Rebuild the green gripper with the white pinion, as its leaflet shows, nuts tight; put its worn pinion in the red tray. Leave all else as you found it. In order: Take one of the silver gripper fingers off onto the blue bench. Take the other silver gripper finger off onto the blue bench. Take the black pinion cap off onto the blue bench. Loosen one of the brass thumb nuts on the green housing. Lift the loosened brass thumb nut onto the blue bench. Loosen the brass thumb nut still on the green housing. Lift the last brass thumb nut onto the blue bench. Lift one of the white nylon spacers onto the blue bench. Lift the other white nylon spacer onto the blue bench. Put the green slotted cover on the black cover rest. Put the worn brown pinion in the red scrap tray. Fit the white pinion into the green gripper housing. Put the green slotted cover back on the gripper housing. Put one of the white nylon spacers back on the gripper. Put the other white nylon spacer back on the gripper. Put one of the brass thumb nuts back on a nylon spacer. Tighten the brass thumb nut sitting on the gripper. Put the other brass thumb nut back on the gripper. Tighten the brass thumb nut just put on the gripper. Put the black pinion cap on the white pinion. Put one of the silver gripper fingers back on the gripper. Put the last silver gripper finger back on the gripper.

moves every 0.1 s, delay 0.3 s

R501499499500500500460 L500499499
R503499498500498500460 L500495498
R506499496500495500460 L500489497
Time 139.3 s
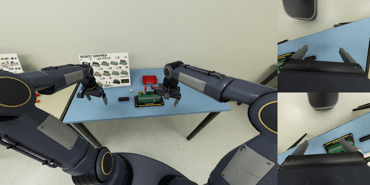C547 R540619338500600500404500528110e572539270 L436628349500600500404500528110e432535278

R510498494500492500500 L500480495
R514497493500488500466 L499473494
R518496491500485500500 L499468493
R520496490500483500500 L499468494
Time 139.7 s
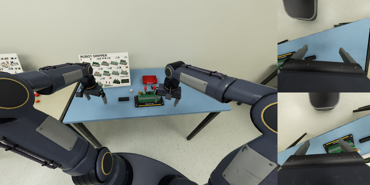C547 R542619338500600500403500523093e573539270 L436625348500600500404500528110e432535277

R520496490500482500500 L500474494
R521496490500482500500 L500482496
R521496490500482500500 L500490497
R521496490500482500500 L500496498
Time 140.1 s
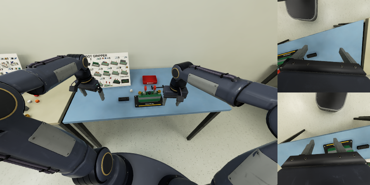C547 R549618335500600500400500501066e577538266 L435612346500600500404500528110e432534271

R521495490500481500500
R521496489500481500500 L500499499
R521496490500482500500
R520496490500482500500
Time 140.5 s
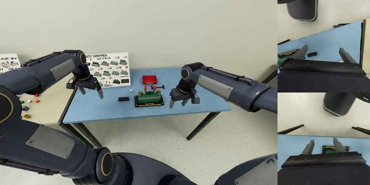C547 R558616331500600500403500475066e582537260 L435609345500600500404500528110e432534268

R520496490500482500500
R520496490500482500500
R521496490500482499500
R521495489500482499500
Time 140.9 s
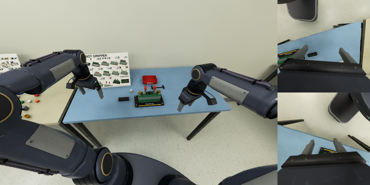C547 R566615327500600500414500450066e585536254 L435609345500600500404500528110e432534269

R520496489500482500500
R520496490500482500500
R519496491500483500500
R518496492500485500500
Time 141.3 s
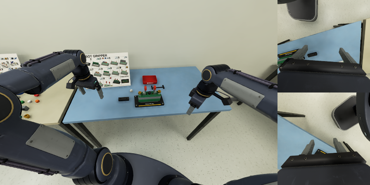C547 R575613323500600500430500429066e587536249 L435609345500600500404500528110e432534269

R514497493500488500500
R510498495500492500500
R505499496500495500500
R502499498
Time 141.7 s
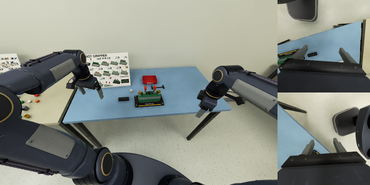C547 R582612320500600500448500415066e588536244 L435609345500600500404500528110e432534269

hold
hold
hold
hold
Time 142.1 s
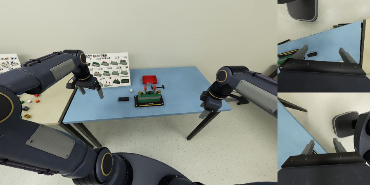C547 R584611319500600500454500411066e588535243 L435609345500600500404500528110e432534269

hold
R500499498 L500499498
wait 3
B501500501
B504499508
B509496521
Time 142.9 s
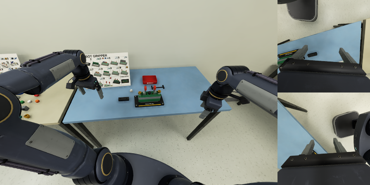C547 R584611319500600500453500411066e588535242 L435609345500600500404500528110e432534268

B516494535
B522492549
B527491559
B530490567
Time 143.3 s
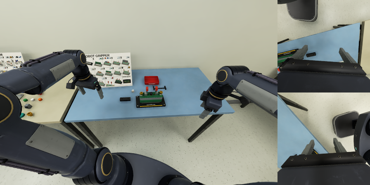C547 R585611319500600500453500412066e588535241 L435609345500600500404500528110e432534269

B533490573
B534489576
B535489576
B533490572
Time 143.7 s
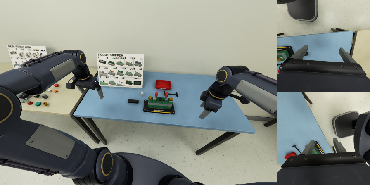C547 R584611319500600500453500411066e587535239 L435609345500600500404500528110e432534269

B531490568
B526491559
B521493546
R499499498 B515495533
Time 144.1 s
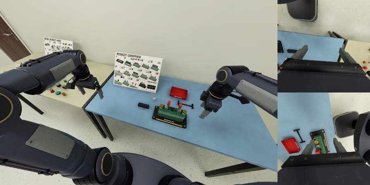C547 R584611319500600500453499411066e587535239 L435609345500600500404500528110e431534269

B508497519
hold
hold
hold
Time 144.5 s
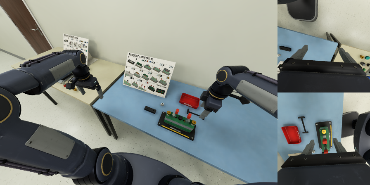C547 R584611318500600500453500412066e588535241 L435609345500600500404500528110e432534268

hold
hold
hold
hold
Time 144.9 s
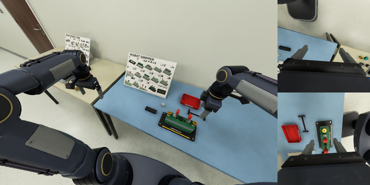C547 R584611319500600500453500411066e588535242 L435609345500600500404500528110e432534268

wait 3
R497507499500500500472
R493516500
R492529500
R493538500
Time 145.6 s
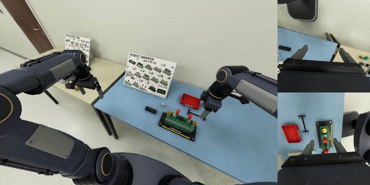C547 R584611319500600500453500412066e588535242 L435609345500600500404500528110e432534268

R495545499
R498546499
R500541498
R500531499
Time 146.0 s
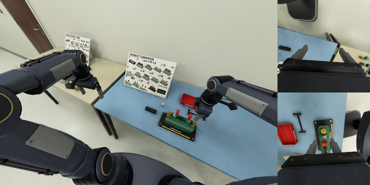C547 R581625319500600499453499411039e589536247 L435609345500600500404500528110e432534269

R500521499
R500513499
R500506499
hold
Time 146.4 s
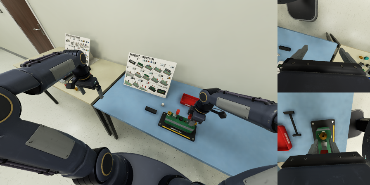C547 R581641319500600499453499411038e591539254 L435609345500600500404500528110e432534268

hold
R500499499500500500470
hold
hold
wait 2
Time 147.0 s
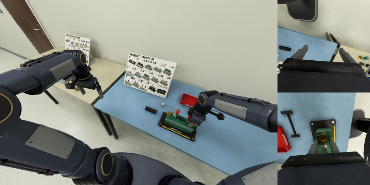C547 R581643319500600500453499412038e592540256 L435609345500600500404500528110e432534268

hold
hold
R500497499
R500495499
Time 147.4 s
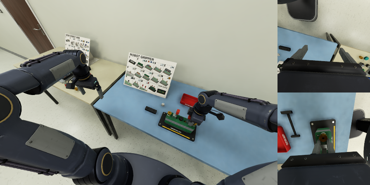C547 R581643319500600500453499412019e592540256 L435609345500600500404500528110e432534268

R500494499
R500493499
R500495499
hold
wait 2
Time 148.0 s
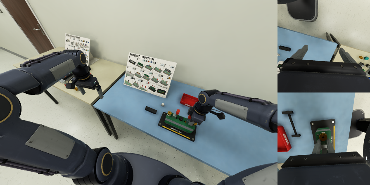C547 R581642319500600500453500411019e591539255 L435609345500600500404500528110e432534268

R500492499
R501483497
R507477490
R515477481
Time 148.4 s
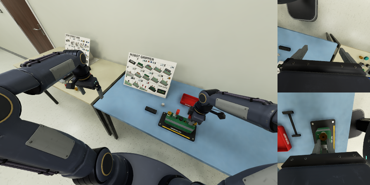C547 R581641319500600499453499412019e591539255 L435609345500600500404500528110e432534268

R526485469
R533496461
R536506457
R535515458
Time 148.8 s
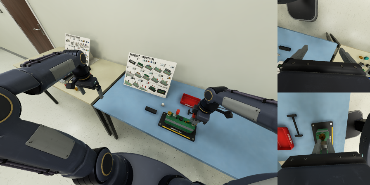C547 R584633315500600500453500411019e590537247 L435609345500600500404500528110e432534268

R526529469
R516543480
R507550490
R502548496
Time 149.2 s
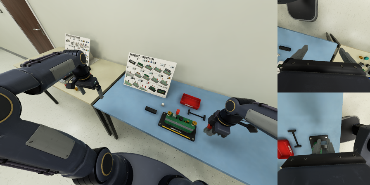C547 R598635299499600500453500412019e588535234 L435609345500600500404500528110e432534269

R500539499
R499529499
R499519500
R500513499
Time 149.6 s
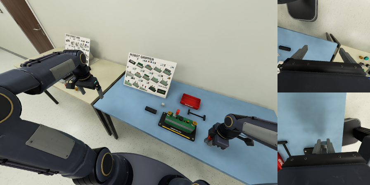C547 R602654294499600499453499411019e593538242 L435609345500600500404500528110e432534269

R500506499
R500502499501500500519
hold
R500500499500500500500
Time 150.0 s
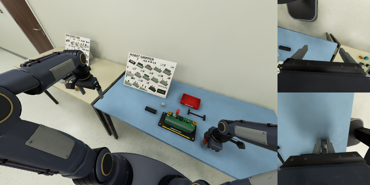C547 R602664294500600499453499411019e597541250 L435609345500600500404500528110e432534268

hold
hold
hold
hold
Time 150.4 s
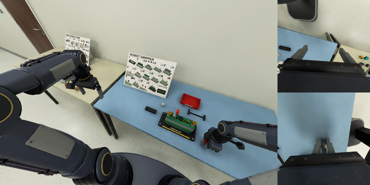C547 R602665294500600500453500411024e598541250 L435609345500600500404500528110e432534269

hold
R499489499
R500478500
R500464500
R499455500
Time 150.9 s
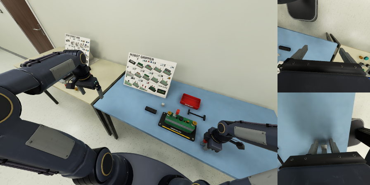C547 R602665293500600500453500411038e598541250 L435609345500600500404500528110e432534268

R497448501
R493446505
R482453515
R471463524
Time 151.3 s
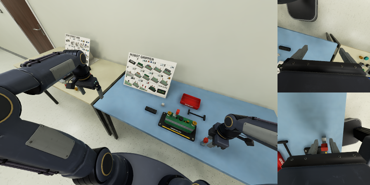C547 R602649294500600500453500412038e592537240 L435609345500600500404500528110e432534269

R462473531
R457481534
R457486535
R456486536
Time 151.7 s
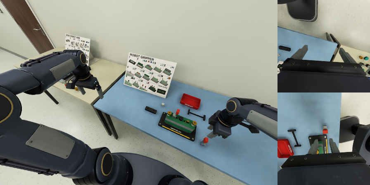C547 R593631301500600500453500411038e587535232 L435609345500600500404500528110e432534269

R457487535
R457487535
R457492534
R459501532
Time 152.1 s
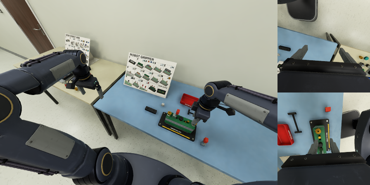C547 R575624316500600500454500411038e588536243 L435609345500600500404500528110e432534269

R473522521
R489541509
R499545501
R501538498
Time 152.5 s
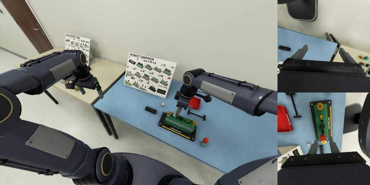C547 R558623331500600499454499411038e586538260 L435609345500600500404500528110e432534268

R500525498
R500516499
R501507499
hold
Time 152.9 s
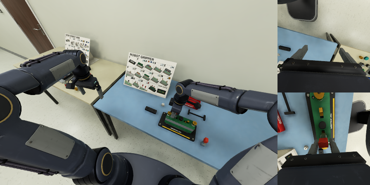C547 R557640332500600499453499411038e585542269 L435609345500600500404500528110e432534268

hold
R500500499500500500470
R500500499
hold
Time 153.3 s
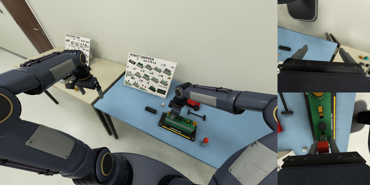C547 R557643332500600500454500411038e586543271 L435609345500600500404500528110e432534268

hold
hold
hold
hold
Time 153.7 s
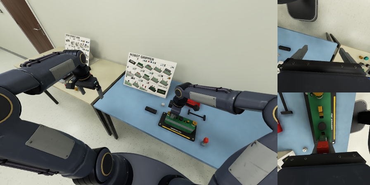C547 R557643332500600500454500411020e585543271 L435609345500600500404500528110e432534268

R500497499
R500495499
R500493499
R500492499
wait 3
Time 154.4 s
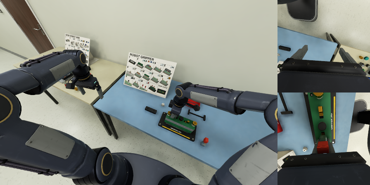C547 R557642331499600500453499412019e586543271 L435609345500600500404500528110e432534268

hold
hold
R500492499
R502484499
R509478496
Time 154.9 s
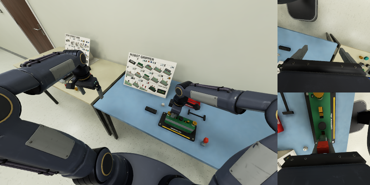C547 R557641332500600500454500411019e585543270 L435609345500600500404500528110e432534268

R519477492
R533483486
R545492482
R551499479
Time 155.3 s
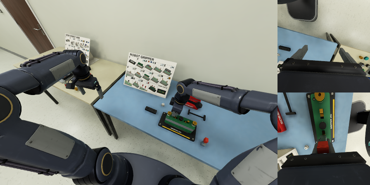C547 R558636331500600500454500411019e586541267 L435609345500600500404500528110e432534268

R552501479
R551502480
R551503481
R550509480
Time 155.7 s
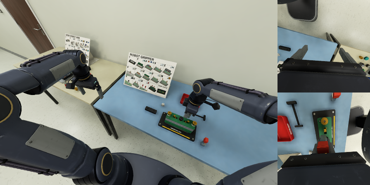C547 R575632325499600500454500411019e590539256 L435609345500600500404500528110e432534268

R545517482
R532532486
R517544492
R507549497
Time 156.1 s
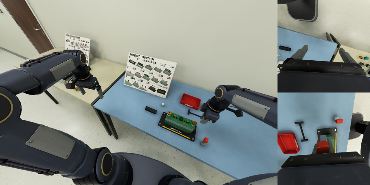C547 R596634317499600500454499411019e593538248 L435609345500600500404500528110e432534268

R502545499
R500535499
R499525498
R499518499
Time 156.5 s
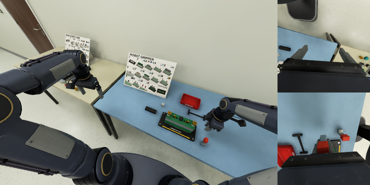C547 R606651313499600499454499411019e598543253 L435609345500600500404500528110e432534269

R499512499
R499506499
R500502499500500500519
hold
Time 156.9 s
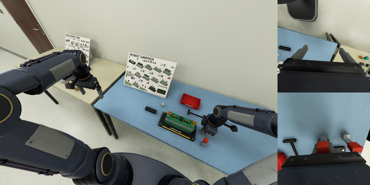C547 R606663313500600500454500411019e601547260 L435609345500600500404500528110e432534268

hold
hold
hold
hold
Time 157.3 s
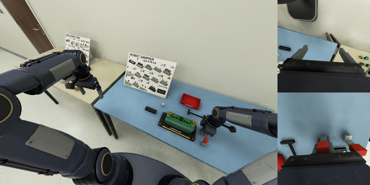C547 R606665313500600499454499411025e602548261 L435609345500600500404500528110e432534268

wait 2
R500489499
R500478499
R500464500
R499454500
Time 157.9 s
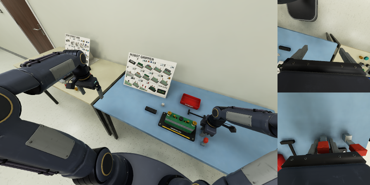C547 R606665313500600499454499411038e602548261 L435609345500600500404500528110e432534268

R496448501
R490447502
R475457507
R459471513500500500500
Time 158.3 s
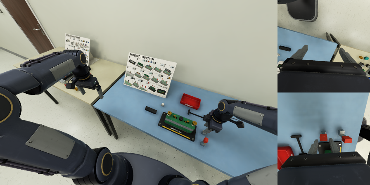C547 R606649313500600500454500411038e598543253 L435609345500600500404500528110e432534268

R449483517
R445492517
R444500517
R449506515
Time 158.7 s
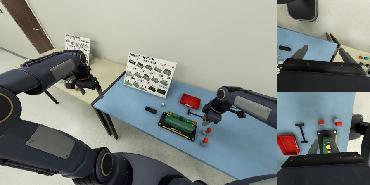C547 R594633317500600500454500411038e593538247 L435609345500600500404500528110e432534269

R464515511
R481523505
R494522501
R499516499
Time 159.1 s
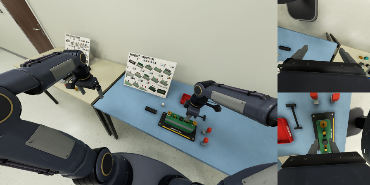C547 R572634324500600500454500411038e590539256 L435609345500600500404500528110e432534268

R501507499
hold
R500500499
R500500499500500500475
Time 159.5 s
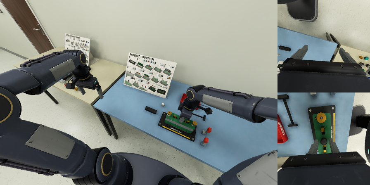C547 R569642325500600500454500411038e589541262 L435609345500600500404500528110e432534268

hold
hold
hold
hold
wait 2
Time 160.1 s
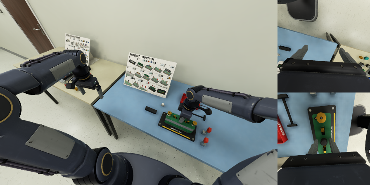C547 R569642325500600500454500411033e589541263 L435609345500600500404500528110e432534268

hold
R500496499
R500492499
R500484499
R503479499
R518477497
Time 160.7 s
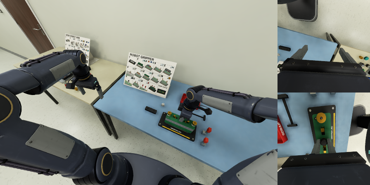C547 R569642325500600500454500411023e589541263 L435609345500600500404500528110e432534268

R535480495
R548489493
R553497493
R556501492
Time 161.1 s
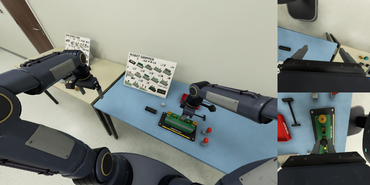C547 R572634325500600500454500411023e590539258 L435609345500600500404500528110e432534268

R555501493
R556501493
R556502492
R557502492
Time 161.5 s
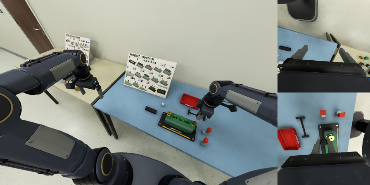C547 R593632323499600500454499411023e593539252 L435609345500600500404500528110e432534268

R556502493
R553508493
R550517493
R535532495
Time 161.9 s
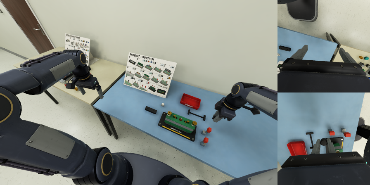C547 R617633320499600500454499411023e598542251 L435609345500600500404500528110e432534268

R519544497
R507550498
R502548499
R500537499e513516510
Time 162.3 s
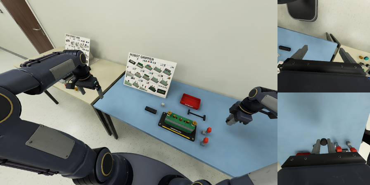C547 R636640317499600500454499411023e604547255 L435609345500600500404500528110e432534268

R499527499
R499518500
R499513500
R499506499
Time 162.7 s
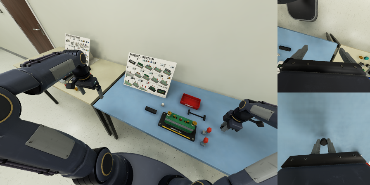C547 R639660317500600499454499411023e611554261 L435609345500600500404500528110e432534268

R499502499500500500515
hold
hold
hold
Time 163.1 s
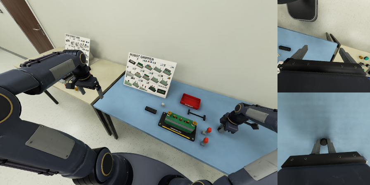C547 R638665317500600500454500411023e612557262 L435609345500600500404500528110e432534268

hold
hold
hold
hold
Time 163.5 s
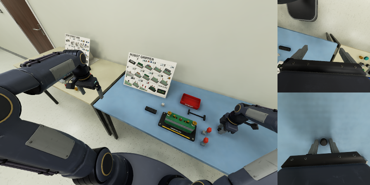C547 R638666317500600499454499411038e613557263 L435609345500600500404500528110e432534268

hold
hold
R500498500
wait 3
R499490499
R499479499
R499465500
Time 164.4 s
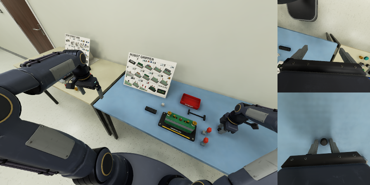C547 R638666317500600499454499411038e612557263 L435609345500600500404500528110e432534268

R500455500
R498448499
R494447499500501500500
R487457499500505500500
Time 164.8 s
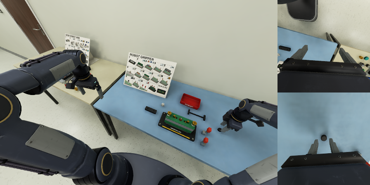C547 R638655317500600500454500411038e610554260 L435609345500600500404500528110e432534268

R482474498500510500500
R482486499500515500500
R483492499500518500500
R483496499500519500500
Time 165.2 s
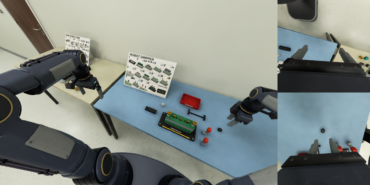C547 R635636317500600500450500414038e604546253 L435609345500600500404500528110e432534268

R482496499500519501500
R480497499500520501500
R478498499500520500500
R478498499500519500500
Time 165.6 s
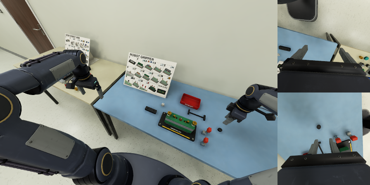C547 R628633317500600500429500430038e600543251 L435609345500600500404500528110e432534268

R478498499500519500500
R478498498500519500500
R478498498500519500500
R478498499500519500500
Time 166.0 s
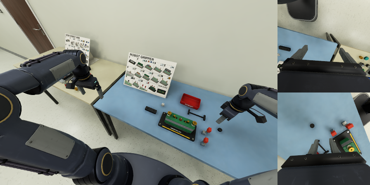C547 R619632317500600500412500453038e597541250 L435609345500600500404500528110e432534268

R477499499500520500500
R477499499500519500500
R477498499500519501500
R478498499500519501500
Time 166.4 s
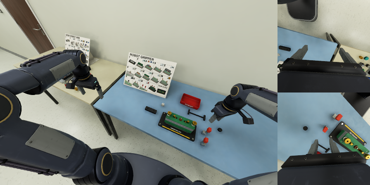C547 R609632317500600500402500479038e593539249 L435609345500600500404500528110e432534268

R479498499500519500500
R481499499500520500500
R483499499500520500500
R486499498500519500500
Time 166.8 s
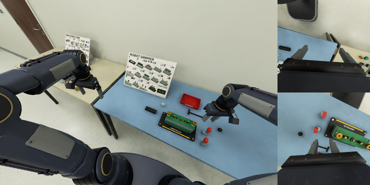C547 R600631317500600500400500507038e591537248 L435609345500600500404500528110e432534268

R487499499500519500500
R486500499500516500500
R483501499500512500500
R483504499
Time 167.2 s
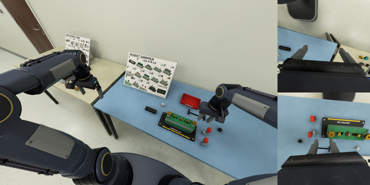C547 R593631317500600500406500535038e589536248 L435609345500600500404500528110e432534268

R487506499501502501500
R492504499
R497501499500500500500
hold
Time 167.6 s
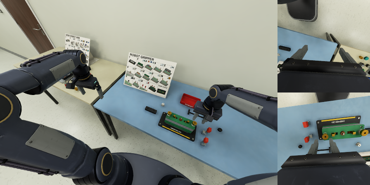C547 R587632317500600499412501548038e588536248 L435609345500600500404500528110e432534268

hold
hold
hold
R501499498
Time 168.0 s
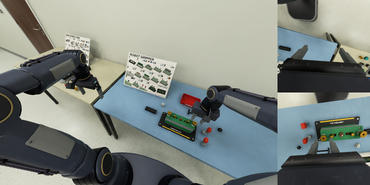C547 R585633317500600500412500548038e587536249 L435609345500600500404500528110e432534268

R501500498
hold
hold
hold
R500499499
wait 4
R499507499
R499514498
R499516498
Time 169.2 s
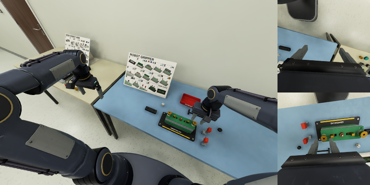C547 R586633317500600500412500548038e587536249 L435609345500600500404500528110e432534268

R500513498
R500508499
hold
hold
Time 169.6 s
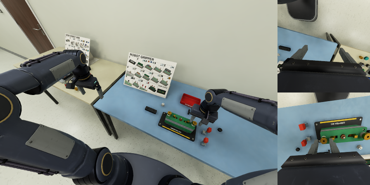C547 R585638316500600500412500548038e588537251 L435609345500600500404500528110e432534268

R499499499500500500474
hold
R500499499
hold
hold
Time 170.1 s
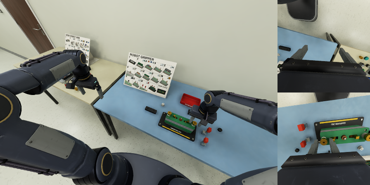C547 R585640316500600500412500548038e588537252 L435609345500600500404500528110e432534268

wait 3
R500499499500484500500
R500499499500467500500
R500499499500455500500
R500499499500450500500
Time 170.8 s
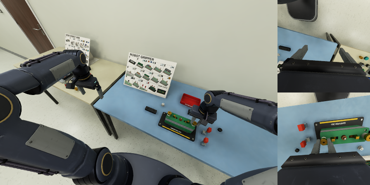C547 R585640316500600499412500548024e588537252 L435609345500600500404500528110e432534268

R500499499500448501500
R500499499500448501500
R500499499500448500500
R500499499500447500500
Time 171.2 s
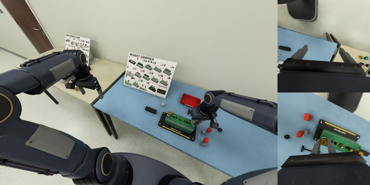C547 R585640316500600500400500492024e590538251 L435609345500600500404500528110e432534268

R500499499500449501500
R499499499500448501500
R499499499500448500500
R499499499500448500500
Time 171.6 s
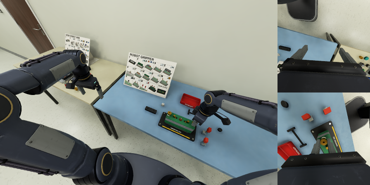C547 R585640316500600500433500425024e592539251 L435609345500600500404500528110e432534268

R500499499500447500500
R500499499500448500500
R500499499500448500500
R500499499500447500500
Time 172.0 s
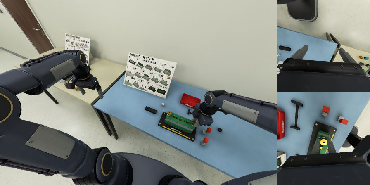C547 R585640316500600500503500400024e594540250 L435609345500600500404500528110e432534268

R500499499500449500500
R500499499500449500500
R500499499500448500500
R500499498500450500500e511506499
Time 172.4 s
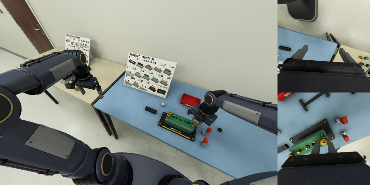C547 R585640317500600500571500430024e597541250 L435609345500600500404500528110e432534268

R500499498500461500500e516510499
R500500498499475500500e528519499
R500500498499481500500e540531500
R500500498500483500500e546541501
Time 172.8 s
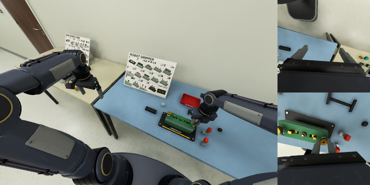C547 R585640317500600500600500496024e600543250 L435609345500600500404500528110e432534268

R500500499500486500500e540541502
R500499499
R500499499500498500500
hold
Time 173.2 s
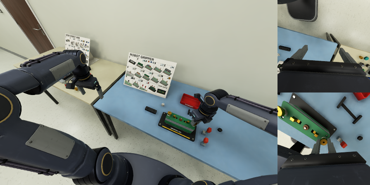C547 R585640316500600500596500528024e615554249 L435609345500600500404500528110e432534268

hold
R500499499500500500515
R500499499500500500507
hold
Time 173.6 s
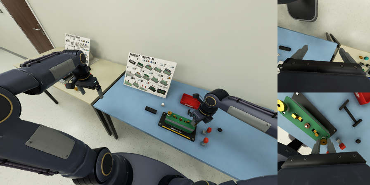C547 R585640316500600500594500535024e620560249 L435609345500600500404500528110e432534268

hold
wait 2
R500500499500507500500e501501500
R500500499500523500500
R500500499500540500500
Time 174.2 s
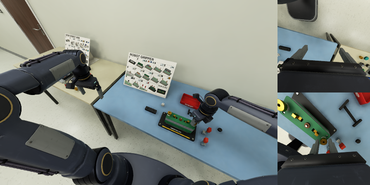C547 R585639317500600500594500535031e620560250 L435609345500600500404500528110e432534268

R499499499501550500500
R499499499500555500500
R500499499500557500500e488487500
R500499500500557500500
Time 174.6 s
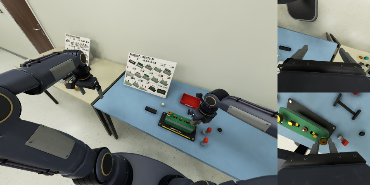C547 R585640317500600500600500504031e618558249 L435609345500600500404500528110e432534268

R500499499500557500500
R500499499500557500500
R500499499500556500500
R500499499500557500500e490493500
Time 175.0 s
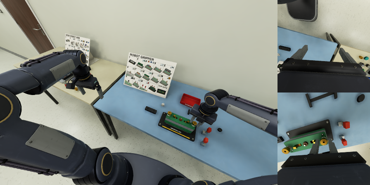C547 R585640317500600500572500430031e613552249 L435609345500600500404500528110e432534268

R500499499500558500500
R500500499500559500500
R499499499500558500500
R499499499500558500500
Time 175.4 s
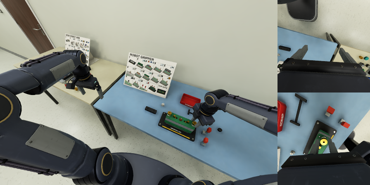C547 R585640317500600500498500400031e607548249 L435609345500600500404500528110e432534268

R500500499500557500500
R500500499500558500500
R500499499500558500500e495496502
R500499499500558500500
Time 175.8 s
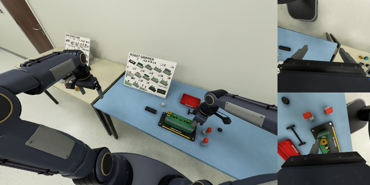C547 R585640317500600500424500435031e603544249 L435609345500600500404500528110e432534268

R500500499500558500500
R500500499500558500500
R500499499500557500500
R500499499500557500500
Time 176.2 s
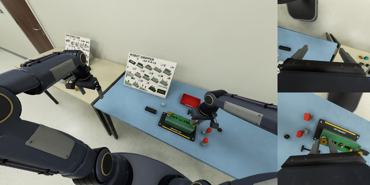C547 R586640317500600500401500512031e600543250 L435609345500600500404500528110e432534268

R500499499500558500500
R500499499500558500500
R500499499500558500500e496499500
R500499499501556500500
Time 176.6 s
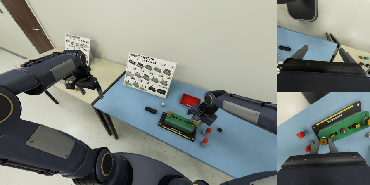C547 R585640317500600500442500582031e596541251 L435609345500600500404500528110e432534268

R500500499501551500500
R499499499500539500500
R500500499500522500500
hold
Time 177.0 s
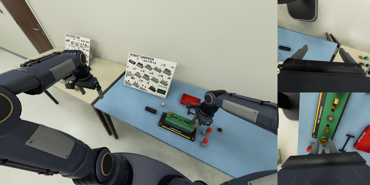C547 R586640316500600500522500598031e594539251 L435609345500600500404500528110e432534268

hold
R500499499500500500481
hold
hold
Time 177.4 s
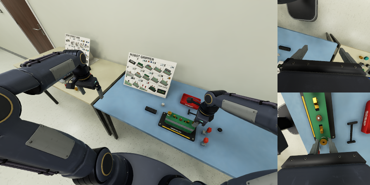C547 R586640316500600500556500583031e592539251 L435609345500600500404500528110e432534268

hold
hold
hold
R500499499500493500500
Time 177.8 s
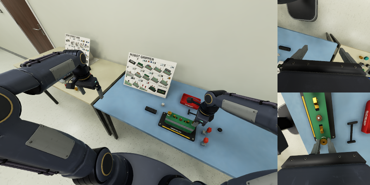C547 R586640316500600500556500583024e592539251 L435609345500600500404500528110e432534268

R500499499500476500500
R500499499500460500500
R500499499500449500500
R500499499500445500500
R500499499500444500500
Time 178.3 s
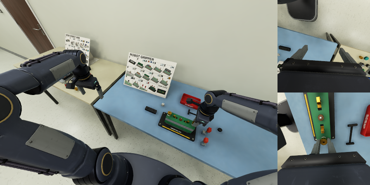C547 R586640316500600500543500590024e593539251 L435609345500600500404500528110e432534268

R500499499500443500500e510505499
R500499499500443500500
R500499499500442500500
R500499499500442500500
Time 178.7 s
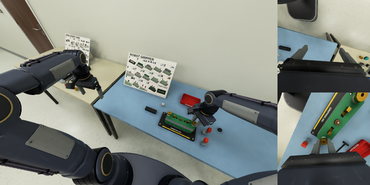C547 R586640316500600500468500595024e595540250 L435609345500600500404500528110e432534268

R500499499500442500500
R500499499500443500500
R500499499500443500500
R500499499500443500500e511507499
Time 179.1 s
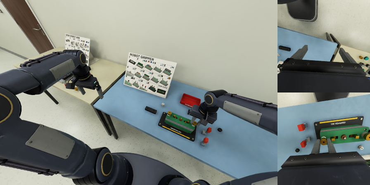C547 R585640316500600500408500540024e598542250 L435609345500600500404500528110e432534268

R500499499500443500500
R500499499500443500500
R500499499500442500500
R500499499500442500500
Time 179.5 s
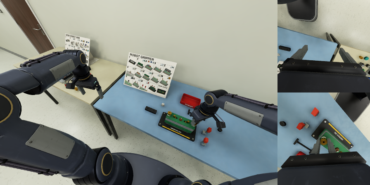C547 R585640316500600500409500459024e602544249 L435609345500600500404500528110e432534268

R500499499500443500500
R500499499500442500500e513510500
R500499499500442500500
R500499499500442500500
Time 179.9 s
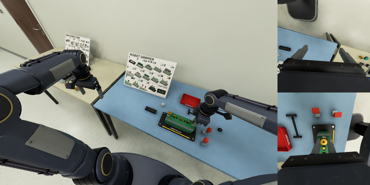C547 R585640316500600500469500405024e605546249 L435609345500600500404500528110e432534268

R500499499500442500500
R500499499500443500500e514513501
R500499499500442500500
R500499499500443500500
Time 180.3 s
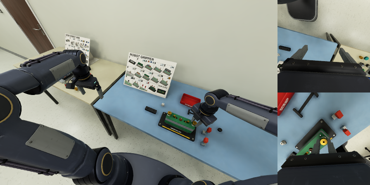C547 R585640316500600500550500413024e610550249 L435609345500600500404500528110e432534268

R500499499500444500500
R500499499500449500500e514516502
R500499499500460500500
R500499499500479500500
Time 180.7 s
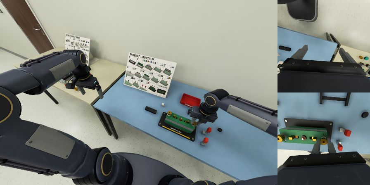C547 R585640316500600500598500478024e616555249 L435609345500600500404500528110e432534268

R500499499500493500500
hold
hold
R500499499500500500514
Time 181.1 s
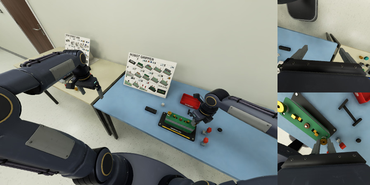C547 R585639316500600500594500534024e620560249 L435609345500600500404500528110e432534268

R500499499500500500507
hold
hold
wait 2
R499500499500507500500
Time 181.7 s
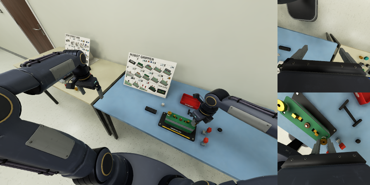C547 R586639316500600500594500535029e620560249 L435609345500600500404500528110e432534268

R499500499500523500500
R499499499500539500500
R500499499500551500500e489487499
R500499499500556500500
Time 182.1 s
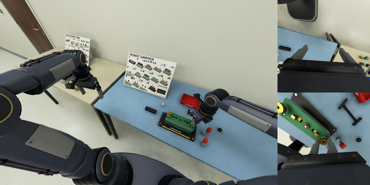C547 R585640316500600500596500528031e620560249 L435609345500600500404500528110e432534268

R500499499500557500500
R500499499500557499500
R500499499500558499500
R500500499500557500500e489491500
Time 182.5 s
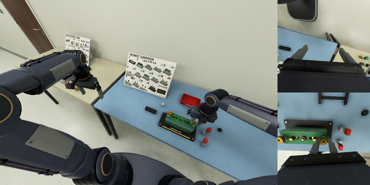C547 R585640316500600500590500456031e615555249 L435609345500600500404500528110e432534268

R500499499501557500500
R500499499500558500500
R499499499500559500500
R500500499500557500500
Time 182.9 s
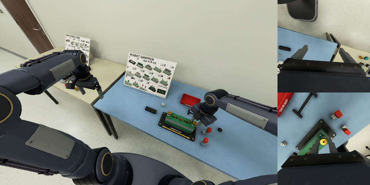C547 R585640316500600500529500404031e610549249 L435609345500600500404500528110e432534268

R500499499500557500500e493495501
R500499499500557500500
R500500499500558500500
R500500499500557500500
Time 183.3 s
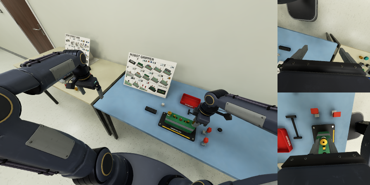C547 R586639316500600500448500415031e604545249 L435609345500600500404500528110e432534268

R500499499500558500500
R500499499500558500500
R500499499500558500500
R500499499500556500500
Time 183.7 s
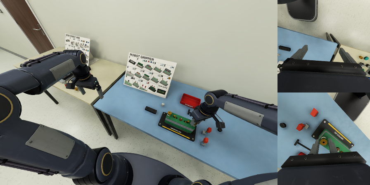C547 R586640316500600500402500481031e601543250 L435609345500600500404500528110e432534268

R500499500500558500500e496498501
R500499499500558500500
R500500499500557500500
R499500499500557500500
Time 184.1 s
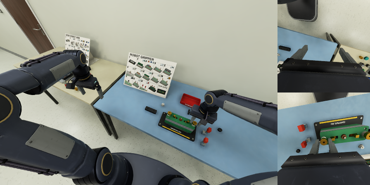C547 R586639316500600500420500560031e597541250 L435609345500600500404500528110e432534268

R500500499500557500500
R500499499500556500500
R500499499500552500500
R500499499500540500500
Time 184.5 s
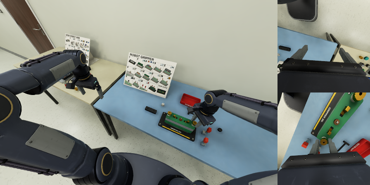C547 R585640316500600499491500600031e595540251 L435609345500600500404500528110e432534268

R500499499500522500500
hold
R500500499
R500500499501500499481
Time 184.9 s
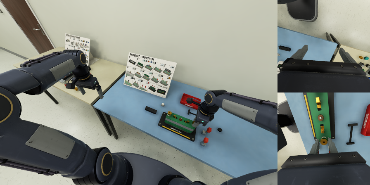C547 R585639316499600499554501584031e592539251 L435609345500600500404500528110e432534268

hold
R500499499500500500500
hold
hold
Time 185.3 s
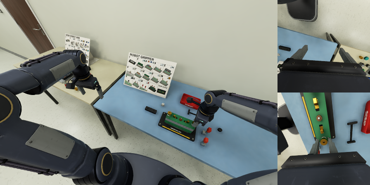C547 R585640316500600500556500583031e592538251 L435609345500600500404500528110e432534268

hold
R500500499500493500500
R500500499500476500500
R500500499500460500500e508503499
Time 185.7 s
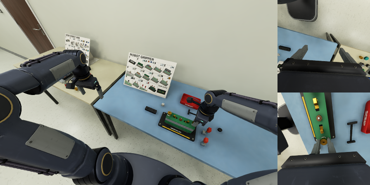C547 R585639317500600500556500583024e592538251 L435609345500600500404500528110e432534268

R500500499500450500500
R500500499500445500500
R500500499500443500500
R500500499500442500500
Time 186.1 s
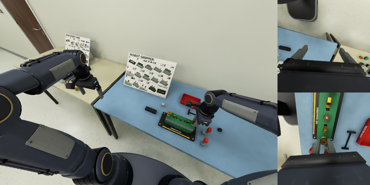C547 R585639317500600500519500598024e593539251 L435609345500600500404500528110e432534268

R500500499500442500500
R500500499500443500500
R500500499500442500500e510506499
R500500499500443500500
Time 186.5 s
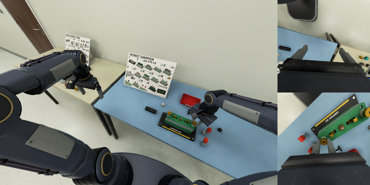C547 R585639317500600500440500580024e596540250 L435609345500600500404500528110e432534269

R500500499500443500500
R500500499500442500500
R500500499500442500500
R500500499500442500500
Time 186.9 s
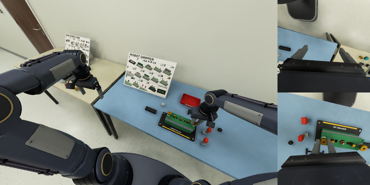C547 R585639316500600500401500510024e599542250 L435609345500600500404500528110e432534269

R500500499500442500500e511508500
R499500499500442500500
R499500499500443500500
R499500499500442500500
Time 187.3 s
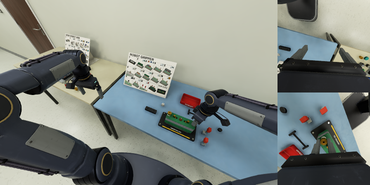C547 R586639316500600500426500432024e602544249 L435609345500600500404500528110e432534268

R499500499500443500500
R499500499500443500500e514511500
R499500499500443500500
R500500499500443500500
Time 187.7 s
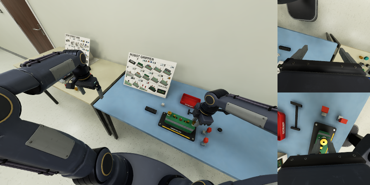C547 R585639316500600500500500400024e606547249 L435609345500600500404500528110e432534268

R500500499500442500500
R500500499500442500500
R500500499500443500500e516516502
R500500499500444500500
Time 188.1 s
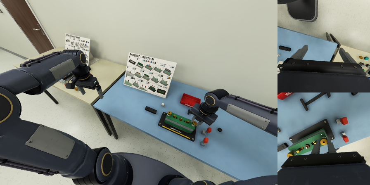C547 R585639316500600500574500433024e612551249 L435609345500600500404500528110e432534268

R500500499500448500500
R500500499500461500500
R500500499500479500500e508510502
hold
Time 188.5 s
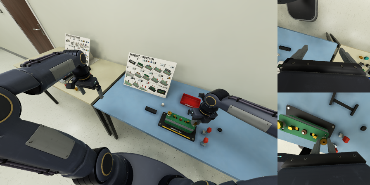C547 R585639316500600500600500508024e618557249 L435609345500600500404500528110e432534268

R500500499500499500500
hold
hold
R500500499500500500515
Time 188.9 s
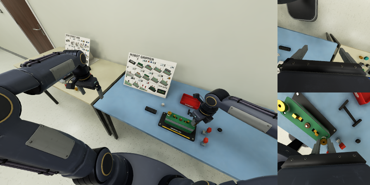C547 R585639317500600500594500535024e621561249 L435609345500600500404500528110e432534268

R500500499500500500507
hold
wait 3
R500499499500507500500
R500499499500523500500
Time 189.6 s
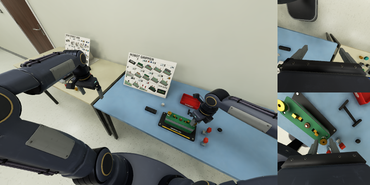C547 R585639317500600500594500535032e621561249 L435609345500600500404500528110e432534268

R499499499500540500500
R499499499500551500500
R500499499500556500500
R500499499500556500500
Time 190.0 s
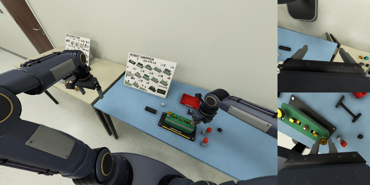C547 R585639316500600500599500514031e620560249 L435609345500600500404500528110e432534268

R500499500500557500500e488489500
R500499499500557500500
R500499499500558500500
R499499499500557499500
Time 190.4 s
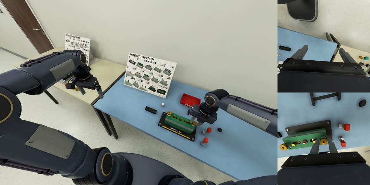C547 R585639316500600500579500439031e613553249 L435609345500600500404500528110e432534268

R499500499500558500500
R500500499500557500500e492494501
R501499499500558500500
R500499499500556500500
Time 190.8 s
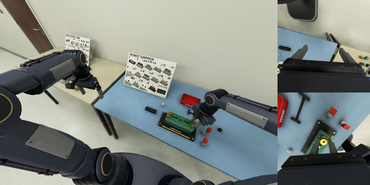C547 R585639316500600500508500400031e608548249 L435609345500600500404500528110e432534268

R500499499500558500500
R499500499500557500500
R500499499500557500500
R500499499500557500500
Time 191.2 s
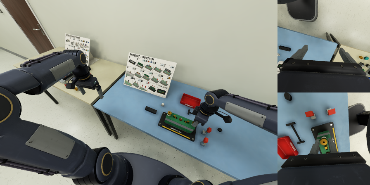C547 R585639316500600500431500428031e604545249 L435609345500600500404500528110e432534268

R500499499500556500500e495497501
R500500499500557500500
R500500499500558500500
R500499499500558500500
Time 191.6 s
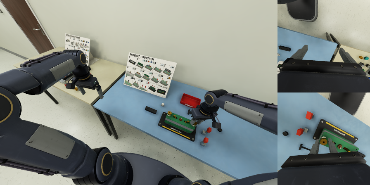C547 R585639316500600500400500503031e600542249 L435609345500600500404500528110e432534268

R500499499500557500500
R500499499500558500500
R500500499500558500500
R500499499500557500500
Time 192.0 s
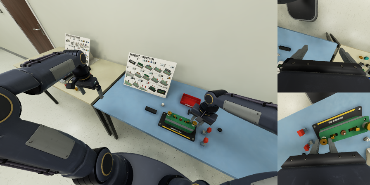C547 R586639316500600500434500575031e597541250 L435609345500600500404500528110e432534268

R500499499500556500500e496498501
R500499500500551500500
R500500499500540500500
R499500499500521500500
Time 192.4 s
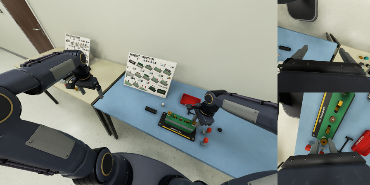C547 R586639316500600499512501599031e594539250 L435609345500600500404500528110e432534268

hold
hold
R500499499501499500482
hold
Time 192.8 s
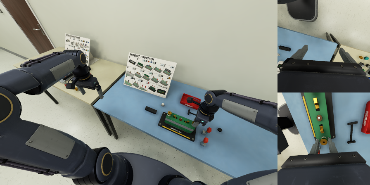C547 R585639316499600499556501583031e592539251 L435609345500600500404500528110e432534268

hold
hold
hold
hold
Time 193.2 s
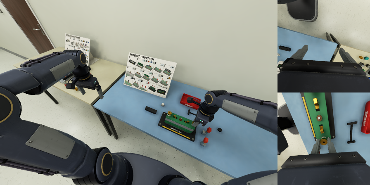C547 R585639316499600500555500583024e592539250 L435609345500600500404500528110e432534268

R500500499500493499500
R500500499500477499500
R500499499500460500500
R500500499500450500500
R500500499500444500500
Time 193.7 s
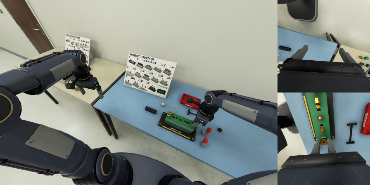C547 R585639316500600500549500587023e592539251 L435609345500600500404500528110e432534268

R500500499500442500500e509505499
R500499499500442500500
R500499499500443500500
R500499499500442500500
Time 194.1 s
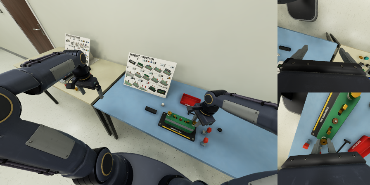C547 R585639316500600500478500598023e594539250 L435609345500600500404500528110e432534268

R500500499500442500500
R500500499500442500500
R500500500500442500500e511506500
R500499500500444500500
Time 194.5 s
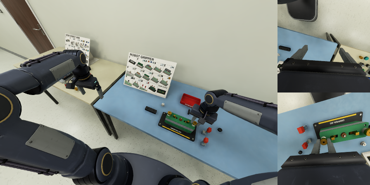C547 R585639316500600500413500550023e597541250 L435609345500600500404500528110e432534268

R500499499500443500500
R500499499500441500500
R500500499500443500500
R499500499500442500500e511508500
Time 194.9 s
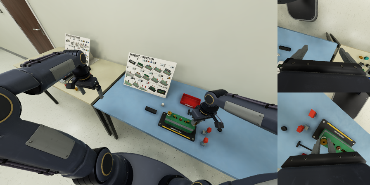C547 R585639316500600500405500469023e601543249 L435609345500600500404500528110e432534268

R499500499500443500500
R499499499500443500500
R499499499500442500500
R499500499500443500500e513510500
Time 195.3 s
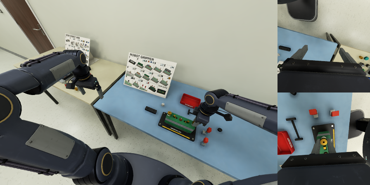C547 R585639316500600500459500409023e604545249 L435609345500600500404500528110e432534268

R500500499500441500500
R500500499500442500500
R500500499500442500500
R500500499500442500500e515515501
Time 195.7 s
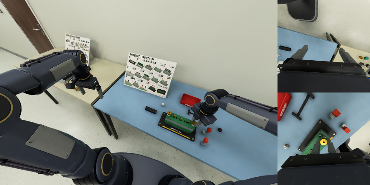C547 R585639316500600500540500408023e609549249 L435609345500600500404500528110e432534268

R500500499500442500500
R500500499500445500500
R500500499500449500500
R500500499500461500500e512515502
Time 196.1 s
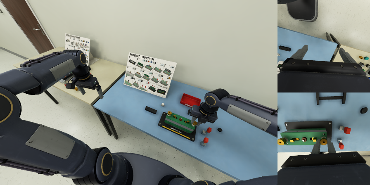C547 R585639316500600500595500469023e614554249 L435609345500600500404500528110e432534268

R500500499500479500500
R500500499500493500500
hold
hold
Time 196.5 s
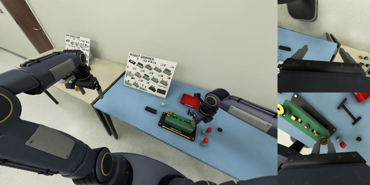C547 R585639316500600500595500533023e620559249 L435608345500600500404500528110e432534268

R500500499500500500514
R500500499500500500507
hold
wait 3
R500499499500507500500
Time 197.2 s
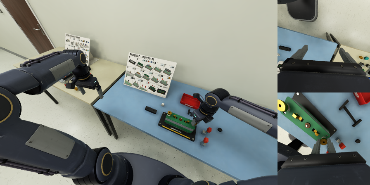C547 R585639317500600500594500535028e621561249 L435608345500600500404500528110e432534268

R500499499500523500500
R500499499500539500500
R499499499500551500500
R499499499500556500500
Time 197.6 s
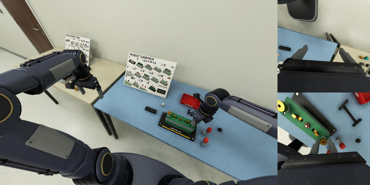C547 R585639316500600500595500531030e620560249 L435608345500600500404500528110e432534268

R499499500500557500500e488487500
R500499500500557500500
R501499499500558500500
R500499499500559500500
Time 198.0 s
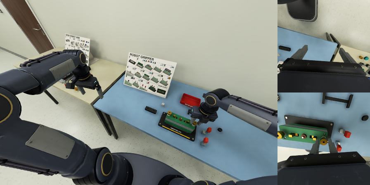C547 R585639316500600500594500465030e615554249 L435608345500600500404500528110e432534268

R499499499500559500500
R500499499500558499500e491492501
R500499499500558499500
R500500499500557500500
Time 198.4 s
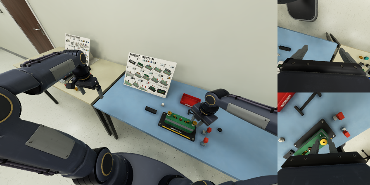C547 R585639316499600500538500407030e609549249 L435609345500600500404500528110e432534268

R500500499500558500500
R500499499500557500500
R499499499500557500500
R500499499500557500500
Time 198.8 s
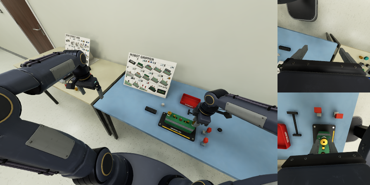C547 R585639317500600500456500410030e605546249 L435609345500600500404500528110e432534268

R500499499500558500500e494497500
R500499499500557500500
R500500499500558500500
R500500499500558500500
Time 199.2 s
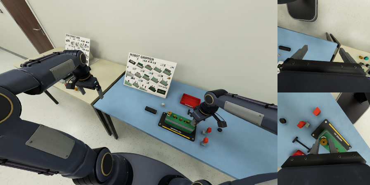C547 R585639316500600500404500472030e601543250 L435609345500600500404500528110e432534268

R500499499500558500500
R500499499500558500500
R500499499500558500500
R500500499500558500500
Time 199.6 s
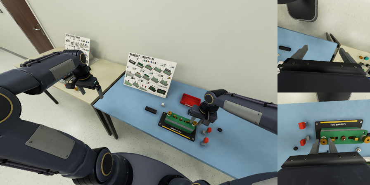C547 R585639316500600499414500551030e598541250 L435609345500600500404500528110e432534268

R500499499500557500500e496498501
R500499499500555499500
R500500499500551499500
R499500499501540500500
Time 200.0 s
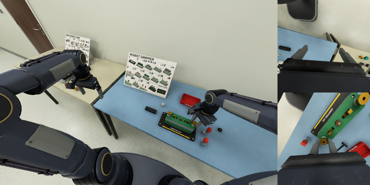C547 R586639316500600499482500598030e594540250 L435609345500600500404500528110e432534268

R500499499501521500500
R500499499
R500499499500501500500
R500500499500500500482
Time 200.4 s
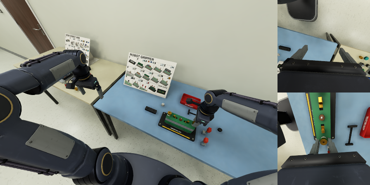C547 R585639316500600500551500586030e593539250 L435609345500600500404500528110e432534268

hold
hold
hold
hold
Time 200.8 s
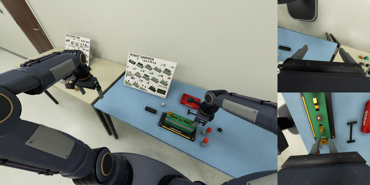C547 R586639316500600500556500583030e592539250 L435609345500600500404500528110e432534268

hold
R500499499500493500500
R500499499500478500500
R500499499500462500500
R500499499500452500500
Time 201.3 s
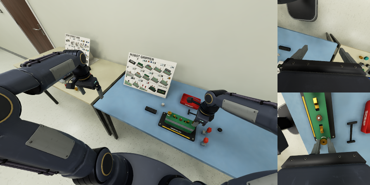C547 R586639316500600500555500584024e592539250 L435609345500600500404500528110e432534268

R500499499500448500500
R500499499500446500500e509505499
R500499499500445500500
R500499499500445500500
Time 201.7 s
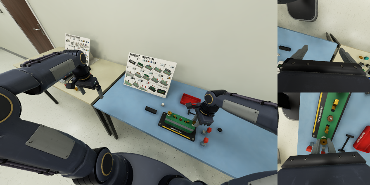C547 R585639316500600500502500600024e594539250 L435609345500600500404500528110e432534268

R500499499500446500500
R500499499500445500500
R500499499500444500500
R500499499500446500500
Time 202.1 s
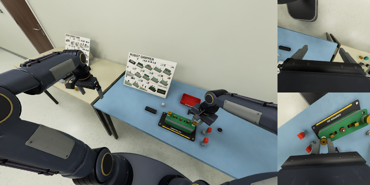C547 R585639316500600500430500572024e597541250 L435609345500600500404500528110e432534268

R500499499500445500500e510506500
R500499499500445500500
R500499499500445500500
R500499499500446500500
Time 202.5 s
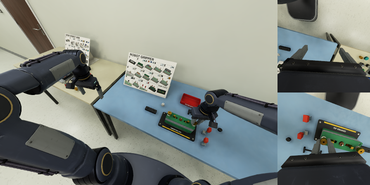C547 R585639316500600500400500500024e599542249 L435609345500600500404500528110e432534268

R500499499500445500500
R500499499500445500500e511507500
R500499499500445500500
R500499499500446500500
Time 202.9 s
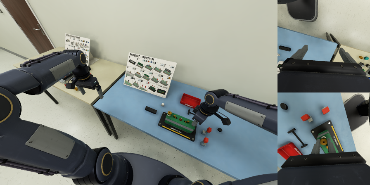C547 R585639316500600500430500429024e603544249 L435609345500600500404500528110e432534268

R500499499500446500500
R500499499500446500500e512510499
R500499499500445500500
R500498499500445500500
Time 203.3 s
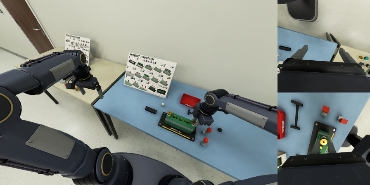C547 R585639316500600500502500400024e607547249 L435609345500600500404500528110e432534268

R500498499500447500500
R500499499500452500500
R500499499500462500500e511511500
R500499499500480500500
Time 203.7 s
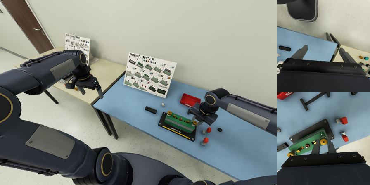C547 R585638316500600500573500431024e612551249 L435609345500600500404500528110e432534268

hold
hold
R500490498500500500500
R503482496
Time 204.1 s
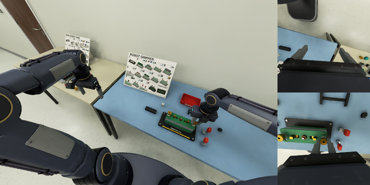C547 R585638316500600500595500469024e615555249 L435608345500600500404500528110e432534268

R508482491500504500500
R512488486500508500500
R510494487500513500500
R507497491500517500500
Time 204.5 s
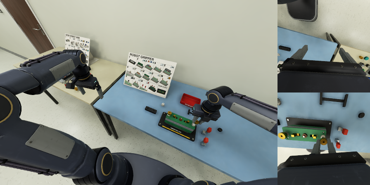C547 R586634316500600500595500469024e614553247 L435608345500600500404500528110e432534268

R505498494500519500500
R506498493500519500500
R506499492500519500500
R506499492500519500500
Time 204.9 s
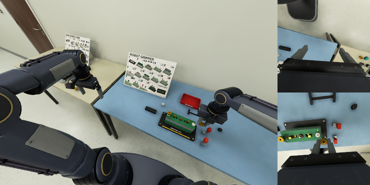C547 R590631311500600500587500450024e610549240 L435608345500600500404500528110e432534268

R507500492500519500500
R508500491500519500500
R508500490500519500500
R509500489500519500500
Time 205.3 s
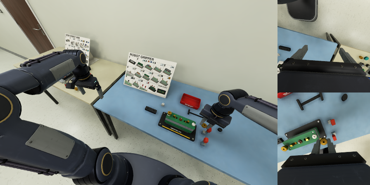C547 R593631309500600500570500428024e607545237 L435608345500600500404500528110e432534268

R510500489500519500500
R509500489500519500500
R509500488500518500500
R509500489500518500500
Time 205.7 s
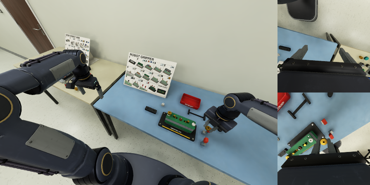C547 R597632305500600500547500412024e602542234 L435608345500600500404500528110e432534268

R509500489500519500500
R509501489500519499500
R508501490500518499500
R508502490500519500500
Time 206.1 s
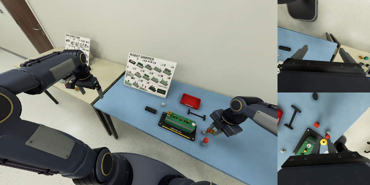C547 R601632301499600500521500402024e597539230 L435608345500600500404500528110e432534269

R508502490500519500500
R508502491500519500500
R507502492500519500500
R506503492500519500500
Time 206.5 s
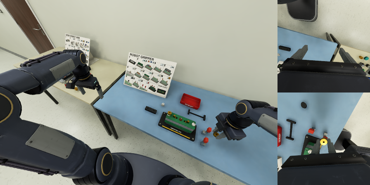C547 R604633296500600500494500400024e593537229 L435608345500600500404500528110e432534269

R505504493500519500500
R506508493500517500500
R508523490500511500500
R510539488500505500500e526512504
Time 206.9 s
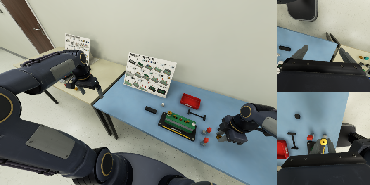C547 R607634293500600500467500406024e591536228 L435608345500600500404500528110e432534269

R507547492e536519507
R502546497e537522511
R499537499e529519512
R499527499
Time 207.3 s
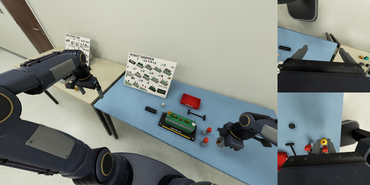C547 R611646290499600500454499411024e596539229 L435609345500600500404500528110e432534269

R500517499
R499513499
R499507499
R499502499500500500515
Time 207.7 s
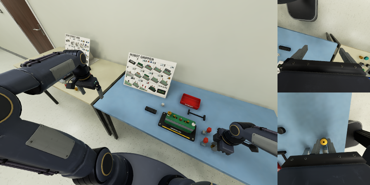C547 R611661290499600500454500411024e609547233 L435609345500600500404500528110e432534269

hold
R500500499500500500500
hold
hold
hold
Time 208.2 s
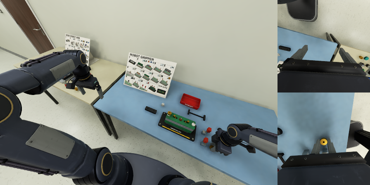C547 R611664290500600500454500411024e611549235 L435609345500600500404500528110e432534269

hold
hold
R499490499
R499479499
R500465499
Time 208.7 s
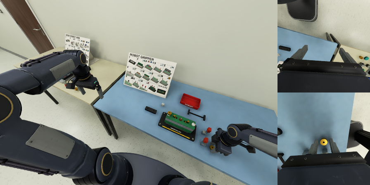C547 R611664290500600500454500411039e611549235 L435609345500600500404500528110e432534269

R500455500
R496447503
R491448505500501500500
R486463509500506500500
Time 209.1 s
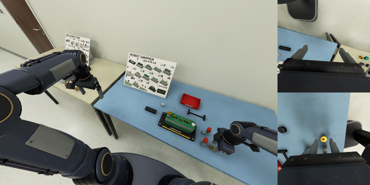C547 R610656289500600500454500411039e605545232 L435609345500600500404500528110e432534269

R483478512500511500500
R481489514500516501500
R480493515500519501500
R477496517500520500500
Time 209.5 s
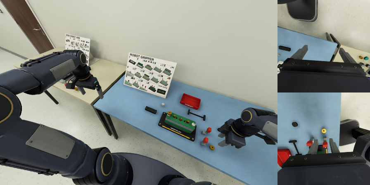C547 R608636292500600500451500413039e591536227 L435609345500600500404500528110e432534269

R474498518500519500500
R473499519500519500500
R473498520500520500500e519510518
R473498520500520500500
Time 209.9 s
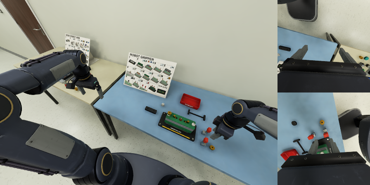C547 R599633299500600500430500428039e593537230 L435609345500600500404500528110e432534269

R473499520501519501500
R472499519501519501500
R472498519500520500500
R473498520500520500500
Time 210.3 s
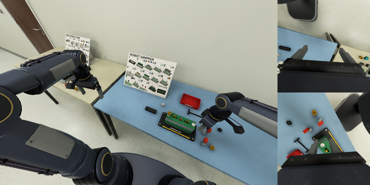C547 R588632307500600500413500451039e601541237 L435609345500600500404500528110e432534269

R473498520500519500500
R472498519500519500500
R473498520501520500500
R474499519501520500500
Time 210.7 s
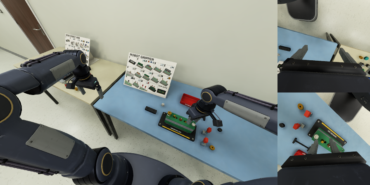C547 R576632316500600500403500477039e603544248 L435609345500600500404500528110e432534269

R475499517500519501500e495507526
R479499515500519501500e494506522
R483499512501519500500e493504517
R484499511501516500500e492503516
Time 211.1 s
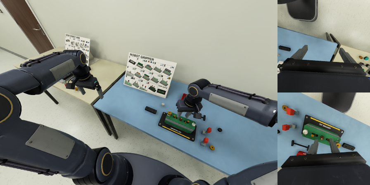C547 R565631324500600500400500505039e601546260 L435609345500600500404500528110e432534268

R483501512500511500500
R485504511500506500500
R488506508
R494504504
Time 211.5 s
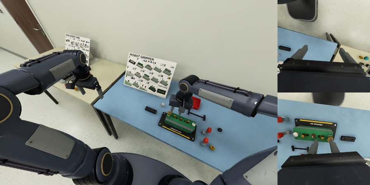C547 R557631330500600500405500531039e598548268 L435609345500600500404500528110e432534268

hold
R500499499
hold
hold
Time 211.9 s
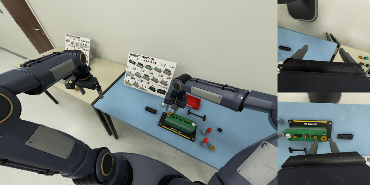C547 R552633334500600500407500536039e596550274 L435609345500600500404500528110e432534268

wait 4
R500507498
R500514498
R501516498
R501514499
R500508499
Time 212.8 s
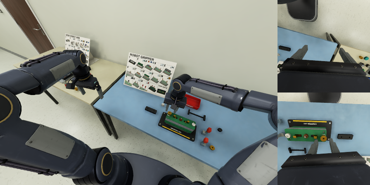C547 R552634334500600500407500536039e596551274 L435609345500600500404500528110e432534268

hold
hold
R500499498500500500474
hold
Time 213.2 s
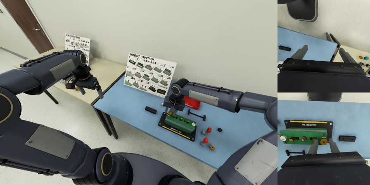C547 R552640334500600500407500536039e596552276 L435609345500600500404500528110e432534268

hold
hold
hold
hold
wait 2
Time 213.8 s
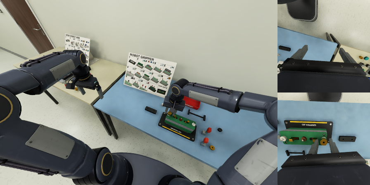C547 R552640334500600500407500536029e596552276 L435609345500600500404500528110e432534268

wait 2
R501499500500483500500
R501499500500465500500
R501499500501454500500e512512504
R500499499501448500500
R500499499500445500500
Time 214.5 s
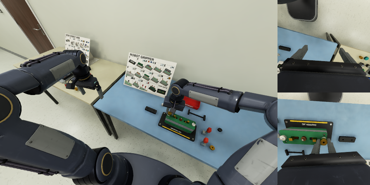C547 R552640334500600500404500527024e597552276 L435609345500600500404500528110e432534268

R500499499500446500500
R500499499500445500500e512515506
R500499499500446500500
R500499499500444500500
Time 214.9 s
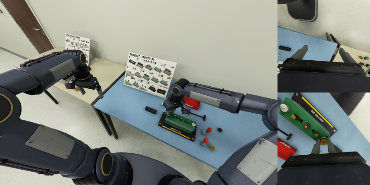C547 R552640334500600500409500458024e601557278 L435609345500600500404500528110e432534268

R500499499500446500500e510515505
R500499499500446500500
R500499499500446501500
R500499499500445501500e510517506
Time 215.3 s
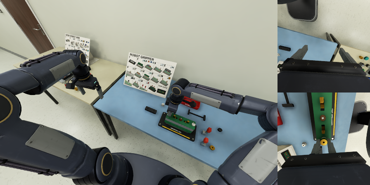C547 R552640334500600500467500405024e606562280 L435609345500600500404500528110e432534268

R500499499500446500500
R500499499500446500500
R500499499500446500500e507517506
R500499499500445500500
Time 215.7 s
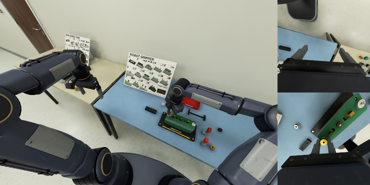C547 R552640334500600500544500410024e610569282 L435609345500600500404500528110e432534268

R501499498500445500500
R501499498500446500500e506516505
R501500498500446500500
R501500498500451500500
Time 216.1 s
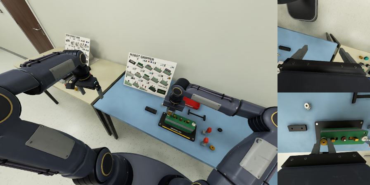C547 R552640334500600500595500468024e612576285 L435609345500600500404500528110e432534268

R501499498500458500500e503513504
R501499498500474500500
hold
hold
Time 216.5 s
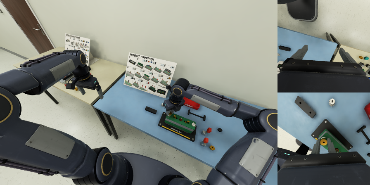C547 R552640334500600500591500542024e614581286 L435609345500600500404500528110e432534268

hold
R500499499500500500500
hold
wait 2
R501499499500500500515
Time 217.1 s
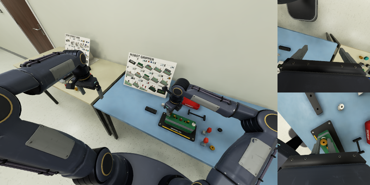C547 R552640334500600500578500562024e615584287 L435609345500600500404500528110e432534268

R501499499500500500507
hold
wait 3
R500500499500507500500
R500500499500524500500
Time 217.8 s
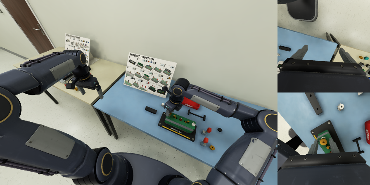C547 R552640334500600500578500562036e615584287 L435609345500600500404500528110e432534268

R500499498500540500500e498490496
R500499498500550500500
R500499499500555500500e496486495
R500499499500557500500
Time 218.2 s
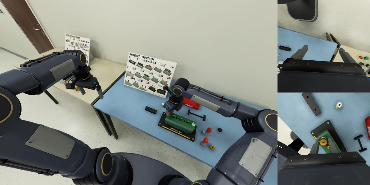C547 R552640334500600500587500550031e614582287 L435609345500600500404500528110e432534268

R500500499500558500500e495485495
R500499499500557500500
R500499499500557500500e494485495
R500499499500558500500
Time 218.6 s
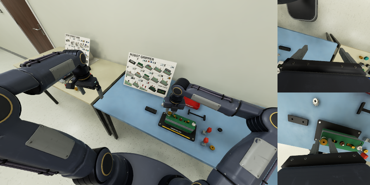C547 R552640334500600500597500476031e612576285 L435609345500600500404500528110e432534268

R500500499500557500500
R501499499500558500500e492485495
R501499499500558500500
R500499499500557500500
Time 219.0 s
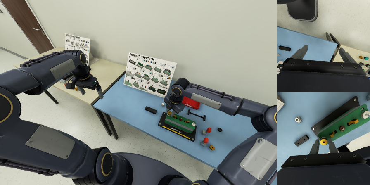C547 R552640334500600500548500412031e610570283 L435609345500600500404500528110e432534268

R500499499500556500500e490486495
R500499499500557500500
R500499499500558500500
R499499499500558500500e489488496
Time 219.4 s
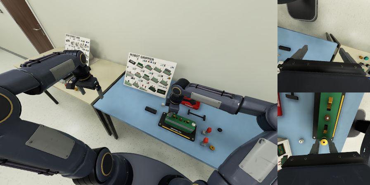C547 R552640334500600500466500406031e606563280 L435609345500600500404500528110e432534268

R500499499500557500500
R501500499500557500500
R500499499500556500500e489489496
R500499499500557500500
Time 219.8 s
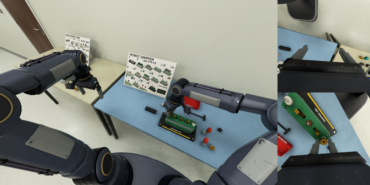C547 R552640334500600500408500462031e601557278 L435609345500600500404500528110e432534268

R500499499501558500500
R500499499501557500500e489490496
R500499499500558500500
R501500499500558501500
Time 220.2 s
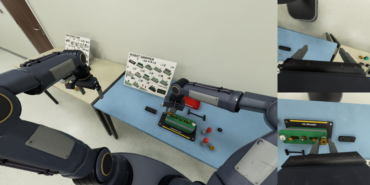C547 R552640334500600500410500543031e596552276 L435609345500600500404500528110e432534268

R500500499500555500500
R500499498500551500500e490494497
R500499499500540500500
R501499499500522500500
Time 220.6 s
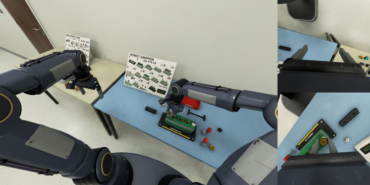C547 R552640334500600500471500596031e591548275 L435609345500600500404500528110e432534268

hold
hold
R500500499501500500482
hold
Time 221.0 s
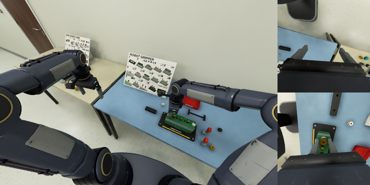C547 R552640334500600500526500596031e587546274 L435609345500600500404500528110e432534268

hold
hold
hold
hold
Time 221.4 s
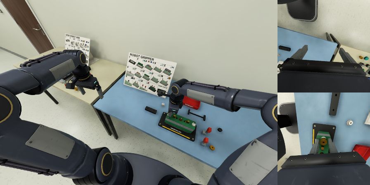C547 R552640334500600500527500596031e587545274 L435609345500600500404500528110e432534268

R500499499500493500500
R500499499500477500500
R500499499500460500500
R501499499500449500500e513508504
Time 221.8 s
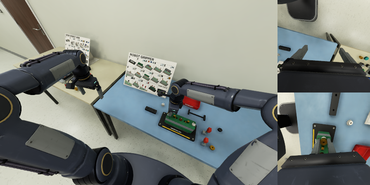C547 R552640334500600500527500596023e587545274 L435609345500600500404500528110e432534268

R501499499500444500500
R500499499500443500500
R500499499500442500500e513511505
R500499499500443500500
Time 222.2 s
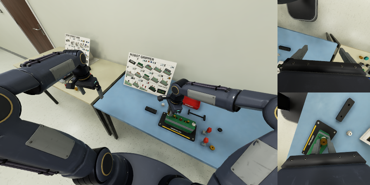C547 R552640334500600500478500597023e590547274 L435609345500600500404500528110e432534268

R500499499500443500500
R500499499500443500500e513513505
R500499499500443500500
R500499499500443500500
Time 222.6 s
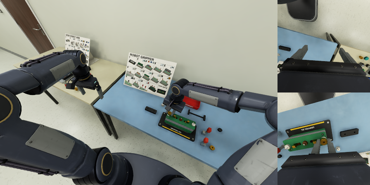C547 R552640334500600500413500549023e596552276 L435609345500600500404500528110e432534268

R500499499500444500500e512513505
R500499499500442500500
R501499499500443500500
R500499499501443500500e512516505
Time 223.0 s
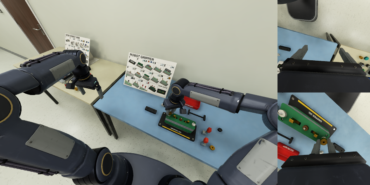C547 R552640334500600500405500469023e601556278 L435609345500600500404500528110e432534268

R500499499501443500500
R500499499500442500500
R500499499500442500500e510516506
R500499499501442500500
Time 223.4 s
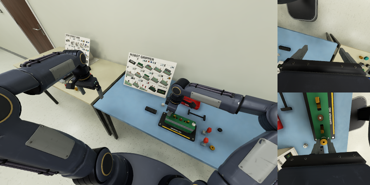C547 R552640334500600500459500409023e606562280 L435609345500600500404500528110e432534268

R500499499501442500500e509518506
R500499499500443500500
R500499499500442500500
R500499499500443500500e508517505
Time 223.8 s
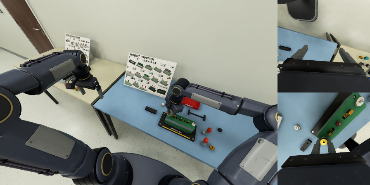C547 R552640334500600500541500409023e609569282 L435609345500600500404500528110e432534268

R500499499500444500500
R500499499500443500500
R500499499500443500500e505517505
R500499499500450500500
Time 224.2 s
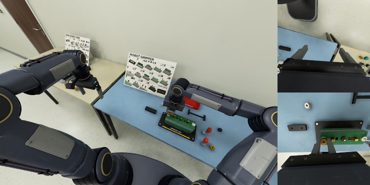C547 R552640334500600500595500469023e612576285 L435609345500600500404500528110e432534268

R500499499500460500500
R500499499500479500500
hold
R500499499500499500500
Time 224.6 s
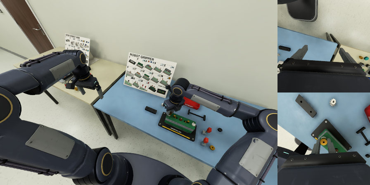C547 R552639334500600500589500546023e614582287 L435609345500600500404500528110e432534268

hold
hold
R500499499500500500514
R500499499500500500507
hold
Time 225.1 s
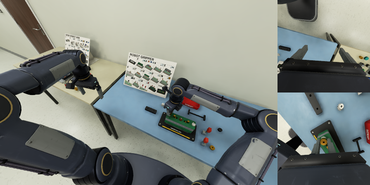C547 R552639334500600500578500562023e614583287 L435609345500600500404500528110e432534268

hold
R500499499500507500500
R500499499500523500500e500497499
R501500499500540500500
R501500498500551500500
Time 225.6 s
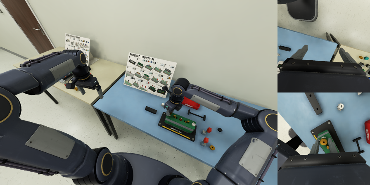C547 R552639334500600500578500562030e614583287 L435609345500600500404500528110e432534268

R500499499500555500500e497486494
R500499499500558500500
R500499499500559500500e495485495
R500499499501558500500
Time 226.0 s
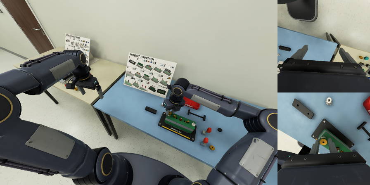C547 R552640334500600500598500517030e614580286 L435609345500600500404500528110e432534268

R500499499500557500500e494485495
R500499499500557500500
R500499499500557500500
R500500499500558500500e492485495
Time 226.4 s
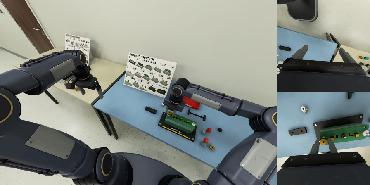C547 R552640334500600500579500438030e611573284 L435609345500600500404500528110e432534268

R500499499500558500500
R500499499500557500500
R500499499500558500500e491486495
R500499499500558500500
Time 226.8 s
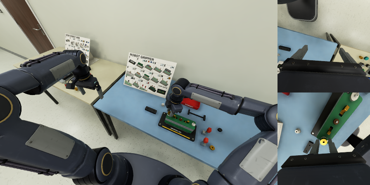C547 R552640334500600500507500400030e608566281 L435609345500600500404500528110e432534268

R501499499500557500500
R500499499500556500500e490488495
R500500499500557500500
R500500499500558500500
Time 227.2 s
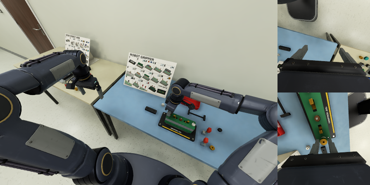C547 R552640334500600500430500428030e604560279 L435609345500600500404500528110e432534268

R500499499501557500500e489488495
R500499499501557500500
R501499499500558501500
R501499499500557501500
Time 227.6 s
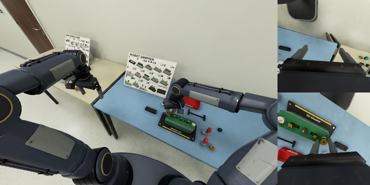C547 R552640334500600500400500503030e598554277 L435609345500600500404500528110e432534268

R500499499500557500500e489492497
R500499498500558500500
R500499499500555500500
R500499499500550500500
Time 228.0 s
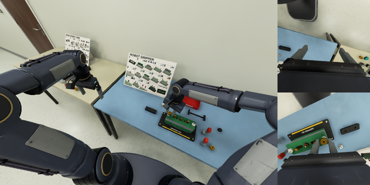C547 R552640334499600500435500576030e593549275 L435609345500600500404500528110e432534268

R500500499500541500500
R500499499500522500500
hold
hold
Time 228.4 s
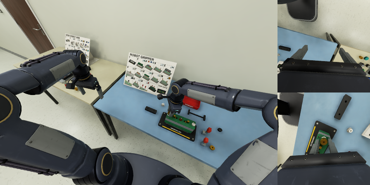C547 R552640334500600500508500600030e588546274 L435609345500600500404500528110e432534268

R501500499501500500482
hold
hold
hold
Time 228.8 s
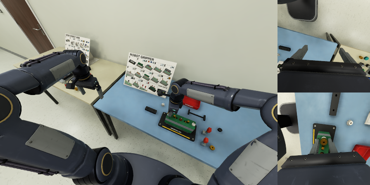C547 R552639334500600500527500596030e587545274 L435609345500600500404500528110e432534268

hold
hold
R500499499500493500500e505503502
R500499499500476500500
R500499499500460500500
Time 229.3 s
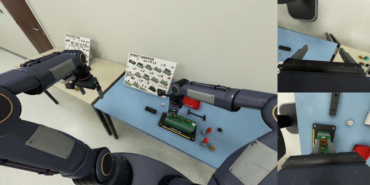C547 R552640334500600500527500596024e587545273 L435609345500600500404500528110e432534268

R500499499500449500500
R500499499500445500500e513510505
R500499499500443500500
R501499499500442500500
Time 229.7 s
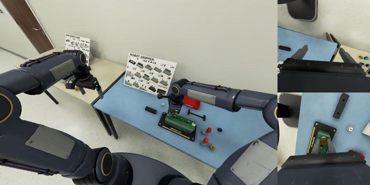C547 R552640334500600500496500600024e589547274 L435609345500600500404500528110e432534268

R501499499500442500500e513512505
R500500499500443500500
R500499499500443500500
R500499499500443500500e512512505
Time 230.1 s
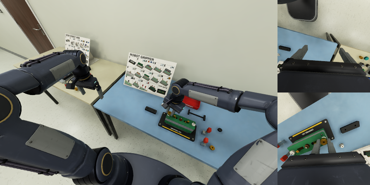C547 R552640334499600500425500566024e594550275 L435609345500600500404500528110e432534268

R500499499501443500500
R500500499501442500500e513515506
R500500499500442500500
R501499499500442499500
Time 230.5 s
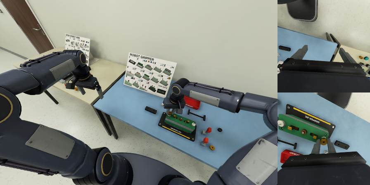C547 R552639334500600500401500489024e600555277 L435609345500600500404500528110e432534268

R501499499501443500500e511515505
R500499499501442500500
R500500499501443500500e510517506
R500500499501442500500
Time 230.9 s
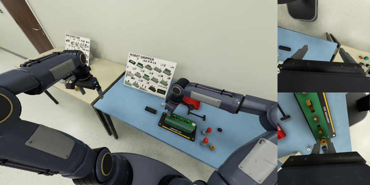C547 R552639334500600500441500419024e604561279 L435609345500600500404500528110e432534268

R500500499501442500500
R500500499501442500500e509517506
R500499499501441500500
R500499499500442500500e508518506
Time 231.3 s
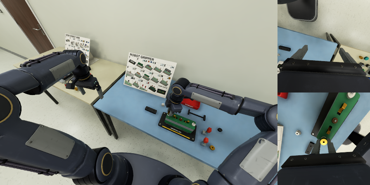C547 R552639334500600500521500402024e609568282 L435609345500600500404500528110e432534268

R500500499500443500500
R500500499500442500500e507518506
R500500499500443500500
R500500499500445500500e505517505
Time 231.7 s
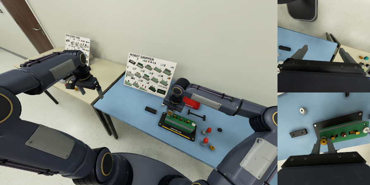C547 R552639334500600500586500450024e612574284 L435609345500600500404500528110e432534268

R500499499500450500500
R500499499500459500500
R500500499500478500500
hold
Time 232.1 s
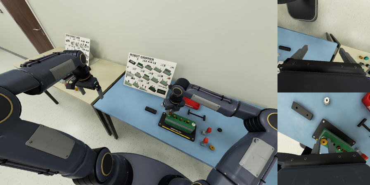C547 R552639334500600500596500529024e614581287 L435609345500600500404500528110e432534268

hold
R500500499500500500515
R500500499500500500507
hold
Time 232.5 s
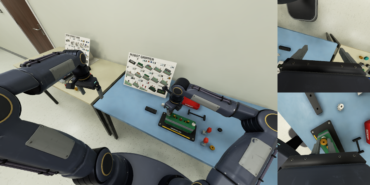C547 R552639334500600500578500562024e614583287 L435609345500600500404500528110e432534268

hold
R500499499500502500500
R500499499500515500500e501499499
R500499499500532500500
R500499499500546500500
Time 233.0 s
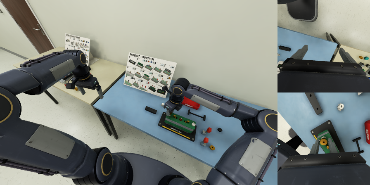C547 R552639334500600500578500562031e614583287 L435609345500600500404500528110e432534268

R501499499501553500500e497487495
R500499499501556500500
R500500498500558500500
R500499499500558500500e494484495
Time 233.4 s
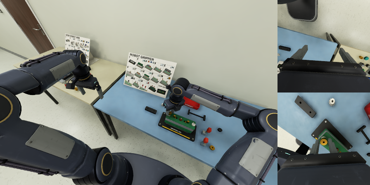C547 R552639334500600500597500526031e614580286 L435609345500600500404500528110e432534268

R500499499500557501500
R500499499500558501500
R500499499500557500500e493485495
R500499499500558500500
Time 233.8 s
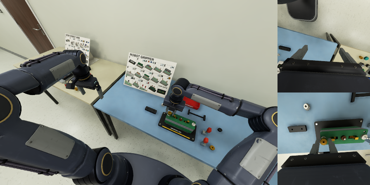C547 R552639334500600500585500447031e612574284 L435609345500600500404500528110e432534268

R500499499500557500500
R501499499500558500500e491485495
R500499499500558500500
R500500499500558500500
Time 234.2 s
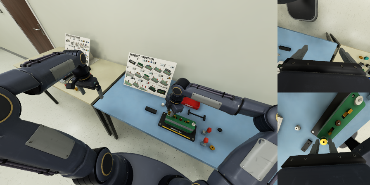C547 R552639334500600500519500402031e609567282 L435609345500600500404500528110e432534268

R500499499500557500500e489487495
R501499499500557500500
R501499499500558501500
R500499499500558501500e489488496
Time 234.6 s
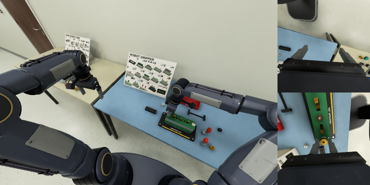C547 R552640334500600500439500421031e604561279 L435609345500600500404500528110e432534268

R500499499500558500500
R500500499500558500500
R500499499500558500500e489490497
R500499499500557500500
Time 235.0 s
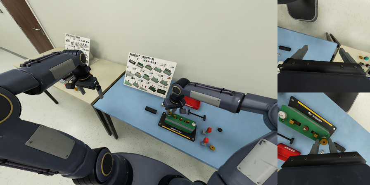C547 R552639334500600500400500492031e600555277 L435609345500600500404500528110e432534268

R500499499500558500500
R500499499500557500500
R500499499500557500500e489492496
R501499499501554500500
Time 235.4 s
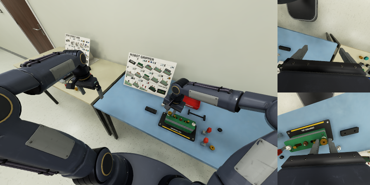C547 R552639334500600500428500569031e594550276 L435609345500600500404500528110e432534268

R501500499501547500500
R500500499500531500500
R500499499500513500500
hold
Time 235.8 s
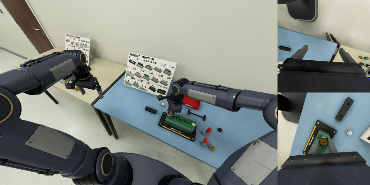C547 R552639334500600500499500600031e589547274 L435609345500600500404500528110e432534268

R500499498500500500482
hold
R500500499
hold
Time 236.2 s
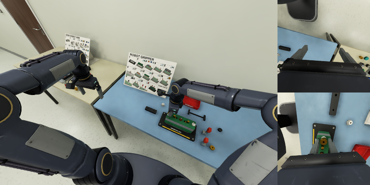C547 R552639334500600500527500596031e587545273 L435609345500600500404500528110e432534268

hold
hold
R500499499500499500500
R500499499500485500500
R500499499501468501500e510505502
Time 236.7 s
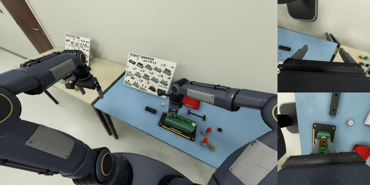C547 R552639334500600500527500596024e587545274 L435609345500600500404500528110e432534268

R500499499500454501500
R501499499500446500500
R501499499501443500500e513510504
R501499499500443500500
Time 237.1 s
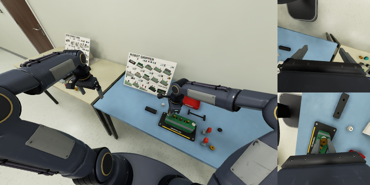C547 R552639334500600500497500600024e589546274 L435609345500600500404500528110e432534268

R501499499500443500500
R500499499500442500500e513512504
R500499499500442500500
R500499499500442500500
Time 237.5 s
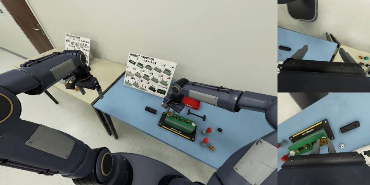C547 R552639334500600500425500567024e594550275 L435609345500600500404500528110e432534268

R500499499500442500500e513513505
R501499499500441500500
R501499499500441500500
R501499499500442500500e512515506
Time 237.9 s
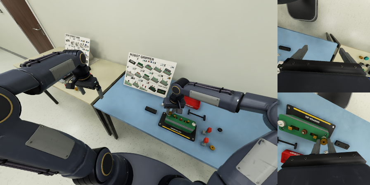C547 R552639334500600500401500490024e599554277 L435609345500600500404500528110e432534268

R500499499500443500500
R500499499500442500500
R500499499500443500500e511516505
R500499499500443500500
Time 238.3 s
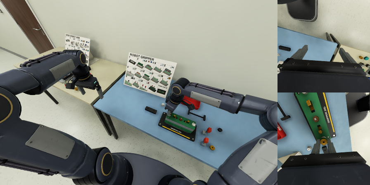C547 R552639334500600500442500419024e604560279 L435609345500600500404500528110e432534268

R501499499500443500500
R501499499500443500500e510517506
R501499499500442500500
R500499499500442500500
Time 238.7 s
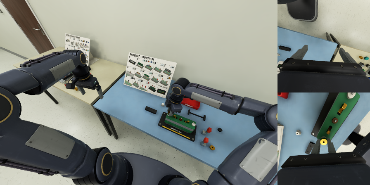C547 R552639334500600500521500402024e608567282 L435609345500600500404500528110e432534268

R500499499500442500500e507518505
R500499499500442500500
R500499499500443500500
R500499499500443500500e506517505
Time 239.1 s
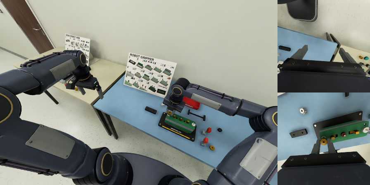C547 R552639334500600500586500450024e612573284 L435609345500600500404500528110e432534268

R500499499500446500500
R500499499500453500500
R500499499500469500500
R500499499500487500500
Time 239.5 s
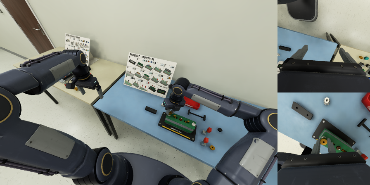C547 R552639334500600500595500530024e614580286 L435609345500600500404500528110e432534268

hold
hold
R500499499500500500515
R500499499500500500507
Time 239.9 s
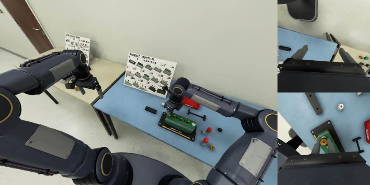C547 R552639334500600500578500562024e614583287 L435609345500600500404500528110e432534268

hold
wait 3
R500500499500507500500e502502500
R500500499500523500500
R500500499500539500500
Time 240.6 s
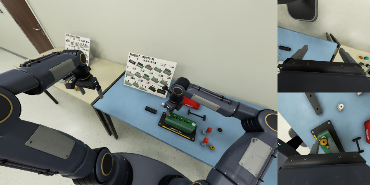C547 R552639334500600500578500562031e614583287 L435609345500600500404500528110e432534268

R500499499500551500500e498487495
R501499499501556500500
R500499498500557500500e496485494
R500499499500557500500
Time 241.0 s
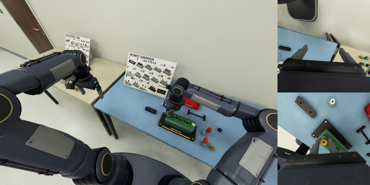C547 R552639334500600500596500527031e614582287 L435609345500600500404500528110e432534268

R500499499500558500500e494485495
R500499499500558500500
R500499499500558500500e493485495
R501499499500557500500
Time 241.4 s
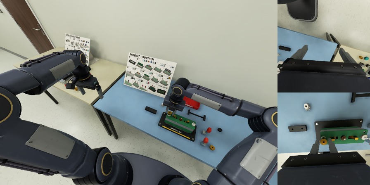C547 R552639334500600500585500447031e612575284 L435609345500600500404500528110e432534268

R501500499500558500500
R500499499500557500500e492485495
R500499499500557500500
R500499499500558500500
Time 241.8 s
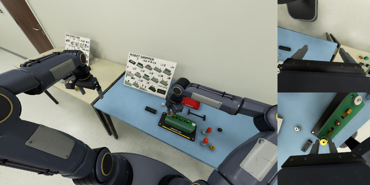C547 R552639334500600500517500402031e609568282 L435609345500600500404500528110e432534268

R500499499500556500500e490487495
R500499499500558500500
R500500499500557500500
R500499499501557500500e490488495
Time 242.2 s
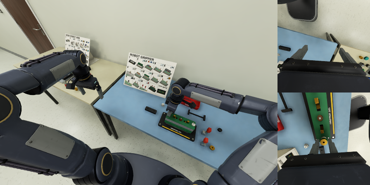C547 R552639334500600500439500421031e605561280 L435609345500600500404500528110e432534268

R500499499500558500500
R500499499500557501500
R500499499500558500500
R501499498500558500500e489490496
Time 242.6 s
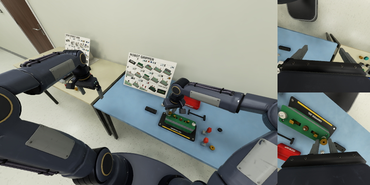C547 R552639334500600500400500492031e600556277 L435609345500600500404500528110e432534268

R500499499500558500500
R501500499500558500500
R500500499500557500500
R500499499501554500500e490493497
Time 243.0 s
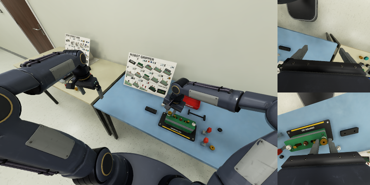C547 R552639334500600500427500569031e595551276 L435609345500600500404500528110e432534268

R500499499501551500500
R500499499500540500500
R500499499500522500500
hold
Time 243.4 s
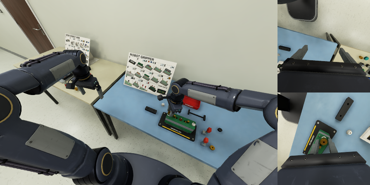C547 R552639334500600500499500600031e590547274 L435609345500600500404500528110e432534268

hold
R501500499500499500481
hold
hold
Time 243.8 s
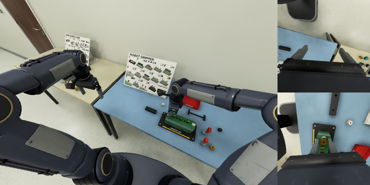C547 R552639334500600500527500596031e588546274 L435609345500600500404500528110e432534268

R500499499
hold
hold
R500499499500494500500
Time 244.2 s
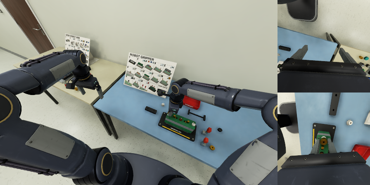C547 R552639334500600500527500596025e588546274 L435609345500600500404500528110e432534268

R500499499500477500500
R500499499500460501500
R500499499500449501500e514509503
R500499499500446500500
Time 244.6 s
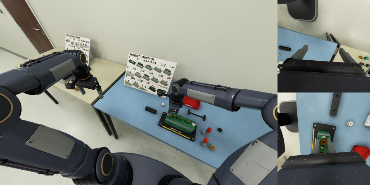C547 R552639334500600500520500598024e588546274 L435609345500600500404500528110e432534268

R500499499500443500500
R500499498500442500500e514510504
R500499498500442500500
R500499499500442500500
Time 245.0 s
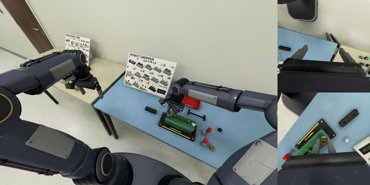C547 R552639334500600500450500586024e592549275 L435609345500600500404500528110e432534268

R501499499500443500500e513513505
R501499499500443500500
R501499499500443500500
R501499499500443500500e512514505
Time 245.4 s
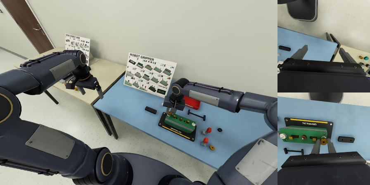C547 R552639334500600500402500519024e597553276 L435609345500600500404500528110e432534268

R501499499500443500500
R501499499500444500500
R501499499500443500500e511515506
R501499499500442500500
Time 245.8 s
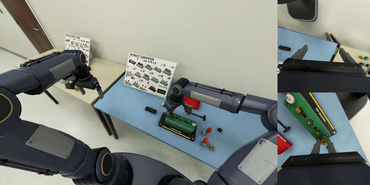C547 R552639334500600500420500440024e603558278 L435609345500600500404500528110e432534268

R501499499500443500500e511517506
R501499499501443500500
R501499499501442500500e509517506
R501499499500442500500
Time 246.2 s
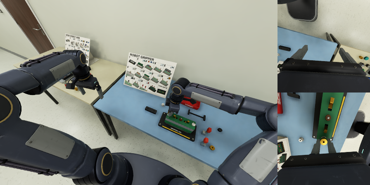C547 R552639334500600500489500401024e607565281 L435609345500600500404500528110e432534268

R501498499500443500500e507517506
R501498499501445500500
R500499499501448500500
R500499499500461500500e504512505
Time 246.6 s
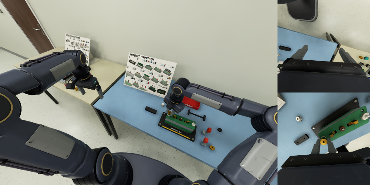C547 R552639334500600499566500425024e611571283 L435609345500600500404500528110e432534268

R500499499500478500500
hold
hold
hold
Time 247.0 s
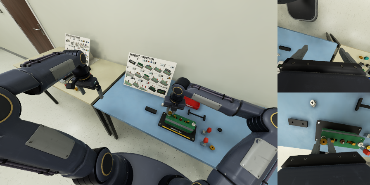C547 R552639334500600500598500481024e613577285 L435609345500600500404500528110e432534268

R502490498
R505482497
R514482493500503500500
R521486490500507500500
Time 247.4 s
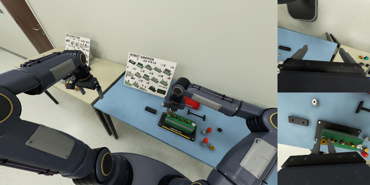C547 R552639334500600500599500483024e613578285 L435609345500600500404500528110e432534268

R521492491500512500500
R516496493500516500500e507496486
R514499494500519500500
R515499493500519500500
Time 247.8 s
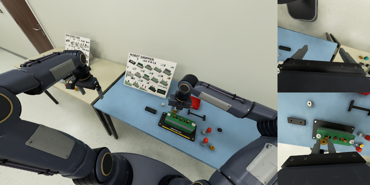C547 R558632331500600500597501477024e616574279 L435609345500600500404500528110e432534268

R518499491500519500500
R521500490500519500500
R523500490500519500500
R524500490500519500500e507495479
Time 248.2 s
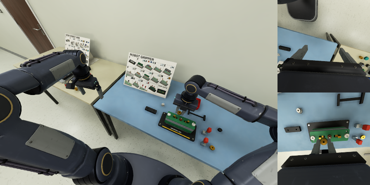C547 R565631329499600500588501452024e618571273 L435609345500600500404500528110e432534268

R525500489499520500500
R524501489499520500500
R524500489500519499500
R524500489500519499500
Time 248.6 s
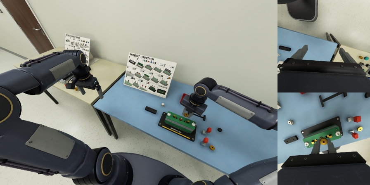C547 R574632325499600501571501429024e621568263 L435609345500600500404500528110e432534268

R524500489500519500500
R524501489500519500500e502495479
R524500489500519500500
R524500489500519500500
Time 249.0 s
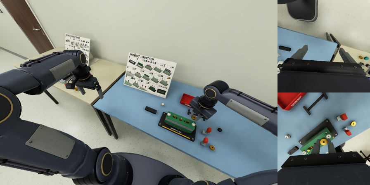C547 R584632321500600500548500412024e622564254 L435609345500600500404500528110e432534268

R524500490500519500500
R524501490500519500500
R524500489500519500500
R523500489500519500500
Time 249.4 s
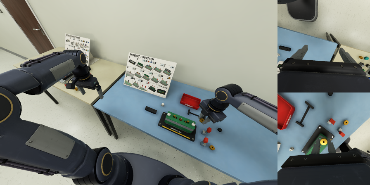C547 R595632317500600500522500402024e622562245 L435609345500600500404500528110e432534268

R523500489500520499500e497496486
R522501490500520499500
R519502492500519500500
R517502493500518500500
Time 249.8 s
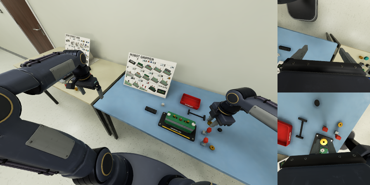C547 R605633312500600500494500400024e620559238 L435609345500600500404500528110e432534269

R515504493500518500500
R513508493500517500500
R516523492500512500500
R517538492e515517499
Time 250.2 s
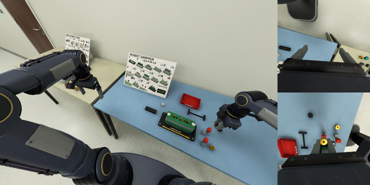C547 R613634309500600500467500406024e619557234 L435609345500600500404500528110e432534269

R511547494e519523504
R504548497e518524508
R500538499
R499527499
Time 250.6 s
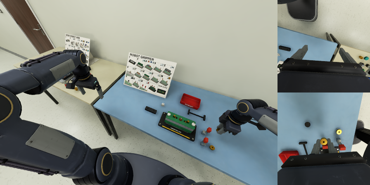C547 R619646307500600500454500411024e621560233 L435609345500600500404500528110e432534269

R499518499
R499513499
hold
R499501499500500500514
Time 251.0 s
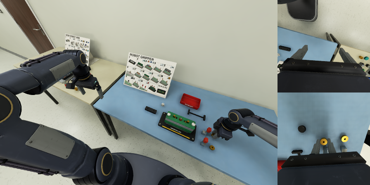C547 R620661306500600500454500411024e627568236 L435609345500600500404500528110e432534268

hold
hold
hold
hold
hold
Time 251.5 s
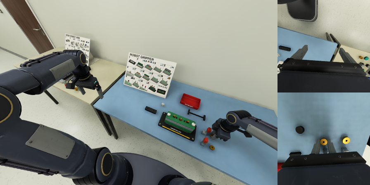C547 R620663306500600500454500411024e628569237 L435609345500600500404500528110e432534269

hold
hold
R500490500
R500479500
R500466499e490484491
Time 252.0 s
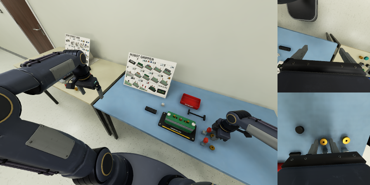C547 R619664306500600500454500411038e628570237 L435609345500600500404500528110e432534269

R499457499e487480489
R496449500e483477490
R489448503e481477493
R474458507500500500500e483481501
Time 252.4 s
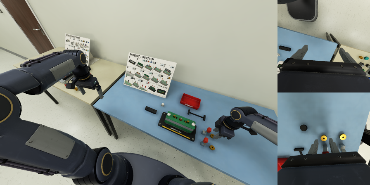C547 R620654306500600500454500411038e626566235 L435609345500600500404500528110e432534268

R460472511e488486511
R450484514e493492519
R447493515e497498524
R449503514e500503529
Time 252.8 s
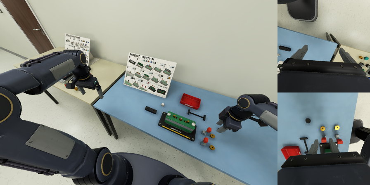C547 R612635309500600500454500411038e618556233 L435609345500600500404500528110e432534269

R455511513e502507531
R470520508
R487526503
R498523500
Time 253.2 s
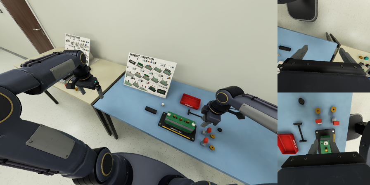C547 R591634315500600500454500411038e617555242 L435609345500600500404500528110e432534269

R500516499
R500507499
hold
hold
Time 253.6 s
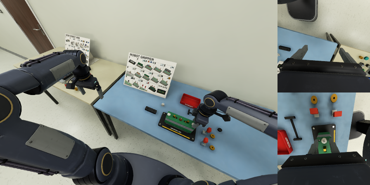C547 R586643317500600500454500411038e618559250 L435609345500600500404500528110e432534268

R500499499500500500474
hold
hold
hold
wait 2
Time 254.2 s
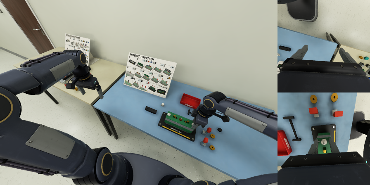C547 R586644317500600500454500411034e619559251 L435609345500600500404500528110e432534268

hold
hold
R500492499501500500490
R500484499
R501476498
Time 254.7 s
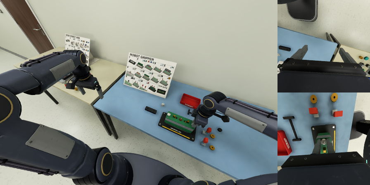C547 R586644317500600500454500411019e619559251 L435609345500600500404500528110e432534268

R504474495e494491488
R516478484e494489474
R530486472e491486461
R539493464e486484454
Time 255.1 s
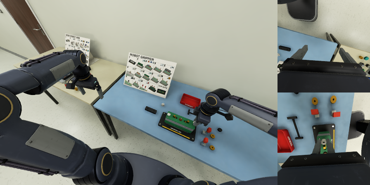C547 R586637316500600501454501411019e617556248 L435609345500600500404500528110e432534268

R541499461e483485457
R541502462e481487462
R541504462e481489467
R541510462e486495472
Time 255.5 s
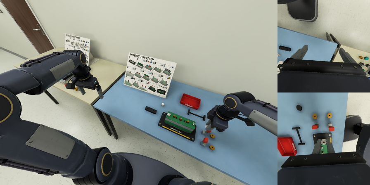C547 R599632305500600501454501411019e613551233 L435609345500600500404500528110e432534269

R537518465e496502478
R527532474e511512488
R515545485e524520498
R505550494e529525506
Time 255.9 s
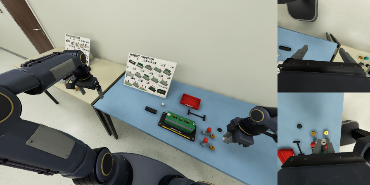C547 R616635290500600501454501411019e606546219 L435609345500600500404500528110e432534269

R501549498e529527509
R499538499e523523509
R499526499
R499518499
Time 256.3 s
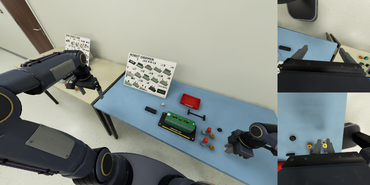C547 R622654284499600500454500411019e614554216 L435609345500600500404500528110e432534269

R499513500
R499506500
R499502499500500500520
hold
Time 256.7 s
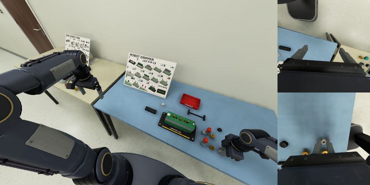C547 R621665284500600501454500411019e621562219 L435609345500600500404500528110e432534269

hold
hold
hold
hold
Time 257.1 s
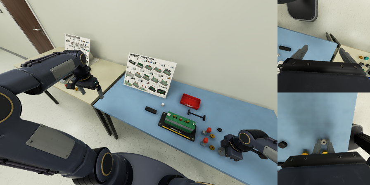C547 R621666284500600501454500411021e622563220 L435609345500600500404500528110e432534269

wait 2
R500489500
R500478499
R500464499
R499453499e472474491
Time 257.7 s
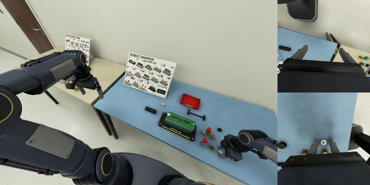C547 R621666284500600500454500411039e622563220 L435609345500600500404500528110e432534269

R497447501e469473491
R493447504e468474496
R479457514e475479506
R465469524e487487515
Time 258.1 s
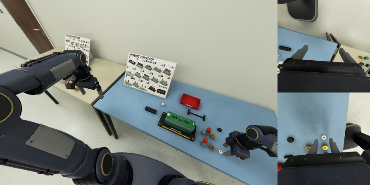C547 R621653284500600501454501411039e614554217 L435609345500600500404500528110e432534269

R456484531e501497522
R453493533e512504528
R451497534e519510534
R453497533e520513538
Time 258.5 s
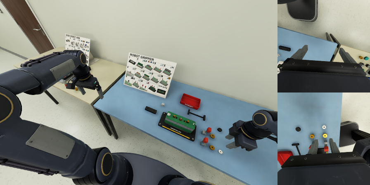C547 R614635290500600501454501411039e604545219 L435609345500600500404500528110e432534269

R453498533e518515544
R452498534e513515549
R451497533e507515553
R452497533
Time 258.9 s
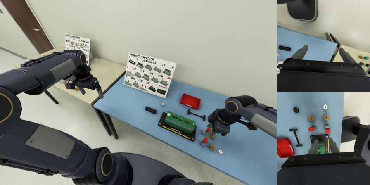C547 R594633304500600500454500411039e610548232 L435609345500600500404500528110e432534269

R451497534
R452499534
R454504531e484516553
R458511528e483518549
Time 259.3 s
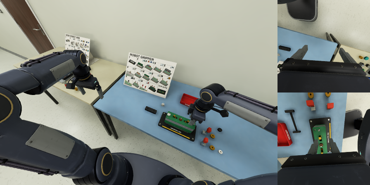C547 R574632318500600500454500411039e614554253 L435609345500600500404500528110e432534268

R472521519
R488526508
R498524501
R500516499
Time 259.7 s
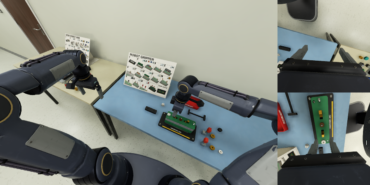C547 R555634332500600500454500411039e607561276 L435609345500600500404500528110e432534268

R501508498
hold
hold
R500499499500500500474
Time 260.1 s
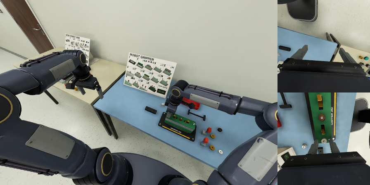C547 R552643334500600500454500411039e606565281 L435609345500600500404500528110e432534268

hold
hold
hold
hold
hold
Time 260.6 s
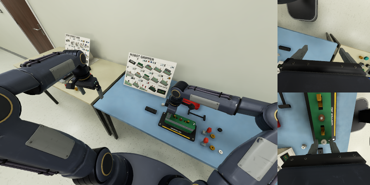C547 R552644334500600500454500411039e606565281 L435609345500600500404500528110e432534268

hold
hold
R500492500
R500484499500500500490
R502476498
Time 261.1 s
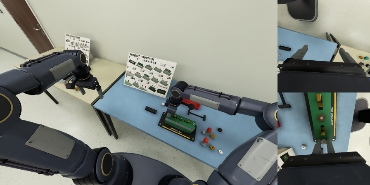C547 R552644334500600500454500411019e606565281 L435609345500600500404500528110e432534268

R506474497e502492489
R521477490e510492478
R537484483e517490466
R548492479e519490458
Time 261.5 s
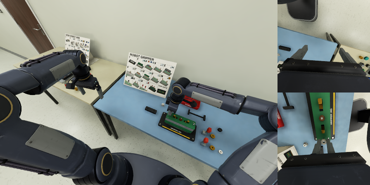C547 R553637334500600500454500411019e606562279 L435609345500600500404500528110e432534268

R552498477e517491456
R552502476e514493457
R552501477e510493458
R552501478e506494460
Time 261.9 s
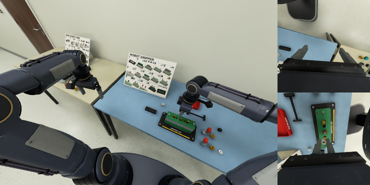C547 R568631327500600501454500411019e612558266 L435609345500600500404500528110e432534268

R552501477e503495462
R551501477e501496465
R553501476e500496467
R552502477e500498472
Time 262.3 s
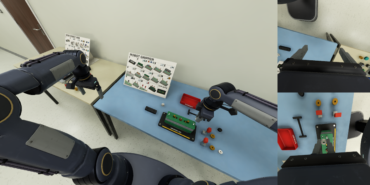C547 R590632318499600500454500411019e616555248 L435609345500600500404500528110e432534269

R551503477e501500476
R551508478e503504480
R547515479e507508485
R534531485e514515493
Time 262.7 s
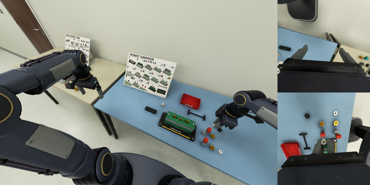C547 R612633309499600500454500411019e616554234 L435609345500600500404500528110e432534269

R520544490e518521500
R507551496e519524505
R501548499e518524508
R499538500
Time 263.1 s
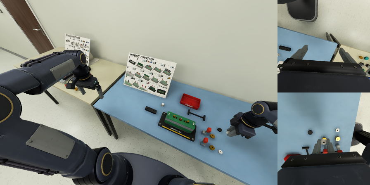C547 R629643302499600500454500411019e619557228 L435609345500600500404500528110e432534269

R499528499
R499518499
R499512499
R499506499
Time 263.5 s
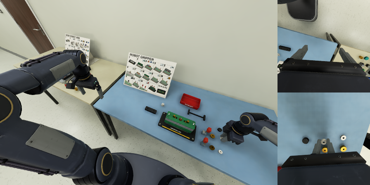C547 R630661301500600500454500411019e627567231 L435609345500600500404500528110e432534269

R500501500500500500519
hold
hold
hold
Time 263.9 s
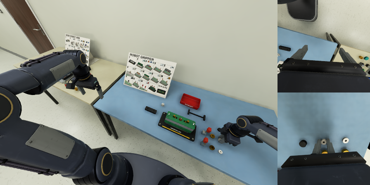C547 R630666301500600500454500411019e629570232 L435609345500600500404500528110e432534269

hold
hold
R499499499
hold
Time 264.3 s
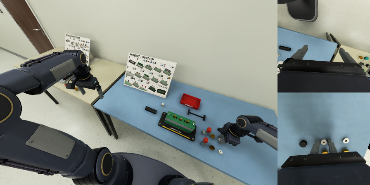C547 R630666301500600500454500411036e629570232 L435609345500600500404500528110e432534269

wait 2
R500490499
R500479499
R500466499e489484492
R499457499e486480491
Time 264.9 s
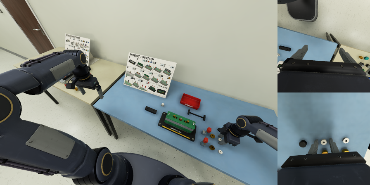C547 R630666301500600500454500411038e629570232 L435609345500600500404500528110e432534269

R498450500e482477491
R494448502500500500531e480476494
R480455507e482479500
R466466512e486483507
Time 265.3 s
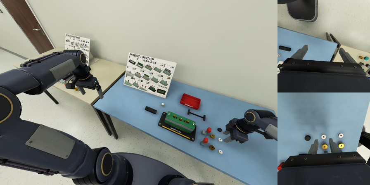C547 R630651301500600500454500411038e624563229 L435609345500600500404500528110e432534269

R454480517e491490513
R450491519e496496519
R448496520e499499523
R449497519e501501526
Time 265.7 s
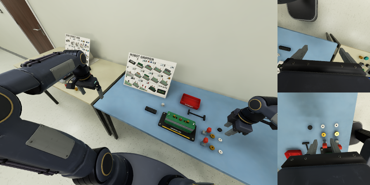C547 R620634305500600500454500411051e617554229 L435609345500600500404500528110e432534269

R448498519e501503529
R447498520e500504533
R449498520e498505536
R449499519e496507539
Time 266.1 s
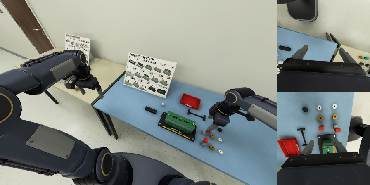C547 R599632314500600500454500411069e616553238 L435609345500600500404500528110e432534269

R452507518e495510541
R458516516e495512539
R475525509e499513529
R491528502e503512517
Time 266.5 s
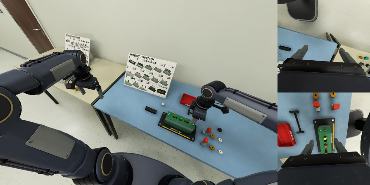C547 R578632322500600500454500411069e615555253 L435609345500600500404500528110e432534268

R500523499e505510508
R500515499
R500507499
hold
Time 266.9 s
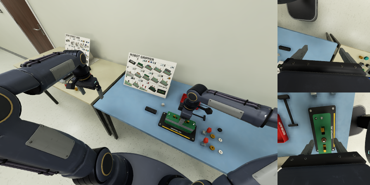C547 R569643325500600500454500411069e614560266 L435609345500600500404500528110e432534268

hold
hold
hold
hold
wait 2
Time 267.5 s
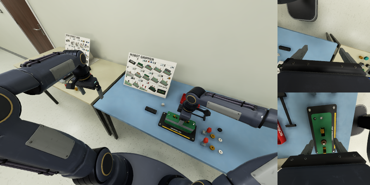C547 R569645325500600500454500411069e615562267 L435609345500600500404500528110e432534268

hold
R500499499500500500483
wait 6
R500500499501500500494
R500498499
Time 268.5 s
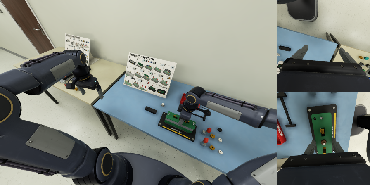C547 R569645325500600500454500411056e615562267 L435609345500600500404500528110e432534268

R500496499500500500500
R500495499
R500496500
hold
hold
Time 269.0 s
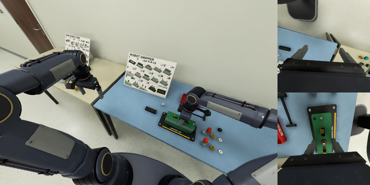C547 R569645325500600500454500411056e615562266 L435609345500600500404500528110e432534268

hold
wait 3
R500493499
R500487499
R500482499
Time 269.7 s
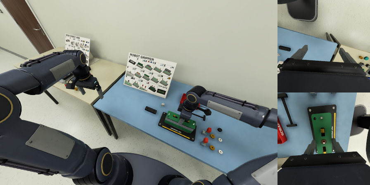C547 R569644325500600500454500411056e615562266 L435609345500600500404500528110e432534268

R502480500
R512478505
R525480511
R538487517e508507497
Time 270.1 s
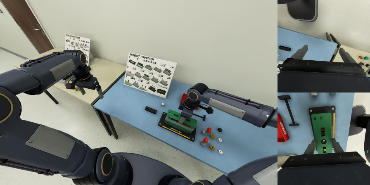C547 R569638325500600500454500411056e614560265 L435609345500600500404500528110e432534268

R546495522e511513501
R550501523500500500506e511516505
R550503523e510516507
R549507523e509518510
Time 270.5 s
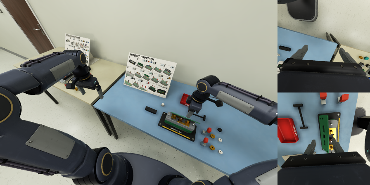C547 R581632331500600500454500411056e615559262 L435609345500600500404500528110e432534268

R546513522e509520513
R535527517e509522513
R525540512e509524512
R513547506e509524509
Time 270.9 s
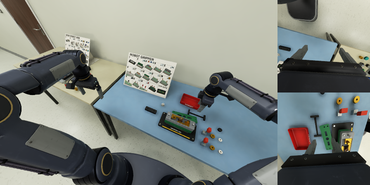C547 R602634341499600500454499411052e619566265 L435609345500600500404500528110e432534268

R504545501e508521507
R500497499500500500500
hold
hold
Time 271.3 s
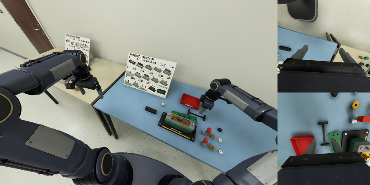C547 R611650346499600500454499411052e623576270 L435609345500600500404500528110e432534268

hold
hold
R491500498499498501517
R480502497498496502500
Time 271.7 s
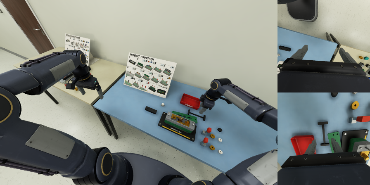C547 R611648346499600500454499411052e623576270 L435609345500600500404500528110e432534268

R468503495496493503500
R461505494494491503500e494506515
R460508494493490504500e494510518
R464512494494491504500e495512518
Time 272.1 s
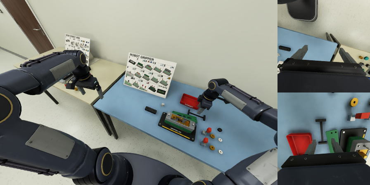C547 R606648345497600497457497410052e622576271 L435609345500600500404500528110e432534268

R474518495496494503500
R483523495
R490522495
R496516496
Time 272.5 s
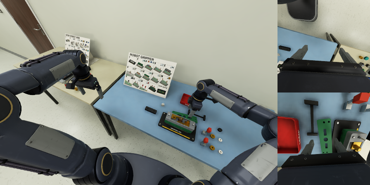C547 R590652343493599488470487406069e620579277 L435609345500600500404500528110e432534268

R499509498
hold
hold
hold
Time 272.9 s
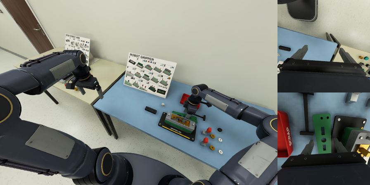C547 R587661342493599487471485405069e620582280 L435609345500600500404500528110e432534268

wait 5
R499502498500500500495
R498506498
R498507498
R499506498500500500505
R499504498
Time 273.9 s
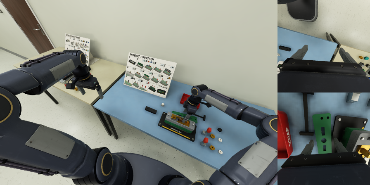C547 R586662342493599487471485405069e620583280 L435609345500600500404500528110e432534268

hold
hold
R500499499500500500487
hold
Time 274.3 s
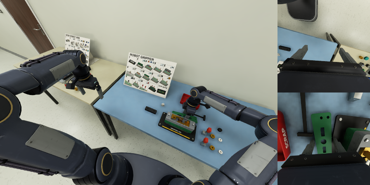C547 R586664341493599487471485405064e620584280 L435609345500600500404500528110e432534268

hold
hold
R500498500 L501500499500500499460
R500494500 L507501499499500497460
R501488501501500500493 L516502500498500494460
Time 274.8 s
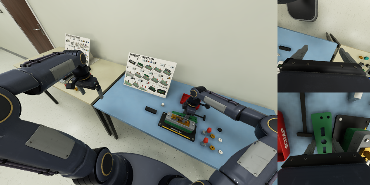C547 R586664341493599487471485405056e620584280 L435609345500600500404500528110e432534268

R501481501 L528503502497500490500
R502475502500500500504e497492498 L537505502496500485460
R502464504e495489498 L543505503496500483460
R502454504e493484497 L546505503495500482473
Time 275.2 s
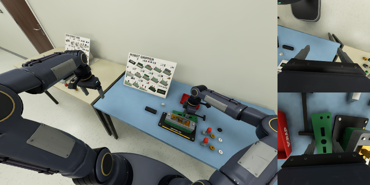C547 R586661342493599487471486405056e620583280 L439610345506600498404506528089e432534269

R501448502503499498500e493477492 L546505503495500481500
R501446500506499497500 L547505503495500480500
R499449498507498496500 L546504503495499481500
R499456497507498497500 L546504503495500482500
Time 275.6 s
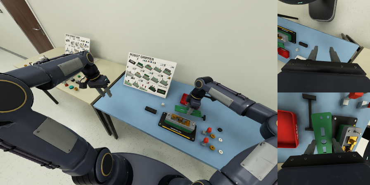C547 R587645343493599488471486405056e618577278 L458612347530595491409531526040e432535276

R499466497505499497500 L546504503495500481500
R500477498503500498500 L546504503495500481500
R499488499502500499500 L546504503495499481500
L545503504495499481500
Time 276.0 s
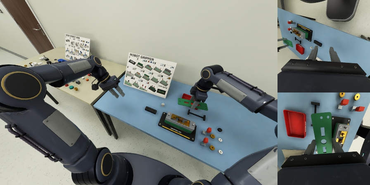C547 R587625343498600498473497404056e615566272 L477614349554583484421556523040e432537285

L546503503495500480500
L545503504495500481500
L544503504495499481500
L543502503495499481500
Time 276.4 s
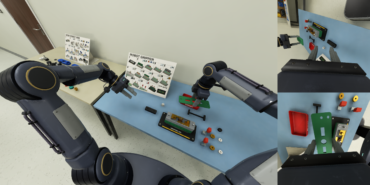C547 R587621343500600500473500404056e614563269 L497616350574563479439577517040e433540295

L540501502495500481500
L535500502495500481500
L531500502495499481500
L527499501495499481500
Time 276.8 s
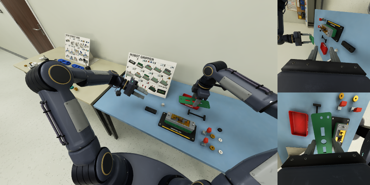C547 R587621343500600500473500404056e614563269 L515617352588539475462592510040e434547308

L527499500496500482500
L528500500496500484500
L539503499497500490500
L549506498
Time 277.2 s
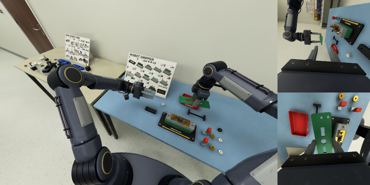C547 R587621343500600500473500404056e614563269 L528617353595512473488599503040e434558320

L551507495
L544506493
L532505493
L521503494
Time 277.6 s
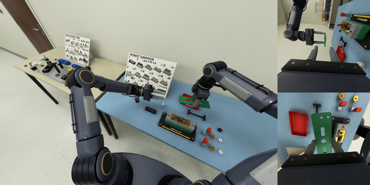C547 R587621343500600500473500404056e614562269 L546619353596500472500600500040e440568330

L510501496
hold
hold
hold
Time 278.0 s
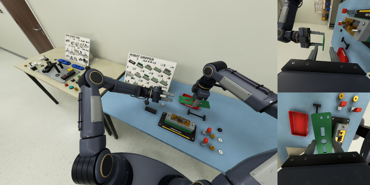C547 R587621343500600500473500404056e614562269 L558621350596500473500600500040e448573335

hold
hold
hold
hold
L499499499
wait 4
L506499498500500500482
L513499496
L519499494
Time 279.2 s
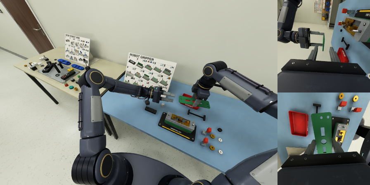C547 R587621343500600500473500404056e614562269 L558621350596500473500600500040e448572335

L521500493
L522499494
L522499494
L519499494
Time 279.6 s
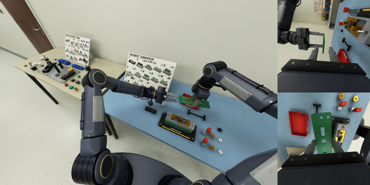C547 R587621343500600500473500404056e614562269 L564621349596500472500600500029e451573336

L513499495
L507499497
hold
hold
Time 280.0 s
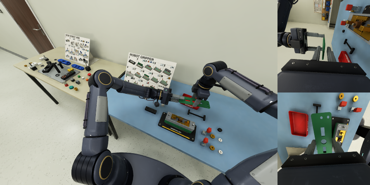C547 R587621343500600500473500404056e613562269 L573621346596500472500600500022e457575337

L499499499500500500478
hold
hold
hold
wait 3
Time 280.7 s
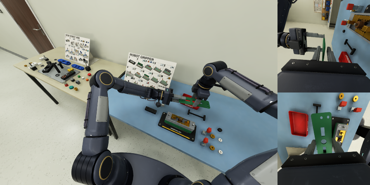C547 R587621343500600500473500404056e614562269 L574621346596500473500600500022e458576337

hold
hold
hold
R499499499500500500521
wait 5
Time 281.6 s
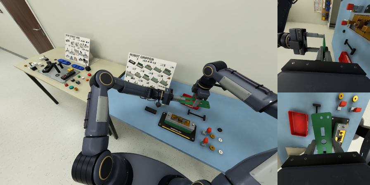C547 R587621343499600499473499404056e613563269 L574621346596500473500600500005e458576337

L499499499
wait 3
L499499499495500501500
R500500499 L499499499485500504500
L500499499473500507500
R500501499 L500499499463500510500
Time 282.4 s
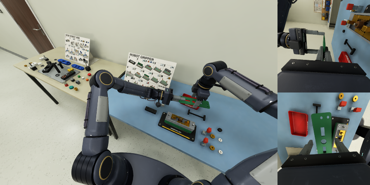C547 R587621343499600499473499404077e613563269 L574621346596500473500600500005e458576337

R499501499 L500499499457500512500
L499499500455499513500
R499500499 L499499499454499512500
L499499499453500512500
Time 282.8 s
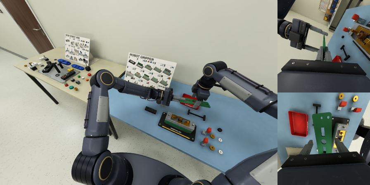C547 R587622343499600499473499404077e614563269 L574621346596500473490593465005e460575337

L499499499455500512500
L499499500454500513500e509494496
L500499499454500513500
L500499499455500513500
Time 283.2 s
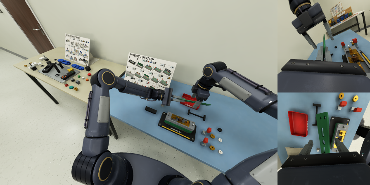C547 R587622343499600499473499404077e614563269 L574621346596500473477549416005e461573336

L499499499454500512500
L499499499453500512500
L499499499454500513500
L499499499455500513500
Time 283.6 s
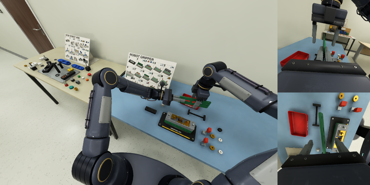C547 R587622343499600499473499404077e614563269 L574621346596500473473483405005e464570334

L499499499454500513500
L500500499453500513500
L500499500459500511500
L499499499467500509500
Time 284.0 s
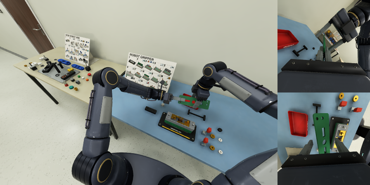C547 R587622343499600499473499404077e614563269 L574621346596500473483424437005e466569333

L499499499478500506500
L499499499490500503500
hold
hold
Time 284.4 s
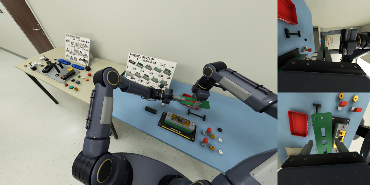C547 R587622343499600499473499404077e614563269 L574621346596500473497400491005e467569333

hold
hold
R499499499
R498499499
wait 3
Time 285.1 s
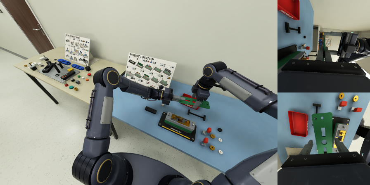C547 R587622343499600499473499404077e614563269 L574621346596500473500400500005e467568333

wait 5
R499499498500500500486
R499499497500500500474
hold
hold
hold
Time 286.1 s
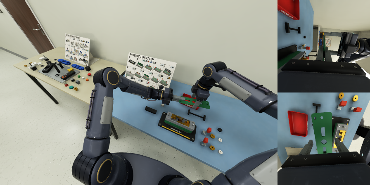C547 R586622342499600499473499404077e614563269 L574621346596500473500400500005e467568333

hold
hold
R499499499500499500493
hold
R499499499500500500504
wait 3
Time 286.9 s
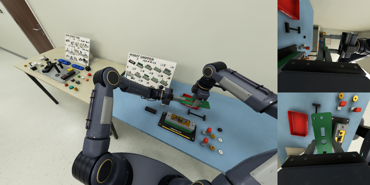C547 R586622342499600499473499404056e614562269 L574621346596500473500400500005e467568333

hold
hold
hold
L499499499500500500531
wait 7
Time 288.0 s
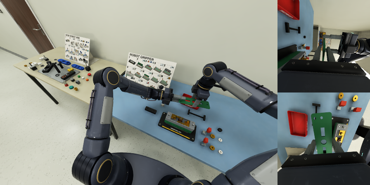C547 R586622342499600499473499404056e614562269 L574621346596500473500400500027e467568333

L495500500
L487500503
L475499506
L462499510
R504500500e503504501 L453499511
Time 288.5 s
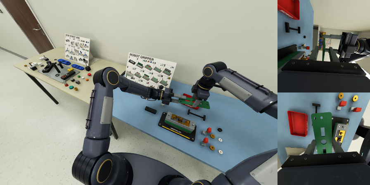C547 R586622342499600499473499404056e614562269 L573621346596500473500400500036e466568333

R511503501501503500500e505506500 L448497512
R523509502500506500500e507508498 L446495511
R533513504500509499500e508509498 L445494509
R539521505500511499500e510512499 L445491506
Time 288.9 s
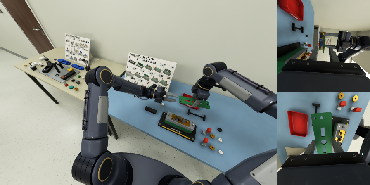C547 R587622342499600499473499404056e614563269 L560621350596500473500400500036e458566332

R538530504501512500500e512515500 L446489503
R531539503501509500500e512519502 L447486502
R522547502500505500500e512522505 L445484501
R512550501e510523507 L445484500
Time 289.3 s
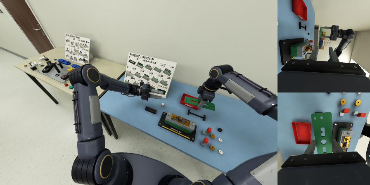C547 R600628344500600499462499408056e618566268 L537618354596500473500400500036e446562327

R504548500e509522507 L446484500
R500539499e507519506 L450485500
R500530499 L453485500
R499520499 L462488499
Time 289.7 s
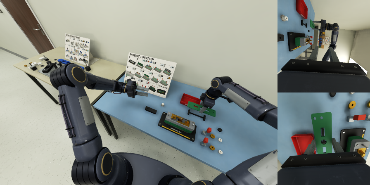C547 R610647345499600499454499411056e622575269 L514613355596501473501400500036e436557320

R499514499 L474492499
R500509499 L484495499
R500503500
R500500500501500500515
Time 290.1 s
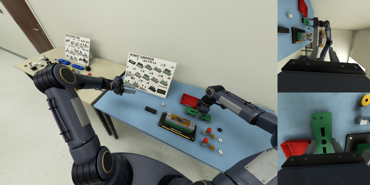C547 R610661345499600500454499411056e625581271 L495607356596501473501400500036e430554314

R500499499501500500514 L500499499
R500499499
hold
hold
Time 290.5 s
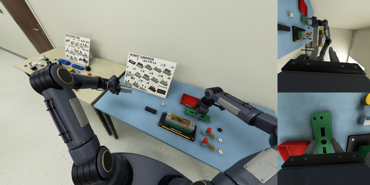C547 R610663345499600500454500411056e625582272 L491606356596500473500400500036e429554313

hold
hold
hold
hold
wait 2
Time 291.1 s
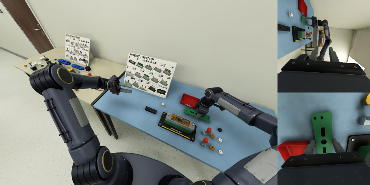C547 R610663345499600500454500411067e625582271 L491606356596500473500400500036e429554313

hold
R500490499
R500479499
R499466499
R499456499e494483495
R496450497e492481494
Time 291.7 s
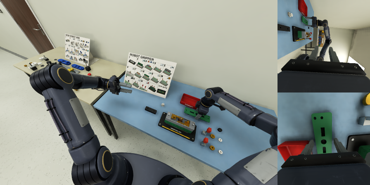C547 R610662345499600500454500411070e625582271 L491606356596500473500400500036e429554313

R490450494499500500469e490479494
R475459488e490478491
R462471481500500500500e491478489
R453485476e491480489
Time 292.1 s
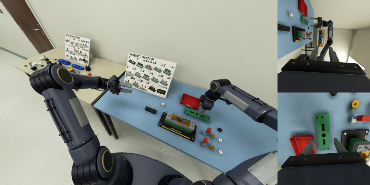C547 R609645345500600500454500411070e622574268 L491606356596500473500400500036e429554313

R450492474e491483491
R449497474
R449499474
R453506476
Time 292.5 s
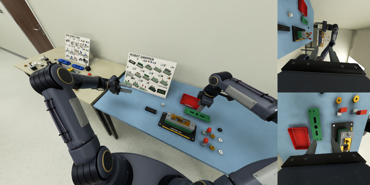C547 R596632338500600500454500411041e618564264 L491606356596500473500400500036e429554313

R460514479
R475523486
R490528494e505511512
R499524499e506513510
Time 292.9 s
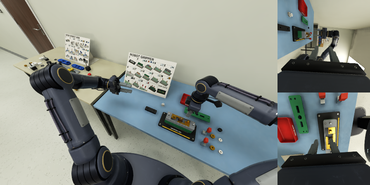C547 R575633328500600500454500411039e614558262 L491606356596500473500400500036e429554313

R501515499e504508506
R500507499
R500501499
hold
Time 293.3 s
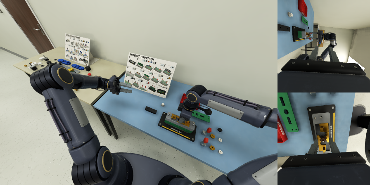C547 R568643325500600500454500411039e614561266 L491606356596500473500400500036e429554313

R500499499500500500471
hold
hold
hold
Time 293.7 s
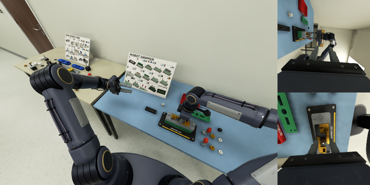C547 R568645325500600500454500411039e615562266 L491606356596500473500400500036e429554313

hold
hold
hold
R500497499
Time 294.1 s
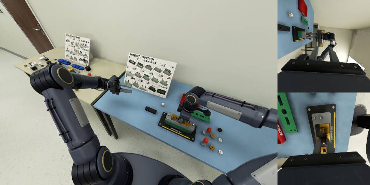C547 R568645325500600500454500411017e615562266 L491606356596500473500400500036e429554313

R500495499
R500493499
R500494499
R500496499
R500498499
hold
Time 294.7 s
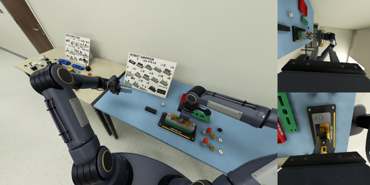C547 R568643325500600500454500411017e614561266 L491606356596500473500400500036e429554313

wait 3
R501499499
hold
hold
R500500499
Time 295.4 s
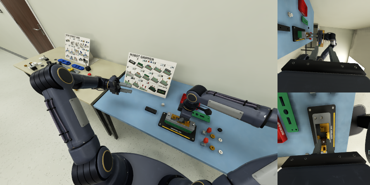C547 R568642325500600500454500411017e614561265 L491606356596500473500400500036e429554313

hold
R500499499
R500492499
R501485499
R502479501
R505477505
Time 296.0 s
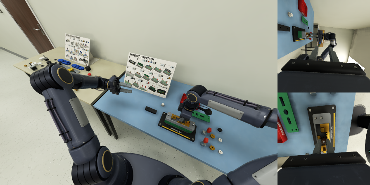C547 R569642325500600500454500411017e614561265 L491606356596500473500400500036e429554313

R515481518
R524487530e504513514
R530495538
R532499540
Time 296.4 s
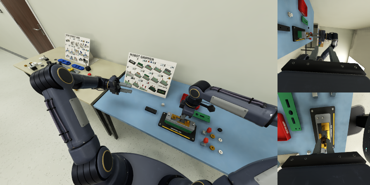C547 R570635326500600500454500411017e613558263 L491606356596500473500400500036e429554313

R533501541
R533502542
R534502542e496524530
R534502542e493525532
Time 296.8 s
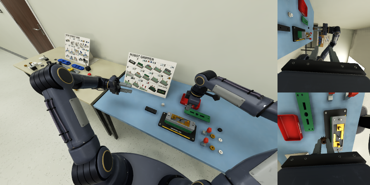C547 R581631341499600499454499411017e614564270 L491606356596500473500400500036e429554313

R533503542e488525533
R532505541e482526536
R530513538e479530536
R527523533
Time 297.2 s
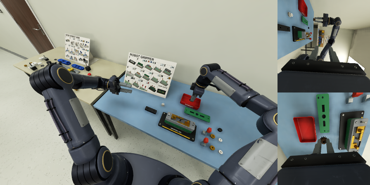C547 R595632359499600499454499411017e612573282 L491606356596500473500400500036e429554313

R517532522
R508536510
R502529502
R501520499
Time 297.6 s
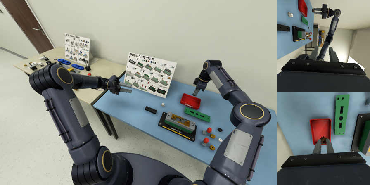C547 R608638375499600499454499411017e604585297 L491606356596500473500400500036e429553313

R500509499
R500504499
hold
hold
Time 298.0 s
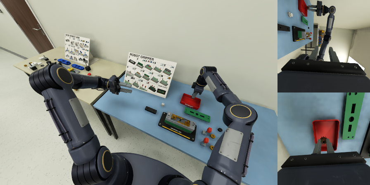C547 R610650377500600500454500411017e605591299 L491606356596500473500400500036e429553313

R500506498
R500514498
R500520498
R499521499
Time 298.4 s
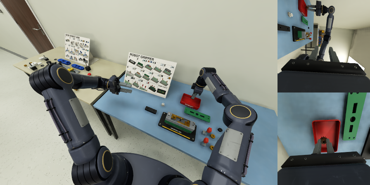C547 R610651377500600500454500411017e605591299 L491606356596500473500400500036e429553313

R500516499
R500512499
hold
R500501499500500500515
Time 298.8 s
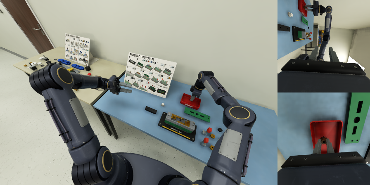C547 R610658377500600500454500411017e606594299 L491606356596500473500400500036e429553313

R500500499500500500511
hold
hold
hold
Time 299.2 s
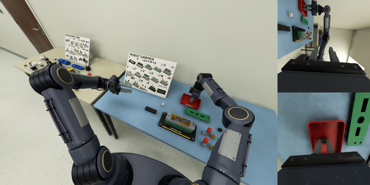C547 R610662377500600500454500411017e606596299 L491606356596500473500400500036e429553313

hold
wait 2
R500490499
R499480498
R496468498e497489499
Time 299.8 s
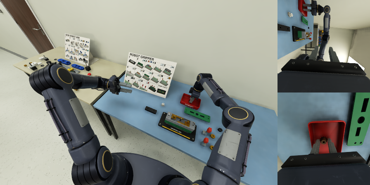C547 R610662377500600500454500411028e606596299 L491606356596500473500400500036e429553313

R490462497500499500504
R479467496500494500500
R468480494500488500500
R459488493500485500500
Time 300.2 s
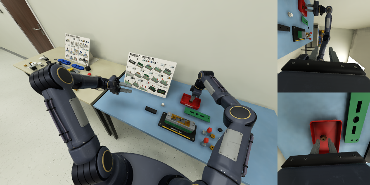C547 R609655377500600500454500411028e606593298 L491606356596500473500400500036e429554313

R451490492500483500500
R448491491500482500500e493492502
R445491491500481500500e490494504
R446492491500482500500e488495506
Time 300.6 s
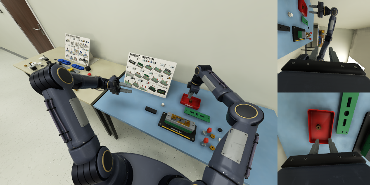C547 R597645375500600500467500406032e604586297 L491606356596500473500400500036e429554313

R447492491500482500500
R451493491500482501500
R455497492500482501500
R462509494500486500500
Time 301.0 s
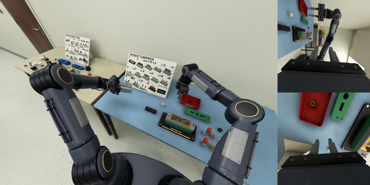C547 R574642372500600500493500400032e601582298 L491606356596500473500400500036e429554313

R470522495500492500500
R483534496500496500500e497518509
R495537498 L501499499
R500531499500500501500
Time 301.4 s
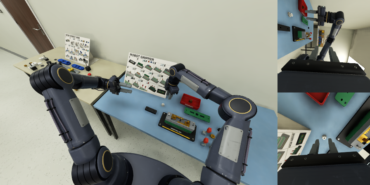C547 R556641369500600500518500402032e595581301 L491606356596500473500400500036e429554313

R501520499
R501509499
hold
R500500499
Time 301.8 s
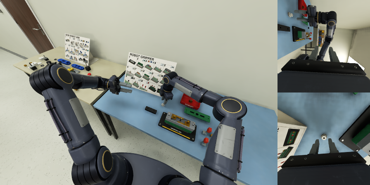C547 R551655369500600500521500402032e594587304 L491606356596500473500400500036e429554313

hold
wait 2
R501500498500498500500
R501502498500495500500
R501505498500494500500
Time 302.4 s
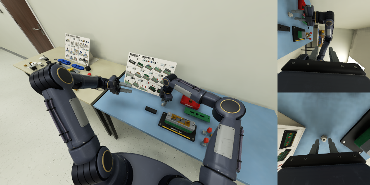C547 R551658369500600500521500402032e595588304 L491606356596500473500400500036e429554313

R500508498500495500500
R501509499
R501508499
R501505499
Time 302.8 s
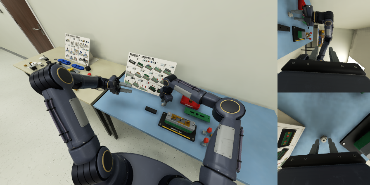C547 R551660368500600500527500404032e595589304 L491606356596500473500400500036e429554313

hold
hold
hold
R500499499500500500477
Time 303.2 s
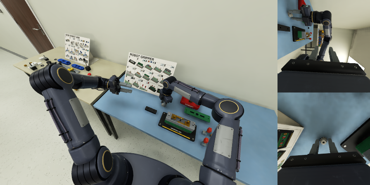C547 R551663368500600500528500404032e595590305 L491606356596500473500400500036e429554313

hold
hold
hold
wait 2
R500494499
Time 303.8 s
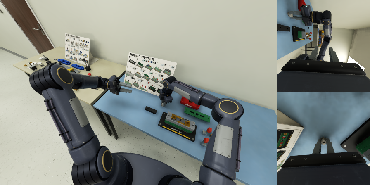C547 R551663368500600500528500404017e595590305 L491606356596500473500400500036e429554313

R500485499
R500472499e500490496
R501460499e499486495
R502450496e498479493
R503446492e499475489
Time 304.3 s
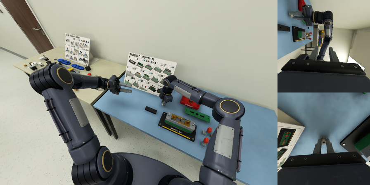C547 R551659368500600500528500404016e595589304 L491606356596500473500400500036e429554313

R506453485500503500500e504476486
R509467479500509500500e510480483
R512479473500515500500
R513487469500518500500
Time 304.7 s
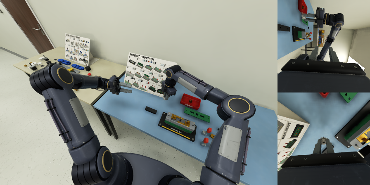C547 R552639366500600500528500404016e595581301 L491606356596500473500400500036e429554313

R514490464499520500500
R515492462499520500500
R516492461500519500500
R516492462500519500500e517483465
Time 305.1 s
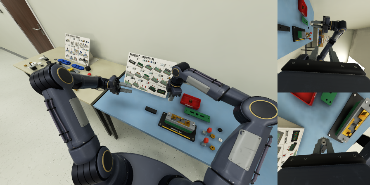C547 R557631355500600501507501400016e601572292 L491606356596500473500400500036e429554313

R514493464499519501500
R513494468499519501500
R511495472500518500500
R510497476500515500500
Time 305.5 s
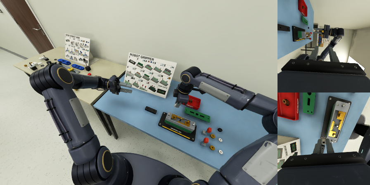C547 R563628340500600501478501402016e608563278 L491606356596500473500400500036e429554313

R508500479499510500500
R507503483
R504503489
R502502494
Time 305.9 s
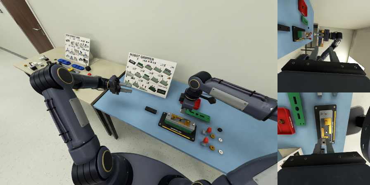C547 R567626329500600500455500411016e610556265 L491606356596500473500400500036e429554313

hold
hold
hold
hold
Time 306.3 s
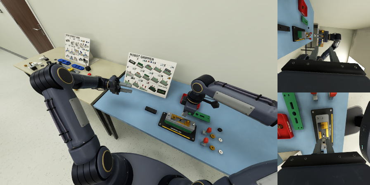C547 R569628325500600500454500411016e611554260 L491606356596500473500400500036e429554313

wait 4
R500500499
R500502499501499500500
R500504499
R500505499
R500505499
R500505499
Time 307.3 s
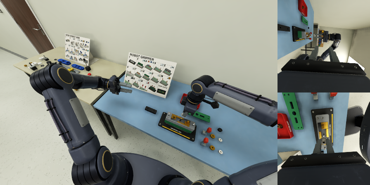C547 R569628325500600500454500411016e611554260 L491606356596500473500400500036e429554313

R500505499
R500505499
R500505499
R500505499
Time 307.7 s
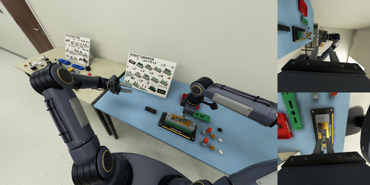C547 R569631325500600500455500411016e611555261 L491606356596500473500400500036e429554313

R500505499
R500505499
R500505499
R500505499
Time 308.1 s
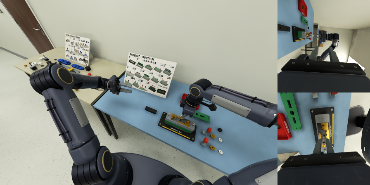C547 R569633325500600500454500411016e611556262 L491606356596500473500400500036e429554313

R500505499e504506504
R500505499
R500505499
R500505499
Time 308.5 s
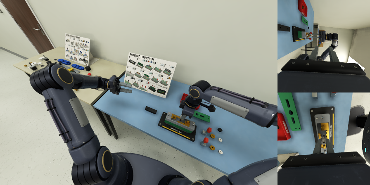C547 R569635325500600500455500411016e612556262 L491606356596500473500400500036e429554313

R500505499
R500505499
R500505499
R500505498
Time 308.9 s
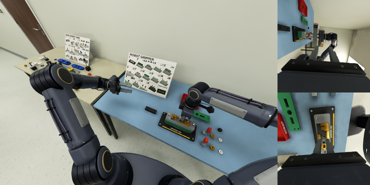C547 R569638325500600500454500411016e613558263 L491606356596500473500400500036e429554313

R500505498
R500505499
R500505499
R500505499
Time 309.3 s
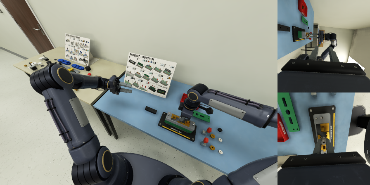C547 R569640325500600500455500411016e613559264 L491606356596500473500400500036e429554313

R500505499
R500505499
R500505499
R500505499
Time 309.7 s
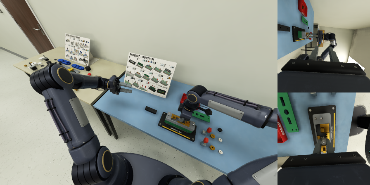C547 R569643325500600500455500411016e614560265 L491606356596500473500400500036e429554313

R500505499
R500505499
R500505499
R500500499
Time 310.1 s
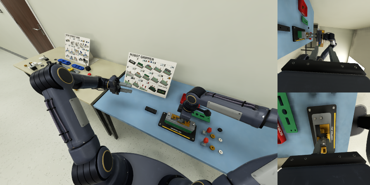C547 R569645325500600500455500411016e614560266 L491606356596500473500400500036e429554313

hold
hold
hold
hold
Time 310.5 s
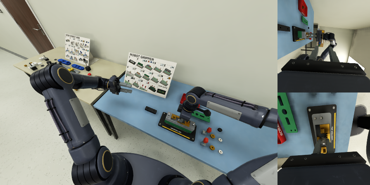C547 R569645325500600500455500411016e614560266 L491606356596500473500400500036e429554313

hold
R500500499500500500515
hold
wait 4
R500498499
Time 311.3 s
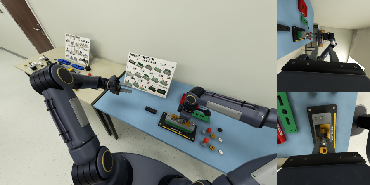C547 R569645325500600500455500411028e614560266 L491606356596500473500400500036e429554313

R500490499
R501480499
R508471502
R518468508500500500538
R532476515
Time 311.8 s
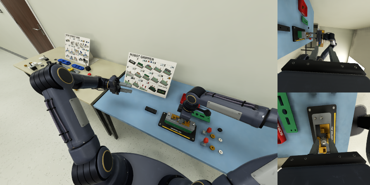C547 R569644325500600500455500411031e613560265 L491606356596500473500400500036e429554313

R544489521e510511501
R551499524
R552503525
R551506525
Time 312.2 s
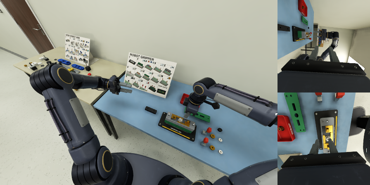C547 R576632329500600501455500411031e613557261 L491606356596500473500400500036e429554313

R549511524
R539526518500501499500
R528540513e512528514
R514547506
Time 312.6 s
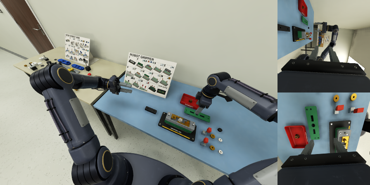C547 R597633339499600500455500411069e618564264 L491606356596500473500400500036e429554313

R505546502
R499536499
R499523499
R499512499
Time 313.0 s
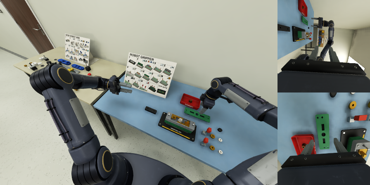C547 R610648345500600499454499411069e622574269 L491606356596500473500400500036e429554313

hold
hold
hold
hold
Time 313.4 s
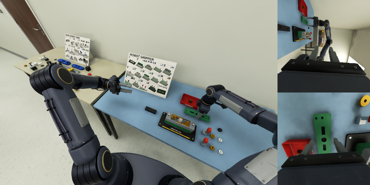C547 R610659345500600500454500411069e623579271 L491606356596500473500400500036e429554313

R500502499500501500500
R500506499500502500500
R500508499
R500507499
hold
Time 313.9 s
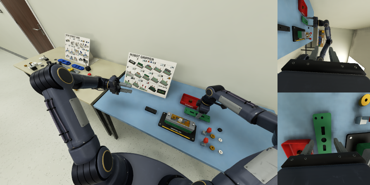C547 R610660345500600500453500412069e624579271 L491606356596500473500400500036e429554313

hold
hold
R499499499500500500482
hold
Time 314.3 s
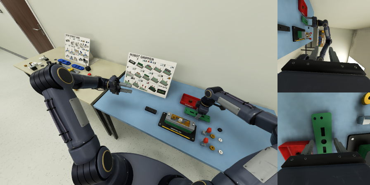C547 R610662345500600500452500412069e624580272 L491606356596500473500400500036e429554313

hold
hold
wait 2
R500495499501500500494
R500486499
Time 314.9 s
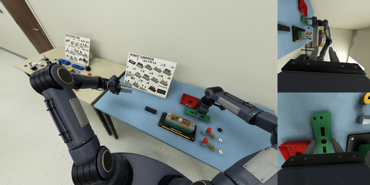C547 R610662345500600500452500412056e624580272 L491606356596500473500400500036e429554313

R500473499e498492496
R500461499
R498453498
R493448496
R482453491
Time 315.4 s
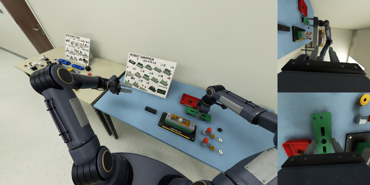C547 R610657345500600501452501412056e623578270 L491606356596500473500400500036e429554313

R468466483e491480490
R456480477
R453491475499499500500
R451495475
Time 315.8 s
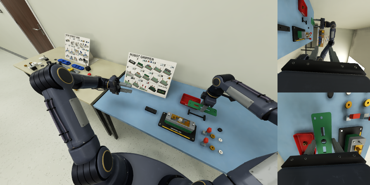C547 R607637344500600501452501412056e619568266 L491606356596500473500400500036e429554313

R450497474500499501500
R453500475500499501500e493490498
R457506477
R469510484
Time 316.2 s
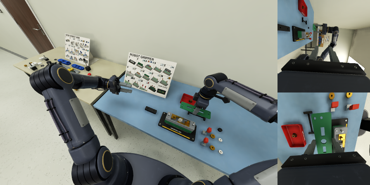C547 R587632334501600500453501412056e615560262 L491606356596500473500400500036e429554313

R483514491
R494511496
R499506498
R500501499
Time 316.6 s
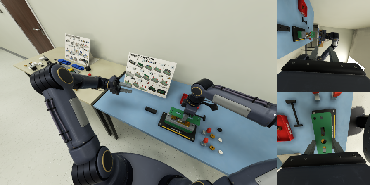C547 R570634325500600500454500411056e612557262 L491606356596500473500400500036e429554314

hold
hold
R500500499
R500502500500499500500
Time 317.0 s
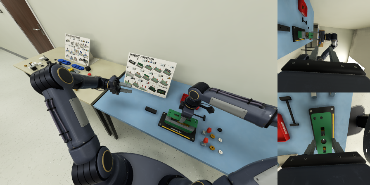C547 R569637325500600500454500411056e612557263 L491606356596500473500400500036e429554314

R500504500
R500505500
R500505499
R500505499
R500504499
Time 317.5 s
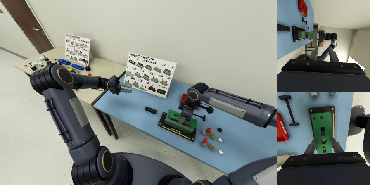C547 R569639325500600500455500411056e613558264 L491606356596500473500400500036e429554313

R500504499
R500505499
R500505499
R500505499
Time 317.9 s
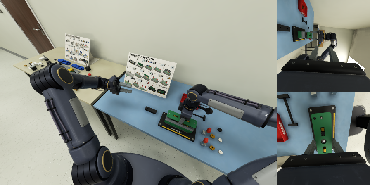C547 R569641325500600500455500411056e613559265 L491606356596500473500400500036e429554313

R500505499
R500505499
R500505498
R500505498
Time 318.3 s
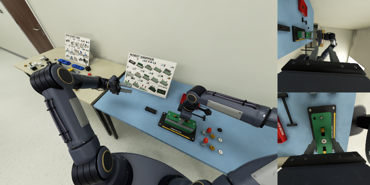C547 R569643325500600500455500411056e613560265 L491606356596500473500400500036e429554313

R500505499
R500504499
R500499499500500500500
hold
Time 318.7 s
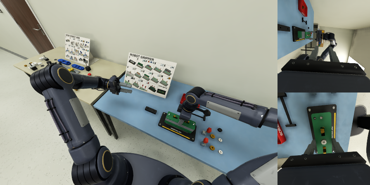C547 R569645325500600500454500411056e613560266 L491606356596500473500400500036e429554313

hold
hold
hold
hold
R500499499500500500515
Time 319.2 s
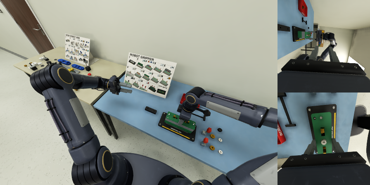C547 R569645325500600500454500411056e613560266 L491606356596500473500400500036e429554313

R500499499501500500514
hold
R500500499500500500500
R500500499
hold
R500497499
R500490499
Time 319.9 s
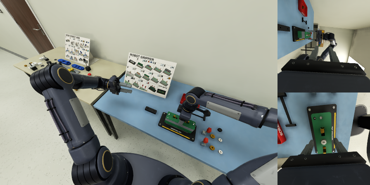C547 R569645325500600500454500411070e613560266 L491606356596500473500400500036e429554314

R502480498
R508470496
R517467492500500500469
R532476486e503489467
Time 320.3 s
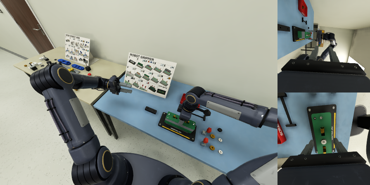C547 R569644325500600500454500411070e613559266 L491606356596500473500400500036e429554313

R546489481e506492462
R553498478e505494461
R552501478e502495465
R552502479e501496468
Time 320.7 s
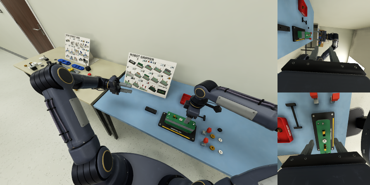C547 R576632322500600500454500411068e613554255 L491606356596500473500400500036e429554313

R553502479e500496472
R554502478e499498474
R554503478e500500478
R552508478500501500500e504505483
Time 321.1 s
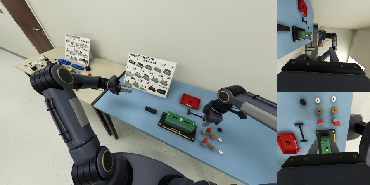C547 R598632314500600500454500411039e613551240 L491606356596500473500400500036e429554314

R548516480e510509488
R534532485e516516495
R520545491e521522502
R507549496e521524507
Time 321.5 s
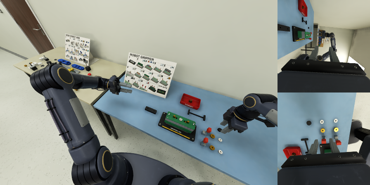C547 R620634305499600500454500411039e614551230 L491606356596500473500400500036e429554314

R501545499500500499500e518521509
R499533500e513516508
R499522499
R499510499
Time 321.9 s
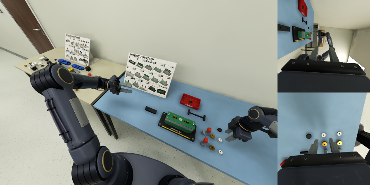C547 R630651301499600500454500411039e621560230 L491606356596500473500400500036e429554314

hold
hold
R500499499
hold
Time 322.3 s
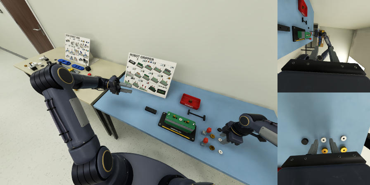C547 R630662301500600500454500411039e625565232 L491606356596500473500400500036e429554314

hold
R499504499
R500508499
R500510500
R500508500
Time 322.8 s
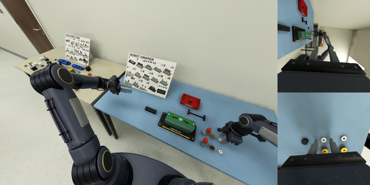C547 R630662301500600500454500411039e625565232 L491606356596500473500400500036e429554314

hold
hold
hold
R499500499500500500474
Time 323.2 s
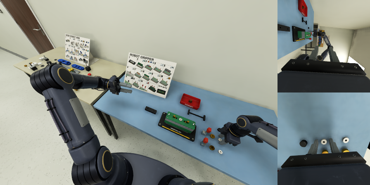C547 R630666301500600500454500411039e627567233 L491606356596500473500400500036e429554314

hold
hold
R500499499
hold
hold
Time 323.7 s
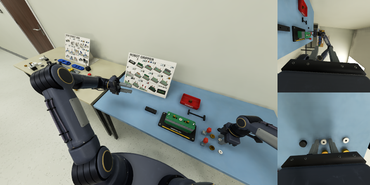C547 R630666301500600500454500411027e627567233 L491606356596500473500400500036e429554314

R500494499
R499485499500500500490
R499472499
R500459500e486482491
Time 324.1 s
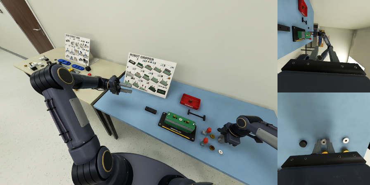C547 R630666301500600500454500411019e627567233 L491606356596500473500400500036e429554314

R499450500e483479490
R496445501e479476492
R484450506e480478498
R468463512e484484505
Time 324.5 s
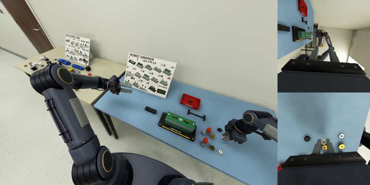C547 R630653301500600500454500411019e623561231 L491606356596500473500400500036e429554314

R455477518e490490512
R450489520e496496518
R448495521e501500522
R446497521e502503526
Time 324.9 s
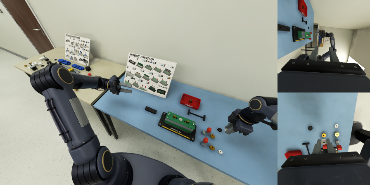C547 R621634305500600500454500411019e614552230 L491606356596500473500400500036e429554314

R446498521e502505530
R447498521e501506533
R447497521e500507537
R447497522e497508540
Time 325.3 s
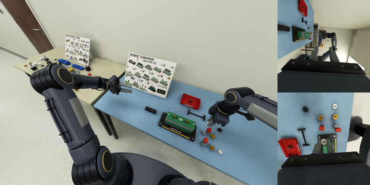C547 R599632314500600500454500411019e614551238 L491606356596500473500400500036e429554314

R447497521e493508542
R445498521e488508544
R448498520e485508543
R453499519e483509540
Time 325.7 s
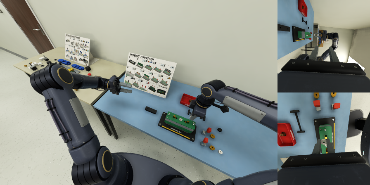C547 R577631323500600500454500411019e613554253 L491606356596500473500400500036e429554314

R464501514e486508532
R476505509
R488506504
R496503501
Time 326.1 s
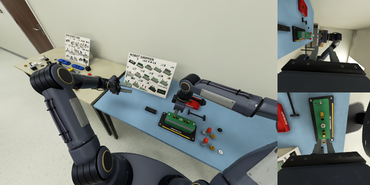C547 R557631331500600499454500411019e607557271 L491606356596500473500400500036e429554313

hold
R500499499
hold
hold
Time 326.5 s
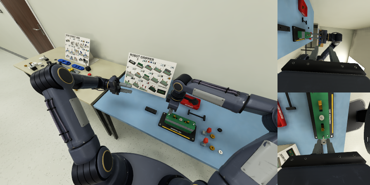C547 R552633334500600500454500411019e604559277 L491606356596500473500400500036e429554314

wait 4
R501501499
R501503499
R501504499
R501504500
R501505500
R500505499
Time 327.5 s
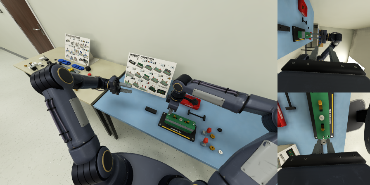C547 R552634334500600500454500411019e604559277 L491606356596500473500400500036e429554314

R500505499
R500505499
R501505499
R501505498
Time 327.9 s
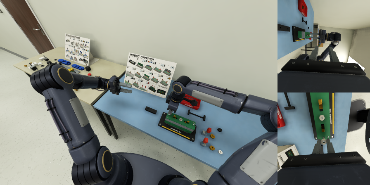C547 R552636334500600500454500411019e605560278 L491606356596500473500400500036e429554314

R500505498
R500505499
R500505499
R500505499
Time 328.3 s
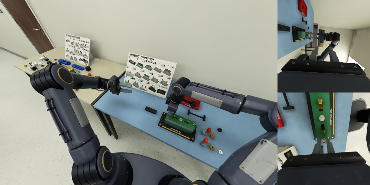C547 R552639334500600500454500411019e605561279 L491606356596500473500400500036e429554314

R500505499
R500505499
R500504499
R500504499
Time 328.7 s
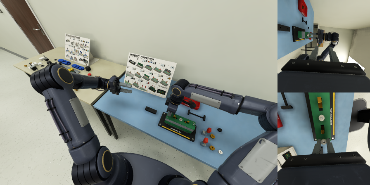C547 R552641334500600500454500411019e605562279 L491606356596500473500400500036e429554314

R500505499
R501505499
R501505499
R500505499
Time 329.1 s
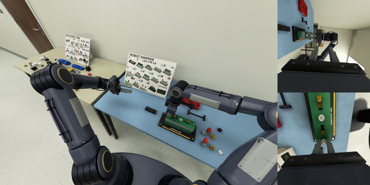C547 R552643334500600500454500411019e605562280 L491606356596500473500400500036e429554314

R500504499
R500500499
hold
hold
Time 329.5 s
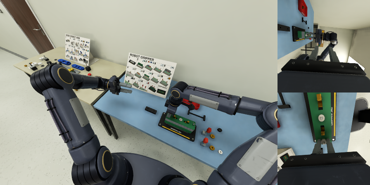C547 R552645334500600500454500411019e605563281 L491606356596500473500400500036e429554314

hold
hold
hold
R500500499500500500519
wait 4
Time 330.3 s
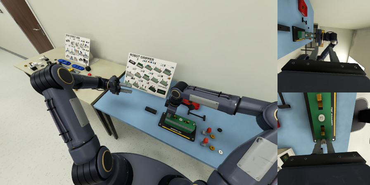C547 R552645334500600500454500411019e605563281 L491606356596500473500400500036e429554314

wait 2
R500493499
R500485499
R505475496
R511468491
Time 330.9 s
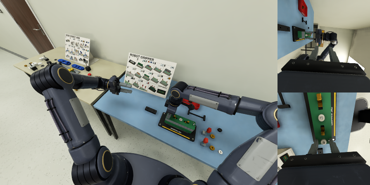C547 R552645334500600500454500411038e605563281 L491606356596500473500400500036e429554314

R523472482
R535485474e515486459
R544495468e517488453
R546499467e512488450
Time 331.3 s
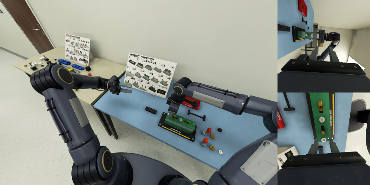C547 R554636332500600500454500411038e605559275 L491606356596500473500400500036e429554313

R545501467e505487451
R545502467e500486451
R544501467e494486454
R544501467e487485456
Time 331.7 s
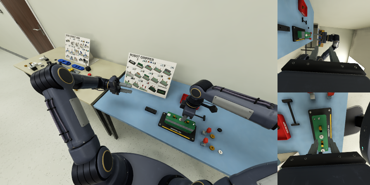C547 R570632321500600500454500411038e611553257 L491606356596500473500400500036e429554314

R544501467e481485461
R545501467e476484467
R545501467e473484474
R545501467e472485482
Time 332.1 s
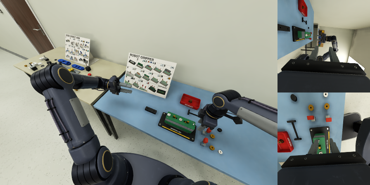C547 R589633307500600500454500411038e608546236 L491606356596500473500400500036e429554314

R543507468e481490489
R542515469e495498492
R532528476e517510493
R519541486e535522495
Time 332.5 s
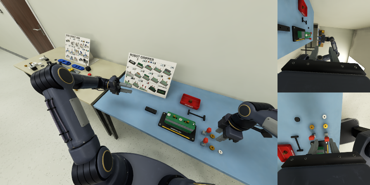C547 R608633294499600500454500411038e597540225 L491606356596500473500400500036e429554314

R508548494e542528499
R501546498e537527504
R498536499e527521506
R498525499
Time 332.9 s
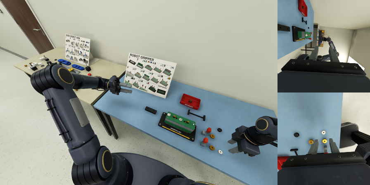C547 R621645284499600500454500411038e602543222 L491607356596500473500400500036e429554314

R499513500
R500505500
hold
hold
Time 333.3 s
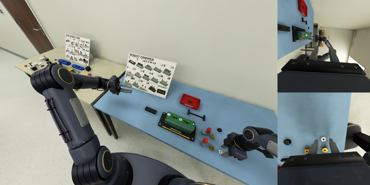C547 R621661284500600500454500411038e614553224 L491606356596500473500400500036e429554314

hold
R499503499
R499507499
R499509499
R500508500
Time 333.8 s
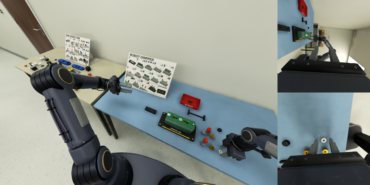C547 R622662284500600500454500411038e615553224 L491606356596500473500400500036e429554314

hold
R500501499
hold
hold
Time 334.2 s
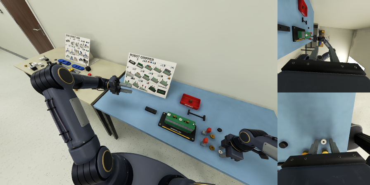C547 R621666284500600500454500411038e617556225 L491606356596500473500400500036e429554314

R499499499500500500474
hold
hold
hold
hold
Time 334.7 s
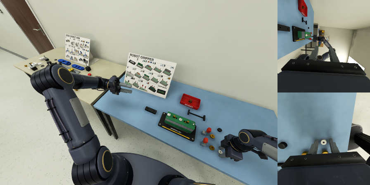C547 R621666284500600500454500411038e617556225 L491606356596500473500400500036e429554314

hold
R500498499
R500490499500500500490
R500479500
R500466500
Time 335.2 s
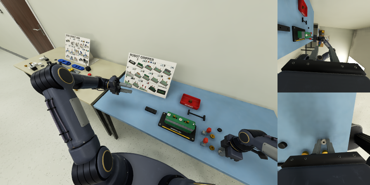C547 R621666284500600500454500411019e617556225 L491606356596500473500400500036e429554314

R499454499
R498448500e461472493
R494447505e459473498
R481456516e471482504
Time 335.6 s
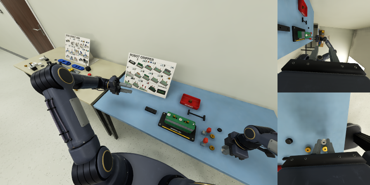C547 R622655284500600500454500411019e612550223 L491606356596500473500400500036e429554314

R469468526e491493507
R461482533e514507509
R458490537e529515515
R457495538e534519525
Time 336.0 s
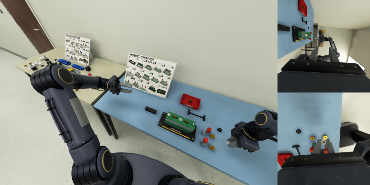C547 R617635289500600500454500411019e596539223 L491606356596500473500400500036e429554314

R458496537501500500500e530519533
R460498534
R464499530
R474503522
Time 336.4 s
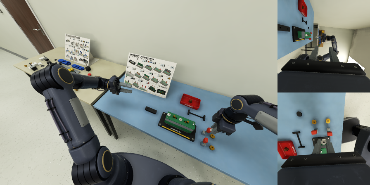C547 R599632304500600499454499411019e605544230 L491606356596500473500400500036e429554314

R486505512
R494504504
R498501500
hold
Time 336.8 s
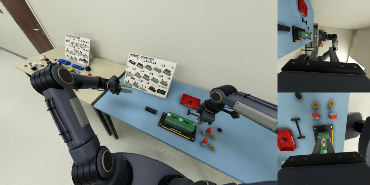C547 R587632315500600500454500411019e612550244 L491607356596500473500400500036e429554314

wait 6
R500501499
R500503500
R500504500
R500504499
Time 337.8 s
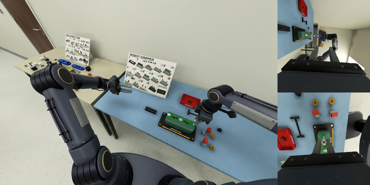C547 R586633316500600500454500411019e612551246 L491607356596500473500400500036e429554314

R500505499
R500505499
R500505499
R500505499
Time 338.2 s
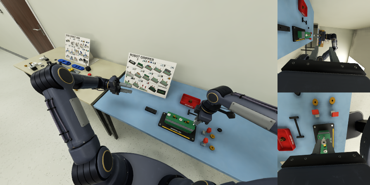C547 R586635316500600500454500411019e613552247 L491607356596500473500400500036e429554314

R500505499
R500505499
R500505499
R500505499
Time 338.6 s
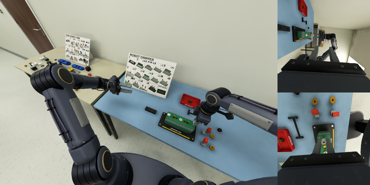C547 R586637316500600500454500411019e614553248 L491607356596500473500400500036e429554314

R500505499
R500505499
R500505499
R500505499
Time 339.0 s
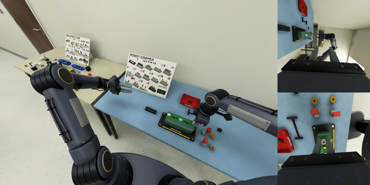C547 R586640316500600500454500411019e614553248 L491607356596500473500400500036e429554314

R500504499
R500504499
R500505499
R500505499
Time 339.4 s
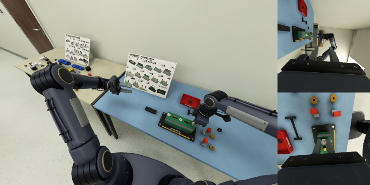C547 R586642316500600500454500411019e615554249 L491607356596500473500400500036e429554314

R500505499
R499505499e504506503
R499505499
R500499499
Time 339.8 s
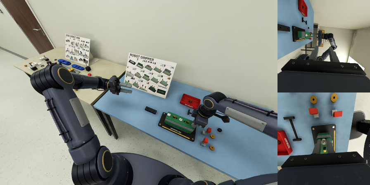C547 R586644316500600500454500411019e615555250 L491607356596500473500400500036e429554314

hold
hold
R500500499
hold
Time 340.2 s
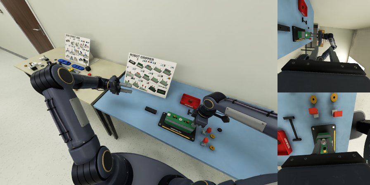C547 R586644316500600500454500411019e616556250 L491606356596500473500400500036e429554314

hold
R500500499500500500520
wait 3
R499499499
hold
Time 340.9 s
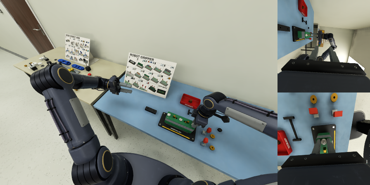C547 R586644316500600500454500411029e616556250 L491606356596500473500400500036e429554314

R500497499
R500490499
R502481498
R507473497
R516471494
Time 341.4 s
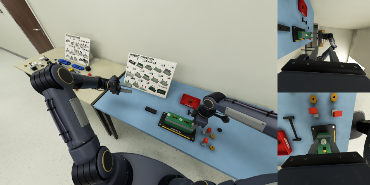C547 R586644316500600500454500411039e616556250 L491606356596500473500400500036e429554314

R531480490
R543492486
R549500485
R549505484
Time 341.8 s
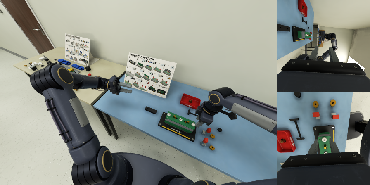C547 R589634315500600500454500411039e613551244 L491606356596500473500400500036e429554314

R546513485
R539523487
R526536491e520518501
R513544495e522522506
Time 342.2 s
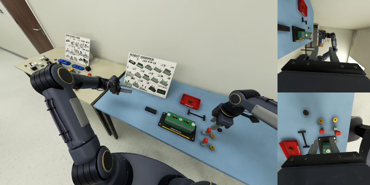C547 R608633310500600500454500411039e612550235 L491606356596500473500400500036e429554314

R504543498e519521510
R500536499e514518510
R499526499
R499517499
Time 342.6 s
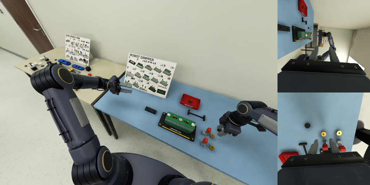C547 R620647306500600500454500411039e619556235 L491607356596500473500400500036e429554314

hold
R499501499
R500499499
hold
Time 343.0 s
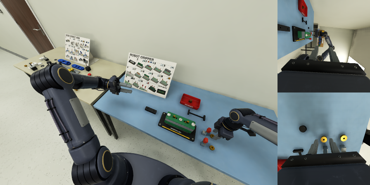C547 R620659306500600500454500411039e623562238 L491606356596500473500400500036e429554314

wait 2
R500504499
R500508499
R500510500
R499508500
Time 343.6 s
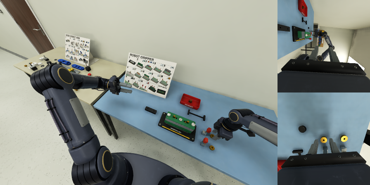C547 R620660306500600500454500411039e623562238 L491606356596500473500400500036e429554314

R499505499
hold
hold
hold
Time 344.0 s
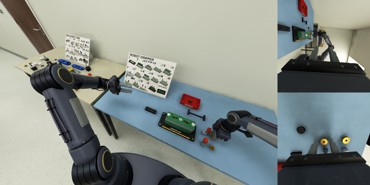C547 R620663306500600500454500411039e625564239 L491606356596500473500400500036e429554314

R500499499500500500474
hold
hold
hold
hold
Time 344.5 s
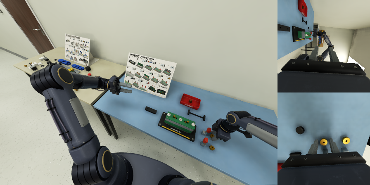C547 R620664306500600500454500411037e625564239 L491606356596500473500400500036e429554314

hold
R500494500
R500486500
R500474499
R499463498
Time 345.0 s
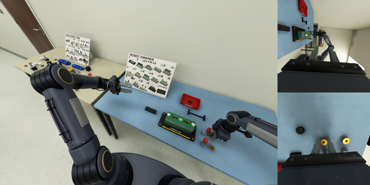C547 R620664306500600500454500411024e625564239 L491606356596500473500400500036e429554314

R498454500e484480489
R495447501e482480489
R490454503500498500500
R482467506500493500500
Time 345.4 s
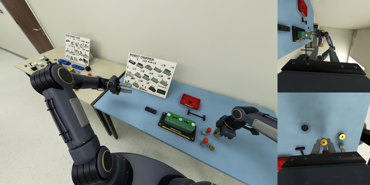C547 R620652306500600500454500411024e621559237 L491606356596500473500400500036e429554314

R479479508500488500500
R478488508499484500500
R479494507500482500500
R476496509500482501500
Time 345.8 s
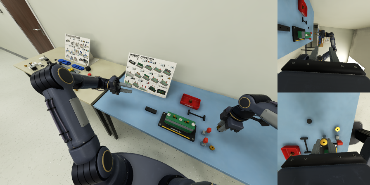C547 R615635308500600500460501408024e614551233 L491606356596500473500400500036e429554314

R473496510500482501500
R471496511500481500500
R470497511501481500500e507508517
R470497511500482500500
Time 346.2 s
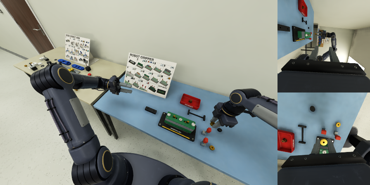C547 R605632312500600500484500401024e614552237 L491606356596500473500400500036e429554314

R470497511500482500500
R470497511500481500500
R470497510500481500500
R470496511501481501500
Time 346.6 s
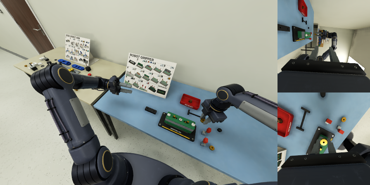C547 R593631317500600500511500401024e616555243 L491607356596500473500400500036e429554314

R471496511501482500500
R472497511500482500500e500511527
R470497511500481500500e498512529
R470497511500481500500e496511529
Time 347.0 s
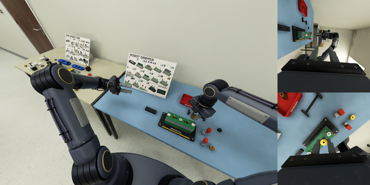C547 R580630322500600500538500408024e617557253 L491607356596500473500400500036e429554314

R471496510500482500500
R473497510500482501500
R477498508501482500500
R481498506501481500500
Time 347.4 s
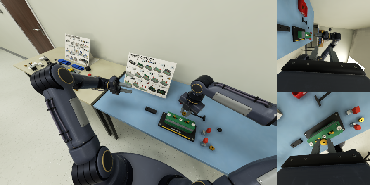C547 R568629327500600500562500421024e616561264 L491607356596500473500400500036e429554314

R483499505500484500500
R482499507500488500500
R482501507500492500500
R485504505
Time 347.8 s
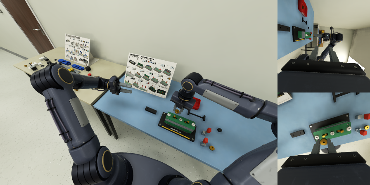C547 R559629331500600500580500440024e613564273 L491607356596500473500400500036e429554314

R490505502
hold
R499500499
hold
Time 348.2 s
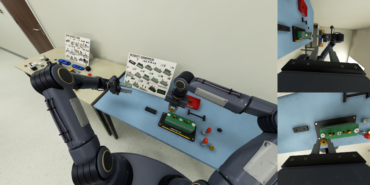C547 R552630333500600500586500448024e609566279 L491607356596500473500400500036e429554314

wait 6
R501500499
R501502500
R501505500
R501505500
R501505499e502506503
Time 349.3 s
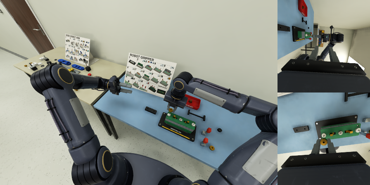C547 R552630334500600500585500448024e609566280 L491607356596500473500400500036e429554314

R500505499
R500505499
R500505499
R500505499
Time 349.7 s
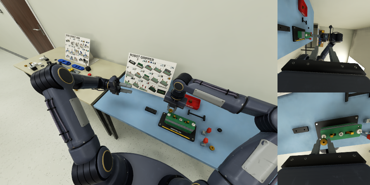C547 R552633334500600500585500448024e609568281 L491607356596500473500400500036e429554314

R500505499
R500505499
R500505499
R500505499
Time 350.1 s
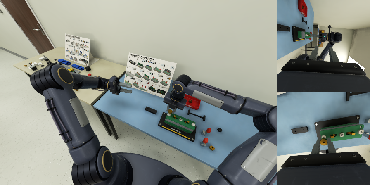C547 R552635334500600500585500448024e610569282 L491607356596500473500400500036e429554314

R500505499
R501505499
R501505499
R500505499
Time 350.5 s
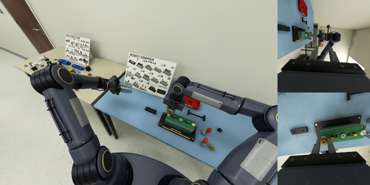C547 R552637334500600500585500448024e610570282 L491607356596500473500400500036e429554314

R500504498
R500504498
R500499499
hold
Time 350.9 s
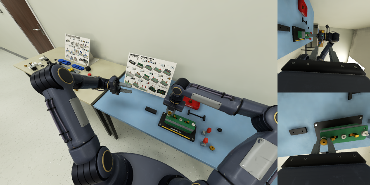C547 R552640334500600500585500448024e610571283 L491607356596500473500400500036e429554314

hold
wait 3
R500499498500516500500
R500499498500534500500
R500500498500546500500
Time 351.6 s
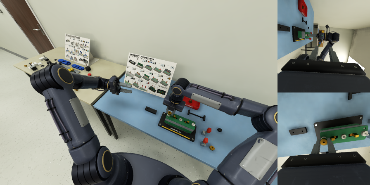C547 R552640334500600500585500448024e610570283 L491607356596500473500400500036e429554314

R500500499500551500500e493488496
R500500499500552500500
R500500499500554500500
R500500499500553500500e491488496
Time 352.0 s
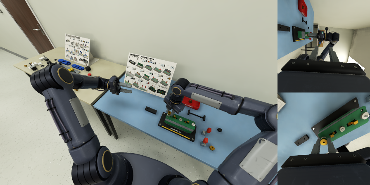C547 R552640334500600500550500414024e608566281 L491607356596500473500400500036e429554314

R500500499500553500500
R500500499500553500500
R500500499500553500500e490489497
R500500499500553500500
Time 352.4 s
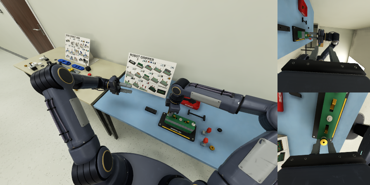C547 R552640334500600500475500403024e604561279 L491606356596500473500400500036e429554314

R500500500500553500500
R500500499500553500500e490490497
R500500499501553500500
R500500499500554500500
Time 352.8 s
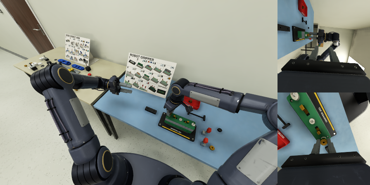C547 R552640334500600500415500448024e600556277 L491607356596500473500400500036e429554314

R500500499500553500500
R501500499500552500500e490493498
R501500499500553500500
R501500499500554500500
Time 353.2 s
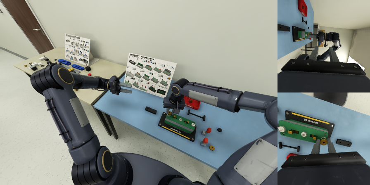C547 R552640334500600499402500522024e595551276 L491607356596500473500400500036e429554314

R501500499500553500500
R501500499500554500500e490494498
R501500499500552500500
R501500499500548500500
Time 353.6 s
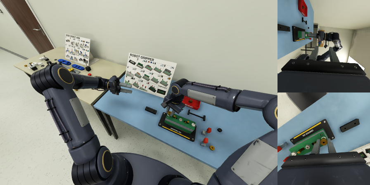C547 R552640334500600500446500584024e590547274 L491607356596500473500400500036e429554314

R501500499500542499500
R501500499500525499500
R501500498500509500500
hold
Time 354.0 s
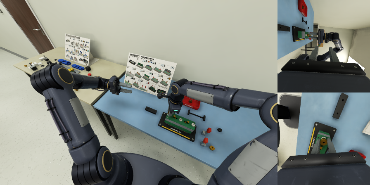C547 R552640334499600500515500599024e586545273 L491607356596500473500400500036e429554314

hold
R501500498500500500515
R501500498500500500507
hold
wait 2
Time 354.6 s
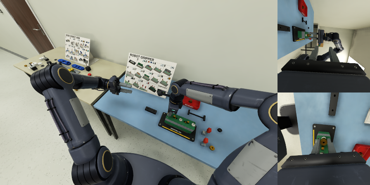C547 R552640334500600500530500595024e584544273 L491607356596500473500400500036e429554314

hold
R500499499500490500500
R500499499500473500500
R501500499500458500500e512507504
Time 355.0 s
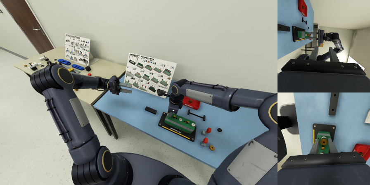C547 R552640334500600500530500595031e584544273 L491607356596500473500400500036e429554314

R501500500500449500500
R500500499500445500500
R500499499501444500500
R500499499500442500500e514510504
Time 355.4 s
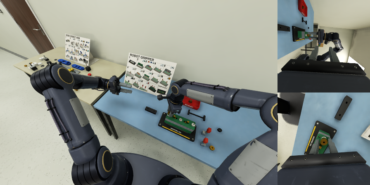C547 R552640334500600500486500599031e586545273 L491607356596500473500400500036e429554314

R501499499500444500500
R500500499500444500500
R500500498500443500500e513511505
R500500499500443500500
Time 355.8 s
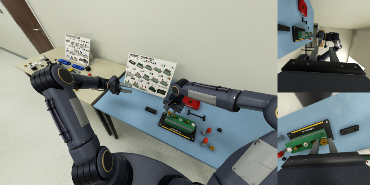C547 R552640334500600500418500558031e591548275 L491607356596500473500400500036e429554314

R501499499500444500500
R501499499500443500500e513513505
R500500499500443500500
R500500499500443500500
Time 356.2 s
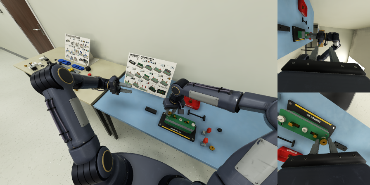C547 R552640334500600500402500479031e597553276 L491607356596500473500400500036e429554314

R500499499501444500500e512514505
R500499499501444500500
R501500499500444500500
R500500499500444500500e510516507
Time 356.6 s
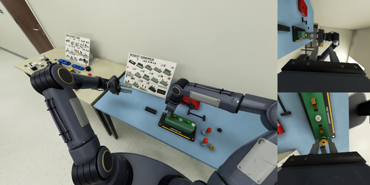C547 R552640334500600500449500414031e602558278 L491607356596500473500400500036e429554314

R500500499500443500500
R500500499500443500500e510517507
R500499499501443500500
R500499499501443500500e509517505
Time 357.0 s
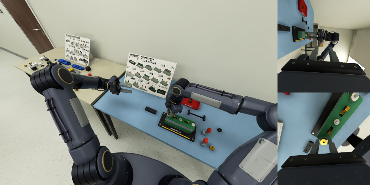C547 R552640334500600500528500404031e606564280 L491607356596500473500400500036e429554314

R500500498500444499500
R500500499500443500500e507519507
R500499499500444500500
R501499499500445500500
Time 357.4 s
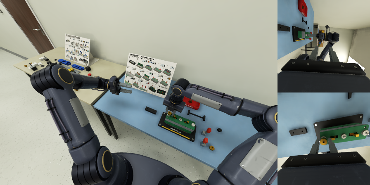C547 R552640334500600500590500456031e610570283 L491607356596500473500400500036e429554314

R500499499500451500500e505515505
R500500499500464500500
R500500499500482500500
hold
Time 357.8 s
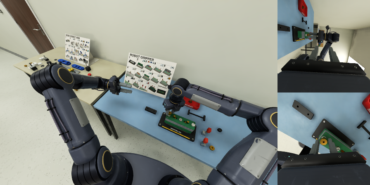C547 R552640334500600500594500533031e613577285 L491607356596500473500400500036e429554314

hold
R500499499500501500481
hold
hold
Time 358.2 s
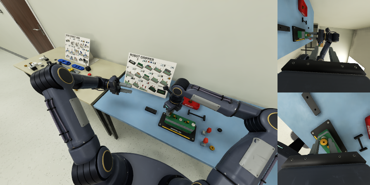C547 R552640334500600500584500555031e614580286 L491606356596500473500400500036e429554313

hold
hold
hold
R501500499501509500500
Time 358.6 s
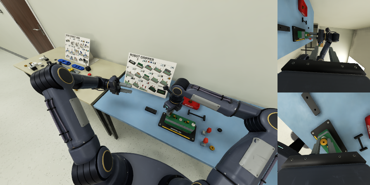C547 R552640334500600500584500554024e613580286 L491606356596500473500400500036e429554313

R501500499501526500500
R501500499500542500500e497490497
R501500499500551500500
R501500499500556500500e494486496
R501500499500557500500
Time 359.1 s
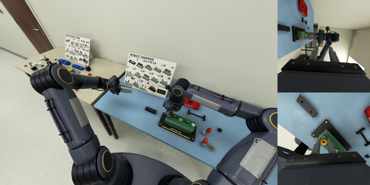C547 R552640334500600500594500533024e613578285 L491606356596500473500400500036e429554314

R501500499500557500500
R501500499500558500500e492485496
R501500499500558500500
R501500499500557500500
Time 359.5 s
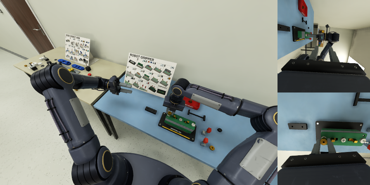C547 R552640334500600500589500455024e611572283 L491607356596500473500400500036e429554314

R501500499500557500500e491486495
R501500499500557500500
R501500499500556500500
R501500499500557500500e490487496
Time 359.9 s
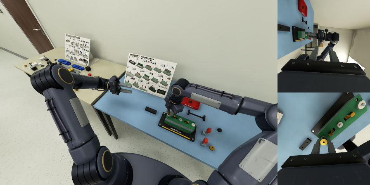C547 R552640334500600500527500404024e607565281 L491607356596500473500400500036e429554314

R501500499500557500500
R501500498500556500500
R501500498500558500500e488489496
R501500498500557500500
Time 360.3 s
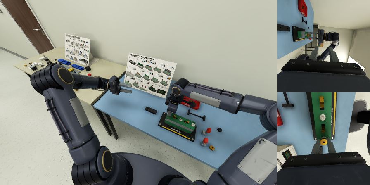C547 R552640334500600500449500414024e603559279 L491607356596500473500400500036e429554314

R500500499500558500500
R500500499500556500500
R500500498500558500500e489491498
R500500498500556500500
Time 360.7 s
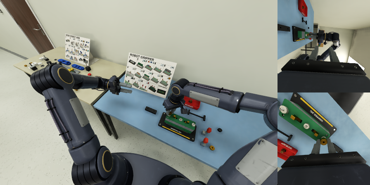C547 R552640334500600500402500480024e598554277 L491606356596500473500400500036e429554314

R500500498500557500500
R500500498500556500500
R500500499500556501500
R500500499500557501500e490494498
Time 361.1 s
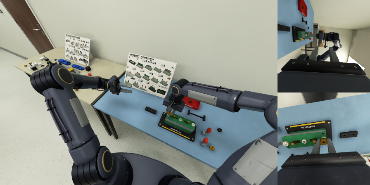C547 R552640334500600500419500559024e593549275 L491607356596500473500400500036e429554314

R500500499500554500500
R500500499500550500500
R500500499500537500500
R500500499500518500500
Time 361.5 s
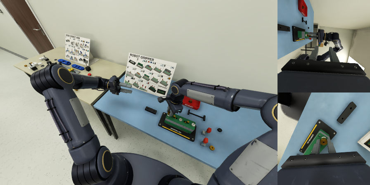C547 R552640334500600500487500599024e588546274 L491607356596500473500400500036e429554314

hold
hold
R500500499500500500515
R500500499500500500507
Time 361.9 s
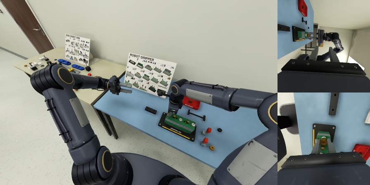C547 R552640334500600500530500595024e584544273 L491607356596500473500400500036e429554314

hold
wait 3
R501499499
hold
hold
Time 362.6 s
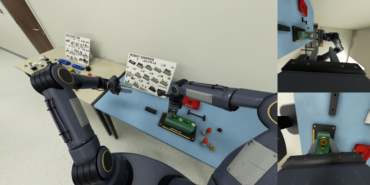C547 R552640334500600500530500595039e584544273 L491607356596500473500400500036e429554314

hold
R500499499500497500500
R500499499500482500500
R501500499501465500500e511506503
R501500499501453500500
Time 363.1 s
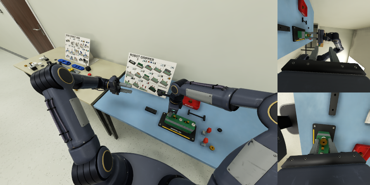C547 R552640334500600500530500595031e584544273 L491607356596500473500400500036e429554314

R501500498500446500500
R500499499500444500500
R500499499500443500500
R500499499500443500500e514511505
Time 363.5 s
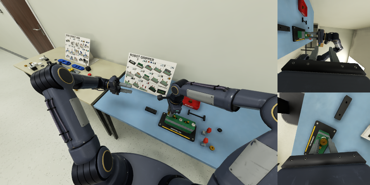C547 R552640334500600500486500599031e587546274 L491607356596500473500400500036e429554314

R500500499500443500500
R501500499500443500500
R500500499500444500500e513512506
R500499499500444500500
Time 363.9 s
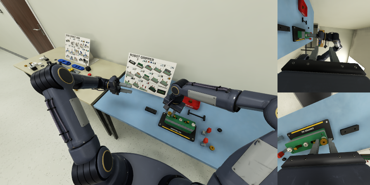C547 R552640334500600500418500558031e592549275 L491607356596500473500400500036e429554314

R500499499500444500500
R500500499500442500500e512513506
R501500499500443499500
R501500499500443500500e512515506
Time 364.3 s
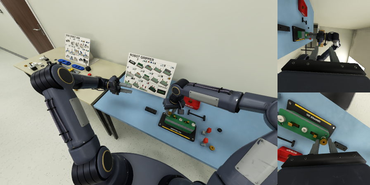C547 R552640334500600500402500480031e598554277 L491607356596500473500400500036e429554314

R500499499500443500500
R500500499500443500500e512516506
R500499499501442500500
R500500498501443500500
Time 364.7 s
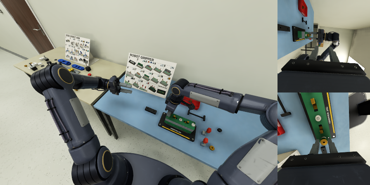C547 R552640334500600500448500414031e603559279 L491607356596500473500400500036e429554314

R500500498500444500500e510517506
R500500499500443500500
R500499500500442500500
R500499499500443500500e508517506
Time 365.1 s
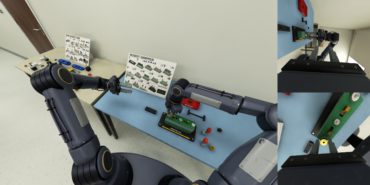C547 R552640334500600500528500404031e607565281 L491607356596500473500400500036e429554314

R500499499500443500500
R501500499500443500500e507518506
R501500499501443500500
R500500499501448500500e506516505
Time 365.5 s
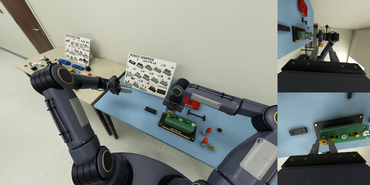C547 R552640334500600500590500456031e611571283 L491607356596500473500400500036e429554314

R500500499500456500500
R500499499500473500500
hold
hold
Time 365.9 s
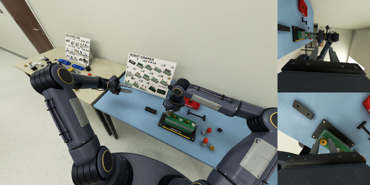C547 R552640334500600500594500533031e613578285 L491606356596500473500400500036e429554314

R500500499500501500482
hold
R500499499500500500500
hold
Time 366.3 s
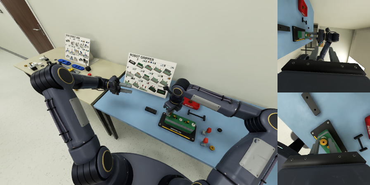C547 R552640334500600500584500555031e614580286 L491607356596500473500400500036e429554314

hold
R500500499
R500500499500503500500
R500500499500518500500
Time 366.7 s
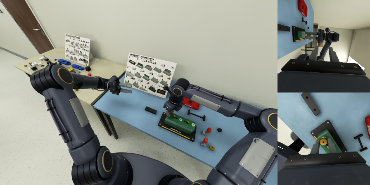C547 R552640334500600500584500555024e614580286 L491607356596500473500400500036e429554314

R500500499500535500500e498493498
R500500499500547500500
R500500499500553500500
R500500499500557500500e494485495
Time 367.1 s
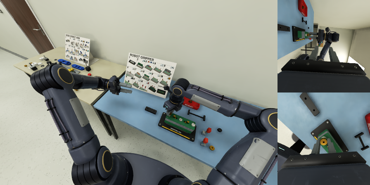C547 R552640334500600500589500545024e613579285 L491607356596500473500400500036e429554314

R500500499500557500500
R500500499500557500500
R500500499500558500500e492486496
R500500499500557500500
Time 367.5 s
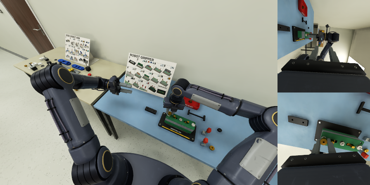C547 R552640334500600500597500474024e611573284 L491607356596500473500400500036e429554314

R500500499500557500500
R500500499500557500500e491486496
R500500499500557500500
R500500499500556500500
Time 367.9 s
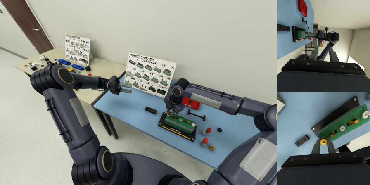C547 R552640334500600500546500411024e608567281 L491607356596500473500400500036e429554314

R500500498500557500500e489487496
R500500498500557500500
R500500498500557500500
R500500499500558500500
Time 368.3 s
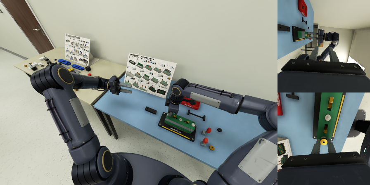C547 R552640334500600500467500406024e604560279 L491607356596500473500400500036e429554314

R500500499500557500500e490491497
R501500499500556500500
R501500499500558500500
R500500499500557500500
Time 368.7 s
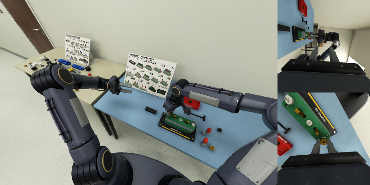C547 R552640334500600500408500462024e598554277 L491607356596500473500400500036e429554314

R500500499500556500500
R500500499500557500500e490493498
R500500499500556500500
R500500499500557500500
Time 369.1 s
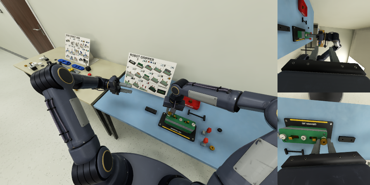C547 R552640334500600500409500541024e593550276 L491606356596500473500400500036e429554314

R500500499500556500500
R500500499500551500500
R500500499500545500500e492496499
R500500499500527500500
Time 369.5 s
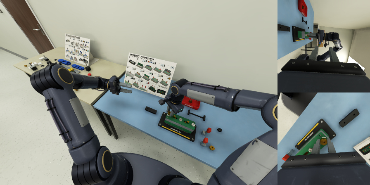C547 R552640334500600500469500595024e588546274 L491607356596500473500400500036e429554314

hold
hold
R500500499500500500500
hold
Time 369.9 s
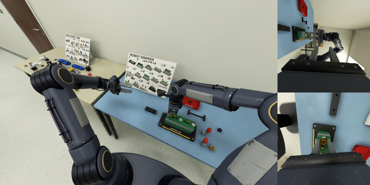C547 R552640334500600500528500596024e585544273 L491607356596500473500400500036e429554314

R500500499500500500515
R500500499500500500507
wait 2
R501499499501497500500
R501499499501482500500
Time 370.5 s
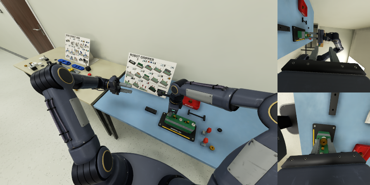C547 R552640334500600500530500596032e585544273 L491606356596500473500400500036e429554314

R501499499500465500500
R500500499500453500500
R500500499500447500500e514509505
R500499498500444500500
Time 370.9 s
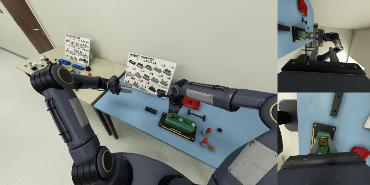C547 R552640334500600500513500599031e585544273 L491606356596500473500400500036e429554314

R501499499500442500500
R501500499500443500500
R501500499500444500500e513511505
R500499499500444500500
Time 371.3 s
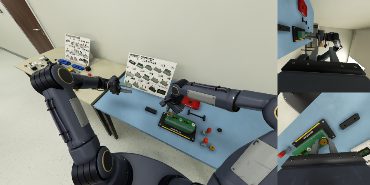C547 R552640334500600500440500580031e590547274 L491607356596500473500400500036e429554314

R500499499500444500500
R500500499500444500500e513512506
R500500499500444500500
R500500499500444500500
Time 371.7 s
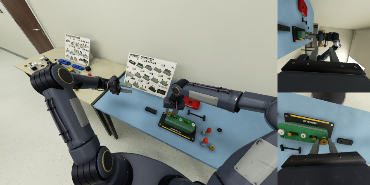C547 R552640334500600500400500510031e595551276 L491607356596500473500400500036e429554314

R500499499500444500500e512514505
R501500499501444500500
R501500499501444500500
R500499498500443499500e511516507
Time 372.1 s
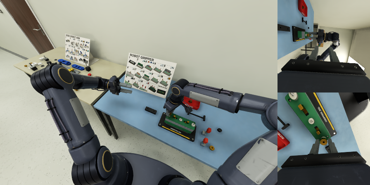C547 R552641334500600500425500434031e600556278 L491607356596500473500400500036e429554314

R500499498500443499500
R500500499500443500500
R500500499500443500500
R500499499500444500500e509518507
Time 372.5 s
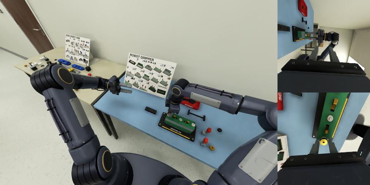C547 R552640334500600500497500400031e605562280 L491607356596500473500400500036e429554314

R500500499500443500500
R501500499500443500500
R500499499501444500500e507517506
R500499499500443500500
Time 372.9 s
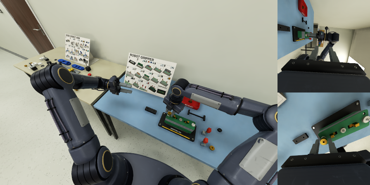C547 R552640334500600500572500431031e609568282 L491607356596500473500400500036e429554314

R500500499500443500500
R500500499500449500500e505515505
R500500499500455500500
R500499499500473500500
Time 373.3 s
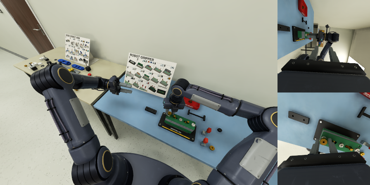C547 R552640334500600500600500505031e612575284 L491607356596500473500400500036e429554314

R500499499
hold
R500500499500500500482
hold
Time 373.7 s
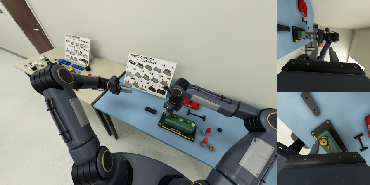C547 R552640334500600500584500554031e614580286 L491607356596500473500400500036e429554314

hold
hold
R500499499501503500500
R500499499501518500500
R500499499500535500500e498493498
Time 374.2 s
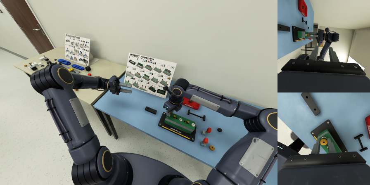C547 R552641334500600500584500555024e614580286 L491607356596500473500400500036e429554314

R500499499500548500500
R500499499500553500500
R500499499500555500500e494486496
R500499499500557500500
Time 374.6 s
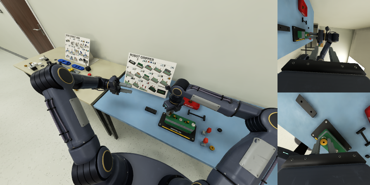C547 R552641334500600500595500532024e613578285 L491607356596500473500400500036e429554314

R500499499500557500500
R500499499500557500500e493485495
R500499499500558500500
R501499499500558500500
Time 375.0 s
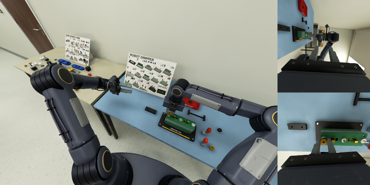C547 R552641334500600500589500455024e611572283 L491607356596500473500400500036e429554314

R501499499500557500500e491486495
R501499499500557500500
R500499499500557500500
R500499499500558500500e489487496
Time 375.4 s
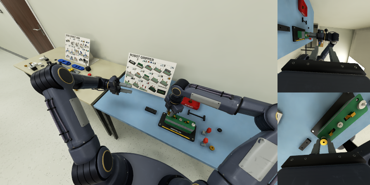C547 R552641334500600500528500404024e607565281 L491607356596500473500400500036e429554314

R500499499500556500500
R500499499500556500500
R500499499500556500500e489488497
R500499499500558500500
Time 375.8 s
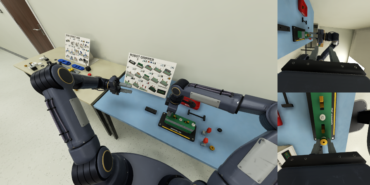C547 R552641334500600500447500415024e603559279 L491607356596500473500400500036e429554314

R500499499500558500500
R500499498500557500500e489491497
R500499498500556500500
R501499499500556500500
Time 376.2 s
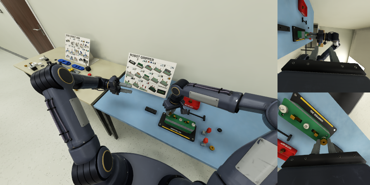C547 R552641334500600500402500480024e598554277 L491607356596500473500400500036e429554314

R501499499500557500500
R500499499500557500500
R500499499500558500500e489493498
R500499499500556500500
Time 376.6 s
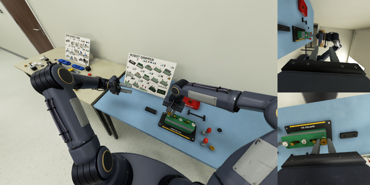C547 R552641334500600500419500559024e593549275 L491607356596500473500400500036e429554314

R500499499500551500500
R500499499500544500500
R500499499500526500500
hold
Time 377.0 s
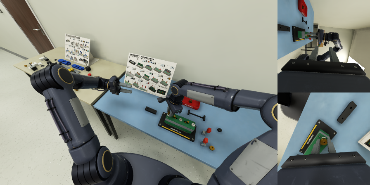C547 R552641334500600500488500599024e587546274 L491607356596500473500400500036e429554314

hold
R501499499500500500500
R501499499500500500515
R500499499500500500507
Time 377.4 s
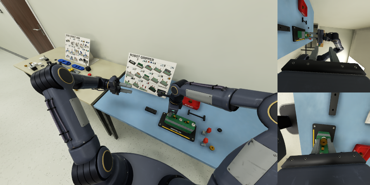C547 R552641334500600500530500596024e584544273 L491607356596500473500400500036e429554314

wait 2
R501499499500497500500
R501500499500482500500
R501500499500465500500e510506503
R500500498500452500500
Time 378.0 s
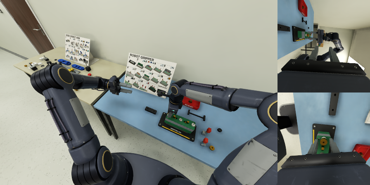C547 R552641334500600500530500596039e584544273 L491607356596500473500400500036e429554314

R500499498500447500500
R500499499500444500500e514510504
R501500499500443500500
R501500499500444500500
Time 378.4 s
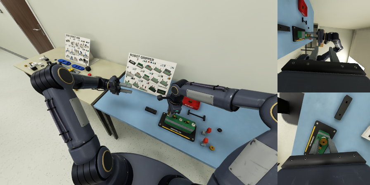C547 R552641334500600500487500599031e587546274 L491607356596500473500400500036e429554314

R500499499500443500500
R500499499500444500500e513512505
R500500499500443500500
R501500499500443500500
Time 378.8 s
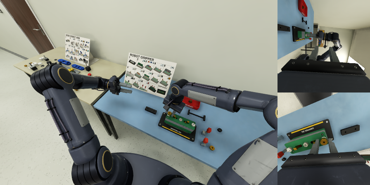C547 R552641334500600500418500557031e593549275 L491607356596500473500400500036e429554314

R500500499500443500500
R500500499500443500500e513514506
R500499499500444500500
R501499499500443500500
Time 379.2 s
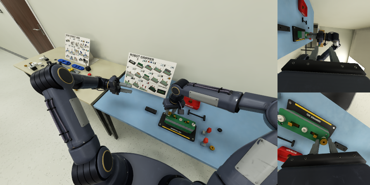C547 R552640334500600500402500479031e598554277 L491606356596500473500400500036e429554314

R500499499500443500500e512515506
R500500499500443500500
R500500499501443500500
R500500499501443500500e511516506
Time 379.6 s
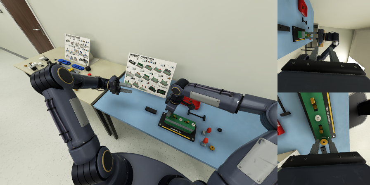C547 R552640334500600500449500414031e603559279 L491606356596500473500400500036e429554314

R500500498500443500500
R501500499500443500500
R501499499500443500500e508517506
R500499499500443500500
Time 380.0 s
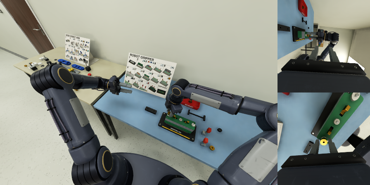C547 R552641334500600500528500404031e607565281 L491607356596500473500400500036e429554314

R500499499501443500500e507518506
R500500499501444500500
R500500499500444500500
R500499499500449500500e504516506
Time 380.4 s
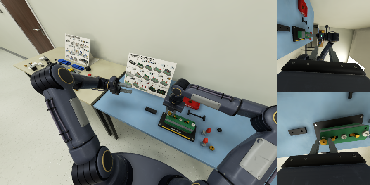C547 R552641334500600500590500456031e611572283 L491607356596500473500400500036e429554314

R500500499500456500500
R500500499500473500500
R500499499500490500500
hold
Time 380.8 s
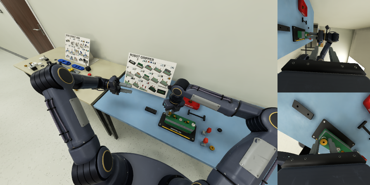C547 R552640334500600500595500533031e613578285 L491607356596500473500400500036e429554314

hold
R500499499501500500481
hold
R500499499500500500500
hold
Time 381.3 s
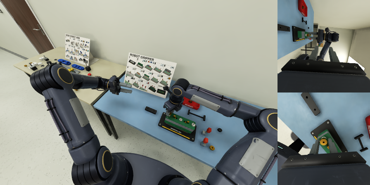C547 R552640334500600500584500554031e614580286 L491606356596500473500400500036e429554313

R500500499500503500500
R500500499500516500500
R500500499500532500500e498494499
R500500499500544500500
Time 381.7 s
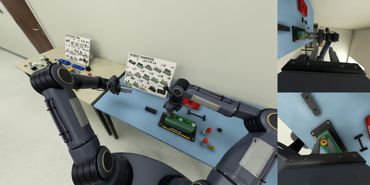C547 R552640334500600500584500554024e614580286 L491606356596500473500400500036e429554313

R500500499500549500500
R500500499500552500500e495487496
R500500499500553500500
R500500499500553500500
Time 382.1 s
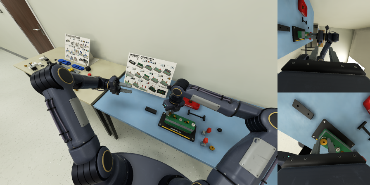C547 R552641334500600500598500517024e613578285 L491607356596500473500400500036e429554314

R501500499500553500500e494486495
R501500499500553500500
R501500499500553500500
R500500499500553500500e492487496
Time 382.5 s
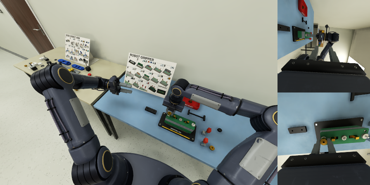C547 R552641334500600500583500445024e610571283 L491607356596500473500400500036e429554314

R500500499500553500500
R501500499500552500500
R501500499500551500500e491488496
R501500499500548500500
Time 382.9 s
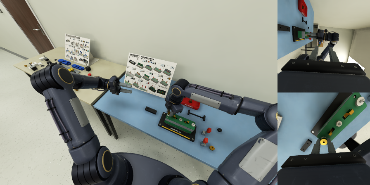C547 R552641334500600500521500402024e607565281 L491607356596500473500400500036e429554314

R501500499500543500500
R501500499500532500500e494494499
R501500499500522500500
R501500499500519500500
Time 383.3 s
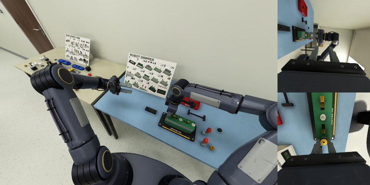C547 R552641334500600500450500413024e603559279 L491607356596500473500400500036e429554314

R500499498500519500500
R500499498500520500500
R500499498500520500500
R501499499500520500500e497499501
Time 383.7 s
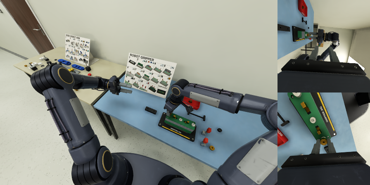C547 R552641334500600500421500438024e601557278 L491607356596500473500400500036e429554314

R501499499500520500500
R501499499500520500500
R500499499500520500500
R500499499500521500500
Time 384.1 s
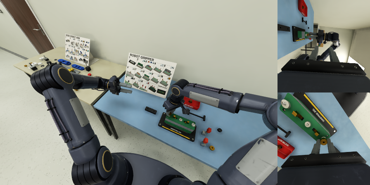C547 R552641334500600500407500464024e599555277 L491607356596500473500400500036e429554314

R500499499500521500500
R500499499500520500500
R500499499500520500500
R500499499500521500500
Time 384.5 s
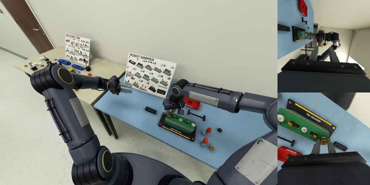C547 R552641334500600500400500493024e597553277 L491607356596500473500400500036e429554314

R500499499500520500500
R500499498500520500500e498499500
R500499498500520500500
R500499499500516500500
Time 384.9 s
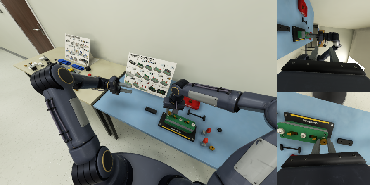C547 R552641334500600500403500522024e595551276 L491607356596500473500400500036e429554314

R500499499500510500500
R500499499500508500500
R500499499500507500500
R500499498500507500500
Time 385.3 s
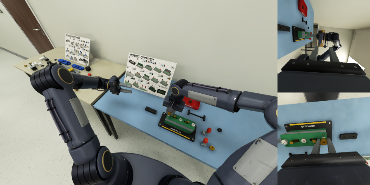C547 R552641334500600500412500547024e594550276 L491607356596500473500400500036e429554314

R500499498500507500500
R500499499500508500500
R500499499500508500500
R500499499500508500500
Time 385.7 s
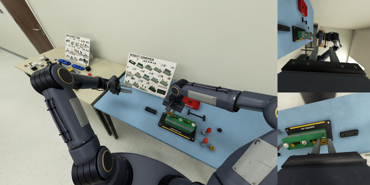C547 R552641334500600500417500555023e593550275 L491607356596500473500400500036e429554314

R500499499500508500500
R500499499500508500500
R500499499500508500500
R500499499500498500500
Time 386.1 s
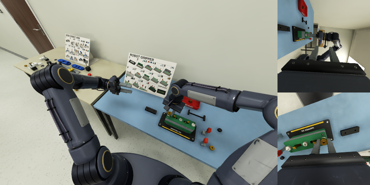C547 R552641334500600500423500563023e592549275 L491607356596500473500400500036e429554314

hold
hold
hold
hold
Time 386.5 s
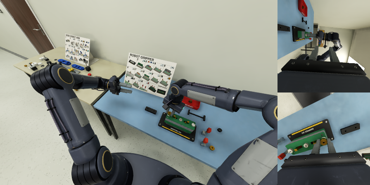C547 R552641334500600500427501568023e592549275 L491607356596500473500400500036e429554314

R501499500500503500500
R501499500500506500500
R500499499501509500500
R500499499501510500500
R500499499500511500500
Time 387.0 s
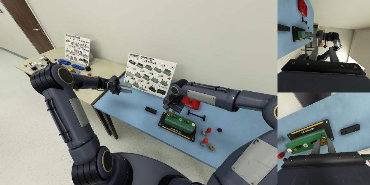C547 R552641334500600499427501568023e592549275 L491607356596500473500400500036e429554314

R500499499500511500500
R500499499500511500500
R500499499500509500500
R500499499500506500500
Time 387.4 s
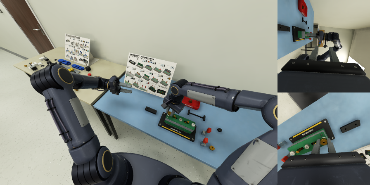C547 R552641334500600500436500577023e591548275 L491607356596500473500400500036e429554314

hold
hold
R500499499500502500515
hold
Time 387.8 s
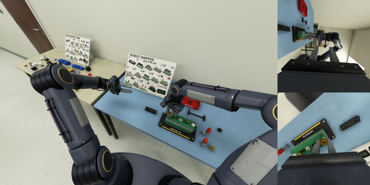C547 R552641334500600500443501582024e590548275 L491607356596500473500400500036e429554314

hold
hold
hold
hold
R501498498
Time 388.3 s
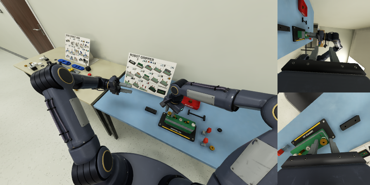C547 R552641334500600500444501583039e590548275 L491607356596500473500400500036e429554314

R501491498
R502483497
R510480492500498500500
R518481486500495500500
R518488486500490500500
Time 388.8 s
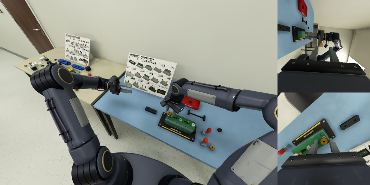C547 R552638334500600499445501583039e590547274 L491607356596500473500400500036e429554314

R513495489500484500500
R510499492500481500500e510501492
R511499491500481500500
R514499489500482500500
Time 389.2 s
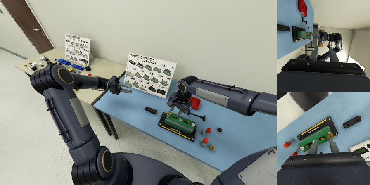C547 R558632330500600500436500577039e592544266 L491607356596500473500400500036e429554314

R516499487500482500500
R517500486500481500500
R518501485500481500500
R519500485500481500500
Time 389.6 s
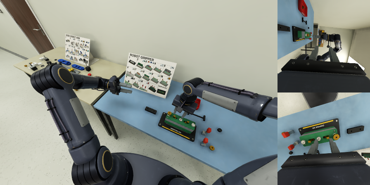C547 R563632326500600500418500557039e595544262 L491607356596500473500400500036e429554314

R519500485500482500500
R519500485500482500500
R518500486500481500500
R519500486500481500500
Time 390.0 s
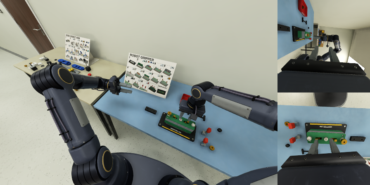C547 R571632320500600500405500532039e597542254 L491607356596500473500400500036e429554314

R519501485500481499500
R519501485500481499500
R518500485500481500500
R519500485500482500500
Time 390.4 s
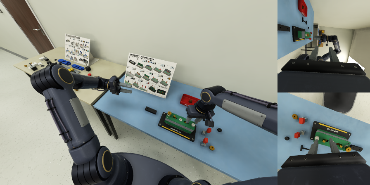C547 R578633314500600500400500505039e598541247 L491607356596500473500400500036e429554314

R519500485500482500500
R518500485500481500500
R519500485500481500500
R519500485500481500500
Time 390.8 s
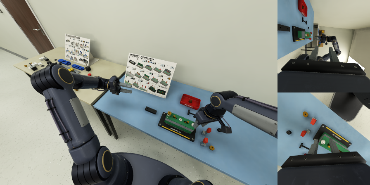C547 R586633308500600501402500478039e597539240 L491607356596500473500400500036e429554314

R519500485500481499500
R518501485500481499500
R518501485500481500500
R517501486500481500500
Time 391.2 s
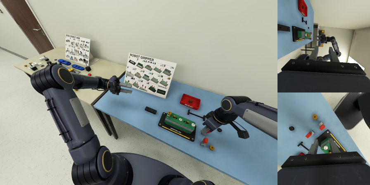C547 R594633303500600501412500452039e594538234 L491607356596500473500400500036e429554314

R516501487500481500500
R514502489500482500500
R513503490500481499500
R512505490500482499500
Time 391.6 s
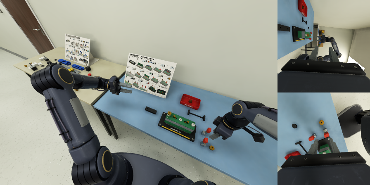C547 R601634297500600501429500430039e591536230 L491607356596500473500400500036e429554314

R512509490500485500500
R513524489500490500500
R513540489e526512509
R508546493
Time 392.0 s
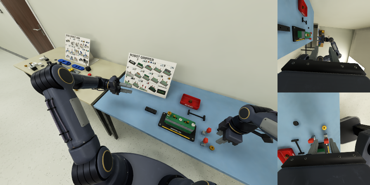C547 R607636293500600501449501414039e589536228 L491607356596500473500400500036e429554314

R503543497
R500532499
R499521499
R500510499
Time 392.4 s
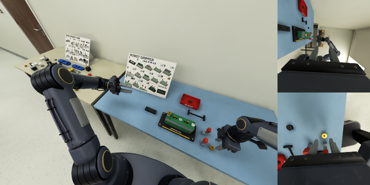C547 R611652290500600500455500411039e598540232 L491607356596500473500400500036e429554314

R500503499
hold
hold
hold
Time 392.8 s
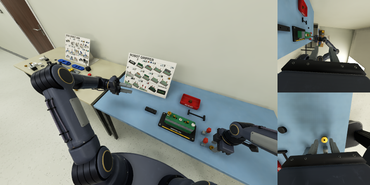C547 R611660290500600501454500411039e605544236 L491607356596500473500400500036e429554314

R499504499
R498508498500501500500
R498510498
R500508499
R500505499
hold
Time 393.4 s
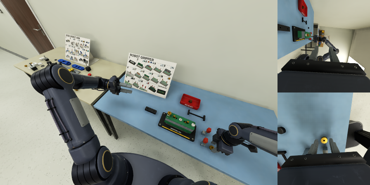C547 R611662290500600500454500411039e606545237 L491607356596500473500400500036e429554314

hold
R500499499500500500474
hold
hold
hold
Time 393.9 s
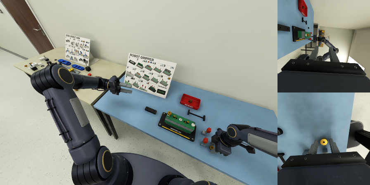C547 R611664289500600500454500411039e608546238 L491607356596500473500400500036e429554314

hold
hold
R499498499
R499491499
R500481499
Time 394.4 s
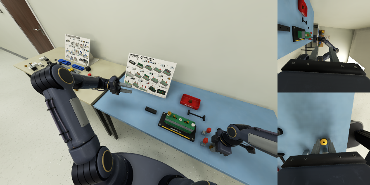C547 R611664289500600500454500411024e608546238 L491607356596500473500400500036e429554314

R500468499
R499457500
R497450502
R495450504500499500500
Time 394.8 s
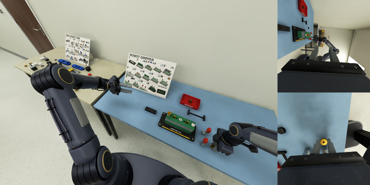C547 R611659289500600500454500411024e605544236 L491607356596500473500400500036e429554314

R492461507500494500500
R491477509499488500500
R491487510499484501500
R492492509500483501500
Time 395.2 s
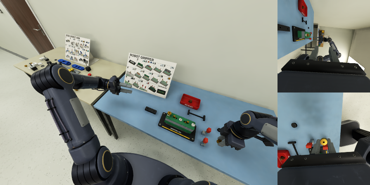C547 R609639291501600501455501411024e592537229 L491607356596500473500400500036e429554314

R491494508500482500500
R491495508500481500500
R490495509500481500500
R490495510501482500500
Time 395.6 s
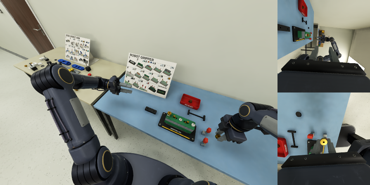C547 R606634295500600500476500403024e590536229 L491607356596500473500400500036e429554314

R489496511501482500500
R488497511500482500500
R488497511500481500500
R488496512500481500500e512507507
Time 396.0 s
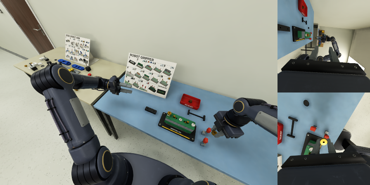C547 R601632299500600500504500400024e592537230 L491607356596500473500400500036e429554314

R489496512500481500500
R489497511500482500500
R489497510501482500500
R490497509500481500500
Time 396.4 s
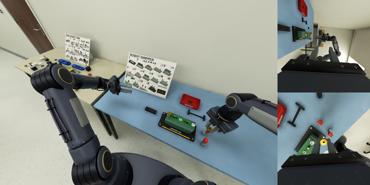C547 R596630305500600500531500405024e596538233 L491607356596500473500400500036e429554314

R491497508500481500500
R492498508500482500500
R493498507500482500500
R493499506500482500500
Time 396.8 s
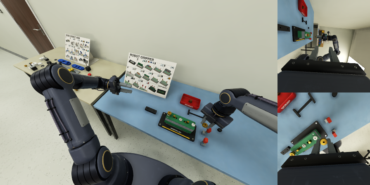C547 R592629309500600500555500417024e600541237 L491606356596500473500400500036e429554314

R492499507501484500500
R491499509501488500500
R490502509500493500500
R491504508
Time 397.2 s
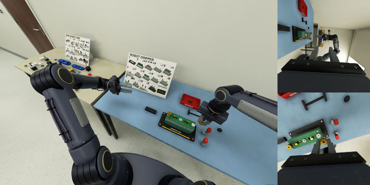C547 R589629312500600500575500434024e602543240 L491606356596500473500400500036e429554314

R495503504
R498501501
hold
hold
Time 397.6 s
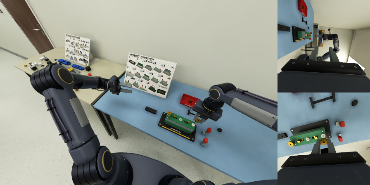C547 R585630316500600500581500441024e605545245 L491606356596500473500400500036e429554314

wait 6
R500501499
R500503498
R500505498
R500505498
R500505499
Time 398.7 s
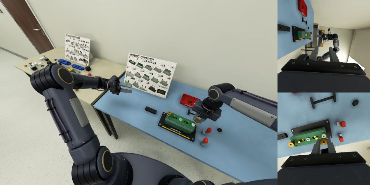C547 R585631316500600500580500441024e605545245 L491606356596500473500400500036e429554314

R500505499
R500505499
R500505499
R500505499
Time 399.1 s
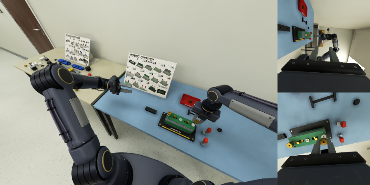C547 R585633316500600500580500441024e606546246 L491606356596500473500400500036e429554314

R500504499
R500504499
R500505499
R499505499
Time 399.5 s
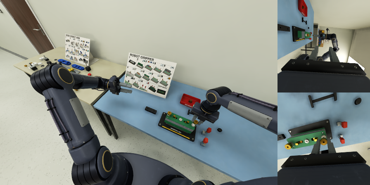C547 R585635316500600500580500441024e607547247 L491606356596500473500400500036e429554314

R500505499
R500505499
R500505499
R500504499
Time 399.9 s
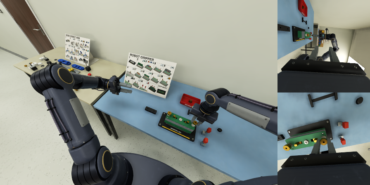C547 R585638316500600500580500441024e607547248 L491606356596500473500400500036e429554314

R500504499
R500504499
R500499499
hold
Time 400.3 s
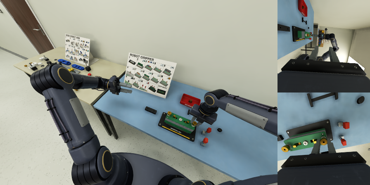C547 R585639316500600500580500441024e608548249 L491606356596500473500400500036e429554314

hold
hold
hold
hold
R500499499500517501500
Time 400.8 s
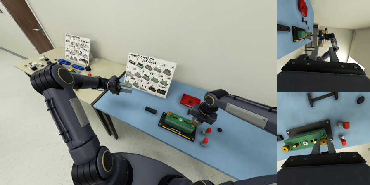C547 R585639316500600500580500441024e608548249 L491606356596500473500400500036e429554314

R500500499500536501500
R500500499500548500500
R500500499500553500500
R500500499500555500500
R500500499500554500500
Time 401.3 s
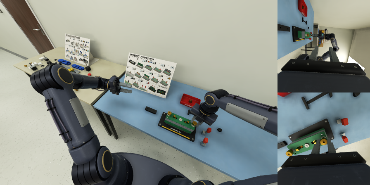C547 R585639316500600500564500423024e607547249 L491606356596500473500400500036e429554314

R500500499500554500500
R500500500500555500500
R500500500500554500500
R500500500500556500500e495498502
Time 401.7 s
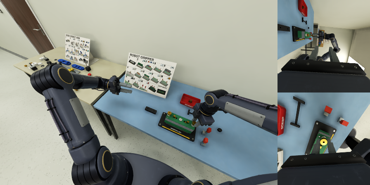C547 R585639316500600500491500400024e602544249 L491606356596500473500400500036e429554314

R500500500500556500500
R500500500500555500500
R500500500500555500500
R500500500500556500500
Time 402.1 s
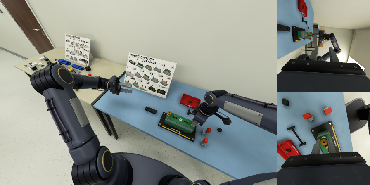C547 R585639316500600500423500436024e599542250 L491606356596500473500400500036e429554314

R500500500500555500500
R500500500500554500500
R500500500500555500500
R500500499501556500500
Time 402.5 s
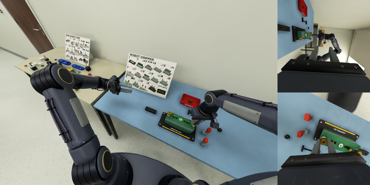C547 R585639316500600500401500512024e596540250 L491606356596500473500400500036e429554314

R501500499501555500500
R501500499500555500500e497498502
R501500499500555500500
R501500499500554500500
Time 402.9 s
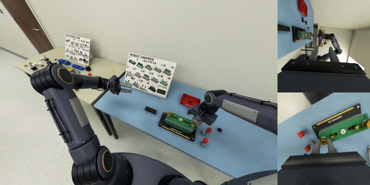C547 R585639316500600500439500579024e593539250 L491606356596500473500400500036e429554314

R501500499500551500500
R501500499500544500500
R500500499500526500500
R500500499500510500500
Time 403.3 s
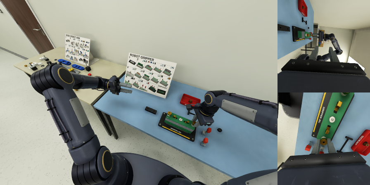C547 R585640316500600500513500599024e591538251 L491607356596500473500400500036e429554314

hold
hold
R501500499500500500514
R501500498500500500507
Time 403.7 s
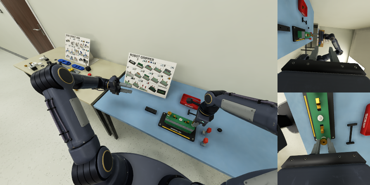C547 R585640316500600500552500586024e590538251 L491607356596500473500400500036e429554314

hold
hold
R500500499
hold
R500499500500497500500
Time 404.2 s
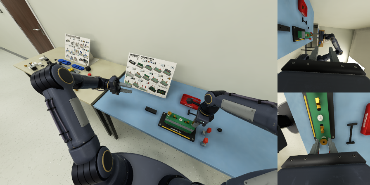C547 R585640316500600500552500585031e590537251 L491607356596500473500400500036e429554314

R500499499500482500500
R500499499500466500500
R500500499500452500500
R500500499500447500500
R500500499500443500500
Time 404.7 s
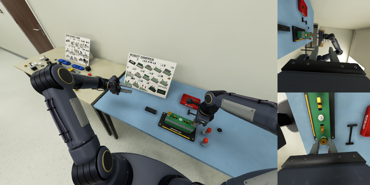C547 R585640316500600500543500590031e590538251 L491607356596500473500400500036e429554314

R500499499500443500500e509504498
R500499499500443500500
R500500499500443500500
R500500499500443500500
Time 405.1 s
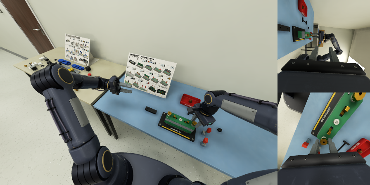C547 R585640316500600500471500596031e592539251 L491607356596500473500400500036e429554314

R500500499500443500500
R500499499500443500500
R500499499500443500500
R500499499500444500500
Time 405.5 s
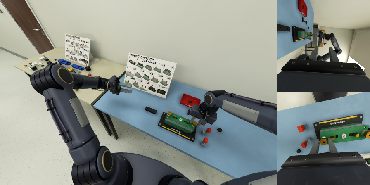C547 R585640316500600500411500545031e595540250 L491606356596500473500400500036e429554314

R500500499500444500500e510506499
R500500499500443500500
R500500499500444500500
R500499499500444500500
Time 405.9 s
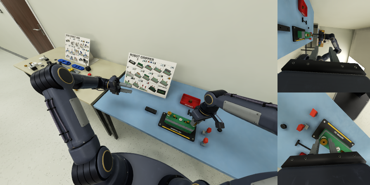C547 R585640316500600500406500465031e597541250 L491606356596500473500400500036e429554314

R500499499500443500500
R500499499500443500500
R500500499500443500500e512507500
R500500499500443500500
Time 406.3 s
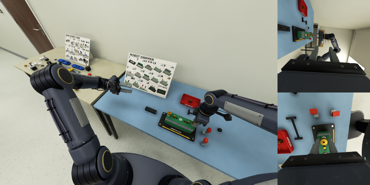C547 R585640316500600500462500408031e601543249 L491606356596500473500400500036e429554314

R500500499500444500500
R500499499500443500500
R500499499500443500500
R500500499500444500500e514511500
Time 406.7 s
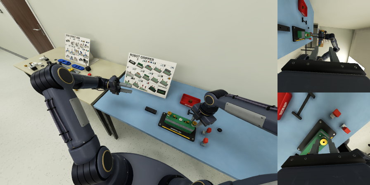C547 R585640316500600500542500409031e605546249 L491606356596500473500400500036e429554314

R500500499500444501500
R500500499500450501500
R500499499501458500500e515514500
R499499499501472500500e516516501
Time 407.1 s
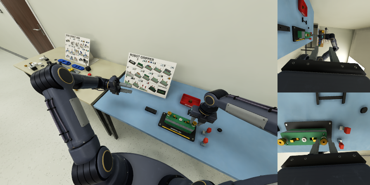C547 R585640316500600500595500468031e610550249 L491607356596500473500400500036e429554314

R500500499500488500500
hold
R500499499500500500482
hold
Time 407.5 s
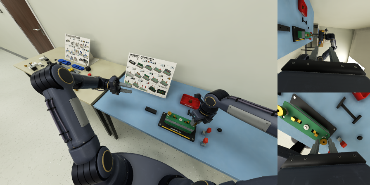C547 R585640316500600500596500528031e616555249 L491607356596500473500400500036e429554314

hold
hold
R500500499500501500500
R500500499500513500500
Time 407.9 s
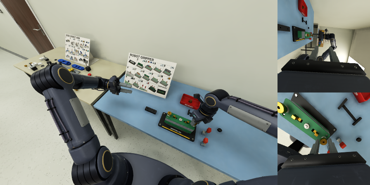C547 R585640316500600500595500530024e616556249 L491607356596500473500400500036e429554314

R500500499500530500500
R500500499500544500500
R500500499500552500500
R500500499500555500500
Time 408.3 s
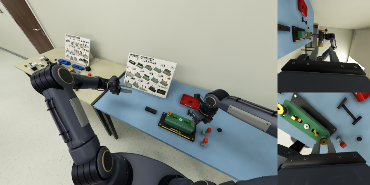C547 R585640316500600500597500524024e616555249 L491607356596500473500400500036e429554314

R500500499500557500500e490492501
R500500499500557500500
R500500499500557500500
R500500499500556500500
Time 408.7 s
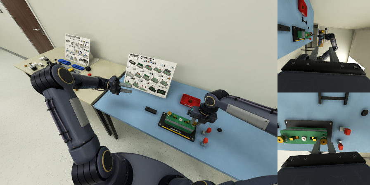C547 R585640316500600500589500455024e611550249 L491607356596500473500400500036e429554314

R500500499500556500500
R500500499500556500500
R500500499500556500500
R500500499500557500500
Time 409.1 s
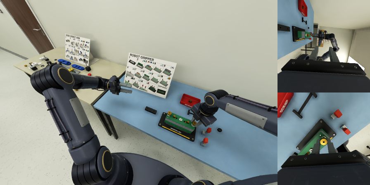C547 R585640316500600500527500404024e606547249 L491607356596500473500400500036e429554314

R500500499500557500500
R500500499500557500500e495497501
R500500498500556500500
R500500498500557500500
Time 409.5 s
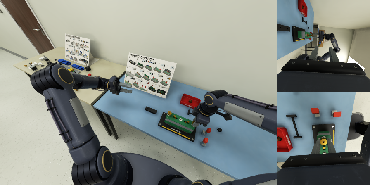C547 R585640316500600500448500414024e602544249 L491607356596500473500400500036e429554314

R500500498500556500500
R500500499500556500500
R500500499500556500500
R500500499500556500500
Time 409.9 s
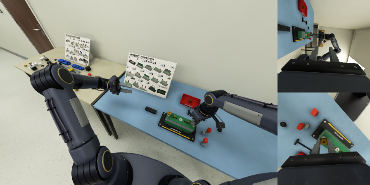C547 R585640316500600500402500480024e599542249 L491606356596500473500400500036e429554314

R500500499500556500500
R500500499500556500500
R500500499500557500500e497498501
R500500499500557500500
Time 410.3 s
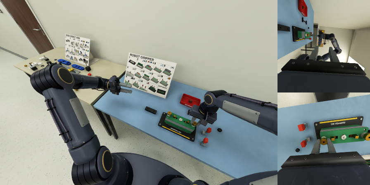C547 R585640316500600500418500558024e595540250 L491606356596500473500400500036e429554314

R500500499500556500500
R499500499500553500500
R500500499500549500500
R500500499500533500500
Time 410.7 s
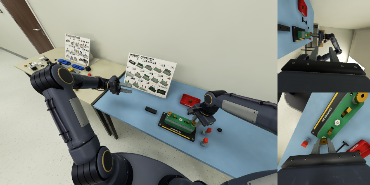C547 R585640316500600500487500599024e593539251 L491606356596500473500400500036e429554314

R500500499500514500500
hold
hold
R500500499500500500514
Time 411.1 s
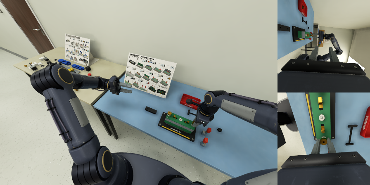C547 R585640316500600500550500587024e591538251 L491607356596500473500400500036e429554314

R500500499500500500507
hold
hold
hold
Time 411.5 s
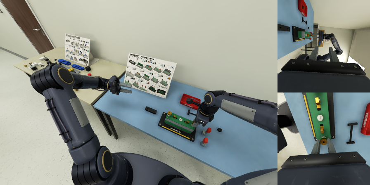C547 R585640316500600500552500585025e591538251 L491607356596500473500400500036e429554314

hold
R500499500501495500500
R500499500501479500500
R500499499500462500500
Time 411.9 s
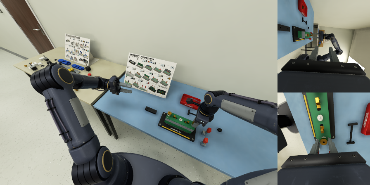C547 R585640316500600500552500585031e591538251 L491607356596500473500400500036e429554314

R500500499500451500500
R500500499500446500500
R500500499500443500500
R500499499500443500500e509505499
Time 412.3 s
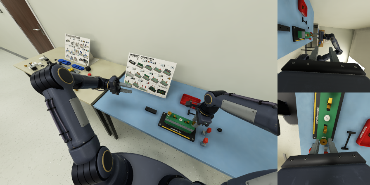C547 R585640316500600500518500598031e591538251 L491607356596500473500400500036e429554314

R500499499500444500500
R500500499500444500500
R499500499500443500500
R500500499500443500500
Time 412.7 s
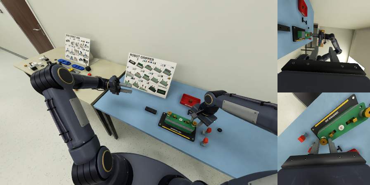C547 R585640316500600500441500580031e594539250 L491606356596500473500400500036e429554314

R500499498500442500500
R500499499500444500500
R500499499500444500500e510506500
R500500499500444500500
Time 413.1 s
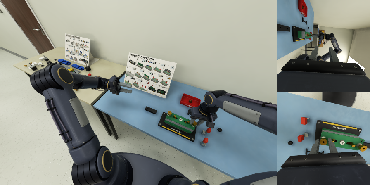C547 R585640316500600500401500510031e597541250 L491606356596500473500400500036e429554314

R501500499501443500500
R500500499500444500500
R500499499500443500500
R500499499500444500500e511507500
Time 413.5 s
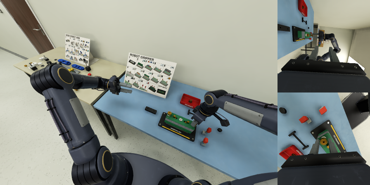C547 R585640316500600500424500435031e600543249 L491606356596500473500400500036e429554314

R500499499501443500500
R500500499501444500500
R500500499500444500500
R500500499500443500500
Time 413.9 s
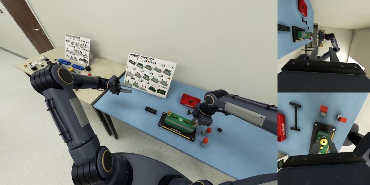C547 R585640316500600500496500400031e604545249 L491606356596500473500400500036e429554314

R500500499500444500500e513511500
R500499499500444500500
R500499499500444500500
R500499499501445500500
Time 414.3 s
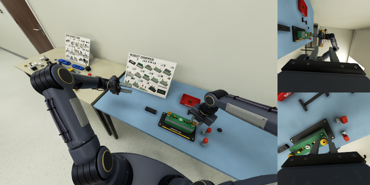C547 R585640316500600500571500429031e608548249 L491606356596500473500400500036e429554314

R500500499501450500500e514513501
R500500499500458500500
R500500499500476500500
hold
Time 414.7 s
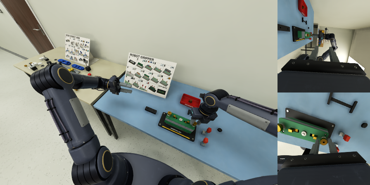C547 R585640316500600500600500501031e613552249 L491606356596500473500400500036e429554314

hold
R500499499500501500482
hold
hold
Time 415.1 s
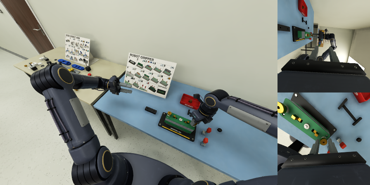C547 R585640316500600500595500530031e616556249 L491607356596500473500400500036e429554314

hold
R500500499500505500500
R500500499500521500500
R500500499500538500500
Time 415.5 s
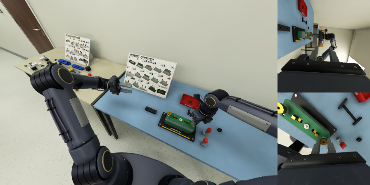C547 R585640316500600500595500530024e616556249 L491607356596500473500400500036e429554314

R500500499500549500500
R500500499500554500500
R500500499500556500500
R500500499500557500500e490492501
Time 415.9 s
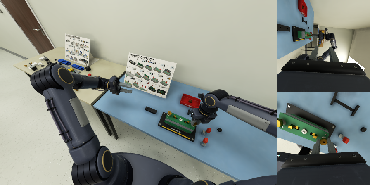C547 R585640316500600500600500493024e614554249 L491607356596500473500400500036e429554314

R500500499500556500500
R500500499500556500500
R500500499500556500500
R500500499500557500500
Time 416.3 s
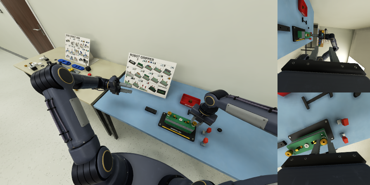C547 R585640316500600500563500422024e609549249 L491607356596500473500400500036e429554314

R500500499500557500500
R500500499500557500500
R500500499500556500500
R500500499500557500500e495497502
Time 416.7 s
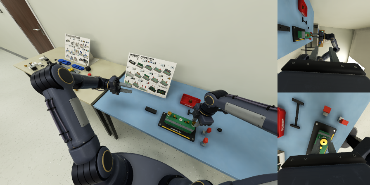C547 R585640316500600500487500401024e604545249 L491606356596500473500400500036e429554314

R500500499500556500500
R500500499500557500500
R500500499500556500500
R500500499500557500500
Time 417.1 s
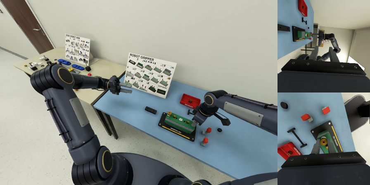C547 R585640316500600500418500442024e601543249 L491606356596500473500400500036e429554314

R500500499500557500500
R500500499500556500500
R500500499500556500500
R500500499500557500500
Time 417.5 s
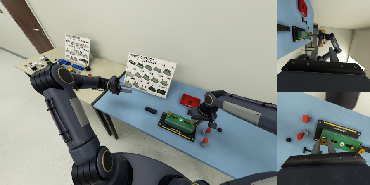C547 R585640316500600500402500521024e597541250 L491607356596500473500400500036e429554314

R500500499500557500500e496499501
R500500499500556500500
R500500499500556500500
R500500499500556500500
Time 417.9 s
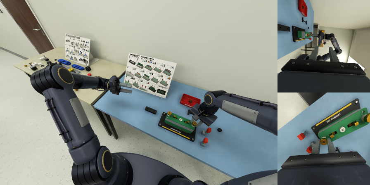C547 R585640316500600500448500585024e594540251 L491607356596500473500400500036e429554314

R500500499500551500500
R500500499500542500500
R500500499500523500500
hold
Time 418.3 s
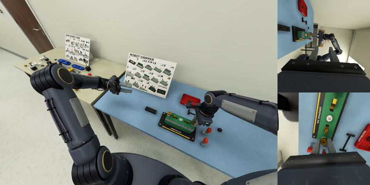C547 R585640316500600500526500597024e592538251 L491606356596500473500400500036e429554314

hold
R500500499500500500514
R500500499500500500507
hold
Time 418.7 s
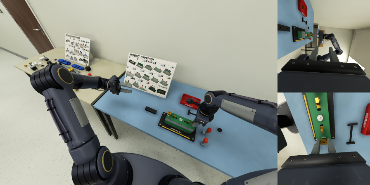C547 R585640316500600500552500585024e590538251 L491606356596500473500400500036e429554314

hold
hold
R500499499
hold
R500499499500487500500
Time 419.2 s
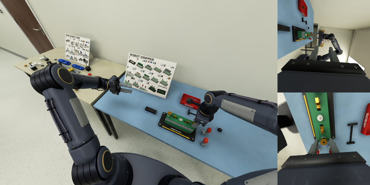C547 R585640316500600500552500585038e590538251 L491606356596500473500400500036e429554314

R500499499500470500500
R500500499500455500500
R500500499500448500500
R500500499500444500500e510504499
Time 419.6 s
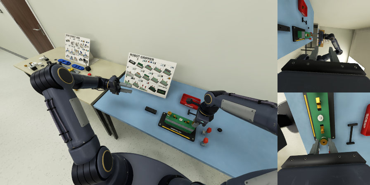C547 R585640316500600500547500588031e591538251 L491606356596500473500400500036e429554314

R500499499500444500500
R500500499500443500500
R500500499500444500500
R500500499500444500500
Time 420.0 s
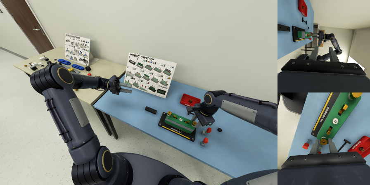C547 R585640316500600500478500598031e593539251 L491606356596500473500400500036e429554314

R500499499500443500500
R500499499500444500500
R500499499500443500500
R500500499500444500500
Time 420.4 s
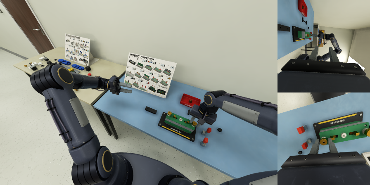C547 R585640316500600500413500549031e596540250 L491606356596500473500400500036e429554314

R500500499500443500500e511506500
R500499499500443500500
R501499499500444500500
R500499499500443500500
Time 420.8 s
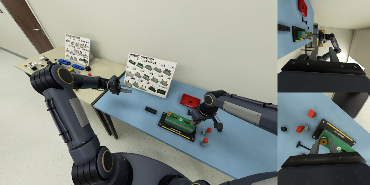C547 R585640316500600500404500471031e599542250 L491606356596500473500400500036e429554314

R500500499500444500500
R500500499500443500500
R500500499500443500500e512509499
R500499499500445500500
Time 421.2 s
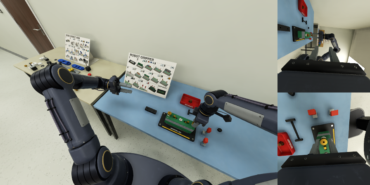C547 R585640316500600500456500410031e602544249 L491607356596500473500400500036e429554314

R500499499501444500500
R499499499501442500500
R500500499500443500500
R500500499500444500500e515513502
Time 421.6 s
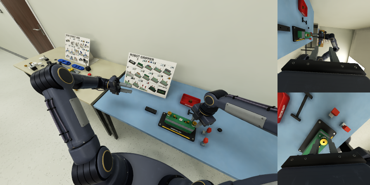C547 R585640316500600500535500406031e607547249 L491606356596500473500400500036e429554314

R500500499500443500500
R500500499500446500500
R500499499500453500500
R500499499500468500500
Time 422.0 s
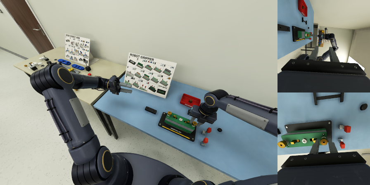C547 R585640316500600500593500462031e611551249 L491606356596500473500400500036e429554314

R500500499500485500500
hold
R500499499500500500481
R500499499
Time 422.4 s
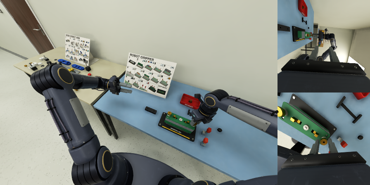C547 R585640316500600500596500527031e616555249 L491606356596500473500400500036e429554314

hold
hold
R500500499500501500500
R500500499500513500500
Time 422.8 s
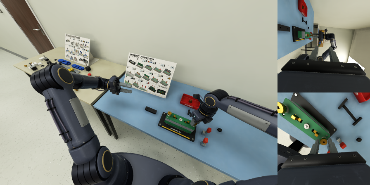C547 R585640316500600500595500530027e616555249 L491606356596500473500400500036e429554314

R500500499500530500500
R500500499500544500500
R500500499500552500500e490491500
R500500499500555500500
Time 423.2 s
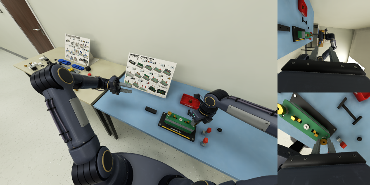C547 R585640316500600500597500523023e615555249 L491606356596500473500400500036e429554314

R500500499500556500500
R500500499500556500500
R500500499500556500500
R500500499500557500500
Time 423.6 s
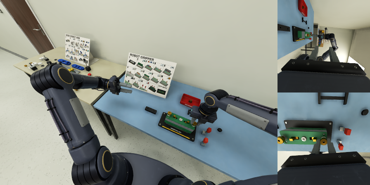C547 R585640316500600500589500454023e611551249 L491606356596500473500400500036e429554314

R500500499500557500500e493494502
R500500499500556500500
R500500499500555500500
R500500499500557500500
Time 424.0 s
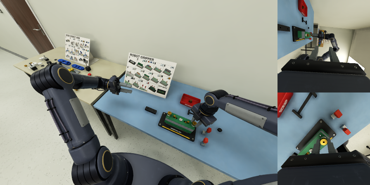C547 R585640316500600500527500404023e606546249 L491606356596500473500400500036e429554314

R500500499500556500500
R500500499500557500500
R500500499500557500500
R500500499500557500500
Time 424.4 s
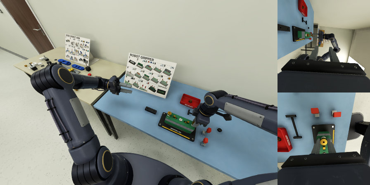C547 R585640316500600500449500414023e602544249 L491607356596500473500400500036e429554314

R500500499500557500500e495498502
R500500499500556500500
R500500499500556500500
R500500499500557500500
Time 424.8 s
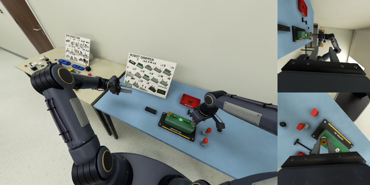C547 R585640316500600500402500480023e598542250 L491607356596500473500400500036e429554314

R500500499500557500500
R500500499500556500500
R500500499500556500500
R500500499500557500500
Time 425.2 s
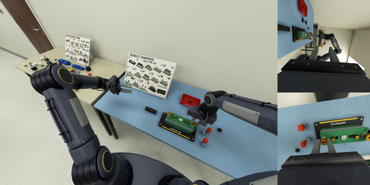C547 R585640316500600500419500558023e596540250 L491607356596500473500400500036e429554314

R500500499500556500500
R500500499500553500500e497499502
R500500499500547500500
R500500499500533500500
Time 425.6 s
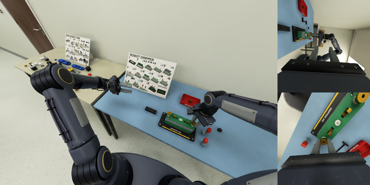C547 R585640316500600500486500599023e592539251 L491607356596500473500400500036e429554314

R500500499500514500500
hold
hold
R500500499500500500515
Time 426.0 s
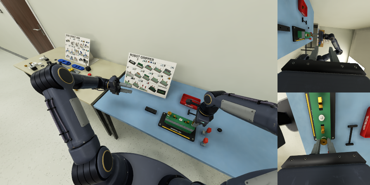C547 R585640316500600500550500587023e591538251 L491607356596500473500400500036e429554314

R500500499500500500507
hold
hold
R500499499500495500500
R500499499500479500500
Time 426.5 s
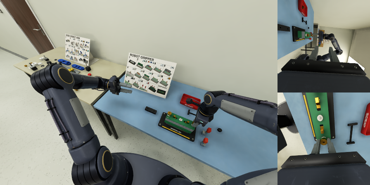C547 R585640316500600500552500585023e591538251 L491607356596500473500400500036e429554314

R500499499500462500500
R500500499500450500500
R500500499500446500500
R500500499500443500500
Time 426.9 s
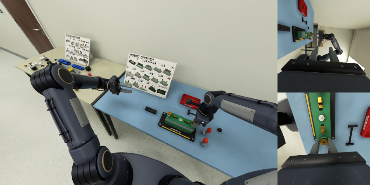C547 R585640316500600500542500591030e591538251 L491607356596500473500400500036e429554314

R500499499500444501500
R500499499500443500500
R500499499500444500500e510505499
R500500499500443500500
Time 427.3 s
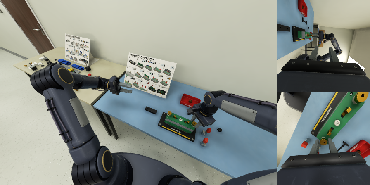C547 R585641316500600500468500595030e593539251 L491607356596500473500400500036e429554314

R501500499500443500500
R500499499500444500500
R500499499500444500500
R500500499500444500500
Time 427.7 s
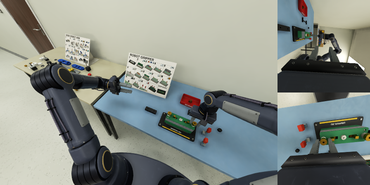C547 R585640316500600500408500540030e597541250 L491607356596500473500400500036e429554314

R500500499500443500500
R500500499500443500500
R500499499500443500500e511507499
R500499499500443500500
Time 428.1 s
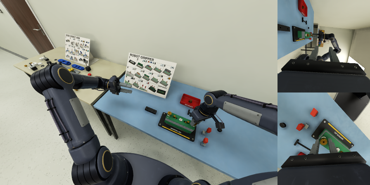C547 R585640316500600500408500462030e599542250 L491607356596500473500400500036e429554314

R500500499501444500500
R500500499501444500500
R500500499500444500500
R500499499500445500500e513510501
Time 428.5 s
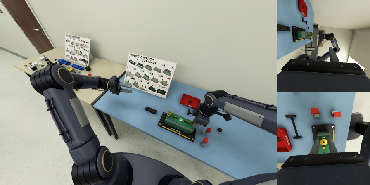C547 R585640316500600500467500406030e603545249 L491606356596500473500400500036e429554314

R500499499500445500500
R500500499500443500500
R500500499500443500500
R500499499500444500500
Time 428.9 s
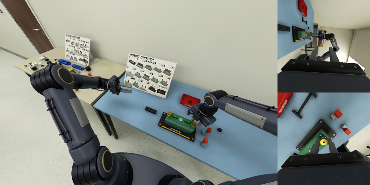C547 R585640316500600500545500411030e607548249 L491606356596500473500400500036e429554314

R500499499500446500500
R500500499500450500500e514514501
R500500499500460500500
R499499499500477500500
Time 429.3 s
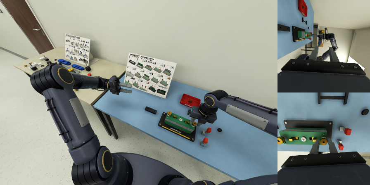C547 R585640316500600500596500473030e612552249 L491607356596500473500400500036e429554314

hold
R500500499
hold
hold
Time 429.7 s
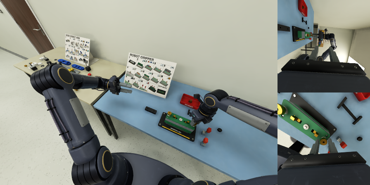C547 R585640316500600500596500529030e616556249 L491606356596500473500400500036e429554314

R500499499501500500482
hold
hold
hold
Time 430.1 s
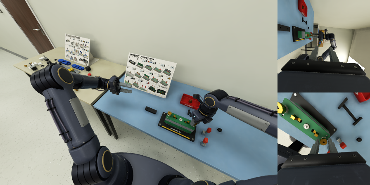C547 R585640316500600500595500530030e616556249 L491606356596500473500400500036e429554314

R500500499500501500500
R500500499500513500500
R500500499500530501500
R500500499500545501500
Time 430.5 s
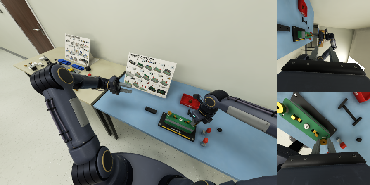C547 R585640316500600500595500530024e616556249 L491606356596500473500400500036e429554314

R500500499500553500500
R500500499500556500500
R500500499500557500500
R500500499500557500500
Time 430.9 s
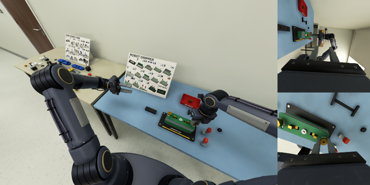C547 R585640316500600500600500493024e614553249 L491606356596500473500400500036e429554314

R500499499500557500500e492494502
R500499499500558500500
R500499499500557500500
R500499499500557500500
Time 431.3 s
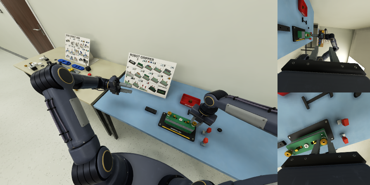C547 R585640316500600500563500423024e608548249 L491606356596500473500400500036e429554314

R500499499500557500500
R500499499500552500500
R500499499500548500500
R500499499500537500500
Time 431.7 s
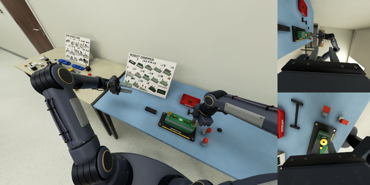C547 R585641316500600500485500401024e604545249 L491607356596500473500400500036e429554314

R500499499500525500500
R500499499500519500500
R500499499500519500500
R500499499500520500500
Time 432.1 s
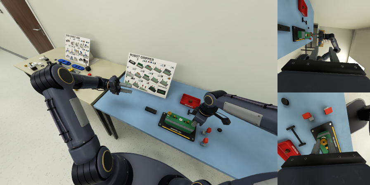C547 R585641316500600500427500432024e601543250 L491607356596500473500400500036e429554314

R500499499500520500500
R500499499500520500500
R500499499500520500500
R500499499500520500500
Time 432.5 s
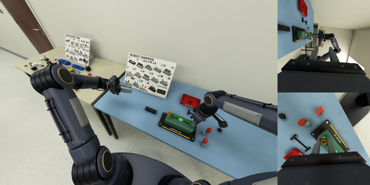C547 R585641316500600500410500456024e599542250 L491607356596500473500400500036e429554314

R500499499500520500500e501501500
R500499499500520500500
R500499499500520500500
R500499499500520500500
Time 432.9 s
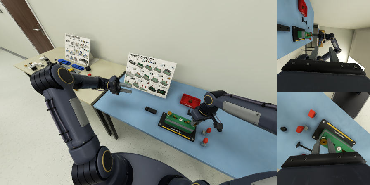C547 R585641316500600500401500484024e598542250 L491607356596500473500400500036e429554314

R500499499500520500500
R500499499500520500500
R500499499500520500500
R500499499500521500500
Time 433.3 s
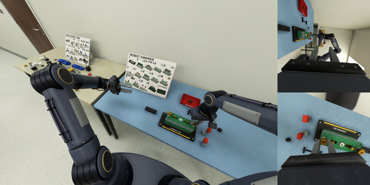C547 R585640316500600500401500513024e598541250 L491606356596500473500400500036e429554314

R500499499500521500500
R500499499500521500500
R500499499500520500500
R500499499500516500500
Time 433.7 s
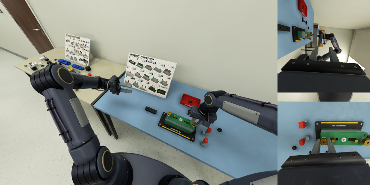C547 R585640316500600500409500541024e596541250 L491606356596500473500400500036e429554314

R500499499500512500500
R500499499500509500500
R500499499500508500500
R500499499500507500500
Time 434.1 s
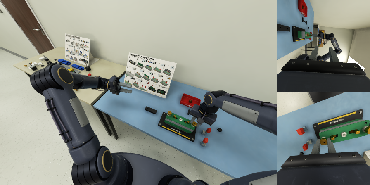C547 R585640316500600500423500564024e595540250 L491606356596500473500400500036e429554314

R500499500500507500500
R500499499500500500500
hold
hold
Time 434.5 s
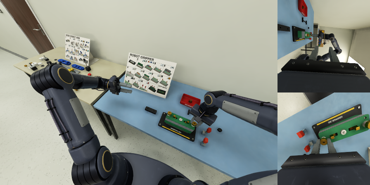C547 R585640316500600500431500572024e595540250 L491606356596500473500400500036e429554314

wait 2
R500499499500502500500
R500499499500505500500
R500499499500509500500
R500499499500511500500
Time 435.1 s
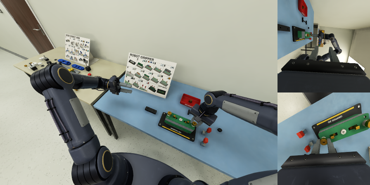C547 R585640316500600500431500573024e595540250 L491606356596500473500400500036e429554314

R500499499500512500500
R500499499500511500500
R500499499500510500500
R500499499500509500500
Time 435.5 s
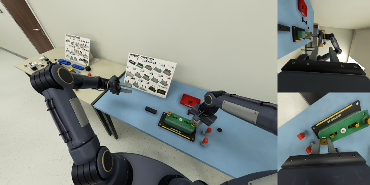C547 R585640316499600500438500579024e594540251 L491606356596500473500400500036e429554314

R500499499500506500500
hold
hold
R500499499500502500515
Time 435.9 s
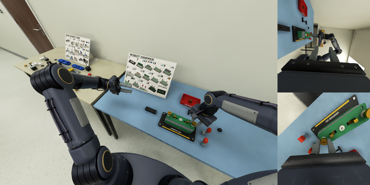C547 R585640316499600500449500586024e594540251 L491606356596500473500400500036e429554314

R500499499500501500514
R500499499500501500500
hold
hold
R500500499
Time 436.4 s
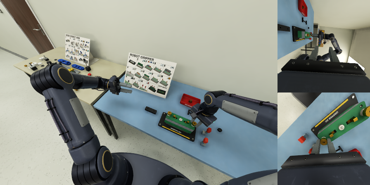C547 R585640316499600500451500587024e594539251 L491606356596500473500400500036e429554314

R500495499
R501486499
R507480499501498500500
R517480499500496500500
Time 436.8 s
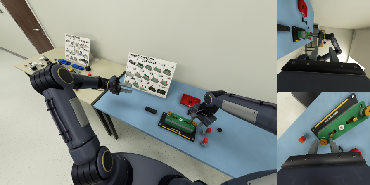C547 R585640316499600499451500587038e594539251 L491606356596500473500400500036e429554314

R520486500500492500500
R515493500500486500500
R510498499500482500500
R509499499500480500500
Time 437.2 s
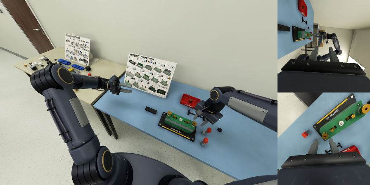C547 R590633316500600500448500585038e593538247 L491606356596500473500400500036e429554314

R510499499500480500500
R511499500500480500500
R513499500500481499500
R514499499500481499500
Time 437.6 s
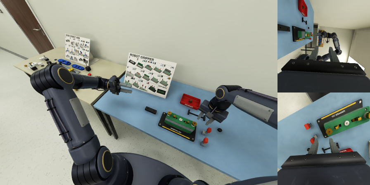C547 R594632316499600500428500569038e594539246 L491606356596500473500400500036e429554314

R515500499500481500500
R516500499500481500500
R517500499500481500500
R516500500500481500500
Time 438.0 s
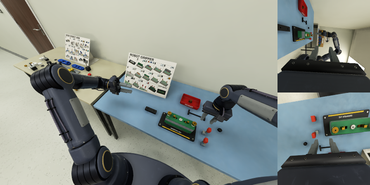C547 R600632316500600499411500546038e595539246 L491606356596500473500400500036e429554314

R516501500500480500500
R516500500501481500500
R516500499501481500500
R517500499500481500500
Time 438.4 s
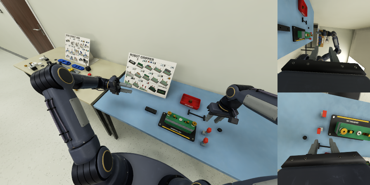C547 R607632317500600499402500520038e597540246 L491606356596500473500400500036e429554314

R516500499500481499500
R516500500500481499500
R516500500500481500500e510506501
R517501499500481500500
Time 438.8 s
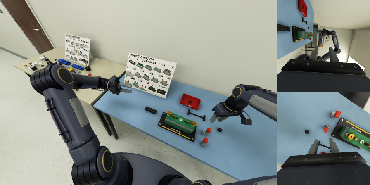C547 R614633317500600500400500492038e600542246 L491606356596500473500400500036e429554314

R517501499500481500500
R516500500500481500500
R515500500500481500500
R515500499500480500500
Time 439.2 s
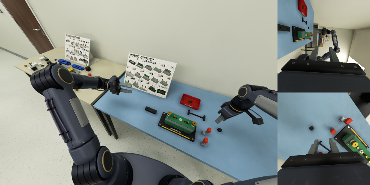C547 R621633317500600500407500464038e603544246 L491607356596500473500400500036e429554314

R514501499501480500500
R513502500501481499500
R512503500500481499500
R510503500500481500500
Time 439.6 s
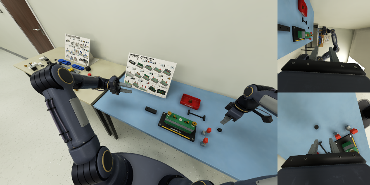C547 R627633317500600499421499439038e606546247 L491607356596500473500400500036e429554314

R510503499500482500500
R510504498500482500500
R512515499500485500500
R515533500
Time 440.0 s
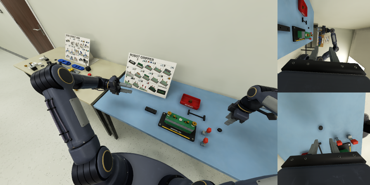C547 R632635317500600500440500420038e608548247 L491607356596500473500400500036e429554314

R513545500
R507547499
R502540499
R500528499e510514506
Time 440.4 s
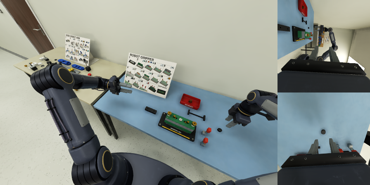C547 R637644318500600500454500411038e613552249 L491607356596500473500400500036e429554314

R499515499
R499506499
hold
hold
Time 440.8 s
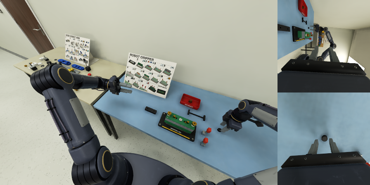C547 R639659317500600500454500411038e618559253 L491606356596500473500400500036e429554314

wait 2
R499505498
R499512497
R500514497
R500511498
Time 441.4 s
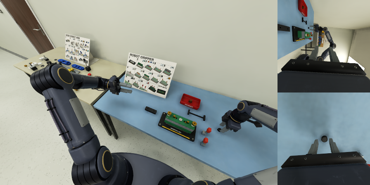C547 R638660318500600500454500411038e619560254 L491606356596500473500400500036e429554314

hold
R499501499
hold
hold
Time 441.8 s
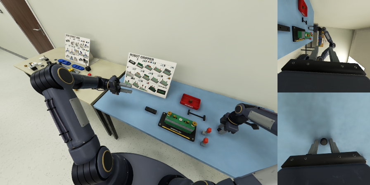C547 R638666317500600500454500411038e620562255 L491606356596500473500400500036e429554314

R500499500500500500475
hold
hold
hold
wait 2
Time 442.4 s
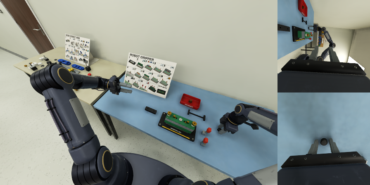C547 R638666317500600500454500411038e620562255 L491606356596500473500400500036e429554314

R499494499
R499485499
R500473499
R500461499
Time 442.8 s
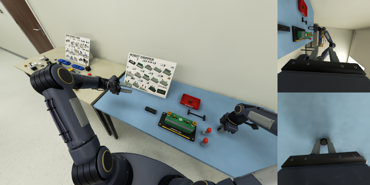C547 R638666317500600500454500411023e620562255 L491606356596500473500400500036e429554314

R498451499
R496447500
R486451501
R470462502
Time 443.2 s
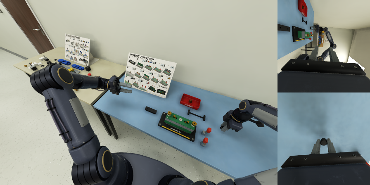C547 R638655317500600500454500411023e617558252 L491606356596500473500400500036e429554314

R455475504
R447487505
R443494506
R444497505
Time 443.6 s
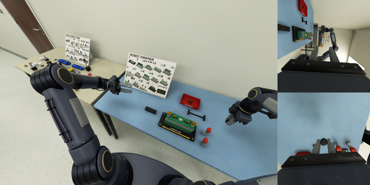C547 R632636318500600500454500411023e609549248 L491606356596500473500400500036e429554314

R444497506e493496504
R444496505
R444497505
R444497505
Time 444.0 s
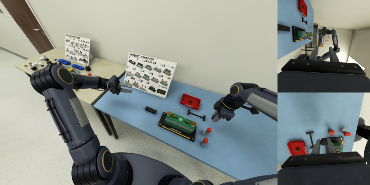C547 R610632320500600500454500411023e603544248 L491606356596500473500400500036e429554314

R447498505
R451499504
R462501503
R476504502
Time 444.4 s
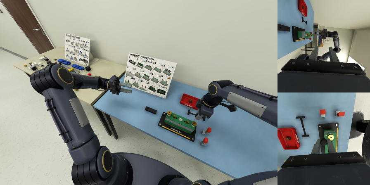C547 R586631323501600500454500411023e600543252 L491606356596500473500400500036e429554314

R488505501
R496503500
R499500499
R500499499501500500500
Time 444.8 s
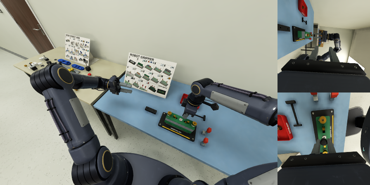C547 R570632325500600500454500411023e598543258 L491606356596500473500400500036e429554314

hold
hold
hold
hold
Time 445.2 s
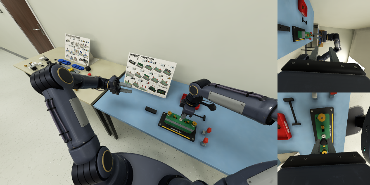C547 R568633325500600500454500411023e597544258 L491606356596500473500400500036e429554314

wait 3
R500501499
R501503498
R501505498
R501505499
R500505499
R500505499
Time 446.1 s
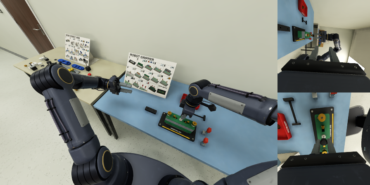C547 R569633325500600500454500411023e598544258 L491606356596500473500400500036e429554314

R500505499
R500505499
R500505499
R501506499
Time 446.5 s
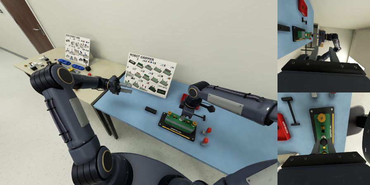C547 R569636325500600500454500411023e598544259 L491606356596500473500400500036e429554314

R501505499
R500505499
R500505499
R500505499
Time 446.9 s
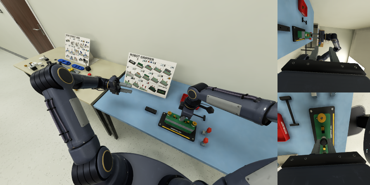C547 R569638325500600500454500411023e598545261 L491606356596500473500400500036e429554314

R500505499
R500505499
R500505499
R500505499
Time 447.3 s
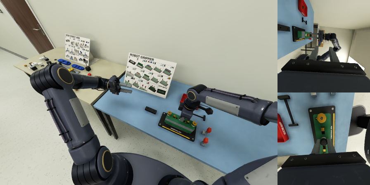C547 R569641325500600500454500411023e599546262 L491606356596500473500400500036e429554314

R500505499
R500508499
R500508499
R500500499
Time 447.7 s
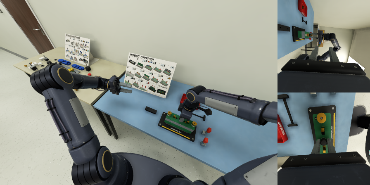C547 R569642325500600500454501411023e599546263 L491606356596500473500400500036e429554314

hold
hold
hold
hold
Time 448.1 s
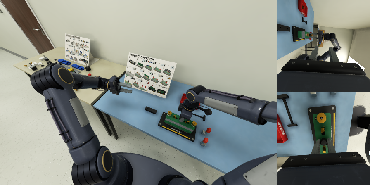C547 R569642325500600500454500411023e599546263 L491606356596500473500400500036e429554314

hold
R500499499
hold
R500498499
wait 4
R500499499500500500515
hold
hold
hold
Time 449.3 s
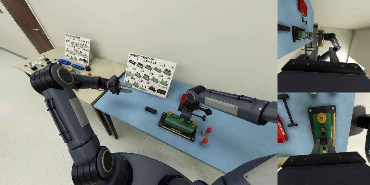C547 R569642325500600500454500411023e599546263 L491606356596500473500400500036e429554313

hold
hold
R500494498
R500485498
R508478496
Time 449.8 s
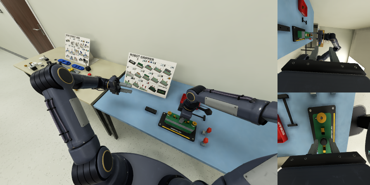C547 R569642325500600500454500411038e599546263 L491606356596500473500400500036e429554314

R522476492
R537482487
R547492484
R554500482
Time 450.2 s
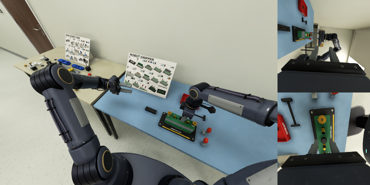C547 R571636324500600500454500411038e598544259 L491606356596500473500400500036e429554313

R555505481
R549512483
R541522486
R527526491
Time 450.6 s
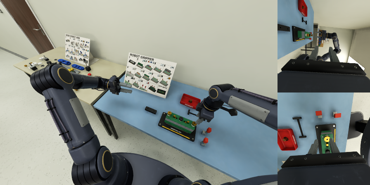C547 R591633318500600500454500411038e599542248 L491606356596500473500400500036e429554314

R512522495
R503514498
R500507499
R500501499
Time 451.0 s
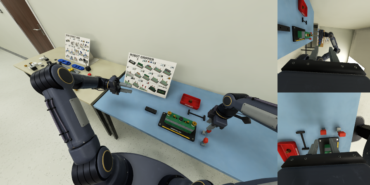C547 R606642313500600500454500411038e602543245 L491606356596500473500400500036e429554314

hold
hold
hold
R500508499
R499517499
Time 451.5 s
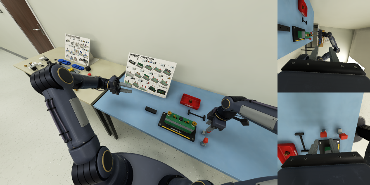C547 R606645313500600500454500411038e603544246 L491606356596500473500400500036e429554314

R499528499
R500534499
R499534498e515516516
R499528498
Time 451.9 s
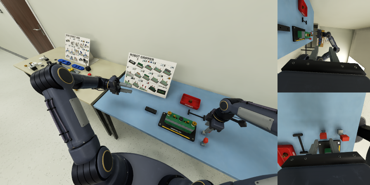C547 R606649313500600500454500411038e604545248 L491606356596500473500400500036e429554314

R500519499
R500513499
R500506499
hold
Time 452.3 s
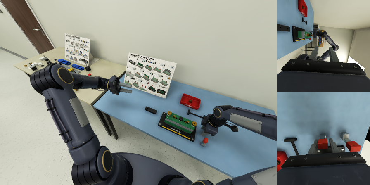C547 R606663312500600500454500411038e610551254 L491606356596500473500400500036e429554314

hold
hold
R500500500500500500471
hold
hold
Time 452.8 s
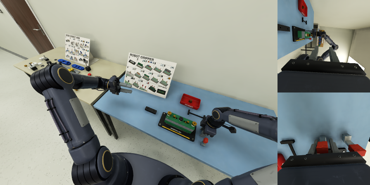C547 R606665312500600500454500411038e611552256 L491606356596500473500400500036e429554314

hold
hold
hold
hold
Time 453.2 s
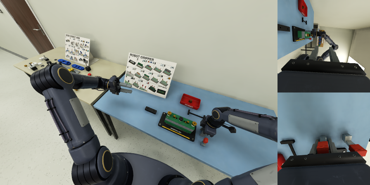C547 R606665313500600500454500411024e611553256 L491606356596500473500400500036e429554314

hold
R500494499
R500486499
R500475499
R499464499
R499455499
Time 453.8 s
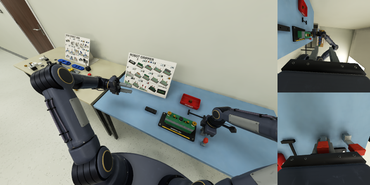C547 R606664312500600500454500411019e610552255 L491606356596500473500400500036e429554314

R498450500
R490450503
R477456508
R464467513
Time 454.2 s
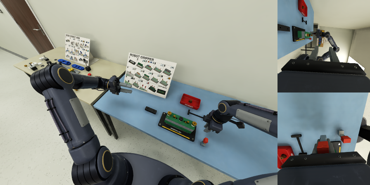C547 R606649312500600500454500411019e606546249 L491606356596500473500400500036e429554314

R456479517500501500500
R451487518
R451491518
R451491518
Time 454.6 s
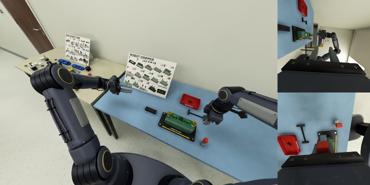C547 R595632317500600500454500411019e599541245 L491606356596500473500400500036e429554314

R451491518
R453493517500501501500
R458495515e494507528
R468498511e495507523
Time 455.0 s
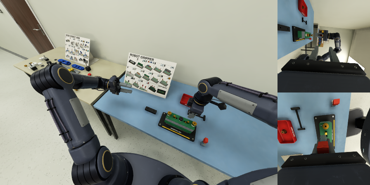C547 R574628325500600500453500412019e597542253 L491606356596500473500400500036e429554314

R479502507
R489504504
hold
hold
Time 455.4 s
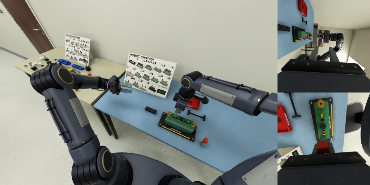C547 R558627331500600500452500412019e595544264 L491606356596500473500400500036e429554314

hold
hold
hold
hold
hold
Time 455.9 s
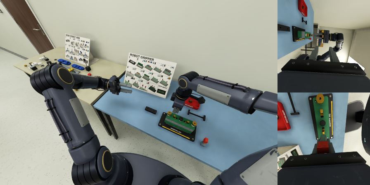C547 R557628332500600500452500412019e594545267 L491606356596500473500400500036e429554314

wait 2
R501505498
R502511498
R502517498
R501520499
R501518498
R500512499
R500505499
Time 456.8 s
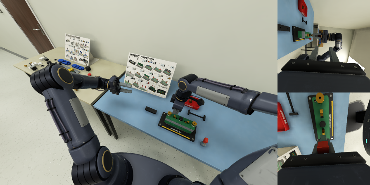C547 R557632331500600500452500412019e594546268 L491606356596500473500400500036e429554314

hold
hold
hold
R500501499
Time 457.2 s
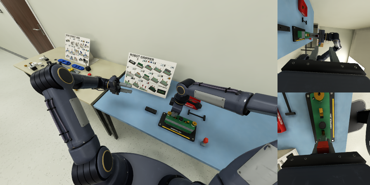C547 R557638331500600500452500412019e595547270 L491606356596500473500400500036e429554314

R500503499
R501505499
R501505499
R500505499
R500505499
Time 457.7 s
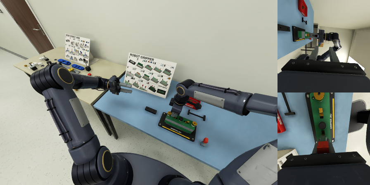C547 R557639331500600500452500412019e595548270 L491606356596500473500400500036e429554314

R500505499
R501505499
R500505499
R500505499
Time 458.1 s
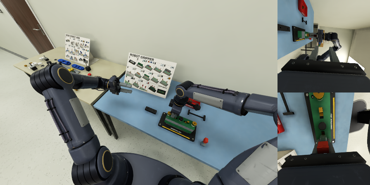C547 R557641331500600500453500412019e595548271 L491606356596500473500400500036e429554314

R500505499
R501505499
R500505499
R500505499500500500500
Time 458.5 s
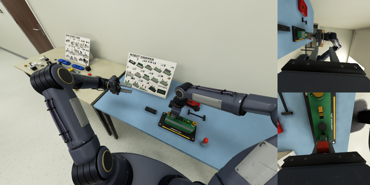C547 R557644331500600500452500412019e595549273 L491606356596500473500400500036e429554314

R501499499
hold
hold
R500500499
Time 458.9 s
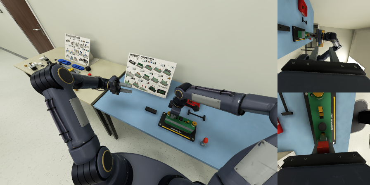C547 R557644332501600500452500412019e595549273 L491606356596500473500400500036e429554314

hold
hold
R500499499
R500498499
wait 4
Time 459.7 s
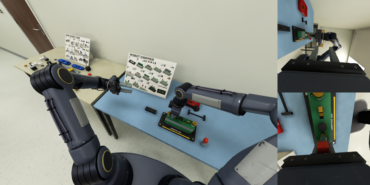C547 R557644331500600500452500412019e595549273 L491606356596500473500400500036e429554313

hold
R500498499500500500519
hold
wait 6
R501495498
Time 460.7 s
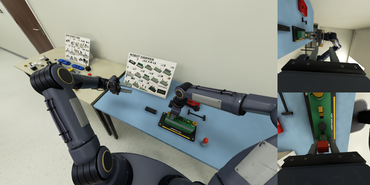C547 R557643331500600500452500412038e595549273 L491606356596500473500400500036e429554314

R501486498
R500472499
R500460499
R505456495
R515459487
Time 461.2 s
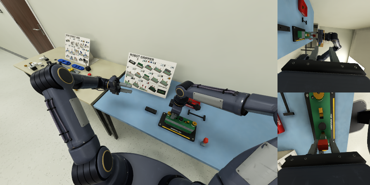C547 R557640331500600500452500412038e595548271 L491606356596500473500400500036e429554314

R526475477
R536494469
R542508464500499500500
R544513463
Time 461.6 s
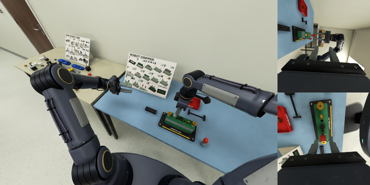C547 R561623328500600500452500412038e594543262 L491606356596500473500400500036e429554314

R542513464
R543513464
R542514464
R542517464
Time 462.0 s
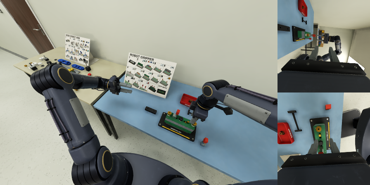C547 R578626314500600500453500412038e594538244 L491606356596500473500400500036e429554314

R537522468
R529528475
R520529483
R509524491
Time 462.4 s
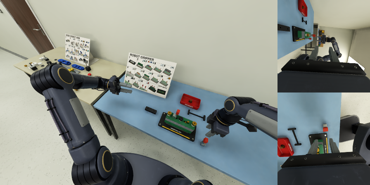C547 R596633299500600500453500412038e590536232 L491606356596500473500400500036e429554314

R502515497
R500506499
hold
hold
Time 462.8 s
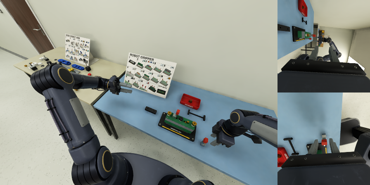C547 R602644293500600500453500412038e591536232 L491606356596500473500400500036e429554314

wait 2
R500507499500499500500
R500517499
R500529499
R500534499
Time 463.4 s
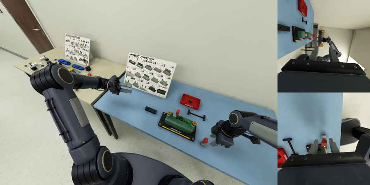C547 R603645293500600500453500412038e592537233 L491606356596500473500400500036e429554314

R499534499
R499527499e518513516
R499520499
R500513499
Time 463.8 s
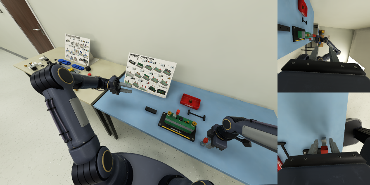C547 R602657293500600500454500411038e598540239 L491606356596500473500400500036e429554314

R500506499
hold
hold
hold
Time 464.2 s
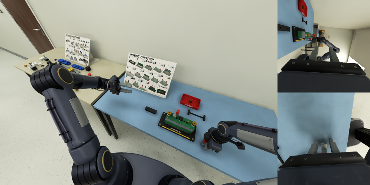C547 R602665293500600500454500411038e604544245 L491606356596500473500400500036e429554314

R500499499500499500470
hold
hold
hold
hold
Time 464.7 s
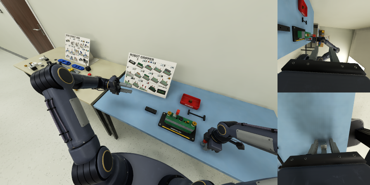C547 R602665293500600500455500411038e604545245 L491606356596500473500400500036e429554314

hold
hold
hold
R500495500
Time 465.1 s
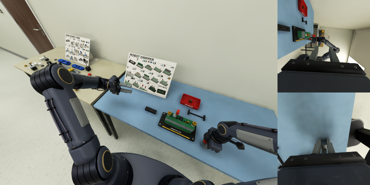C547 R602665293500600500455500411019e604545245 L491606356596500473500400500036e429554314

R500486500
R500474499
R499462498
R499453500
R498446502
R491450509500501500500
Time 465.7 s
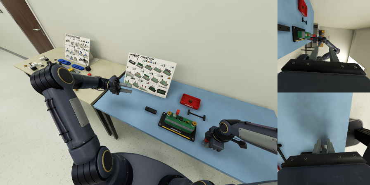C547 R602660293500600500455500411019e601542241 L491606356596500473500400500036e429554314

R481460521
R472470532
R467482538500501501500
R466490538
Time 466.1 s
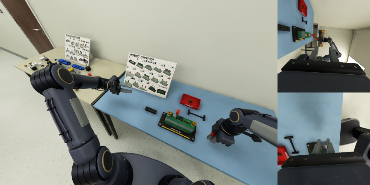C547 R601639295500600500454500411019e590536231 L491606356596500473500400500036e429554314

R468494535500501500500
R475497528
R484502518
R492504508
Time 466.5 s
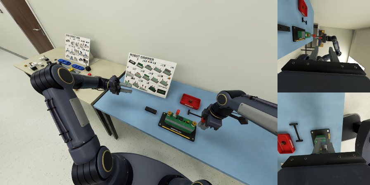C547 R588630310500600500453500412019e594538239 L491606356596500473500400500036e429554314

R497503502
hold
hold
hold
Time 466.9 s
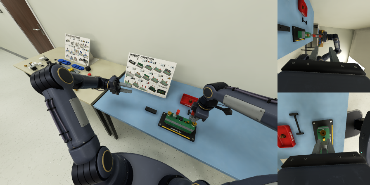C547 R581631318500600500453500412019e597541248 L491606356596500473500400500036e429554314

R500499499
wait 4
R501500499
R501502498
R501504498
R501505499
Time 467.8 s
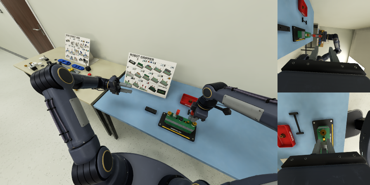C547 R580631319500600500453500412019e597541249 L491606356596500473500400500036e429554314

R501505499
R500505499
R500505499
R500505499
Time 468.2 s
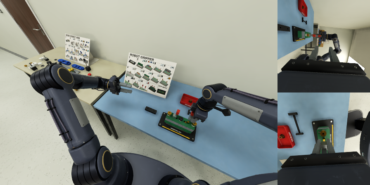C547 R581633318500600500453500412019e597541249 L491606356596500473500400500036e429554314

R500505499
R500505499
R500505499
R500505499
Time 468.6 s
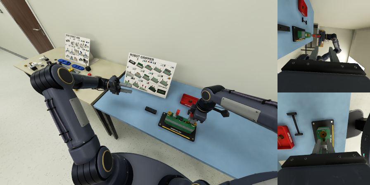C547 R581635318500600500453500412019e598541250 L491606356596500473500400500036e429554314

R500505499
R500505499
R500505499
R500505499
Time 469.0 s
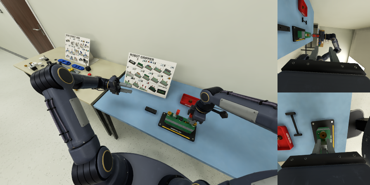C547 R581638318500600500453500412019e598542251 L491606356596500473500400500036e429554314

R500505499
R500505499
R500505499
R500505499
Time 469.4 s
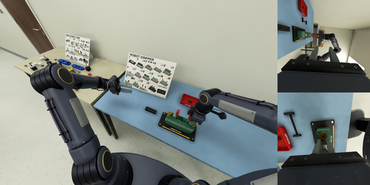C547 R581640318500600500453500412019e599543253 L491606356596500473500400500036e429554314

R500505499
R500505499
R500505499
R500505499
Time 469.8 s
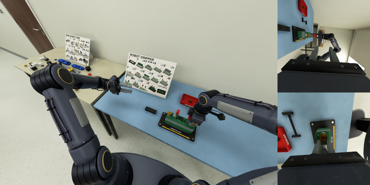C547 R581643318500600500453500412019e599543254 L491606356596500473500400500036e429554314

R500506499
R500499499500500500500
hold
hold
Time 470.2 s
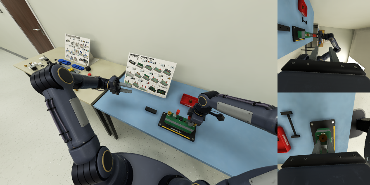C547 R581644319500600500453500412019e600544255 L491606356596500473500400500036e429554314

hold
hold
hold
hold
R500498499
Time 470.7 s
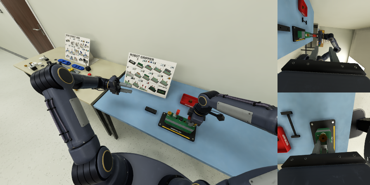C547 R581644318500600500453500412019e600544254 L491606356596500473500400500036e429554314

hold
R500498499
hold
hold
hold
R500498499500500500519
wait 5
R500495499
R500485499
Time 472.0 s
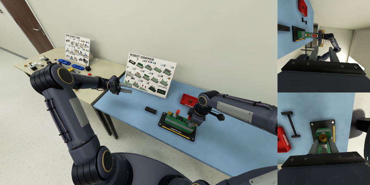C547 R581643318500600500453500412038e599544254 L491606356596500473500400500036e429554314

R500472499
R500460499
R504452496
R511451489
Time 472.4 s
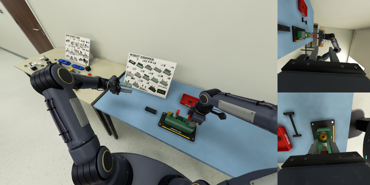C547 R581639318500600500453500412038e599543253 L491606356596500473500400500036e429554314

R522460480
R533477470
R541490464
R544496462
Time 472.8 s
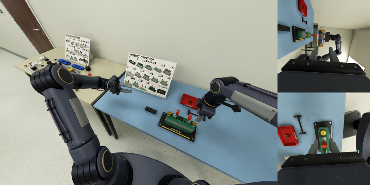C547 R584620316500600500453500412038e594538243 L491606356596500473500400500036e429554314

R545498461
R545499461
R542499464
R539498466
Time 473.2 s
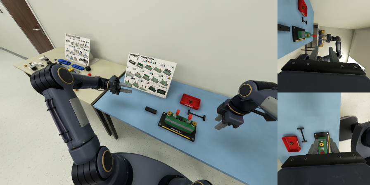C547 R601616301500600500453500412038e587535229 L491606356596500473500400500036e429554314

R532498472
R522499480
R513499488
R505499495
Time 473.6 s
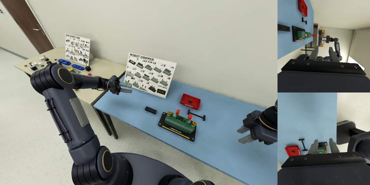C547 R618615287500600500453500412038e580533223 L491606356596500473500400500036e429554314

R501500498
R500500499
hold
hold
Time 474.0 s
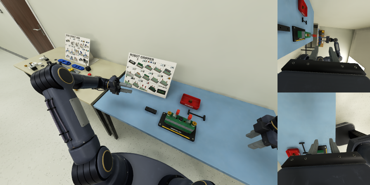C547 R623615283500600500453500412038e579533222 L491606356596500473500400500036e429554314

hold
hold
hold
hold
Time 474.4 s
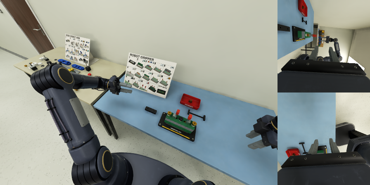C547 R623615283500600500453500412038e579533222 L491606356596500473500400500036e429554314

hold
hold
hold
hold
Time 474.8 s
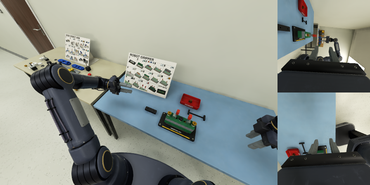C547 R623615283500600500453500412038e579533222 L491606356596500473500400500036e429554314

done
